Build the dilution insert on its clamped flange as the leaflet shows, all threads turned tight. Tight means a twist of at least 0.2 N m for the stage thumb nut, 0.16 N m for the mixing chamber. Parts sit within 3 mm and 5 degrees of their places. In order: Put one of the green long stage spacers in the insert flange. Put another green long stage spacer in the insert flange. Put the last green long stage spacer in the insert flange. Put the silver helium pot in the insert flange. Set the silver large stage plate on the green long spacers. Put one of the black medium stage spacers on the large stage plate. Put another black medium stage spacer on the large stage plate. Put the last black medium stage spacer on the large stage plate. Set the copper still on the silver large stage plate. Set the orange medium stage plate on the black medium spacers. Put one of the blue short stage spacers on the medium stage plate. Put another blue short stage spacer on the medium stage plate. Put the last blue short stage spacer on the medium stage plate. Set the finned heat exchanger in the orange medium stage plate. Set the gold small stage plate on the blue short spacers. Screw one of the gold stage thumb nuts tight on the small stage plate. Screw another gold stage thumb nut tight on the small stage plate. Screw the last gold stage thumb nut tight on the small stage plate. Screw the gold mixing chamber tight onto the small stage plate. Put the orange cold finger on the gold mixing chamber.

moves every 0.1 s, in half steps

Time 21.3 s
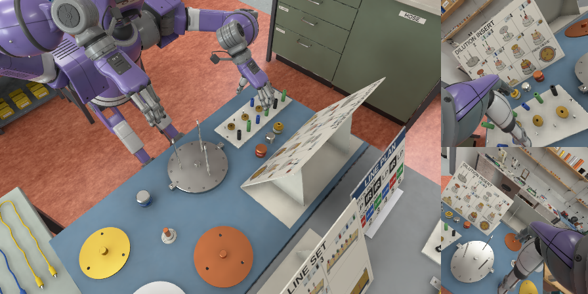C555 R451619373500600500577500437096t515488623i521606624m504606625r487607622e358584384 L522674429500600500423500563096t515512623i521394624m504394625r487393622e518655513

hold
R500494500 L500494500
R500482502e497482505 L500482500e496504491
R498466501e496464509 L500464500e491500485
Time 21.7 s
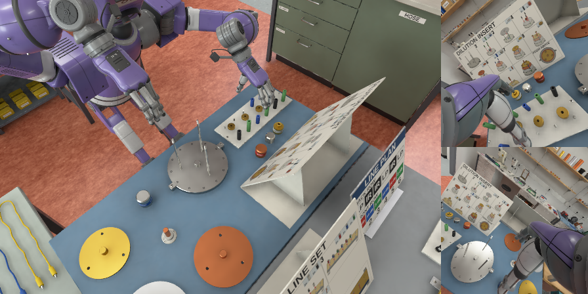C555 R451616373500600500577500437096t515488623i521606624m504606625r487607622e358583384 L522671429500600500423500563096t515512623i521394624m504394625r487393622e518655513

R498450501e495452511 L500450500e490490483
R498442500498500500500e500450510 L500442500500500498500e492478482
R500448500e498452510 L500448500e491474487
R500452502e498452508 L500452500e492470492
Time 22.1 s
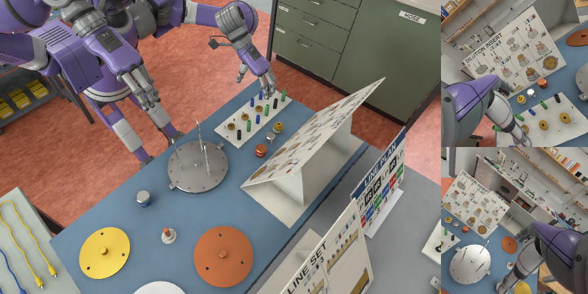C555 R451605373501600499577499437096t515488623i521606624m504606625r487607622e357573386 L522660429501600500423501563096t515512623i521394624m504394625r487393622e516651509

R500456502e498454508 L500456500500500500500e491470494
R500456500e498454508 L500456500e489472493
R500458500e499454506 L498458500e489472493
R500464498e499454504 L500464500e487476495
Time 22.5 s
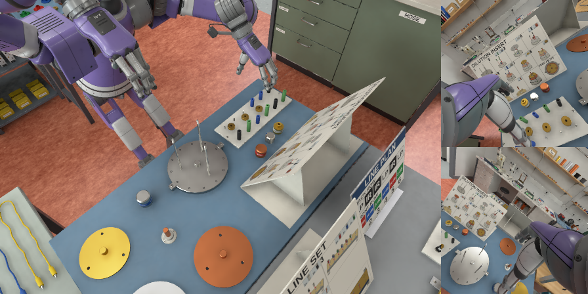C555 R451596373500600499577499437096t515488623i521606624m504606625r487607622e357563388 L522651429501600499423501564096t515512623i521394624m504394625r487393622e514645508

R503472497e499454504 L500474498e482480498
R505490497502500500500e502466500 L500492500501500502500e484494498
L500504500e490506498
hold
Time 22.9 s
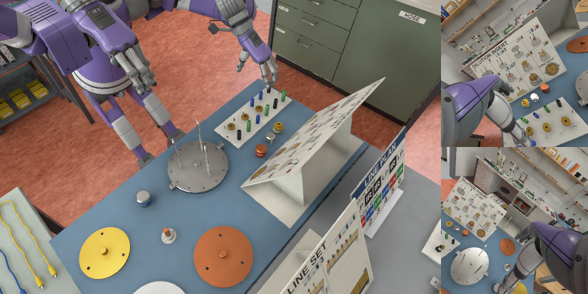C555 R451594373500600500577500437096t515488623i521606624m504606625r487607622e357556388 L522650429499600500423499563096t515512623i521394624m504394625r487393622e511643507

R500498500
hold
hold
B503497498
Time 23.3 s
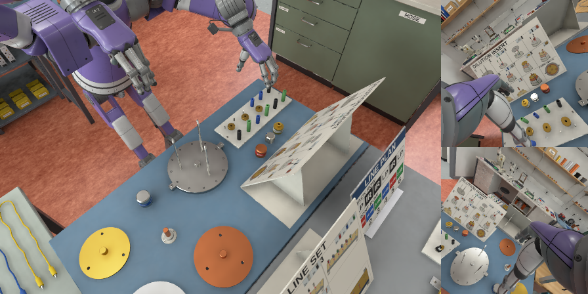C555 R451594373500600500577500437096t515488623i521606624m504606625r487607622e357556388 L522649429499600500423500563096t515512623i521394624m504394625r487393622e511643507

B509490493
B517481488
B524474483
B528469480
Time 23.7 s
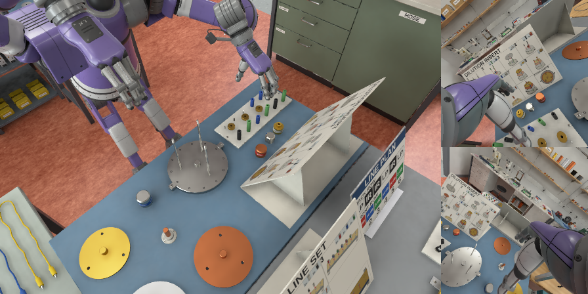C555 R448594360500600500575500434096t515488623i521606624m504606625r487607622e355556380 L520649414500600500425500566096t515512623i521394624m504394625r487393622e513643494

B528469480
B526472482
B520479486
B512487491
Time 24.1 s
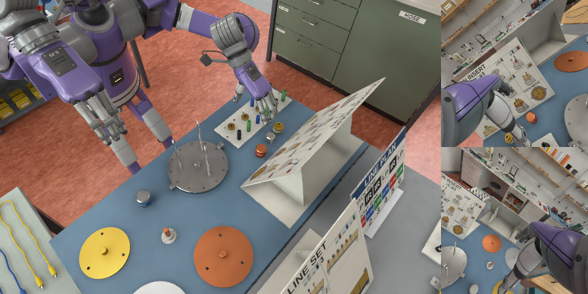C555 R443594342500600500572500430096t515488623i521606624m504606625r487607622e350556367 L517649392500600501428499570096t515512623i521394624m504394625r487393622e514643472

hold
hold
hold
hold
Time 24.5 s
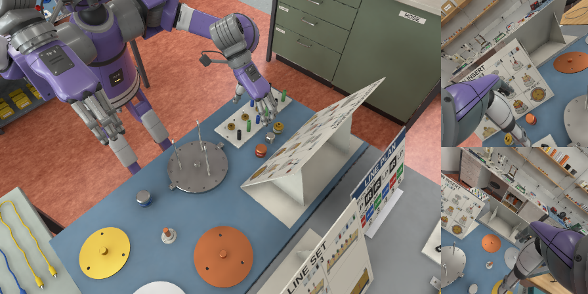C555 R442594343500600500572500430096t515488623i521606624m504606625r487607622e350556366 L517649393500600500429500570096t515512623i521394624m504394625r487393622e514643470

R499502496
hold
hold
hold
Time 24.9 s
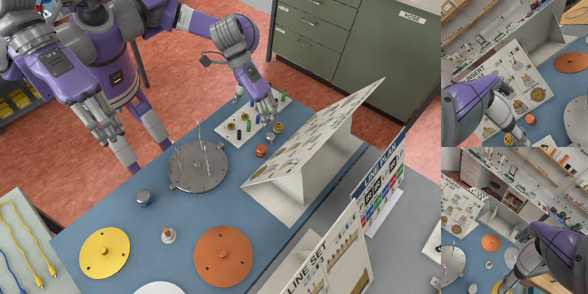C555 R442594342500600500572500430096t515488623i521606624m504606625r487607622e350557366 L517649392500600500429500570096t515512623i521394624m504394625r487393622e514643470

hold
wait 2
R495498497
R486498488498504500500
R475496477499508498500
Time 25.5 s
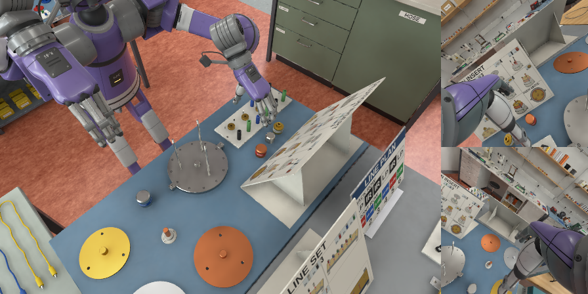C555 R441594341500600499571499429096t515488623i521606624m504606625r487607622e349557366 L517649392500600500429500570096t515512623i521394624m504394625r487393622e514643470

R461494468499510496500e467508508
R447494462497512495500e456512512
R436496458497514495500e450518510
R429500454499516496500e444526509
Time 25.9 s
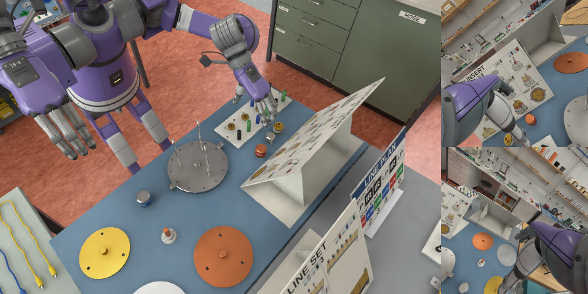C555 R431593334504600498565496424096t515488623i521606624m504606625r487607622e340560367 L517649392499600500429500570096t515512623i521394624m504394625r487393622e514643470

R420506449499516494500e438534510
R415514450502516492500e436542509
R413522452502516492500e435550507
R418534457504514493500e440558502
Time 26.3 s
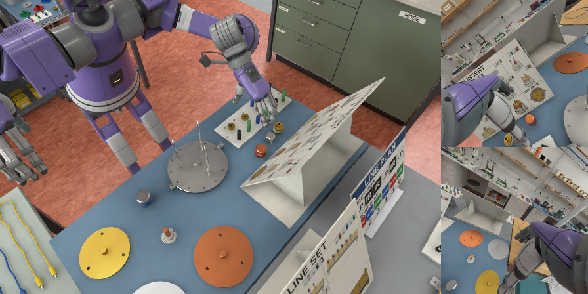C555 R414596324510600498555493417096t515488623i521606624m504606625r487607622e327569369 L517649392499600500429500570096t515512623i521394624m504394625r487393622e514643470

R425546463508512492500e441568498
R435554470510508492500e450572494
R450562477510504492500
R466570486510498494500e469580482
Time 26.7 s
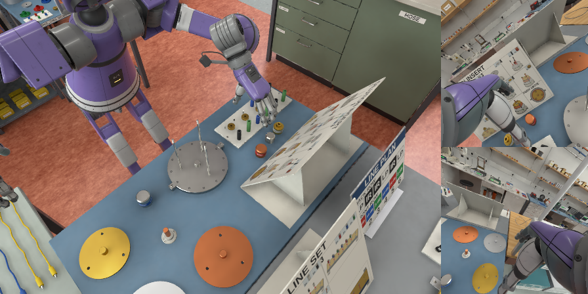C555 R400606318517599504550495413096t515488623i521606624m504606625r487607622e315584368 L517649392499600500429500570096t515512623i521394624m504394625r487393622e514643470

R487574495510492494500e479582476
R506572501509488496500e491582469
R524570510509484498500e505576462
R539566516506480499500e516568459
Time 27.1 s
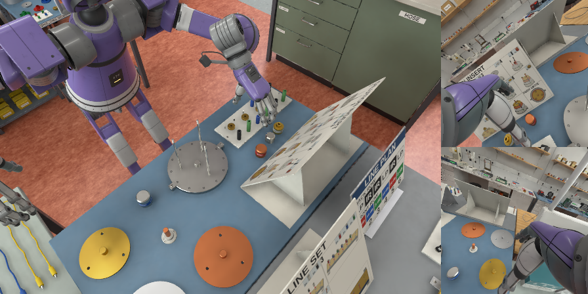C555 R401621318520597512556499417096t515488623i521606624m504606625r487607622e313601362 L517649392500600500429500570096t515512623i521394624m504394625r487393622e514643470

R552560523502476500500e525562457
R559548529500474502500e534550455
R564542534497472503500e540540454
R565532538495470505500
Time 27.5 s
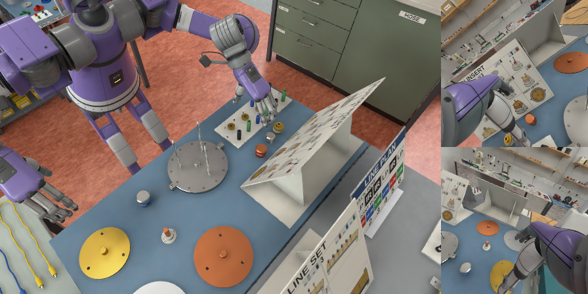C555 R412632323516597515570499429096t515488623i521606624m504606625r487607622e319612353 L517649392500600500429500570096t515512623i521394624m504394625r487393622e514643470

R560526539492472506500e547522458
R556520539490474508500e546510464 Le499496504
R551516535488476507500e543500467
R545510534486476507500e542494471
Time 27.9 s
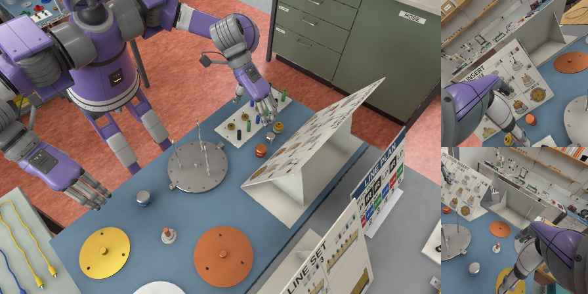C555 R424636331509599511582499443096t515488623i521606624m504606625r487607622e329615345 L517649392500600500429499570096t515512623i521394624m504394625r487393622e514643470

R540508530488478507500e539490477 Le502498500
R529506524488482507500e531488481
R522506520490486506500e526488486
R517504516490490506500e521490489
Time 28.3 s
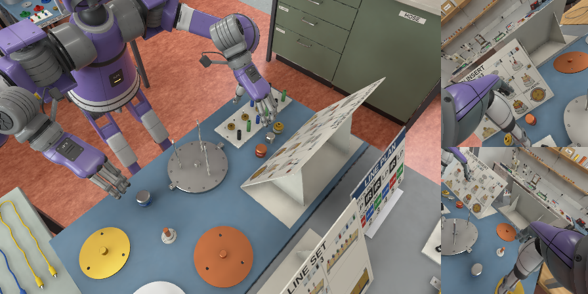C555 R430638336502600503589500455096t515488623i521606624m504606625r487607622e336613341 L517649392500600500429499570096t515512623i521394624m504394625r487393622e514643470

R512502511493492504500e515488491
R507500506e507496498
R503500503e502498499
hold
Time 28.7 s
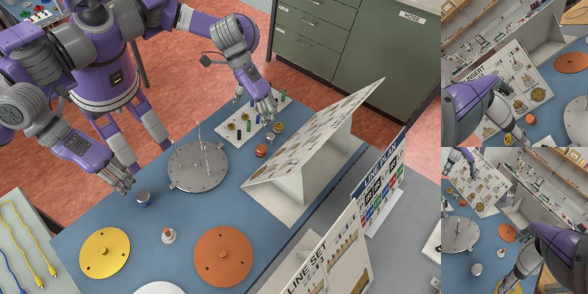C555 R432638337500600500591500458096t515488623i521606624m504606625r487607622e338611340 L517649392500600500429500570096t515512623i521394624m504394625r487393622e514643470

hold
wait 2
Li501500500r500505501
Lm501500500r500528499
Li502500500m502500500r501560478
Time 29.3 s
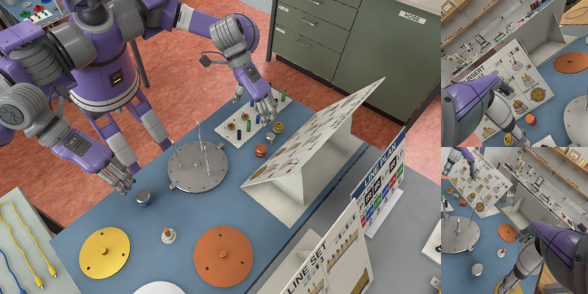C555 R432638337500600500591500458096t515488623i521606624m504606625r487607622e338611340 L517649392500600500429500570096t515512623i522395624m504394625r488402623e514643471

Lr502559452
Lr504535447
Lr502509470
Lr500501491
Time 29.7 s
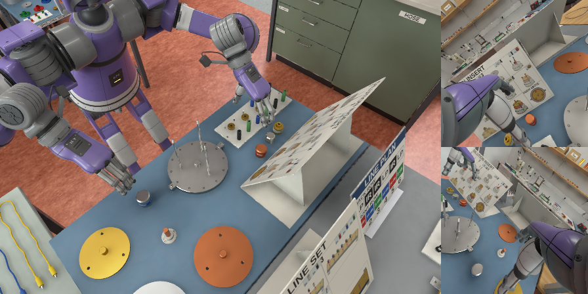C555 R432638337500600500591500458096t515488623i521606624m504606625r487607622e338611340 L517649392500600500429500570096t515512623i523394624m506394625r490460570e514643471

Lr500500496
L501502504500502500500t500496501i501507501m500504500r500499496
L500502516500508500500t500490501i501513501m500510500e505494528
L500514533500516500500t500489501i500514501m500512500e506492559
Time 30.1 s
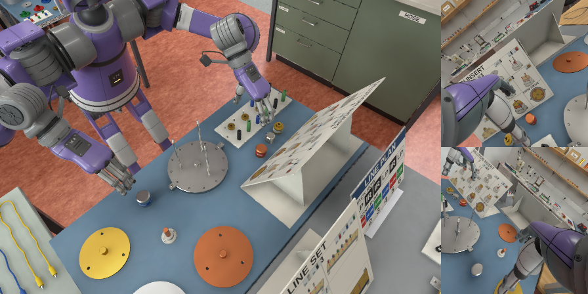C555 R432638337500600500591500458096t515488623i521606624m504606625r487607622e338611340 L517649393500600500430500572093t515508624i524402625m506398625r490460566e514642473

L503536556500524500500t500487500i500512500m500512500e498502594
L503560571500532500500t500488500i500512500m500512500
L502576575500534500500t500487500i500511500m500512500e472522625
R500500500 L501586564500530500500t500486500i500511500m500512500
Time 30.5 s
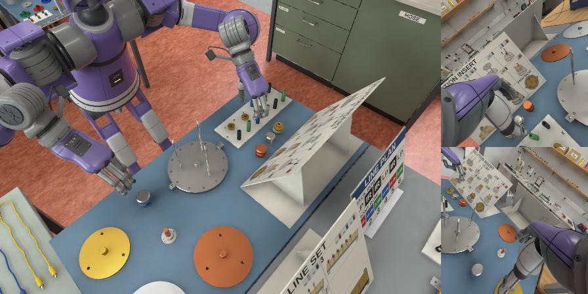C555 R432638337500600500591500458096t515488623i521606624m504606625r487607622e338611340 L518660407500600500447500584062t515492624i524418626m506414625r490460566e512644495

L501590546500522500500t500488500i500512500m500512500
L501584531500514502500t500490500i500512500m500512500
L502570517t500491500i500506500m500512500
L501542506500502500500t500492500i500505500m500505500
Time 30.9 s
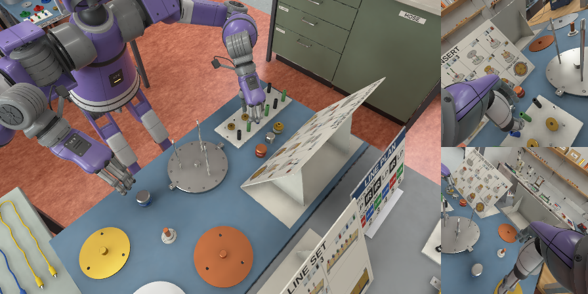C555 R432638337500600500591500458096t515488623i521606624m504606625r487607622e338611340 L518677414500600500457500590034t515479624i524431626m506429625r490460566e507646509

L500520500t500497500m500504500
L500506500t500497500
Lt500496499i500503499m500504499r500500499
Lt500499500i500500499m500501500r500501500
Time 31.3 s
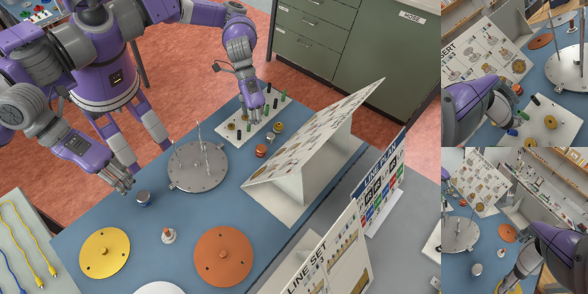C555 R432638337500600500591500458096t515488623i521606624m504606625r487607622e338611340 L518680414500600500457500590027t515475624i524433626m506432625r490460566e506646510

Lt500497499i500501499m500502499r500501500
Ri498500500m500487500r500495501 Lt500492498i499503499m500503499r500500498
Ri496500500m500461491r500472499 Lt501486497i499507499m500506498r500500497
Ri495500500m501443468r501440477 Lt501487497m500506498r500500497
Rm502453454r502441452 Lr500500497
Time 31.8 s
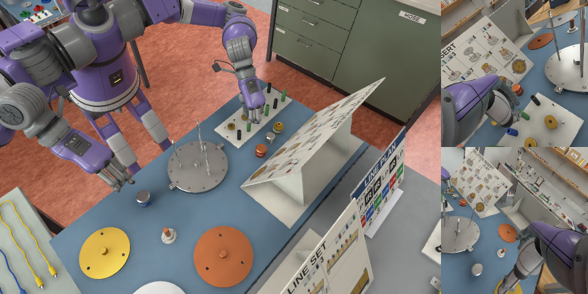C555 R432638337500600500591500458083t515488623i517606624m504567615r485574619e338611340 L518680414500600500457500590007t516461622i523440624m506439623r490460563e506646510

Ri498500500m502477460r505466451 Lt500496499r500500497
Rr502492467 Lr500500497
Rm501499492 Lr500500497
Rr500500495 Lr500499497
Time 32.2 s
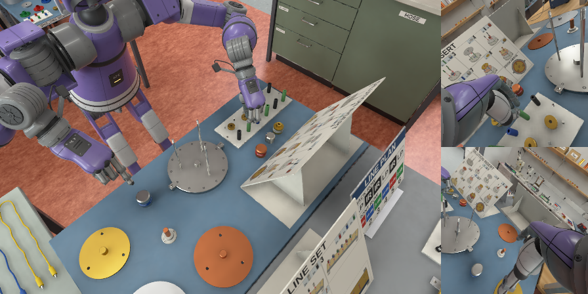C555 R432638337500600500591500458072t515488623i516605624m506544575r490540568e338611340 L518680414500600500457500590002t516458621i523441624m506441623r490460560e506646510

Rr500500498
Rt500503501i500498501 L500502500t499508504i501497502m500498503r500500507
R500498500t500508501i500492501 L500514500t499506504i501500502m500500503
Rt500511501i500489501 L502526500t499504503r500500507
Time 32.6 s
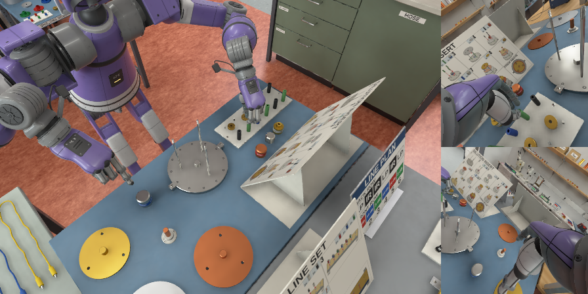C555 R432638337500600500591500458067t515491624i516602625m507543574r490540566e338611340 L518681414500600500457500590009t515463624i524439625m506439625r490460564e506647510

Rt500512501i500488501 L502528500t500497501i500505500m500504500
R500502500t500512500i500487500 L500522500t500495500i500506500m500505500
Rt500512500i500489500 L500514500t500497499i500502499m500501499
Rt500503500i500496500r500500499 L500508500t501492496i499503498m500502498r500500499
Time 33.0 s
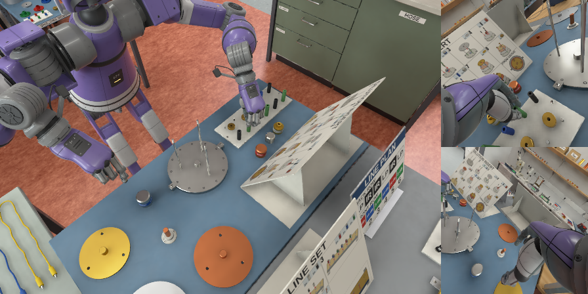C555 R432638337500600500591500458043t515506625i516586625m507543574r490540566e338611340 L518685414500600500457500590006t515463625i524443626m506442626r490460566e505648510

Rt500509500i500491500m500500498r500500498 L500506500t502486494i498504497m500504497r500500497
Rt500503500i500498500m499500500r500499500 Lt502485495i498506498m500505498
Rt500504500i500495500r500499500 Lr500500497
Rt500499500i500503500m500500501r500500501 Lr500500497
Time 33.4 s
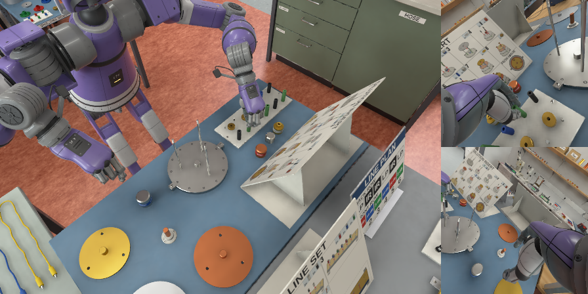C555 R432638337500600500591500458035t515512625i516581625m506543574r490540566e338611340 L518685414500600500457500590005t515461624i523442625m506442625r490459563e505648510

L500504500m500506498
Lr500500497
L500502500
L500498500r500499497
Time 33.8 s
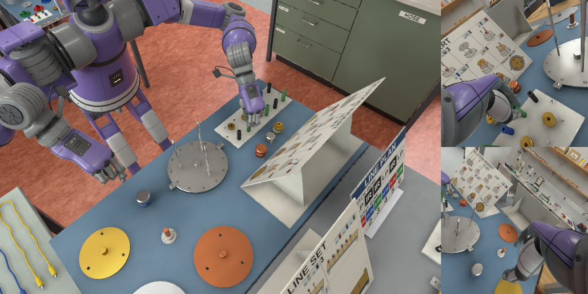C555 R432638337500600500591500458037t515511625i516583625m506543574r490540566e338611340 L518685414500600500457500590004t515461624i523442625m506442625r490459559e505648510

L498480500
L496458499
L487428493i499508497r500499498
L473410483500504500500
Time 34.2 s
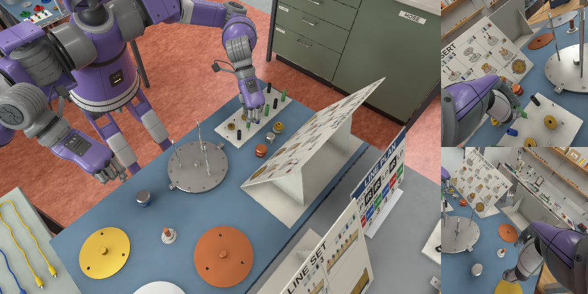C555 R432638337500600500591500458037t515511625i516583625m506543574r490540566e338611340 L517677414500600500457500590004t515461624i524442626m506442625r490458557e506646509

L453404472500506500500
L439412464500508500500
L428422458500510500500
L423432452502510500500
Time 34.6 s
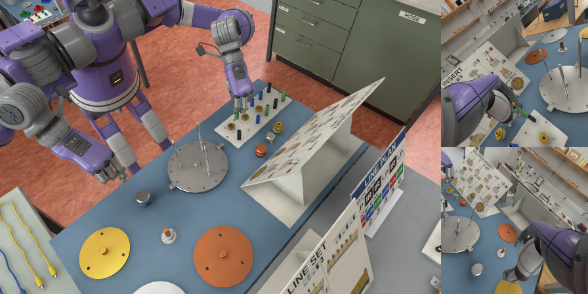C555 R432638337500600500591500458037t515511625i516583625m506543574r490540566e338611340 L506659407500600500462501592004t515461624i524442625m506442625r490458556e512645494

L415438450501510502500
L414442448500510502500e518468393
L413444450500512500500e518440408
L419452453500510500500e514432417
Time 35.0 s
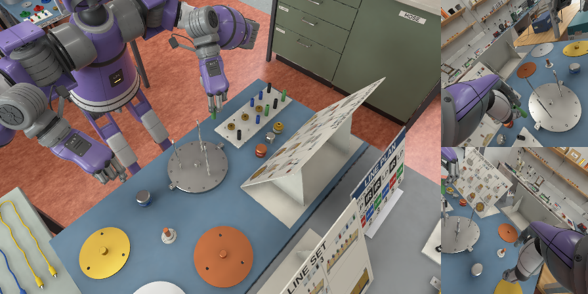C555 R432638337500600500591500458037t515511625i516583625m506543574r490540566e338611340 L488646396500600500469500595004t515461624i524442625m506442625r490458556e516639472

L437468464500508500500e506446440
L457486475500506502500e503462464
L481494487e501478486
L495500497
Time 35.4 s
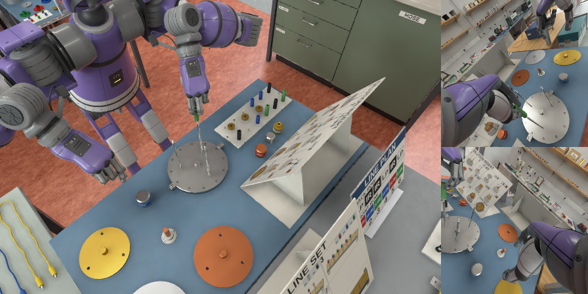C555 R432638337500600500591500458037t515511625i516583625m506543574r490540566e338612340 L478642391500600501473500596004t515461624i524442625m506442625r490458556e516630463

hold
L500500500
L500500500
L499500504495500495500
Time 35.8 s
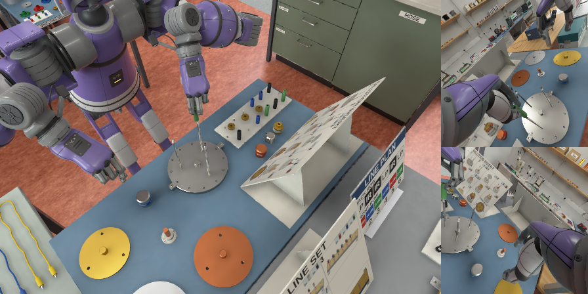C555 R432638337500600500591500458037t515511625i516583625m506543574r490540566e338612340 L478642391500600500473500596004t515461624i524442625m506442625r490458556e516630463

L499500506492500492500
L499504506
L500510502499500498500
L500512500
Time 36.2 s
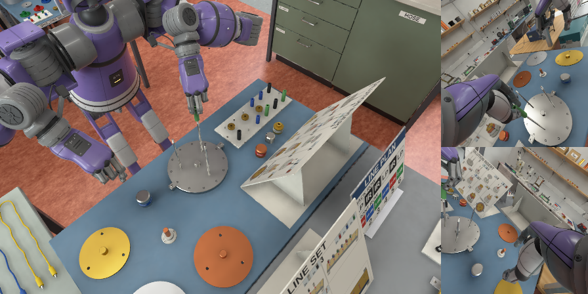C555 R432638337500600500591500458037t515511625i516583625m506543574r490540566e338612340 L478643392504600496473504596004t515461624i524442625m506442625r490458556e517631465

L500512500
L500510500
hold
hold
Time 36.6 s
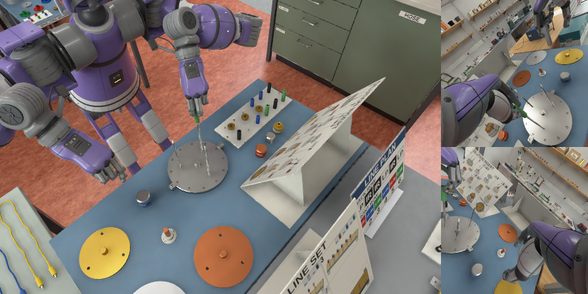C555 R432638337500600500591500458037t515511625i516583625m506543574r490540566e338612340 L478645392504600496473504596004t515461624i524442625m506442625r490458556e516632466

hold
L502514500499500504500
L502530500497500512500
L504554501493500519500
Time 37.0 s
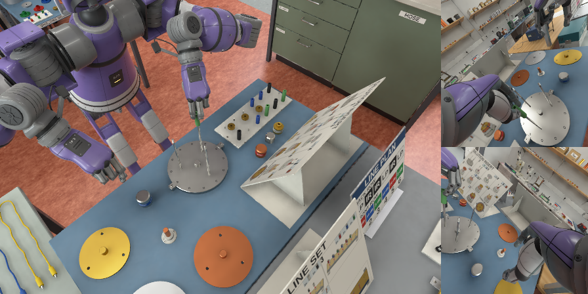C555 R432638337500600500591500458037t515511625i516583625m506543574r490540566e338612340 L478649392498600495473504596004t515461624i524442625m506442625r490458556e516635468

L506570501492502525500
L505586503490502531500
L506590501490502533500
L504594501492500525500
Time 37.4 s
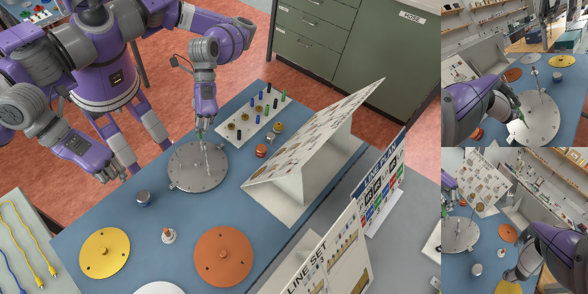C555 R432638337500600500591500458037t515511625i516583625m506543574r490540566e338612340 L479667392478597489473504596005t515461624i524442625m506442625r490458556e513647483

L502592500494500517500
L500582500
L498564501
L498542501
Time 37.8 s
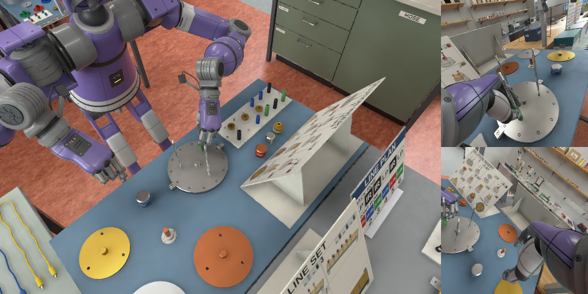C555 R432638337500600500591500458037t515511625i516583625m506543574r490540566e338612340 L479682392473595488473505596005t515461624i524442625m506441625r490458556e509654491

L498524500
L498510500
hold
hold
L500502500
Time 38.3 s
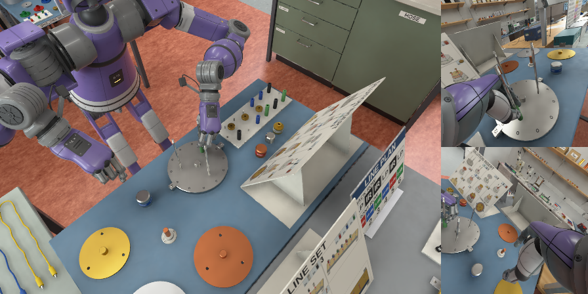C555 R432638337500600500591500458037t515511625i516583625m506543574r490540566e338612340 L478684392473595487473505596005t515461624i524442625m506441625r490458556e508655492

Lt502490497i498505498m500505498r500499500
L500500500t501497499i499502499m500502499r500499500
Lt500501500i500499500m500499500r500501500e504492499
L498498500t500502500i500499500m500499500r500501500
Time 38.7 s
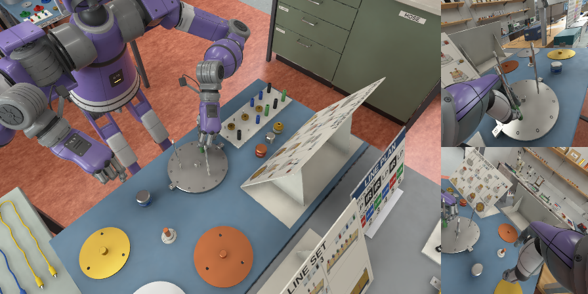C555 R432638337500600500591500458037t515511625i516583625m506543574r490540566e338612340 L478684392473595487473505596006t515462624i524441625m506441625r490457556e508655492

L500494500t500502500i500498500m500498500
L507482504t500502500i500498500m500497500
L518468511502500499500t500507500i500495500m500494500r500500502
L543462525503496495500t500509500i500493500m500493500r500501505
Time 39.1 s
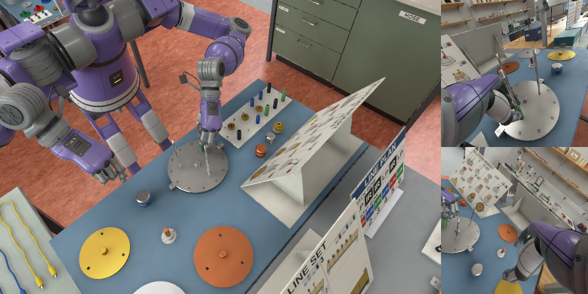C555 R432638337500600500591500458037t515511625i516583625m506543574r490540566e338612340 L480680393473596488473504596014t515466624i525436626m506437625r490458556e509652492

L568464541504494491500i499495499m500496500r500501505
L586474552505492489500i499498499r500501506
L591486555507492489500r500501505
L595494556507492487500i500501500r500501504
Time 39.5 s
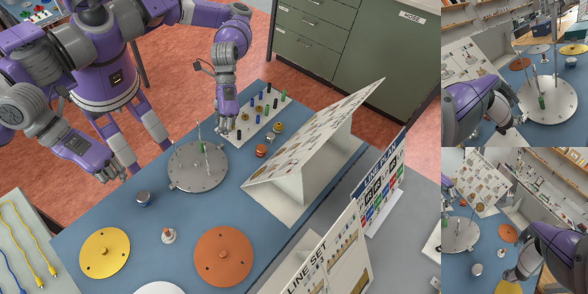C555 R432638337500600500591500458037t515511625i516583625m506543574r490540566e338612340 L496675402480598490468503595025t514473624i524433625m506433625r490459563e510643503

L595500556507492487500
L593502556507492489500r500500501
L595502558507492489500
L591502559507492487500
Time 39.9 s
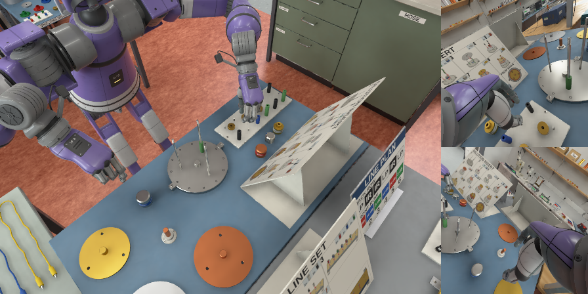C555 R432638337500600500591500458037t515511625i516583625m506543574r490540566e338612340 L517675414489599494463502593025t514473624i524433625m506433625r490460566e508634514

L586504560507492487500
L579506565507492487500
L566510566507492489500
L542518554506494491500
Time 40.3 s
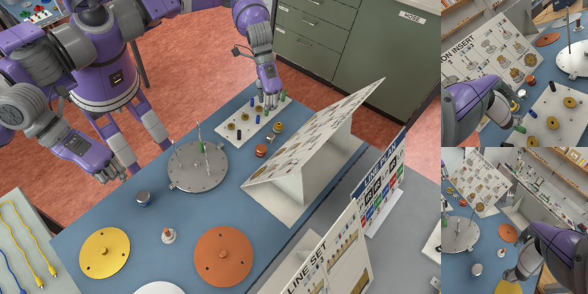C555 R432638337500600500591500458037t515511625i516583625m506543574r490540566e338612340 L532676425497600498459501591025t514473624i524433625m506433625r490460566e505627522

L518524535
L502518517
hold
hold
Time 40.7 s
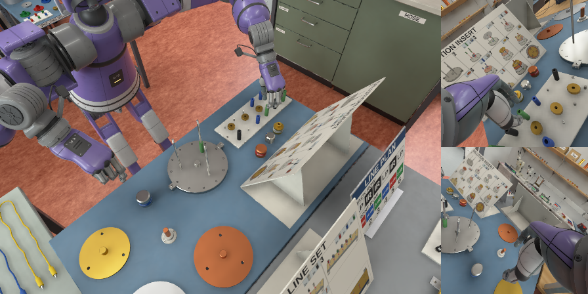C555 R432638337500600500591500458037t515511625i516583625m506543574r490540566e338612340 L536680432500600500457500590025t514473624i524433625m506433625r490460566e503624525

hold
L500514500t501495500i500504500m500504500
L500526500
L500528500i500504500m500504500
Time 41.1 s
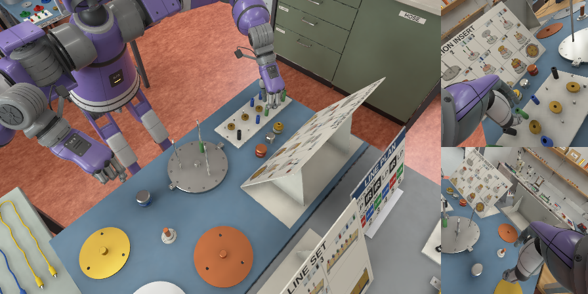C555 R432638337500600500591500458037t515511625i516583625m506543574r490540566e338612340 L536682432500600500457500590019t515470624i524436625m506436625r490460566e503625525

L500522500502500499500t500496500i500504500m500505500
L500514500t500496500i500504500
L500508500500500500500i500504500m500505500
Lt500496500i500504500m500505500
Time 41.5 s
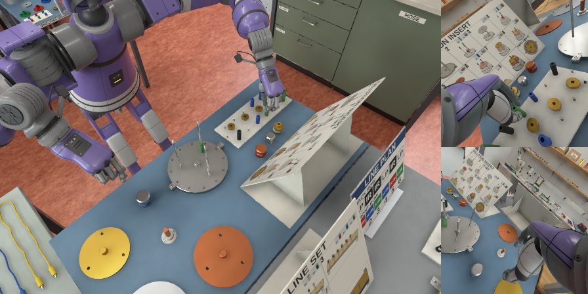C555 R432638337500600500591500458037t515511625i516583625m506543574r490540566e338612340 L536686432500600501457500590010t515465624i524440625m506441625r490460566e503626524

Lt500496500i500504500m500505500
Lt500501500i500505500m501500500
Lt500497499i499501500m500501499
Lt500491497i499502499m500504498r500500499
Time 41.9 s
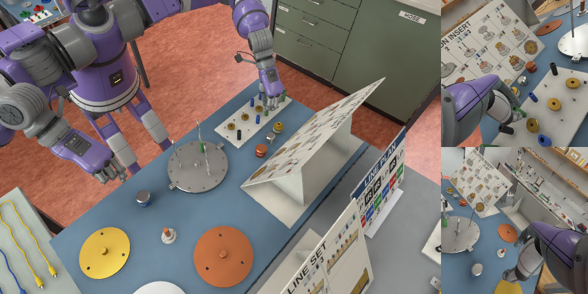C555 R432638337500600500591500458037t515511625i516583625m506543574r490540566e338612340 L536686432500600500457500590008t515466625i524444626m506443625r490460566e503626524

Lt501485495i499503498m500506497r500500497
Lt501489497m500505498
Lt501491497i499505498r500500497
Lr500500497
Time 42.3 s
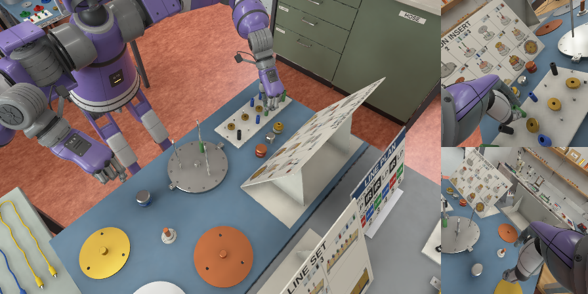C555 R432638337500600500591500458037t515511625i516583625m506543574r490540566e338612340 L536686432500600500457500590005t516463624i524443625m506443625r490460563e503626524

L500494500
L498480500r500500497
L495464495
L480452472r500499497
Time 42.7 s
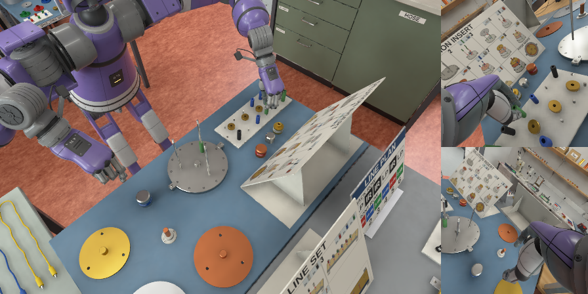C555 R432638337500600500591500458037t515511625i516583625m506543574r490540566e338612340 L535682432500600500457500590005t516463624i524443625m506443625r490460559e503625525

L461446449e518520469
L449448432e526532453
L442448424t500490497m499506497r500499499e532536438
L440452424t501489496i499506498
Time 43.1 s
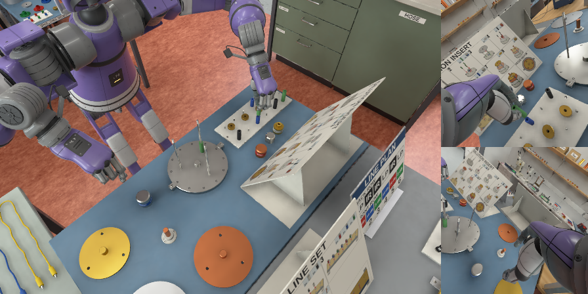C555 R432638337500600500591500458037t515511625i516583625m506543574r490540566e338611340 L526671419500600500457500590005t516463624i524443625m506443625r490459557e508631516

L440452424t501487496m500507497r500499499
L440454424r500499499
L440456424i498507498
L439454421
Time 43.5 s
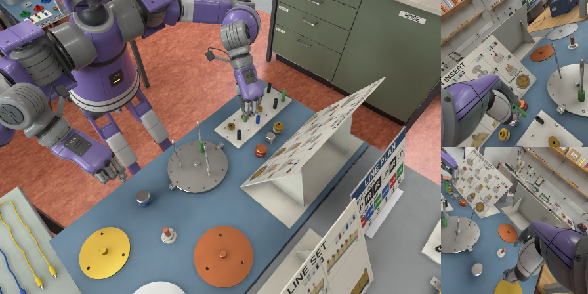C555 R432638337500600500591500458037t515511625i516583625m506543574r490540566e338611340 L513661404500600500457500590005t516463624i524443625m507443625r490457556e514638496

L440454424
L442456424
L438454423t500490496i499506497m499506497e505482386
L440456424t500492497i499505498m499505498
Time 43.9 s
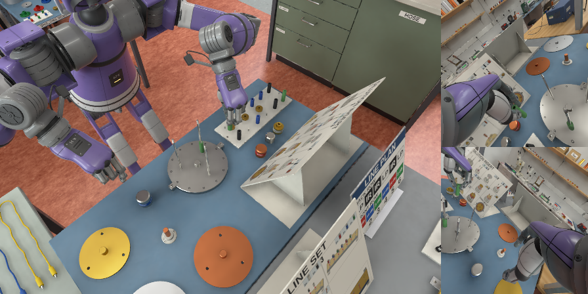C555 R432638337500600500591500458037t515511625i516583625m506543574r490540566e338611340 L501652388500600501457499590005t516463624i524443625m507443625r490457556e516637473

L441456422i499504498
L442460426
L445464431
L458476446
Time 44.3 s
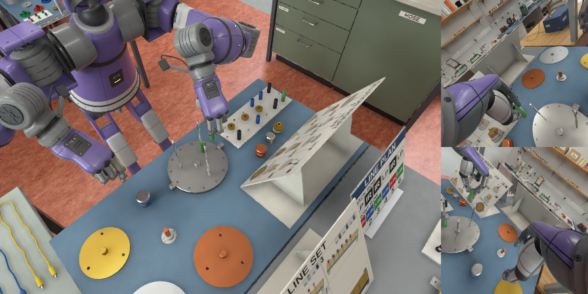C555 R432638337500600500591500458037t515511625i516583625m506543574r490540566e338611340 L488644373500600501457499590005t515463624i524443625m506444625r490457556e512632451

L474492465
L487500485
L495500495
hold
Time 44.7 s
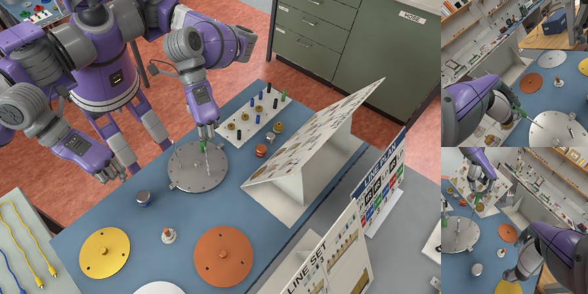C555 R432638337500600500591500458037t515511625i516583625m506543574r490540566e338611340 L485642368500600500457500590005t515463624i524443625m506444625r490457556e510631445

hold
L500502500499500498500
L501504502497500495500
L499506504
L500508502499500498500
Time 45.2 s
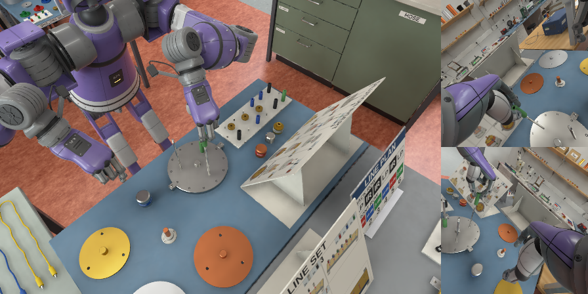C555 R432638337500600500591500458037t515511625i516583625m506543574r490540566e338611340 L485643368502600499457502590005t515463624i524443625m506444625r490457556e511631446

L500510500
L500512500
L500512500
L500510500
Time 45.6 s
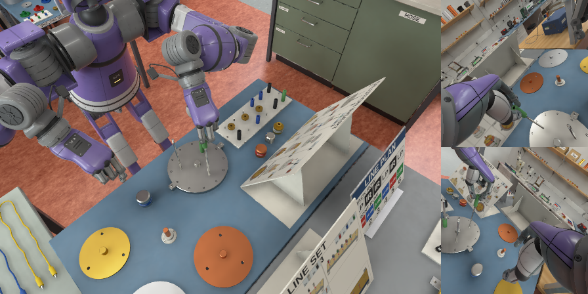C555 R432638337500600500591500458037t515511625i516583625m506543574r490540566e338611340 L485645368503600499457502590005t515463624i524443625m506444625r490457556e511633447

hold
hold
hold
L502512500499500504500
L504528501496500509500
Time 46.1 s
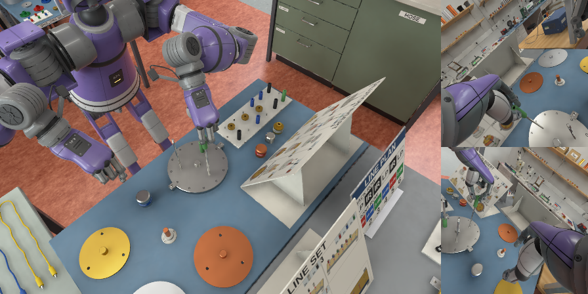C555 R432638337500600500591500458037t515511625i516583625m506543574r490540566e338611340 L485647368502600499457502590005t515463624i524443625m506444625r490457556e511634447

L503554503491500518500
L503570503488500524500e501558554
L505588503487500530500e498566567
L505594503484502531500
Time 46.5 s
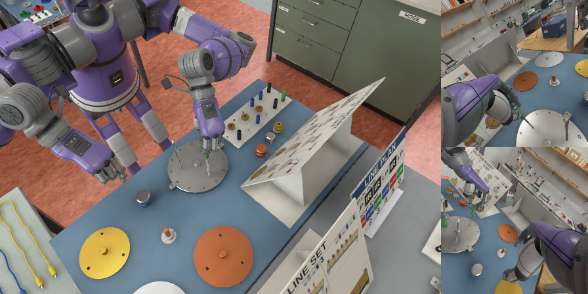C555 R432638337500600500591500458037t515511625i516583625m506543574r490540566e338611340 L485660368486599491457502590005t515463624i524443625m506444625r490457556e511644457

L503596503488500526500
L501590502492500517500t500490497i499505499
L500578500t500488496i499506498m500506497
L500564500t500487496m500507497
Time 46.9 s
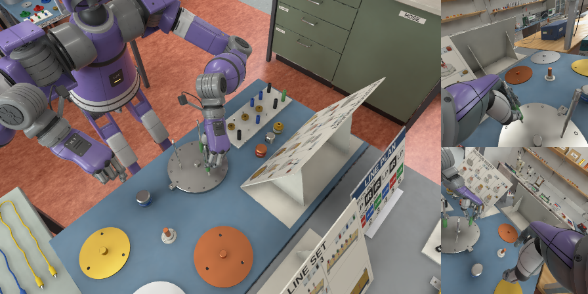C555 R432638337500600500591500458037t515511625i516583625m506543574r490540566e338611340 L485678369473595486457502590006t515463624i524443625m506443625r490457556e508656467

L500542500
L498524500
L498510500
hold
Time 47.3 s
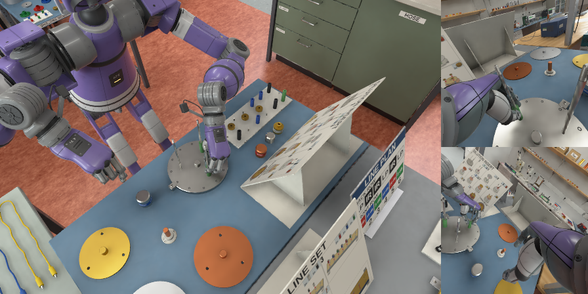C555 R432638337500600500591500458037t515511625i516583625m506543574r490540566e338611340 L485684369474595485457502590005t515463624i524443625m506443625r490457556e506659469

hold
Lt500494498i499503499m500504498
L500500500t500501500i500501500m500501500
Li500499500m500499500
L500494500t500501500i500498500m500498500
L500480500t500502500i500497500m500497500
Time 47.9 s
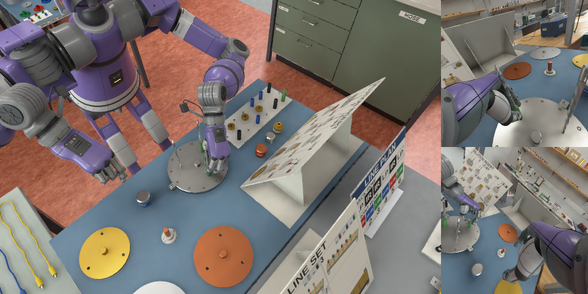C555 R432638337500600500591500458037t515511625i516583625m506543574r490540566e338611340 L485684369473595486457502590008t515465624i524442625m506442625r490457556e506659469

L500458500t500503500i500497500m500497500
L500430500t500507500i500493500m500492500r500501504
L498406500t500507500r500502506e520456476
L500392498r500503507e522446470
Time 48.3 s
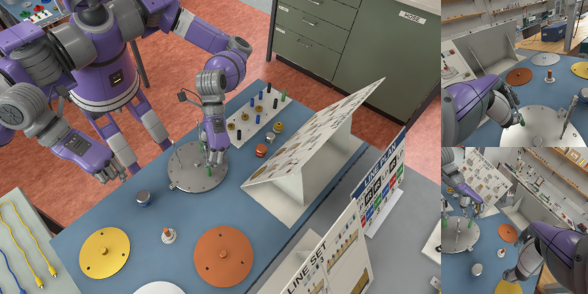C555 R432638337500600500591500458037t515511625i516583625m506543574r490540566e338611340 L485671369473595485457502590021t514471624i524435625m506435625r490458559e509653465

L502392500m501498500r500501505e520444470
L511402515500494498500r500500504
L523416530500488498500
L544460554503480497500r500500502
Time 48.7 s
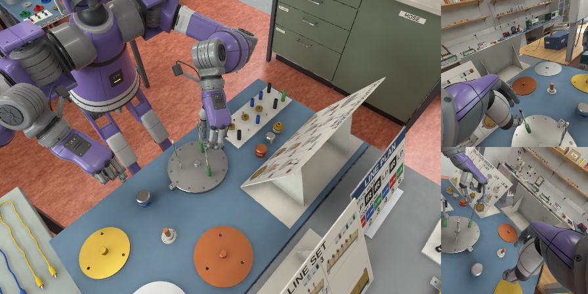C555 R432638337500600500591500458037t515511625i516583625m506543574r490540566e338611340 L487651371475595484453502588025t514473624i524434625m507433625r490460565e513643462

L558502574506474493500
L564528582508470494500
L566530582506470493500
L568532585508470494500
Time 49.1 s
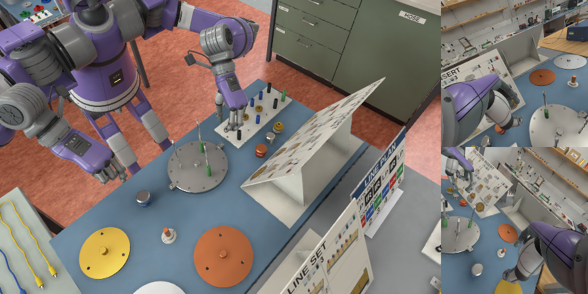C555 R432638337500600500591500458037t515511625i516583625m506543574r490540566e338611340 L500653387482597483436502577025t514473624i524434625m507433625r490460566e515642478

L566532584508470494500e497488590
L566532584508470494500e493482589
L564530582508470494500
L565530580509470496500
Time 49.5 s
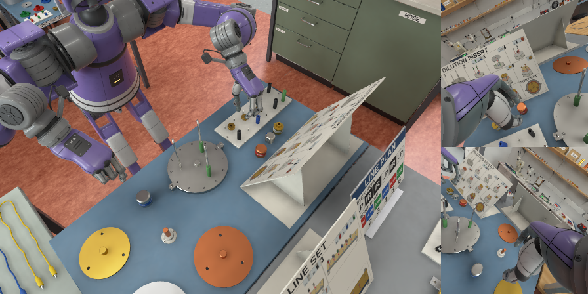C555 R432638337500600500591500458037t515511625i516583625m506543574r490540566e338612340 L515660404490598485421501562025t514473624i524434625m507433625r490460566e513639497

L567532580509470496500
L567530580509470496500
L567530580509470496500
L566530582509470496500
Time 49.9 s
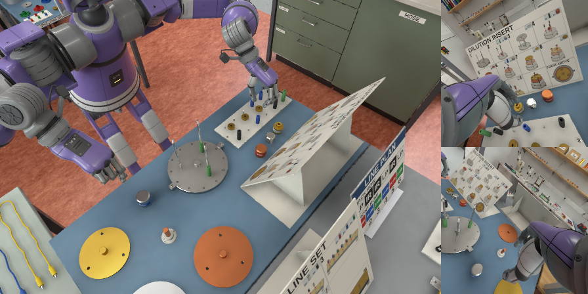C555 R432638337500600500591500458037t515511625i516583625m506543574r490540566e338611340 L529666421495599490410500543025t514473624i524434625m507433625r490460566e509634511

L565530580509470496500
L566530582509468496500
L567530580509470498500
L565532580509470498500
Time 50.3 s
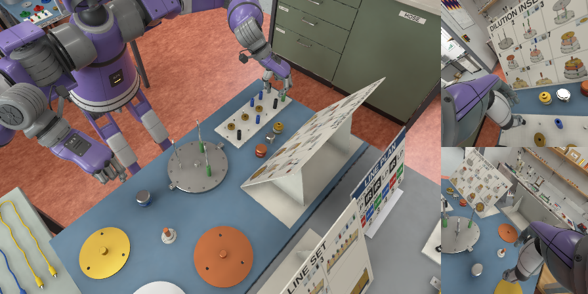C555 R432638337500600500591500458037t515511625i516583625m506543574r490540566e338611340 L543673438499600495403500523025t514473624i524434625m507433625r490460566e505628521

L559532570509474498500
L545530552507480498500
L527528533504488499500
L511518515
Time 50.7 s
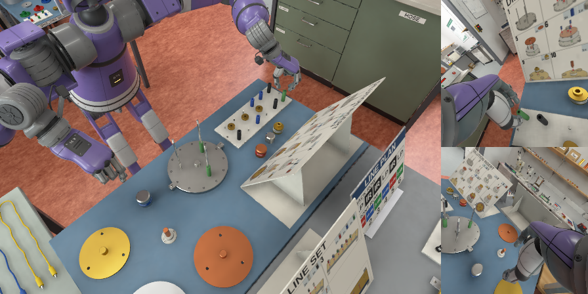C555 R432638337500600500591500458037t515511625i516583625m506543574r490540566e338611340 L553679449500600500400500508025t514473624i524434625m507433625r490460566e503626524

hold
hold
hold
L501512496t501495500i500505500m500505500
L501524496500498500500
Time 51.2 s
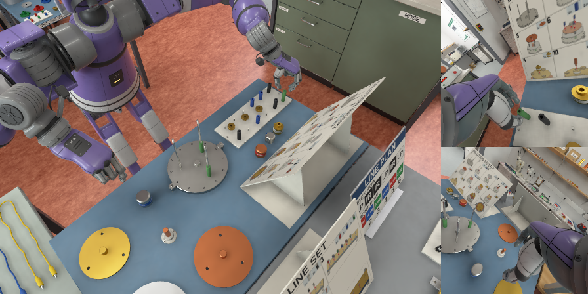C555 R432638337500600500591500458037t515511625i516583625m506543574r490540566e338611340 L553681450500600500400500508024t515473624i524434625m507434625r490460566e503626524

L500528498i500505500m500505500
L500522500t500496500i500505500m500505500
L500516500t500497500i500505500m500505500
Lt500496500i500505500m500505500
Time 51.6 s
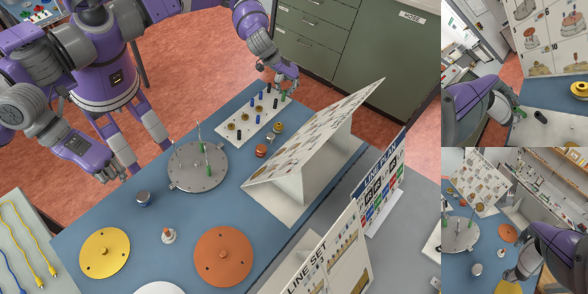C555 R432638337500600500591500458037t515511625i516583625m506543574r490540566e338611340 L553685450500600500400500507011t515467624i524441626m507441625r490460566e504628523

L500504500t500496500i500506500m500505500
Lt500501500i499506500m499500500
Lt500496499i499502499m500502499
Lt501490497i498503498m500504498r500500498
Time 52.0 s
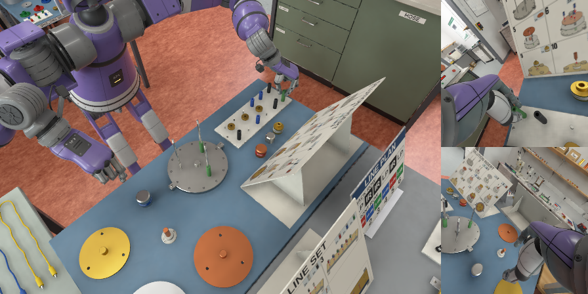C555 R432638337500600500591500458037t515511625i516583625m506543574r490540566e338611340 L553686449500600500400500507008t515467625i524446626m506443626r490460566e504629523

Lt501486496i499503498m500506498r500500497
Lt501490497i499503498m499504498
Li499504498m499505498r500500497
Lr500500497
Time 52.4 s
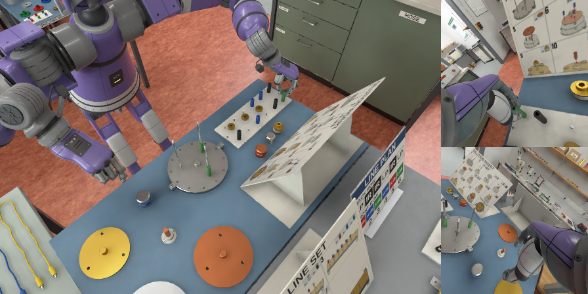C555 R432638337500600500591500458037t515511625i516583625m506543574r490540566e338611340 L553686450500600500400500507006t516464624i524444625m506443625r490460563e504629523

L500498500
L500494498r500500497
L499478498
L494462492500502500500
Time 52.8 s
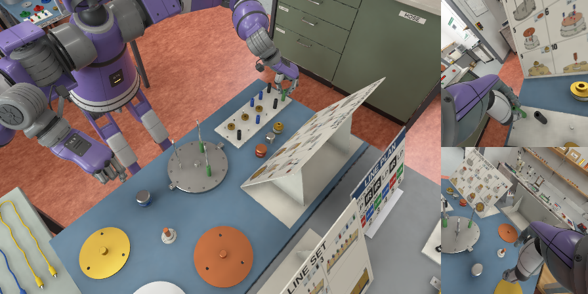C555 R432638337500600500591500458037t515511625i516583625m506543574r490540566e338611340 L553684449500600500400500507005t516464624i524444625m506443625r490460559e504628523

L469448474500510500500t499492497r500499498
L443446453500516500500e510498486
L428448439502520500500
L423452434501522502500t500491497i499505498m500505497r500499499
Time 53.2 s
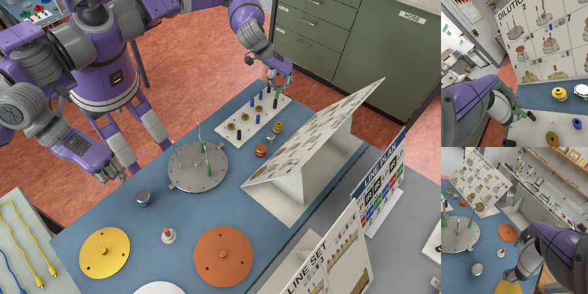C555 R432638337500600500591500458037t515511625i516583625m506543574r490540566e338611340 L543673441501600500401501517006t515464624i524444625m506443625r490459557e505628520

L420456431500522502500t500489497i499506498m500506497
L420456431500522500500t500488496r500499499
L422456433500522500500r500499499
L420456431500522502500e528524418
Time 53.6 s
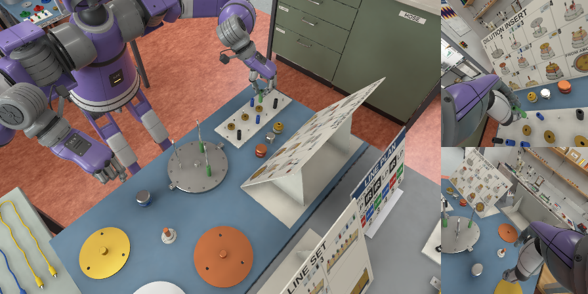C555 R432638337500600500591500458037t515511625i516583625m506543574r490540566e338611340 L526664427501600500405501532005t515464624i524444625m506444625r490457556e510635508

L422458432500522502500e528514410
L420456431500522500500e529492408
L418456431500522500500e527468406
L418454431500522502500e524448409
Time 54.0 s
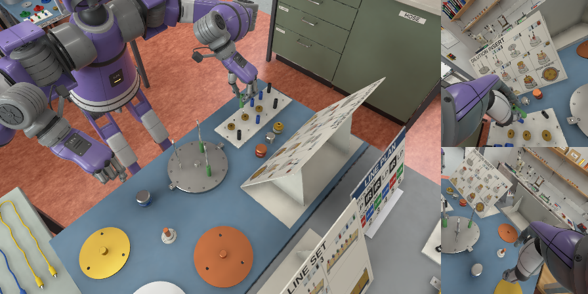C555 R432638337500600500591500458037t515511625i516583625m506543574r490540566e338611340 L510655413501600500412501547005t515464624i524444625m506444625r490457556e516634490

L422458433501522502500e518440410
L422456433501524502500e511430412
L420456433500524500500e502420414
L420456433500522502500e493414418
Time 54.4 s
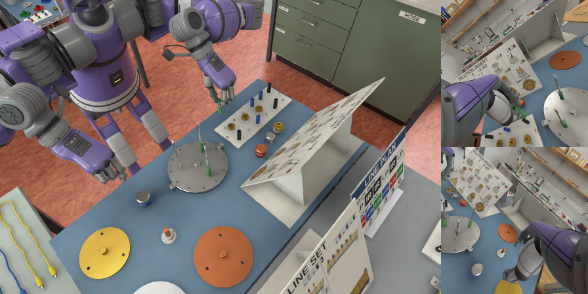C555 R432638337500600500591500458037t515511625i516583625m506543574r490540566e338611340 L493646399500600501420500561005t515464624i524444625m506444625r490457556e518620471

L422456433500522502500e484410422
L420456431500522502500e475410424
L420462431498522501500t499489496e468420428
L418468431498522501500e462434427
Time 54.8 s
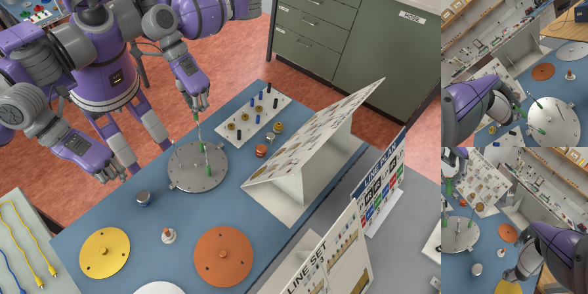C555 R432638337500600500591500458037t515511625i516583625m506543574r490540566e338611340 L476637385500600501431500572005t515464624i524444625m506444625r490457556e513601455

L422494433500522500500e464466427
L430516440500520500500
L456536462500514502500
L480538483498506501500
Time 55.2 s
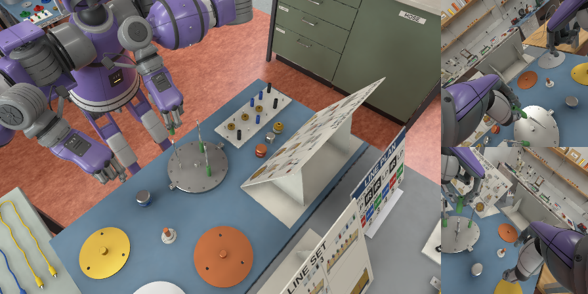C555 R432638337500600500591500458037t515511625i516583625m506543574r490540566e338611340 L462639374500600501441499581005t515464624i524445625m506444625r490457556e507598441

L497528497
Lt498493498i499504499m500504498
hold
hold
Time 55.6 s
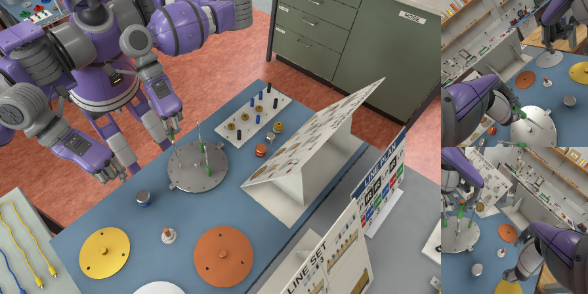C555 R432638337500600500591500458037t515511625i516583625m506543574r490540566e338611340 L462642373500600500441500581006t514464624i524445625m506443625r490457556e507600440

L498500501499500498500
L498504501498500493500
L498506501498500491500
L498510501
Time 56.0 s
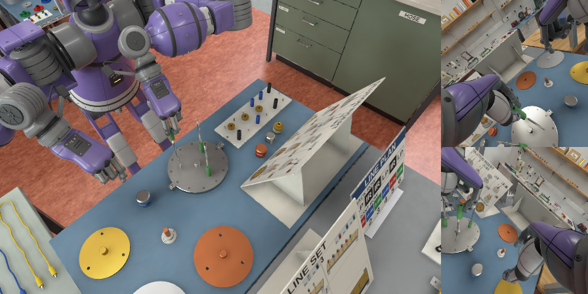C555 R432638337500600500591500458037t515511625i516583625m506543574r490540566e338611340 L461643374504600499441503581006t514465624i524445625m506443625r490457556e506600439

L500512500
L500514500
L500512500
Lt501492498
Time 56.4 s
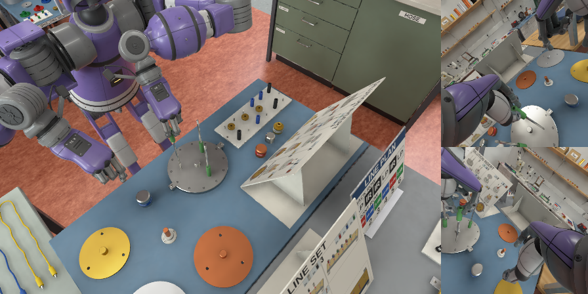C555 R432638337500600500591500458037t515511625i516583625m506543574r490540566e338611340 L461646374504600499441503581006t514465624i524445625m506443625r490457556e506601439

hold
hold
L502514500497500503500
L502530500494500509500
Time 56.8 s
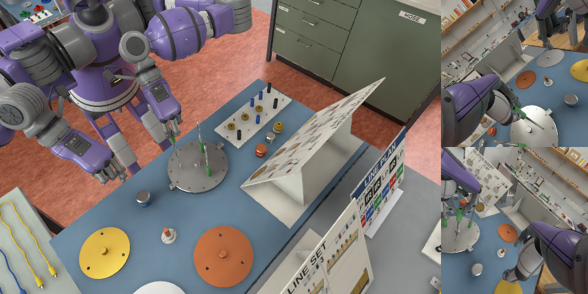C555 R432638337500600500591500458037t515511625i516583625m506543574r490540566e338611340 L461647374503600498441503581006t514465624i524445625m506443625r490457556e507602439

L503554503488500516500
L505570503485502521500e531562543
L505584505481502526500e530576553
L505592505479502528500e525586560
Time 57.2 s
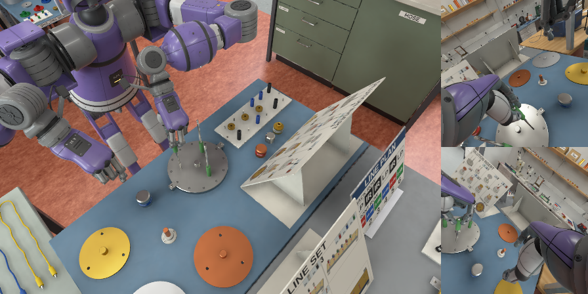C555 R432638337500600500591500458037t515511625i516583625m506543574r490540566e338611340 L462660374489599488442503581006t514465624i524445625m506443625r490457556e512614447

L503596503483500520500e516584551
L501594502488500514500e506574536
L500580500
L500564500
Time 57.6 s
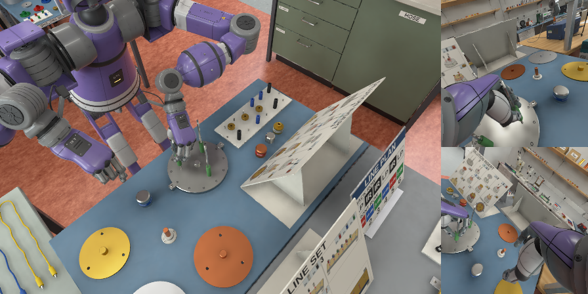C555 R432638337500600500591500458037t515511625i516583625m506543574r490540566e338612340 L462679374479596480441503581006t514465624i524445625m506443625r490457556e514630454

L500540500500500502500
L500524500
L500508500
hold
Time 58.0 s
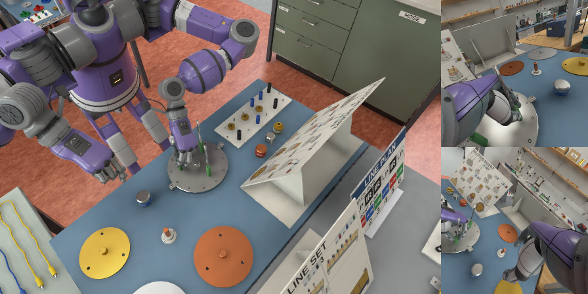C555 R432638337500600500591500458037t515511625i516583625m506543574r490540566e338611340 L462684374478595480442503581006t514465624i524445625m506443625r490457556e514634455

Lt500490496i499504498
Lt501489496i499505498m500506498
R502502500500498500500 Lt501491497i499504498m500505498
R502506507500494500500 Lt500497500i500501500m500502500
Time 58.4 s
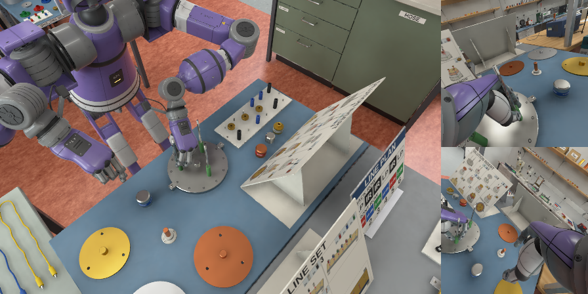C555 R432638337500600500591500459037t515511625i516583625m506543574r490540566e338611340 L462684374478595480442503581006t514464624i524445625m506443625r490457556e514634455

R506516516500490500500 L498500500t500501500i500499500m500499500
R512544528500484500500 L498498500t500502500i500499500
R514572534500482500500 L500496500t500502500i500498500m500498500
R512594534500480500500 L500482500t500503500i500497500m500497500
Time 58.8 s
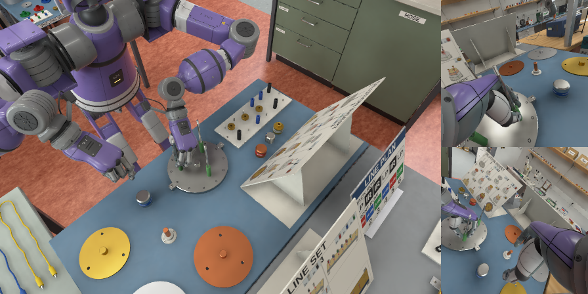C555 R434647342500600500595500468037t515511625i516583625m506543574r490540566e338614339 L462684374478595480441503581010t514467624i524443625m506441625r490457556e514634455

R510598525500480500500 L500462500t500505500i500492500m500494500r500501502
R507606520500480500500 L505432503t501506500i500491500m500493500r500501505e506452499
R505604512500480498500 L510414509500502498500r500503506e511436507
R502602507500480498500 L520402517503502497500r500502506e513430522
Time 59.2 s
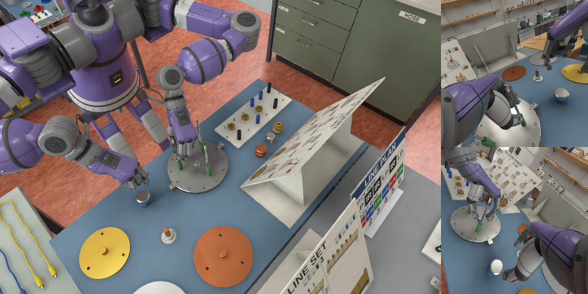C555 R436668347500600500598500482037t515511625i516583625m506543574r490540566e338619339 L463672375478596480442504581023t515472624i524434625m506434625r490459560e515625456

R499596504500482500500 L530404528505504495500r500501505e513434538
R500572502500488500500 L544414540505504495500r500500504e512440559
R500550502500492500500 L554426550506504493500e513448575
R500524500 L562438556508506492500
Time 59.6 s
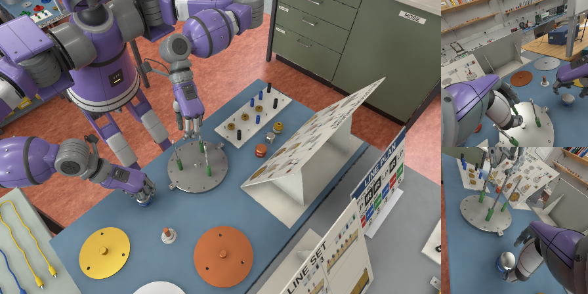C555 R436683347500600500600500491037t515511625i516583625m506543574r490540566e339623339 L470656381481597483444503582025t515473624i524433625m506433625r490460565e518613467

L567452562508508492500
L571464565508508492500
L574470568508506492500
L578472570509506490500
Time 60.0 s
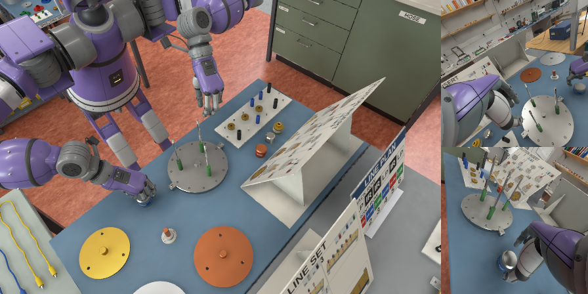C555 R436685347500600500600500492037t515511625i516583625m506543574r490540566e339623339 L486645396487599490448502586025t515473624i524433625m506433625r490460566e518610487

L574474568509508490500e482494592
L572474567509508490500
L574476568509508490500
L573480565509506490500
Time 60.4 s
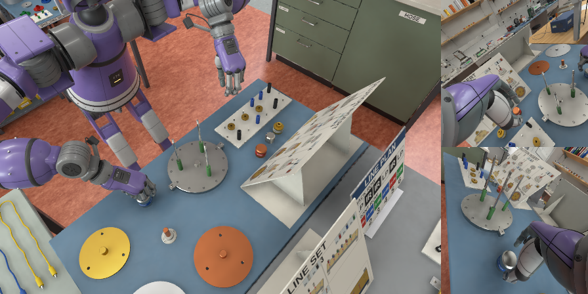C555 R436685347500600500600500492037t515511625i516583625m506543574r490540566e339623339 L502640410494600496453501588025t515473624i524433625m506433625r490460566e513609505

L567484562507506489500
L552492548506506491500
L534500531
L517504514
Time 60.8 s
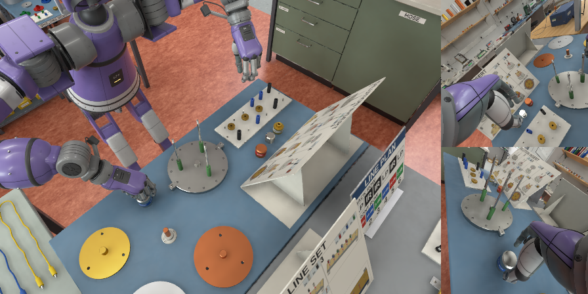C555 R436685347500600500600500492037t515511625i516583625m506543574r490540566e339623339 L513638421499600500457500590025t515473624i524433625m506433625r490460566e509611515

hold
hold
hold
R502512500t500505500i500495500 L500500500500500498500
R502522500
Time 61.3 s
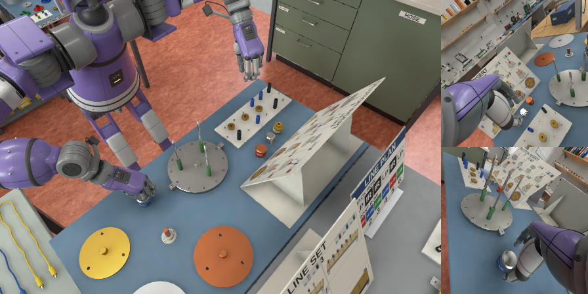C555 R436685347500600500600500492036t515511625i516582625m506543574r490540566e339624339 L514638421500600500457500590025t515473624i524433625m506433625r490460566e509611515

R502526500
R500522500t500504500i500495500
R500516500t500504500i500495500
R500510500
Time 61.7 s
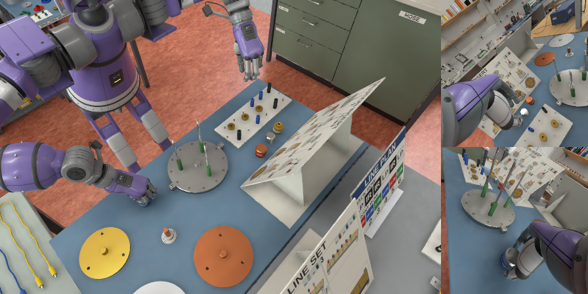C555 R436690347500600500600500492027t515517625i516575625m506543574r490540566e340625339 L514638421500600500457500590025t515473624i524433625m506433625r490460566e509611515

R500506500t500504500i500495500
Rt500505500i500495500
Ri499500500
Rt500506499i500494499r500500499
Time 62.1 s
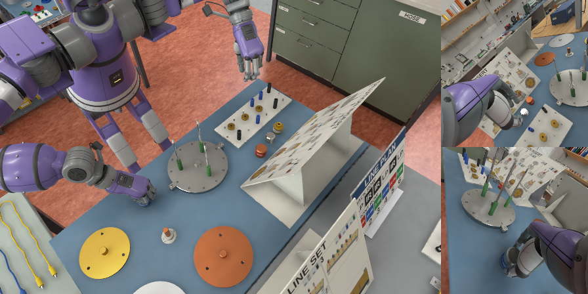C555 R436691347500600500600500492024t515520625i515574626m506543574r490540566e340625339 L514638421500600500457500590025t515473624i524433625m506433625r490460566e509611515

Rt500513497i501486497m500500497r500500497
R500502500t501518495i502480495
Rm500500497r500500497
Rt501519496i502480495m500500497r500500497
R500498500t501519496i503480495m500500497
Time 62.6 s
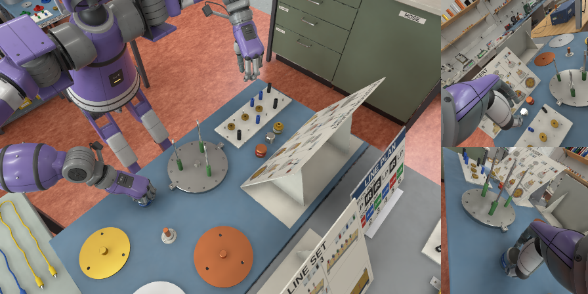C555 R436691347500600500600500492022t515521624i515572625m507544570r490540562e340625339 L514638421500600500457500590025t515473624i524433625m506433625r490460566e509611515

R500494500500498500500m500500497r500500497
R500478500500496500500
R502460500500492500500m500500497r500501497
R507434506500488500500
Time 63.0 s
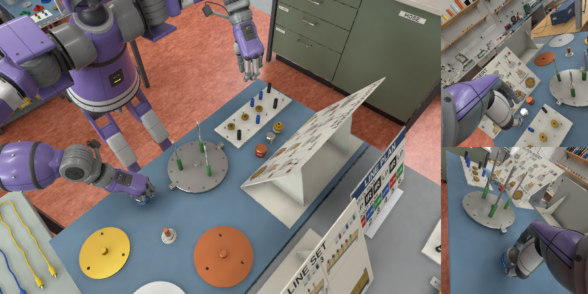C555 R436687347500600500600500495022t515521624i516572625m507544567r490540559e339624339 L514638421500600500457500590025t515473624i524433625m506433625r490460566e509611515

R514412512500484500500e510470494
R524402518500480500500m500501497r500501498
R535402527500478500500
R543408535500478500500
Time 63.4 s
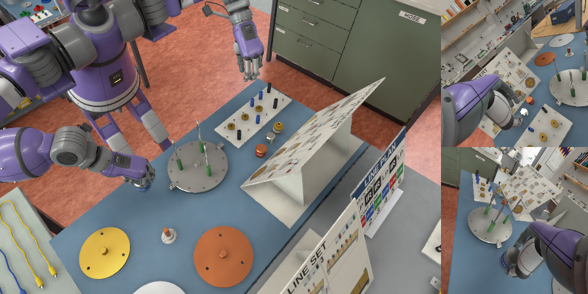C555 R441668351500600500600500508022t515521624i516572625m507544563r490542556e343619337 L514638421500600500457500590025t515473624i524433625m506433625r490460566e509611515

R550412541500478500500
R557420545502480500500 L500500500
R562426550502480500500e585470482
R563432553500480500500e592466487
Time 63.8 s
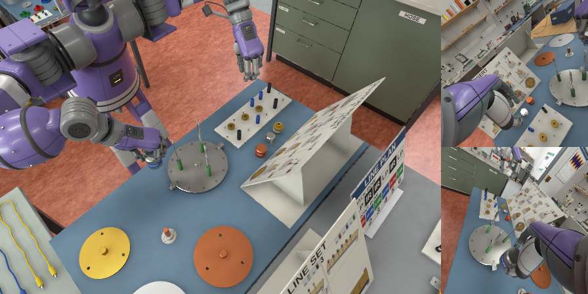C555 R452651360500600500597500523022t515521624i516572625m507545563r490542556e359613332 L514638421500600500457500590025t515473624i524433625m506433625r490460566e509611515

R567434553500480500500e592462494
R570444558500476500500
R574460559500472498500
R565506553500470498500
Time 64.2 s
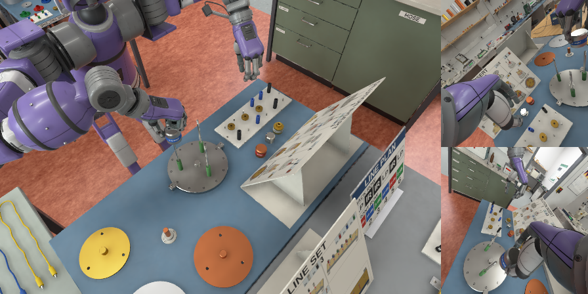C555 R467640371499600500592501540022t515521624i516572625m507545563r490542556e379607332 L514639421500600500457500590025t515473624i524433625m506433625r490460566e509611515

R553544544500468498500
R534580529500470500500e548540506
R518598513500474500500e522550501
R505606503500478498500e506556499
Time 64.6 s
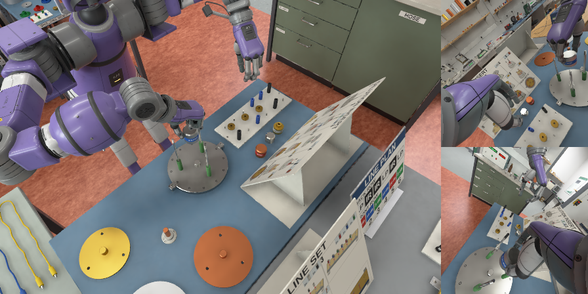C555 R475654378499600500581501558022t515521624i516572625m507545563r490542556e390615333 L514638421500600500457500590025t515473624i524433625m506433625r490460566e509611515

R500608500500480498500e502558500
R500602500500482498500e501552502
R500594500500484500500
R500574502500486500500
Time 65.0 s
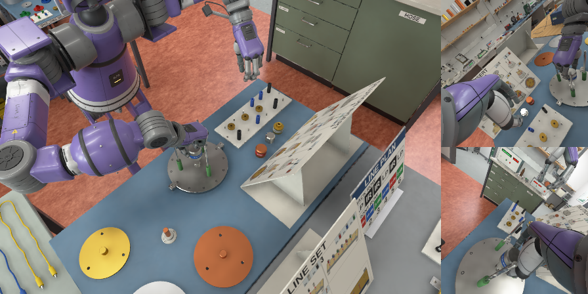C555 R475675378500600500573500569022t515521624i516572625m507545563r490542556e390626333 L514638421500600500457500590025t515473624i524433625m506433625r490460566e509612515

R500548502500490500500
R500524500
hold
hold
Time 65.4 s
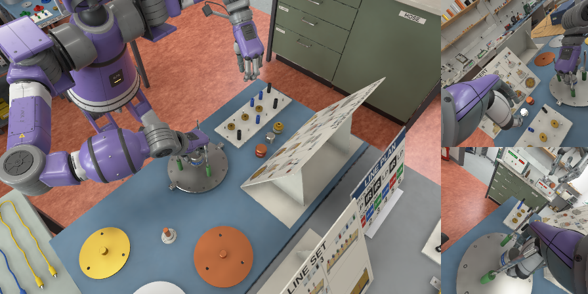C555 R475682378500600500569500572022t515521624i516572625m507545563r490542556e391630334 L514638421500600500457500590025t515473624i524433625m506433625r490460566e509612515

hold
R500500500
R500502498
R502504499t503520495r500501500
R502508500
R500510502
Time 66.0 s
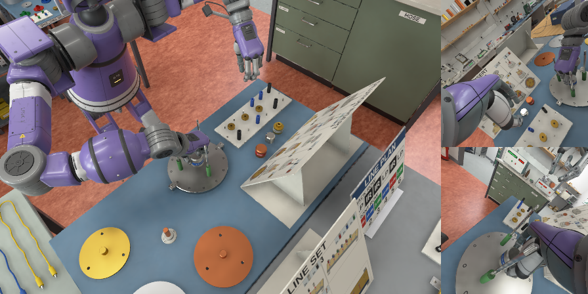C555 R476683378500600500570500572022t516521624i516572625m507545563r490543556e391630334 L514638421500600500457500590025t515473624i524433625m506433625r490460566e509612515

R498512500
R500512500
R500512500
R500510500t501519496
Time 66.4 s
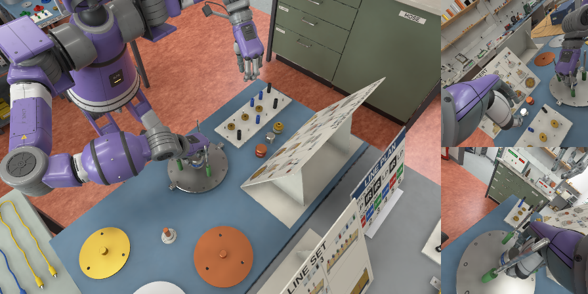C555 R475686378500600500570500572022t516521624i516572625m507545563r490543556e391632334 L514638421500600500457500590025t515473624i524433625m506433625r490460566e509612515

R500512500
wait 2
R500500500
hold
Rt500517496i501484496
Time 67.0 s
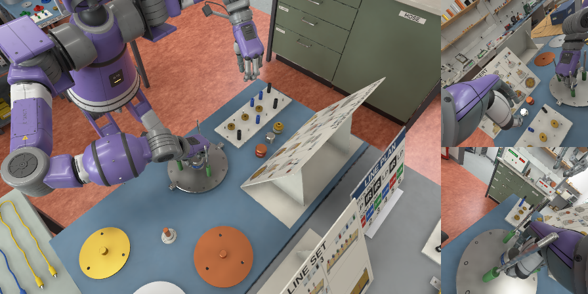C555 R475687378500600500570500572022t516521624i516572625m507545563r490543556e391633335 L514638421500600500457500590025t515473624i524433625m506433625r490460566e509612515

Rt500507499i501493499
R500498500t500499500i500501500
Rt500499500
R500496500t500498500i500502500
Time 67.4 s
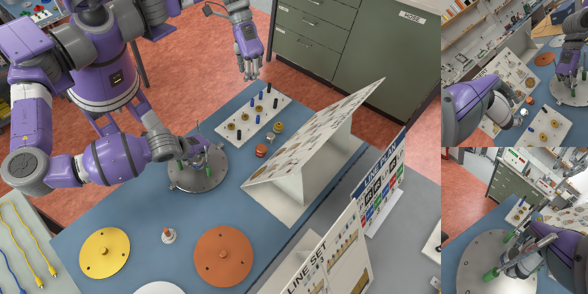C555 R475687378500600500570500572025t516519625i515573625m507545563r490543556e391632335 L514638421500600500457500590025t515473624i524433625m506433625r490460566e509612515

R500482500t500498500i500502500
R500462500t500496500i500504500m500500501
R500434500i500504500m500499505r500498505
R501408496t499498500m500500506r500499505e499452494
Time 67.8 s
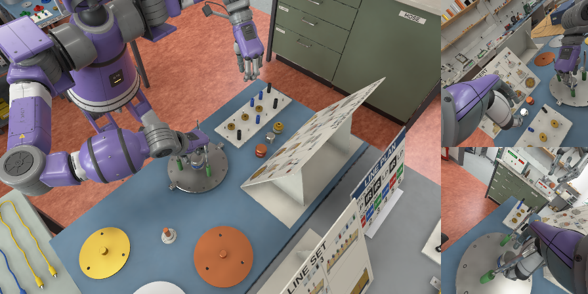C555 R475680378500600500570500572030t516515625i515577625m507544564r490542557e391629334 L514638421500600500457500590025t515473624i524433625m506433625r490460566e509612515

R497396485500504500500m500500506r500499505e494444492
R495396470500510500500m500500506r500499505e485444492
R489414444500520500500m500499505r500499505
R487434419500526500500
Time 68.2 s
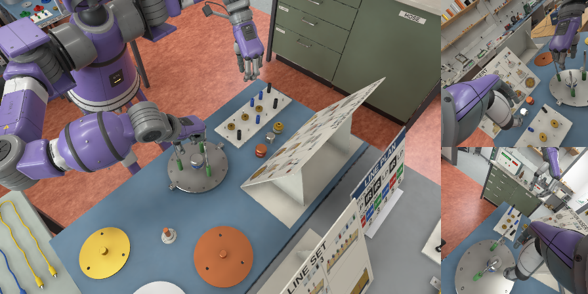C555 R474659372501600500575500567031t515515625i515578625m507544572r490541564e388619332 L514638421500600500457500590025t515473624i524433625m506433625r490460566e509611515

R483466401501532502500
R482492395501536502500m500500501
R481512390500538500500
R481522390498536500500e455502497
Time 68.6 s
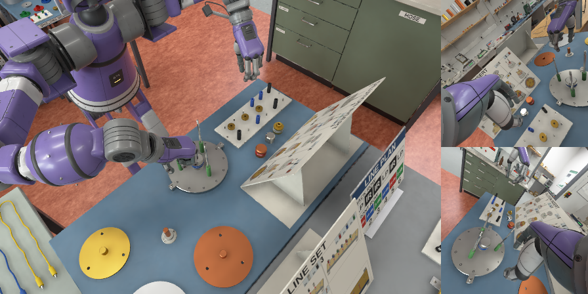C555 R470656350500600501589500546031t515515625i515578625m507543574r490541566e377618331 L514638421500600500457500590025t515473624i524433625m506433625r490460566e509611515

R483526393498536500500e463502499
R481526390498536500500e467504500
R481526392500536500500
R481526392500536500500
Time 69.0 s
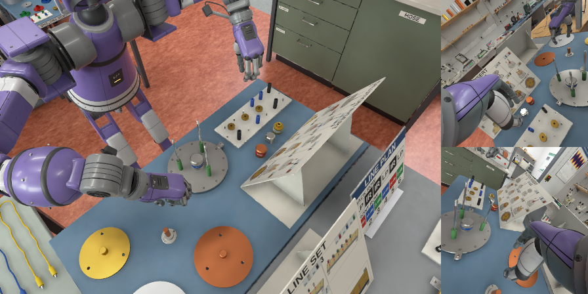C555 R466661328500600501598500522031t515515625i515578625m507543574r490541566e371619331 L514638421500600500457500590025t515473624i524433625m506433625r490460566e509611515

R481526390498538500500
R481526390498538500500
R483526393498536500500
R484526395498536500500e511502498
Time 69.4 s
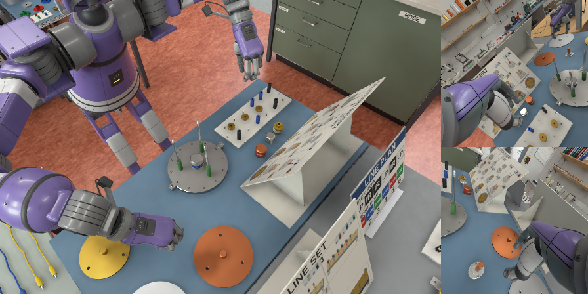C555 R462666305500600501600500495031t515515625i515578625m507543574r490541566e370621331 L514638421500600500457500590025t515473624i524433625m506433625r490460566e509611515

R483526393498536501500e516500500
R483528393498536501500e527506500
R483534393498536500500e537512501
R485544402498534500500
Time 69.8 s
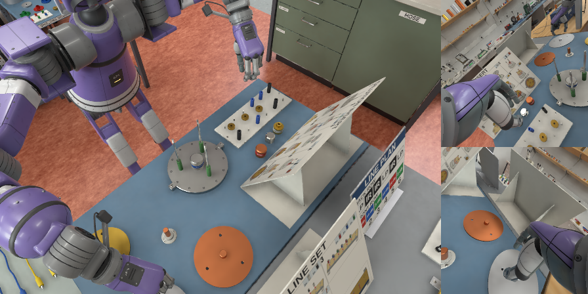C555 R458673283500600501595500470031t515515625i515578625m507543574r490541566e375622331 L514638421500600500457500590025t515473624i524433625m506433625r490460566e509611515

R486558412498530500500
R491570428498524500500
R493566453498516500500
R497552477
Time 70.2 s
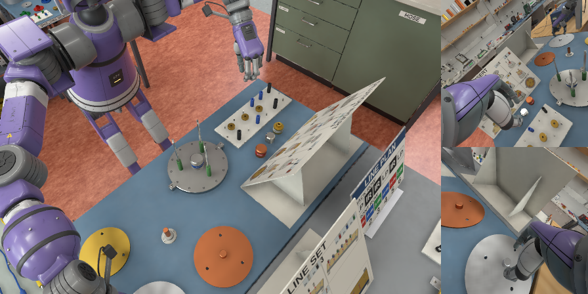C555 R455686268500600501588500453031t515515625i515578625m507543574r490541566e386629333 L514638421500600500457500590025t515473624i524433625m506433625r490460566e509611515

R501530494498502500500
hold
hold
hold
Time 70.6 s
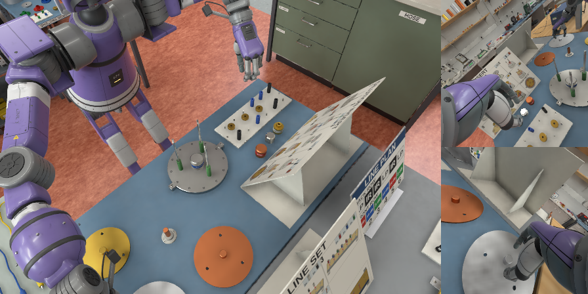C555 R455689267500600500588500452031t515515625i515578625m507543574r490541566e388631334 L514638421500600500457500590025t515473624i524433625m506433625r490460566e509611515

R502508500t500502500i500498500
R502516500500502502500t500505500i500495500
R502520500t500505500
R500518500t500505500i500495500
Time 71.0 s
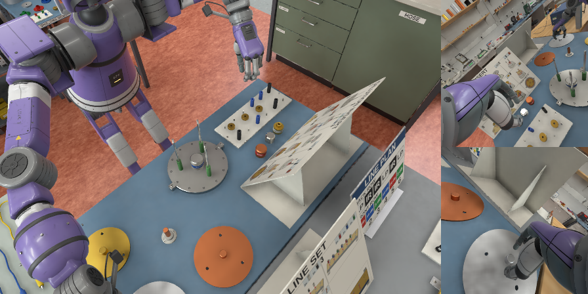C555 R456692267500600500588500452025t515518625i515574625m507543574r490541566e389632334 L514638421500600500457500590025t515473624i524433625m506433625r490460566e509611515

R500514500t500505500i500495500
R502512500t500504500i500495500
R502510500t500505500i500495500
R500510500t500505500i500495500
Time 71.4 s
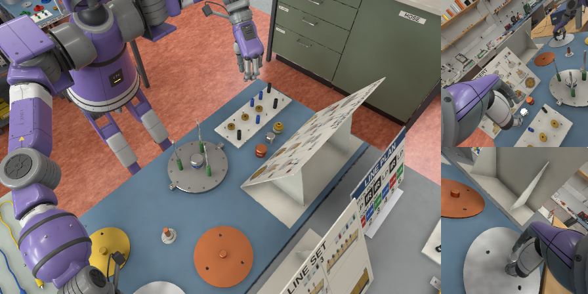C555 R456694267500600500588500452017t515523625i515569626m507543574r490541566e390633335 L514638421500600500457500590025t515473624i524433625m506433625r490460566e509611515

R500508500t500505500i500495500
Rt500505500i500495500
R498508501t500505500i500494500
Rt500505500i501493500
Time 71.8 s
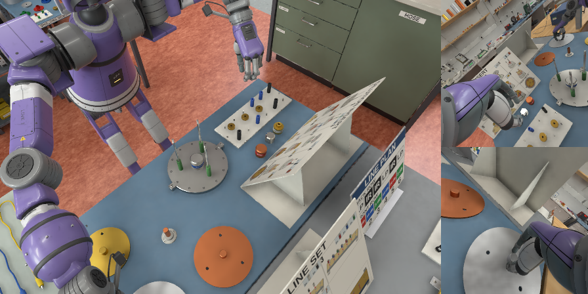C555 R456695267500600499588499452011t515528625i515565626m507543574r490541566e391633335 L514638421500600500457500590025t515473624i524433625m506433625r490460566e509611515

Rt500501500i501493500
Ri501492499
Ri501491499
Rt500503499i501493499
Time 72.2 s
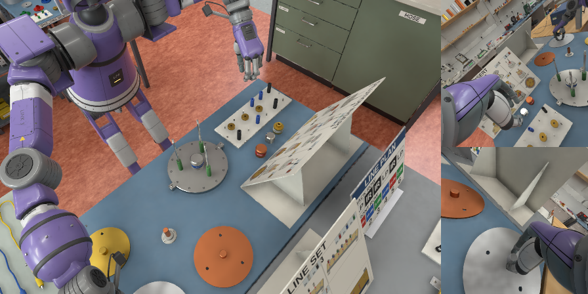C555 R456695267501600499587499452008t515528625i516560627m507543574r490541566e390633335 L514638421500600500457500590025t515473624i524433625m506433625r490460566e509611515

Rt501516496i502485495m500500499r500500499
R496510501t503528490i505474488m500500497r500500497
Rt504536484i507466481
Rm500500497r500500497
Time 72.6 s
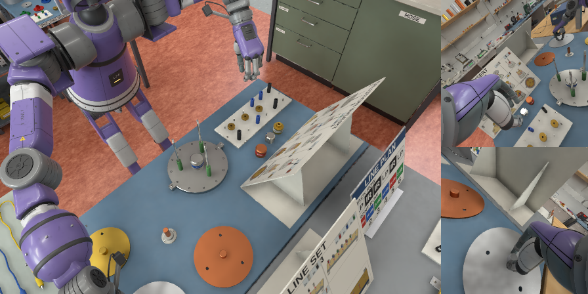C555 R456695267501600499587499452005t515531625i516558626m507543572r490541563e390633335 L514638421500600500457500590025t515473624i524433625m506433625r490460566e509611515

Rt504536484i507466482m500500497r500500497
R496508501501500502500t504535485m500500497
Rm500500497r500500497
R498506501
R498500501m500500497r500501497
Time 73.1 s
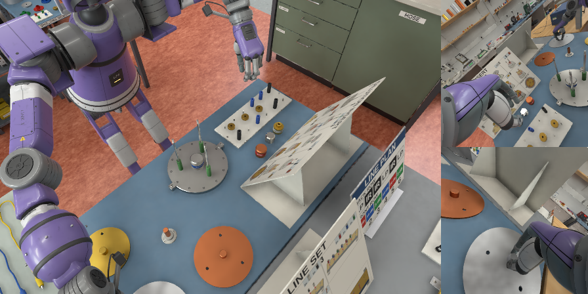C555 R456695267501600500587499451005t515531625i516558626m507544568r490541559e390633335 L514638421500600500457500590025t515473624i524433625m506433625r490460566e509611515

R498488501
R498472501
R502448511t504535484m500500497r500501498
R504432524e454458485
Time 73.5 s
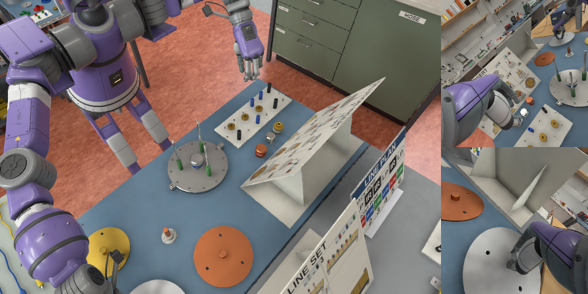C555 R456690268499600500587500452005t515531625i516558626m507544565r490542557e387631334 L514638421500600500457500590025t515473624i524433625m506433625r490460566e509611515

R508420545
R511420566m500501499r500501500
R513430583
R516438595
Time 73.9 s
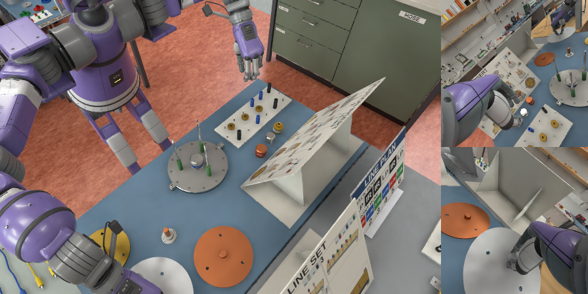C555 R458675280500600499587500451005t515531624i516559626m507545563r490543556e374622331 L514638421500600500457500590025t515473624i524433625m506433625r490460566e509611515

R517448601
R518454601
R518456603e484474500
R520456604e494474501
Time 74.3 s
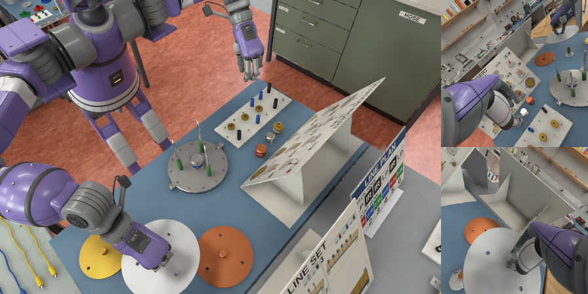C555 R462665301500600499587500451005t515531624i516559626m507545563r490543556e368616331 L514638421500600500457500590025t515473624i524433625m506433625r490460566e509611515

R517458601e502478500
R518456603e504478501
R516460603e512478501
R518458601e520476501
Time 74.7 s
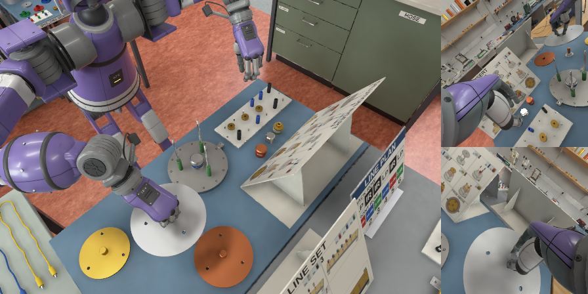C555 R465657322500600499587500451005t515531624i516559626m507545563r490543556e368612331 L514638421500600500457500590025t515473624i524433625m506433625r490460566e509611515

R518460601
R518460603
R518458603
R517458601
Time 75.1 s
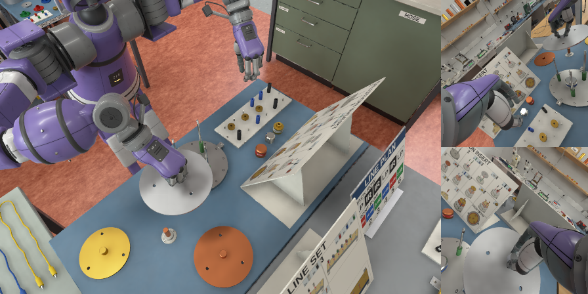C555 R469649343500600500587500451005t515531624i516559626m507545563r490543556e376607332 L514638421500600500457500590025t515473624i524433625m506433625r490460566e509611515

R518458603e557466510
R518462605e562458515
R518474605
R517486601
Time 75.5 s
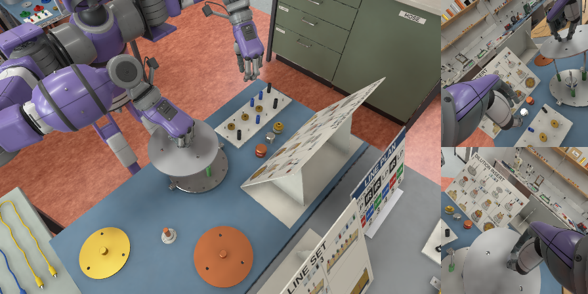C555 R473642365500600500587500451005t515531624i516559626m507545563r490543556e388600334 L514638421500600500457500590025t515473624i524433625m506433625r490460566e509611515

R513512581
R510530560
R505538530
R502530511
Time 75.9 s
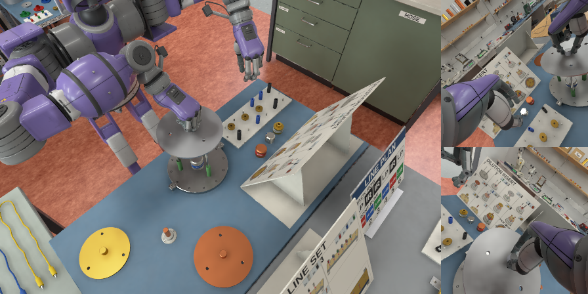C555 R475646378500600500587500451005t515531624i516559626m507545563r490543556e398600337 L514638421500600500457500590025t515473624i524433625m506433625r490460566e509611515

R500518502
hold
hold
hold
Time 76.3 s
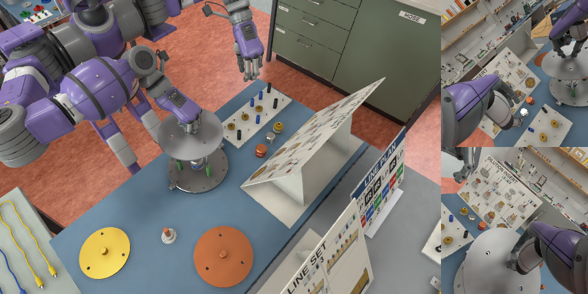C555 R475649378500600500587500452005t515531624i516559626m507545563r490543556e399602337 L514638421500600500457500590025t515473624i524433625m506433625r490460566e509611515

R500498500
R502502500499502498500
R504506499497504495500
R502508500
R500508500e500500500
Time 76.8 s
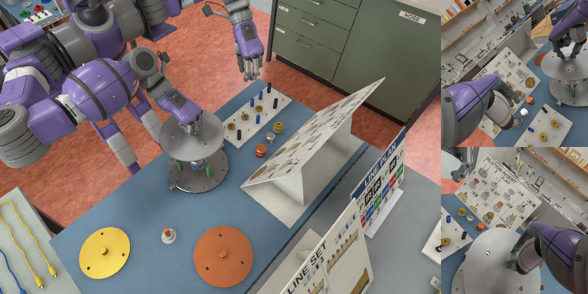C555 R476650378502600499587498450005t515531624i516559626m507545563r490543556e399603337 L514638421500600500457500590025t515473624i524433625m506433625r490460566e509611515

R500510500e500500500
R500510500e500500500
R500510502
R500506500
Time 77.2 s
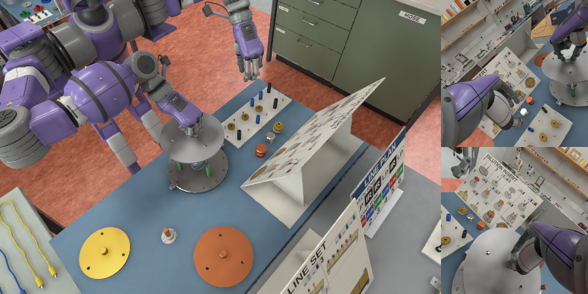C555 R476653378502600499587498450005t515531624i516559626m507545563r490543556e399603337 L514639421500600500457500590025t515473624i524433625m506433625r490460566e509611515

hold
hold
hold
R500512500
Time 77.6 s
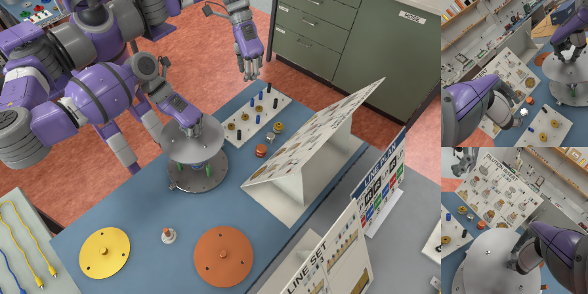C555 R476653378502600499587498450005t515531624i516559626m507545563r490543556e399604337 L514638421500600500457500590025t515473624i524433625m506433625r490460566e509611515

R500530500
R500550502
R500560502
R500566500
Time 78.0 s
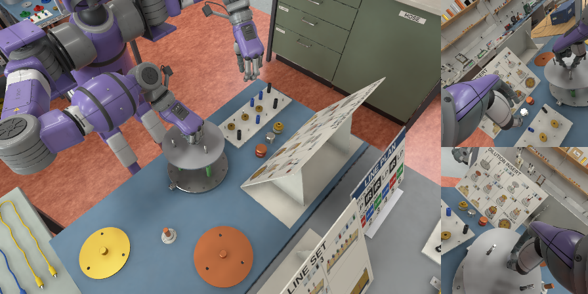C555 R476663378502600499587498450005t515531624i516559626m507545563r490543556e400609336 L514638421500600500457500590025t515473624i524433625m506433625r490460566e509611515

R500568500e504536499
R500562500e506530501
R500554502e506528501
R500538502
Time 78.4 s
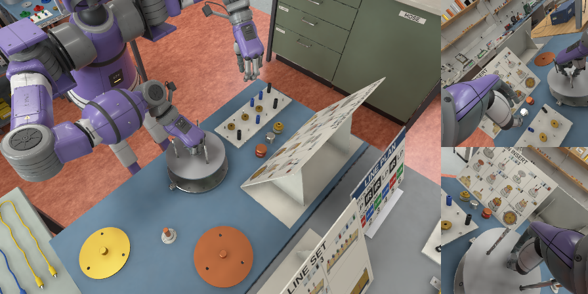C555 R476676378501600499587498450005t515531624i516559626m507545563r490543556e401617336 L514638421500600500457500590025t515473624i524433625m506433625r490460566e509611515

R500520500
hold
hold
hold
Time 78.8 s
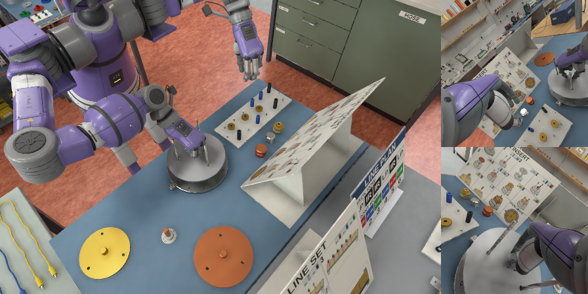C555 R476678378502600498587497450005t515531624i516558626m507545563r490543556e401618336 L514638421500600500457500590025t515473624i524433625m506433625r490460566e509611515

R500504500t504527490i505473488 L497504487
R500502500t501509498i501490497 L493512471
Rt500499500i500501500 L491534454
R500498500t500499500i500501500 L488560441e522504452
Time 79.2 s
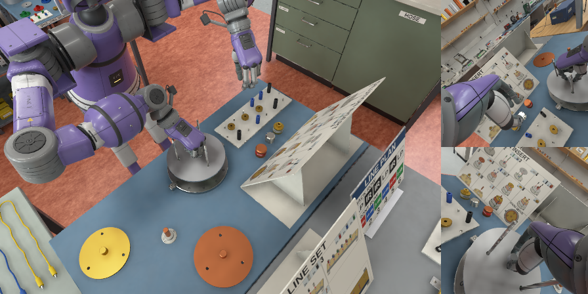C555 R476678378502600499587498450008t514529625i515560626m507545563r490543556e402618336 L512643414500600500457500590025t515473624i524433625m506433625r490460566e512612511

R500484500t500499500i500502500 L487580445e519512455
R498464500t500498500i500502500 L488590456e515520465
R495436497t500496499i499506499m500500502r500499501 L491600471
R490414491t500492499i499510499m500500504r500498505 L495604480
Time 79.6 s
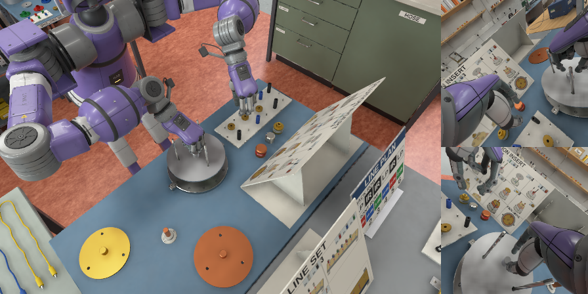C555 R475669377502600499587498450013t514526624i515564626m507545564r490543557e401614336 L510662406500600500457500590025t515473624i524433625m506433625r490460566e515615503

R482406481500498502500t501495500m500499504r500497507e465440493 L497604487
R470408470t501498500i500505500m499499507r500498507 L499598494
R459414459502496500500i500501500m499500504r500499505 L499576498
R446430450501496502500t500501500m500500505 L498550500
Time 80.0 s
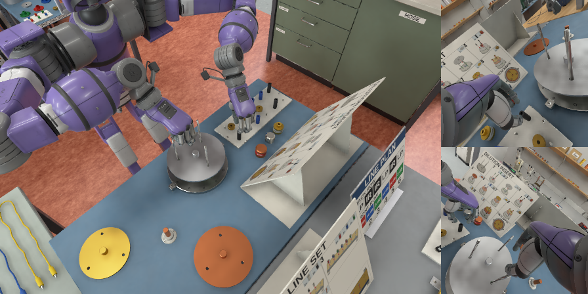C555 R468651371502600499588498452020t515523624i515571626m506544570r490540565e390604334 L510680405500600500457500590025t515473624i524433625m506433625r490460566e515622500

R436442441500496502500m500499503 L500524500
R431458436500496502500m500499503r500500501
R428468431502496500500m500500502e386504497
R428476431502494500500e386510505
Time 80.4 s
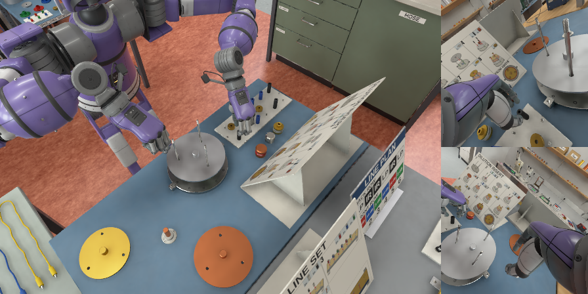C555 R454642357501600499589499454019t515523624i515571626m506543574r490540566e368603333 L510682405500600500457500590025t515473624i524433625m506433625r490460566e515624500

R426480431e392516511
R425482428501496502500i500499500e397522518 L500500500
R428484431501496502500e408522523
R433488436501496502500e424520527
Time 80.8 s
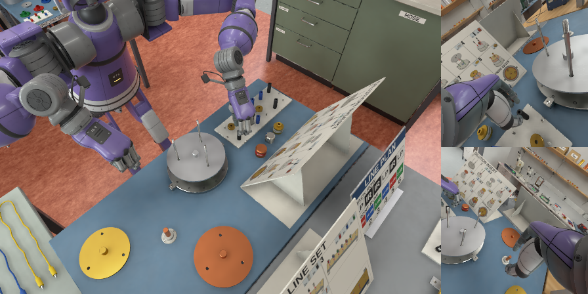C555 R438638343500600500591500457019t515523624i515571626m506543574r490540566e346607336 L510682405500600500457500590025t515473624i524433625m506433625r490460566e515623500

R450496453500496502500e445516522
R468504470e468512515
R485504484e485506509
Re495502505
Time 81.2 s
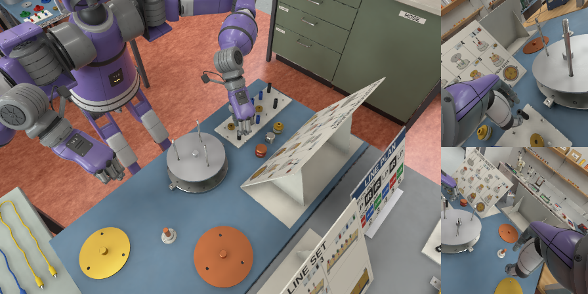C555 R432639337500600500591500459019t515523624i515571626m507543574r490540566e338610340 L510682405500600500457500590025t515473624i524433625m506433625r490460566e515624500

hold
hold
L500512500t500498500i500503500m500502500
L500526500t500496500i500505500m500504500
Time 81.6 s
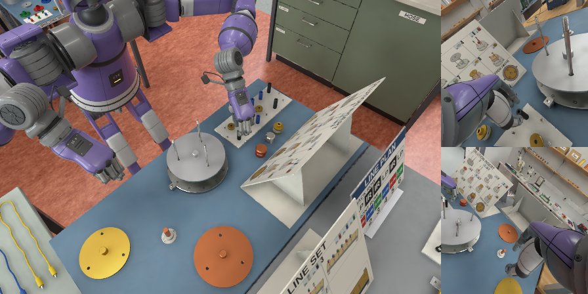C555 R432639337500600500591500459019t515523624i515571626m506543574r490540566e338609340 L510684405500600500457500590023t515472624i524435625m506434625r490460566e515624500

L500528500m500504500
L500522500t500496500i500505500m500504500
L500514500t500497500i500505500m500504500
L500508500t500497500i500505500m500504500
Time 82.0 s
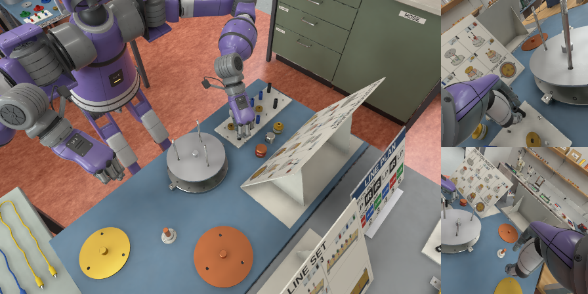C555 R433639337500600500591500459019t515523624i515571626m507543574r490540566e338609340 L510688405500600500457500590013t515468624i524441625m506440625r490460566e515626500

Lt500497500i500505500m500505500
Lt500496500i500505500m500505500
Li500506500m500505500
Lt500501500i499501499m500505500
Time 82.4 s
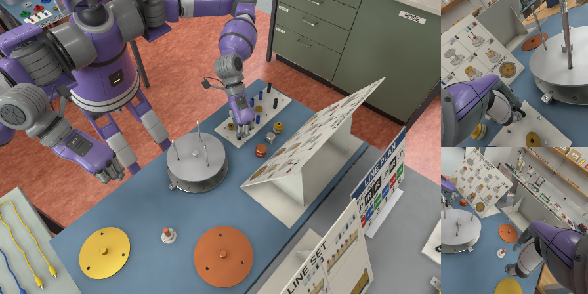C555 R433639337500600500591500459019t515523624i515571626m507543574r490540566e338609340 L510688405500600500457500590007t515466625i525445626m506444626r490460566e515626500

L500502500t500496499i499503499m500501499
Lt501490497i498504498m500502498r500500498
Lt502484495i498507498m500504497r500500497
Li498507497
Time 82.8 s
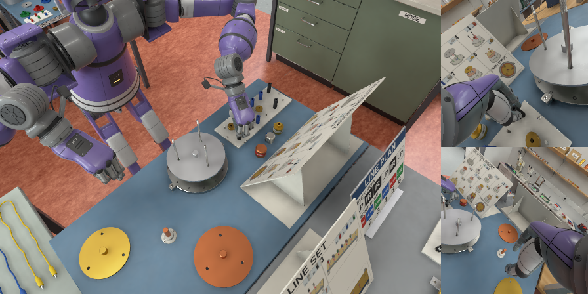C555 R433639337500600500591500459019t515523624i515571626m506543574r490540566e338609340 L510688405500600500457500590005t515465624i524445626m506445625r490460564e515626500

L500498500i498508497m499506497r500500497
L500494500r500500497
L500478500
L499458498t501487496r500500497
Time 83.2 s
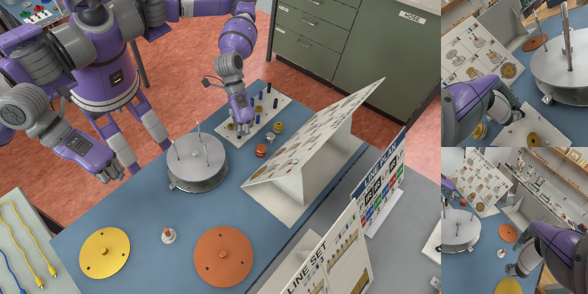C555 R433639337500600500591500459019t515523624i515571626m506543574r490540566e338609340 L510685405500600500457500590005t515465624i524445626m505445625r490460560e515626500

L493430488e505472489
L485412476e509462471
L473408458r500499498
L462412443
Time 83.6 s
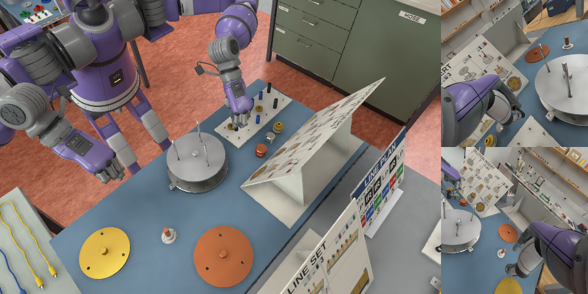C555 R433639338500600500591500459019t515523624i515571626m506543574r490540566e338609340 L506668398500600500457500590004t515465624i524445626m505445625r490459558e517619495

L455422433
L453428425r500499499
L447436421e502460398
L446440419
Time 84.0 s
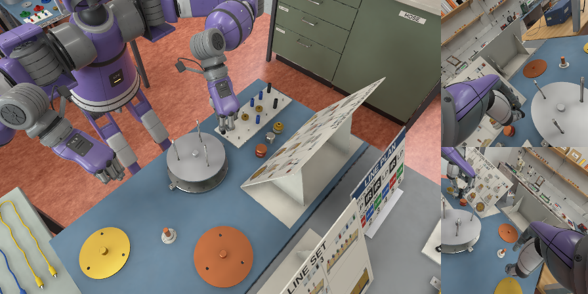C555 R433639337500600500591500459019t515523624i515571626m506543574r490540566e338609340 L496653383500600500457500590004t515465624i524445626m505445625r490458557e519613476

L446446419r500499499
L449452424
L459468441
L473484458
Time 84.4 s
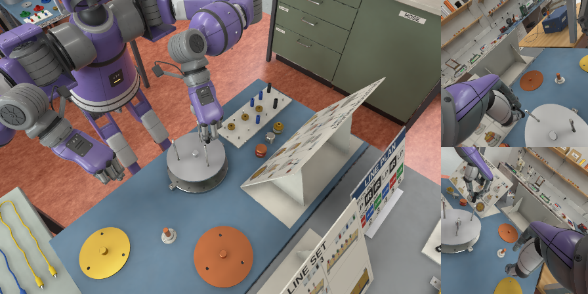C555 R432639337500600500591500459019t515523624i515571626m506543574r490540566e338609340 L486645369500600501457500590004t515465624i524445626m505445625r490457556e515607457

L488494481
hold
hold
hold
L500502500
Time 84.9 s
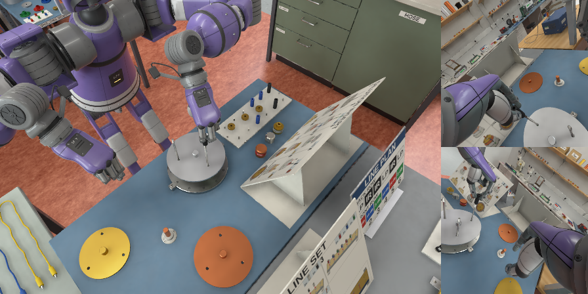C555 R433639338500600500591500459019t515523624i515571626m506543574r490540566e338609340 L485645368500600500457500590004t515465624i524445626m505445625r490457556e514606454

L500502500496500501500
L500504502492500500500
L499508504494500501500
L498512501
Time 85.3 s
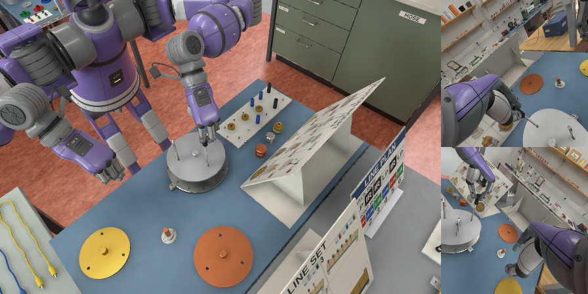C555 R433639338500600500591500459019t515523624i515571626m507543574r490540566e338609340 L485645368500600496457503590004t515465624i524445626m505445625r490457556e515608456

L498512500
L500512500t500487496m500505498e500502500
L500510500e501500502
Le500500500
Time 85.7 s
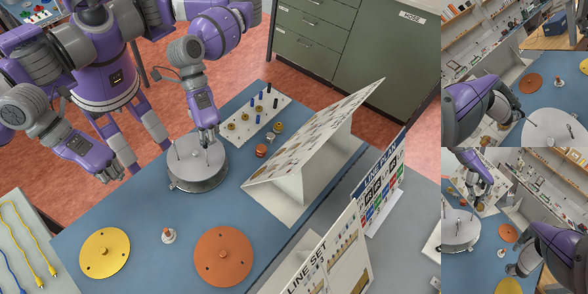C555 R433639337500600500591500459019t515523624i515571626m507543574r490540566e338610340 L485648368500600496457503590004t514464624i523445626m505445625r490457556e515608456

hold
hold
L500502500
hold
L500502500
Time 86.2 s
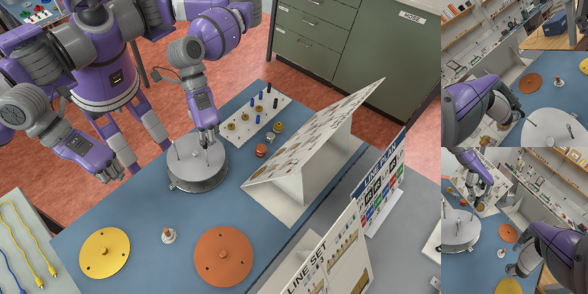C555 R433639337500600500591500459019t515523624i515571626m507543574r490540566e338609340 L485648368500600496457503590004t514464624i523446626m505445625r490457556e515608456

L500516500
L500536500
L500564500
L502584500e503540503
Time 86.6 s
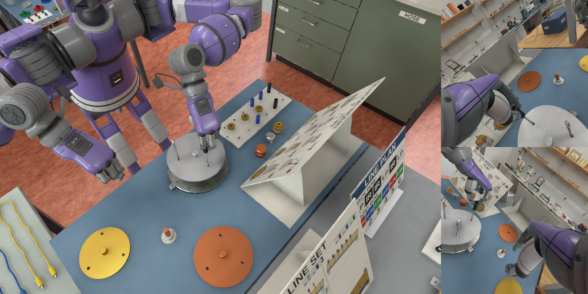C555 R433639337500600500591500459019t515523624i515571626m507543574r490540566e338609340 L485655368500600496457503590004t514464624i523446626m505445625r490457556e515613456

L502588500
L500576500
L500554500
L500530500
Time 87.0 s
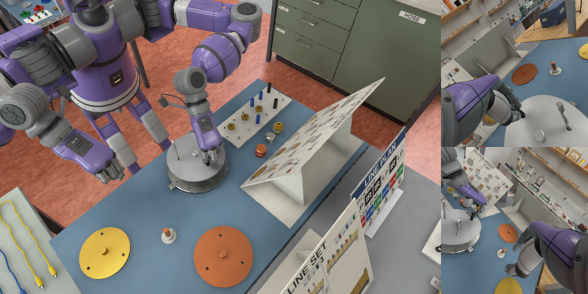C555 R433639337500600500591500459019t515523624i515571626m506543574r490540566e338610340 L485671368500600497457503590004t514464624i523446626m505445625r490457556e516621456

L500514500
hold
hold
L500500500t501493498i499504499m500503499
L502498500t500499500i500501500m500501500
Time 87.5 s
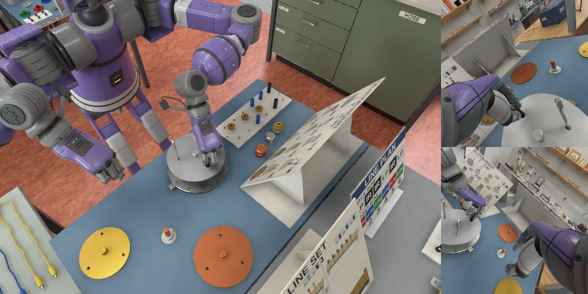C555 R432639337500600500591500459019t515523624i515571626m506543574r490540566e338610340 L485672368500600496457503590005t514465624i523445626m505445625r490457556e516622456

Lt500501500i500499500m500499500
L500494500t500502500i500499500m500498500
L500480500t500502500i500498500m500498500
L500460500t500502500i500497500m500497500
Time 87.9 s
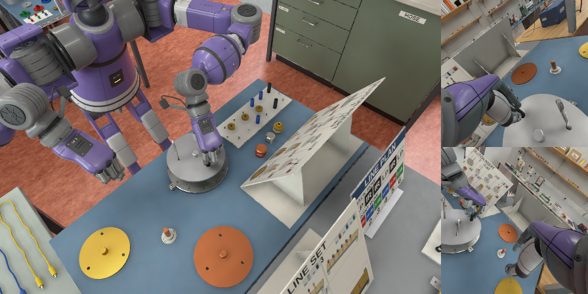C555 R433639337500600500591500459019t515523624i515571626m507543574r490540566e338610340 L485671368500600496457503590009t514467624i524444626m505442625r490457556e516621456

L500432500t500507500i500489499m500492500r500501503e500458500
L501416504t501506500m500492500r500501505e500450502
L518418521500496500500t501504500r500501506e504452524
L535444543502492500500i500498500m501497500r500501506
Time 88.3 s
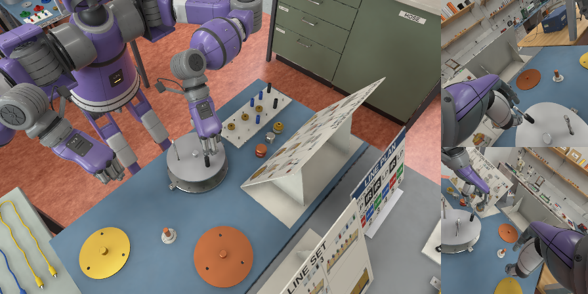C555 R433639337500600500591500459019t515523624i515571626m507543574r490540566e338610340 L485657369500600496457503590023t514473624i524434625m506435625r490458559e516612458

L552482564502486500500r500501505
L562514575502484500500r500501504
L565532580502484500500
L565534580502484500500e503516596
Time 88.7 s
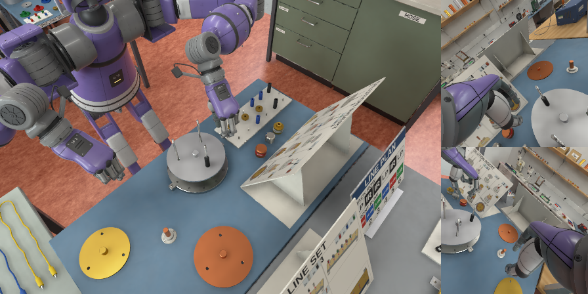C555 R433639337500600500591500459019t515523624i515571626m507543574r490540566e338610340 L498656384500600497447503584025t515473624i524433625m506433625r490460566e519614475

L563534579502484500500e496512592
L563532579502484500500e490512590
L563534579502484500500e485514587
L565534580502482499500e481514586
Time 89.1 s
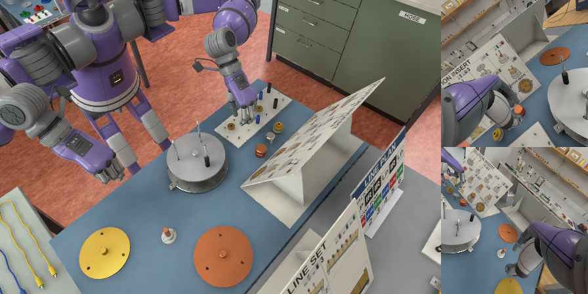C555 R433639337500600500591500459019t515523624i515571626m506543574r490540566e338609340 L511663400500600498437502578025t515473624i524433625m506433625r490460566e517616494

L566534582502482499500e476512583
L565532580502484500500e472508580
L565534580502484500500
L565534580502484500500
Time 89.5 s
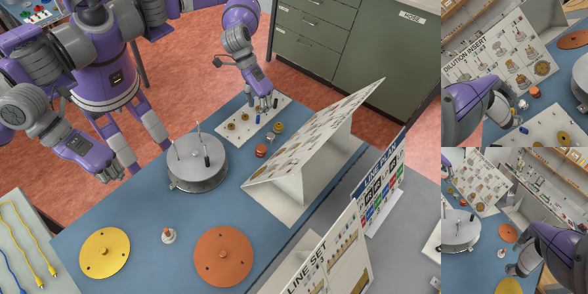C555 R433639337500600500591500459019t515523624i515571626m506543574r490540566e338609340 L525670417500600499428501570025t515473624i524433625m506433625r490460566e512618511

L565532580502484500500
L565532580500484500500
L563534579500484500500
L557534571502484500500
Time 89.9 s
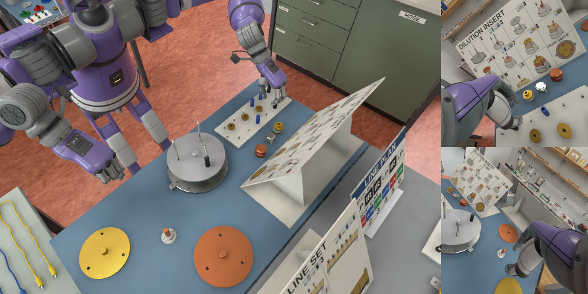C555 R433639337500600500591500459019t515523624i515571626m506543574r490540566e338609340 L539677433500600499421500561025t515473624i524433625m506433625r490460566e505619523

L541530551502488500500
L524526528
L511518513500498498500
hold
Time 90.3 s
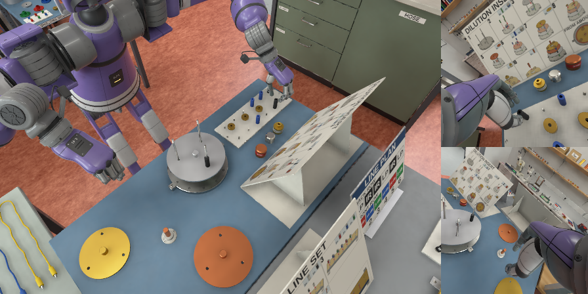C555 R433639337500600500591500459019t515523624i515571626m506543574r490540566e338609340 L545682441500600500418500557025t515473624i524433625m506433625r490460566e503619526

hold
hold
L500512498t500495500i500505500m500505500
L500524500
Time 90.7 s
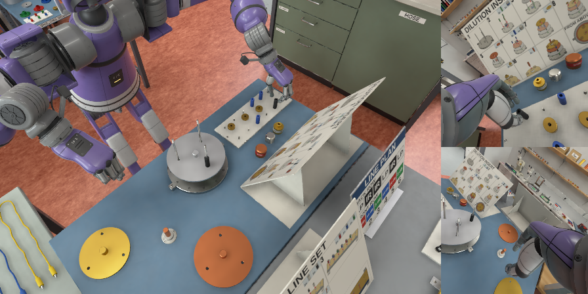C555 R432639337500600500591500459019t515523624i515571626m507543574r490540566e338609340 L545684441500600500418500557021t515471624i524436625m506435625r490460566e503619526

L500528500t500495500i500505500m500505500
L500522500t500495500i500505500m500505500
L500514500t500496500i500505500m500505500
Lt500496500i500505500m500506500
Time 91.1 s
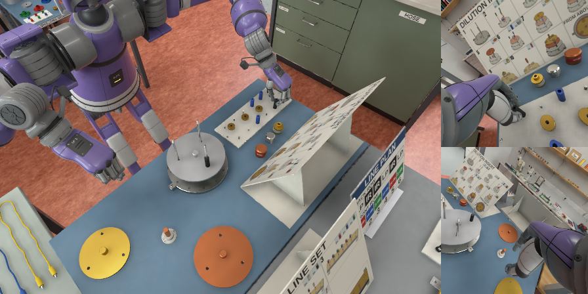C555 R433639337500600500591500459019t515523624i515571626m507543574r490540566e338609340 L545688441500600500418500557010t515466625i524442626m507441626r490460566e503620525

L500502500t500499500i500505500m500506500
L500502500i500501500m500501500
Lt501492498i499502499m500502498r500500499
Lt501486496i499504498m499504497r500500497
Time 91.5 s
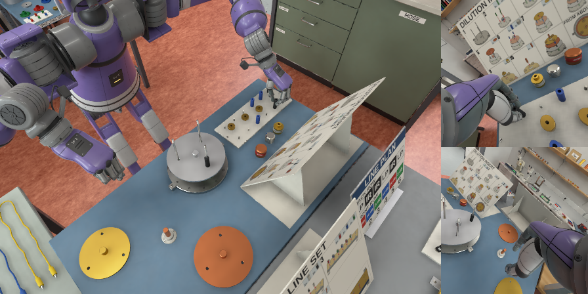C555 R433639337500600500591500459019t515523624i515571626m507543574r490540566e338609340 L545688441500600500418500557008t515466625i524443626m507443626r490460565e503620525

Lt502483494i499506497m499506496
L500502500t501485495m499507497r500500497
L500502500t501488497i498507498r500500497
Lt501492497i498506498m500505498
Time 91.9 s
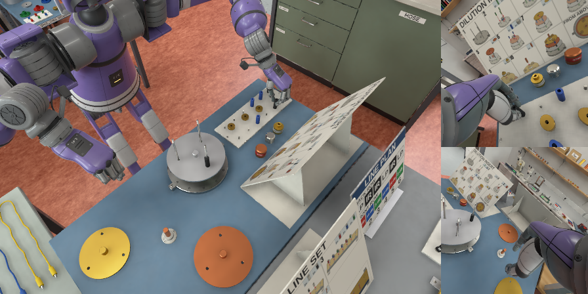C555 R432639337500600500591500459019t515523624i515571626m506543574r490540566e338609340 L545688441500600500418500557005t514464624i524444625m506444625r490459561e503620525

L500500500r500500497
L500494500t502489496m500505498r500500497
L500480500t502490497
L497460497500498500500r500499498
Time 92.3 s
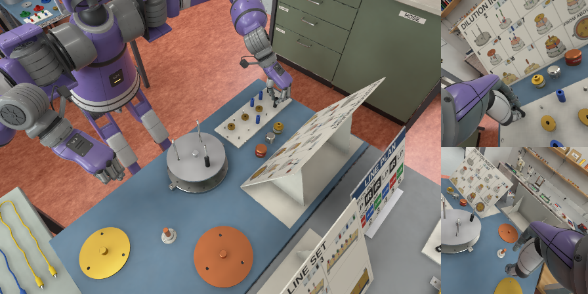C555 R433639337500600500591500459019t515523624i515571626m506543574r490540566e338609340 L545685441500600500418500557005t514464624i524444625m506444625r490459558e503620525

L481442483r500499498
L461428468500498500500m500504498
L441432455500496500500
L429440446500494500500t502488496m500505498r499499499
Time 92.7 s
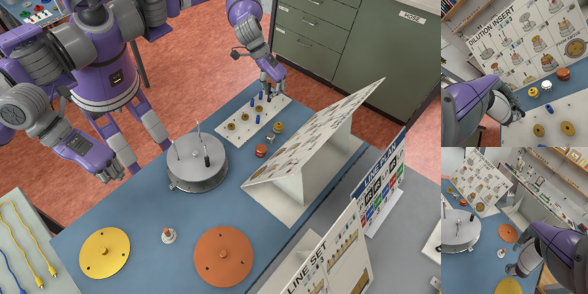C555 R433639337500600500591500459019t515523624i515571626m506543574r490540566e338609340 L535672434500600500416500554005t514464624i524444625m506444625r490458556e504619524

L426450441500494500500t502486496i499506498m500506498e534490446
L423454438500494500500i499507498r500498499e538486435
L421458437502494500500m500507497e542484422
R500502500 L418462439501494502500e540488411
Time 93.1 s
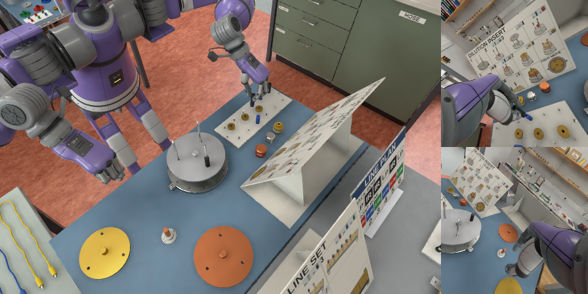C555 R433639338500600500591500459019t515523624i515571626m507543574r490540566e338609340 L519662421500600500414500550005t514463624i524444625m507443626r490456555e512617511

L419458435500494502500e537480400
L421460437500494500500
L421460437500494500500
L417460436502494500500
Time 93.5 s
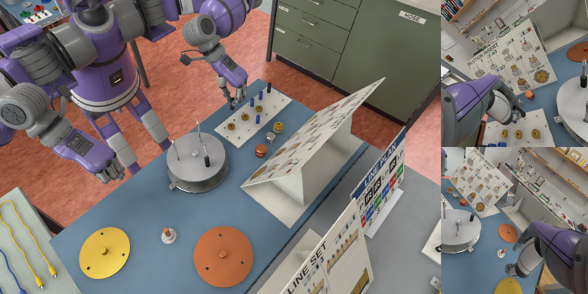C555 R433639338500600500591500459019t515523624i515571626m506543574r490540566e338609340 L502654409500600500411500546005t514463624i524444625m507443626r490456555e518612489

L419460437501494502500e501454377
L417460436500496502500e484426381
Re500500500 L421464437500494500500t503486495i498507497e470406394
L425470443500494500500e456402403
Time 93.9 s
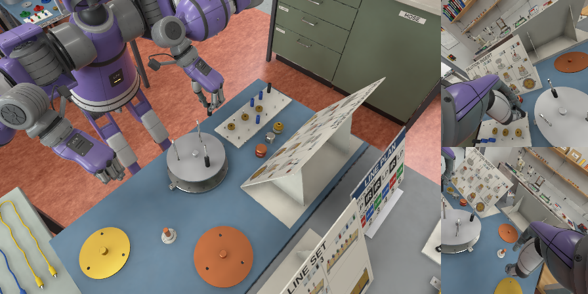C555 R433639338500600500591500459019t515523624i515571626m506543574r490540566e338609340 L486646396500600500409500542005t514463624i524444625m507443626r490456555e515599464

L444482458e460426435
L462492470500498500500e474458456
L481500485
Lt503491497i498505498m499506497
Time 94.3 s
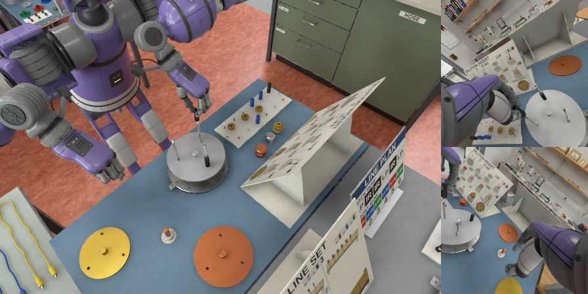C555 R433639337500600500591500459019t515523624i515571626m506543574r490540566e338610340 L478645391500600501409500541005t514463624i524444625m507443626r490456555e509588453

hold
hold
L500500502499500498500i499506498m500505498
L498502501498500493500e493486496
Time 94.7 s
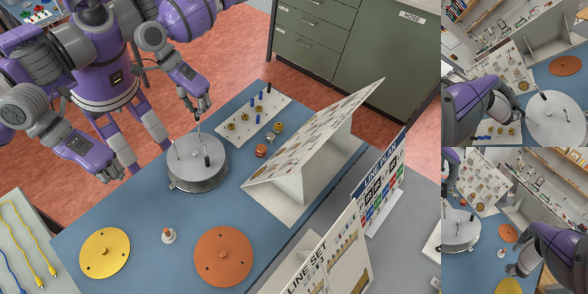C555 R433639338500600500591500459019t515523624i515571626m507543574r490540566e338610340 L478645391501600500409501541005t515464624i524444625m506444625r490456555e509588453

L498506501498500491500e488482491
L498508501
L500510502
L502512500e498498500
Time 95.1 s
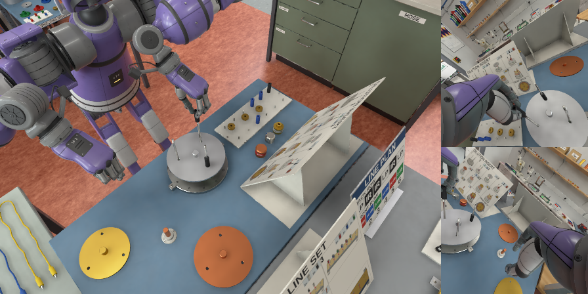C555 R433639337500600500591500459019t515523624i515571626m506543574r490540566e338609340 L478646391505600499409505541005t515464624i524444625m506444625r490456555e508587452

L500512500e496492499
L498508500
hold
hold
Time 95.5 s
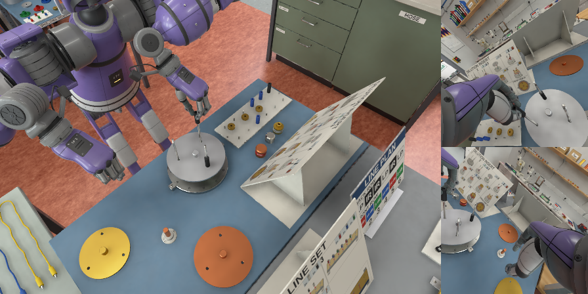C555 R433639337500600500591500459019t515523624i515571626m506543574r490540566e338609340 L478648391505600499409505541005t515464624i524444625m506444625r490456555e507586452

hold
L502518500
L500540500
L500568500
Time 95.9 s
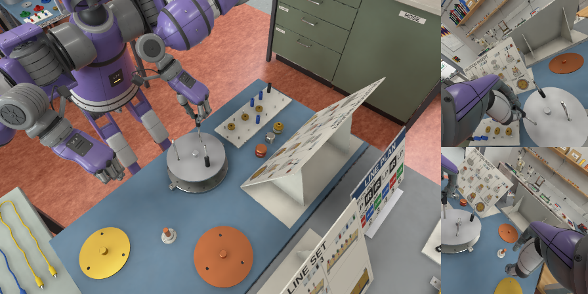C555 R433639338500600500591500459019t515523624i515571626m506543574r490540566e338610340 L478653391505600499409504541005t515464624i524444625m506444625r490456555e508588451

L500586500
L500586500e506548475
L500576500e502538476
L500550500t501489497
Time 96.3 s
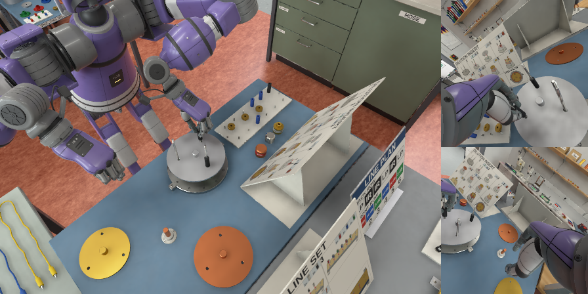C555 R433639337500600500591500459019t515523624i515571626m506543574r490540566e338610340 L478670391505600499409504541005t515464624i524444625m506444625r490456555e509597446

L500530500
L500512500500500500500
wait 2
L500500500t501495499i499503499m500502499
Lt500501500i500501500m500501500
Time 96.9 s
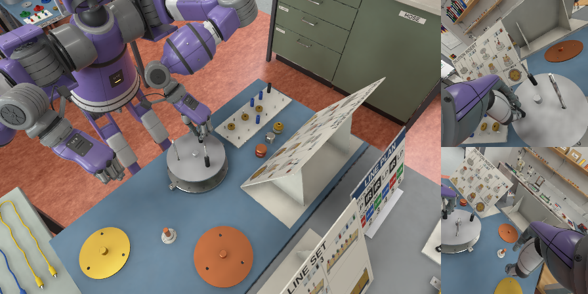C555 R433639338500600500591500459019t515523624i515571626m507543574r490540566e338610340 L478672391505600499409504541005t515464624i524444625m506444625r490456555e509599445

L500498500i500499500m500499500
L501496502t500501500i500498500m500498500
L512492511500496500500t500502500i500497500m500497500
L523490524500490500500t500503500i500497500m500497500
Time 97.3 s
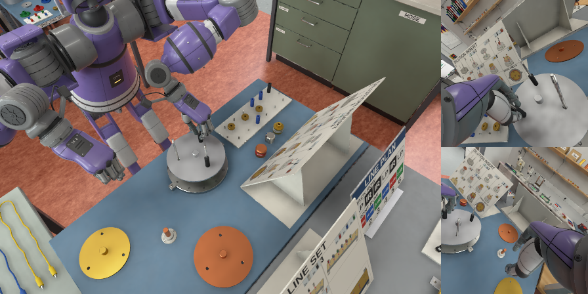C555 R433639337500600500591500459019t515523624i515571626m506543574r490540566e338610340 L479671392505600500408504540011t515467625i524441626m506442626r490456555e510599446

L542494547500484502500t500508500i500491500m500491500r500502504
L558500568500478502500t500506500i500492500r500501505e525498576
L567506578500472502500r500501505
L571508581502470500500i500499500r500501506
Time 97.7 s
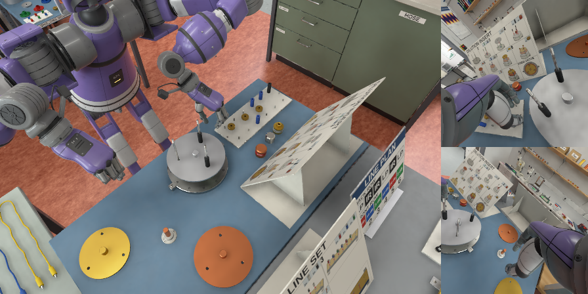C555 R433638338500600500591500459019t515523624i515571626m507543574r490540566e338609340 L490671404503600499403503526025t514473625i524433625m506433626r490458560e515599461

L569512581502472500500
L571512581500472500500r500502504e510514601
L569512581500472502500e502514601
L569512579501472502500e496518602
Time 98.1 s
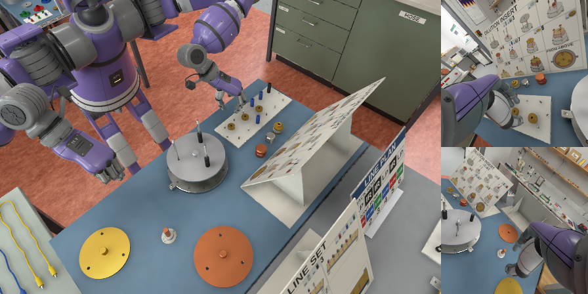C555 R433639338500600500591500459019t515523624i515571626m506543574r490540566e338610340 L505673421502600500400502506026t515474625i524434625m506433626r490460565e517602482

L569512581502472500500r500500501e490522600
L573512582500472500500e482524601
L573512582500470500500
L570514583500470500500
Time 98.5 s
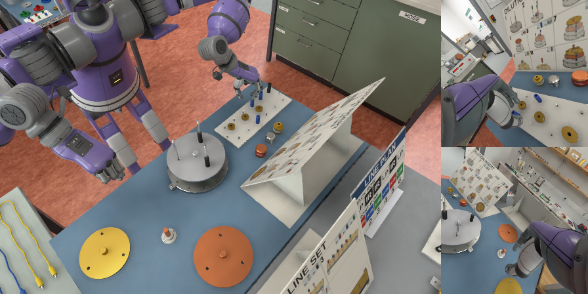C555 R433639338500600500591500459019t515523624i515571626m507543574r490540566e338609340 L519676437501600500401501486026t515474625i524434625m506433626r490460566e514607503

L568514583500472500500
L569514581500472500500
L566516576500474500500
L563518571500474500500
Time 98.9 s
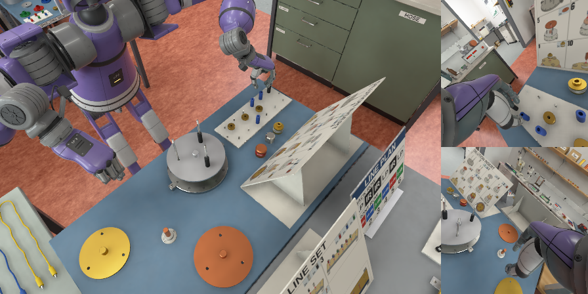C555 R433639338500600500591500459019t515523624i515571626m506543574r490540566e338609340 L534679454500600500406500466026t515474625i524434625m506433626r490460566e507614519

L548518555500480500500
L531516534500488500500
L513510515
L505504505
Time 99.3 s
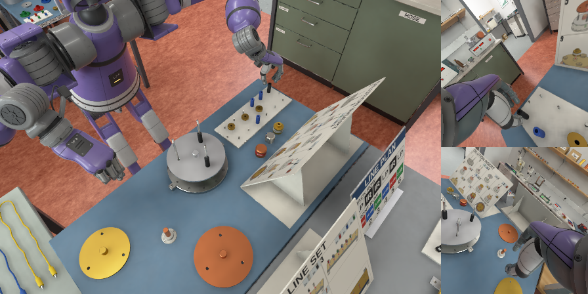C555 R433639338500600500591500459019t515523624i515571626m506543574r490540566e338609340 L541682462499600500410499457026t515474625i524434625m506433626r490460566e504616523

hold
hold
L500512500t500494500i500505500m500506500
L500526500500498500500
L500528500t500494500i500505500m500506500
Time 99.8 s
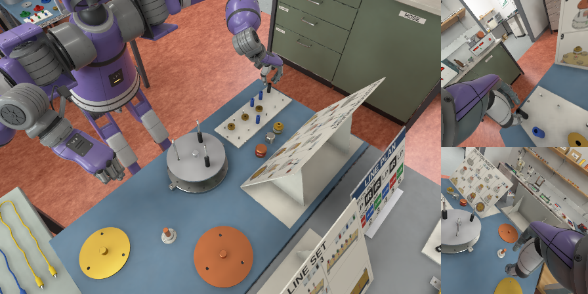C555 R433639338500600500591500459019t515523624i515571626m506543574r490540566e338609340 L541685462499600500410500457018t515470625i524437626m506437626r490460566e505617523

L500522500t500494500i500506500m500506500
L500514500t500495500i500505500m500506500
L500508500t500494500i500506500m500506500
Lt500499500i499506500
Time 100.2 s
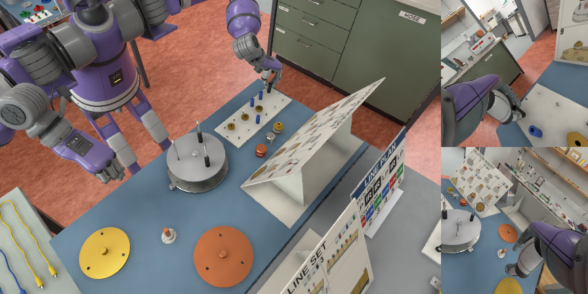C555 R433639338500600500591500459019t515523624i515571626m506543574r490540566e338609340 L541688462500600500410500456007t515465625i524443626m506443626r490460566e505617522

Lt500497499i499502499m500502499
L500502500t501491497i499502499m500503498r500500499
Lt502484495i499504498m499505497r500500497
Lt502484495i499505498m499506497
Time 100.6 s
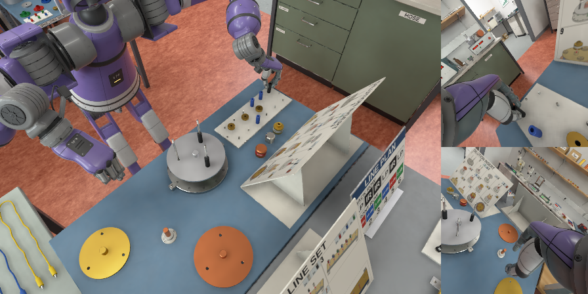C555 R433639338500600500591500459019t515523624i515571626m507543574r490540566e338609340 L541688462500600500410500456006t515464625i524444626m506444626r490460565e505617522

Li499506497r500500497
L500502500i498507497m500507497r500500497
Lt501489496i499506498m500506497
L500500500r500500497
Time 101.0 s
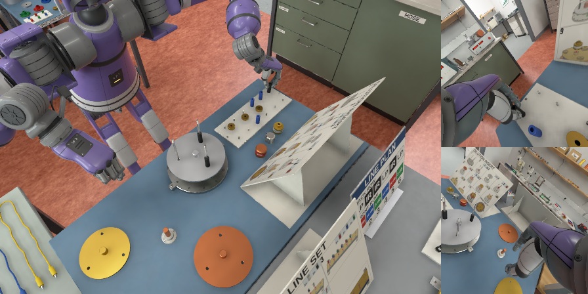C555 R433639337500600500591500459019t515523624i515571626m506543574r490540566e338609340 L541688462500600500410500456005t515464625i524444625m506444625r490460561e505617522

L500494500t501487496r500499497
L499478498t501489496m500505498
L494462492500504500500t501489497i498505498r500499497
L474452471500514500500r500499498
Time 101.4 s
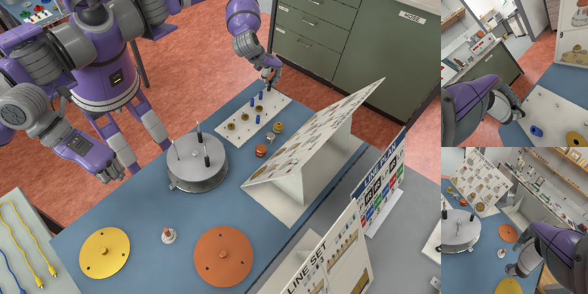C555 R433639338500600500591500459019t515523624i515571626m507543574r490540566e338609340 L540684461499600500410500457005t515464624i524444625m506444625r490459558e505617523

L454446445500524500500
L439448430500532500500
L434452424500534500500t501487496i499506498m499506497r500499499
L433454422500536500500t501486495i499507498m499507497
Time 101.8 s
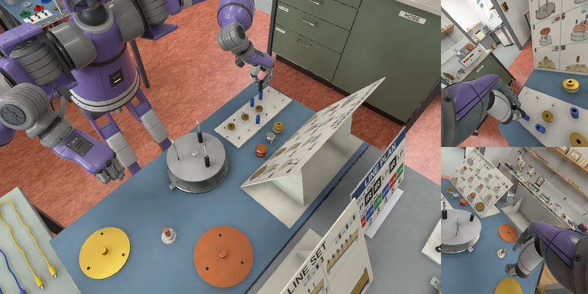C555 R433639337500600500591500459019t515523624i515571626m506543574r490540566e338609340 L529673448500600500403500477005t515464625i524444625m506444625r490458556e508613517

L433456422500536500500t501484495
L431456421500536500500e529460433
L431456421500534502500t501485495i498508497m500508497e522452427
L433456422500534502500t501487495i498507497e519454424
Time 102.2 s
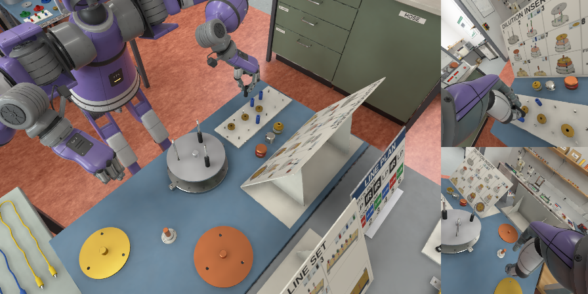C555 R433639338500600500591500459019t515523624i515571626m506543574r490540566e338609340 L514664432501600500400501502004t515463625i524444626m506444626r490457556e514605503

L433458422500534502500t501489496m500507497e515458423
L431454419500536500500t501490497i498506498m500506497e510454418
L431454419500536500500t501488496m500506497e503452418
L431456419500536502500t501486496m500507497e495454419
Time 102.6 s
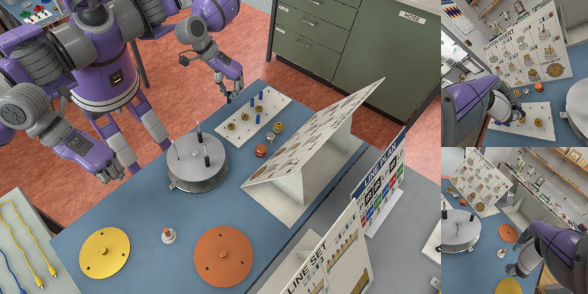C555 R433639338500600500591500459019t515523624i515571626m506543574r490540566e338610340 L500655416501600500404501527005t515464625i524444626m506444626r490457556e516596486

L433458422500536502500t501487496m500506497
L431456421500536502500t501486495i499507497
L431456421500536502500t501484494i499508497m499507496
L431456421500536502500e478466429
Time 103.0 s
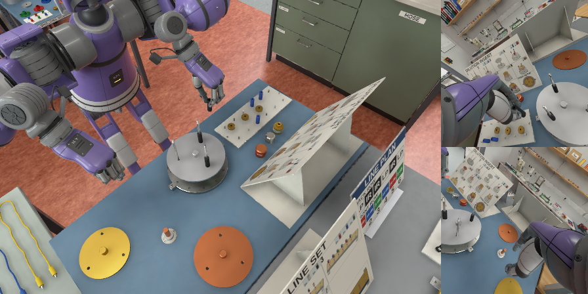C555 R433639338500600500591500459019t515523624i515571626m506543574r490540566e338610340 L486646400500600501414500551004t515463624i524444625m507444626r490457556e513588470

L433458422498536500500t501485495e476476428
L429460419498536500500e477488424
L429472419500536502500e475494426
L433494422500536502500e474498430
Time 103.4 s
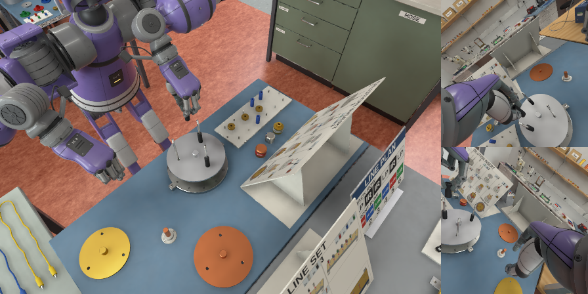C555 R433639338500600500591500459019t515523624i515571626m507543574r490540566e338610340 L471638383500600501429499571004t514463624i525444625m506444625r490457556e507584454

L440518432498532500500
L461536456498520500500
L484538480498508501500
L497526495
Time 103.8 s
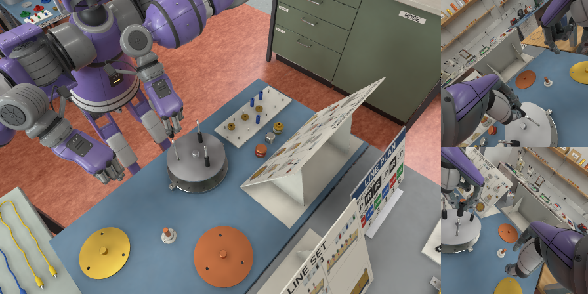C555 R432639337500600500591500459019t515523624i515571626m506543574r490540566e338609340 L462643373500600501441500581004t514463624i525444625m506444625r490457556e504587444

hold
hold
L502502500
hold
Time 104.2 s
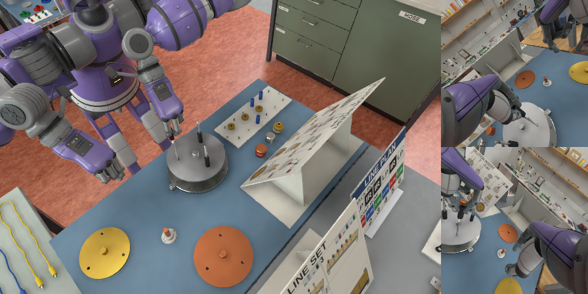C555 R433639337500600500591500459019t515523624i515571626m506543574r490540566e338609340 L462644373500600500441500581004t514463624i525444625m506444625r490457556e505588444

L499504504497500495500
L497506505496500493500
L497508503495500495500
L498510501499500498500
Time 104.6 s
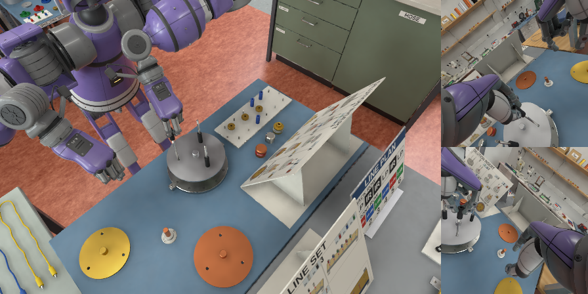C555 R433639338500600500591500459019t515523624i515571626m507543574r490540566e338609340 L462645374503600497441504581004t514463624i525444625m506444625r490457556e504588443

L500512500
L500512500
L500510500
hold
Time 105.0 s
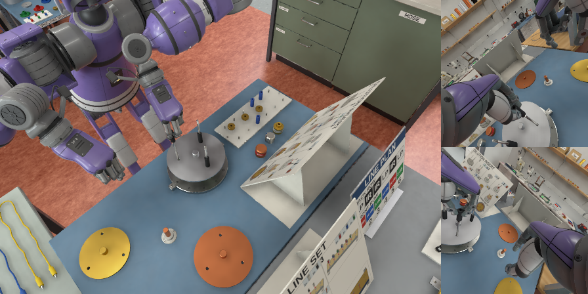C555 R433639337500600500591500459019t515523624i515571626m506543574r490540566e338609340 L462648374503600498441504581004t514463624i525444625m506444625r490457556e504589442

L500502500
hold
hold
L500518500
L500538500e502514492
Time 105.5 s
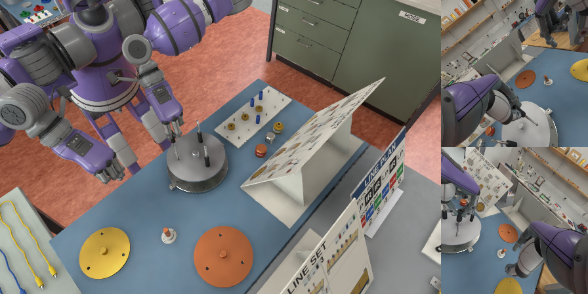C555 R433639338500600500591500459019t515523624i515571626m506543574r490540566e338609340 L462649374503600498441504581004t514463624i525444625m506444625r490457556e505590442

L500568500e504532484
L500586500e505544479
L500588500e505550481
L500572500t501490497i498506498m500505498e504544484
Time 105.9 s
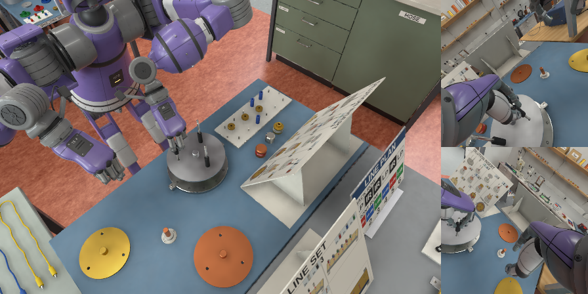C555 R433639337500600500591500459019t515523624i515571626m506543574r490540566e338610340 L462665374503600498441504581004t514463624i525444625m506444625r490457556e505598438

L500552500t501489497m500506498e501532488
L500532500
L500510498m500506498
hold
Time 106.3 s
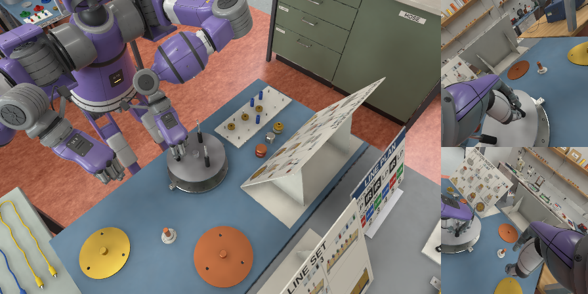C555 R433639337500600500591500459019t515523624i515571626m506543574r490540566e338610340 L462672374503600497441504581005t514464625i524445625m507444626r490457556e505603437

hold
Lt502486495m499506497
Lt502489496i499505498m499505497
L500500500t500496499i500502499m500502499
Lt500501500i500499500m501499500
L502498500t500502500i500498500m501498500
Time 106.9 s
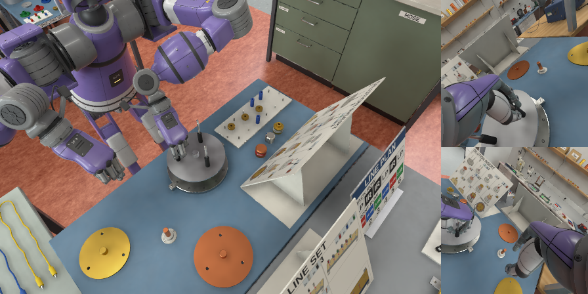C555 R433639337500600500591500459019t515523624i515571626m506543574r490540566e338610340 L462672374503600498441504581007t514466625i524444625m507444626r490457556e505603437

L500494500t500502500i500498500m500498500
L500478500500504500500t500502500i500497500m500497500
L502458500500510500500t500505500i500494500m500493500r500501502
L510430502500518500500t500509500i499490500m500489500r500501505
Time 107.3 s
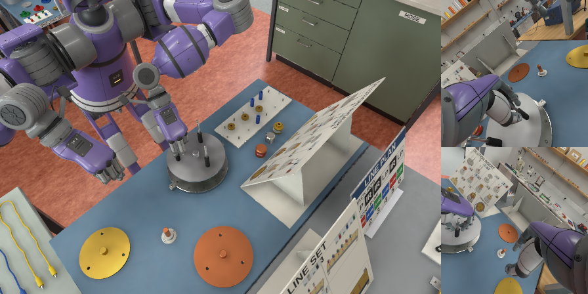C555 R433639337500600500591500459019t515523624i515571626m507543574r490540566e338610340 L462666374503600498445504584016t514469625i524439625m507438626r490458557e506600439

Re502500500 L521410505501524502500t501513500i499486500m500486500r500501505e517448564
L549410512501530502500t501515500i500483500m499484500r500501505e525456591
L574428518501536502500t501512500i500487500m499487500r500501505
L595462525502536500500r500501505
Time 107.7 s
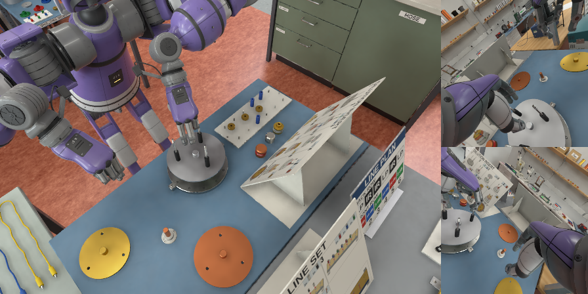C555 R432639337500600500591500459019t515523624i515571626m506543574r490540566e338610340 L473650377502600498465502594049t515485625i524421625m506420626r490459564e512593456

L604494528500532500500
L609520527502528500500i500499500
L609532527502526500500e517542582
L607538526502524500500e509534566
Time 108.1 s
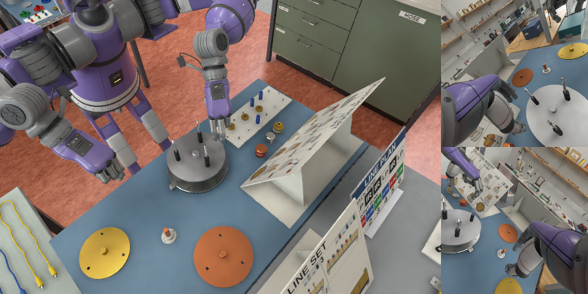C555 R433639338500600500591500459019t515523624i515571626m507543574r490540566e338610340 L493653381501600499482501598053t515487625i524420625m506419626r490460566e517600476

L604540528500524500500e505534557
L601546527500524500500e504538544
L599552526500526500500e503540530
L591566522502528499500e503540511
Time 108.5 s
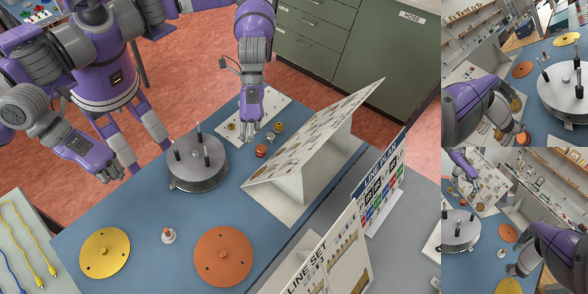C555 R433639338500600500591500459019t515523624i515571626m506543574r490540566e338610340 L514662387500600499500501600053t515487625i524419625m506419626r490460566e518608485

L578576519502528499500
L560588515500526498500
L541592510500526500500
L521578505500520498500
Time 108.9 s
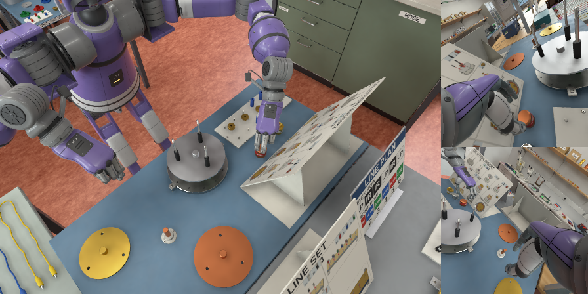C555 R433639338500600500591500459019t515523624i515571626m506543574r490540566e338610340 L528682390499600500521500598053t515487625i524419625m506419626r490460566e519618484

L508554502500512498500
L502526500500506498500
L500508500
hold
hold
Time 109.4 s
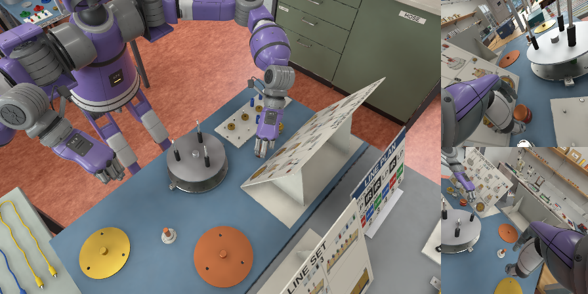C555 R433639338500600500591500459019t515523624i515571626m506543574r490540566e338610340 L528687390500600500525500597053t515487625i524419625m506419626r490460566e519622482

L500512500t500495500i500505500m500505500
L500524500
L500528500t500495500i500505500m500505500
L500520500t500495500i500505500m500506500e501504494
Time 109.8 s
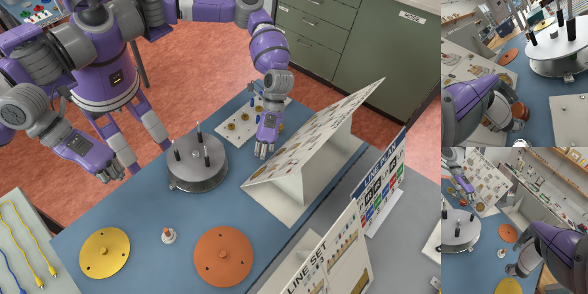C555 R433639337500600500591500459019t515523624i515571626m506543574r490540566e338610340 L528691390500600500525500597043t515482625i524425625m506424626r490460566e518624482

L500514500t500495500i500505500m500506500e501500496
L500508498t500495500i500505500m500506500
L500504500t500495500i500505500m500506500
Lt500499500i500505500m500506500
Lt500497499i500501500m500501499
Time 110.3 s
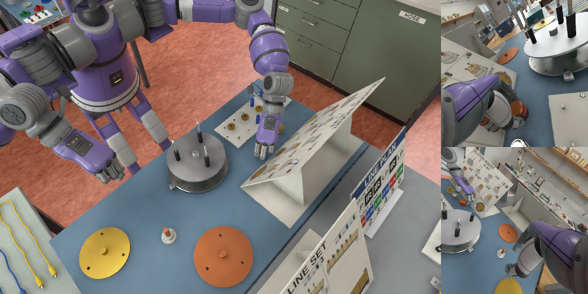C555 R433639337500600500591500459019t515523624i515571626m506543574r490540566e338610340 L528692390500600500525500597033t515479625i524431626m506431626r490460566e519624481

L500502500t500490498i499503499m500503498r500500499
Lt501482495i499506498m500506497r500500497
L500502500t502479495i499509498m500509497
Lr500500497
Lr500500497
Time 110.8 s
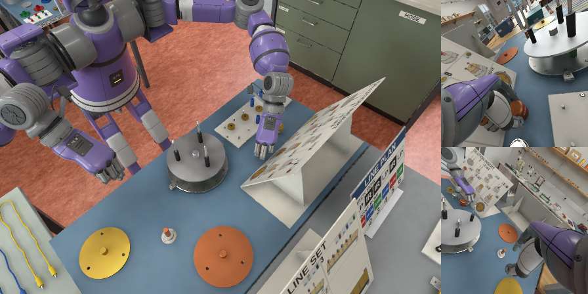C555 R433639338500600500591500459019t515523624i515571626m506543574r490540566e338610340 L528692390500600500525500597031t515477624i524431625m506431625r490460563e519624481

L500500500t501484496i499508498m500508498
L500494500t501486497i499507498m500506498r500500497
L500478500
L498458500r500499497
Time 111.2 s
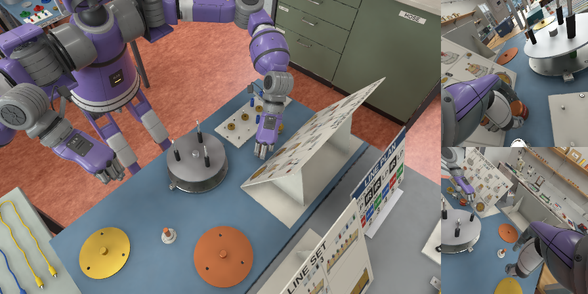C555 R433639337500600500591500459019t515523624i515571626m507543574r490540566e338610340 L528691390500600500525500597031t515477624i524430625m506431625r490459559e519623481

L494430499r500499497
L487408495500504500500m500507498e500458508
L473396491500506500500t501483496i499508498m500508497r500499498e500452502
L455400489500508502500t502482495i499509498m500509497e500458502
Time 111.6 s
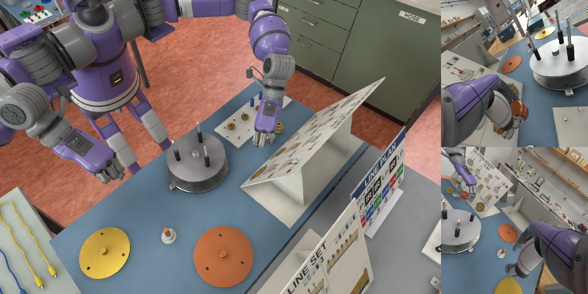C555 R433639338500600500591500459019t515523624i515571626m507543574r490540566e338610340 L525674389500600500527500596031t515477624i524430625m506431625r490458556e519616483

L438414485500512502500t502481495r500498499e499464496
L422424481502516500500e499468487
L409434476500518500500i498510498e498466475
L401456474500518500500e498476473
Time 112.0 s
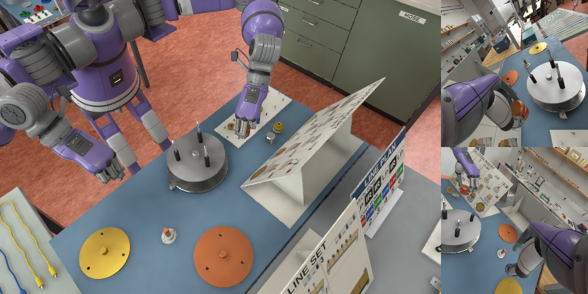C555 R433639338500600500591500459019t515523624i515571626m506543574r490540566e338610340 L510658386500600500536500593031t516476624i524430625m506431625r490456555e518609481

L396468472500520502500e498478467
L393484474501520502500e497480460
L395500474500520500500
L403522476500520500500
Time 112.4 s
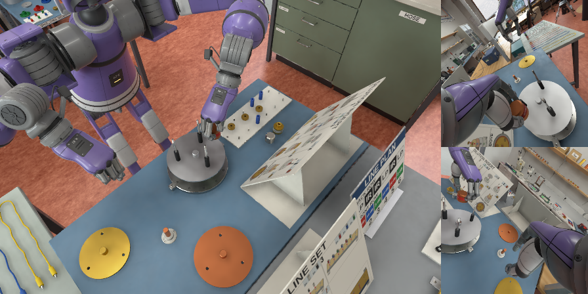C555 R433639337500600500591500459019t515523624i515571626m506543574r490540566e338610340 L489654380500600500549500587031t516476624i523430625m506431625r490456555e518605473

L418550480500516502500
L446572487500510502500
L471568493
L488550499e500520490
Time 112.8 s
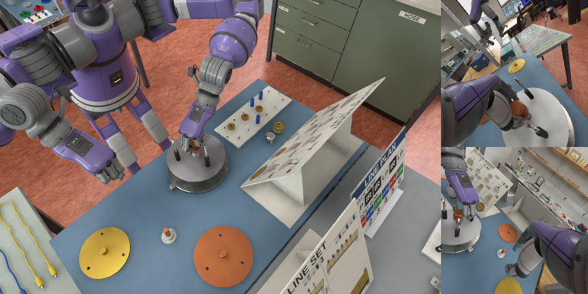C555 R433639337500600500591500459019t515523624i515571626m506543574r490540566e338610340 L476666377500600501556500583031t516476624i523430625m506431625r490456555e517610465

L498524500e500504498
hold
hold
hold
L502500500
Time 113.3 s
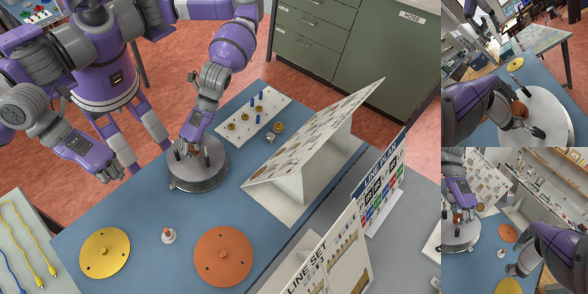C555 R433639337500600500591500459019t515523624i515571626m507543574r490540566e338610340 L476670377500600500556500583031t516476624i523430625m506431625r490456555e517611464

hold
L502502499
L502506499
L500510498
L500512500
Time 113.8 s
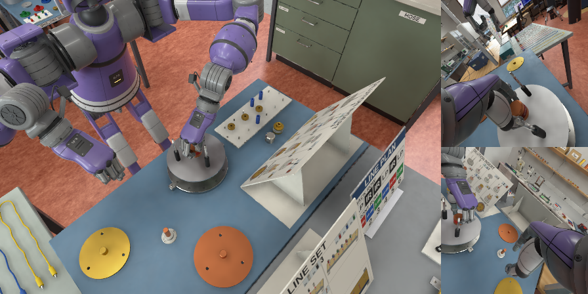C555 R433639337500600500591500459019t515523624i515571626m506543574r490540566e338610340 L476671377500600500556500583031t516476624i523430625m506431625r490456555e517611464

L500512500
L500512500t500481495
L500512500
L500512500
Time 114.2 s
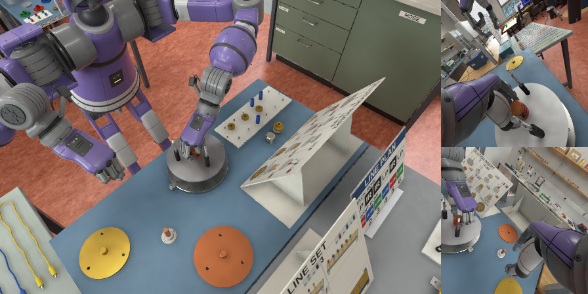C555 R433639338500600500591500459019t515523624i515571626m506543574r490540566e338610340 L476673377500600500556500583031t516476624i523430625m506431625r490456555e517613464

L500510500
hold
hold
R514504493500504500500 Lt500484496i499508498m500508498
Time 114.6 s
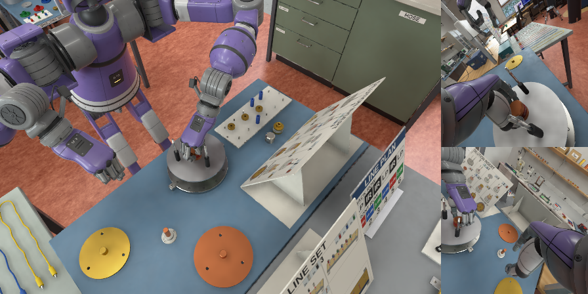C555 R433639338500600500591500459019t515523624i515571626m507543574r490540566e338610340 L476675377500600500556500583031t516476624i523430625m506431625r490456555e517613464

R532510485500510500500 L500498500t500493499i500504499m500503499
R556528474500518500500e551488477 Lt500501500i500499500m500499500
R572546468500522500500 L502494499t500501500i500499500
R581558464500526500500 L500478500500494500500t500501500i500498500m500498500
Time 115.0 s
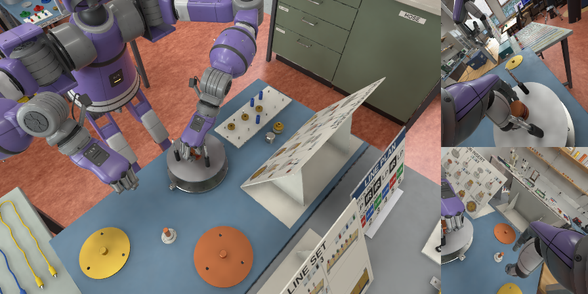C555 R442644333499600500586501449019t515523624i515571626m506543574r490540566e348608336 L476674377500600500556500583034t516478625i524429625m506430625r490456555e517613464

R583566463500528500500 L500458500500488500500t500502500i500498500m500498500
R582566460499528498500 L501428502500478500500t500504500i500496500m500495500
R582568460499528498500 L503404503500470500500t500505500i500495500m500494500r500502505e495440519
R581566462498526500500 L510396511500464500500r500503506e492430525
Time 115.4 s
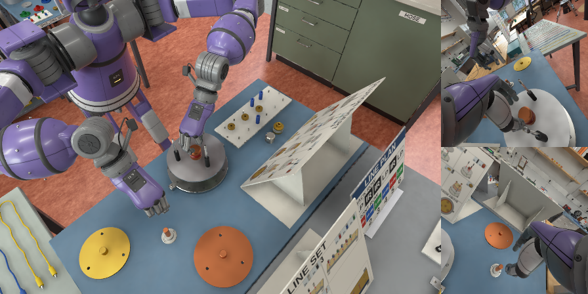C555 R459657325499600501574501433019t515523624i515570626m506543574r490540566e366611332 L476661377500600500543500590041t515482625i524425626m506425625r490457556e517605467

R583566463498526500500 L518400521500462500500r500502507
R583566463498528500500e596522505 L529414534500460500500r500501505
R583566463499528498500e598522512 L539428544500460500500r500501504
R583566463497526497500 L550444557502460500500r500501503
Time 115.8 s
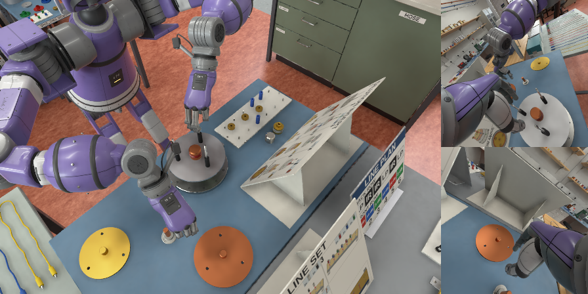C555 R476671317499600501561501420019t515523624i515571626m506543574r490540566e386616332 L482642384500600500516500599046t515484625i524423625m506423625r490460564e515594477

R581568462498526500500 L559460570502462500500
R579566464498526500500 L567474578500462500500
R574566467498524500500 L572488585500462500500e486516600
R555554476497518497500 L576496586502464500500
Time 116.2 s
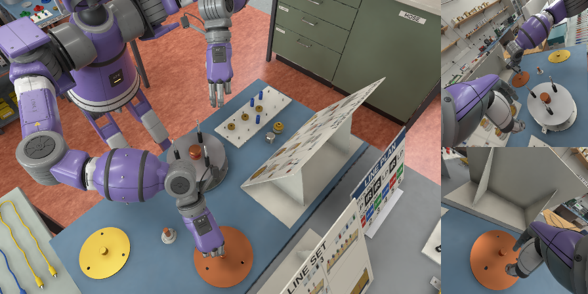C555 R492684309499600501546502411019t515523624i515571626m506543574r490540566e406624339 L495636399500600499489501599046t515484625i524423625m506423625r490460566e514596496

R532538485499512498500 L574500586502466499500
R515518491 L572502584502466499500
R505506497498502500500 L565506578500468498500
L551510560500472500500
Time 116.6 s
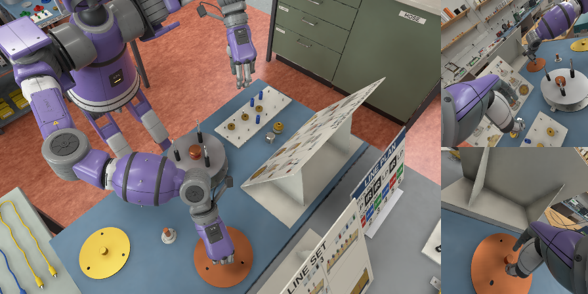C555 R497689307500600501541501409019t515523624i515571626m506543574r490540566e413627343 L510637416500600499465501594046t515484625i524423625m506423625r490460566e509603513

L532512537502482500500
L515508516502490499500
hold
hold
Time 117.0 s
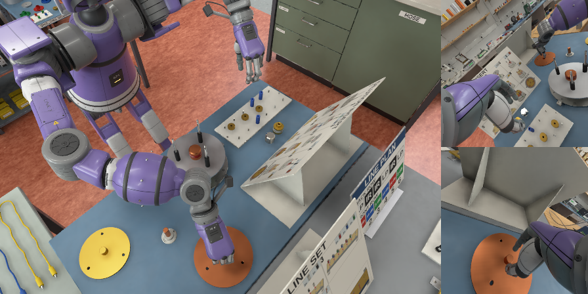C555 R497690307500600500541500409019t515523624i515571626m506543574r490540566e413627343 L515638421500600500456500590046t515484625i524423625m506423625r490460566e508606517

R500500500
R500502500t500503500i500496500
R500516498t500505500i500494500
R499528496i500494500
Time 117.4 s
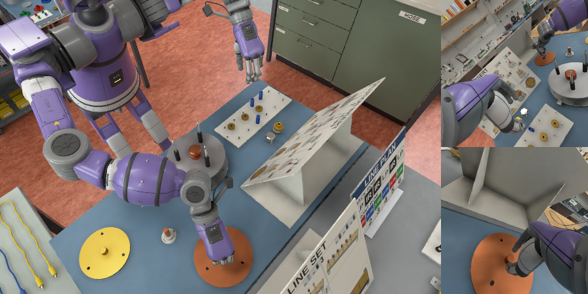C555 R497691307500600500540500409013t515526624i515566626m507543574r490540566e413628343 L515638421500600500457500590046t515484625i524423625m506423625r490460566e508606517

R499530498t500504500i501494500
R500522500t500504500i501494500
R500512500t500504500i501494500
R500508500t500504500i500499499
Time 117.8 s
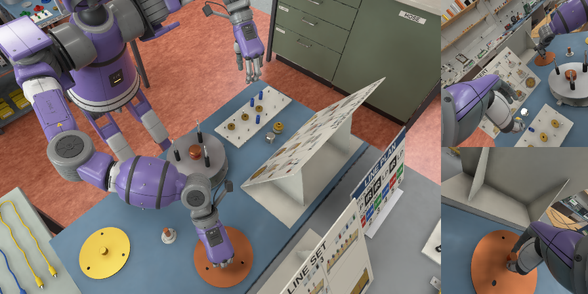C555 R497695306500600500541500409007t515530625i516562626m506543574r490540566e413630344 L514638421501600500457500590046t515484625i524423625m506423625r490460566e508606517

R500510502t500505499i501492498
Rt501517494i503480493m500500498r500501498
Rt503528488i505470486m500500497r500500497
Rt504532486i506467483m500500497
Rt504532486m500500497r500500497
Rm500500497r500500497
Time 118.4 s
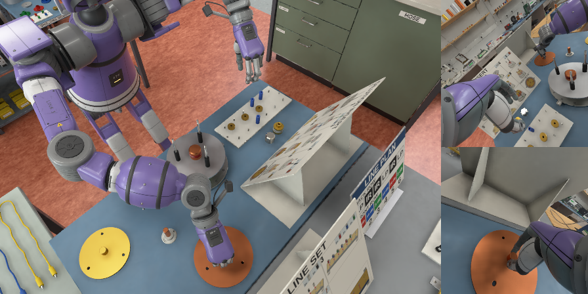C555 R497695306500600499540499409005t515532624i516559625m507544570r490540562e414630344 L514638421500600500457500590046t515484625i524423625m506423625r490460566e508606517

Rm500500497
Rm500500497r500500497
hold
Rm500500497r500501497
Lt500497500i500503500m500503500
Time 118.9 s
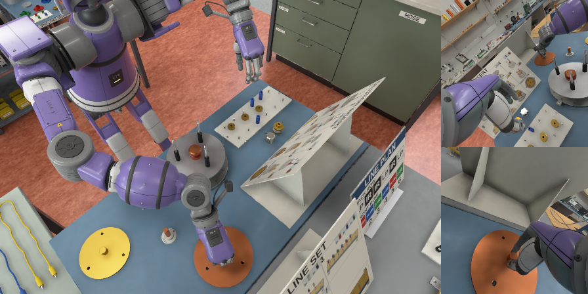C555 R497695306500600499540499409005t515532624i516559625m507544567r490541558e414630344 L514638421500600500457500590046t515484625i524423625m506423625r490460566e508606517

R500506502m500500497r500501498 Lt500491500i500509500m500505500
R500500502 L502498500t499495500i500505500m500505500
R500488502e499486498 Lt499495500i500506500m500505500
R500470502m500501499r500501499e495476495 L500500500t500496500i500504500m500505500
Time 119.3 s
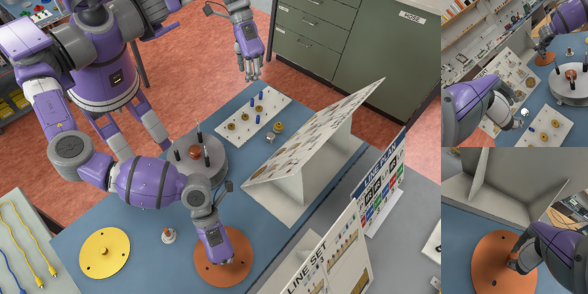C555 R496695306500600500541500409005t515532624i516559625m507544564r490542557e413630343 L515638421500600500457500590034t515477625i524430626m506428625r490460566e508606517

R500440500 L500502500t500497499i500502499m500501499
R500410500 Lt501491498i499505499m500504499r500499499
R498388508 Lt500498500i500501500m500501500r500499500
R496380517500502500500 Lt500493499i500504500m500505500r500500499
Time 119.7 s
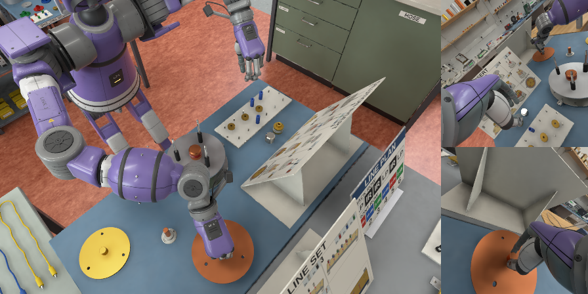C555 R496680307500600500540500409005t515532624i517559625m507545563r490543556e411622341 L515638421500600500457500590022t516471623i523435625m506433625r490459565e508606517

R490380533500506500500e486438490 Lt501489497i499506499m500506498r500500497
R484392550502508500500e485442492 Lt500502500i500499500m500500501r500500501
R479406569502512500500e486446497 Lm500498501r500500502
R475422586500514500500e490454500 Lt499509502
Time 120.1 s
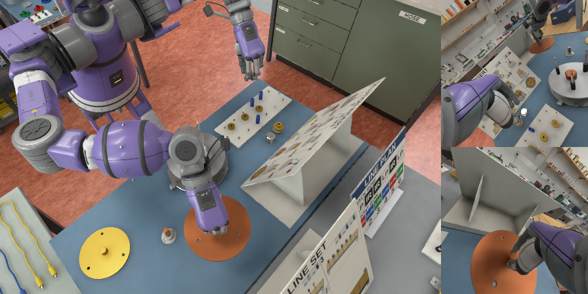C555 R493659317500600500535500406005t515532624i517559625m507545563r490543556e408611340 L515638421500600500457500590019t516469623i523435625m506434625r490460565e508606517

R470442598500516500500e495462503
R468456607501516502500e501474504
R467464611502518500500e512474511 Le498498501
R466472613501518502500t505532485r500501500e521476515
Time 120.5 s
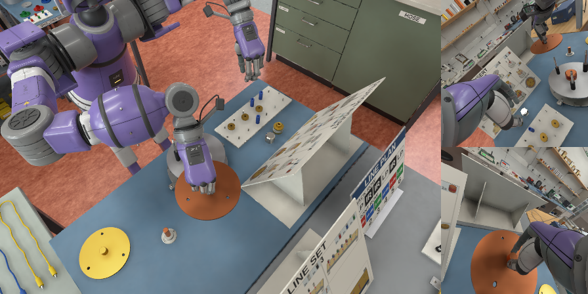C555 R487650337500600500524500403005t515532624i517559625m507545563r490543556e408605340 L515639421500600501457500590025t515473624i524434625m506434625r490460566e508606517

R466466613500518500500e525452525
R466474613501518502500e529432534 L498502501
R467478611500518502500e528420544 Le500498502
R467484609501518502500e530420553
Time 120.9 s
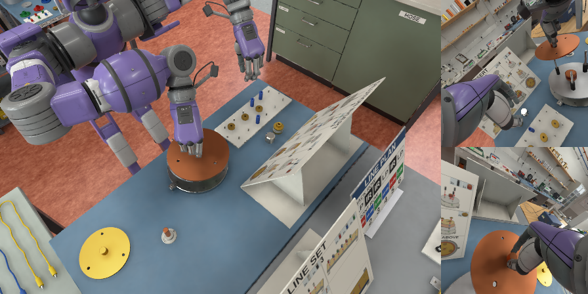C555 R481645360501600500512499401005t515532624i517560625m507545563r490543556e413593346 L515638421501600500457500590025t515473624i524434625m506434625r490460566e507605517

R470498596502516500500e528430554
R475504578502514500500e527452548
R484512550500510500500e522482528
R492520525e518504513
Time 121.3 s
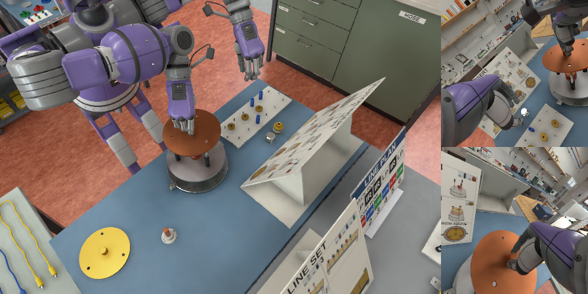C555 R476647377501600500503500400005t515532624i517559625m507545563r490543556e418584355 L515638421500600500457500590025t515473624i524434625m506434625r490460566e508605517

R498512508501502502500e509506504
Re502502500
R498496501
R498494501
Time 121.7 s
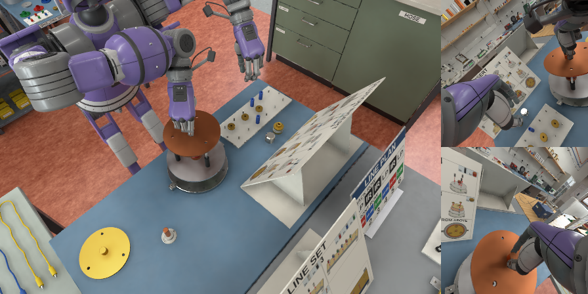C555 R475649378500600500502500400005t515532624i517559625m507545563r490543556e420585355 L515639421500600500457500590025t515473624i524434625m506434625r490460566e508606517

hold
hold
R500496500500502500500
R498496500498506500500
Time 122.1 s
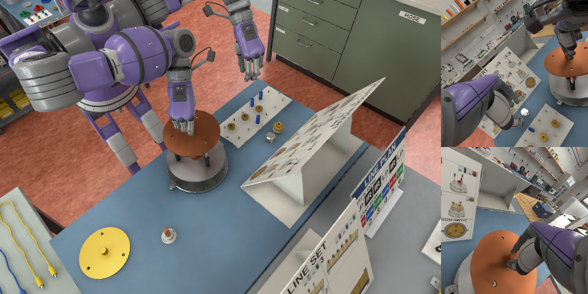C555 R475649378500600500501500400005t515532624i517560625m507545563r490543556e420585355 L515638421500600500457500590025t515473624i524434625m506434625r490460566e508606517

R498500500496506499500t506532485i506468484
R500502500
R500506500
R500506500
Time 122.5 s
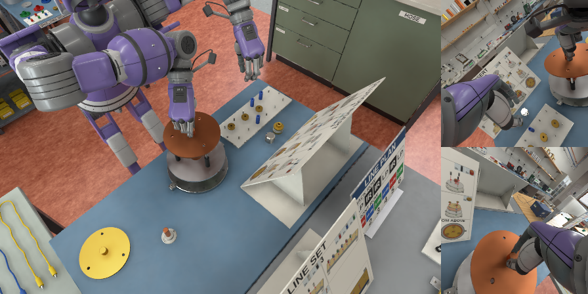C555 R475650377500600499499499400005t518532624i516560626m507545563r490543556e421585356 L515638421500600500457500590025t515473624i524434625m506434625r490460566e508606517

R498508501
R500494500
hold
Rt502531486
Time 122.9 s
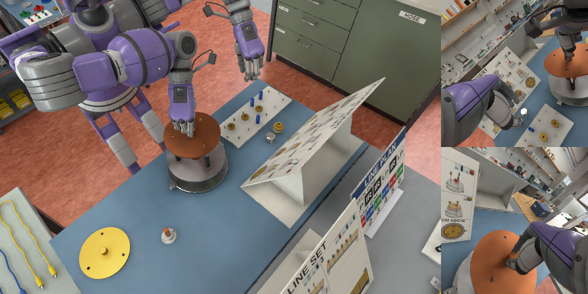C555 R475650377500600499499499400005t518532624i516560626m507545563r490543556e421586356 L515639421500600500457500590025t515473624i524434625m506434625r490460566e508606517

hold
hold
hold
R498488501
R498484501e493482504
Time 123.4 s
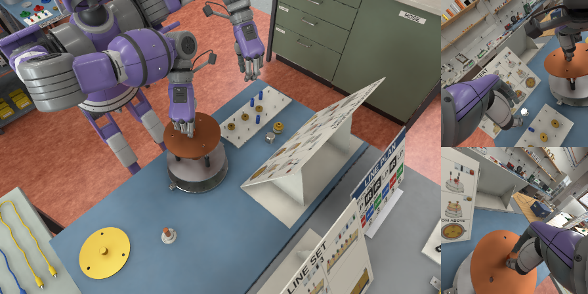C555 R475650377500600499499499400005t518532624i516560626m507545563r490543556e421586356 L515638421500600500457500590025t515473624i524434625m506434625r490460566e508606517

R500484502e495484505
Re497490503
hold
hold
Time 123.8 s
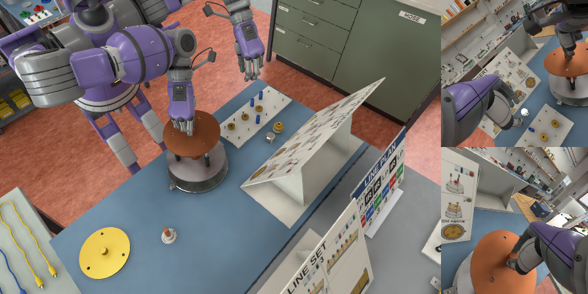C555 R475649378500600499499499400005t518532624i516560626m507545563r490543556e420584357 L515638421500600500457500590025t515473624i524434625m506434625r490460566e508606517

R500494500500496500500
R498494500500492500500t501531486i507467483
R498494501500486500500
R497494503500482502500
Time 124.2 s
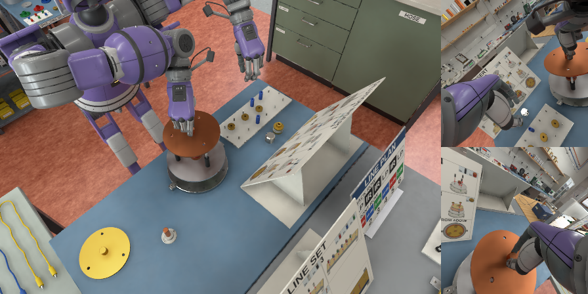C555 R475649378500600499504499400005t517532624i516560626m507545563r490543556e419584356 L515638421500600500457500590025t515473624i524434625m506434625r490460566e508606517

R500494502498486501500
R500494502498490500500
hold
hold
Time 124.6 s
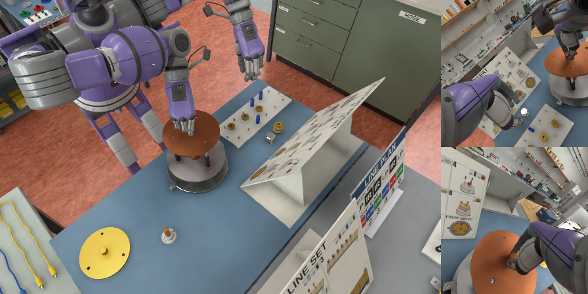C555 R475649378499600497512498401005t516532624i516560626m507545563r490543556e418583355 L515638421500600500457500590025t515473624i524434625m506434625r490460566e508606517

hold
R500494500500502500500
R500496500499506498500
R500500500
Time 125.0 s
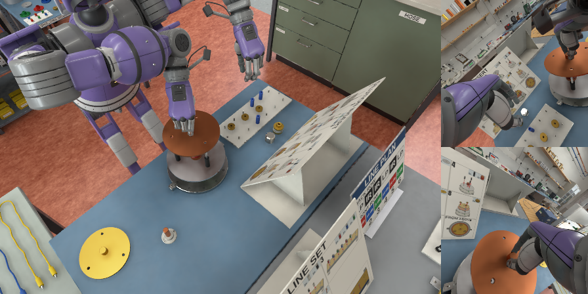C555 R475649378500600497511498401005t516532624i516560626m507545563r490543556e419583355 L515638421500600500457500590025t515473624i524434625m506434625r490460566e508606517

R500504500
R500506500
R500506502e503500503
R500506502t501531486e505500505
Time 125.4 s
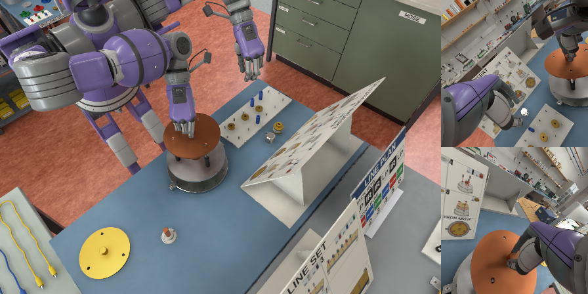C555 R475651378500600497509497401005t516532624i515560626m507545563r490543556e420584355 L515638421500600500457500590025t515473624i524434625m506434625r490460566e508605517

R500506502e503502503
Re502504500
hold
hold
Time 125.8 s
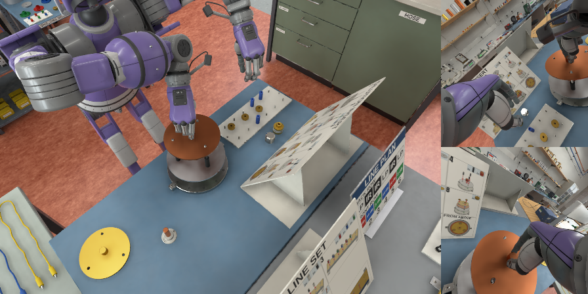C555 R475653378500600497509497401005t516532624i515560626m507545563r490543556e420585355 L515638421500600500457500590025t515473624i524434625m506434625r490460566e508606517

R500512502
R500532502
R500550502e516524502
R500554502e515526499
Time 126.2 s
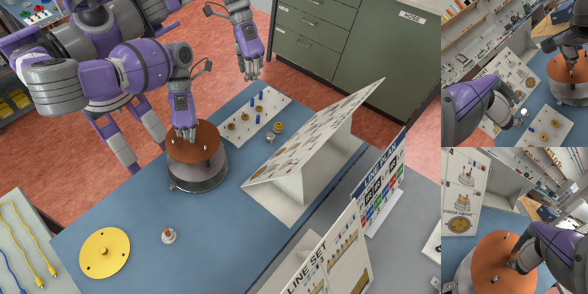C555 R475659378500600497509497400005t516532624i515560626m507545563r490543556e422588355 L515638421500600500457500590025t515473624i524434625m506434625r490460566e508606517

R500542502e511522498
R500524502e505514497
R500506502e503502503
hold
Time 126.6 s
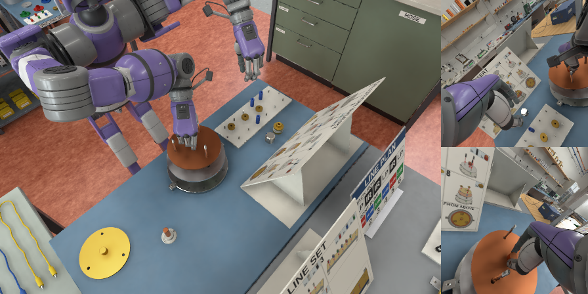C555 R475666378501600497509497401005t516533624i515560626m507545563r490543556e424592355 L515638421501600500457500590025t515473624i524434625m506434625r490460566e508606517

hold
Rt500530487
R500502502t500523491i505474488 L502500500
R500500502t500508498i502491497 L510506502
Rt500499500i500501500 L522516503
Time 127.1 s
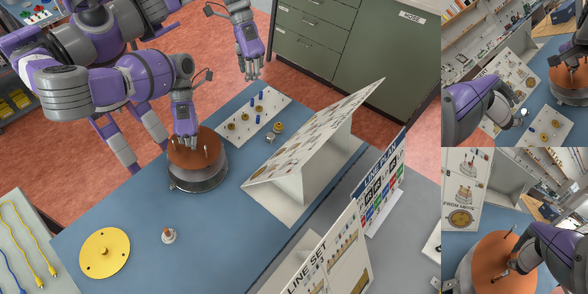C555 R475666378501600497509497401005t516532624i515561626m507545563r490543556e424592355 L515639421500600500457500590025t515473624i524434625m506434625r490460566e508606517

R500498502i500501500 L538542505
R500494500t500498500i500501500 L546568507
R498480500500494500500t500498500i500501500 L541588508
R497464497500486500500t500494500i500504499m500500502r500499502 L534598506
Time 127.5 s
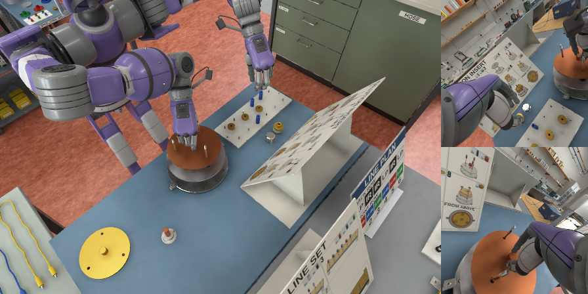C555 R475664378500600497511497401009t516530624i515564626m507545563r490543556e423591355 L524651422500600500457500590025t515473624i524434625m506434625r490460566e507610519

R492444492502476500500t499493500i499508499m500499505r500499505 L522602503
R485432486502468500500i499507499m500499504r500499505 L514602501
R475428475500464500500i500504500m500499507r500499505e422458466 L508600500e501512494
R467436467500464500500m499500506r500499505e412466464 L504592501
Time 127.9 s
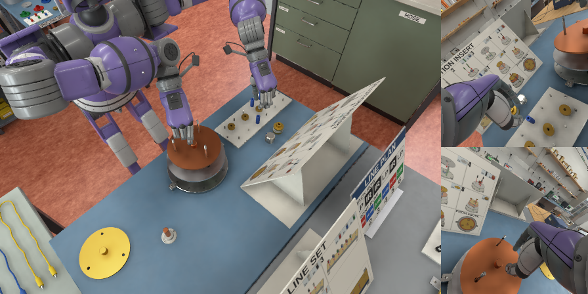C555 R472652375501600498531497405019t515523624i515571625m507543568r490542561e412584350 L527673423500600501457500590025t515473624i524434625m506434626r490460566e508615518

R457444459502462500500i500499500m499500506r500498504e395480456 L502572500
R450458451501462502500i500499500m500500502r500499503e386496454 L500548500
R440466440502462500500m500500502 L500522500
R433476436502462500500 L500510502
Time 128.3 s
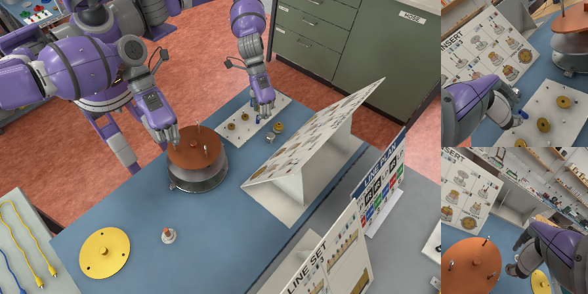C555 R462642365501600499556498417019t515523624i515571625m506543573r490540565e388582341 L528684423500600500457500590025t515473624i524434625m506434625r490460566e509616517

R428480431502462500500 L500500500
R427484429500462502500
R425488428500462502500e359556496
R425492428501462502500e366556510
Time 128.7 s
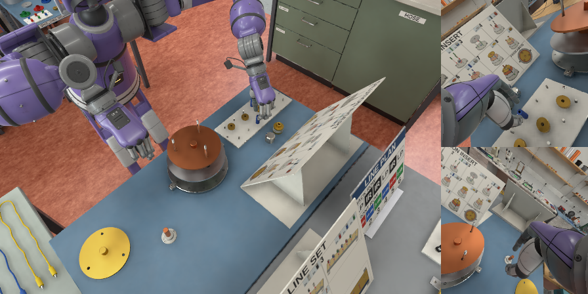C555 R447639351501600500576499435019t515523624i515571625m506543574r490541566e358593337 L528684423500600500457500590025t515473624i524434625m506434625r490460566e509616517

R430494433502464500500
R439498440500466500500
R455502456500472502500
R474508473500482502500
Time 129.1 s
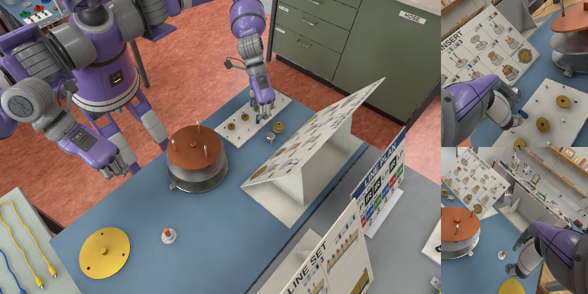C555 R434638339501600501589500455019t515523624i515571625m506543574r490541566e338604341 L527684423500600500457500590025t515473624i524434625m506434625r490460566e509616517

R489506487
R497502497500498500500
R500500500
hold
L500502500t500498500i500502500m500503500
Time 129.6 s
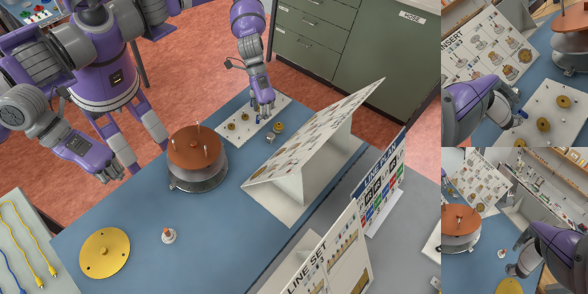C555 R432639338501600501591500459019t515523624i515571625m506543574r490541566e336605341 L528684423500600500457500590025t515473624i524434625m506434625r490460566e509616517

L500512500t500495500i500504500m500505500
L500524500m500505500
L500526500t500496500i500504500m500506499
L500524500t500497500i500504500m500506499
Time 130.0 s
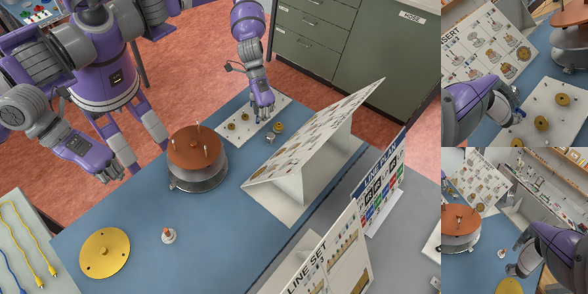C555 R432639338500600501591500459019t515523624i515571625m506543574r490541566e336605341 L527688423500600500457500590015t515469624i524438625m506439625r490460566e509617516

L500514500t500497500i500504500m500505500
L500508500t500497500i500504500m500504500
Lt500496500i500504500m500504500
Lt500501500i500505500m500499500
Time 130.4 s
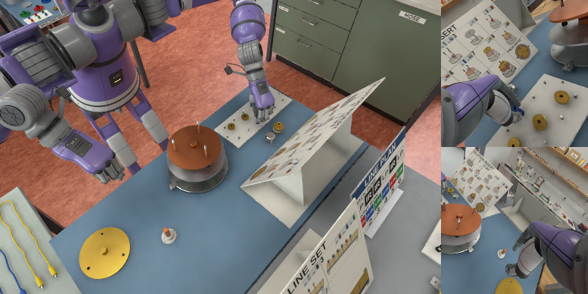C555 R432639338500600501591500459019t515523624i515571625m506543574r490541566e336605341 L528690423500600500457500590008t515466624i524442625m506444625r490460566e509617516

L500502500t500498500i500501500m500501500
Lt500493498i499502499m500503499r500500498
Lt501488497i499503498m500505498r500500497
Lt501490497
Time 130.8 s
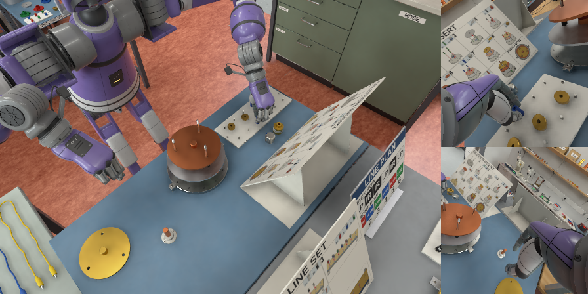C555 R432639338500600501591500459019t515523624i515571625m506543574r490541566e336605341 L527690423500600500457500590006t515465624i524443625m506445625r490460565e509617515

Lt501490497i499505499m499505498r500500497
Lr500500497
L500498500i499506498
L500494500t501490497m500505498r500500497
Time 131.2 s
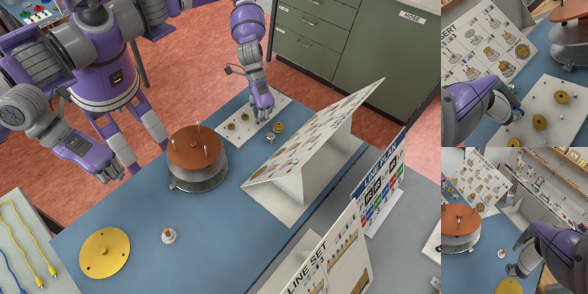C555 R432639338500600501591500459019t515523624i515571625m506543574r490541566e336605341 L527690423500600500457500590005t515464624i524443626m506445625r490460561e509617515

L500480498
L498464493i499504498r500499497
L481450475
L462444452
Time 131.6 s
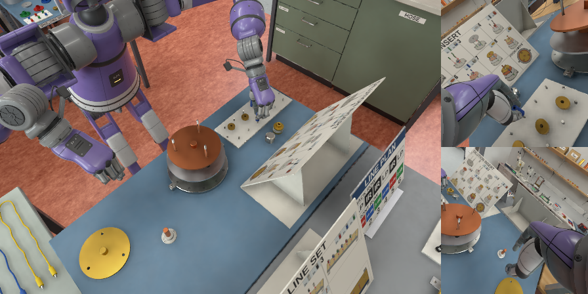C555 R432639338500600501591500459019t515523624i515571625m506543574r490541566e336605341 L526683421500600500457500590005t515464624i524443625m506445625r490459558e509616515

L448440434t500491497i499505499r500499498e525472447
L445444429t500489496m500506497e527468432
L446446427t501488496i499506498e526466428
L442446424500500502500t501487496i498507498m500507497r499499499e523468421
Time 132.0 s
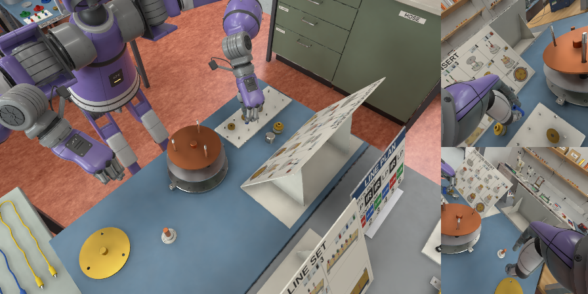C555 R432639338500600500591500459019t515523624i515571625m506543574r490541566e336605341 L515671407501600500457500590005t516464624i524443625m506445625r490458556e515610502

L444448427e518462420
L444448427
L444446425i499507497
L442448424
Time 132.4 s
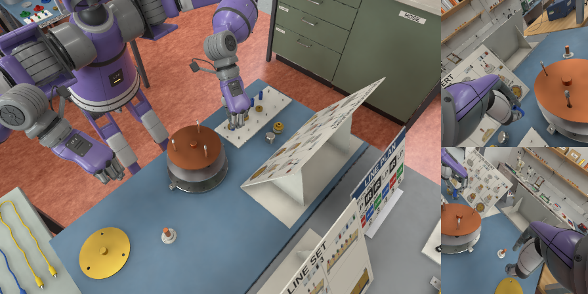C555 R432639338500600501591500459019t515523624i515571625m506543574r490541566e336605341 L503660391500600500456500590005t516464624i524444626m507446625r489457555e517602485

L444448425
L444450427e485458410
L445454429e480458415
L447458431e476464420
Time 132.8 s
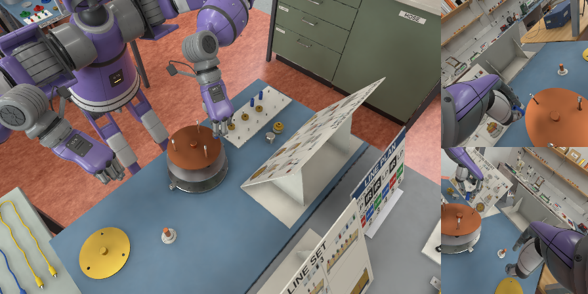C555 R432639338500600500591500459019t515523624i515571625m506543574r490541566e336605341 L491650376500600501456499590005t516464624i524444625m507446625r489457555e514594466

L459472447
L475490467
L488494483
hold
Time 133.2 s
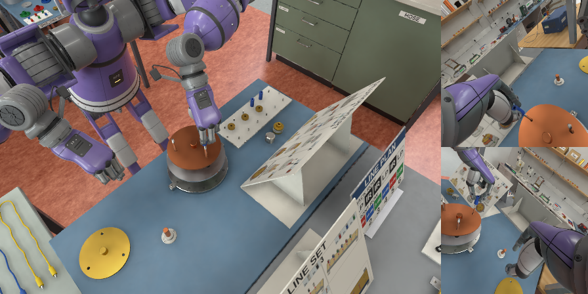C555 R432639337500600500591500459019t515523624i515571625m506543574r490541566e336605341 L485646368500600500456500590005t516464624i524444625m507446625r489457555e511591457

hold
hold
L502502500499500496500
L501506502498500491500
L500508502498500489500
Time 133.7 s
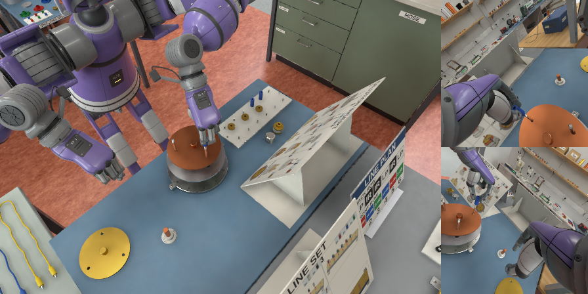C555 R432639338500600501591500459019t515523624i515571625m506543574r490541566e336605341 L485647368502600500456501590005t516464624i524444625m507446625r489457555e511591456

L498510501
L500512500
L502514500
L500512500
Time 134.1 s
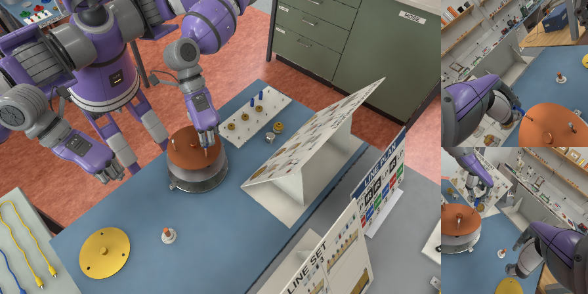C555 R432639338500600501591500459019t515523624i515571625m506543574r490541566e336605341 L485649368505600499457503590005t516464624i524444625m507446625r489457555e511592456

hold
hold
hold
L502516500
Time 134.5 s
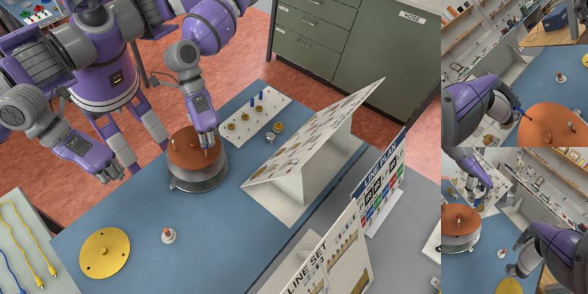C555 R432639338500600501591500459019t515523624i515571625m506543574r490541566e336605341 L485650368505600499456503590005t516464624i524444625m507446625r489457555e511592455

L502534500
L500552500
L500556500e505526489
L500544500e503518495
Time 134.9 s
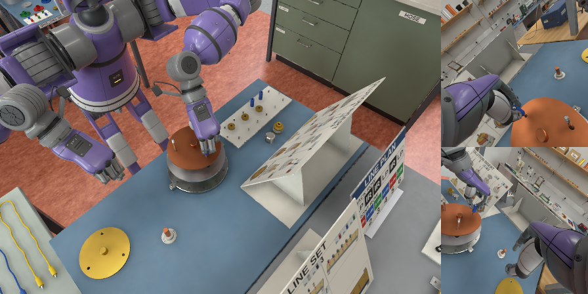C555 R432639338500600501591500459019t515523624i515571625m506543574r490541566e336605341 L485659368505600499457503590005t516464624i524444625m507446625r489457555e512597454

L500526500e502510499
hold
L500504500
hold
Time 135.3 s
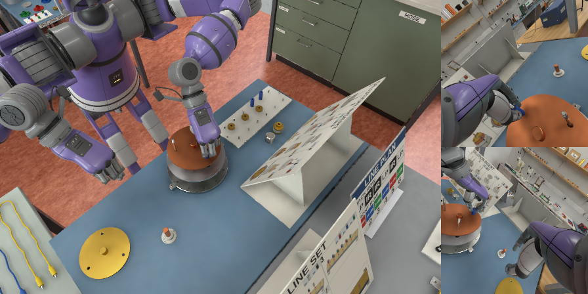C555 R432639338500600501591500459019t515523624i515571625m506543574r490541566e336605341 L485662368505600499457503590005t516464624i524444625m507446625r489457555e512598454

R500500500
Lt501489497i499504499m499505498
L502502500t500496499i500501500m500502499
L502500500t500501500i500499500m500499500
Lt500501500i500499500
L500496500t500502500i500498500m500498500
L500480500t500502500i500498500m500497500
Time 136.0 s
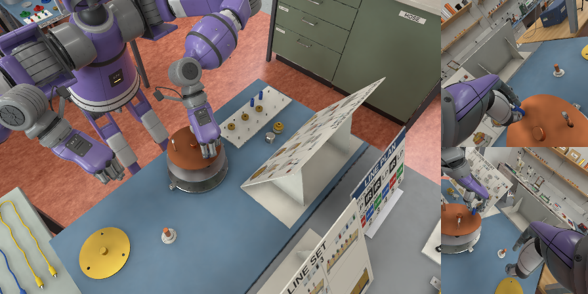C555 R432639338500600501591500459019t515523624i515571625m506543574r490541566e336605341 L485662368505600499456503590009t516467625i525442625m507444625r489457555e512598454

L501458502500502500500t500506500i500494500m500492500r500501502
L510440519500508500500t500507500i499492500m500489500r500501505
L520440538500514502500t500505500m500492500r500501506
L533472566500524502500r501501505e519496599
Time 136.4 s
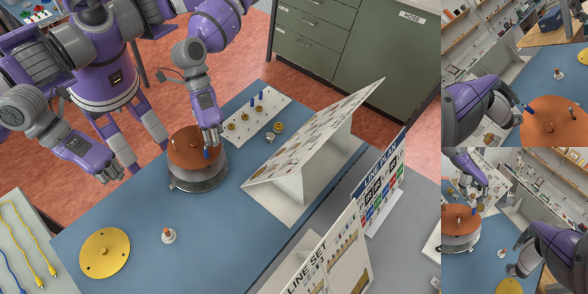C555 R432639337501600501591500459019t515523624i515571625m506543574r490541566e336605341 L487651372505600499461503592024t516473625i524435625m507434625r489458560e513594461

L541516584501534502500r501501505e521524616
L547540596501538502500r501501504e518546630
L549546596501538502500r500501503e506550629
L548544598501538502500e494546626
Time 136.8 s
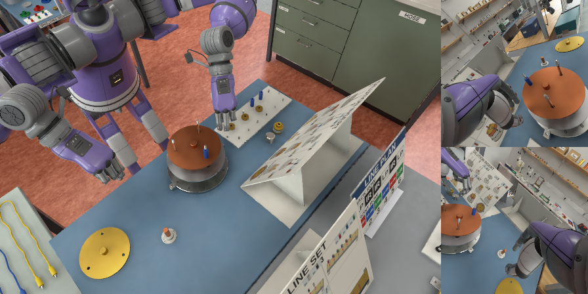C555 R432639338501600501591500459019t515523624i515571625m506543574r490541566e336605341 L498658393503600498489502599025t516474625i524433625m507433625r490460565e517601486

L548546598501540502500e484546617
L547542594502538500500r500500501e476540605
L549546596502538500500
L549544594502538500500
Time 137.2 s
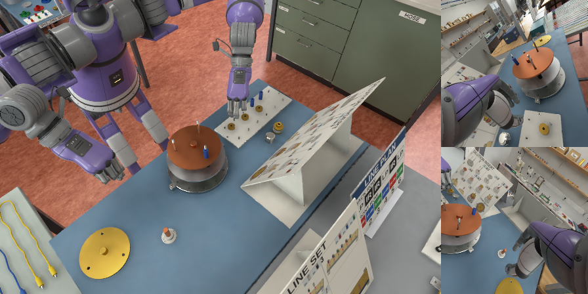C555 R432639338501600501591500459019t515523624i515571625m506543574r490541566e336605341 L508667413501600498516502599025t516474625i524433625m507433625r490460566e512610509

L549544596504540501500
L549544596504540501500
L547544594502540500500
L546544591502538500500
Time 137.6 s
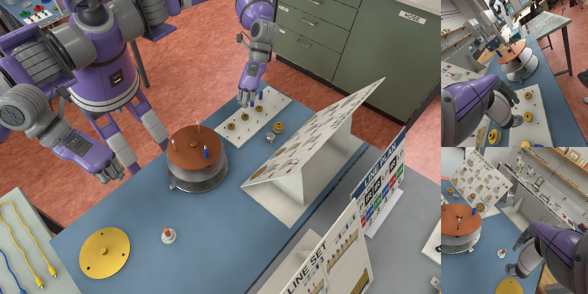C555 R432639338501600501591500459019t515523624i515571625m506543574r490541566e336605341 L518676432500600498542501591025t516474625i524433625m507433625r490460566e506616521

L543544587504536501500
L532540563504526501500
L520532536502516499500
L509518515
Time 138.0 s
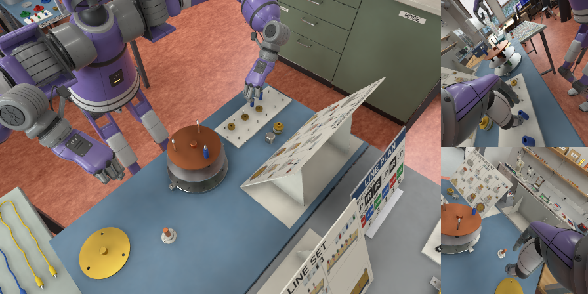C555 R432639338500600501591500459019t515523624i515571625m506543574r490541566e336605341 L524684444500600500556500583025t516474625i524433625m507433625r490460566e504618524

hold
L500502500
hold
L500502500t499497500i500503500m500503500
L500514500t499494500i500505500m500506500
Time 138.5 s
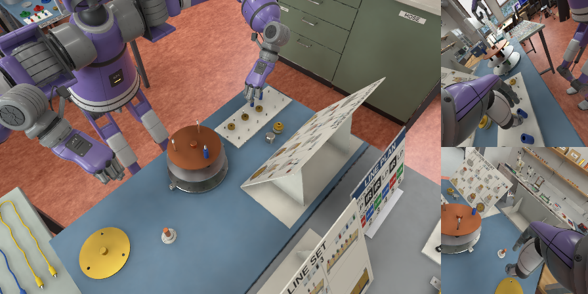C555 R432639338500600501591500459019t515523624i515571625m506543574r490541566e336605341 L524684444500600500556500583023t515472625i524435625m507435626r490460566e504618523

L498526500i500505500
L498528500t500495500i500505500m500506500
L500522500t500495500i500505500m500506500
L500514500500502500500t500495500i500505500m500506500
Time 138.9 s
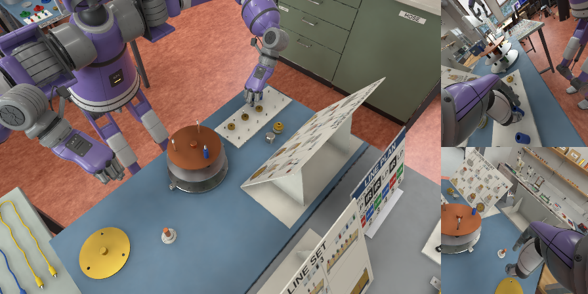C555 R432639338500600501591500459019t515523624i515571625m506543574r490541566e336605341 L524689444500600500556500583010t515466625i524441626m507442626r490460566e505619522

L500506500t500495500i500506500m499506500
Lt500498499i500501499m499502499
Lt501493497i499503498m499503498r500500499
L500504500t501487496i499505498m500505497r500500497
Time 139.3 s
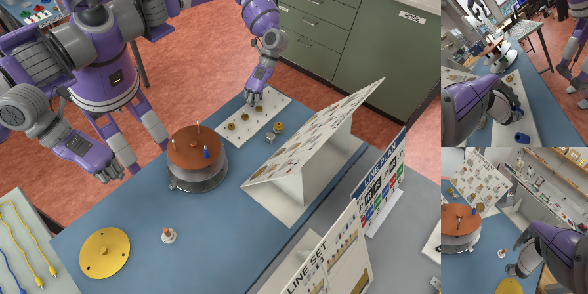C555 R432639338500600501591500459019t515523624i515571625m506543574r490541566e336605341 L524690444500600500557500582006t515465624i524443625m506444625r490460566e505619522

Lt501489497m500504498
Lr500500497
Lt501489497i499506498m500505498r500500497
Lt501487496
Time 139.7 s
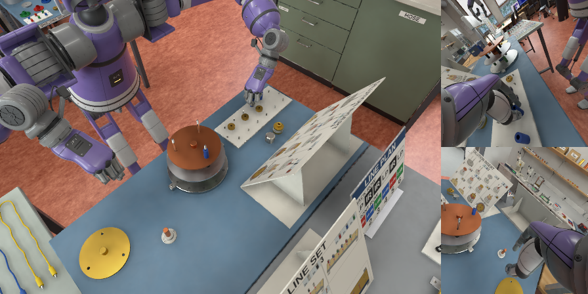C555 R432639338500600501591500459019t515523624i515571625m506543574r490541566e336605341 L524690444500600500557500582005t515464624i524443625m506445625r490460562e505619522

Lt501486495i498507497m500506497r500500497
L500500500r500500497
L500496500
L500480500t501489496i499506498m499505497r500499497
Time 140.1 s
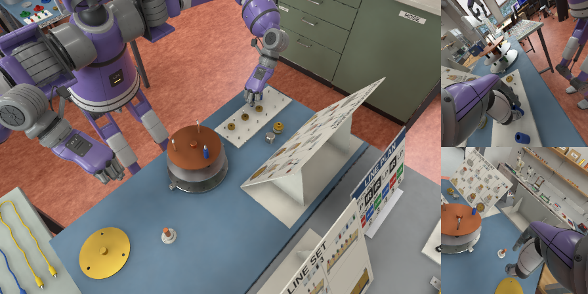C555 R432639338500600501591500459019t515523624i515571625m506543574r490541566e336605341 L524690444500600500557500582005t515463624i524443625m507444625r490460559e505619522

L495464495500498500500t501491497i499505498m499504498
L479450474500492500500
L460442453500486500500r500499499
L448440436500482500500
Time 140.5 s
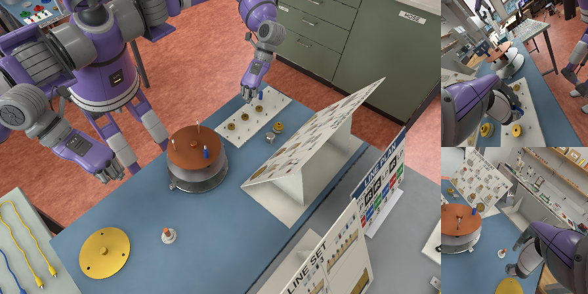C555 R432639338500600501591500459019t515523624i515571625m506543574r490541566e336605341 L518679438500600500551499586005t515464624i524443625m506444625r490458556e505618523

L443442430500480502500e514482485
L441446430500480502500t501490497i498506498m500505498r500499499e516478475
L439446428498480500500t502488496m500506498e520476468
L438448427500480500500t502490497m500505498
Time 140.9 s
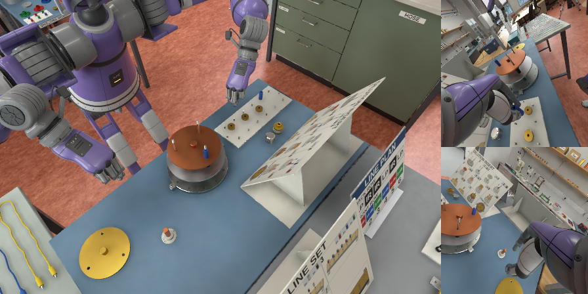C555 R432639338500600501591500459019t515523624i515571625m506543574r490541566e336605341 L506667423500600500538499592005t515464624i523443625m506444625r490457555e508614518

L441448428500480502500t502488496i499507498m500506497
L441448428498480501500t502487496
L439448430498480500500t501489497m500505498
L438448427500478500500t501491497i499505498m500504498e521450423
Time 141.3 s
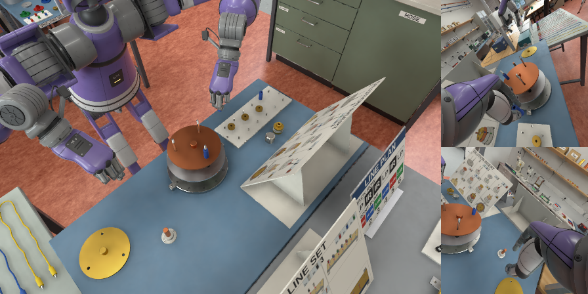C555 R432639338500600500591500459019t515523624i515571625m506543574r490541566e336605341 L493657408501600500525500597005t515464624i524443625m506444625r490457555e513608506

L439450428500478502500t501490497i498506498e516442419
L441452428500480502500t501488496m500505497
L444458435498482501500t502486495i498507497m500506497
L459474451500486500500t501491497i499505498m500504498
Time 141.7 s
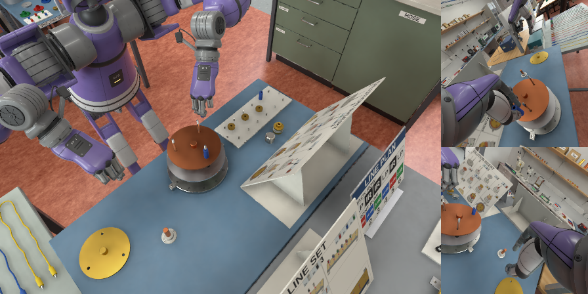C555 R432639338500600501591500459019t515523624i515571625m506543574r490541566e336605341 L481648394500600500511500599005t515463624i523443625m507444625r490457555e515596488

L471486466500490500500
L486496482
L495500495498498500500
hold
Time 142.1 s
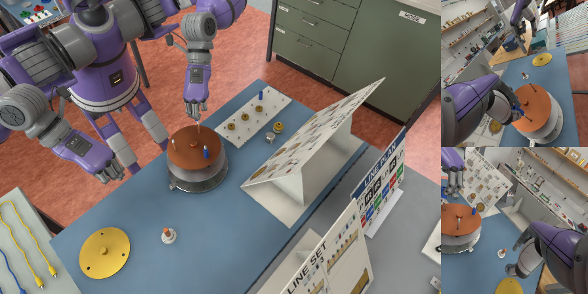C555 R432639338500600501591500459019t515523624i515571625m506543574r490541566e336605341 L478647391500600500508500600005t515464624i524443625m507444625r490457555e515593482

hold
hold
L502502500498500500500
L501504502496500499500
L501508502
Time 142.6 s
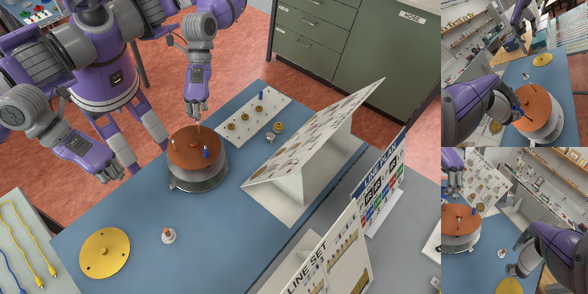C555 R432639338500600501591500459019t515523624i515571625m506543574r490541566e336605341 L479647391501600499508501600005t515464624i524443625m507444625r490457555e515594483

L500512502
L500514500
L500512500
L500510500
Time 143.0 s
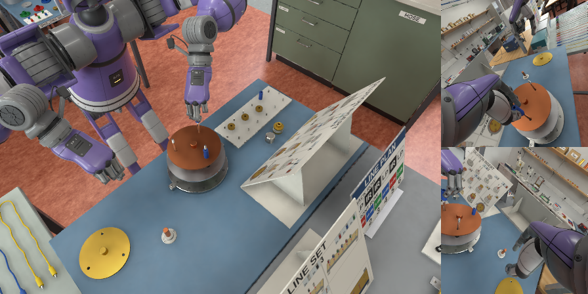C555 R432639338500600501591500459019t515523624i515571625m506543574r490541566e336605341 L479649391501600498508501600005t515464624i524443625m507444625r490457555e516595483

hold
hold
hold
L500516500
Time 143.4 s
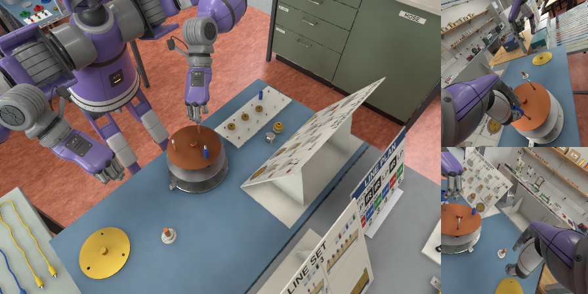C555 R432639338500600501591500459019t515523624i515571625m506543574r490541566e336605341 L479650391501600498508502600005t515464624i524443625m507444625r490457555e516596483

L500534500
L500550500e505514495
L500552500e504518491
L500544500
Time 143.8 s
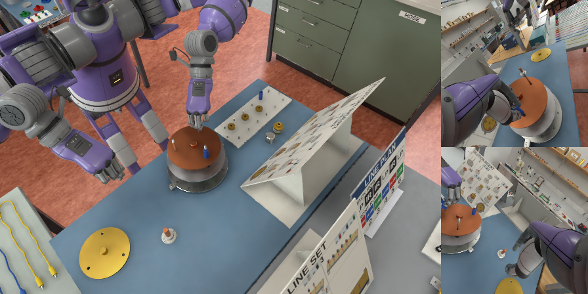C555 R432639338500600501591500459019t515523624i515571625m506543574r490541566e336605341 L479660391501600499508501600005t515464624i524443625m507444625r490457555e517599481

L500528500
L500510500
hold
Lt502489497i499506498m499505498
Lt502488496i499507498
Lt502490497i499505498m500504498
Lt501497499i499502499m500501499
L500500500t500501500i500499500m501499500
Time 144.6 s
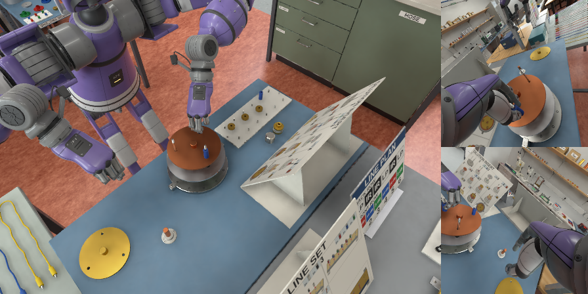C555 R432639338500600501591500459019t515523624i515571625m506543574r490541566e336605341 L479662391501600498508502600006t515464624i524443625m506444625r490457555e517601481

L500498500t500502500i500498500m500498500
L500494500t500502500i500498500m500498500
L500478500t500502500i500497500m500497500
L501460502t500505500i500494500m500493500r500501502
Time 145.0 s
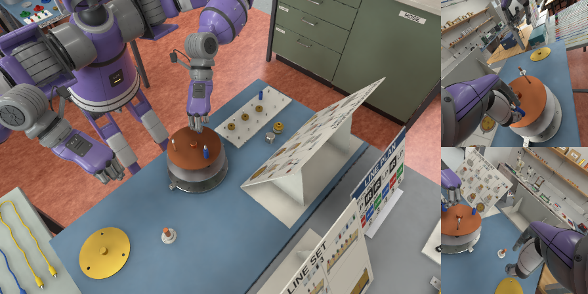C555 R432639338500600501591500459019t515523624i515571625m506543574r490541566e336605341 L479659391501600498508502600012t514467624i524440625m507441625r490457555e517600481

L511442513500502500500t500506500i500493500m500492500r500501505
L526438529500506500500r500502508
L545470552500508500500r500502506
L559516570502510500500r500501505e490536592
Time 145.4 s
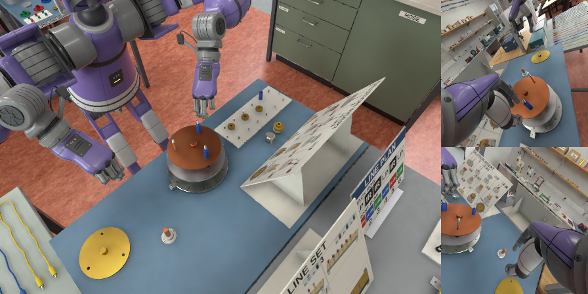C555 R432639338501600501591500459019t515523624i515571625m506543574r490541566e336605341 L485651399501600498512502599024t514472624i524434625m507434625r490460563e515598491

L567542580502512500500t501501500r500500503e483546597
L567544578502512500500e478548591
L565544578502512500500e471546586
L567546580502514500500
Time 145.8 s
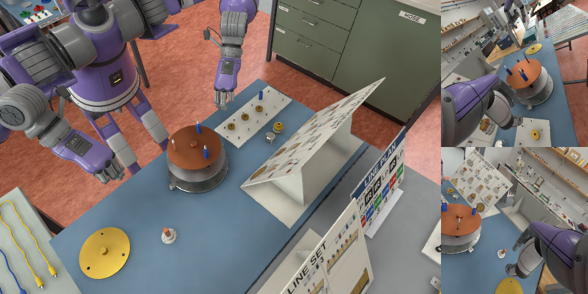C555 R432639338501600501591500459019t515523624i515571625m506543574r490541566e336605341 L499660415500600499521501598024t515473624i524434625m507434625r490459565e511608511

L569546581500514500500
L567544578502512500500
L567544578502512499500
L567544578502514499500
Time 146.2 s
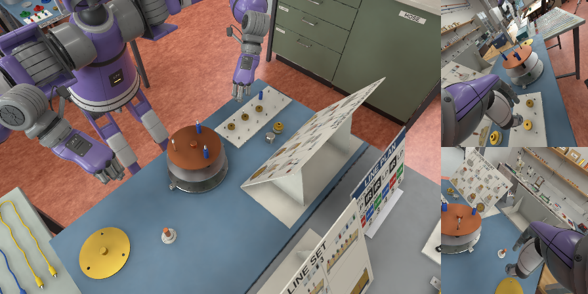C555 R432639338501600501591500459019t515523624i515571625m506543574r490541566e336605341 L513669431500600499530501596024t515473624i524434625m507434625r490459565e504615524

L569546581502514500500
L567544578502514500500
L566546576500512498500
L560544568500512498500
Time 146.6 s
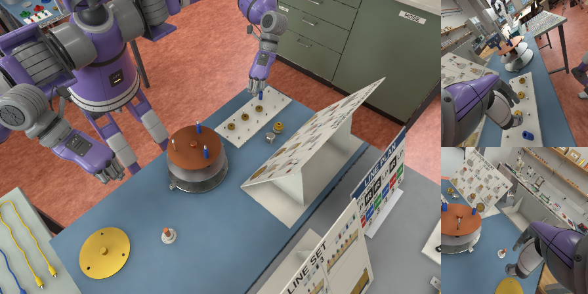C555 R432639338500600501591500459019t515523624i515571625m506543574r490541566e336605341 L527679447499600499538501592024t515473624i524434625m507434625r490459565e500618529

L543538550
L525532531502506499500
L511520513
hold
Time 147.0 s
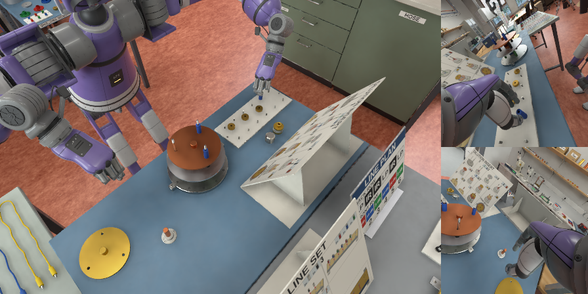C555 R432639338500600501591500459019t515523624i515571625m506543574r490541566e336605341 L532684453500600500542500591024t515473624i524434625m507434625r490459565e500619529

hold
hold
L500512498t500496500i500504500m500505500
L502526499
L502528500t500496500i500504500
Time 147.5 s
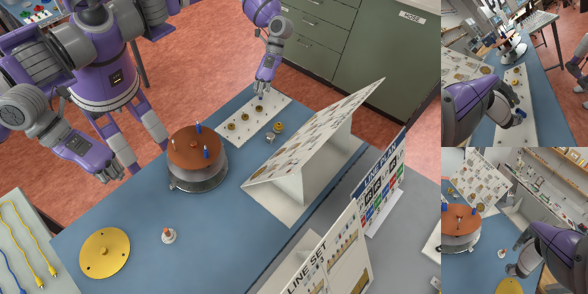C555 R432639338500600501591500459019t515523624i515571625m506543574r490541566e336605341 L532687453500600500542500591019t515470624i524436625m507437625r490459565e501619528

L500520500t500496500i500505500m500505500
L498514500m500505500
Lt500496500i500505500m500505500
L500502500t500496500i500505500m500505500
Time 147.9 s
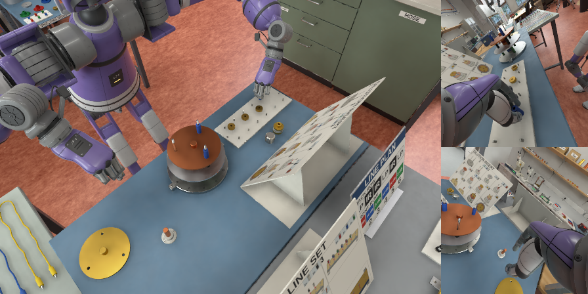C555 R432639338500600501591500459019t515523624i515571625m506543574r490541566e336605341 L532690453500600500542500591010t515467624i524441625m507442625r490459565e501619527

Li500505500m500505500
L500502500t500501500i500505500m499500500
Lt500495498i499502499m499502498
Lt501488496i498503498m499504497r500500498
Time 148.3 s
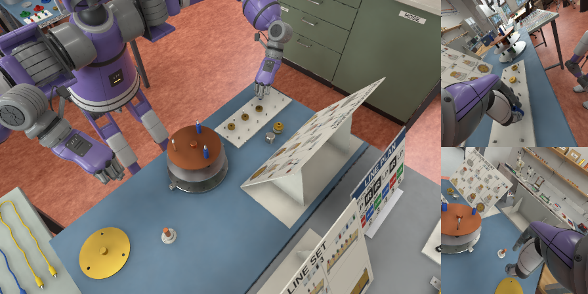C555 R432639338500600501591500459019t515523624i515571625m506543574r490541566e336605341 L532690453500600500541500591007t515467625i524445626m506444625r490459565e501619527

Lr500500497
Lt501490497i499504498
Lr500500497
L500498500r500500497
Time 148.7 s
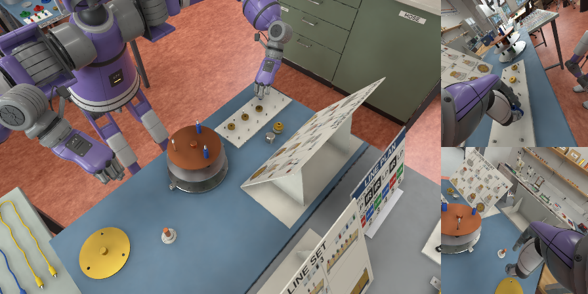C555 R432639338500600501591500459019t515523624i515571625m506543574r490541566e336605341 L532690453500600500541500591005t515464624i524444625m506445625r490459562e501619527

L500494500
L500478498500498500500r500500497
L501460494
L502438474500492500500
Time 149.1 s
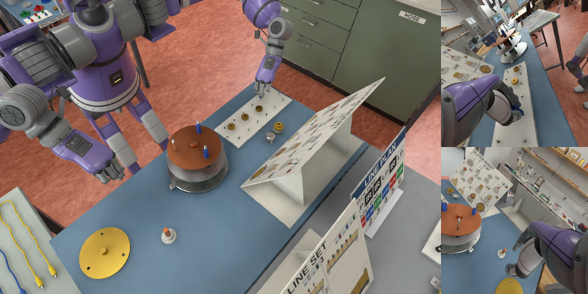C555 R432639338500600501591500459019t515523624i515571625m506543574r490541566e336605341 L532686452500600500541500591005t515464624i524444625m506445625r490459559e501619528

L504426451500486500500t500492498r500499498
L506418434500482500500
L506416425500480502500e526478469
L500420424500478502500r500499499e527474465
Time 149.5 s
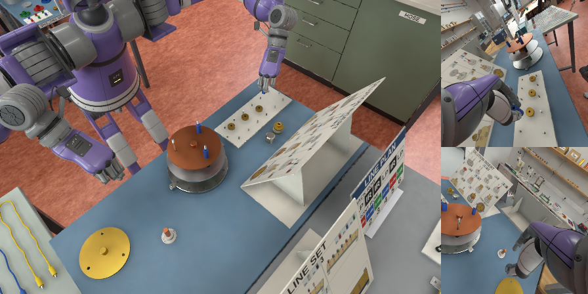C555 R432639338500600501591500459019t515523624i515571625m506543574r490541566e336605341 L533670440500600500530500595005t515464624i524444625m506445625r490458557e504616524

L491422420500478500500e526472463
L472434419500476500500e523474466
L456438417498474500500e519472465
Re500498502 L441452422498476500500e517470465
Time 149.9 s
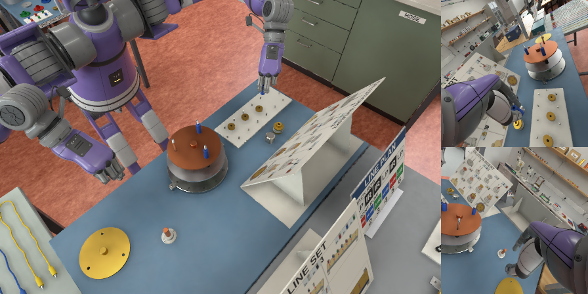C555 R432639338500600501591500459019t515523624i515571625m506543574r490541566e336605341 L530657426500600501515500599005t515464624i524444625m506445625r490457556e509610516

L430460423500476500500t500490496i499505498r500499500e515466463
L421468427500476500500t501488496i499506498m500505498
L416474432500478500500t501487496i498507498m500506498
L413480435498478501500
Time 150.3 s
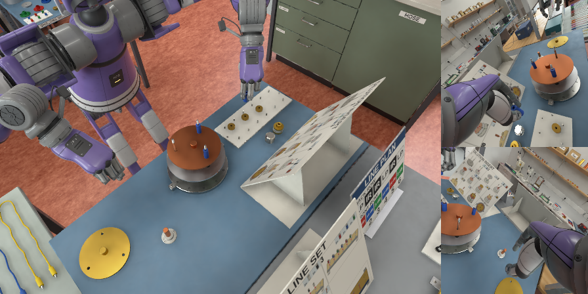C555 R432639338500600500591500459019t515523624i515571625m506543574r490541566e336605341 L512648409500600501497499600005t515464624i524444625m506444625r490457556e512603507

L411484435498478501500
L409484435500478502500e510448418
L408484436500478500500e504442408
L408482436500478500500e496438400
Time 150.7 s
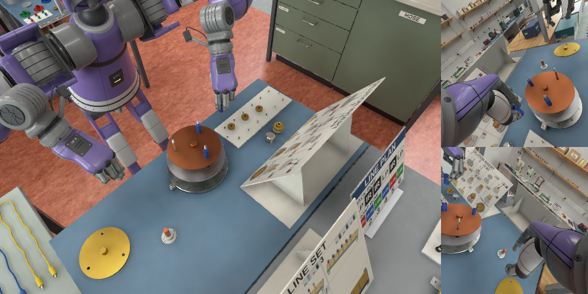C555 R432639338500600500591500459019t515523624i515571625m506543574r490541566e336605341 L493645395500600501481499598005t515464624i523444625m506444625r490457556e514593491

L410484437498478501500e487444394
L409486435498478501500
L409490435500478500500
L412500437500478500500
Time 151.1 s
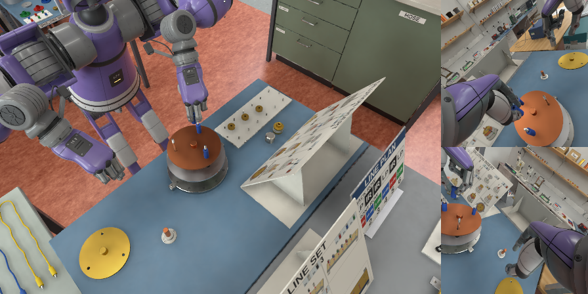C555 R432639338500600500591500459019t515523624i515571625m506543574r490541566e336605341 L475642382500600500466500594005t515464624i523444625m506444625r490457556e510582467

L421510444500480502500e454470392
L442522459498486501500
L468526478
L489520493500498500500
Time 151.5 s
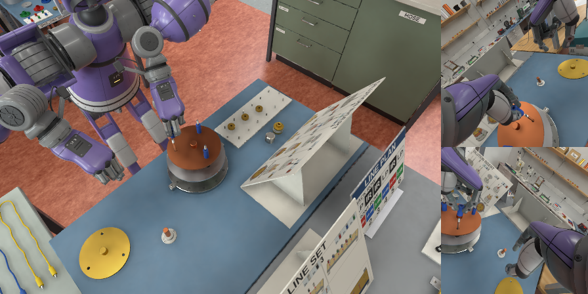C555 R432639337500600501591500459019t515523624i515571625m506543574r490541566e336605341 L462646374500600500457500590005t515464624i523444625m506444625r490457556e503578450

Lt500492498i499505498m500504498
hold
hold
hold
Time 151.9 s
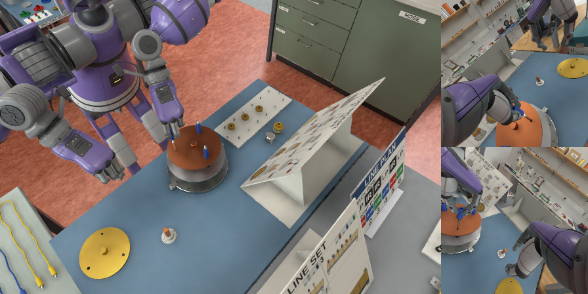C555 R432639338500600501591500459019t515523624i515571625m506543574r490541566e336605341 L462647374500600500457500590005t515465624i523444625m506444625r490457556e502579449

L498504501497500497500
L497506503493500494500
L497510503495500495500
L500510502
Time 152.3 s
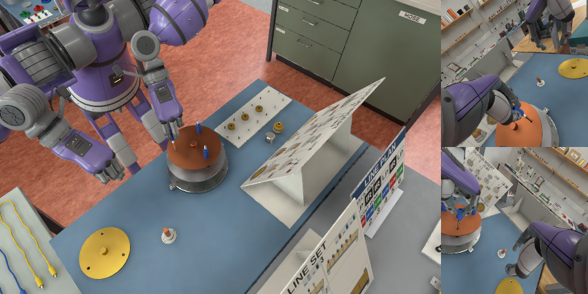C555 R432639338500600501591500459019t515523624i515571625m506543574r490541566e336605341 L462648374503600497457504590005t515465624i523444625m506444625r490457556e502579449

L500512500
L500512500
L500510500
hold
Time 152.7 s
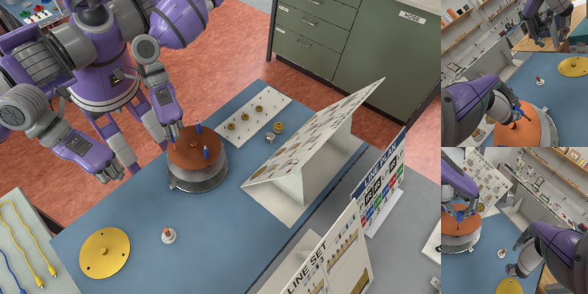C555 R432639338500600501591500459019t515523624i515571625m506543574r490541566e336605341 L462650374503600497457504590005t514465624i523444625m506444625r490457556e502580448

L500502500
hold
hold
L500516500
L500532500
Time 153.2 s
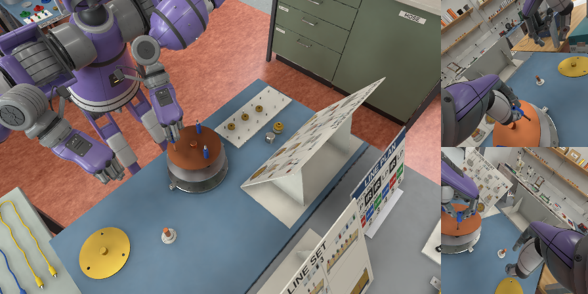C555 R432639338500600501591500459019t515523624i515571625m506543574r490541566e336605341 L462651374503600497457504590005t514465624i523444625m506444625r490457556e503581447

L500548500e502520482
L500552500e502520482
L500542500
L500526500
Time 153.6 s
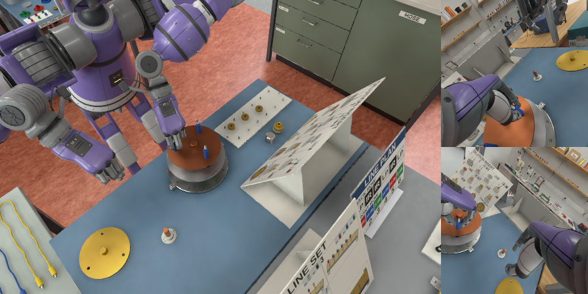C555 R432639338500600501591500459019t515523624i515571625m506543574r490541566e336605341 L462661374503600497457504590005t514464624i523444625m506444625r490457556e503585444

L500510500
hold
hold
Lt501493498i500503499m500503499
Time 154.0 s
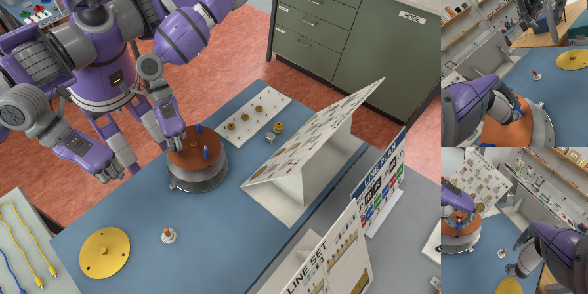C555 R432639338500600501591500459019t515523624i515571625m506543574r490541566e336605342 L462662374503600497457504590005t514464624i523444625m506444625r490457556e503586443

L500498500t500498500i500501500m500501500
Lt500501500i500499500m500499500
L500494500t500501500i499499500m500499500
L502480500t500502500i500498500m500498500
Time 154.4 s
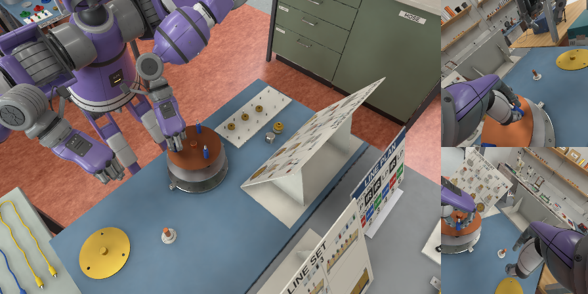C555 R432639338500600501591500459019t515523624i515571625m506543574r490541566e336605341 L462662374503600497457504590008t514466625i523443626m506443626r490457556e503586444

L506462501t500502500i500497500m500497500
L517440508t500506500i500494500m500493500r500501501
L535428515t500510500i500489500m500488500r500502505
L562444525t501514500i500485500m500485500r500503507e519478581
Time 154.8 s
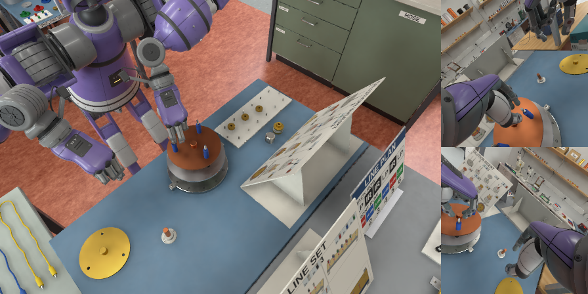C555 R432639338501600501591500459019t515523624i515571625m506543574r490541566e336605342 L465651375503600497457504590020t514472625i523436626m506436626r490458558e505581451

L584474535t501513500i500486500m500486500r500502507
L593506539502500500500r500501505
L596526538
L592538537501500502500e527544575
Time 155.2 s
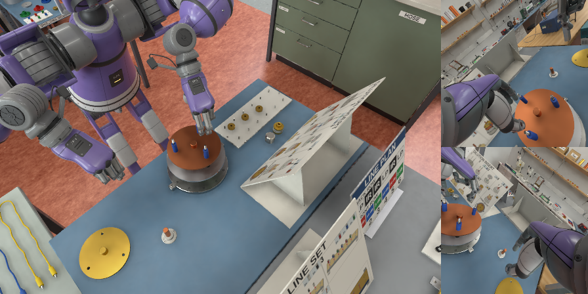C555 R432639338501600501591500459019t515523624i515571625m506543574r490541566e336605342 L484650383502600498457503590046t515484625i523423626m506422626r490460565e511585469

L592542537r500500501e519538573
L589542538e514540567
L591542539502498500500
L591544539
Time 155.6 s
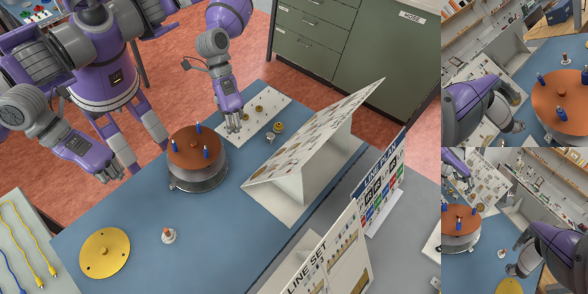C555 R432639338501600501591500459019t515523624i515571625m506543574r490541566e336605342 L503658391501600499457502590047t515485625i523422626m506422626r490460566e515594484

L590542536502500500500
L592546537
L588548536e499528537
L584554535500500500500e501534529
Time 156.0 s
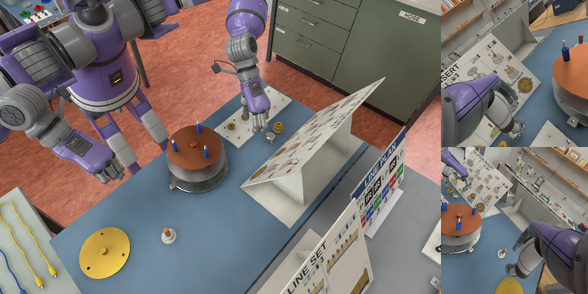C555 R432639338500600501591500459019t515523624i515571625m506543574r490541566e336605342 L522668398501600500457501590047t515485625i523422626m506422626r490460566e516601493

L577560531e501542523
L566570526502500500500
L551576521
L530560511
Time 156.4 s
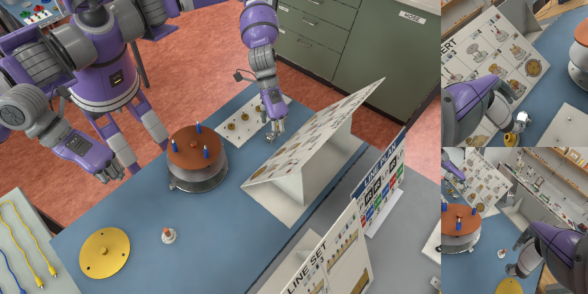C555 R432639338501600500591500459019t515523624i515571625m506543574r490541566e336605341 L535682403500600501457499590047t515485625i523422626m506422626r490460566e516609496

L513546507
L502524500
hold
hold
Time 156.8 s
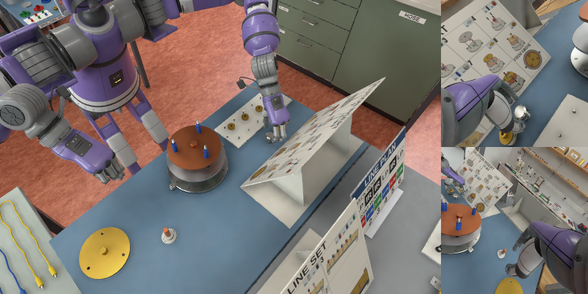C555 R432639338500600501591500459019t515523624i515571625m506543574r490541566e336605341 L537688404500600500457500590047t515485625i523422626m506422626r490460566e517612495

hold
L498512500t500494500i500505500m500506500
L499524498
L499526498500500502500i500505500m500506500
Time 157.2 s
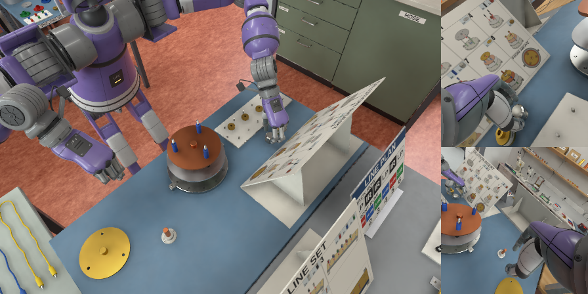C555 R432639338500600501591500459019t515523624i515571625m506543574r490541566e336605341 L537691404500600500457500590038t515480625i523427626m506427626r490460566e517613494

L500520500t500495500i500506500m500506500
L500514500t500495500i500506500m500506500
L500510500t500495500i500506500m500506500
Lt500494500i500506500m500506500
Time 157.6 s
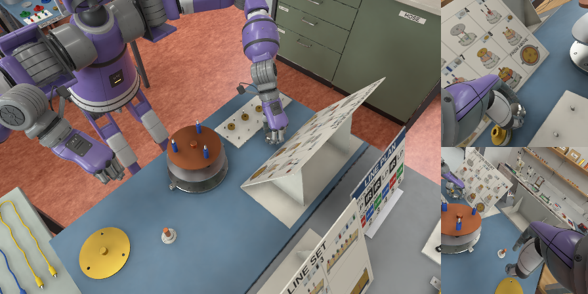C555 R432639338500600501591500459019t515523624i515571625m506543574r490541566e336605341 L537694404499600500457500590028t516476625i523433626m506433626r490460566e517614493

Lt500500499i500506500m500501500
Lt500494498i500502499m500503498
Lt500486496i499505498m500506497r500500498
Lt501480495i499506498m500508497r500500497
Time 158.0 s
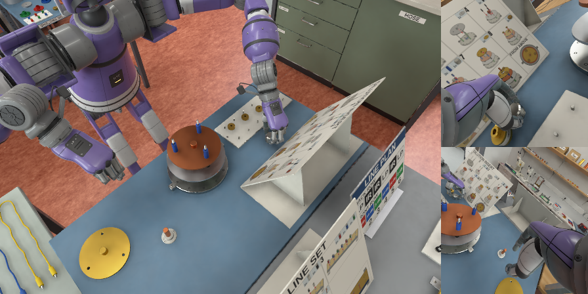C555 R432639338500600501591500459019t515523624i515571625m506543574r490541566e336605341 L537694404499600500457500590026t515475624i524435625m506434625r490460565e517614493

Lt501485497i499505499m500506498
L500500500r500500497
Li499506498m500507497r500500497
hold
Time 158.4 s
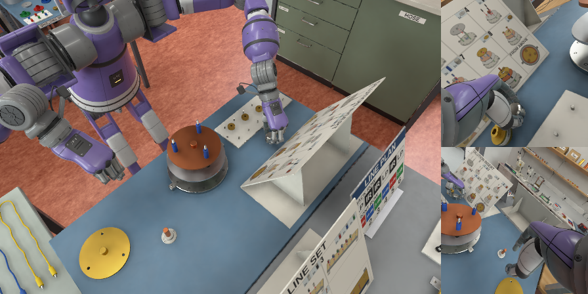C555 R432639338500600501591500459019t515523624i515571625m506543574r490541566e336605341 L537694404499600500457500590025t515474624i523435625m506434625r490460561e517614493

L500494500r500500497
L500478500
L497458497m500507498r500499497
L487434495e495470511
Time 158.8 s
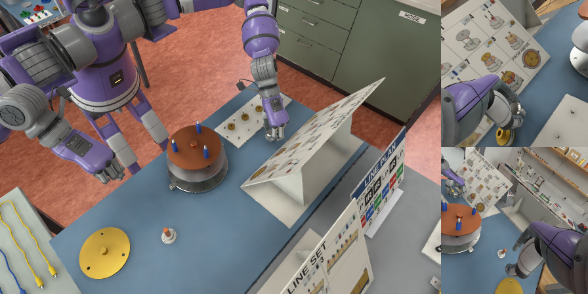C555 R432639338500600501591500459019t515523624i515571625m506543574r490541566e336605341 L536688404499600500457500590025t515474624i523435625m506434625r490459558e517613494

L476412490t502485496r500499498e494460509
L457406481500504500500t502483496i499507498m499509497r500499499
L441414473500506500500t502481495i499508498
L426432467500506500500i499509497m500510496r500499499
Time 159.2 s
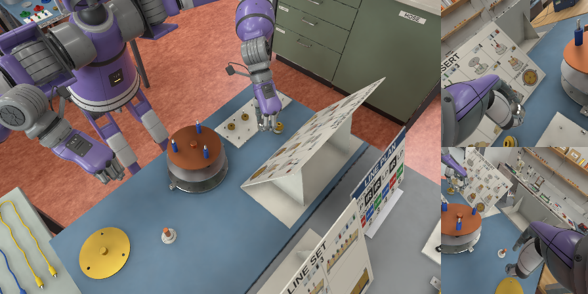C555 R432639338500600501591500459019t515523624i515571625m506543574r490541566e336604342 L527670400500600500459500591025t516474624i524435625m506434626r490458557e516605496

L417442461500506500500m500510496r499499499
L410454457500508500500e500462457
L406462456500508500500
L401466457502508500500
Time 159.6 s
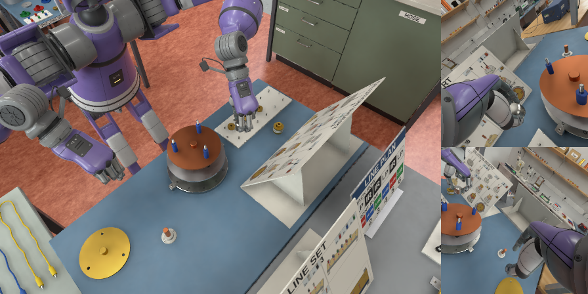C555 R432639338500600501591500459019t515523624i515571625m506543574r490541566e336605341 L507661391500600500464500593024t516474624i524435625m506434625r489457556e516599488

L401468457500508502500
L401474457500508502500
L399478457500510500500e489466425
L404484456500510500500e485468420
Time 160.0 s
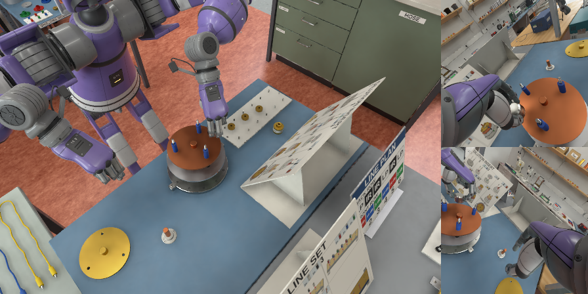C555 R432639338500600500591500459019t515523624i515571625m506543574r490541566e336605341 L487656383500600500470500595024t516474624i524435625m506434625r489457556e515593474

L411494460500508500500e482476422
L437512472
L465522485500502502500
L487518495500502502500
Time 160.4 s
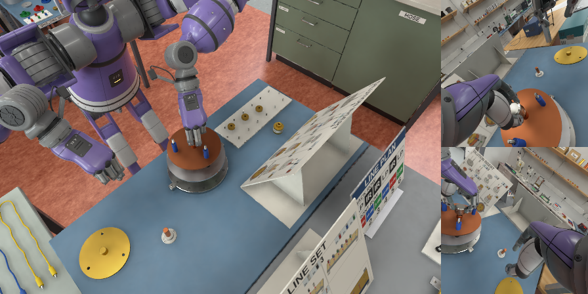C555 R432639338500600501591500459019t515523624i515571625m506543574r490541566e336605341 L475658378499600500472500596024t516474624i524435625m506434625r489457556e512590461

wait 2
L500500500
hold
L500504500
L500506502
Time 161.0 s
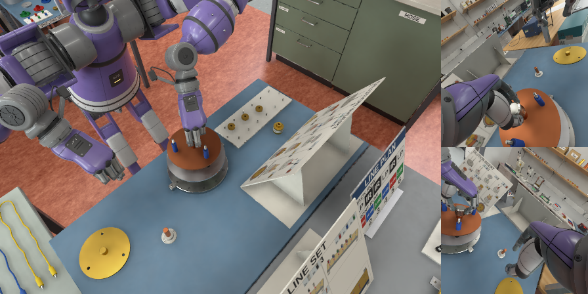C555 R432639338500600501591500459019t515523624i515571625m506543574r490541566e336605341 L475659377499600500473500596024t516474624i524435625m506434625r489457556e512591461

L498510501
L500510500
L500512500
L500512500
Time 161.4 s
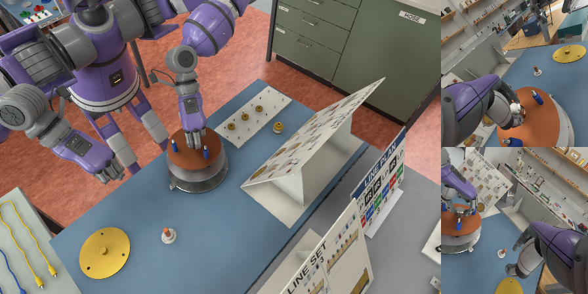C555 R432639338500600501591500459019t515523624i515571625m506543574r490541566e336605341 L475661378499600500473500596024t516474624i524435625m506434625r489457556e513593460

L500512500
L500512500
L500512500
L500510500
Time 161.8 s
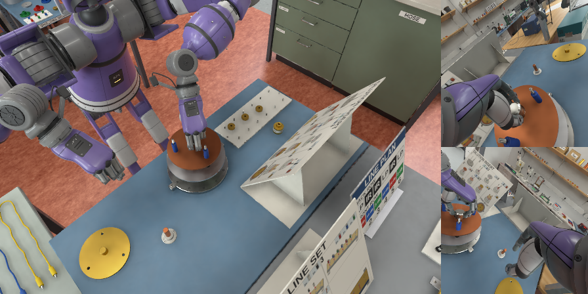C555 R432639338500600501591500459019t515523624i515571625m506543574r490541566e336605341 L475664378499600500473500596024t516474624i524435625m506434625r489457556e513594460

hold
hold
R494508490 L500500500t502484496i499507498m500508497
R487520478 Lt501493499i499503500m500503499
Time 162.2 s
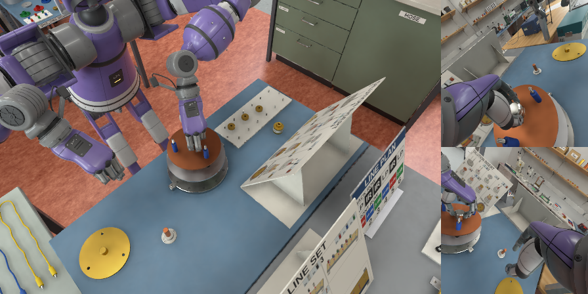C555 R432639337500600501591500459019t515523624i515571625m506543574r490541566e336605342 L475664378499600500473500596024t516474624i524435625m506434625r489457556e513595460

R477546461500498502500 L500498500t500501500i500499500m500499500
R469566451 L500494500t500501500
R464580446 L502482500t500502500i500499500m500498500
R464584446 L505466505t500502500i500498500m500498500e496478516
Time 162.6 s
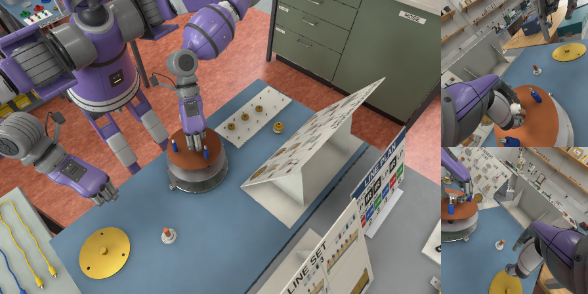C555 R426652328499600501591501459019t515523624i515571625m506543574r490541566e330612344 L475663378499600500473500596029t516476625i524433625m506433626r489457556e513594460

R465586448 L516446518500498500500t500504500i500495500m500495500e495466536
R465588448 L529432534500496500500t499504500i500494500m500494500r500502505e497464561
R467586449498498500500 L541434549500494500500r501503506
R467590451 L553444560500492500500r501502508
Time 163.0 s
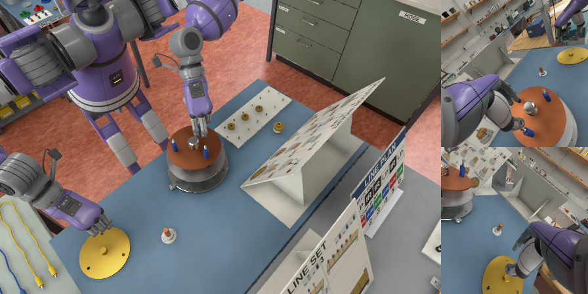C555 R419670317499600500592501460019t515523624i515571625m506543574r490541566e325617347 L481650384500600500470500596038t515480625i524427625m506427626r489459560e513588472

R471588458 L560458568500492500500
R476584463500500500500 L565468571502492500500r500500504e498512600
R485568476 L566474574502492500500e492518599
R493546488 L566476574502492500500e490530592
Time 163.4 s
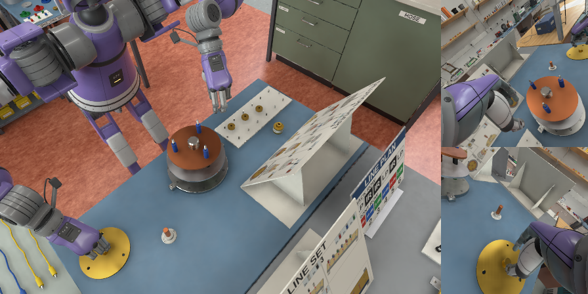C555 R414686309500600501592501461019t515523624i515571625m506543574r490541566e326618347 L494643398499600499465500594039t515481625i524427625m506426626r490460565e513590493

R497524497 L566480576502492500500e491550588
L564480573500492498500
R500500500 L563486571500492498500
L558486566500492500500
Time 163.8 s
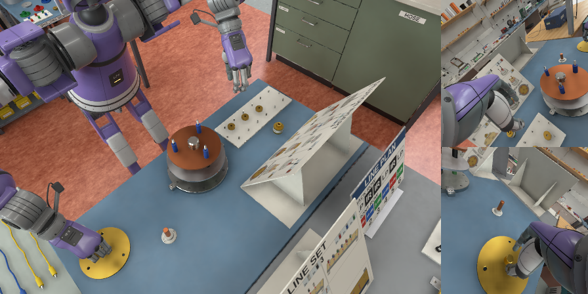C555 R413690309500600500592501460019t515523624i515571625m506543574r490541566e326618346 L508639414500600499460501592040t515481625i524427625m506426626r490460566e510600510

L543496550502494500500
L529502532502496499500
L515504514
hold
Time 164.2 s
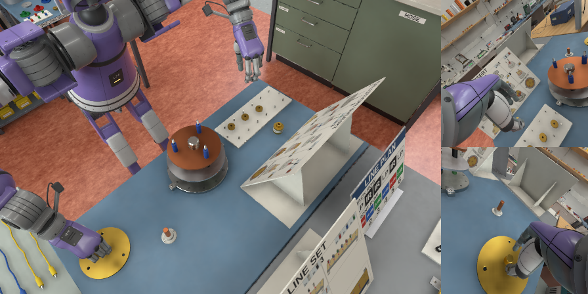C555 R413690309500600500592501460019t515523624i515571625m506543574r490541566e326618346 L514638421500600500457500590040t515481625i524427625m506426626r490460566e507605517

hold
hold
R502514499t500504500i500496500
R502526499500502500500
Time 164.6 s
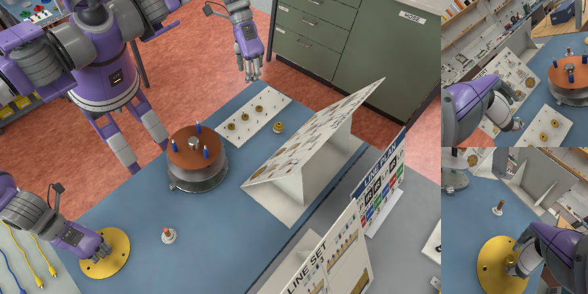C555 R414691309500600500592501460016t515525624i515569625m506543574r490541566e327619346 L514638421500600500457500590040t515481625i524427625m506426626r490460566e507605517

R502530500i500495500 L500500500
R500522500t500503500i500495500
R500514500t500503500i500495500
R500510500i500495500
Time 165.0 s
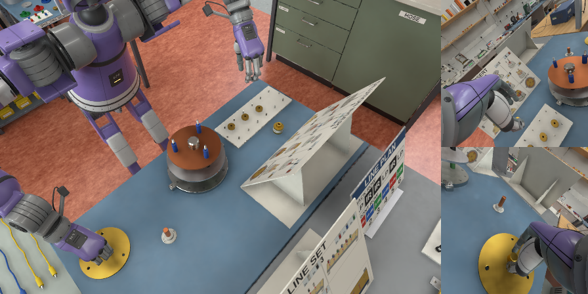C555 R414695309500600500591500460010t515528624i515564625m506543574r490541566e328619345 L514638421500600500457500590040t515481625i524427625m506426626r490460566e507605517

R498508500500502500500t499503500i500495500
Rt500499500i501495500
Ri501494500
Rt500499500i501493499
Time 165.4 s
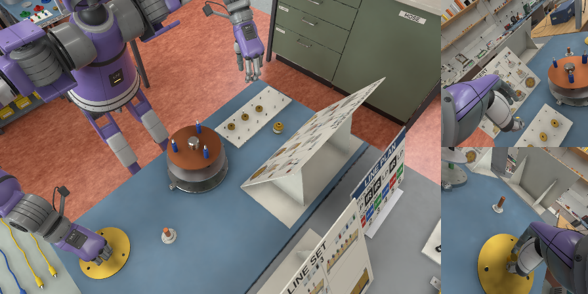C555 R414695309501600500591499459010t515527624i516561626m506543575r490541566e328619345 L514638421500600500457500590040t515481625i524427625m506426626r490460566e507605517

Ri501492499
hold
R495510503t501512497i502486495m500500498r500500499
Rt502525492i504475488m500500497r500500497
Rt504534486i507466481m500500497
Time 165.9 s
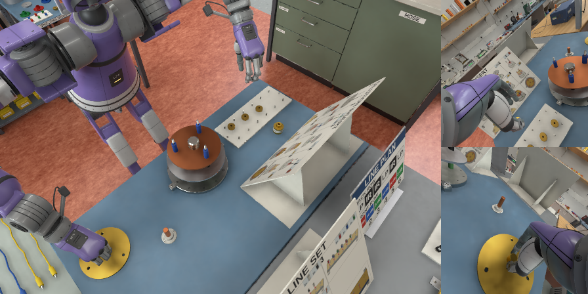C555 R415695308501600499591499459007t515529624i516558626m506543573r490541565e328619345 L515638421500600500457500590040t515481625i524427625m506426626r490460566e507605517

Ri506467482m500500497r500500497
Rt503532487m500500497r500500497
Rm500500497
Rm500500497r500500497
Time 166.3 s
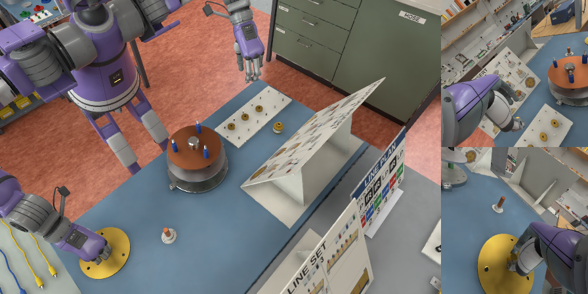C555 R414695309501600500591499459006t515530624i516557626m506544569r490541561e328619345 L514638421500600500457500590040t515481625i524427625m506426626r490460566e507605517

R493506502
R495500503m500500497r500501497
R496488501
R498470501500504502500m500500497r500501498
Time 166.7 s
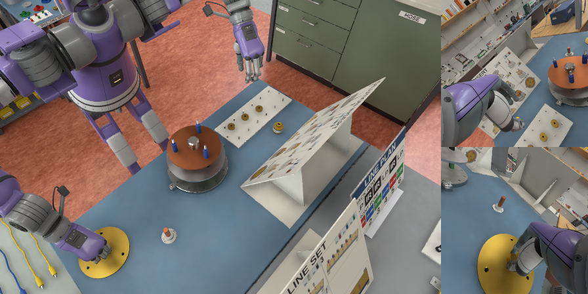C555 R414695309500600500591500459006t515529624i516557626m506544566r490541558e328619345 L514638421500600500457500590040t515481625i524427625m506426626r490460566e507605517

R503442505500508500500
R509420513500510500500m500501498r500501499
R516400527500514500500
R525394541500516500500
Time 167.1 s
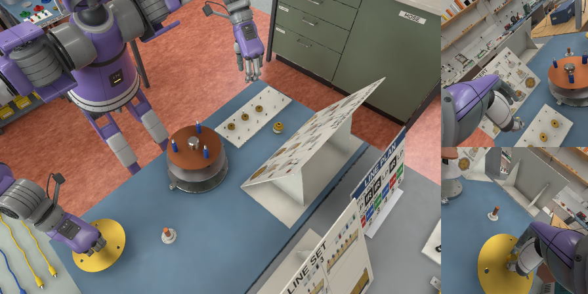C555 R414683310500600500588500453006t515529624i517557626m506544564r490542556e325618348 L514638421500600500457500590040t515481625i524427625m506426626r490460566e507605517

R533400558500518500500
R540414572500518500500t505533486m500500499
R548428584500518500500
R552438591500516500500
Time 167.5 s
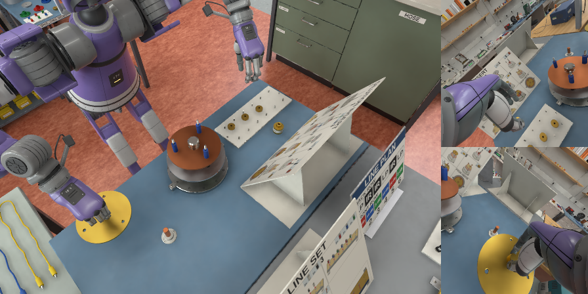C555 R423663325500600500581500441006t515529624i517557626m506545563r490543556e328615346 L514638421500600500457500590040t515481625i524427625m506426626r490460566e507605517

R556448590500516500500
R560452591502516500500e587450457 Le500502500
R565456588502516500500e607442460
R570458585500514502500e624436466
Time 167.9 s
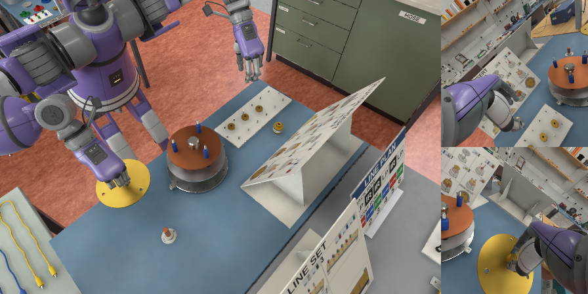C555 R435653343500600500574500432006t515529624i517557626m506545563r490543556e344606337 L514638421500600500457500590040t515481625i524427625m506426626r490460566e507605517

R576462584500514500500e637434478
R581464582500516500500e646432492
R582468576502516500500e645444507
R587474573502516500500e645452521
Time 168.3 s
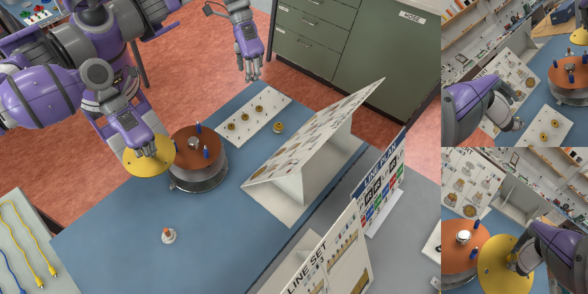C555 R452647360500600500566500425006t515529624i517557626m506545563r490543556e374594335 L514638421500600500457500590040t515481625i524427625m506426626r490460566e507605517

R590480569500516500500e640460534
R588484569500516500500e631466544
R577496562500516498500e614478548
R564506551500514498500e592490545
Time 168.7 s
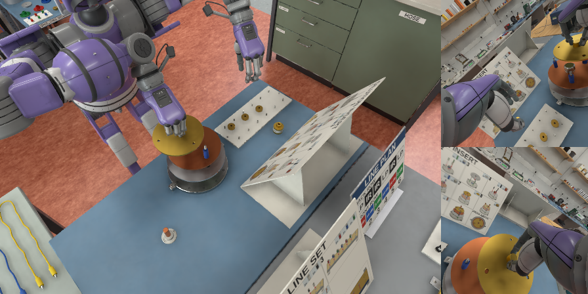C555 R470644374500600500556500417006t515529624i517557626m506545563r490543556e401587343 L515638421500600500457500590040t515481625i524427625m506426626r490460566e507605517

R540520530500510500500t506533486i506468483e563506530
R519520515500506500500e534510514
R503512503e510506502
Re500500500
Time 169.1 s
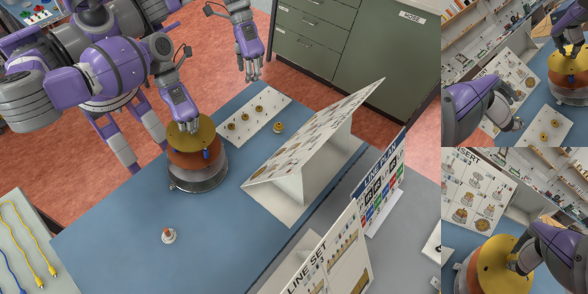C555 R475649378499600500552501414006t516529624i516557626m506545563r490543556e410588346 L515638421500600500457500590040t515481625i524427625m506426626r490460566e507605517

hold
hold
R500496500
R503496497500496500500
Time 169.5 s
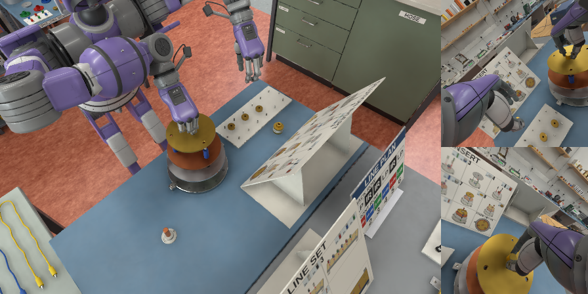C555 R475649378500600500552500415006t517529624i516557626m506545563r490543556e409588346 L515638421500600500457500590040t515481625i524427625m506426626r490460566e507605517

R505498495500490502500
R503502495
R500506498
R500508500
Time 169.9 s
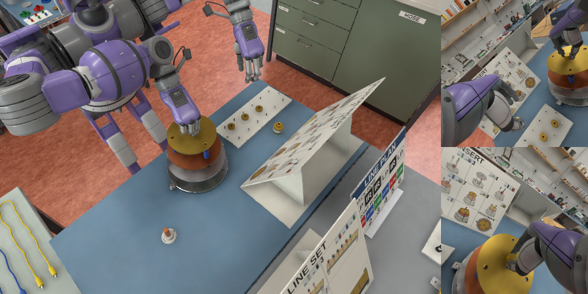C555 R476650377499600500556501417006t517529624i516557626m506545563r490543556e409589346 L515638421500600500457500590040t515481625i524427625m506426626r490460566e507605517

R500508502
R500506502
R500506502
R500508500
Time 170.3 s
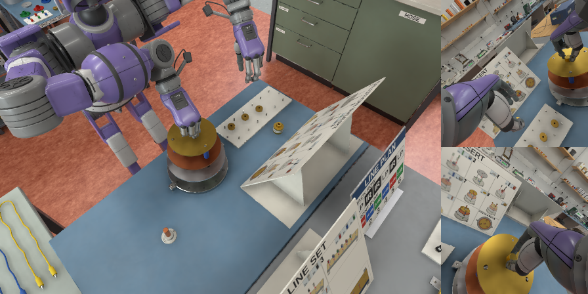C555 R476653377499600500556501417006t517529624i516557626m506545563r490543556e410591345 L514638421500600500457500590040t515481625i524427625m506426626r490460566e507605517

R500508500
R500508500
R500508502t503533486
R500506502
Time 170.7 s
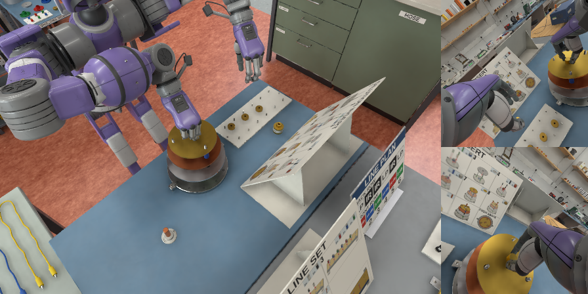C555 R476655377499600500556501417006t517529624i516557626m506545563r490543556e410592345 L514638421500600500457500590040t515481625i524427625m506426626r490460566e507605517

hold
R500498500
hold
hold
R500500502t501522492i504478490 L490510498500504500500t500499500m500501500
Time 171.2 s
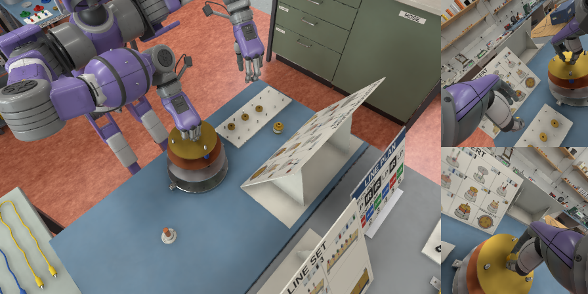C555 R476656377499600500556501417006t516529624i516557626m506545563r490543556e410592345 L514639421500600500457500590039t515481625i524427625m506426626r490460566e507605517

Rt500505499i501495499 L479524493500508500500
R500498500t500499500i500501500 L470552487500514500500
R500494500t500498500i499501500 L463578483500516502500
R497482497500498500500i499501499 L465598485500516502500
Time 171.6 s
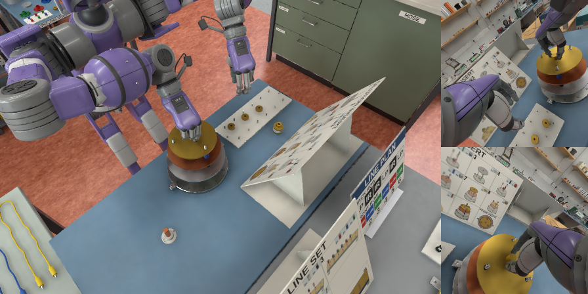C555 R476655377499600500556501417010t516527624i516560626m506545563r490543556e410592345 L508651418500600500466499594038t515480625i524427625m506427626r490460566e508607516

R488466491500496500500t500498499i499502499e476478496 L472604489500514500500
R465454475500492500500t500494500i499509499m500500502r500499502e445476482 L479608493500510500500
R444448460500486500500t499494500i499511500m500497504r500499505e411480468 L485610494498506500500
R426454447500482500500t499497500m500499507r500498506e384494459 L488606497498504500500
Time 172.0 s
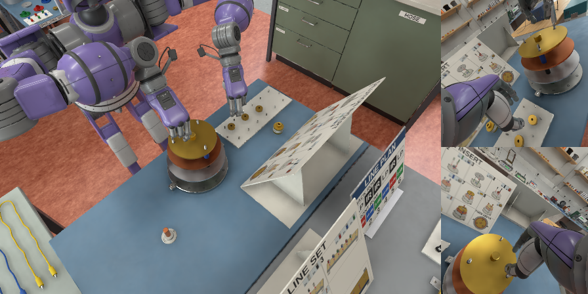C555 R468645371499600500562500421019t516522624i515568625m506543566r490541559e399588341 L504673417500600500472500596038t515480625i524427625m506427626r490460566e510613514

R418462441500478500500t499500500m500500504r500498506e369504464 L494598499
R416474438500478500500m500500503r500499505e361518470 L498578500
R417474436500478500500m500500502 L500552500
R417476436502478500500m500500502 L500526500
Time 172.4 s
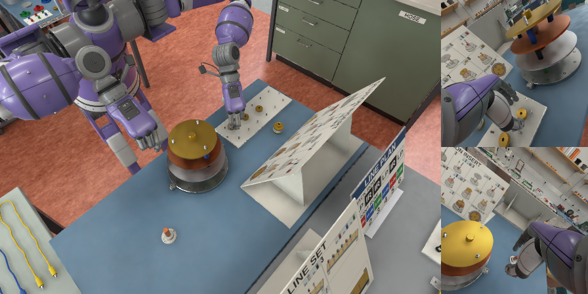C555 R450639358500600500573500432019t515522624i515571625m506543570r490540565e371591335 L503688417500600500473500596038t515480625i524427625m506427626r490460566e511617511

R419478435501478502500t500501500m500500502r500500501
R422478430500478500500m500500502
R426480424500478500500m500500502
R429480419500478500500m500500502
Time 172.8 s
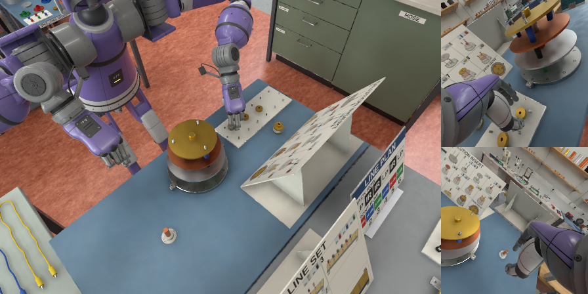C555 R434635344500600500583500445018t515523624i515571625m507543572r490540566e344602338 L503688417500600500473500596038t515480625i524427625m506427626r490460566e512617511

R432484415500478502500m500500502
R440496417500478500500m500501502
R449512424500480500500
R467524449500486502500
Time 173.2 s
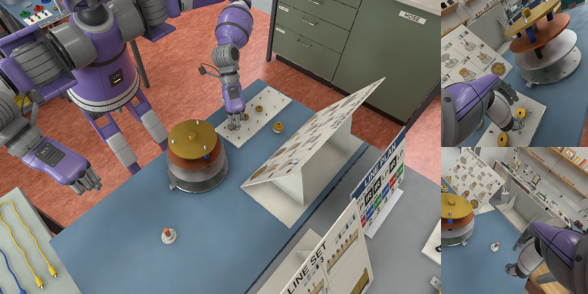C555 R422635328501600501590500457019t515523624i515571625m507543574r490540566e330610344 L503688417500600500473500596038t515480625i524427625m506427626r490460566e512617511

R485530476
R496522493
hold
hold
hold
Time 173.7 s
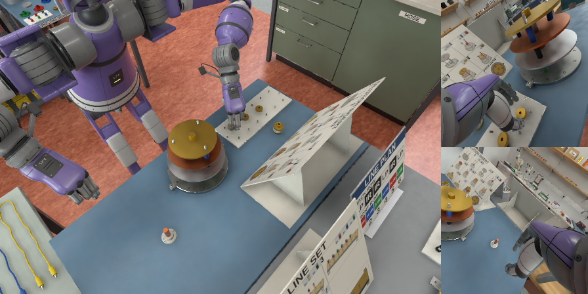C555 R421639326500600500591501459019t515523624i515571625m507543574r490540566e328612346 L503688417500600500473500596038t515480625i524427625m506427626r490460566e512617511

Rt499499501i500501501m500500501
Rt499492502i501510502m499501510
Rt499479502i504522502m498514535
Rt500471499i504526499m497543547
Rt501473497i507523497m499557539
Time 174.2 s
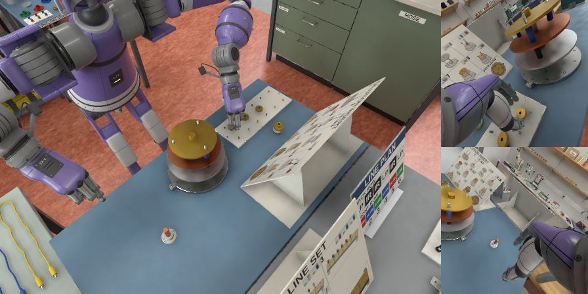C555 R421639326499600500591501459055t514505626i518593628m505556609r490540566e328612346 L503688417500600500473500596038t515480625i524427625m506427626r490460566e512617511

Ri506513497m502548517
Rm503526502
Rm502510499
hold
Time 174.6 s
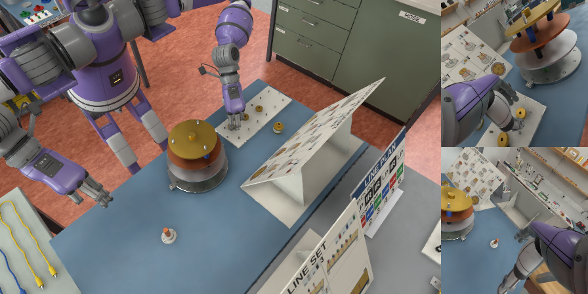C555 R421639326499600500591501459096t515488623i524605625m506605625r490540566e328612346 L503688417500600500473500596038t515480625i524427625m506427626r490460566e512617511

Rt500505501i500493501m500494500 L500508500t500494500i500505500m500505500
R500498500t500510501i500487501m500488500 L500520500
Rt500513501i500487500m500488500 L500526500t500494500i500505500m500506500
R500500500t499513500i500489500m500488500 L500524500t500495500i500505500m500506500
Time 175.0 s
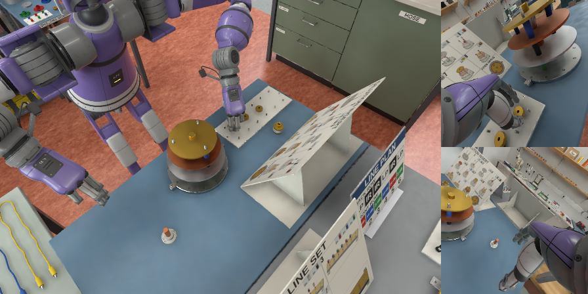C555 R421639326499600500591501459081t516498624i523593626m506595625r490540566e328612345 L503691417500600500473500596028t515474625i524431625m506432626r490460566e512618510

R500502500t499512500i500489500m500488500 L502518500t500495500i500505500m500506500
Rt500512500i500488500m500488500 L500512500t500500499i500505500m500506500
Rt500513500i500489500m500488500 L500506500t500501500i500505500m500501500
Rt500511500i500488500m500488500 Lt500495499i499502500m500502499
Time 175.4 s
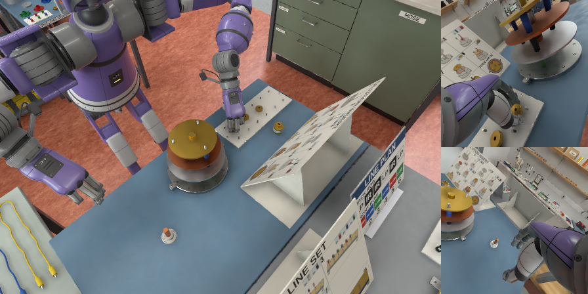C555 R421639326499600500591501459052t515513625i523579625m506581626r490540566e328612346 L503694417500600500473500596022t515473624i524436626m506437626r490460566e512619509

Rt500510500i500488500m500488500 Lt501488497i499502499m500503498r500499498
Rt500509500i500495500m500493500 Lt501486497i499503499m500504498r500500497
Rt500508500i500495500m500494500 Lt501490498
Rt500503500 Lt501490498i499505499r500500497
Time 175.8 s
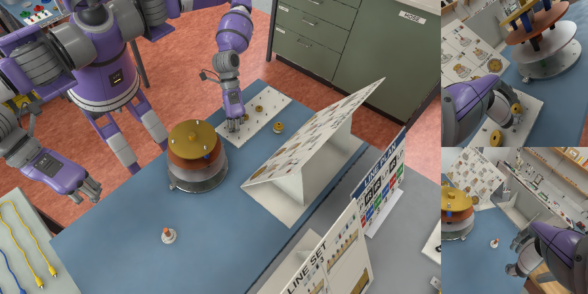C555 R421639326499600500591501459030t515524625i524569626m506570626r490540566e328612346 L503694417500600500473500596019t515470624i524435626m506437625r490460563e512619509

Ri500498500m500498500 Li499506498m500505498r500500497
Rt501505499i500496499m500496499r500500499
Rt500502500i500499500m500499500r500500501 Lr500499497
Rt500501500r500500501 L500498500t501489497
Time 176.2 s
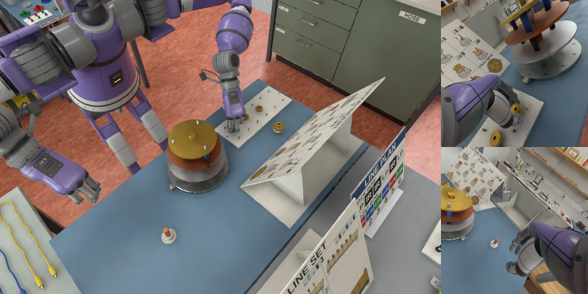C555 R421639326499600500591501459022t515528624i524565625m506566625r490540566e328612346 L503694417500600500473500596019t515471624i524436625m506437625r490459560e512619509

Rr500500501 L500486500500498500500r500499497
Ri500501500m500501500 L500468500500494500500
L499440496500488500500r500499498
L496412491500480500500t501488497e500468498
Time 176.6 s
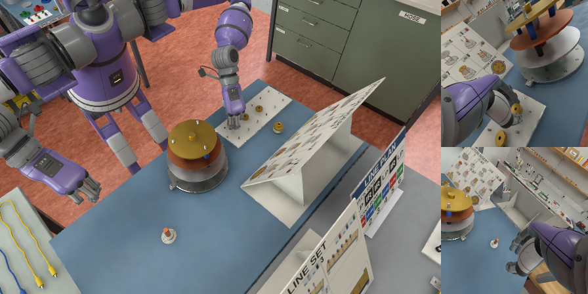C555 R421639326499600500591501459025t515527624i524567625m506567625r490540567e328612346 L503688417500600500468500595019t515470624i524436625m506437625r490458557e512618511

L493396478500474500500i499506498m500506498r500499499
L486392464502472500500t501487496i499507498
L480402448502472500500
L476410430500470500500
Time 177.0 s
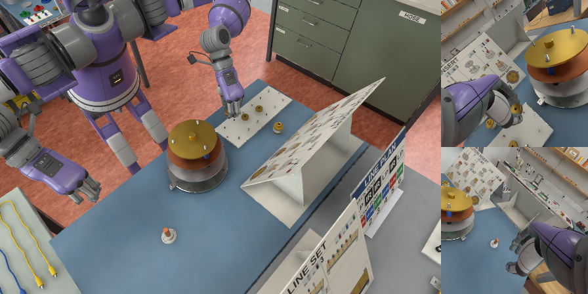C555 R421639326499600500591501459025t515527624i524567625m506567625r490540567e328612345 L501666410500600500451500587019t515470624i524436625m506437625r490457556e514609502

L471424417500470500500e516436374
L467438408500472500500e506436366
L463446400500474498500e493440358
L463458400500476500500e480452363
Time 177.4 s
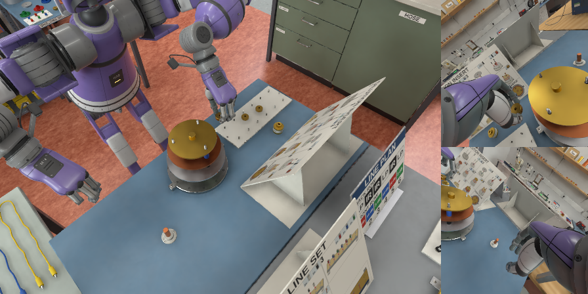C555 R421639326499600500591501459025t515527624i524567625m506567625r490540567e328612345 L494653392500600500434499575019t515470624i524436625m506437625r490457556e516597476

L462464396500474500500
L464478396500470500500
L468496414500474498500
L480514446499480498500
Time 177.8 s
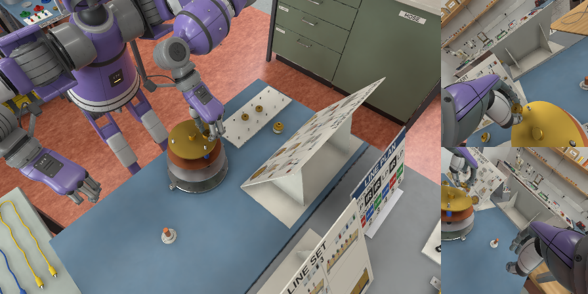C555 R421639326499600500591501459025t515527624i524567625m506567625r490540567e328612345 L486648371500600501421499561019t515470624i524436625m506437625r490457556e508591450

L490520473498488500500
hold
hold
hold
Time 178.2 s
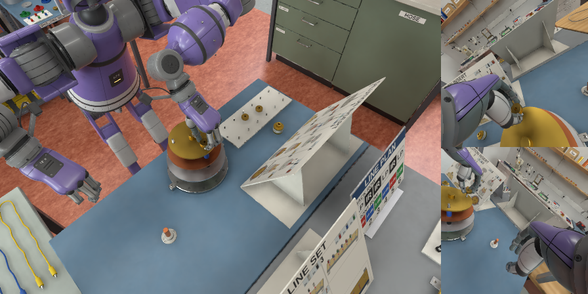C555 R421639326499600500591501459025t515527624i524567625m506567625r490540567e328612345 L485651368500600500417500556019t515470624i524436625m506437625r490457556e507592445

hold
L500502502
L501504502
L501506502
L501508502
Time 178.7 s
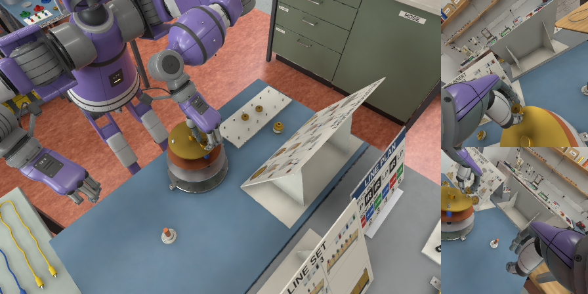C555 R421639326499600500591501459025t515527624i524567625m506567625r490540567e328612346 L485651368500600500418500557019t515470624i524436625m506437625r490457556e507593445

L500512502
L500514500
L500514500
L500512500
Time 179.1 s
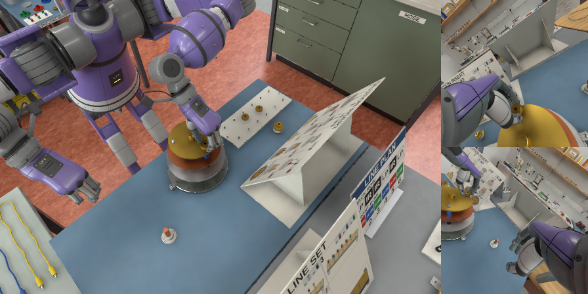C555 R421639326499600500591501459025t515527624i524567625m506567625r490540567e328612346 L485654368500600500418500557019t515470624i524436625m506437625r490457556e507594445

L500510500
hold
hold
L500500498t500492498i500504499m500503499
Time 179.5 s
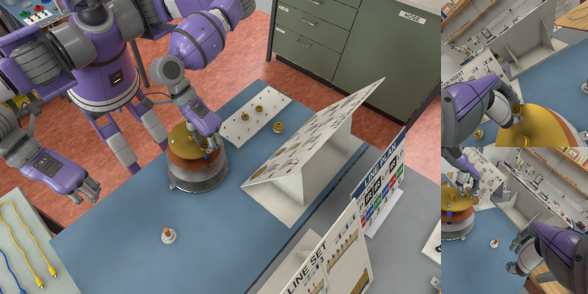C555 R421639326499600500591501459025t515527624i524567625m506567625r490540567e328612346 L485655368500600500418500557019t515470624i524436625m506438625r490457556e507595444

L503498495t500498500i500501500m500501500
Lt500501500i500499500m500499500
L510500494t500501500i500498500m500498500e500496502
L522500501t500500499i500497500m500497500e506494516
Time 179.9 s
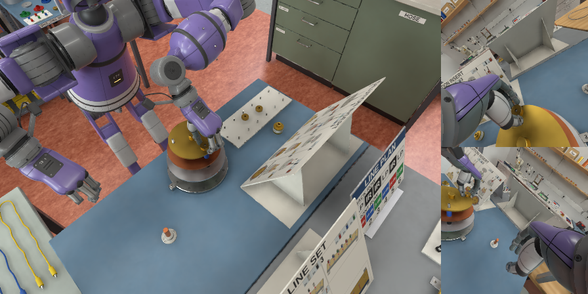C555 R421639326499600500591501459025t515527624i524567625m506567625r490540567e328612345 L486655368500600500418500557025t515476625i524435625m506437625r490457556e507594444

L535500509t500500499i500497500m500497500
L543500500t500500499i500495500m500493500r500501502
R502502500500500500500 L544502482t499498499r500501505
L529500466t500496499r500501506
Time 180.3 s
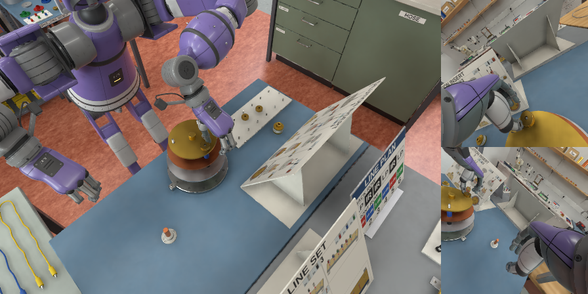C555 R421639326500600500591500459025t515527624i524567625m506567625r490540567e328612346 L494655367500600501418499557037t512482624i524430625m506430625r490458559e509595447

L508500457t502494499r500501506
L483498461t505494500r500501505
L463500474t507497500r500501504
L455502497t507501501
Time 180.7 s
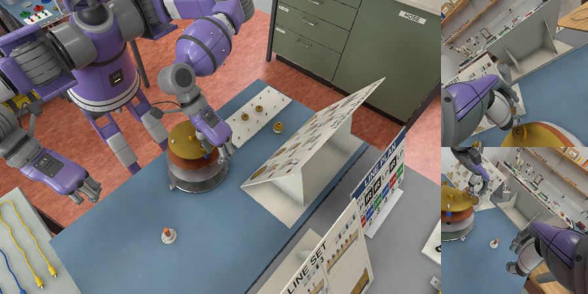C555 R421639326500600500591500459025t515527624i524567625m506567625r490540567e328612346 L490655360500600500418500557027t515471623i524429625m506429625r490460565e506596441

L459502517t505504501e495492495
L473502533t502507502e501488513
L492502541t498509502
L516502537t496507501
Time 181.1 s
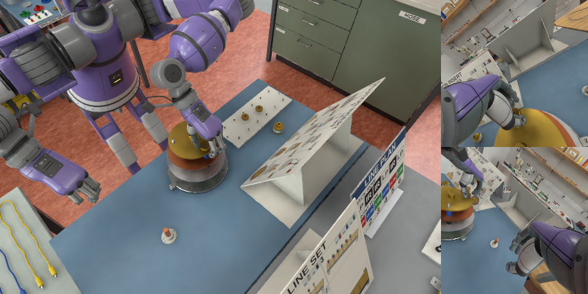C555 R421639326500600500591500459025t515527624i524567625m506567625r490540567e328612346 L486655367500600500418500557034t521478625i524429625m506429625r490460566e507594443

L534498523t494504500
L543500502t495501500
L539500483t496497499
L525500467t497494499
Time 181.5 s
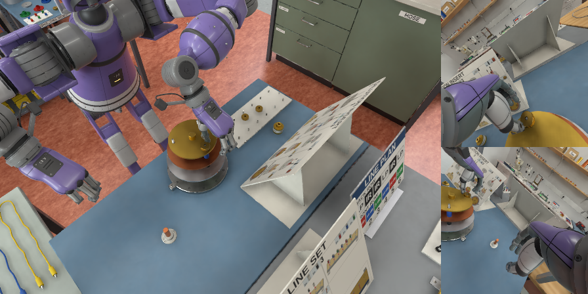C555 R421639326500600500591500459025t515527624i524567625m506567625r490540567e328612346 L494655367500600501418499557041t512485625i524429625m506429625r490460566e509595447

L506500458t500491499
L485500461t504491500
L465500473t508493500e483496467
L454502495t509499501e484490480
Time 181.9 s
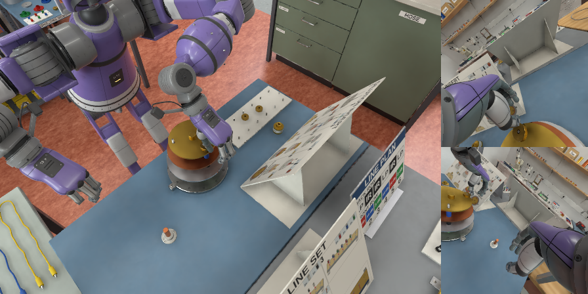C555 R421639326500600500591500459025t515527624i524567625m506567625r490540567e328612346 L491655360500600500418500557025t512470623i524429625m506429625r490460566e506596442

L455502516t508504501
L471502534t505508502
L492500541t500511502
L516500537t497510502
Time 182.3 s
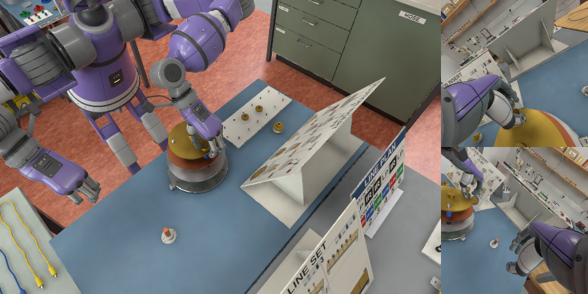C555 R421639326500600500591500459025t515527624i524567625m506567625r490540567e328612346 L486655367500600500418500557032t522476624i524429625m506429625r490460566e507594443

L533502525t493508501
L543502502t492503500
L541502483t493498499
L527500465t496495499
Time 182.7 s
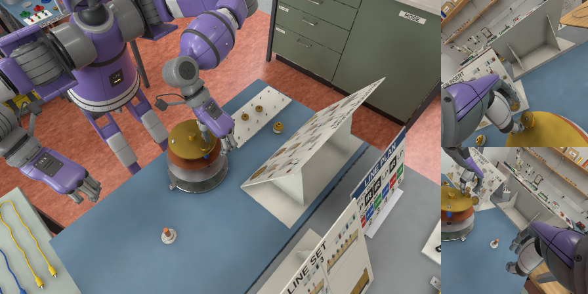C555 R421639326500600500591500459025t515527624i524567625m506567625r490540567e328612346 L494655367500600500418499557041t512486625i524429625m506429625r490460566e509596447

L506498458t500492499e485498470
L482498463t503491499e481494467
L463500474t508493500e481496467
L454502495t508498501e487496478
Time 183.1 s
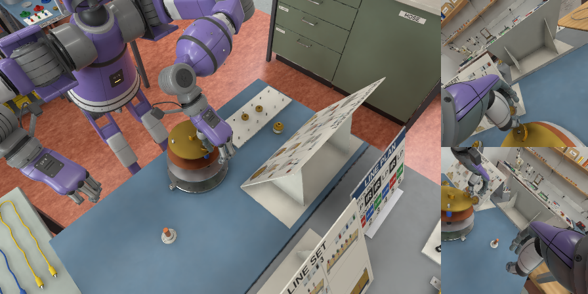C555 R421639326500600500591500459025t515527624i524567625m506567625r490540567e328612345 L491655360500600500418500557026t512470623i524429625m506429625r490460566e506595442

L455502516t508504502
L471502534t505508502
L490502543t500512502
L515502539t497511501
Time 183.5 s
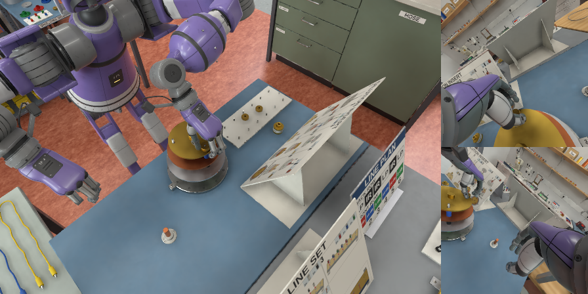C555 R421639326500600500591500459025t515527624i524567625m506567625r490540567e328612346 L486655366500600500418500557032t522477625i524429625m506429625r490460566e507594443

L533502527t493508501
L542500504t493503500
L539500483t494498500
L525500467t497496499
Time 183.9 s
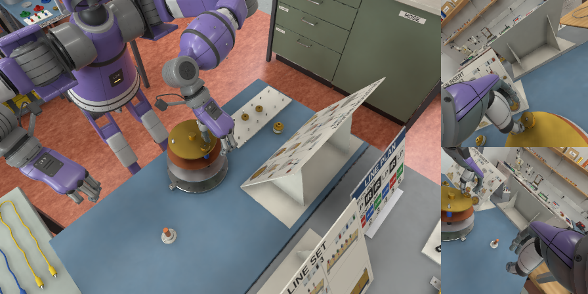C555 R421639326500600500591500459025t515527624i524567625m506567625r490540567e328612346 L494655366500600500418499557042t511486625i524429625m506429625r490460566e509596447

L506500460t500492499e485498470
L482500463t504491499
L466500471t508493500
L469502484t509498501
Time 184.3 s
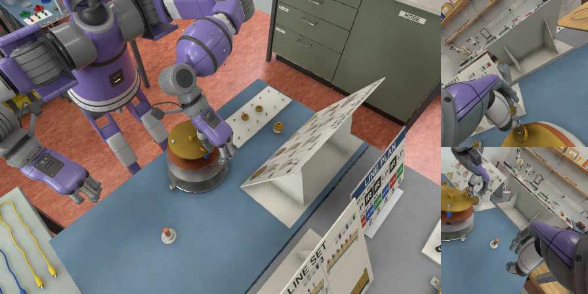C555 R421639326500600500591500459025t515527624i524567625m506567625r490540567e328612346 L491655360500600500418500557028t512472623i524429625m506429625r490460566e506595441

L483502496t508503501
Lt505504501
Lt500503501
L498500501
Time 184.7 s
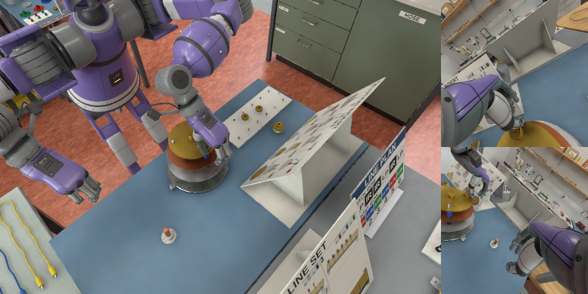C555 R421639326500600500591500459025t515527624i524567625m506567625r490540567e328612346 L490655360500600500418500557032t518476624i524429625m506429625r490460566e505596440

L483500510t497501500
L472502522
L477502536t496504500
L494500542
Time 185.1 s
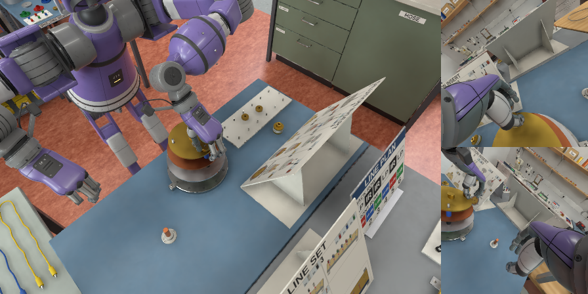C555 R421639326500600500591500459025t515527624i524567625m506567625r490540567e328612346 L486655364500600500418500557031t519475624i524429625m506429625r490460566e506595441

L516500537t494506501
L533500525e515498532
L543502502t495499500e509500521
L539500483t498497499e501502502
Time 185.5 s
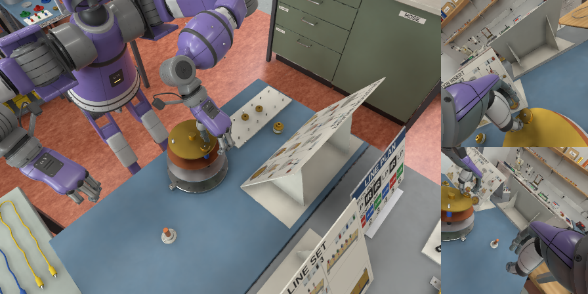C555 R421639326500600500591500459025t515527624i524567625m506567625r490540567e328612346 L492656368500600500418500557037t511481625i524429625m506429625r490460566e509595447

L523500466t501497499e494502484
L504498460t503497499
L481502467t505497500
L464502477t507498501
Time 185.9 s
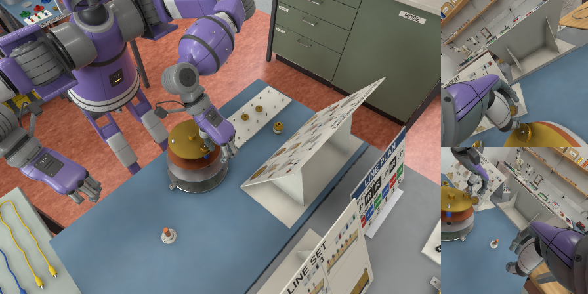C555 R421639326500600500591500459025t515527624i524567625m506567625r490540567e328612346 L493655361500600500418500557029t511473623i524429625m506429625r490460566e507595443

L455500497t507502501
L457502516t506506502
L473502535t503509502
L493502544t499509502
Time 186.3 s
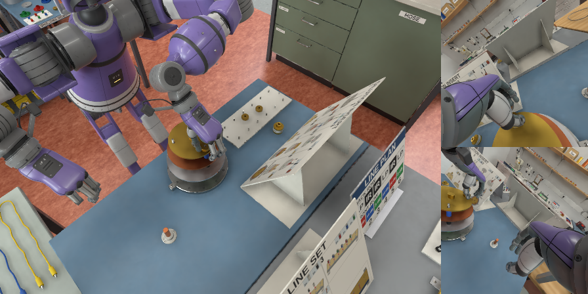C555 R421639326500600500591500459025t515527624i524567625m506567625r490540567e328612346 L486655365500600500418500557033t520477625i524429625m506429625r490460566e506595441

L518500537t498506500
L532500522t495503500
L539502501t496500499e508498518
L539502483t497497499
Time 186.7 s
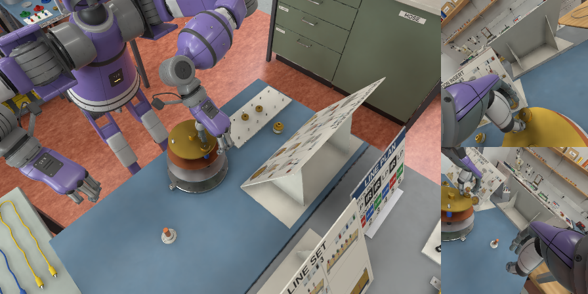C555 R421639326500600500591500459025t515527624i524567625m506567625r490540567e328612346 L492655368500600500418500557041t515485625i524429625m506429625r490460566e509595447

L525500465t498494499
L506500458t501491499
L483500461t504491500
L463500473t507493500
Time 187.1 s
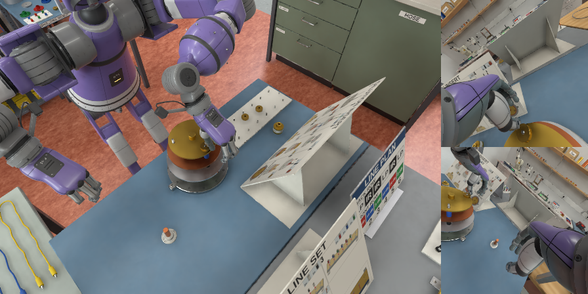C555 R421639326500600500591500459025t515527624i524567625m506567625r490540567e328612346 L493655361500600501418500557029t510473623i524429625m506429625r490460566e507596443

L453502497t508498501
L457502516t507503501
L471502534t504508502
L484502541500498500500t501514503
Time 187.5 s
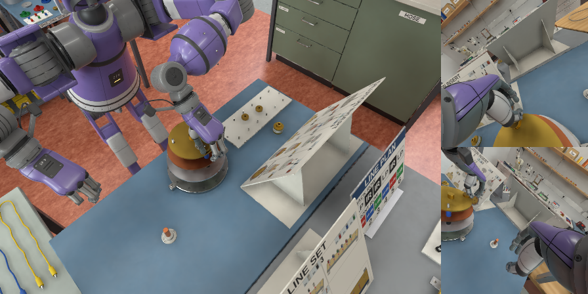C555 R421639326500600500591500459025t515527624i524567625m506567625r490540567e328612346 L487655364500600499417500556018t524462621i524429625m506429625r490460566e506595441

L489502536502492500500t496519504e503490513
L488504526502480500500t491524505e490490489
L489506518504448501500t486527505e477496461
L495506511502416500500t485524502e462502437
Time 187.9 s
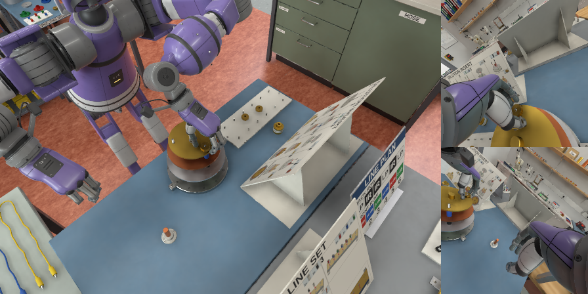C555 R421639326500600500591500459025t515527624i524567625m506567625r490540567e328612346 L485656368499600500406499533040t517484626i524429625m506429625r490460566e505594440

L498500500500400500500t494502499e449504424
L497500497502396499500t499493499e437486429
L496502499502394499500t501490499e428472433
L498496500500394498500e428472441
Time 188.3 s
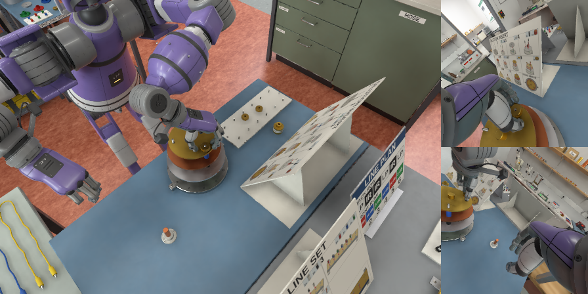C555 R421639326500600500591500459025t515527624i524567625m506567625r490540567e328612346 L485656368500600500408500460035t514480624i524429625m506429625r490460566e493591426

L498498500500396500500e458522453
L500496498500404500500t501498500
L502504500500438500500
hold
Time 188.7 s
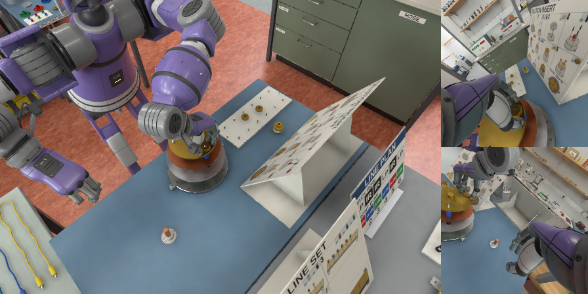C555 R421639326500600500591500459025t515527624i524567625m506567625r490540567e328612345 L485655368500600500444500417033t515477624i524429625m506429625r490460566e486596418

L498500501500496500500
hold
hold
hold
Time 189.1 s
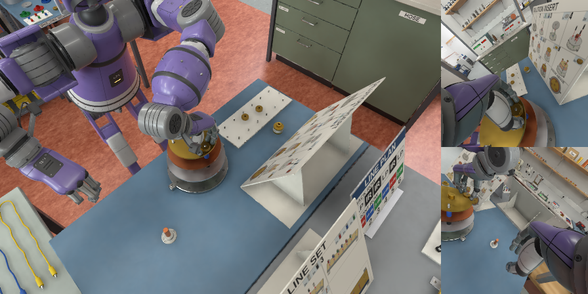C555 R421639326500600500591500459025t515527624i524567625m506567625r490540567e328612346 L485655368500600500444500417033t515477624i524429625m506429625r490460566e486596418

hold
L500500500500506500500t500496500i500505500m500505500
L500502500500512500500
L500500500500514500500t500496500i500505500m500505500
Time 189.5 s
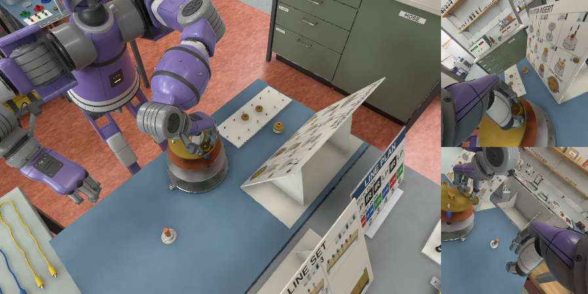C555 R421639326500600500591500459025t515527624i524567625m506567625r490540567e328612346 L485656368500600500440500420025t515474624i524434625m506433625r490460566e486596418

L502500500500512500500t500496500i500505500m500505500
L502500500500514500500t500496500i500505500m500505500
L500500500500524500500t500501500i500505500m500505500
L500500500500556500500t500495499i499502499m500502499e509464523
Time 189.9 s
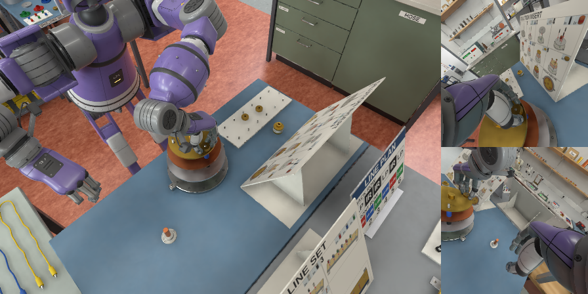C555 R421639326500600500591500459025t515527624i524567625m506567625r490540567e328612346 L485655368500600500431500427021t516473625i524437626m506437626r490460566e487595419

L500500500500592500500t501483495i498508497m500507497r500500498e517446539
L500500498500610500500t502472490i498513495m499511494r500500497
L500500498500616500500t502470488i498516494m499513494
L500498498498614500500t498475490i498514495m500511495r500500497
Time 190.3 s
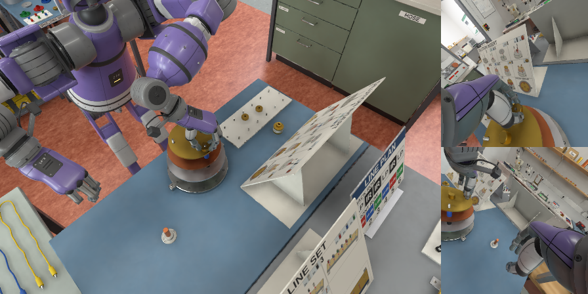C555 R421639326500600500591500459025t515527624i524567625m506567625r490540567e328612346 L485656368500600501401500490016t520469624i524437625m505439624r490460563e493587429

L500498498498616500500t497473489i497516494m501511495r500500497
L501498496500616502500t495473489
L499498496500616502500t493474489r500500497e558516592
L499498498500616502500t491474489
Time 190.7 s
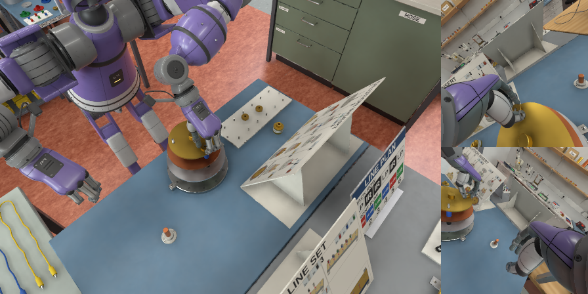C555 R421639326500600500591500459025t515527624i524567625m506567625r490540567e328612346 L485656368500600501432500573014t524468623i523438625m506439624r490460560e506588446

L498498500498610501500e541522584
L500498502498582500500t487476490i498513495m500512495r500499498
L500498500498550500500
L498500500500492500500t483477490r500499498
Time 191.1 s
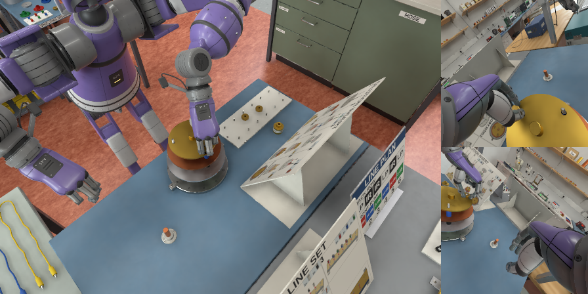C555 R421639326500600500591500458025t515527624i524567625m506567625r490540567e328612346 L484656367501600500475501597010t524465623i523442624m505438625r490459557e512591458

Lt484479490i499510496m500514493r500499499
Lt496477490i498510497m500513494r500499499
hold
hold
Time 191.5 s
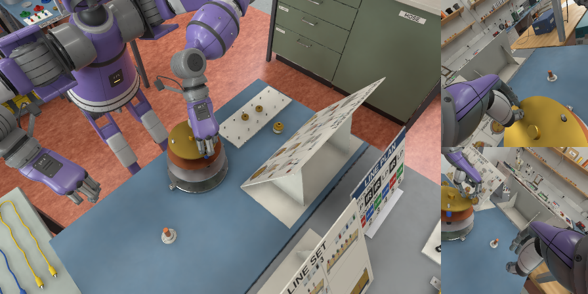C555 R421639326500600500591500459025t515527624i524567625m506567625r490540567e328612346 L484656367501600499466501594009t523464623i523442624m505437625r490458556e511591456

L509498504t498483493i499507497m500511495r500499500
Lt498495499i500502499m500504499r500499500
L509496504t499501500i500500499m500499500r500501500
L509494504t498502500i500499500m500499500r500501500
L512482511502494500500t498502500i500499500m500499500
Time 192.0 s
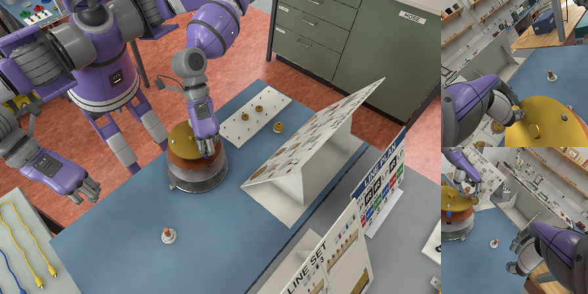C555 R421639326500600500591500459025t515527624i524567625m506567625r490540567e328612346 L484655368501600499466501594014t525466623i524440624m505435626r490458556e511591457

L517470523502488500500t498503500i500499500m500498500
L531474551502478500500t496506500i499496499m500495499r500500502e505480548
L541490578501470502500t495511501i500490500m500492499r500501505e510492568
L548508592500466500500t494510501i500490501m501494500r500501505e513502581
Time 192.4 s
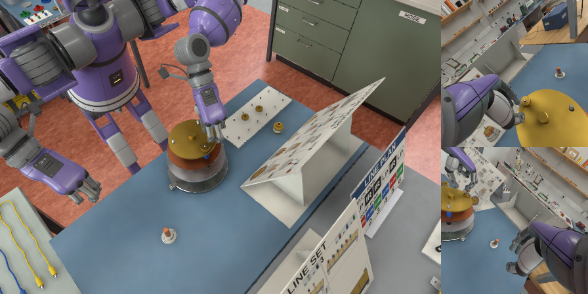C555 R421639326500600500591500459025t515527624i524567625m506567625r490540567e328612346 L490651377500600500454500589025t521472623i523434624m505430625r490458558e512588466

L550522597502462500500t495507501i500493501r500501506e513514581
L549528594502462500500r500501505e510518579
L550532597502462500500e507524582
L549532596502464500500t499501500i500499500r500500502e501530579
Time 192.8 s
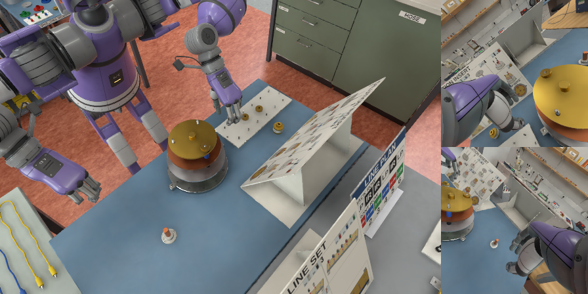C555 R421639326500600500591500459025t515527624i524567625m506567625r490540567e328612346 L500656397500600500432500574037t516479624i523428625m506427625r490460565e514592483

L549534596502464500500r500500501e498536582
L547540594502464500500e495542579
L545546587502468500500e491544572
L542562580502470500500
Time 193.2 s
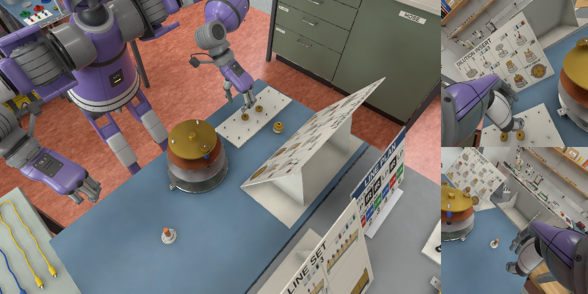C555 R421639326500600500591500459025t515527624i524567625m506567625r490540567e328612346 L510664416499600500416499555038t515480624i523427625m506427625r490460566e514600500

Re498500500 L538574573502474499500e490560557
Re498500500 L527586556500480498500e493560537
L520590538500486500500e495556519
L509574521500492500500
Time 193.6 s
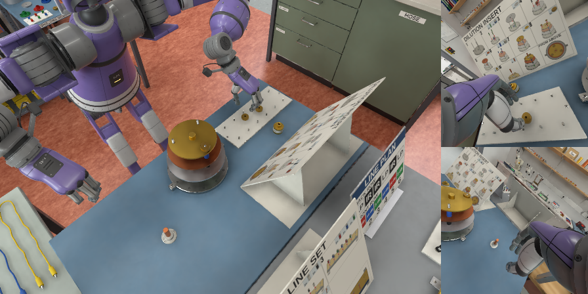C555 R421639326500600500591500459025t515527624i524567625m506567625r490540567e328612346 L516681428499600501409499542038t515480624i523427625m506427625r490460566e512612509

L502552509
L500526502
hold
hold
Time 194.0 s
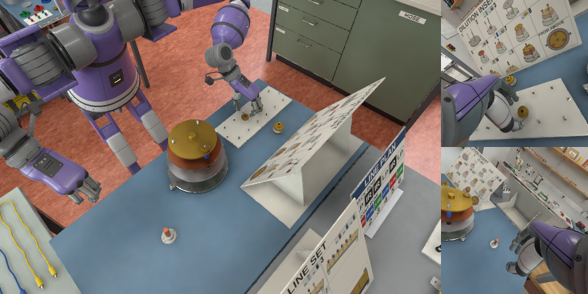C555 R421639326500600500591500459025t515527624i524567625m506567625r490540567e328612346 L516688429499600501409499540038t515480624i523427625m506427625r490460566e513615509

hold
L499512494t500496500i500504500m500505500
L498526489
L500530492i500504500m500505500
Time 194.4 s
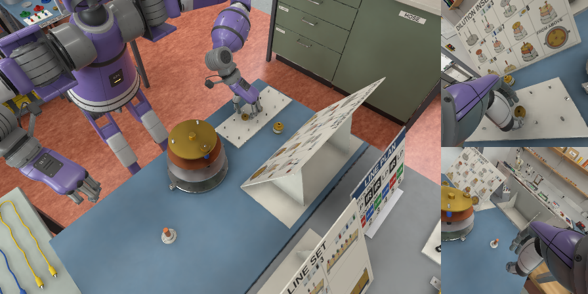C555 R421639326500600500591500459025t515527624i524567625m506567625r490540567e328612346 L516691428499600501409499541031t516476624i523430625m506431625r490460566e513616507

L500522498t499497500i500504500m500505500
L500514502t499497500i500504500m500505500
L500508502t500497500i500504500m500505500
L500504500t500497500i500504500m500505499e499510504
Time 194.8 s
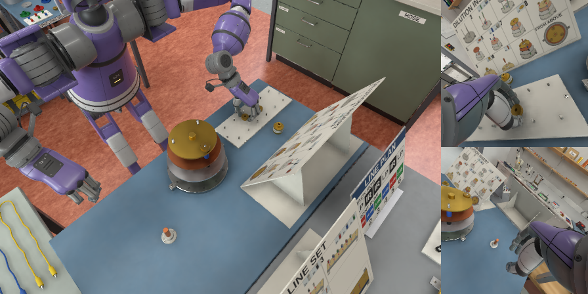C555 R421639326500600500591500459025t515527624i524567625m506567625r490540567e328612346 L516694428499600501409499541023t515474624i523435625m506437626r490460566e514617505

Lt500496500i500504500m500506499e498512508
Lt500501500i500504500m500500499
Lt500499500i500501500m500501500
Lt501493498i500501499m500503498r500500499
Lt501489498i500502499m500504499r500500497
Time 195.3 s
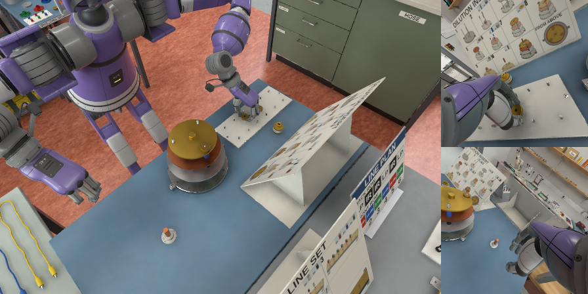C555 R421639326500600500591500459025t515527624i524567625m506567625r490540567e328612346 L516694428499600501409499541021t515473624i524437625m506438625r490460565e514619506

L500502500t501491498
Li499503499m500504499r500500497
L500498500r500500497
L500494498
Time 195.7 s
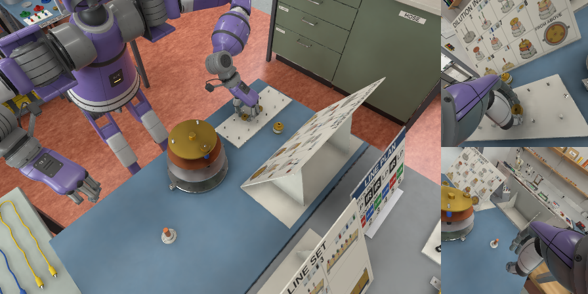C555 R421639326500600500591500459025t515527624i524567625m506567625r490540567e328612346 L516694428499600501409499541020t515472624i523437625m506438625r490460561e514619506

L495482495r500500497
L488466489499498498500
L474448473499494498500r500499497
L460436459500488500500
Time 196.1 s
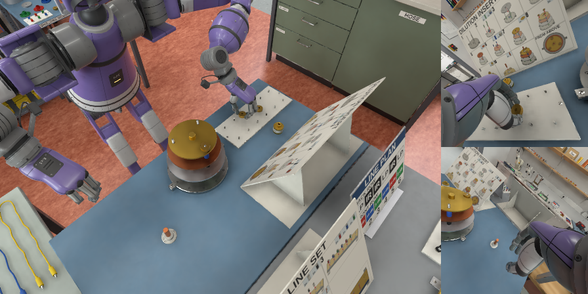C555 R421639326500600500591500459025t515527624i524567625m506567625r490540567e328612346 L512686424500600500407500538020t515472624i523437625m506438625r490459558e515617504

L451430449502486500500e523464413
L446428444502486500500t500490498i500505499m500505498r500499499e519456398
L444428441500486500500t500489497m500506497r500499499e510444391
L444430443500484500500e501442393
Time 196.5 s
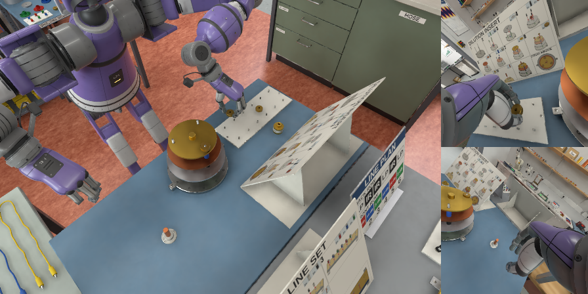C555 R421639326500600500591500459025t515527624i524567625m506567625r490540567e328612346 L501671413500600500404500528019t515472624i524437625m506438625r490458557e518608484

L444430443500484500500t501488497i499506498m500508497r500499499e493446395
L444430443500486500500e484448397
L442432443502486500500e470430404
L442432441502486500500e451404408
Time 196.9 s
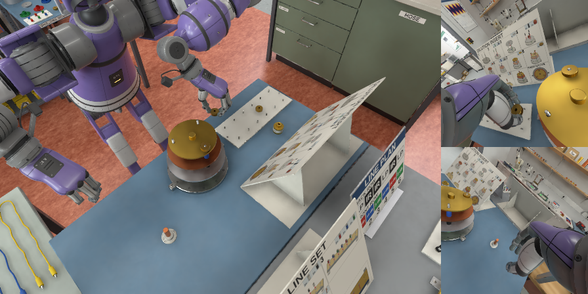C555 R421639326500600500591501459025t515527624i524567625m506567625r490540567e328612346 L489657401500600500402500517019t515472624i524438625m507439625r490457556e514596463

L440440440500484500500e441408413
L444450443500484500500e447438423
L460482459500488502500e465478442
L477504476
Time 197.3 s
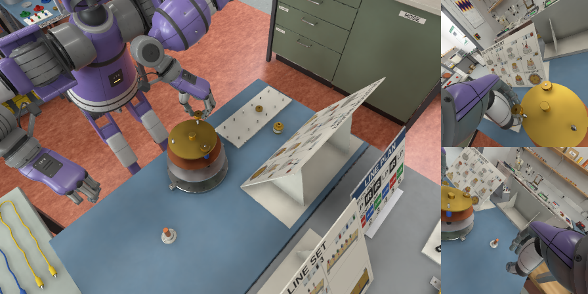C555 R421639326500600500591500459025t515527624i524567625m506567625r490540567e328612346 L479649391500600500400500507019t515472624i524438625m507439625r490457556e504583447

L490512489
L497506497500500500500t501491498i499503499m499505498
hold
hold
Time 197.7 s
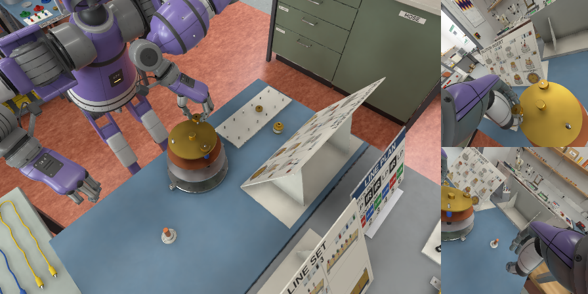C555 R421639326500600500591500459025t515527624i524567625m506567625r490540567e328612346 L479651391500600500400500507019t515472624i524437625m506439625r490457556e503583445

Li499504499
L501502502
L503504505e497490505
L503508503e493486502
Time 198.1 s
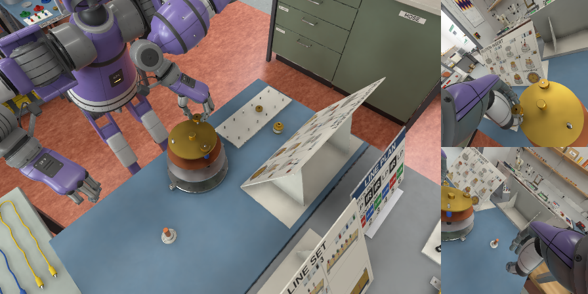C555 R421639326500600500591500459025t515527624i524567625m506567625r490540567e328612346 L479651391500600500400500507019t515472624i524437625m506439625r490457556e503583445

L501510502e492490498
L500510500e495494497
L500512500e497500495
L500512500
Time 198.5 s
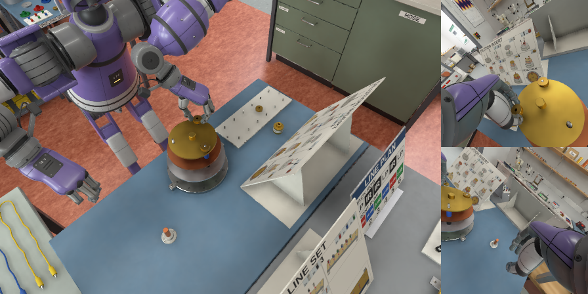C555 R421639326500600500591500459025t515527624i524567625m506567625r490540567e328612346 L479654391500600500400500507019t515472624i524437625m506439625r490457556e502581445

L500514500
hold
L502502500
L502502500t500489497i499505499
Lt500487497
hold
Lt500494499i500502499m500502499
L500500498t500501500i500499500m500499500
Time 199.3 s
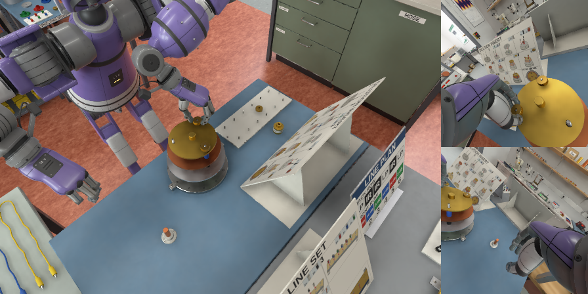C555 R421639326500600500591500459025t515527624i524567625m506567625r490540567e328612346 L479655391500600500400500508019t515473624i523438625m506439625r490457556e502582445

L503500497t500501500
L507500498t500502500i500498500m500498500
L515500508t501502500i500497500m500498500
L523500522t501503500i500495500m500496500
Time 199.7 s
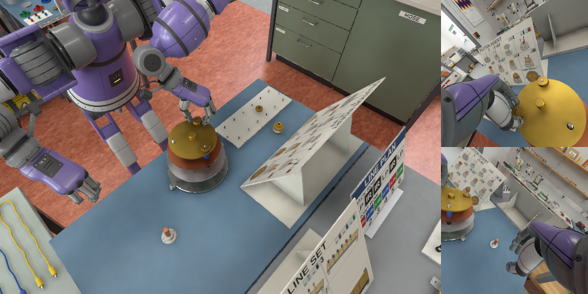C555 R421639326500600500591500459025t515527624i524567625m506567625r490540567e328612346 L480655391500600500400500507027t516478625i524435625m506437625r490457556e503582446

L534500523t500501499i500495500m500493500r500502504
L544500513t498498499i500496500r500503506
L543500492t499494499m500495500r500502508
L533500473t501491499
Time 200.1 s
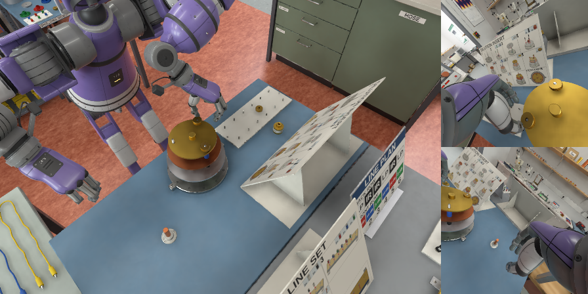C555 R421639326500600500591500459025t515527624i524567625m506567625r490540567e328612346 L487655394500600501400500508040t511485624i524430625m506430625r490460562e506584452

L512500460t504491499i500499500r500500504
L488500458t507493500e480496462
L468500470t507498500
L456500487t506503501
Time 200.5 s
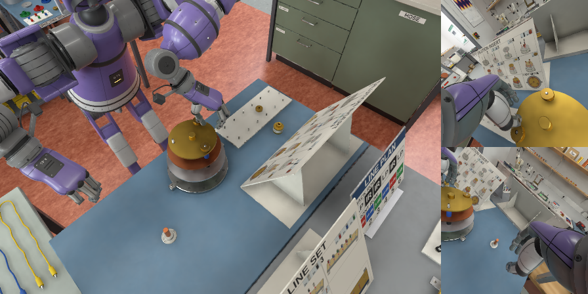C555 R421639326500600500591500459025t515527624i524567625m506567625r490540567e328612346 L487655387500600501400500507028t516472623i524429625m506429625r490460566e504583446

L458500510t503505501
L468502529t500507501
L491500537t498505501
L511500540t495505501
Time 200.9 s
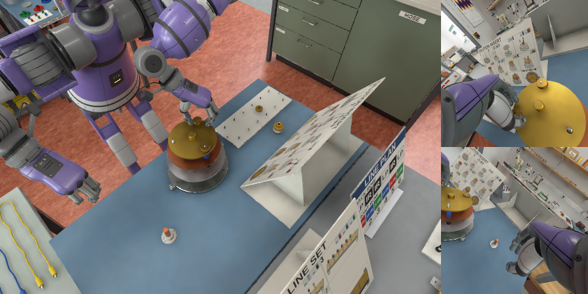C555 R421639326500600500591500459025t515527624i524567625m506567625r490540567e328612346 L480655391500600500400500507034t522478624i524429625m506429625r490460566e503583445

L530500528t493502501
L544502513t493498500
L544500490t495494499
L534500471t499491499e500502498
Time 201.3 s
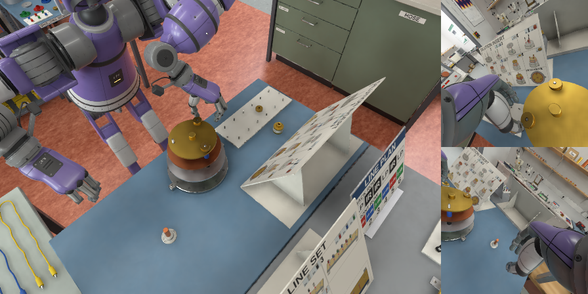C555 R421639326500600500591500459025t515527624i524567625m506567625r490540567e328612346 L487655394500600501400500508041t511485625i524429625m506429625r490460566e506584452

L514500460t503491499e491498479
L490500458t507493500
L468502470t508498501
L458500488t507504501
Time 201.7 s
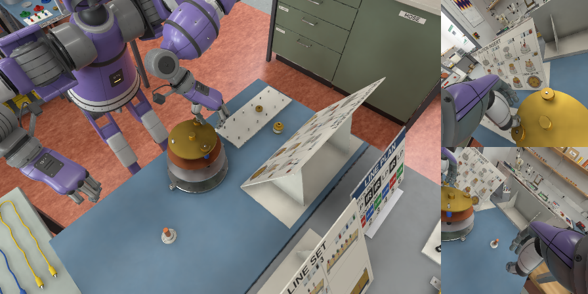C555 R421639326500600500591500459025t515527624i524567625m506567625r490540567e328612346 L487655387500600501400500507026t513470623i524429625m506429625r490460566e504584446

L459502508t505508502
L467502527t501511502
L487502538t498511502
L511500540t494509501
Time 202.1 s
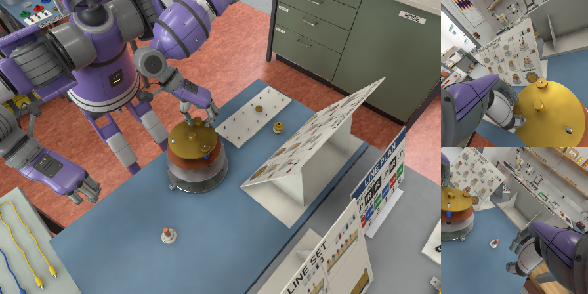C555 R421639326500600500591500459025t515527624i524567625m506567625r490540567e328612346 L480655390500600500400500507035t521479625i524429625m506429625r490460566e503583445

L532500528t494504500
L543500510t495500499
L540500489t497496499e508504516
L532500471t499492499e499500498
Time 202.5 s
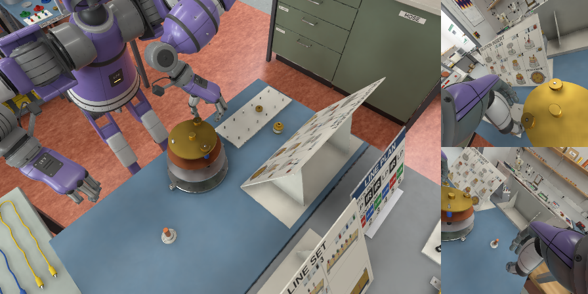C555 R421639326500600500591500459025t515527624i524567625m506567625r490540567e328612346 L487655394500600501400500508043t511487624i524429625m506429625r490460566e506584452

L512500460t503491500
L490500456t508491500
L469500468498498500500t511496501
L454502485t511502501
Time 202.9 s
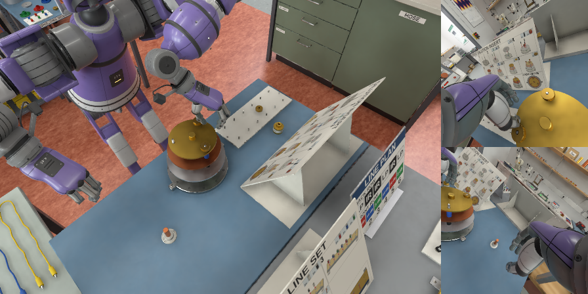C555 R421639326500600500591500459025t515527624i524567625m506567625r490540567e328612345 L487655387500600500400500507027t513471623i524429625m506429625r490460566e504584446

L457502508t507507501
L466502529t502509502
L489500538t500507501
L511500538t496505501
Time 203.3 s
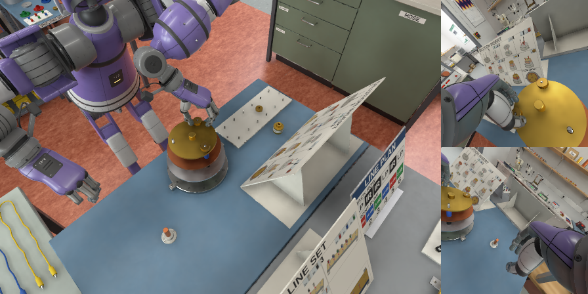C555 R421639326500600500591500459025t515527624i524567625m506567625r490540567e328612346 L480655390500600500400500507034t521478624i524429625m506429625r490460566e503583445

L531500526t495502500
L543500510t494498500e516500535
L542500490t495493499e508498518
L534500471t498489499
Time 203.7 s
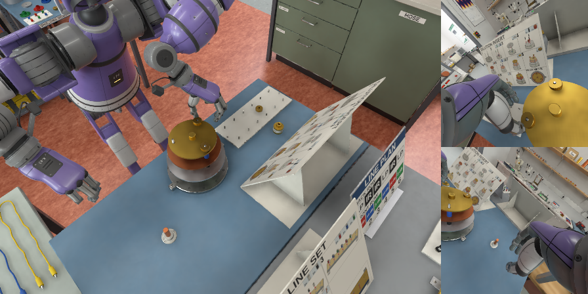C555 R421639326500600500591500459025t515527624i524567625m506567625r490540567e328612346 L487655394500600500400500507044t511488625i524429625m506429625r490460566e506583452

L514500458t503488499
L492500457t508490500
L483502467t509496500
L488502483t507501501
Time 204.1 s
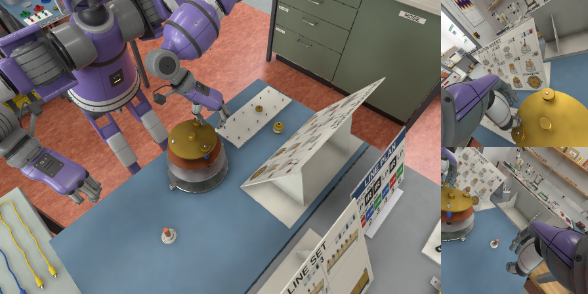C555 R421639326500600500591500459025t515527624i524567625m506567625r490540567e328612346 L488655387500600500400500507028t512472623i524429625m506429625r490460566e504584447

Lt503503501
L500498500t500503500
Lt498503500
L485500501
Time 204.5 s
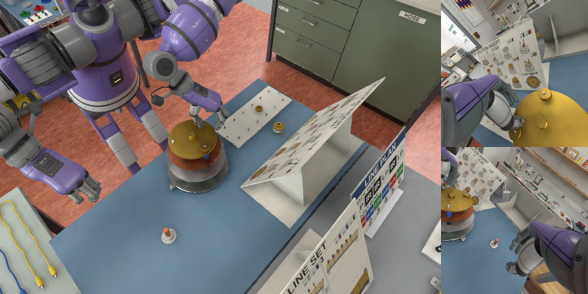C555 R421639326500600500591500459025t515527624i524567625m506567625r490540567e328612346 L487655386500600500400500507032t516476624i524429625m506429625r490460566e504584446

L468500503
L462500513t498503501
L468502529t497506501
L488502540t495506501
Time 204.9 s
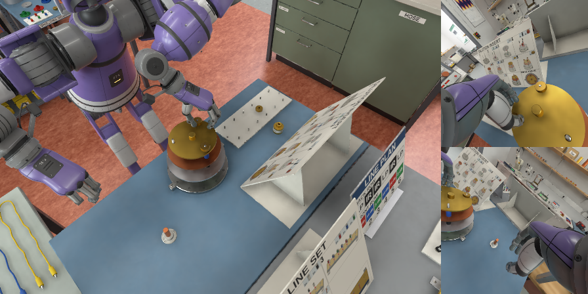C555 R421639326500600500591500459025t515527624i524567625m506567625r490540567e328612346 L481655388500600500400500507031t519475624i524429625m506429625r490460566e502583444

L510502542t494505500
L532500528t494501500
L543500510t496497499e516500535
L540500489t499496500e508500518
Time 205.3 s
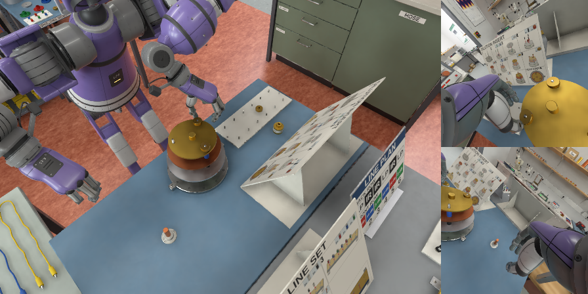C555 R421639326500600500591500459025t515527624i524567625m506567625r490540567e328612346 L485655394500600500400500507039t511483625i524429625m506429625r490460566e506584451

L529500472t502494500
L509500463t504495500
L489500460t506495500
L470502470t507499500
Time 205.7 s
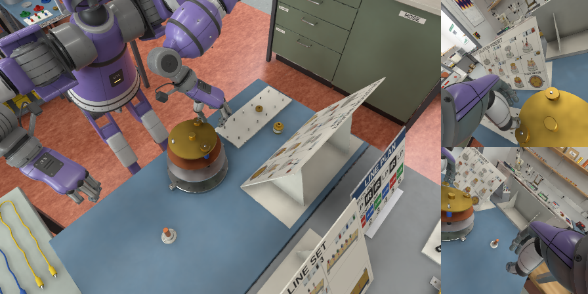C555 R421639326500600500591500459025t515527624i524567625m506567625r490540567e328612346 L489655388500600500400500507029t510473623i524429625m506429625r490460566e505584448

L456502487t507503501
L456502510t505506501
L466502529t501509502
L486502540t498509501
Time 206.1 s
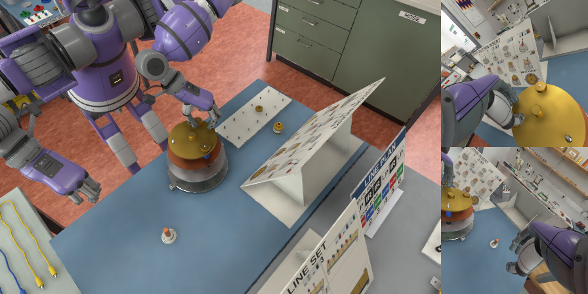C555 R421639326500600500591500459025t515527624i524567625m506567625r490540567e328612346 L481655388500600500400500507029t521473624i524429625m506429625r490460566e503584444

L508502541t495508501e513494532
L530500530t493503500e517496539
L542500514t492498500e516502535
L541500492t494492499e512506519
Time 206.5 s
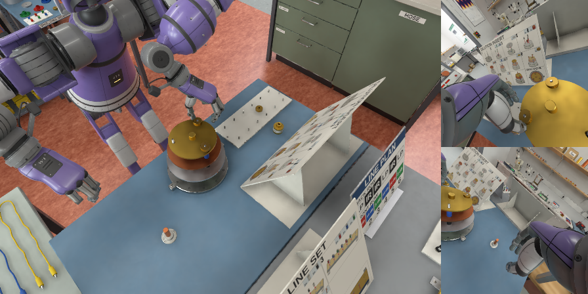C555 R421639326500600500591500459025t515527624i524567625m506567625r490540567e328612346 L485655394500600500400500507045t514489625i524429625m506429625r490460566e506583451

L533502473t498488499e502506499
L513500462t503486499
L494500457t509485500
L471502466t513489500
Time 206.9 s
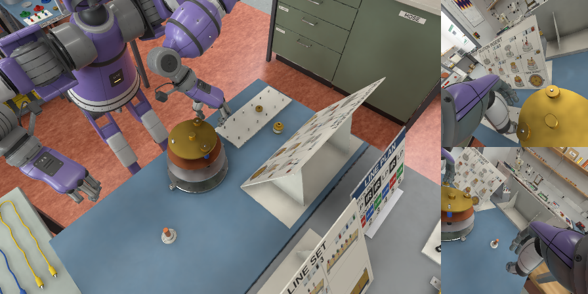C555 R421638327500600500591500459025t515527624i524567625m506567625r490540567e328612346 L488655389500600501400500508035t498479622i524429625m506429625r490460566e505584448

L458500477t518490501
L461498482t523495502
L472498479t525504504
L475498484t525513505
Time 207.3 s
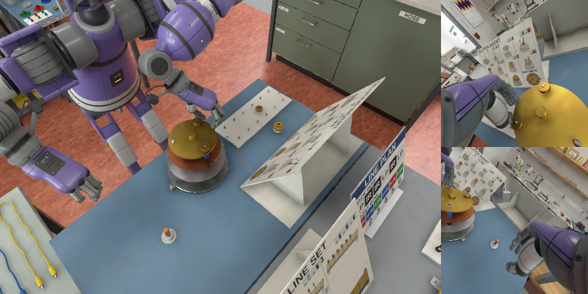C555 R422638327500600500591500459025t515527624i524567625m506567625r490540567e328612345 L484656389501600501400501508014t498458617i524429625m506429625r490460566e503584444

L471498493t528518506
L468498503498494501500t529523507
L468496506498486501500t528529508
L470496503498460501500t527535508e472480471
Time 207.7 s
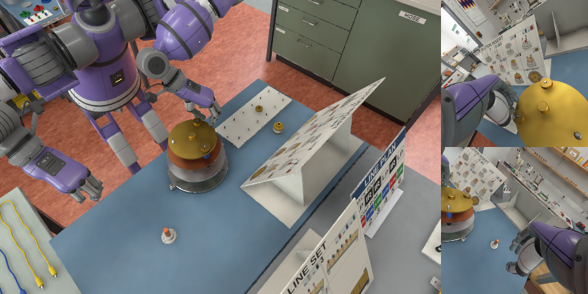C555 R422639327499600500591501459025t515527624i524567625m506567625r490540567e328612345 L482656392501600501400501503007t509451616i524429625m506429625r490460566e503584444

L473496493498432501500t524542508e454472452
L473496485498414501500t523548507e453486441
L474498481498408501500t522553506e461498447
L475498477498410501500t520558505e456486454
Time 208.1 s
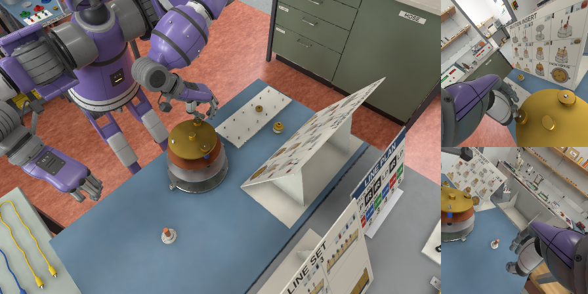C555 R422638327499600500591501459025t515527624i524567625m506567625r490540567e328612346 L482656394501600502410502457007t516451616i524429625m506429625r490460566e496581437

L475500475498412501500t517560504e418442457
L486510490502434500500t499534501e416440465
L502496492496470499500t494500500e453464489
Lt496497500
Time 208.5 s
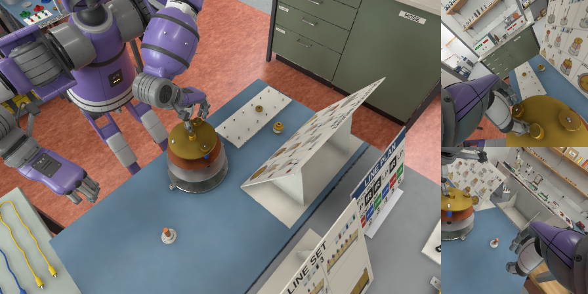C555 R420639326500600500591500458025t515527624i524567625m506567625r490540567e328612346 L478656391500600501443501418049t523493625i524429625m506429625r490460566e483572430

Lt498493499
Lt499491499
L498500501t498495499
L498500501500502500500t495496500i500504500m500504500
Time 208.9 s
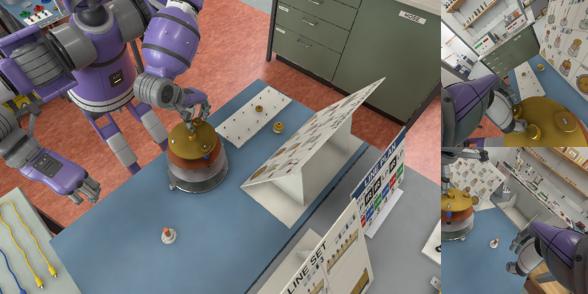C555 R421639326500600500591500459025t515527624i524567625m506567625r490540567e328612345 L479655391500600500443500418041t520484624i524429625m506429625r490460566e483571431

L500500502500508500500t495495500e508504502
L500500500500510500500t497495500i500504500m500504500e512508503
L500502500500508500500t499495500i500504500m500504500e514510503
L500502500500508500500t500495500i500504500m500504500e510508502
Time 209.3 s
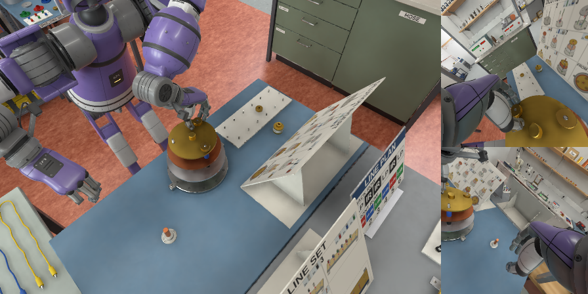C555 R421639326500600500591500459025t515527624i524567625m506567625r490540567e328612346 L479656391500600500439500421031t515479624i524434625m506434625r490460566e485573431

L500498500500508500500t500496500i500504500m500504500
L500500500500512500500t500495500i500504500m501500500
L500500500500516500500t499495500i500504500
L500500500500542500500t499495500i500499500m500499500e513500514
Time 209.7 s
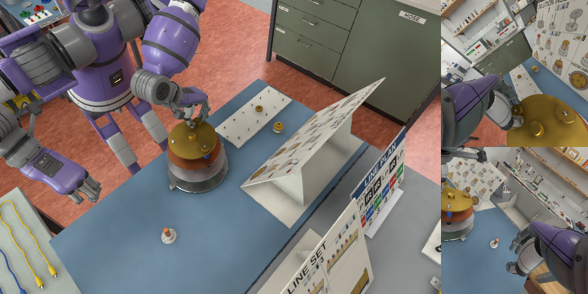C555 R421639326500600500591500459025t515527624i524567625m506567625r490540567e328612346 L479655391500600500433500426023t515474624i524438626m507435625r490460566e485573432

L500500500500580500500t500495500i500499500e534508529
L500500500500606500500t500494499i499504499m500503499e551516543
L500500500500612500500t501484495i498512497m500508497r500499498
L500500500500614500500t502474490i498516494m499514494r500500497
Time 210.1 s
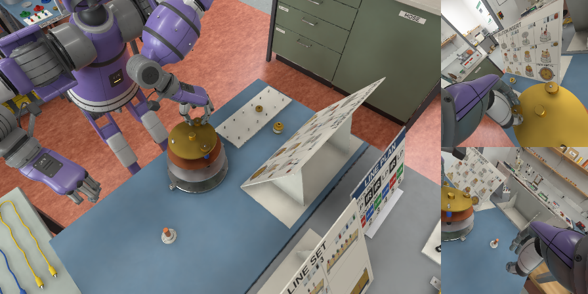C555 R421639326500600500591500459025t515527624i524567625m506567625r490540567e328612346 L479655391500600500404500473020t516472625i524438625m506435625r490460566e494575440

L500500502500616500500t501471488i498515494m499514494
L500500502498616500500i498516494r500500497e554510598
L500498502498614501500t495472489r500500497
L500498500500594500500t492473489i497517494e545522595
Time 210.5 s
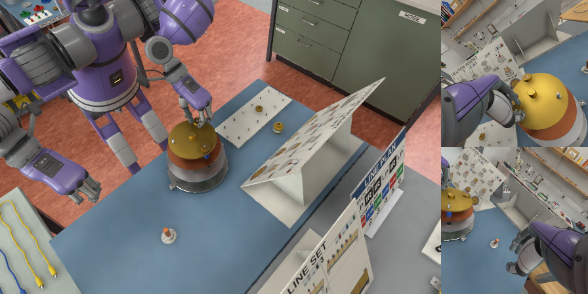C555 R421639326500600500591500459025t515527624i524567625m506567625r490540567e328612346 L479656391500600500420500560013t525468623i525440625m505439624r490459561e505577458

L500498500500568500500t489475490r500500497
L500498500500546500500
L500498500500540502500t487475489m501511495r500499497e524534545
L500500500500500500500e500500500
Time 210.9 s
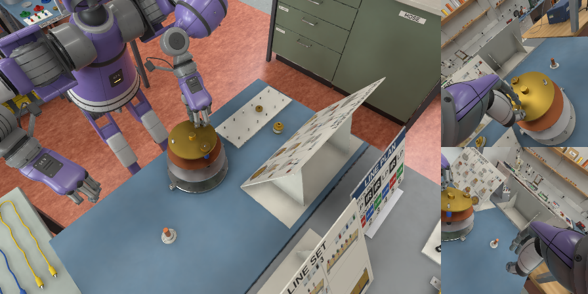C555 R421639326500600500591500459025t515527624i524567625m506567625r490540567e328612346 L478656391501600500450500587012t525467623i525440625m504440624r490459558e510582469

Lt485475489
Lt484475489i496515494r500499499
hold
hold
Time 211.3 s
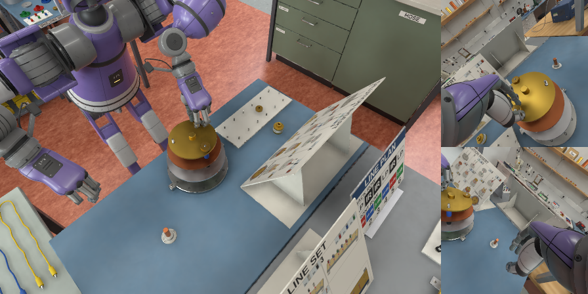C555 R421639326500600500591500459025t515527624i524567625m506567625r490540567e328612346 L478655391501600500444500583013t523468624i525441625m505439624r490458556e508580467

Lt487475490i496514495r500499499
Lt494489497i498507498m501506498
L502498500t500501500i501500500m500500501r500501500
L501496502i500499500m500499500r500501501
L501494502t499501500i500499500m500498500
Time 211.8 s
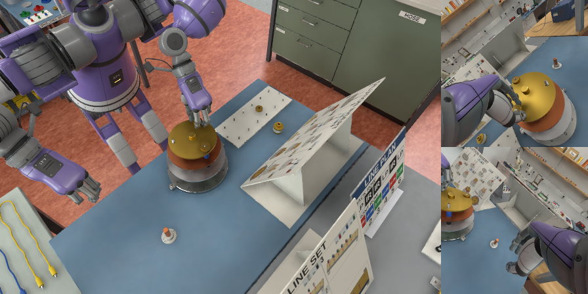C555 R421639326500600500591500459025t515527624i524567625m506567625r490540567e328612346 L479655391501600501444500583016t525470624i526439626m505439625r490458556e508580467

L505484505500504500500t498502499i499498499m500497499e507508520
L515476514500508500500t498503499i500498499m500497499e515520541
L537490536500516500500t495509500i500490499m500490500r500501504
L557510553500526500500t494509501i499489500m501491501r500501505
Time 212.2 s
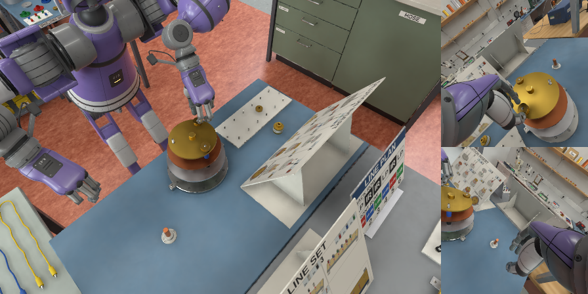C555 R421639326500600500591500459025t515527624i524567625m506567625r490540567e328612346 L482652394501600500449500586024t523473623i526435625m505434624r490458557e511584476

L567530562500532502500t494506501i498492500r500501506
L569542564500534502500t495502501r500501505e508588626
L567548564500532500500m501499500r500501504
L567552564500532500500t498500500r500500503
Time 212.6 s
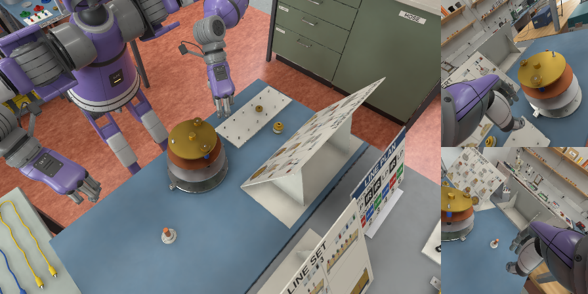C555 R421639326500600500591500459025t515527624i524567625m506567625r490540567e328612346 L496660407500600500470500595038t516479625i524427625m506427625r490460564e513600501

L567552564500532500500
L567552562500532500500
L569552562500534500500
L565552561502532500500
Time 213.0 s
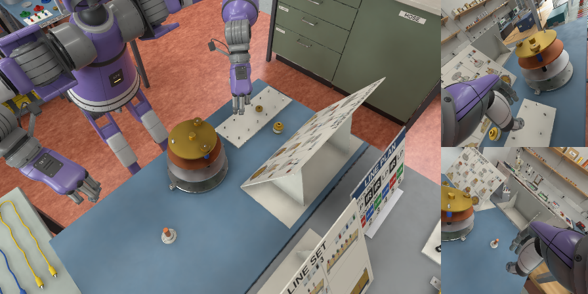C555 R421639326500600500591500459025t515527624i524567625m506567625r490540567e328612346 L510670420499600500492500600038t515479624i524427625m506427625r490460566e508611518

L567552564500532498500
L567552562500532498500
L562552556500532500500
L557552553500528500500
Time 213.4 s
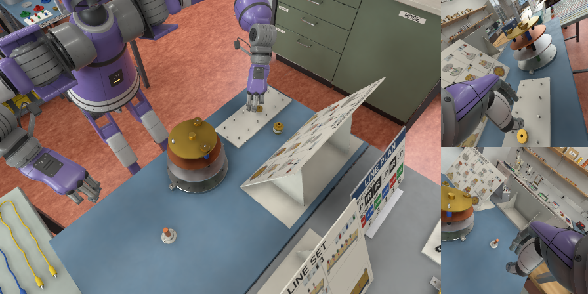C555 R421639326500600500591500459025t515527624i524567625m506567625r490540567e328612346 L524681432499600500514500599038t515479624i524427625m506427625r490460566e505616523

L542542539500520498500
L527532523500514498500
L512516509
hold
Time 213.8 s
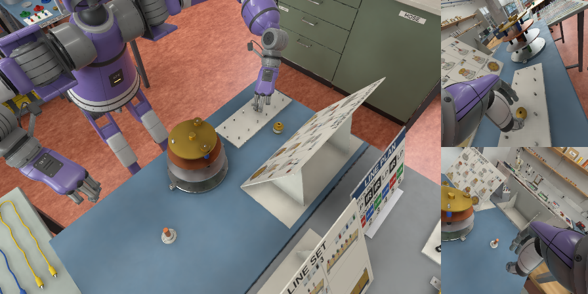C555 R421639326500600500591500459025t515527624i524567625m506567625r490540567e328612346 L530688438499600500525501597038t515479624i524427625m506427625r490460566e506617522

hold
L498512501t500498500i500502500m500502500
L500524502t500495500i500504500m500505500
L500528502502500500500
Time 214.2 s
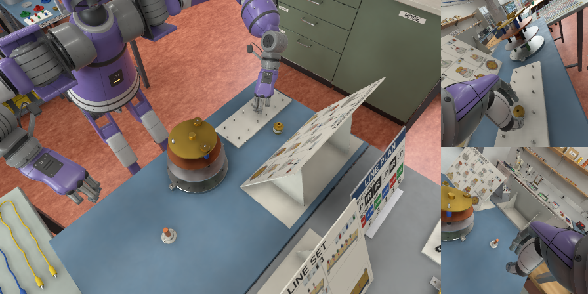C555 R421639326500600500591500459025t515527624i524567625m506567625r490540567e328612346 L530691438499600500525500597032t515477624i524429625m506430625r490460566e506617521

L500520500t500496500i500504500m500505500
L500514500t500496500i500504500m500505500
L500508500i500504500m500505500
L500504500t500496500i500504500m500505500
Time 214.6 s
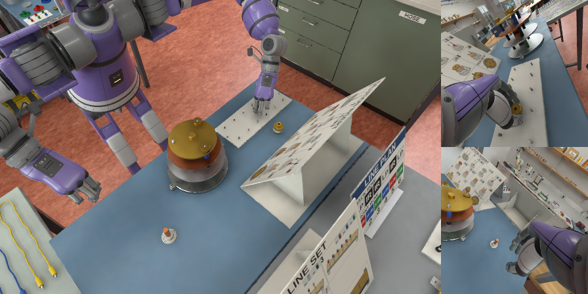C555 R421639326500600500591500459025t515527624i524567625m506567625r490540567e328612346 L530694438499600501525500597024t515473624i524433625m506435625r490460566e507618520

Lt500496500i500504500m500505500
Lt500501500i500504500m500499500
Lt500497499i499500500m500501499
L500502500t500492498i499502499m500504498r500500498
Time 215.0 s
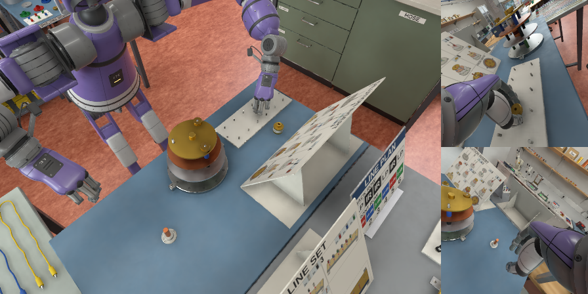C555 R421639326500600500591500459025t515527624i524567625m506567625r490540567e328612346 L530694438499600501525500597022t515473625i524436625m506436625r490460566e507618520

Lt501488497i499503499m500506498r500500497
Lt501491498i500503499m500504499
Li500503499m500504499r500500497
L500498500r500500497
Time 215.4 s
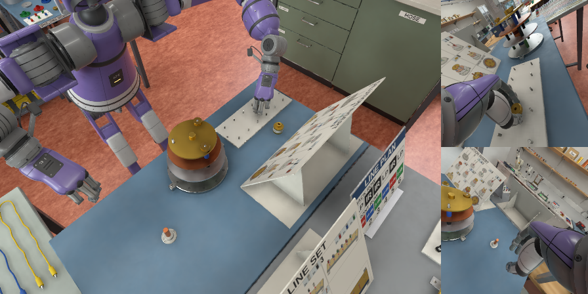C555 R421639326500600500591500459025t515527624i524567625m506567625r490540567e328612346 L530694438499600501525500597020t516471624i524436625m507437625r490460562e507618520

L500494500t500491498
L498478500i499504499m499505498r500500497
L497456497500498500500t500490498
L486428488500492500500r500499497
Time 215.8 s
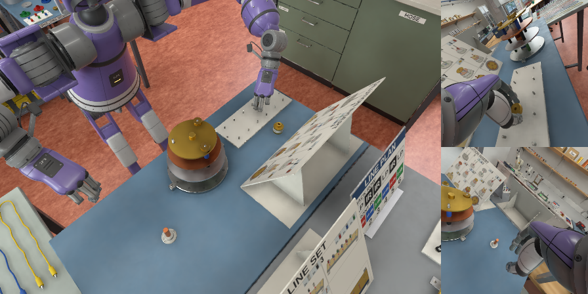C555 R421639326500600500591500459025t515527624i524567625m506567625r490540567e328612346 L529688438499600501524500597019t515470624i523435625m506437625r490459559e506617521

L473410477500486500500i500505499
L458404463500480500500t500489497m500506498r500499498
L445414456500476500500t500488497i500506499r500499498
L435420447500470500500
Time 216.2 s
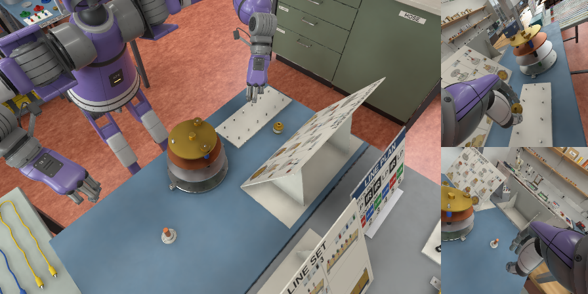C555 R421639326500600500591500459025t515527624i524567625m506567625r490540567e328612346 L520669430500600501510499600019t515470624i524436625m506437625r490458556e504616524

L428430441500466500500t501487496i499507498m500507497r500499499
L423438434500466502500
L424448430500466502500
L422452425500464502500e537448425
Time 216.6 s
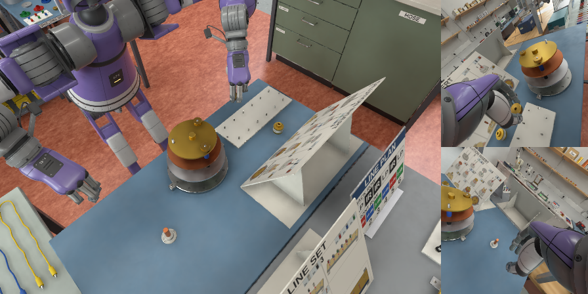C555 R421639326500600500591500459025t515527624i524567625m506567625r490540567e328612346 L504657417500600501485499599019t515470624i524436625m506437625r490457556e508610517

L422458423500464502500e536436402
L420464423500464500500e532430384
L419470418498464500500e523428366
L420474417498464500500e508430350
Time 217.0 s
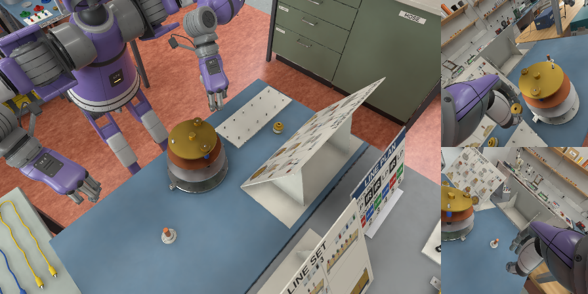C555 R421639326500600500591501459025t515527624i524567625m506567625r490540567e328612346 L488650401500600501461500592019t515470624i524436625m506437625r490457556e514596493

L421478417500466502500e488432345
L421480417500466502500
L420486415498464501500
L421496417498466500500
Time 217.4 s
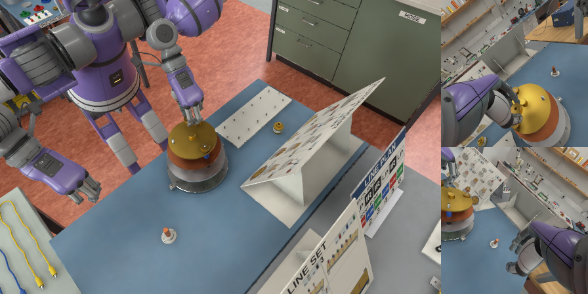C555 R421639326500600500591500459025t515527624i524567625m506567625r490540567e328612346 L472647384500600500439500580019t515470624i524436625m506437625r490457556e510584462

L426506424500468500500e436474365
L447518446500478500500
L472526471498488500500
L490520489
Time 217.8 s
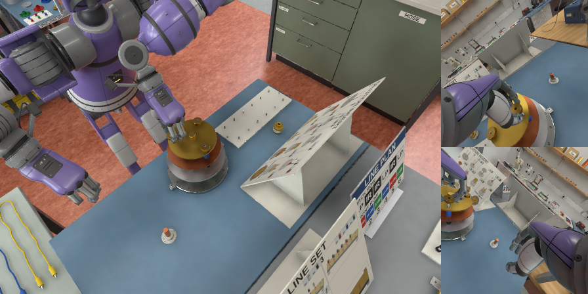C555 R421639326500600500591500459025t515527624i524567625m506567625r490540567e328612346 L462651374500600500429500570019t515470624i524436625m506437625r490457556e499582441

hold
L500500500500500500500
Lm500506498
hold
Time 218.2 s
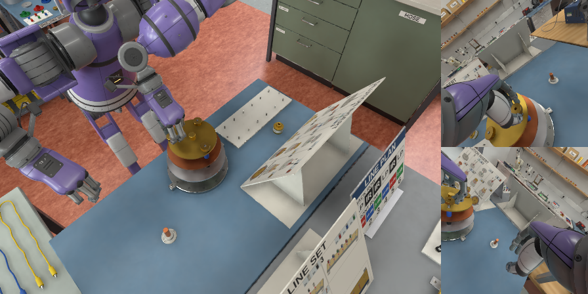C555 R421639326500600500591500459025t515527624i524567625m506567625r490540567e328612346 L462651374500600500429500570019t515470624i524436625m506437625r490457556e499582440

L501502502499500504500
L501504504499500506500
L501508504499500506500
L500510502
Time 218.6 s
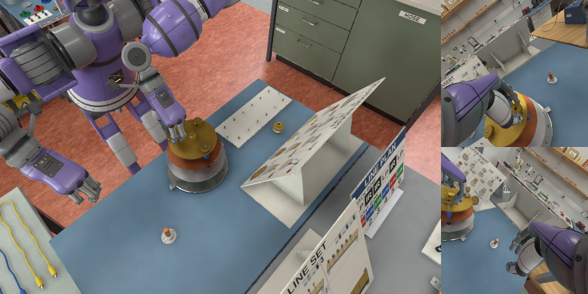C555 R421639326500600500591500459025t515527624i524567625m506567625r490540567e328612346 L462652374497600499429498570019t515470624i524436625m506437625r490457556e501583441

L500512500
L498512500
L500512500
L500512500
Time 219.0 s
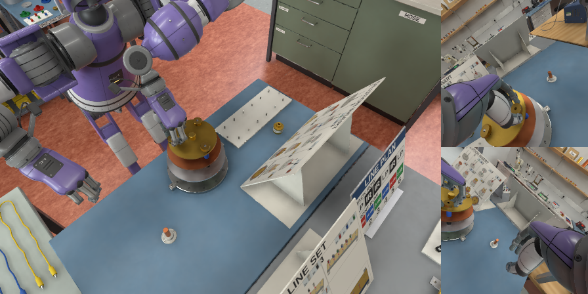C555 R421639326500600500591500459025t515527624i524567625m506567625r490540567e328612346 L462654374497600499429498570019t515470624i524436625m506437625r490457556e501585440

L500508500
hold
hold
L500500498501500496500t500492498i499504499m500504499
L501500494503500495500t500498500i500501500m500501500
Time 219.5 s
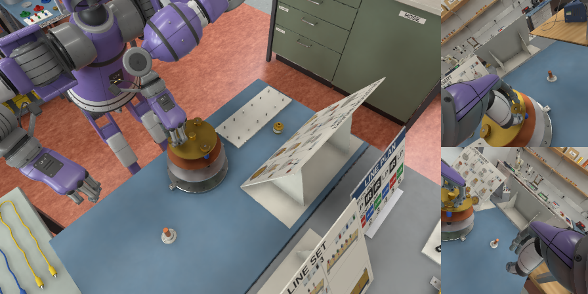C555 R421639326500600500591500459025t515527624i524567625m506567625r490540567e328612346 L462655374498600500429499570019t515471624i524436625m506437625r490457556e501585440

L504500493503500495500t500501500i500499500m500499500
L508500494i500498500m500498500
L523500499t500500499i500497500m500497500
L536500503t500500499i500496500m500497500
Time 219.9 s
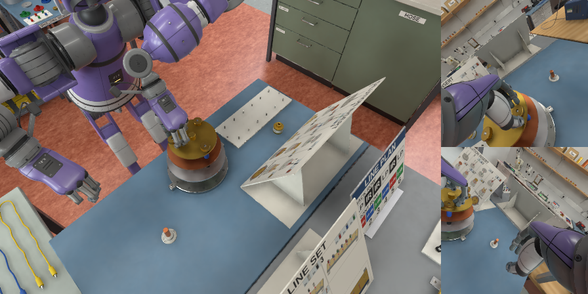C555 R421639326500600500591500459025t515527624i524567625m506567625r490540567e328612346 L464655374500600501429499570028t515478625i524434625m506435625r490457556e500585439

L543500492t500501499i500495500m500494500r500501503e515504522
L539500475r500501505e506504508
L522500460t501496499r500501505e498504491
L501498455498500500500t502494499r500501506e488506474
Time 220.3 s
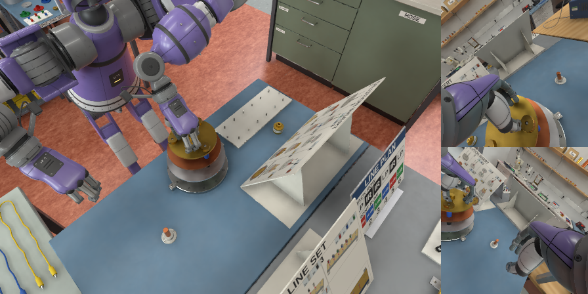C555 R421639326500600500591500459025t515527624i524567625m506567625r490540567e328612346 L471655369500600501429499570035t510480624i524429625m506430625r490459561e502586441

L478500466t505494500r500501505e479498468
L461500482t507497500r500501504e475496467
L455502506t507501501
L463502524t506505501r500500501
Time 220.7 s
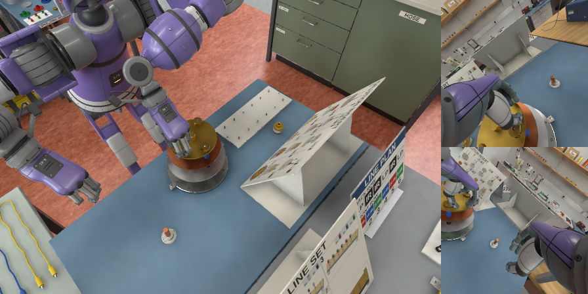C555 R421639326500600500591500459025t515527624i524567625m506567625r490540567e328612345 L464655366500600501429500570025t518469623i524429625m506430625r490460565e498586436

L480502538t503508502r500500501
L500500543t499510502
L523500532t496508502
L537500517t494505501
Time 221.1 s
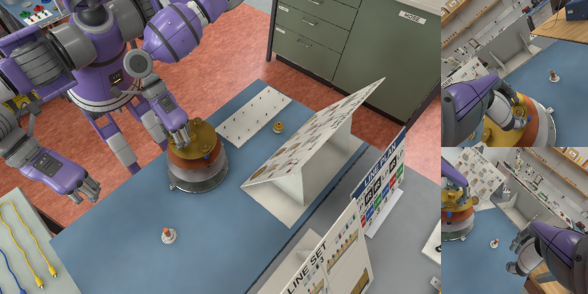C555 R421639326500600500591500459025t515527624i524567625m506567625r490540567e328612346 L465655373500600500429500570037t519481625i524429625m506430625r490460566e500585439

L541502493t495501500
L535500476t495497499
L518500461t498495499e495502488
L498500458t501492499
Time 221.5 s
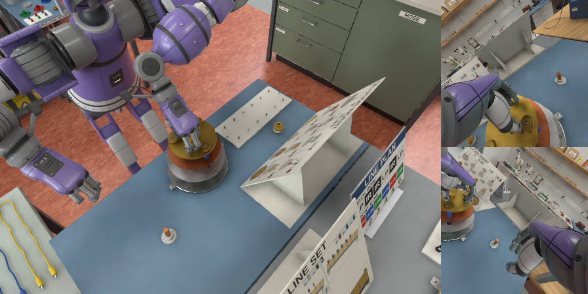C555 R421639326500600500591500459025t515527624i524567625m506567625r490540567e328612346 L471655369500600501429499570038t508483624i524429625m506430625r490460566e502587441

L478500466t504492499
L462500480t508494500
L454500503t509499501
L457502524t508504502
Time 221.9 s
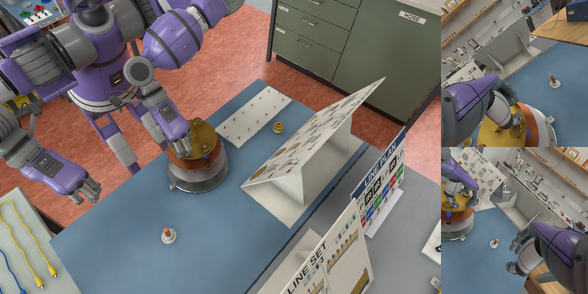C555 R421639326500600500591500459025t515527624i524567625m506567625r490540567e328612345 L464655366500600500429500570023t517468623i524429625m506430625r490460566e499586436

L476502539t505509502
L498502543t500511502
L522502534t497510501e515492530
L536502519t494507501
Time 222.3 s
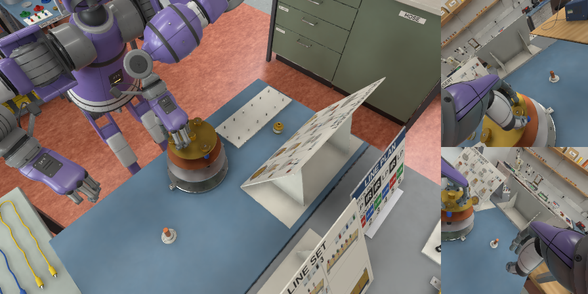C555 R421639326500600500591500459025t515527624i524567625m506567625r490540567e328612346 L465655373500600500429500570037t522481625i524429625m506430625r490460566e500585439

L542500496t493502500
L537500476t493498500
L520500462t495494499
L498500458t499492499
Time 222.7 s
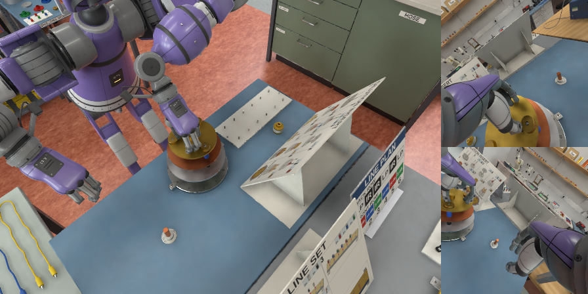C555 R421639326500600500591500459025t515527624i524567625m506567625r490540567e328612346 L471655369500600501429499570040t508484624i524429625m506430625r490460566e502586441

L475500467t503491499
L460500480t508492500
L454502503t510498501
L459502523t509504502e488490491
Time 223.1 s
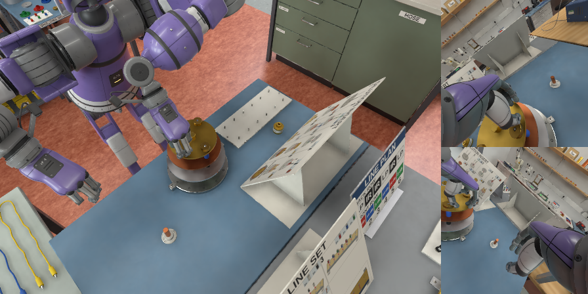C555 R421639326500600500591500459025t515527624i524567625m506567625r490540567e328612346 L464655366500600500429500570023t516467623i524429625m506430625r490460566e499587436

L478504540t506508502e500490508
L497502545t500511502e511494521
L520502536t496511501e519496531
L536502519t493508501
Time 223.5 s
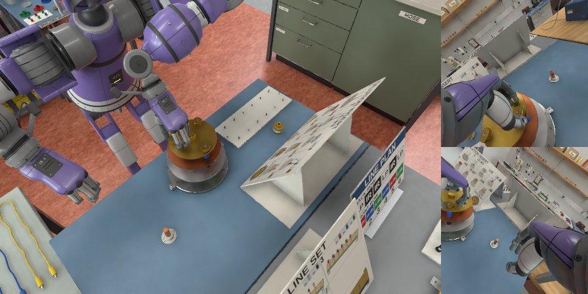C555 R421639326500600500591500459025t515527624i524567625m506567625r490540567e328612346 L464655373500600500429500570036t521481625i524429625m506430625r490460566e500585439

L542502496t492503500
L537500476t493498500
L520500462t496494499
L498500458t500492499
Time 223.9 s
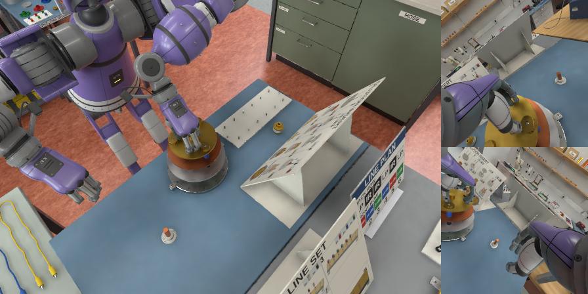C555 R421639326500600500591500459025t515527624i524567625m506567625r490540567e328612346 L471655369500600501429499570039t508484624i524429625m506430625r490460566e502587441

L477500468t504491499
L464500479t508493500
L467502490t509499501
Lt508504502
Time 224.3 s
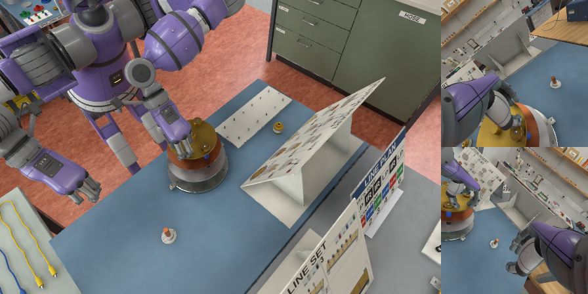C555 R421639326500600500591500459025t515527624i524567625m506567625r490540567e328612345 L465655365500600501429499570028t515473624i524429625m506430625r490460566e499587436

Lt505505501
L500500502t500503500
L497500503t498502500
L486500513t497502500e496490501
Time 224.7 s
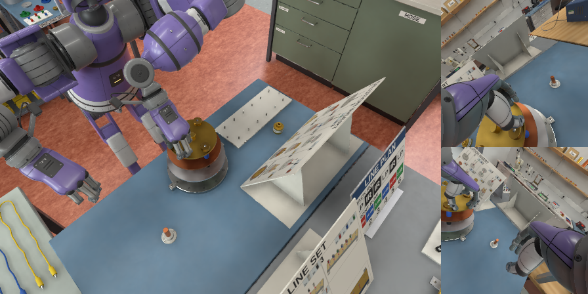C555 R421639326500600500591500459025t515527624i524567625m506567625r490540567e328612346 L465655365500600500429500570030t518475624i524429625m506430625r490460566e499587435

L477500525e495486503
L482500539t496505501
L500502543t495506501
L522500534t494506501
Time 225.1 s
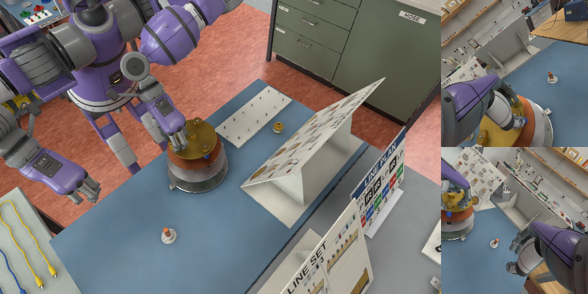C555 R421639326500600500591500459025t515527624i524567625m506567625r490540567e328612346 L463656372500600500429500570035t517479625i524429625m506430625r490460566e499585437

L538500520t494503500
L542500496t497500500
L535502476t499498499
L515500463t502497499
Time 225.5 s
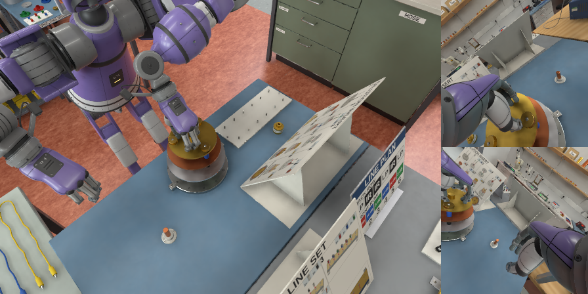C555 R421639326500600500591500459025t515527624i524567625m506567625r490540567e328612346 L470656371500600501429499570036t511480624i524429625m506430625r490460566e503587442

L497500460e484500473
L477500470t506496500e477496468
L461500482e475494467
L456502504t508502501
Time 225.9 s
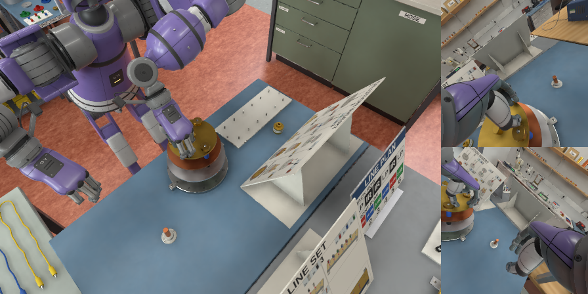C555 R421639326500600500591500459025t515527624i524567625m506567625r490540567e328612346 L466655365500600501429500570026t514471623i524429625m506430625r490460566e499586437

L461502523t506506502
L478504540t503508502
L499502545t499509502
L523502532t497506501
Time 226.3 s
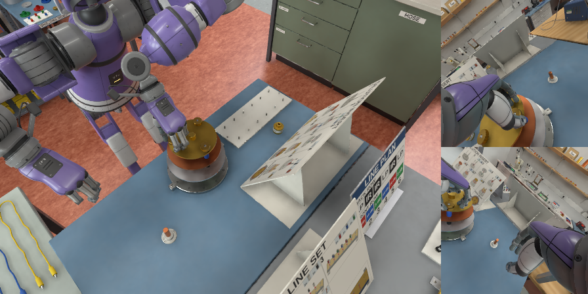C555 R421639326500600500591500459025t515527624i524567625m506567625r490540567e328612346 L463656373500600500429500570034t520479625i524429625m506430625r490460566e499586437

L535500519t495503500
L526500511
L510500509t496497499
L490500506t498497499
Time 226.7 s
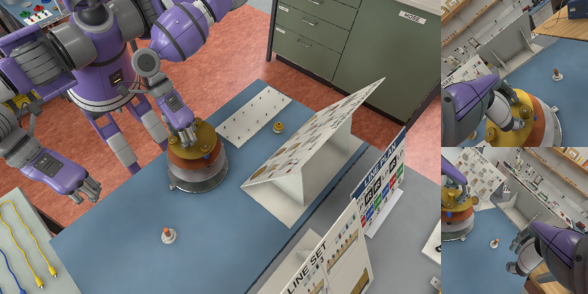C555 R421639326500600500591500459025t515527624i524567625m506567625r490540567e328612346 L467656375500600500429499570036t515480625i524429625m506430625r490460566e503586442

L477500503500498500500t499497499
L472500495500492500500t500498500e479490474
L473500491500480500500e470488464
L483500492500452500500e459492449
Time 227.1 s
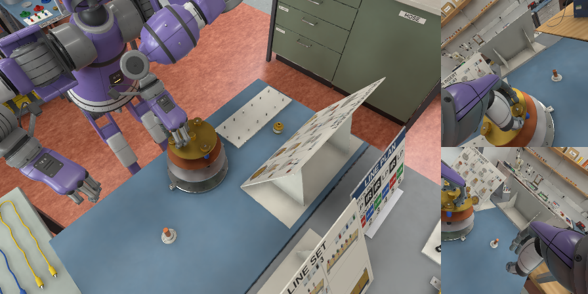C555 R421639326500600500591500459025t515527624i524567625m506567625r490540567e328612346 L462656374500600500422500563033t515478624i524429625m506430625r490460566e499585438

L493500496500424500500e451494441
L500500500500408500500e445500437
L500502500502408499500
L500500500502406499500
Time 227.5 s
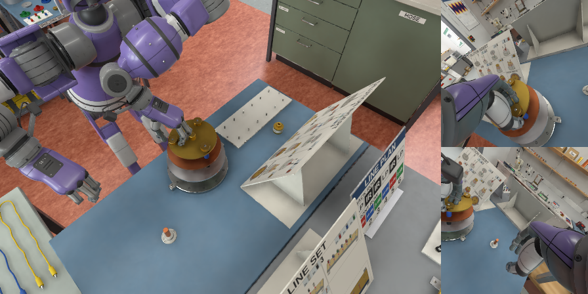C555 R421639326500600500591500459025t515527624i524567625m506567625r490540567e328612346 L462656374499600500400499504033t515478625i524429625m506430625r490460566e489585426

L500500500500406498500e471544452
L500500500500406500500e486564457
L500502500500410500500
Re500498502 L500502500502424499500e464488479
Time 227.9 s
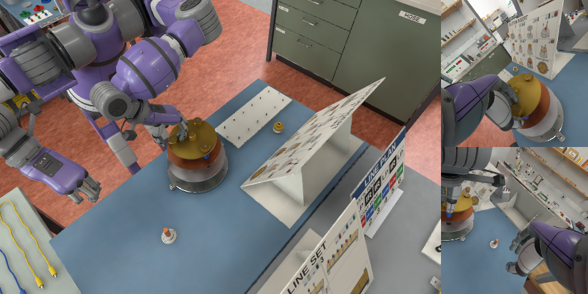C555 R421639326500600500591500459025t515527624i524567625m506567625r490540567e328612346 L462656374499600500419500442033t515478625i524429625m506430625r490460566e485594418

L498504501502440499500e436424493
L498498500500448500500e416402498
L500496500498456500500e426428498
L502496499498476500500
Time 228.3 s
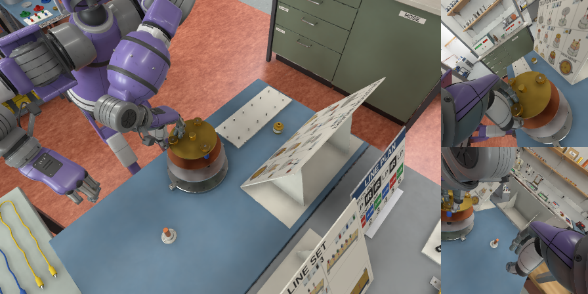C555 R421639326500600500591500459025t515527624i524567625m506567625r490540567e328612346 L462656374500600500443501418033t515478625i524430625m506430625r490460566e470580416

hold
L502502500
hold
Lt500495500i500503500m500504500
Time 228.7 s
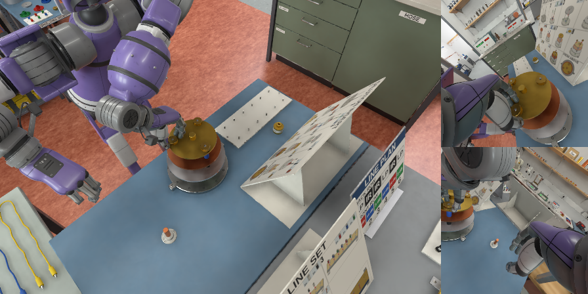C555 R421639326500600500591500459025t515527624i524567625m506567625r490540567e328612346 L462656374500600500443500418033t515477625i524430625m506430625r490460566e469579416

L500500500500506500500i500504500m500505500
L500500500500510500500t500495500
L500500500500514500500t500495500i500504500m500505500e510504502
L500500500500514500500t500495500i500504500m500505500
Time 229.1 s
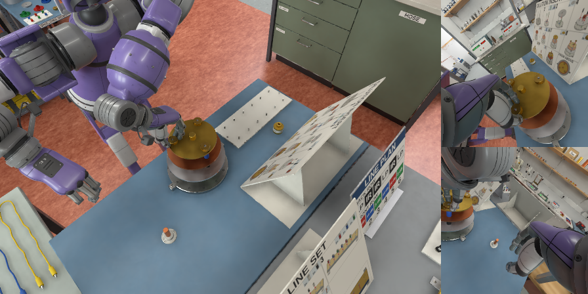C555 R421639326500600500591500459025t515527624i524567625m506567625r490540567e328612346 L462656374500600500437500422022t515472625i524434625m506435625r490460566e470579416

L500500502502516500500t500500499i500504500m500502500e516508504
L500500500500532500500t500501500i500504501m500499500e525512506
L500502500500568502500t500495499i500501500m500502499e552526515
L500502500500598502500t501482495i499505498m500508497r500500498e573542522
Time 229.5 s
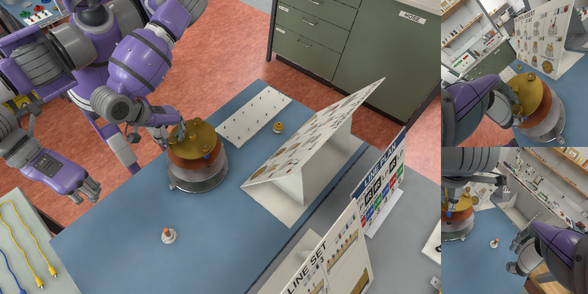C555 R421639326500600500591500459025t515527624i524567625m506567625r490540567e328612346 L462656374499600501415500448021t516472625i524437626m506436625r490460566e476582418

L500500500500610500500t502471490i498511496m499513495r500500497e574534533
L500500500498616500500t502467487i498514495m499515494
L502500500498618500500i498514495r500500497
L501498502500614500500r500500497
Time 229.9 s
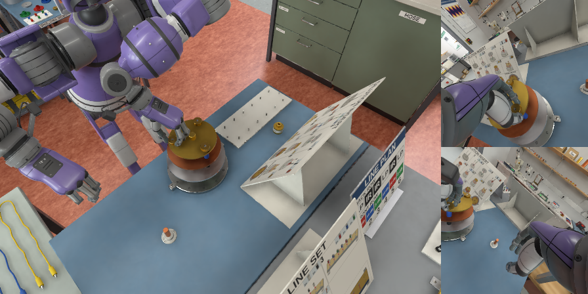C555 R421639326500600500591500459025t515527624i524567625m506567625r490540567e328612346 L462656374500600500404500526017t517470624i524438625m506437625r490460562e490585426

L502498500500616500500m500515493
L502500500500616502500t501470487r500500497
L502500500500618502500
L502500500500612502500r500499497e560530591
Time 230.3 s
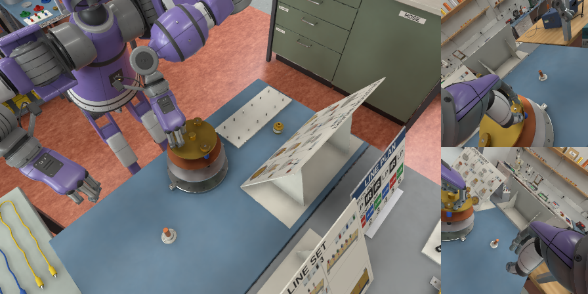C555 R421639326500600500591500459025t515527624i524567625m506567625r490540567e328612346 L462656374500600501453499588017t517469624i524438625m506437625r490460559e504589442

L502500500500610502500
L502498500500606502500
L502498500500598502500t500470488r500499498e525526549
L500498500500592502500
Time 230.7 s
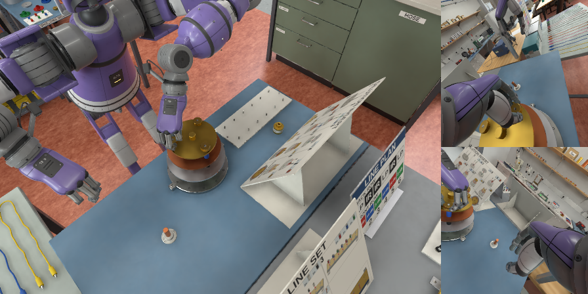C555 R421639326500600500591500459025t515527624i524567625m506567625r490540567e328612346 L462656374501600501524499597017t516469624i524437625m506437625r490458556e512595456

L500498498500588502500e515552506
L500498498500590502500e515582489
L500500498500592502500
L500500498501600502500
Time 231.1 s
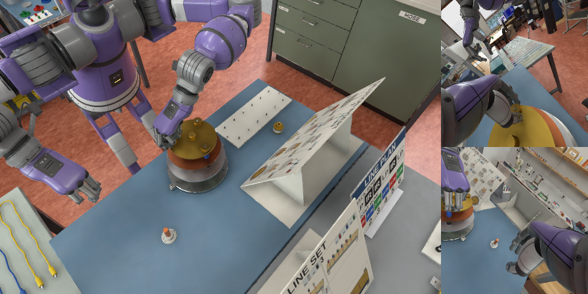C555 R421639326500600500591500459025t515527624i524567625m506567625r490540567e328612346 L462656374501600500577499563017t516469624i524438625m506437625r490458556e515608454

L500498498501610502500
L500498498501616502500
L498500500500616502500e453516406
L498498500500616500500
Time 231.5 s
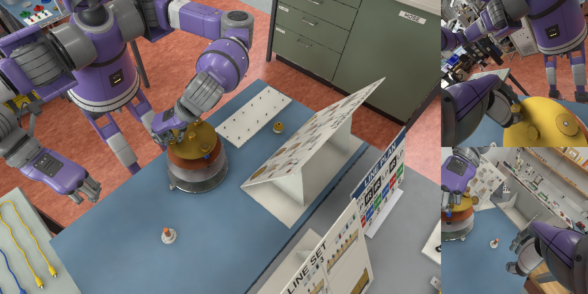C555 R421639326500600500591500459025t515527624i524567625m506567625r490540567e328612346 L462656374500600499599500487017t517469624i524437625m506437625r490458556e508616439

L498498500502616500500
L498500500502616500500e429472411
L498498501502618499500t498471488r499499500e427438427
L498498501500616498500e428430439
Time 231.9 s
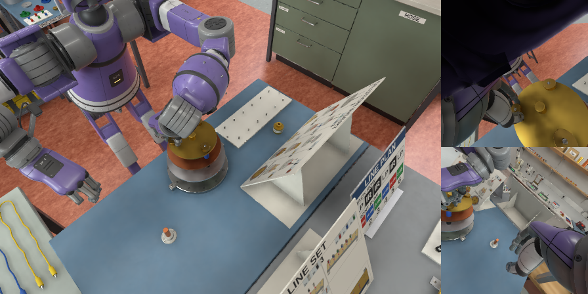C555 R421639326500600500591500459025t515527624i524567625m506567625r490540567e328612345 L462656374499600500558500419017t520470624i524437625m506439625r490457556e495611422

L500498502500610498500t496470488e435440453
L501498502502574499500t492470487m500512494
L503498503502532499500i497516494m500510495
L505498503500508498500
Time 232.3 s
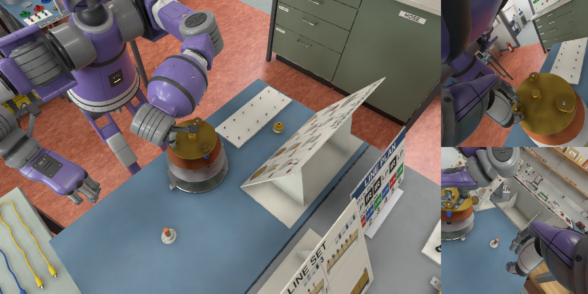C555 R421639326500600500591500459025t515527624i524567625m506567625r490540567e328612346 L461656374499600501519501402016t519469624i523436625m505441624r489457556e486603416

hold
hold
L503498503500508498500t493470487m500509495e494486499
L503498503500514500500e492482498
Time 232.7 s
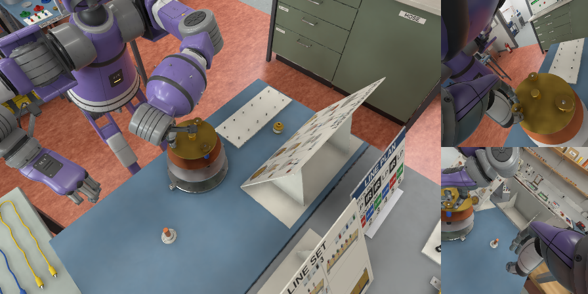C555 R421639326500600500591500459025t515527624i524567625m506567625r490540567e328612346 L461656374500600500515500401016t518469624i523436625m505441624r489457556e485603416

L503498503500512500500
hold
hold
L500500500500500500500
hold
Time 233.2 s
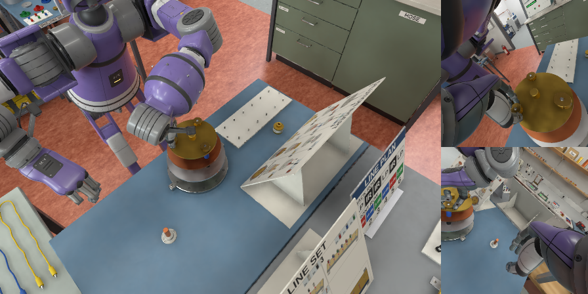C555 R421639326500600500591500459025t515527624i524567625m506567625r490540567e328612346 L461656374499600500512500401016t516469624i523435625m505440624r489457556e485601415

Lt494471488i499517494
L501500502
L500500500500500500500
hold
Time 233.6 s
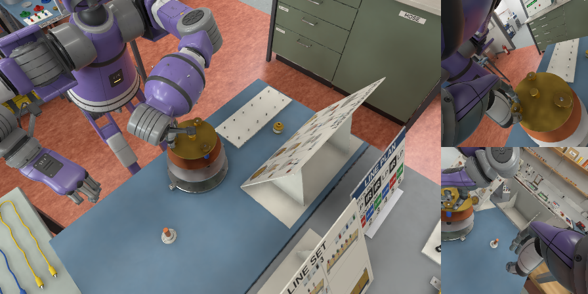C555 R421639326500600500591500459025t515527624i524567625m506567625r490540567e328612346 L462656373499600500513500401016t515469624i525436625m505440624r489457556e485601415

hold
hold
L500500502500500500500t498473489i496515494
L501498502500494498500t498487496i498507498m501505498
L501498502500482498500t501500500i501500500m500500501e509510504
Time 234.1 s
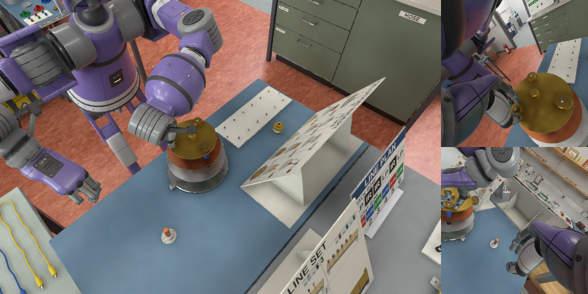C555 R421639326500600500591500459025t515527624i524567625m506567625r490540567e328612346 L462656374500600500516500401017t514469624i525436625m505439625r489457556e485601416

L501498502500448498500t500501500i501499500m500499500
L503498503500412500500t500501500i500499500m500498500e542510529
L504500501500394500500t500501499i500498500m500498499
L502500500500390500500t501502499i500496500m500497499
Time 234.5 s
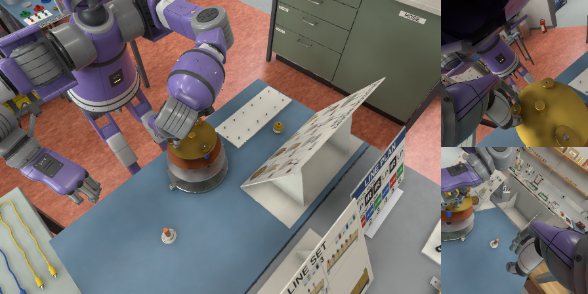C555 R421639326500600500591500459025t515527624i524567625m506567625r490540567e328612346 L462656374501600500570500428023t514473624i526434625m505436625r489457556e492604421

L500500500500388500500t502505500i499495500m500494500r500502504e566498574
L500498500500390502500t501504500i499497500m501494500r501503506
L502498500500390502500i499499500m501496501r501502508e557478588
L502500500500390502500i499500500
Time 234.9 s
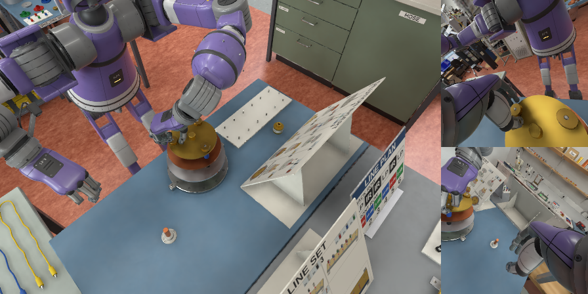C555 R421639326500600500591500459025t515527624i524567625m506567625r490540567e328612346 L462656374501600501600499499032t515477624i525430625m506430625r490460563e505602437

L500498500500388500500r500500504e536456589
L498498500498390501500
L498498500498390501500e496412567
L500500502498396501500r500500501
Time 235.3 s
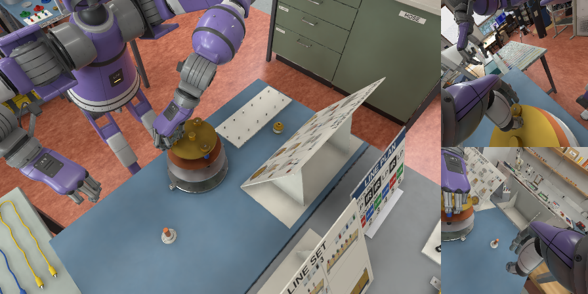C555 R421639326500600500591500459025t515527624i524567625m506567625r490540567e328612346 L462656374500600501572499569032t515477624i524430625m506430625r490460565e509590452

L500498500498418500500t500499500
L498498500498444500500
L500500500500458500500e429412487
L500500500500462500500
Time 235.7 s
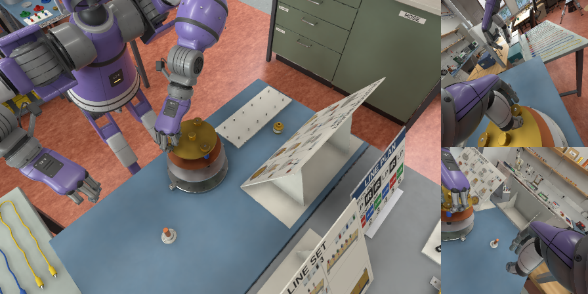C555 R421639326500600500591500459025t515527624i524567625m506567625r490540567e328612346 L462656374500600501539499592031t515476624i524430625m506430625r490460566e498570453

L500498500498460500500e396414472
L500498502500462500500e409434478
L500500502502470500500e448468487
L502502500500474500500e484490496
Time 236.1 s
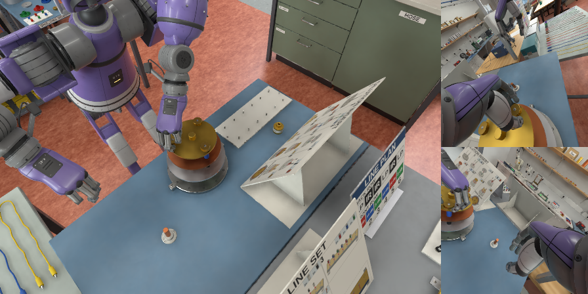C555 R421639326500600500591500459025t515527624i524567625m506567625r490540567e328612346 L462656374499600501516499599031t515476624i524430625m506430625r490460566e481557449

L502500499500476500500
L500498498500476500500
L498500500500478500500
L500500500498478500500e530520505
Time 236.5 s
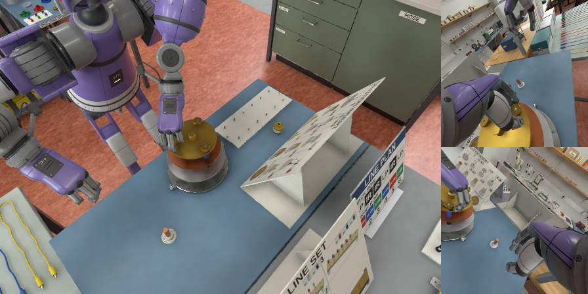C555 R421639326500600500591500459025t515527624i524567625m506567625r490540567e328612346 L462656374499600501499499600031t515476624i524430625m506430625r490460566e484558450

L500500500500478500500e526520502
L500500500500478500500e519516498
L500500500500478498500e515514497
L500500498500462498500e517522488
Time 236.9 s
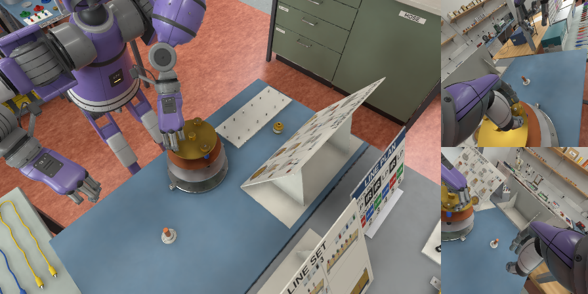C555 R421639326500600500591500459025t515527624i524567625m506567625r490540567e328612346 L462656374500600501483499598031t515476624i524430625m506430625r490460566e488561450

L500500498500430500500e522540468
L500500500500404500500e520554445
L500500500500390500500e512568425
L500500500500392498500e498572415
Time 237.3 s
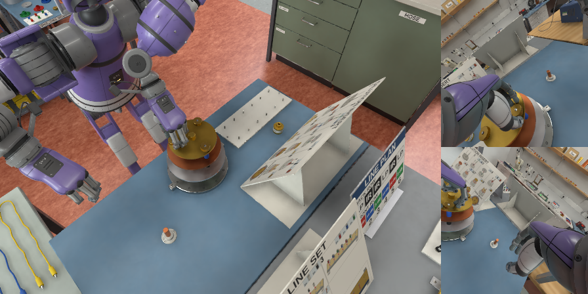C555 R421639326500600500591500459025t515527624i524567625m506567625r490540567e328612346 L462656374499600500425499566031t515476624i524430625m506430625r490460566e492572440

L498502500502390499500
L498502500502390499500
L498502500500390498500
L498500501500408498500e473538450
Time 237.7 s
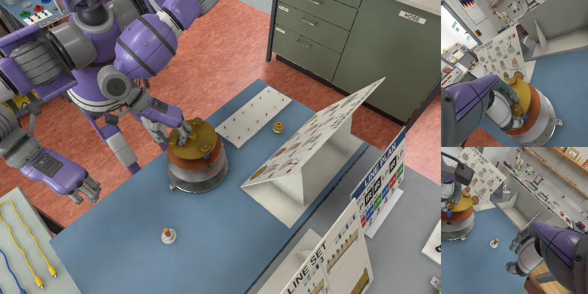C555 R421639326500600500591500459025t515527624i524567625m506567625r490540567e328612346 L462656374500600500400500494031t515476624i524430625m506430625r490460566e484580425

L498500500502452499500
L500502500
hold
hold
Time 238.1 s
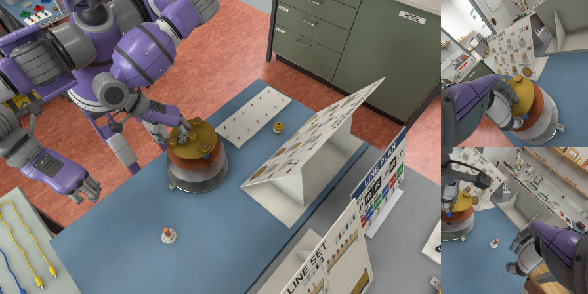C555 R421639326500600500591500459025t515527624i524567625m506567625r490540567e328612346 L462656374500600501402500481031t515476624i524430625m506430625r490460566e483584422

L500500500500506500500t500496500i500504500m500505500e506506501
L500500500500510500500e512512503
L502500500500512500500i500505500m500505500
L500500500500514500500t500497500i500505500m500505500
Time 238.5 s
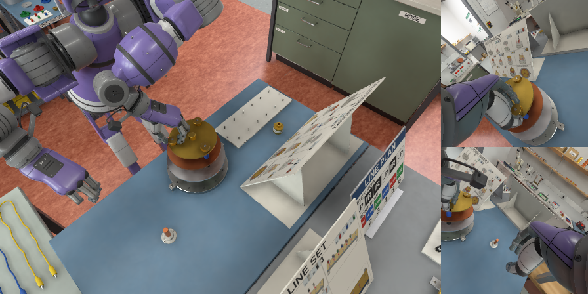C555 R421639326500600500591500459025t515527624i524567625m506567625r490540567e328612345 L462656374500600501401500488023t515473624i524435625m506435625r490460566e485585422

L500500500500516500500t500502500i500505500m500505500
L500500500500524502500t500501500i500501500m500501500
L500500500500556502500t501489497i499505498m500505497r500500499
L498500500500592502500t502477493i498510496m500510495r500500497
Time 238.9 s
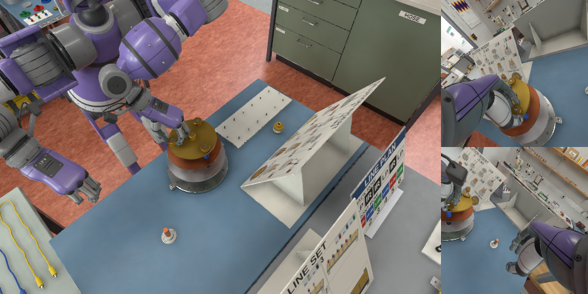C555 R421639326500600500591500459025t515527624i524567625m506567625r490540567e328612346 L462656374500600501402499518020t516472624i524437625m506437625r490460566e488584425

L498500500498612500500t502473491i498513496m500513494
L500500500498614501500t499477492i498512496m500511495r500500497
L500500498500618502500t496480493i499511496m500508496r500500497
L497500495500612502500t495478492i498515495e563526587
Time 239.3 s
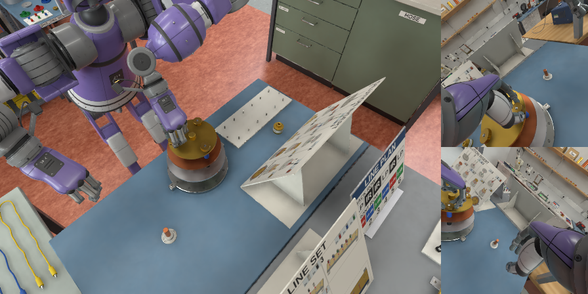C555 R421639326500600500591500459025t515527624i524567625m506567625r490540567e328612346 L463656374500600501445499584015t522469623i524435625m505442623r490460561e502587441

L495498495498586500500t493475490i498517494m500506497r500500497
L495498497498558501500t491474490i498517494r500499497
L493498496500540502500
L497500497500492500500t488475490r500499497
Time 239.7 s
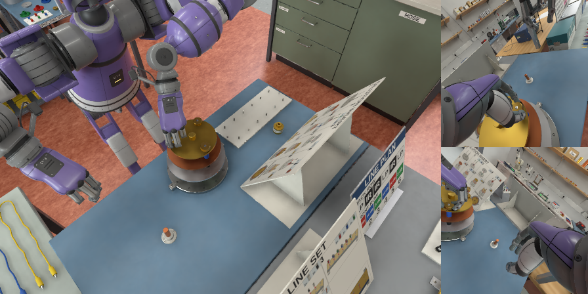C555 R421639326500600500591500459025t515527624i524567625m506567625r490540567e328612346 L463656374500600500480500598013t525468623i525436625m505444623r490459558e509591451

hold
L497500497t487475490r500499498
L499500498
Lt487475489r500499499
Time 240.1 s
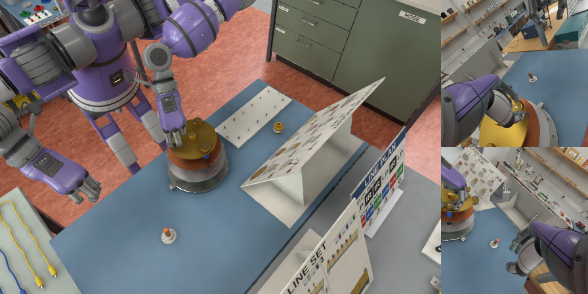C555 R421639326500600500591500459025t515527624i524567625m506567625r490540567e328612346 L463656374501600500470500595014t522468623i525436625m505442623r490458556e508590449

Lt492482493i497512496m501504498
L499498498t497495498i499504499m500501499
Lt501500500i500499500m500499500r500501501
L499496498t500501500m500498500
L499492498t499502500i500498500m500497500
L500476500t499502500i500498500m500497500
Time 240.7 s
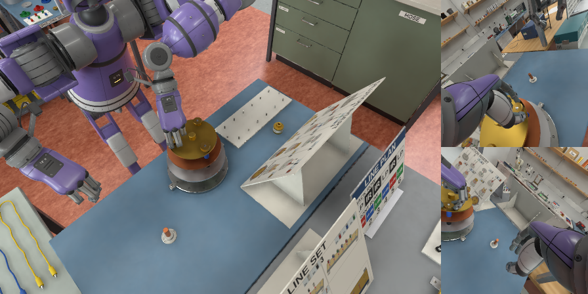C555 R421639326500600500591500459025t515527624i524567625m506567625r490540567e328612346 L463655374501600500470500595019t523471624i525434625m505440624r490458556e508590450

L509462504t497506500i500494500m500492500r500500502e497476520
L539456518500498500500t495511501i500489500m501485501r500501505e507480547
L568462533500496500500t494512501i499490500m501485502r500501505e519492575
L588484544500494500500i499494500r500501506e528512589
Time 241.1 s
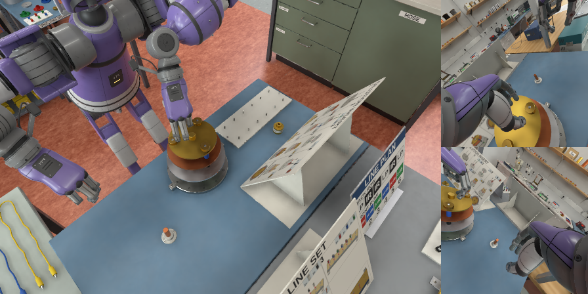C555 R421639326500600500591500459025t515527624i524567625m506567625r490540567e328612346 L470647377501600500469500595041t518481624i525424626m505426625r490459561e510587459

L595512548502494500500t497504500r500501505e527526591
L595528548502496500500m501498500
L593534548500496500500r500500502
L595538548500494500500
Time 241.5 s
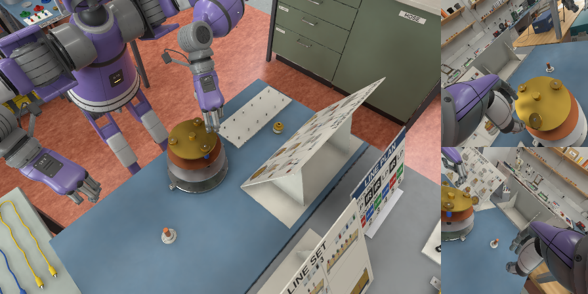C555 R421639326500600500591500459025t515527624i524567625m506567625r490540567e328612346 L489651387500600500466500594048t516484624i524422626m506422625r490460566e515594478

L593538548e506540578
L594538546500496500500e499534570
L594538546500494500500e496534565
L593538548e494534560
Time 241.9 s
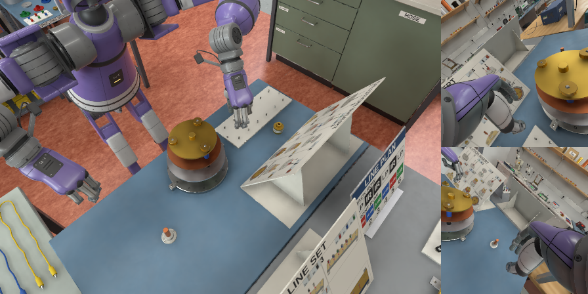C555 R421639326500600500591500459025t515527624i524567625m506567625r490540567e328612346 L509659397500600500463500593048t516484624i524422626m506421625r490460566e516602493

L595540548500494500500e491528553
L593540548
L592542545500496498500
L586550544500496498500
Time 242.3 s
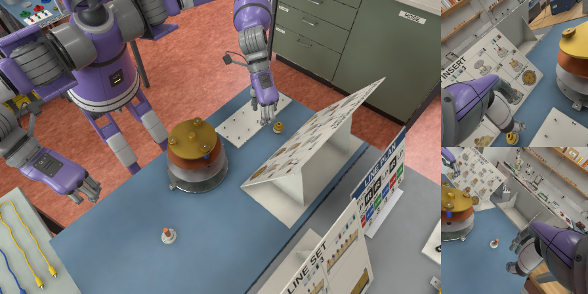C555 R421639326500600500591500459025t515527624i524567625m506567625r490540567e328612346 L528668406500600500460500592048t516484624i524422626m506421625r490460566e514608503

L583558541500494500500
L570570536
L553574527
L531564516500498498500
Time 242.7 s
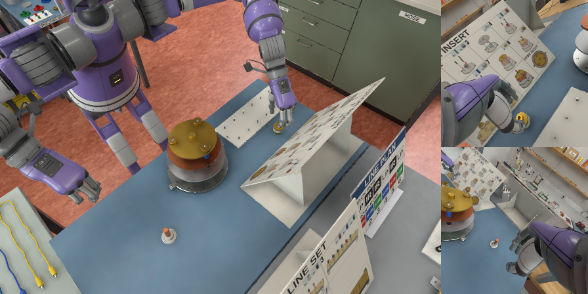C555 R421639326500600500591500459025t515527624i524567625m506567625r490540567e328612346 L543681413499600500458499591048t516484624i524422626m506421625r490460566e514613505

L515546508e505508489
L504522501
L500506500
hold
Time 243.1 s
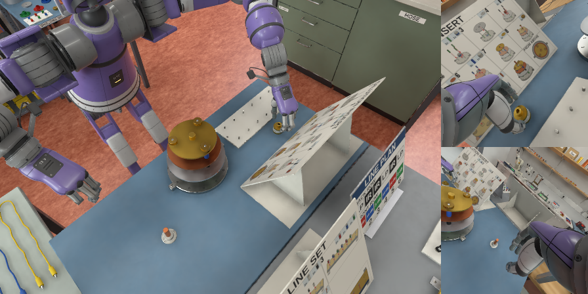C555 R421639326500600500591500459025t515527624i524567625m506567625r490540567e328612345 L545688414500600500457500590048t516484624i524422626m506421625r490460566e514615504

hold
L500512500t499496500i500504500m500504500
L498524500t499495500i500505500m500505500
L498526500t500495500i500505500m500505500
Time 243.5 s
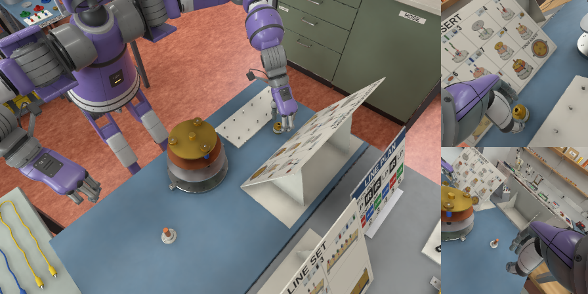C555 R421639326500600500591500459025t515527624i524567625m506567625r490540567e328612345 L545690414500600500457500590042t515482625i524425626m506424625r490460566e515615503

L500522500t500495500i500506500m500505500
L502514500t500496500i500506500m500505500
L500510500t500496500i500506500m500505500
Lt500500499i500506500m500505500
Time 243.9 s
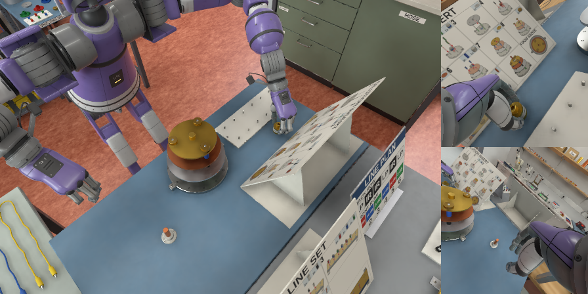C555 R421639326500600500591500459025t515527624i524567625m506567625r490540567e328612345 L545693414500600500457500590032t515478625i524432626m506430625r490460566e515616502

Li500501500m500502500
Lt501492499i499504499m500503499r500500499
Lt501483497i499506498m500505498r500500497
Lt502477495i499509498m500508497
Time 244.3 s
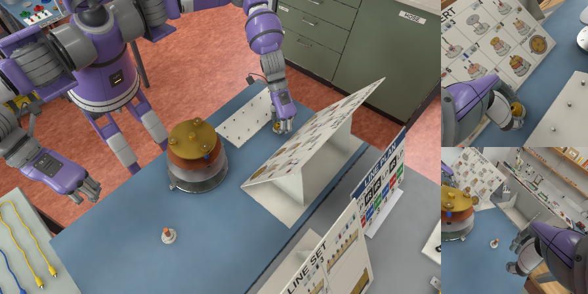C555 R421639326500600500591500459025t515527624i524567625m506567625r490540567e328612345 L545693414500600500457500590029t515477624i524433625m506432625r490460564e515616502

Lr500500497
Li498510497m499510496r500500497
Li498511497
Lr500500497
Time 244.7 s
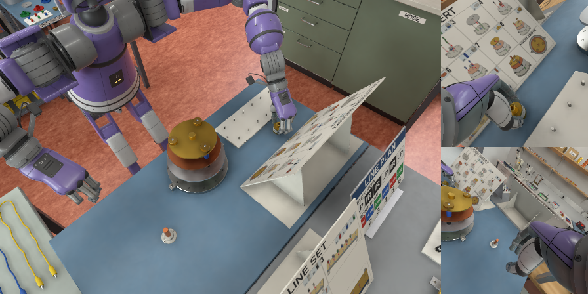C555 R421639326500600500591500459025t515527624i524567625m506567625r490540567e328612345 L545693414500600500457500590028t515476624i524434626m506432625r490460561e515616502

L500494500
L500478500i499510497m500509497r500499497
L497456497
L487428493500502500500
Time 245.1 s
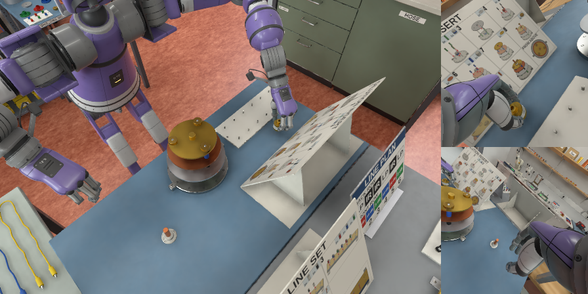C555 R421639326500600500591500459025t515527624i524567625m506567625r490540567e328612345 L544688414500600500457500590028t515476624i524434625m506432625r490459558e515615504

L477408486500506500500r500499498e496470509
L459402475500510500500
L442412469500512500500
L428422460500516502500
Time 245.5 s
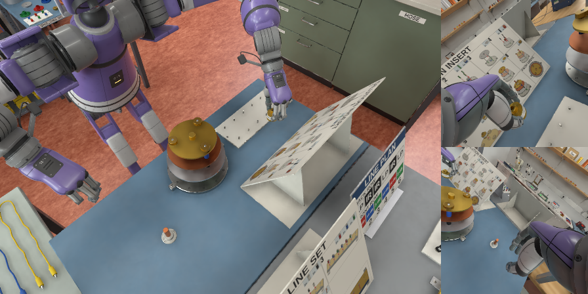C555 R421639326500600500591500459025t515527624i524567625m506567625r490540567e328613345 L535669409501600500463500593028t515476624i524434625m506432625r490458556e514610505

L418434455501518502500
L413446452502520500500
L410454449500520500500e508470459
L406458448500520502500e507466454
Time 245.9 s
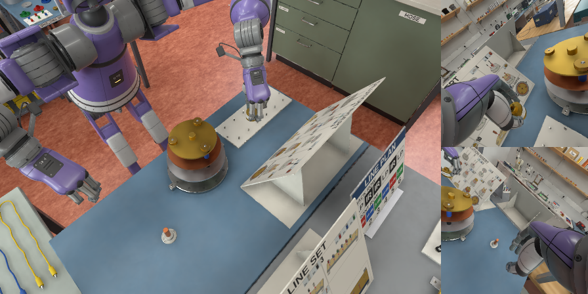C555 R421638326500600500591500459025t515527624i524567625m506567625r490540567e328612345 L517657399500600500477500597028t515476624i524434625m506432625r490458556e515604499

L408462449500520502500e505462446
L406464448500520500500
L406458448500520500500
L403462450500522502500
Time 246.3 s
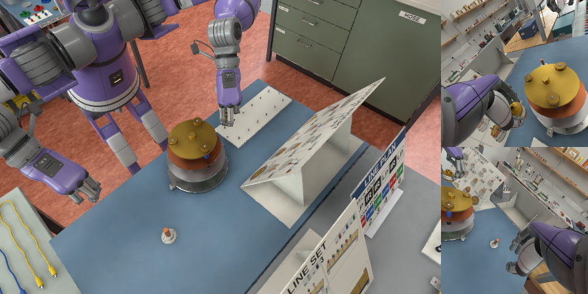C555 R421639326500600500591500459025t515527624i524567625m506567625r490540567e328612346 L497650389500600501491499600028t515476624i524434625m506432625r490458556e516597487

L406464448500522502500e493462428
L408476449500520500500
L413486452500518500500
L436506466500514502500
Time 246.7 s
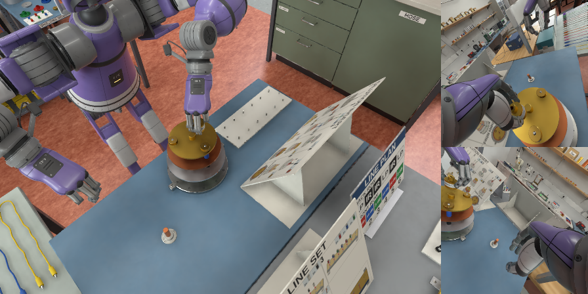C555 R421639326500600500591500459025t515527624i524567625m506567625r490540567e328612346 L478645379500600501505499600028t515476624i524434625m506432625r490458556e514591471

L464518481498508501500
L487518493
hold
hold
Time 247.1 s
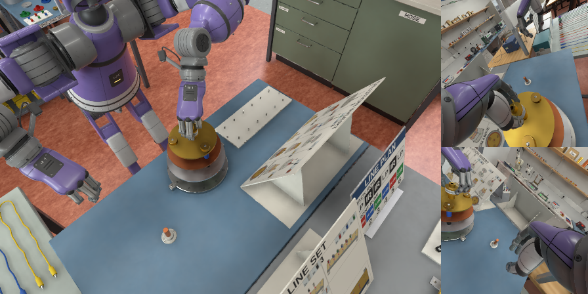C555 R421639326500600500591500459025t515527624i524567625m506567625r490540567e328612346 L475648377500600500507500600028t515476624i524434625m506432625r490458556e514591467

hold
L500500500
L500504500
L500508500
L500510500
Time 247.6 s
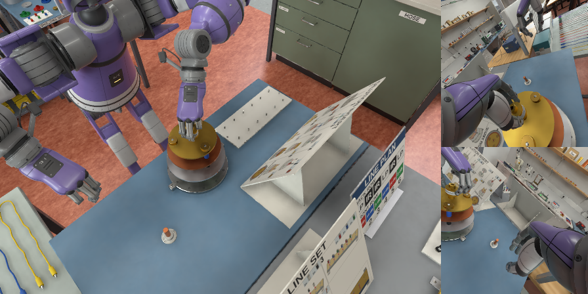C555 R421639326500600500591500459025t515527624i524567625m506567625r490540567e328612346 L475649377500600500507500600028t515476624i524434625m506432625r490458556e514592467

L500510502
L500512502
L500514500
L500512498
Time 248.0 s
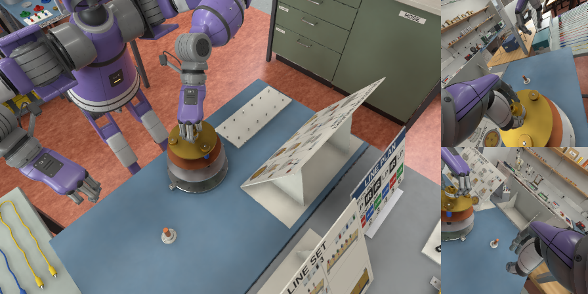C555 R421639326500600500591500459025t515527624i524567625m506567625r490540567e328612346 L475652377500600500507500600028t515476624i524434625m506432625r490458556e514593467

L500508500
hold
hold
L503500495t501485496i499507498m500506498r500499500
L502496490t500496499i500502499m500502499r500499500
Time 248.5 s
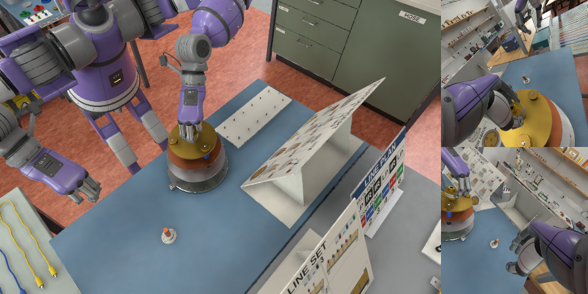C555 R421639326500600500591500459025t515527624i524567625m506567625r490540567e328612346 L475652377500600500507500600028t515477625i524434625m506433625r490458556e514593466

L503496488t500501500i500499500m500499500r500501500
L505496487500500500500i500498500m500498500r500501500e496494491
L517498480t499499500i500496501m500496501e496494491
L530498468t499498499i500496500m500496500
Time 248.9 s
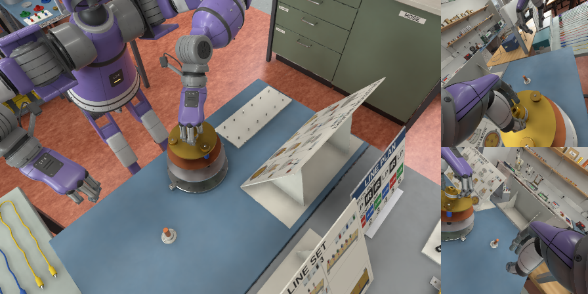C555 R421639326500600500591500459025t515527624i524567625m506567625r490540567e328612346 L476652375500600501507499600038t517485625i524433625m506431625r490458556e514593465

L523498456t498498499i500492500m500493500r500500502
L505500448i500492500m500494500r500501505
L479500452t501494499r500502506
L461498468t504492499i499498500r500501506
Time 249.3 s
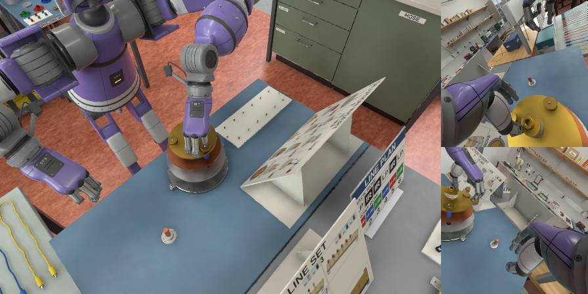C555 R421639326500600500591500459025t515527624i524567625m506567625r490540567e328612345 L478652366500600501507499600048t510487624i524424625m506424625r490459560e512594458

L452498494t506493500r500500505
L454500522t508498501
L472502540t508502501r500500502e501486521
L494502550t506507501r500500501
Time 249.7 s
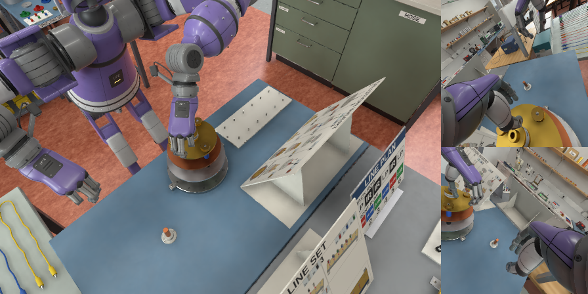C555 R421639326500600500591500459025t515527624i524567625m506567625r490540567e328612345 L470651368500600500508500600035t517474623i523424625m506424625r490460565e511592456

L520502546t502510501
L538502532t498512502
L548502506t494511501
L547502483t492507501
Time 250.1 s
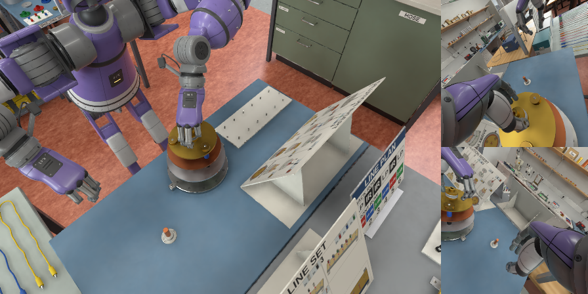C555 R421639326500600500591500459025t515527624i524567625m506567625r490540567e328612346 L476652375500600500507500600048t524487625i523424625m506424625r490460566e514593464

L528502460t491501500
L506502450t492495500
L478500454t495492500e485492451
L461500468t499489500e483484459
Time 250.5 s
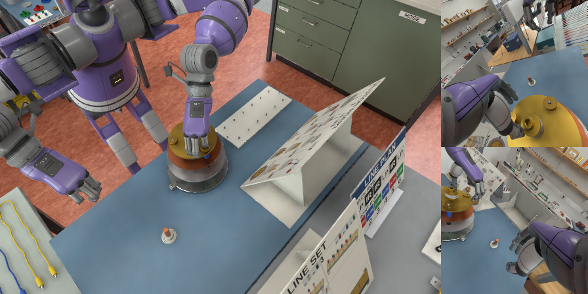C555 R421639326500600500591500459025t515527624i524567625m506567625r490540567e328612345 L478652367500600501507499600053t508492624i523424625m506424625r490460566e512594458

L452500494t505489500
L454500520t510493500
L470500540t512499501
L492502551t511506501
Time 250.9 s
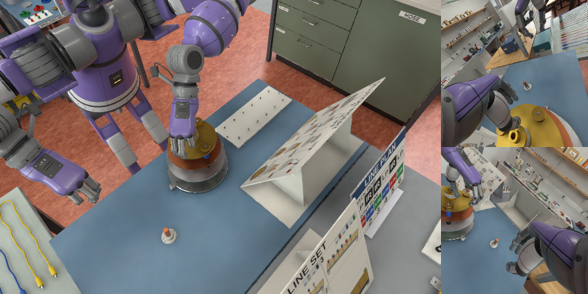C555 R421639326500600500591500459025t515527624i524567625m506567625r490540567e328612345 L470652368500600500508500600033t513472622i523424625m506424625r490460566e511591456

L519504548t507511502
L539504534t501515502
L548504508t495515502
L547502483t493511501
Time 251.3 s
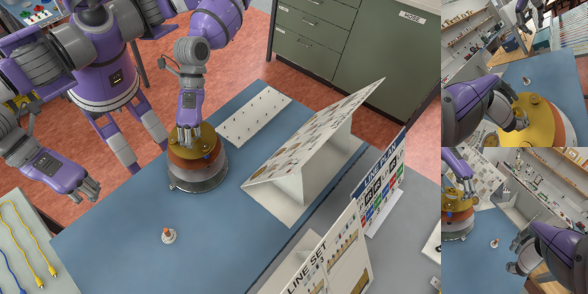C555 R421639326500600500591500459025t515527624i524567625m506567625r490540567e328612346 L474652375500600500507500600044t526483624i523424625m506424625r490460566e514593464

L530502460t492504500e494500474
L506502450t491497500
L480500454t492491500
L461500466t497486500
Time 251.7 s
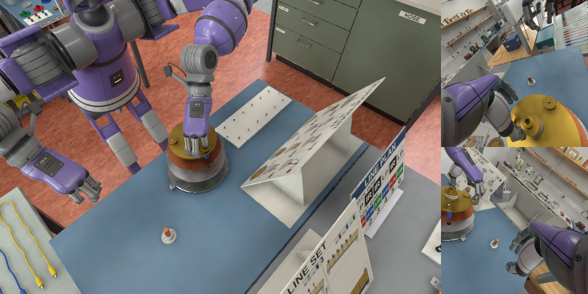C555 R421639326500600500591500459025t515527624i524567625m506567625r490540567e328612345 L478653367500600501507499600058t508497624i523424625m506424625r490460566e512593458

L452500492t505484500
L453500517t512487501
L467502541t513496501
L488504551t512504502
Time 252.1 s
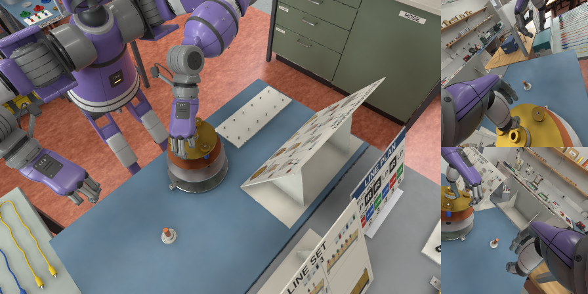C555 R421639326500600500591500459025t515527624i524567625m506567625r490540567e328612345 L470652368500600500508500600032t512471622i523424625m506424625r490460566e511592456

L501504537t508510502
L504502517t503514502
Lt498513501
L500500500t497509501
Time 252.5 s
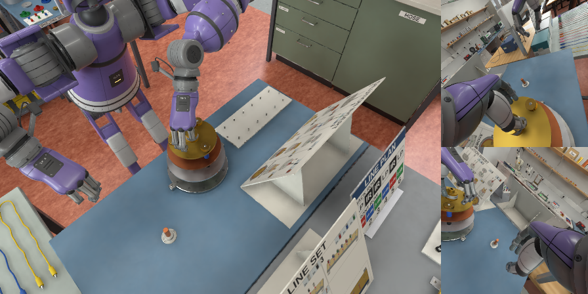C555 R421639326500600500591500459025t515527624i524567625m506567625r490540567e328612345 L470653373500600500507500600043t521482624i523424625m506424625r490460566e512592460

Lt495503500
L497500503t496499500
L497500505t496497499e498492501
L505498512t497497500
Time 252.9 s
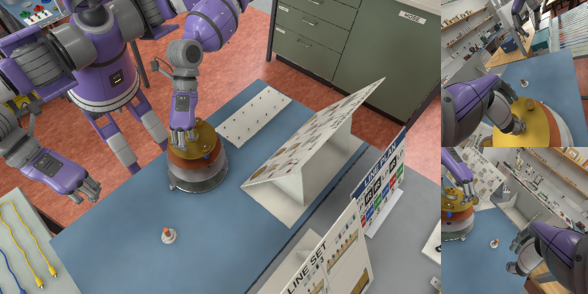C555 R421639326500600500591500459025t515527624i524567625m506567625r490540567e328612346 L470653373500600500507500600046t516485624i523424625m506424625r490460566e512591460

L517500516
L526504521500492500500t498499500
L529506517500480500500t498499500
L518504511500450500500e501508496
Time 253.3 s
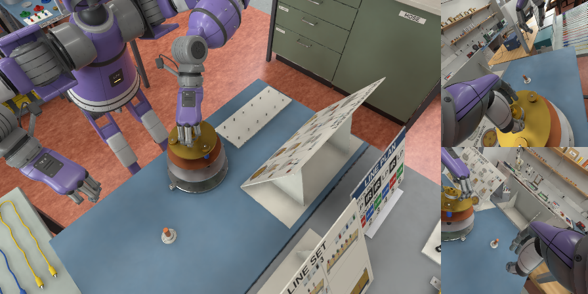C555 R421639326500600500591500459025t515527624i524567625m506567625r490540567e328612346 L474653377500600500501500600044t514483624i523424625m506424625r490460566e513592465

L507502504502418500500t500499500
L498500500500402498500t501500500
L497496497500398498500
L499500498500396498500e454468409
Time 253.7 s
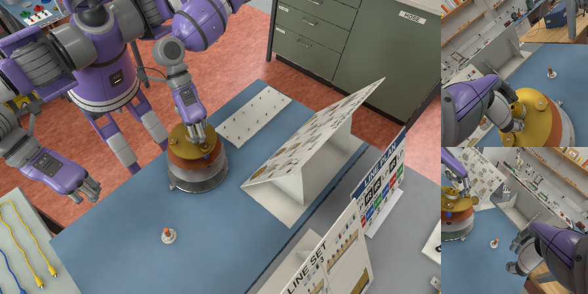C555 R421639326500600500591500459025t515527624i524567625m506567625r490540567e328612345 L475653378499600500441499581044t515483624i523424625m506424625r490460566e510589454

L500500498500398498500e448468411
L500500500500400498500e439470413
L498500500500398498500
L498500500502398499500
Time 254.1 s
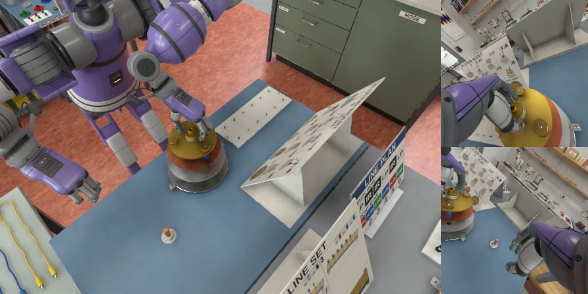C555 R421639326500600500591500459025t515527624i524567625m506567625r490540567e328612346 L476653377499600500402499521044t515483624i523424625m506424625r490460566e499584438

L498502500502398499500e448502434
L498500500502398499500e441480448
L498500500502398499500e435474453
L498498500500398498500e450490461
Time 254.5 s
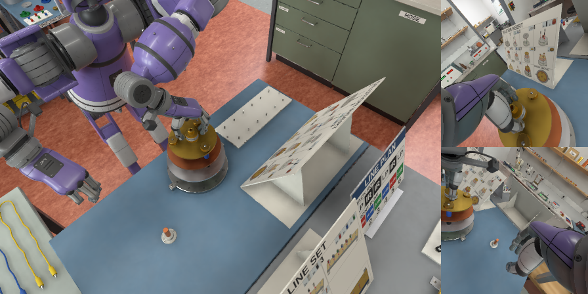C555 R421639326500600500591500459025t515527624i524567625m506567625r490540567e328612345 L475653377500600501414500450044t515483624i523424625m506424625r490460566e487582426

L500498500500408498500
L502500500500438500500e486510482
hold
hold
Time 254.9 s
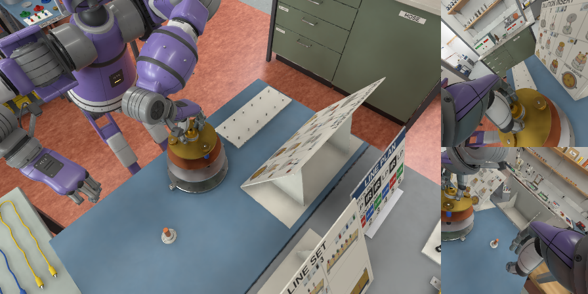C555 R421639326500600500591500459025t515527624i524567625m506567625r490540567e328612345 L475653377500600500444500417044t515483624i523424625m506424625r490460566e483583422

hold
L500500500500506500500t500497500i500503500m500502500
L500500500500510500500t500495500i500505500m500505500e508506502
L500500500500510500500t500495500
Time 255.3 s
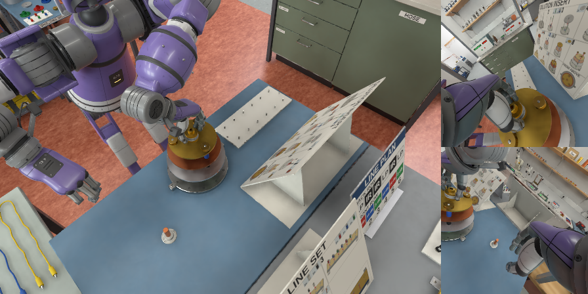C555 R421639326500600500591500459025t515527624i524567625m506567625r490540567e328612345 L475653377500600500441500419039t515481625i523427625m506426625r490460566e484583422

L500502500500508500500t500495500i500505500m500505500
L500502500500508500500t500496500i500505500m500505500
L500500500500510500500t500495500i500505500m500505500
L500500500500514500500t500499500i500501500m500501500
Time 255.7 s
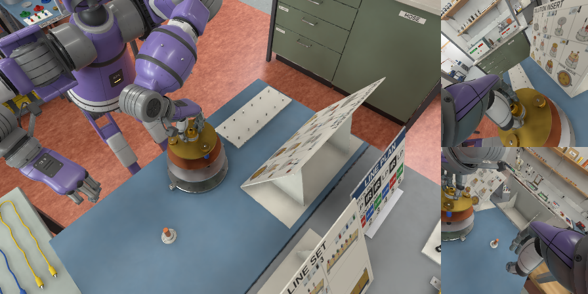C555 R421639326500600500591500459025t515527624i524567625m506567625r490540567e328612346 L475653378500600500436500423031t515477625i524431626m506431626r490460566e484583423

L499500498500524500500t501488497i500505498m500504498r500500499
L500500498500556500500t502477493i499510497m500509496r500500497e502474519
L500500500500592500500t502471490i498514496m500513495
L502498500500612500500t502473491r500500497
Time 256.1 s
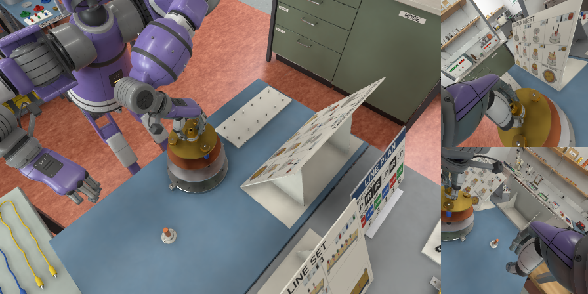C555 R421639326500600500591500459025t515527624i524567625m506567625r490540567e328612346 L475653377500600500417500444029t516475624i524431625m506431625r490460564e485579426

L502498500500616502500t502473491i498514496m500514495r500500497e541476561
L502500500500616502500e561500570
L502500500500614500500r500500497
L502500500498614501500
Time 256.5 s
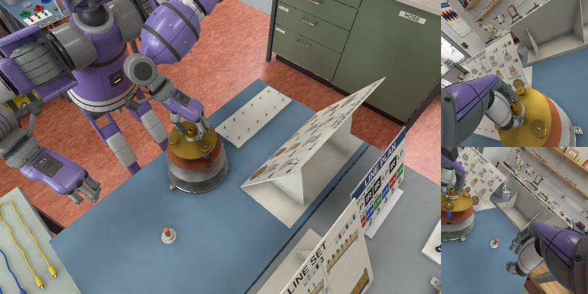C555 R421639326500600500591500459025t515527624i524567625m506567625r490540567e328612346 L475654377500600501403500523028t516475624i524432625m507432625r490460560e496578440

L502500500500612502500t501472490r500499497
L500500498500614502500e561532597
L500498498500614502500t496472490m500511496r500499498
L499498498498608501500e538534579
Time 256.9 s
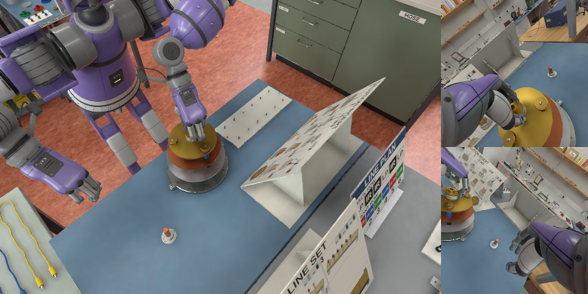C555 R421639326500600500591500459025t515527624i524567625m506567625r490540567e328612346 L476654378500600501458499591026t523474624i523432625m506434624r490458557e509584458

L499498498498596501500t491473490i499514496r500499499
L498500500500476500500t487473491m501508497
Lt486475491m500510496r500499499
hold
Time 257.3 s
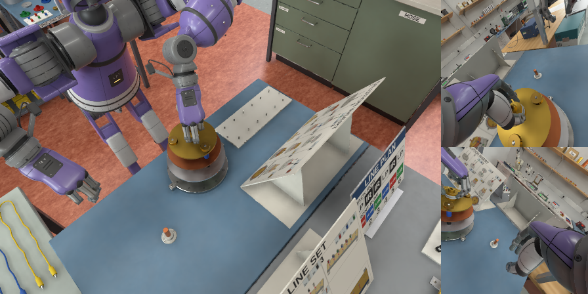C555 R421639326500600500591500458025t515527624i524567625m506567625r490540567e328612346 L474653377500600501470499595025t520473624i524434625m506432625r490457556e510586461

Lt491475491i498511497m500513495
hold
L510500502502502499500
L510500502502514499500
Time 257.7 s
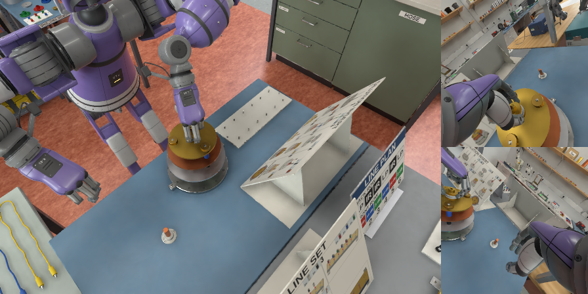C555 R421639326500600500591500459025t515527624i524567625m506567625r490540567e328612346 L474653377500600501466499594026t518474624i524434625m506431625r490457556e510585460

L510500502502522500500
L510500502500516500500
Lt490474491
hold
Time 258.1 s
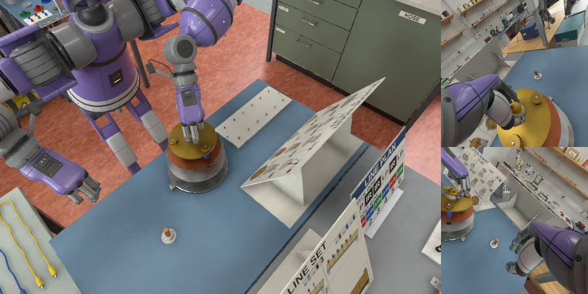C555 R421639326500600500591500459025t515527624i524567625m506567625r490540567e328612346 L475653378500600500476500597025t520473624i524434625m506432625r490457556e511587462

Lt488474491
R502494500 Lt495484495i499507498m500509497
R504476501 Lt498496499i500502500m500502500
R515474499500504500500 L508498500t500501500i500499500m500499500
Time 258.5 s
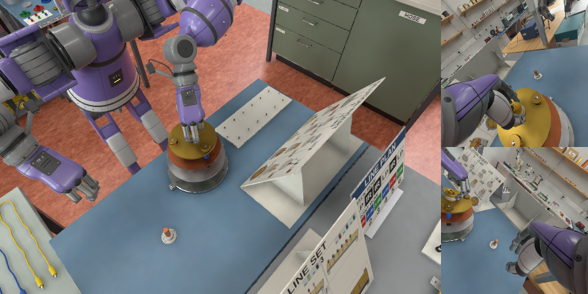C555 R421636326500600500591500458025t515527624i524567625m506567625r490540567e328611345 L475653378500600500477500597027t522474624i524433625m505432625r490457556e511587462

R543506494500512500500 Lt499501500i500499500m500498500
R566546489500518500500 L508492502t498502500i500498500m500498500
R577574488500520500500 L511480507502498500500t498502500i500498500m500497500
R575584489500520500500 L519464517502496500500t497506500i499495500m500495500r500501502
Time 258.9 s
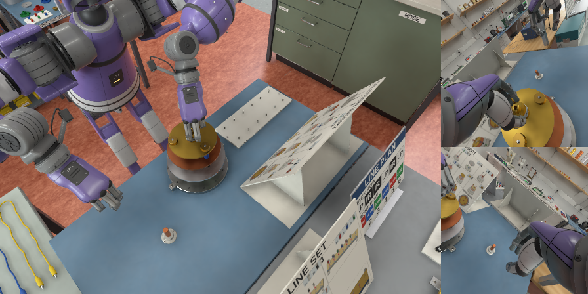C555 R434645324499600501585501448025t515527624i524567625m506567625r490540567e337609340 L476650378500600501476499597034t521477625i524429626m505429625r490457556e511586464

R572588491498520500500 L536456540502494500500t495505499i499495499m501497500r500501505
R574590491499520498500e573506472 L553454562500492500500t496503500i499496500r500501505
R574588491499520498500e576508475 L566462576500490500500t497500500i500499500r500501505
R572588491498518500500 L569472579500488500500r500501505
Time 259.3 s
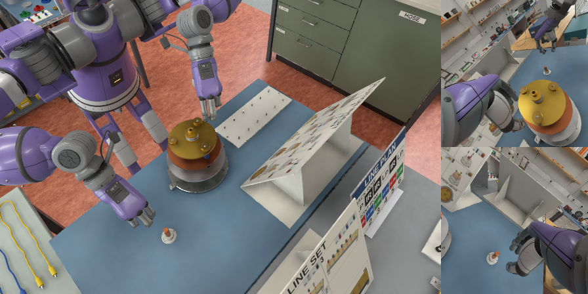C555 R449663322500600500577500436025t515527624i524567625m506567625r490540567e352610334 L488642391500600501470499595041t516481624i523425625m506426625r490459562e512586480

R562592490500516500500 L571482579502488500500t499499500m500499500r500501505
R547588493500514498500 L571484581502488500500
R526568496499508498500 L571484581502488499500
R511548498 L571486581500488498500
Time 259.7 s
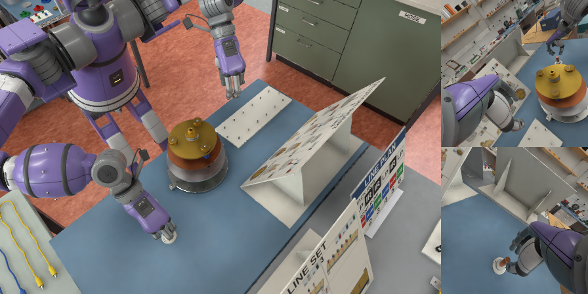C555 R457679320500600500572500430025t515527624i524567625m506567625r490540567e365616331 L503638408500600501462499593040t515481624i524426625m506425625r490460566e512594501

R502524499 L569488579500490500500e485562579
L564494573500490500500e481556568
L547502553502492500500
L527506531
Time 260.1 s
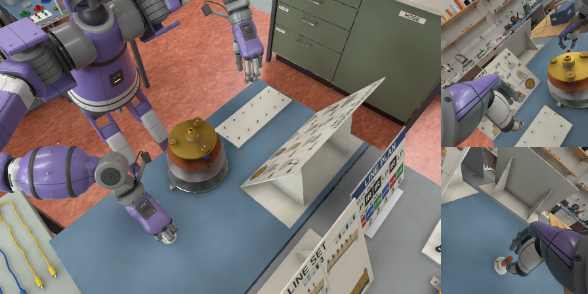C555 R458681320500600500572500430025t515527624i524567625m506567625r490540567e365618331 L514638421500600500457499590040t515481624i524426625m506425625r490460566e508604516

L513504514
hold
hold
hold
R500514502t500504500i500496500m500496500e506498499
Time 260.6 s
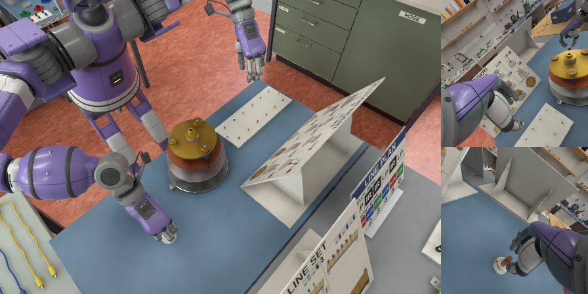C555 R458681320500600500572500430025t515527624i524567625m506567625r490540567e365618331 L515638422500600501456499590040t515481624i524426625m506425625r490460566e507605517

R500526502t500505500i500495500m500495500
R502528500t500505500i500495500m500495500
R502522500t500504500i500494500m500495500 L500500500
R500514500t500504500i500495500m500495500
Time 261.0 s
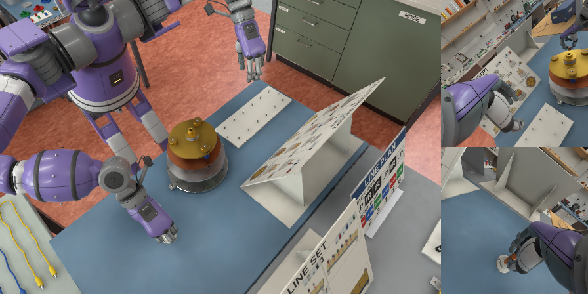C555 R458686320500600500572500430015t515532624i524562626m506562625r490540567e366619331 L515638422500600501456499590040t515481624i524426625m506425625r490460566e507605517

R500508500t500504500i500494500m500495500
Rt500505500i500494500m500497500
R500502500t500499500i500494500m500500499
Rt500504499i500498499m500497499r500500499
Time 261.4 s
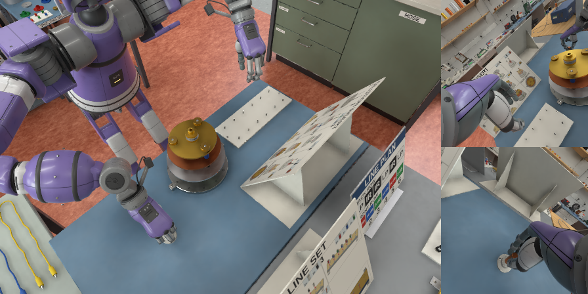C555 R458687320500600500572500430008t515534625i524556626m506558626r490540567e367620331 L515638422500600501456499590040t515481624i524426625m506425625r490460566e507605517

Rt500509497i499497498m500495498r500500498
R500502500t501512496r500500497
Rr500500497
Rt501510497i499496499m499495498r500500497
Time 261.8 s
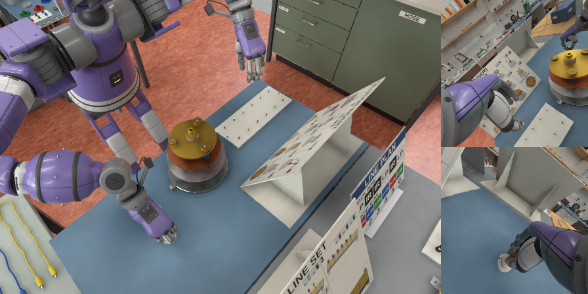C555 R458687320500600500572500430006t515535624i524556625m507558626r490540564e367620331 L515638422500600501456499590040t515481624i524426625m506425625r490460566e507605517

Rr500500497
R500498500i499495498m499494497r500500497
R500494500r500500497
R500480500r500501497
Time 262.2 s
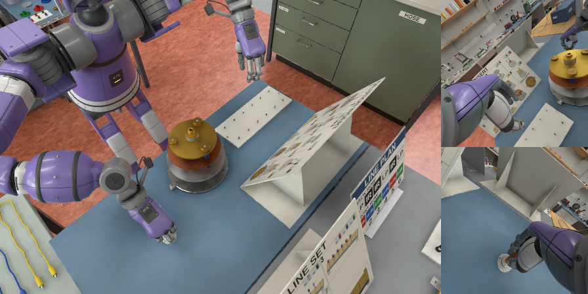C555 R458687320500600500572500430006t515535624i524555625m506558625r490540560e367620331 L515638422500600501456499590040t515481624i524426625m506425625r490460566e507605517

R501460502r500501497
R506436518500494500500m500495498
R510420535500484500500
R517414556500476500500t501512496i498495498m500494497r500501499e504462501
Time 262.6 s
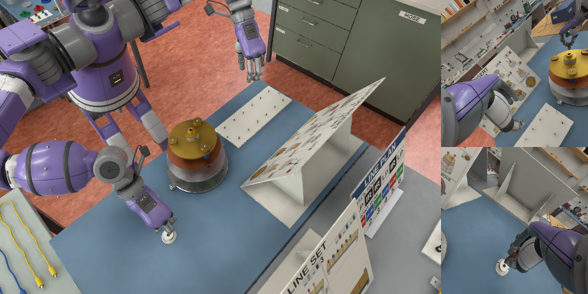C555 R459675324501600500575500434006t515535624i524555625m506558625r490541557e365615331 L515638422500600501456499590040t515481624i524426625m506425625r490460566e507605517

R521422567500470502500t501513496m500493497e508458502
R524426578500466500500r500501499
R526428580500466500500i499494498r500501499
R523438584501464502500
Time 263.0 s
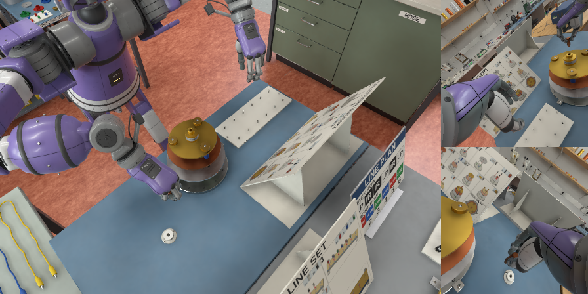C555 R463660339500600500588500452006t515536624i523555625m506558625r490542556e368608332 L515638422500600501456499590040t515481624i524426625m506425625r490460566e507604517

R526432587502462500500
R525436584502464500500
R527434585500462500500e537462507 Le500502500
R525438582500464500500e540462512
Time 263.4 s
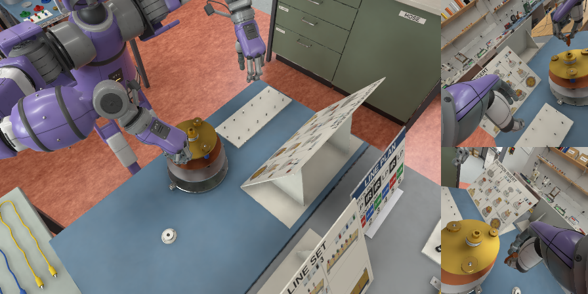C555 R468648354500600500597500474006t515536624i524555625m506558625r490543556e375601333 L515638422500600501456499590040t515481624i524426625m506425625r490460566e507604517

R525442584502464500500e541468510
R527448585502464500500e545472511
R524464578502466500500e547482511
R517488556500476498500e533492508
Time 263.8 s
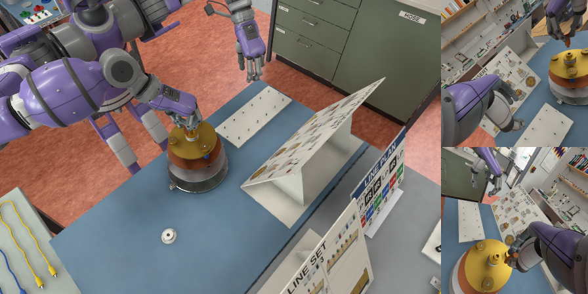C555 R474636374500600500600500503006t515536624i524555625m506558625r490543556e385595335 L515638422500600501456499590040t515481624i524426625m506425625r490460566e507605517

R509508531500486498500
R503512513
R501506502502498500500
hold
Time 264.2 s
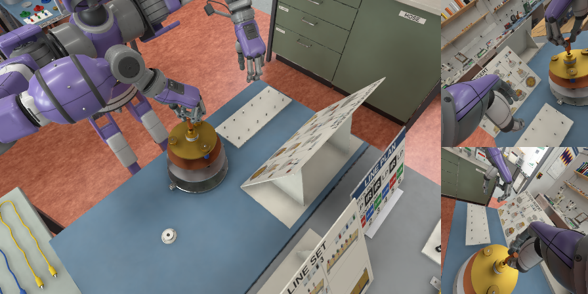C555 R475637378500600500600500509006t515536624i524555625m506558625r490543556e387596335 L515638422500600501456499590040t515481624i524426625m506425625r490460566e507605517

hold
R500500500
R500502502496500499500
R499506504496500501500
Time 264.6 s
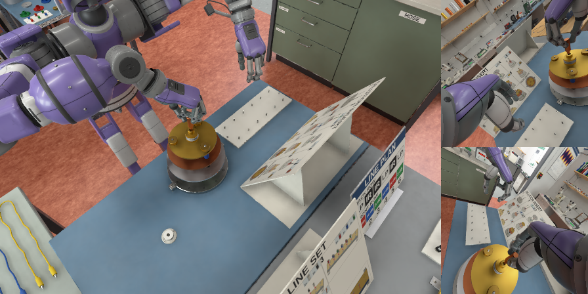C555 R476638378500600499600500510006t515536624i524555625m506558625r490543556e388596335 L515638422500600501456499590040t515481624i524426625m506425625r490460566e507605517

R499510504496500501500
R500512502
R498512500
R498512500
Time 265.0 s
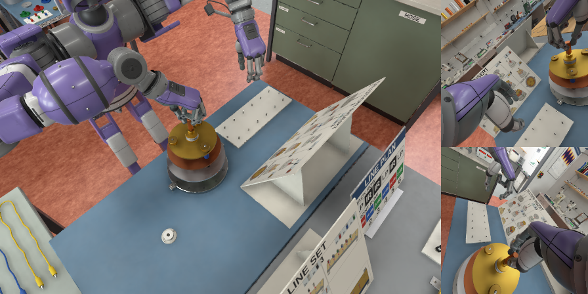C555 R475640378500600498600500510006t515536624i524555625m506558625r490543556e388596335 L515638422500600501456499590040t515481624i524426625m506425625r490460566e507605517

R500512500
R502510500
R500506500
hold
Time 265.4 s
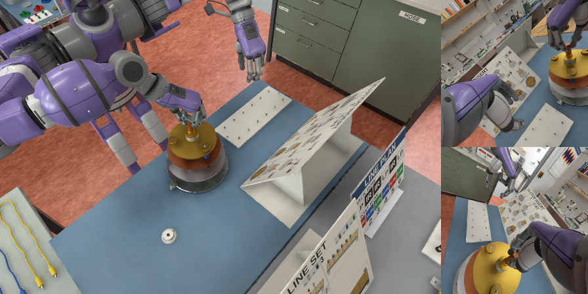C555 R475642378500600498600500510006t515536624i524555625m506558625r490543556e388597335 L515638422500600501456499590040t515481624i524426625m506425625r490460566e507605517

R500502500
hold
Rt501509497i499495498m500495498
Rt500503499i500499499m500498499
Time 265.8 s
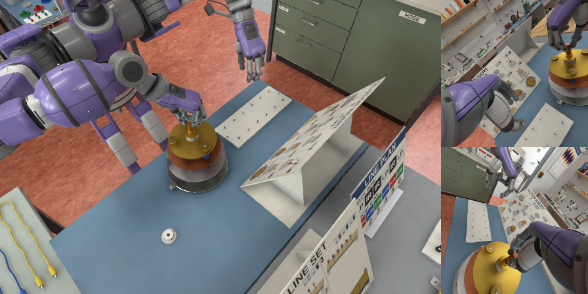C555 R475642378500600498600500510006t515535624i524555625m506558625r490543556e388597335 L515638422500600501456499590040t515481624i524426625m506425625r490460566e507605517

R500500500t500499500i500501500m500501500
R500498500t500499500i500502500m500502500
R500494500t500499500i500502500m500502500
R499478498t500498500i500503500m500503500
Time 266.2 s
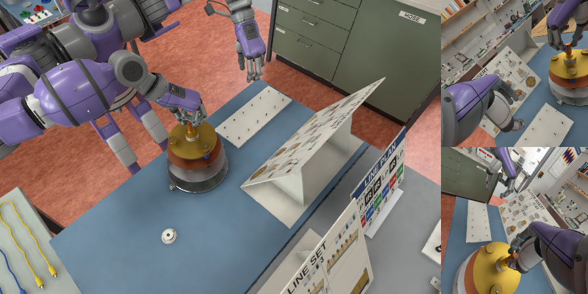C555 R475641378500600498600501510010t515533624i524557625m506560625r490543556e388597335 L515638422500600501456499590040t515481624i524426625m506425625r490460566e507605517

R493464494500502500500t500494500i500507500m500506500r500499502
R472460473500510500500t500491500i500510500m500508500r500499505
R447468448500520500500t500494500r500499505e430488493
R428482431502526500500i500505500r500499505
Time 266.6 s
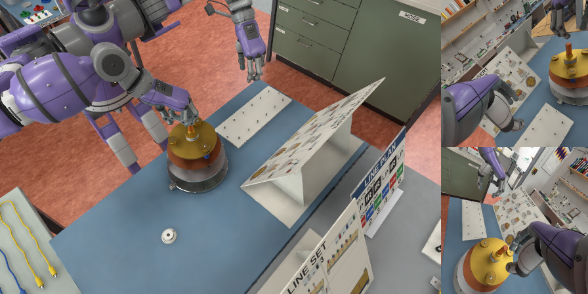C555 R468634371500600498600500500027t515526624i524567625m506568625r490542560e381595335 L516638422500600501456499590040t515481624i524426625m506425625r490460566e507605517

R422498425502528500500r500499505
R420506423502528500500r500499505
R422506423500528500500
R421506421500528500500e405526512
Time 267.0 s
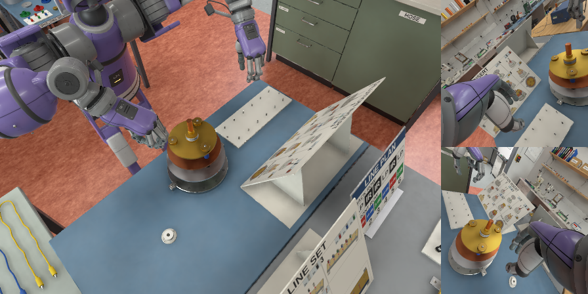C555 R451634355500600499598500480028t515525624i524568625m506568625r490540566e360600334 L515638422500600501456499590040t515481624i524426625m506425625r490460566e507605517

R420508423500528500500e405524518
R420508425502528500500
R428510431501524502500
R447514448500518502500
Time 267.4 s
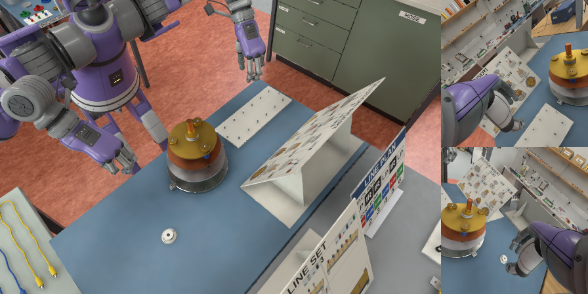C555 R435636340500600500593500462028t515525624i524568625m506568625r490540566e341606339 L515638422500600501456499590040t515481624i524426625m506425625r490460566e507605517

R468518470500512502500
R487514486
hold
hold
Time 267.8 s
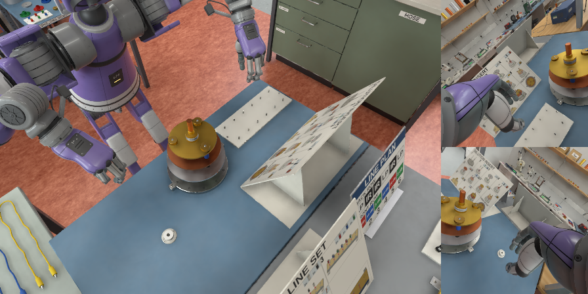C555 R432639338500600500591500459028t515525624i524568625m506568625r490540566e337608340 L515638422500600501456499590040t515481624i524426625m506425625r490460566e507605517

R500500500
hold
hold
hold
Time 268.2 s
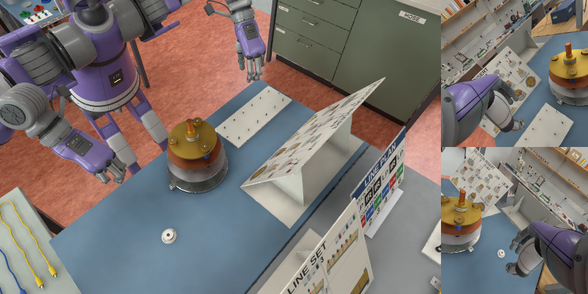C555 R432639338500600500591500459028t515525624i524568625m506568625r490540566e337608340 L515638422500600501456499590040t515481624i524426625m506425625r490460566e507605517

hold
hold
hold
hold
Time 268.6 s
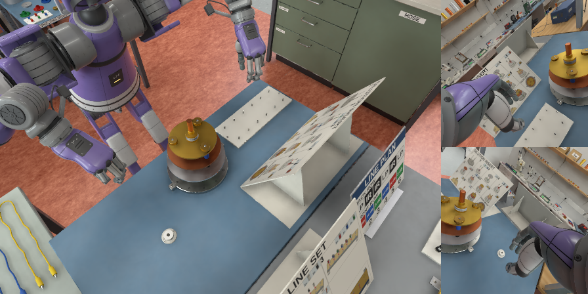C555 R432639338500600500591500459028t515525624i524568625m506568625r490540566e337608340 L515638422500600501456499590040t515481624i524426625m506425625r490460566e507605517

done
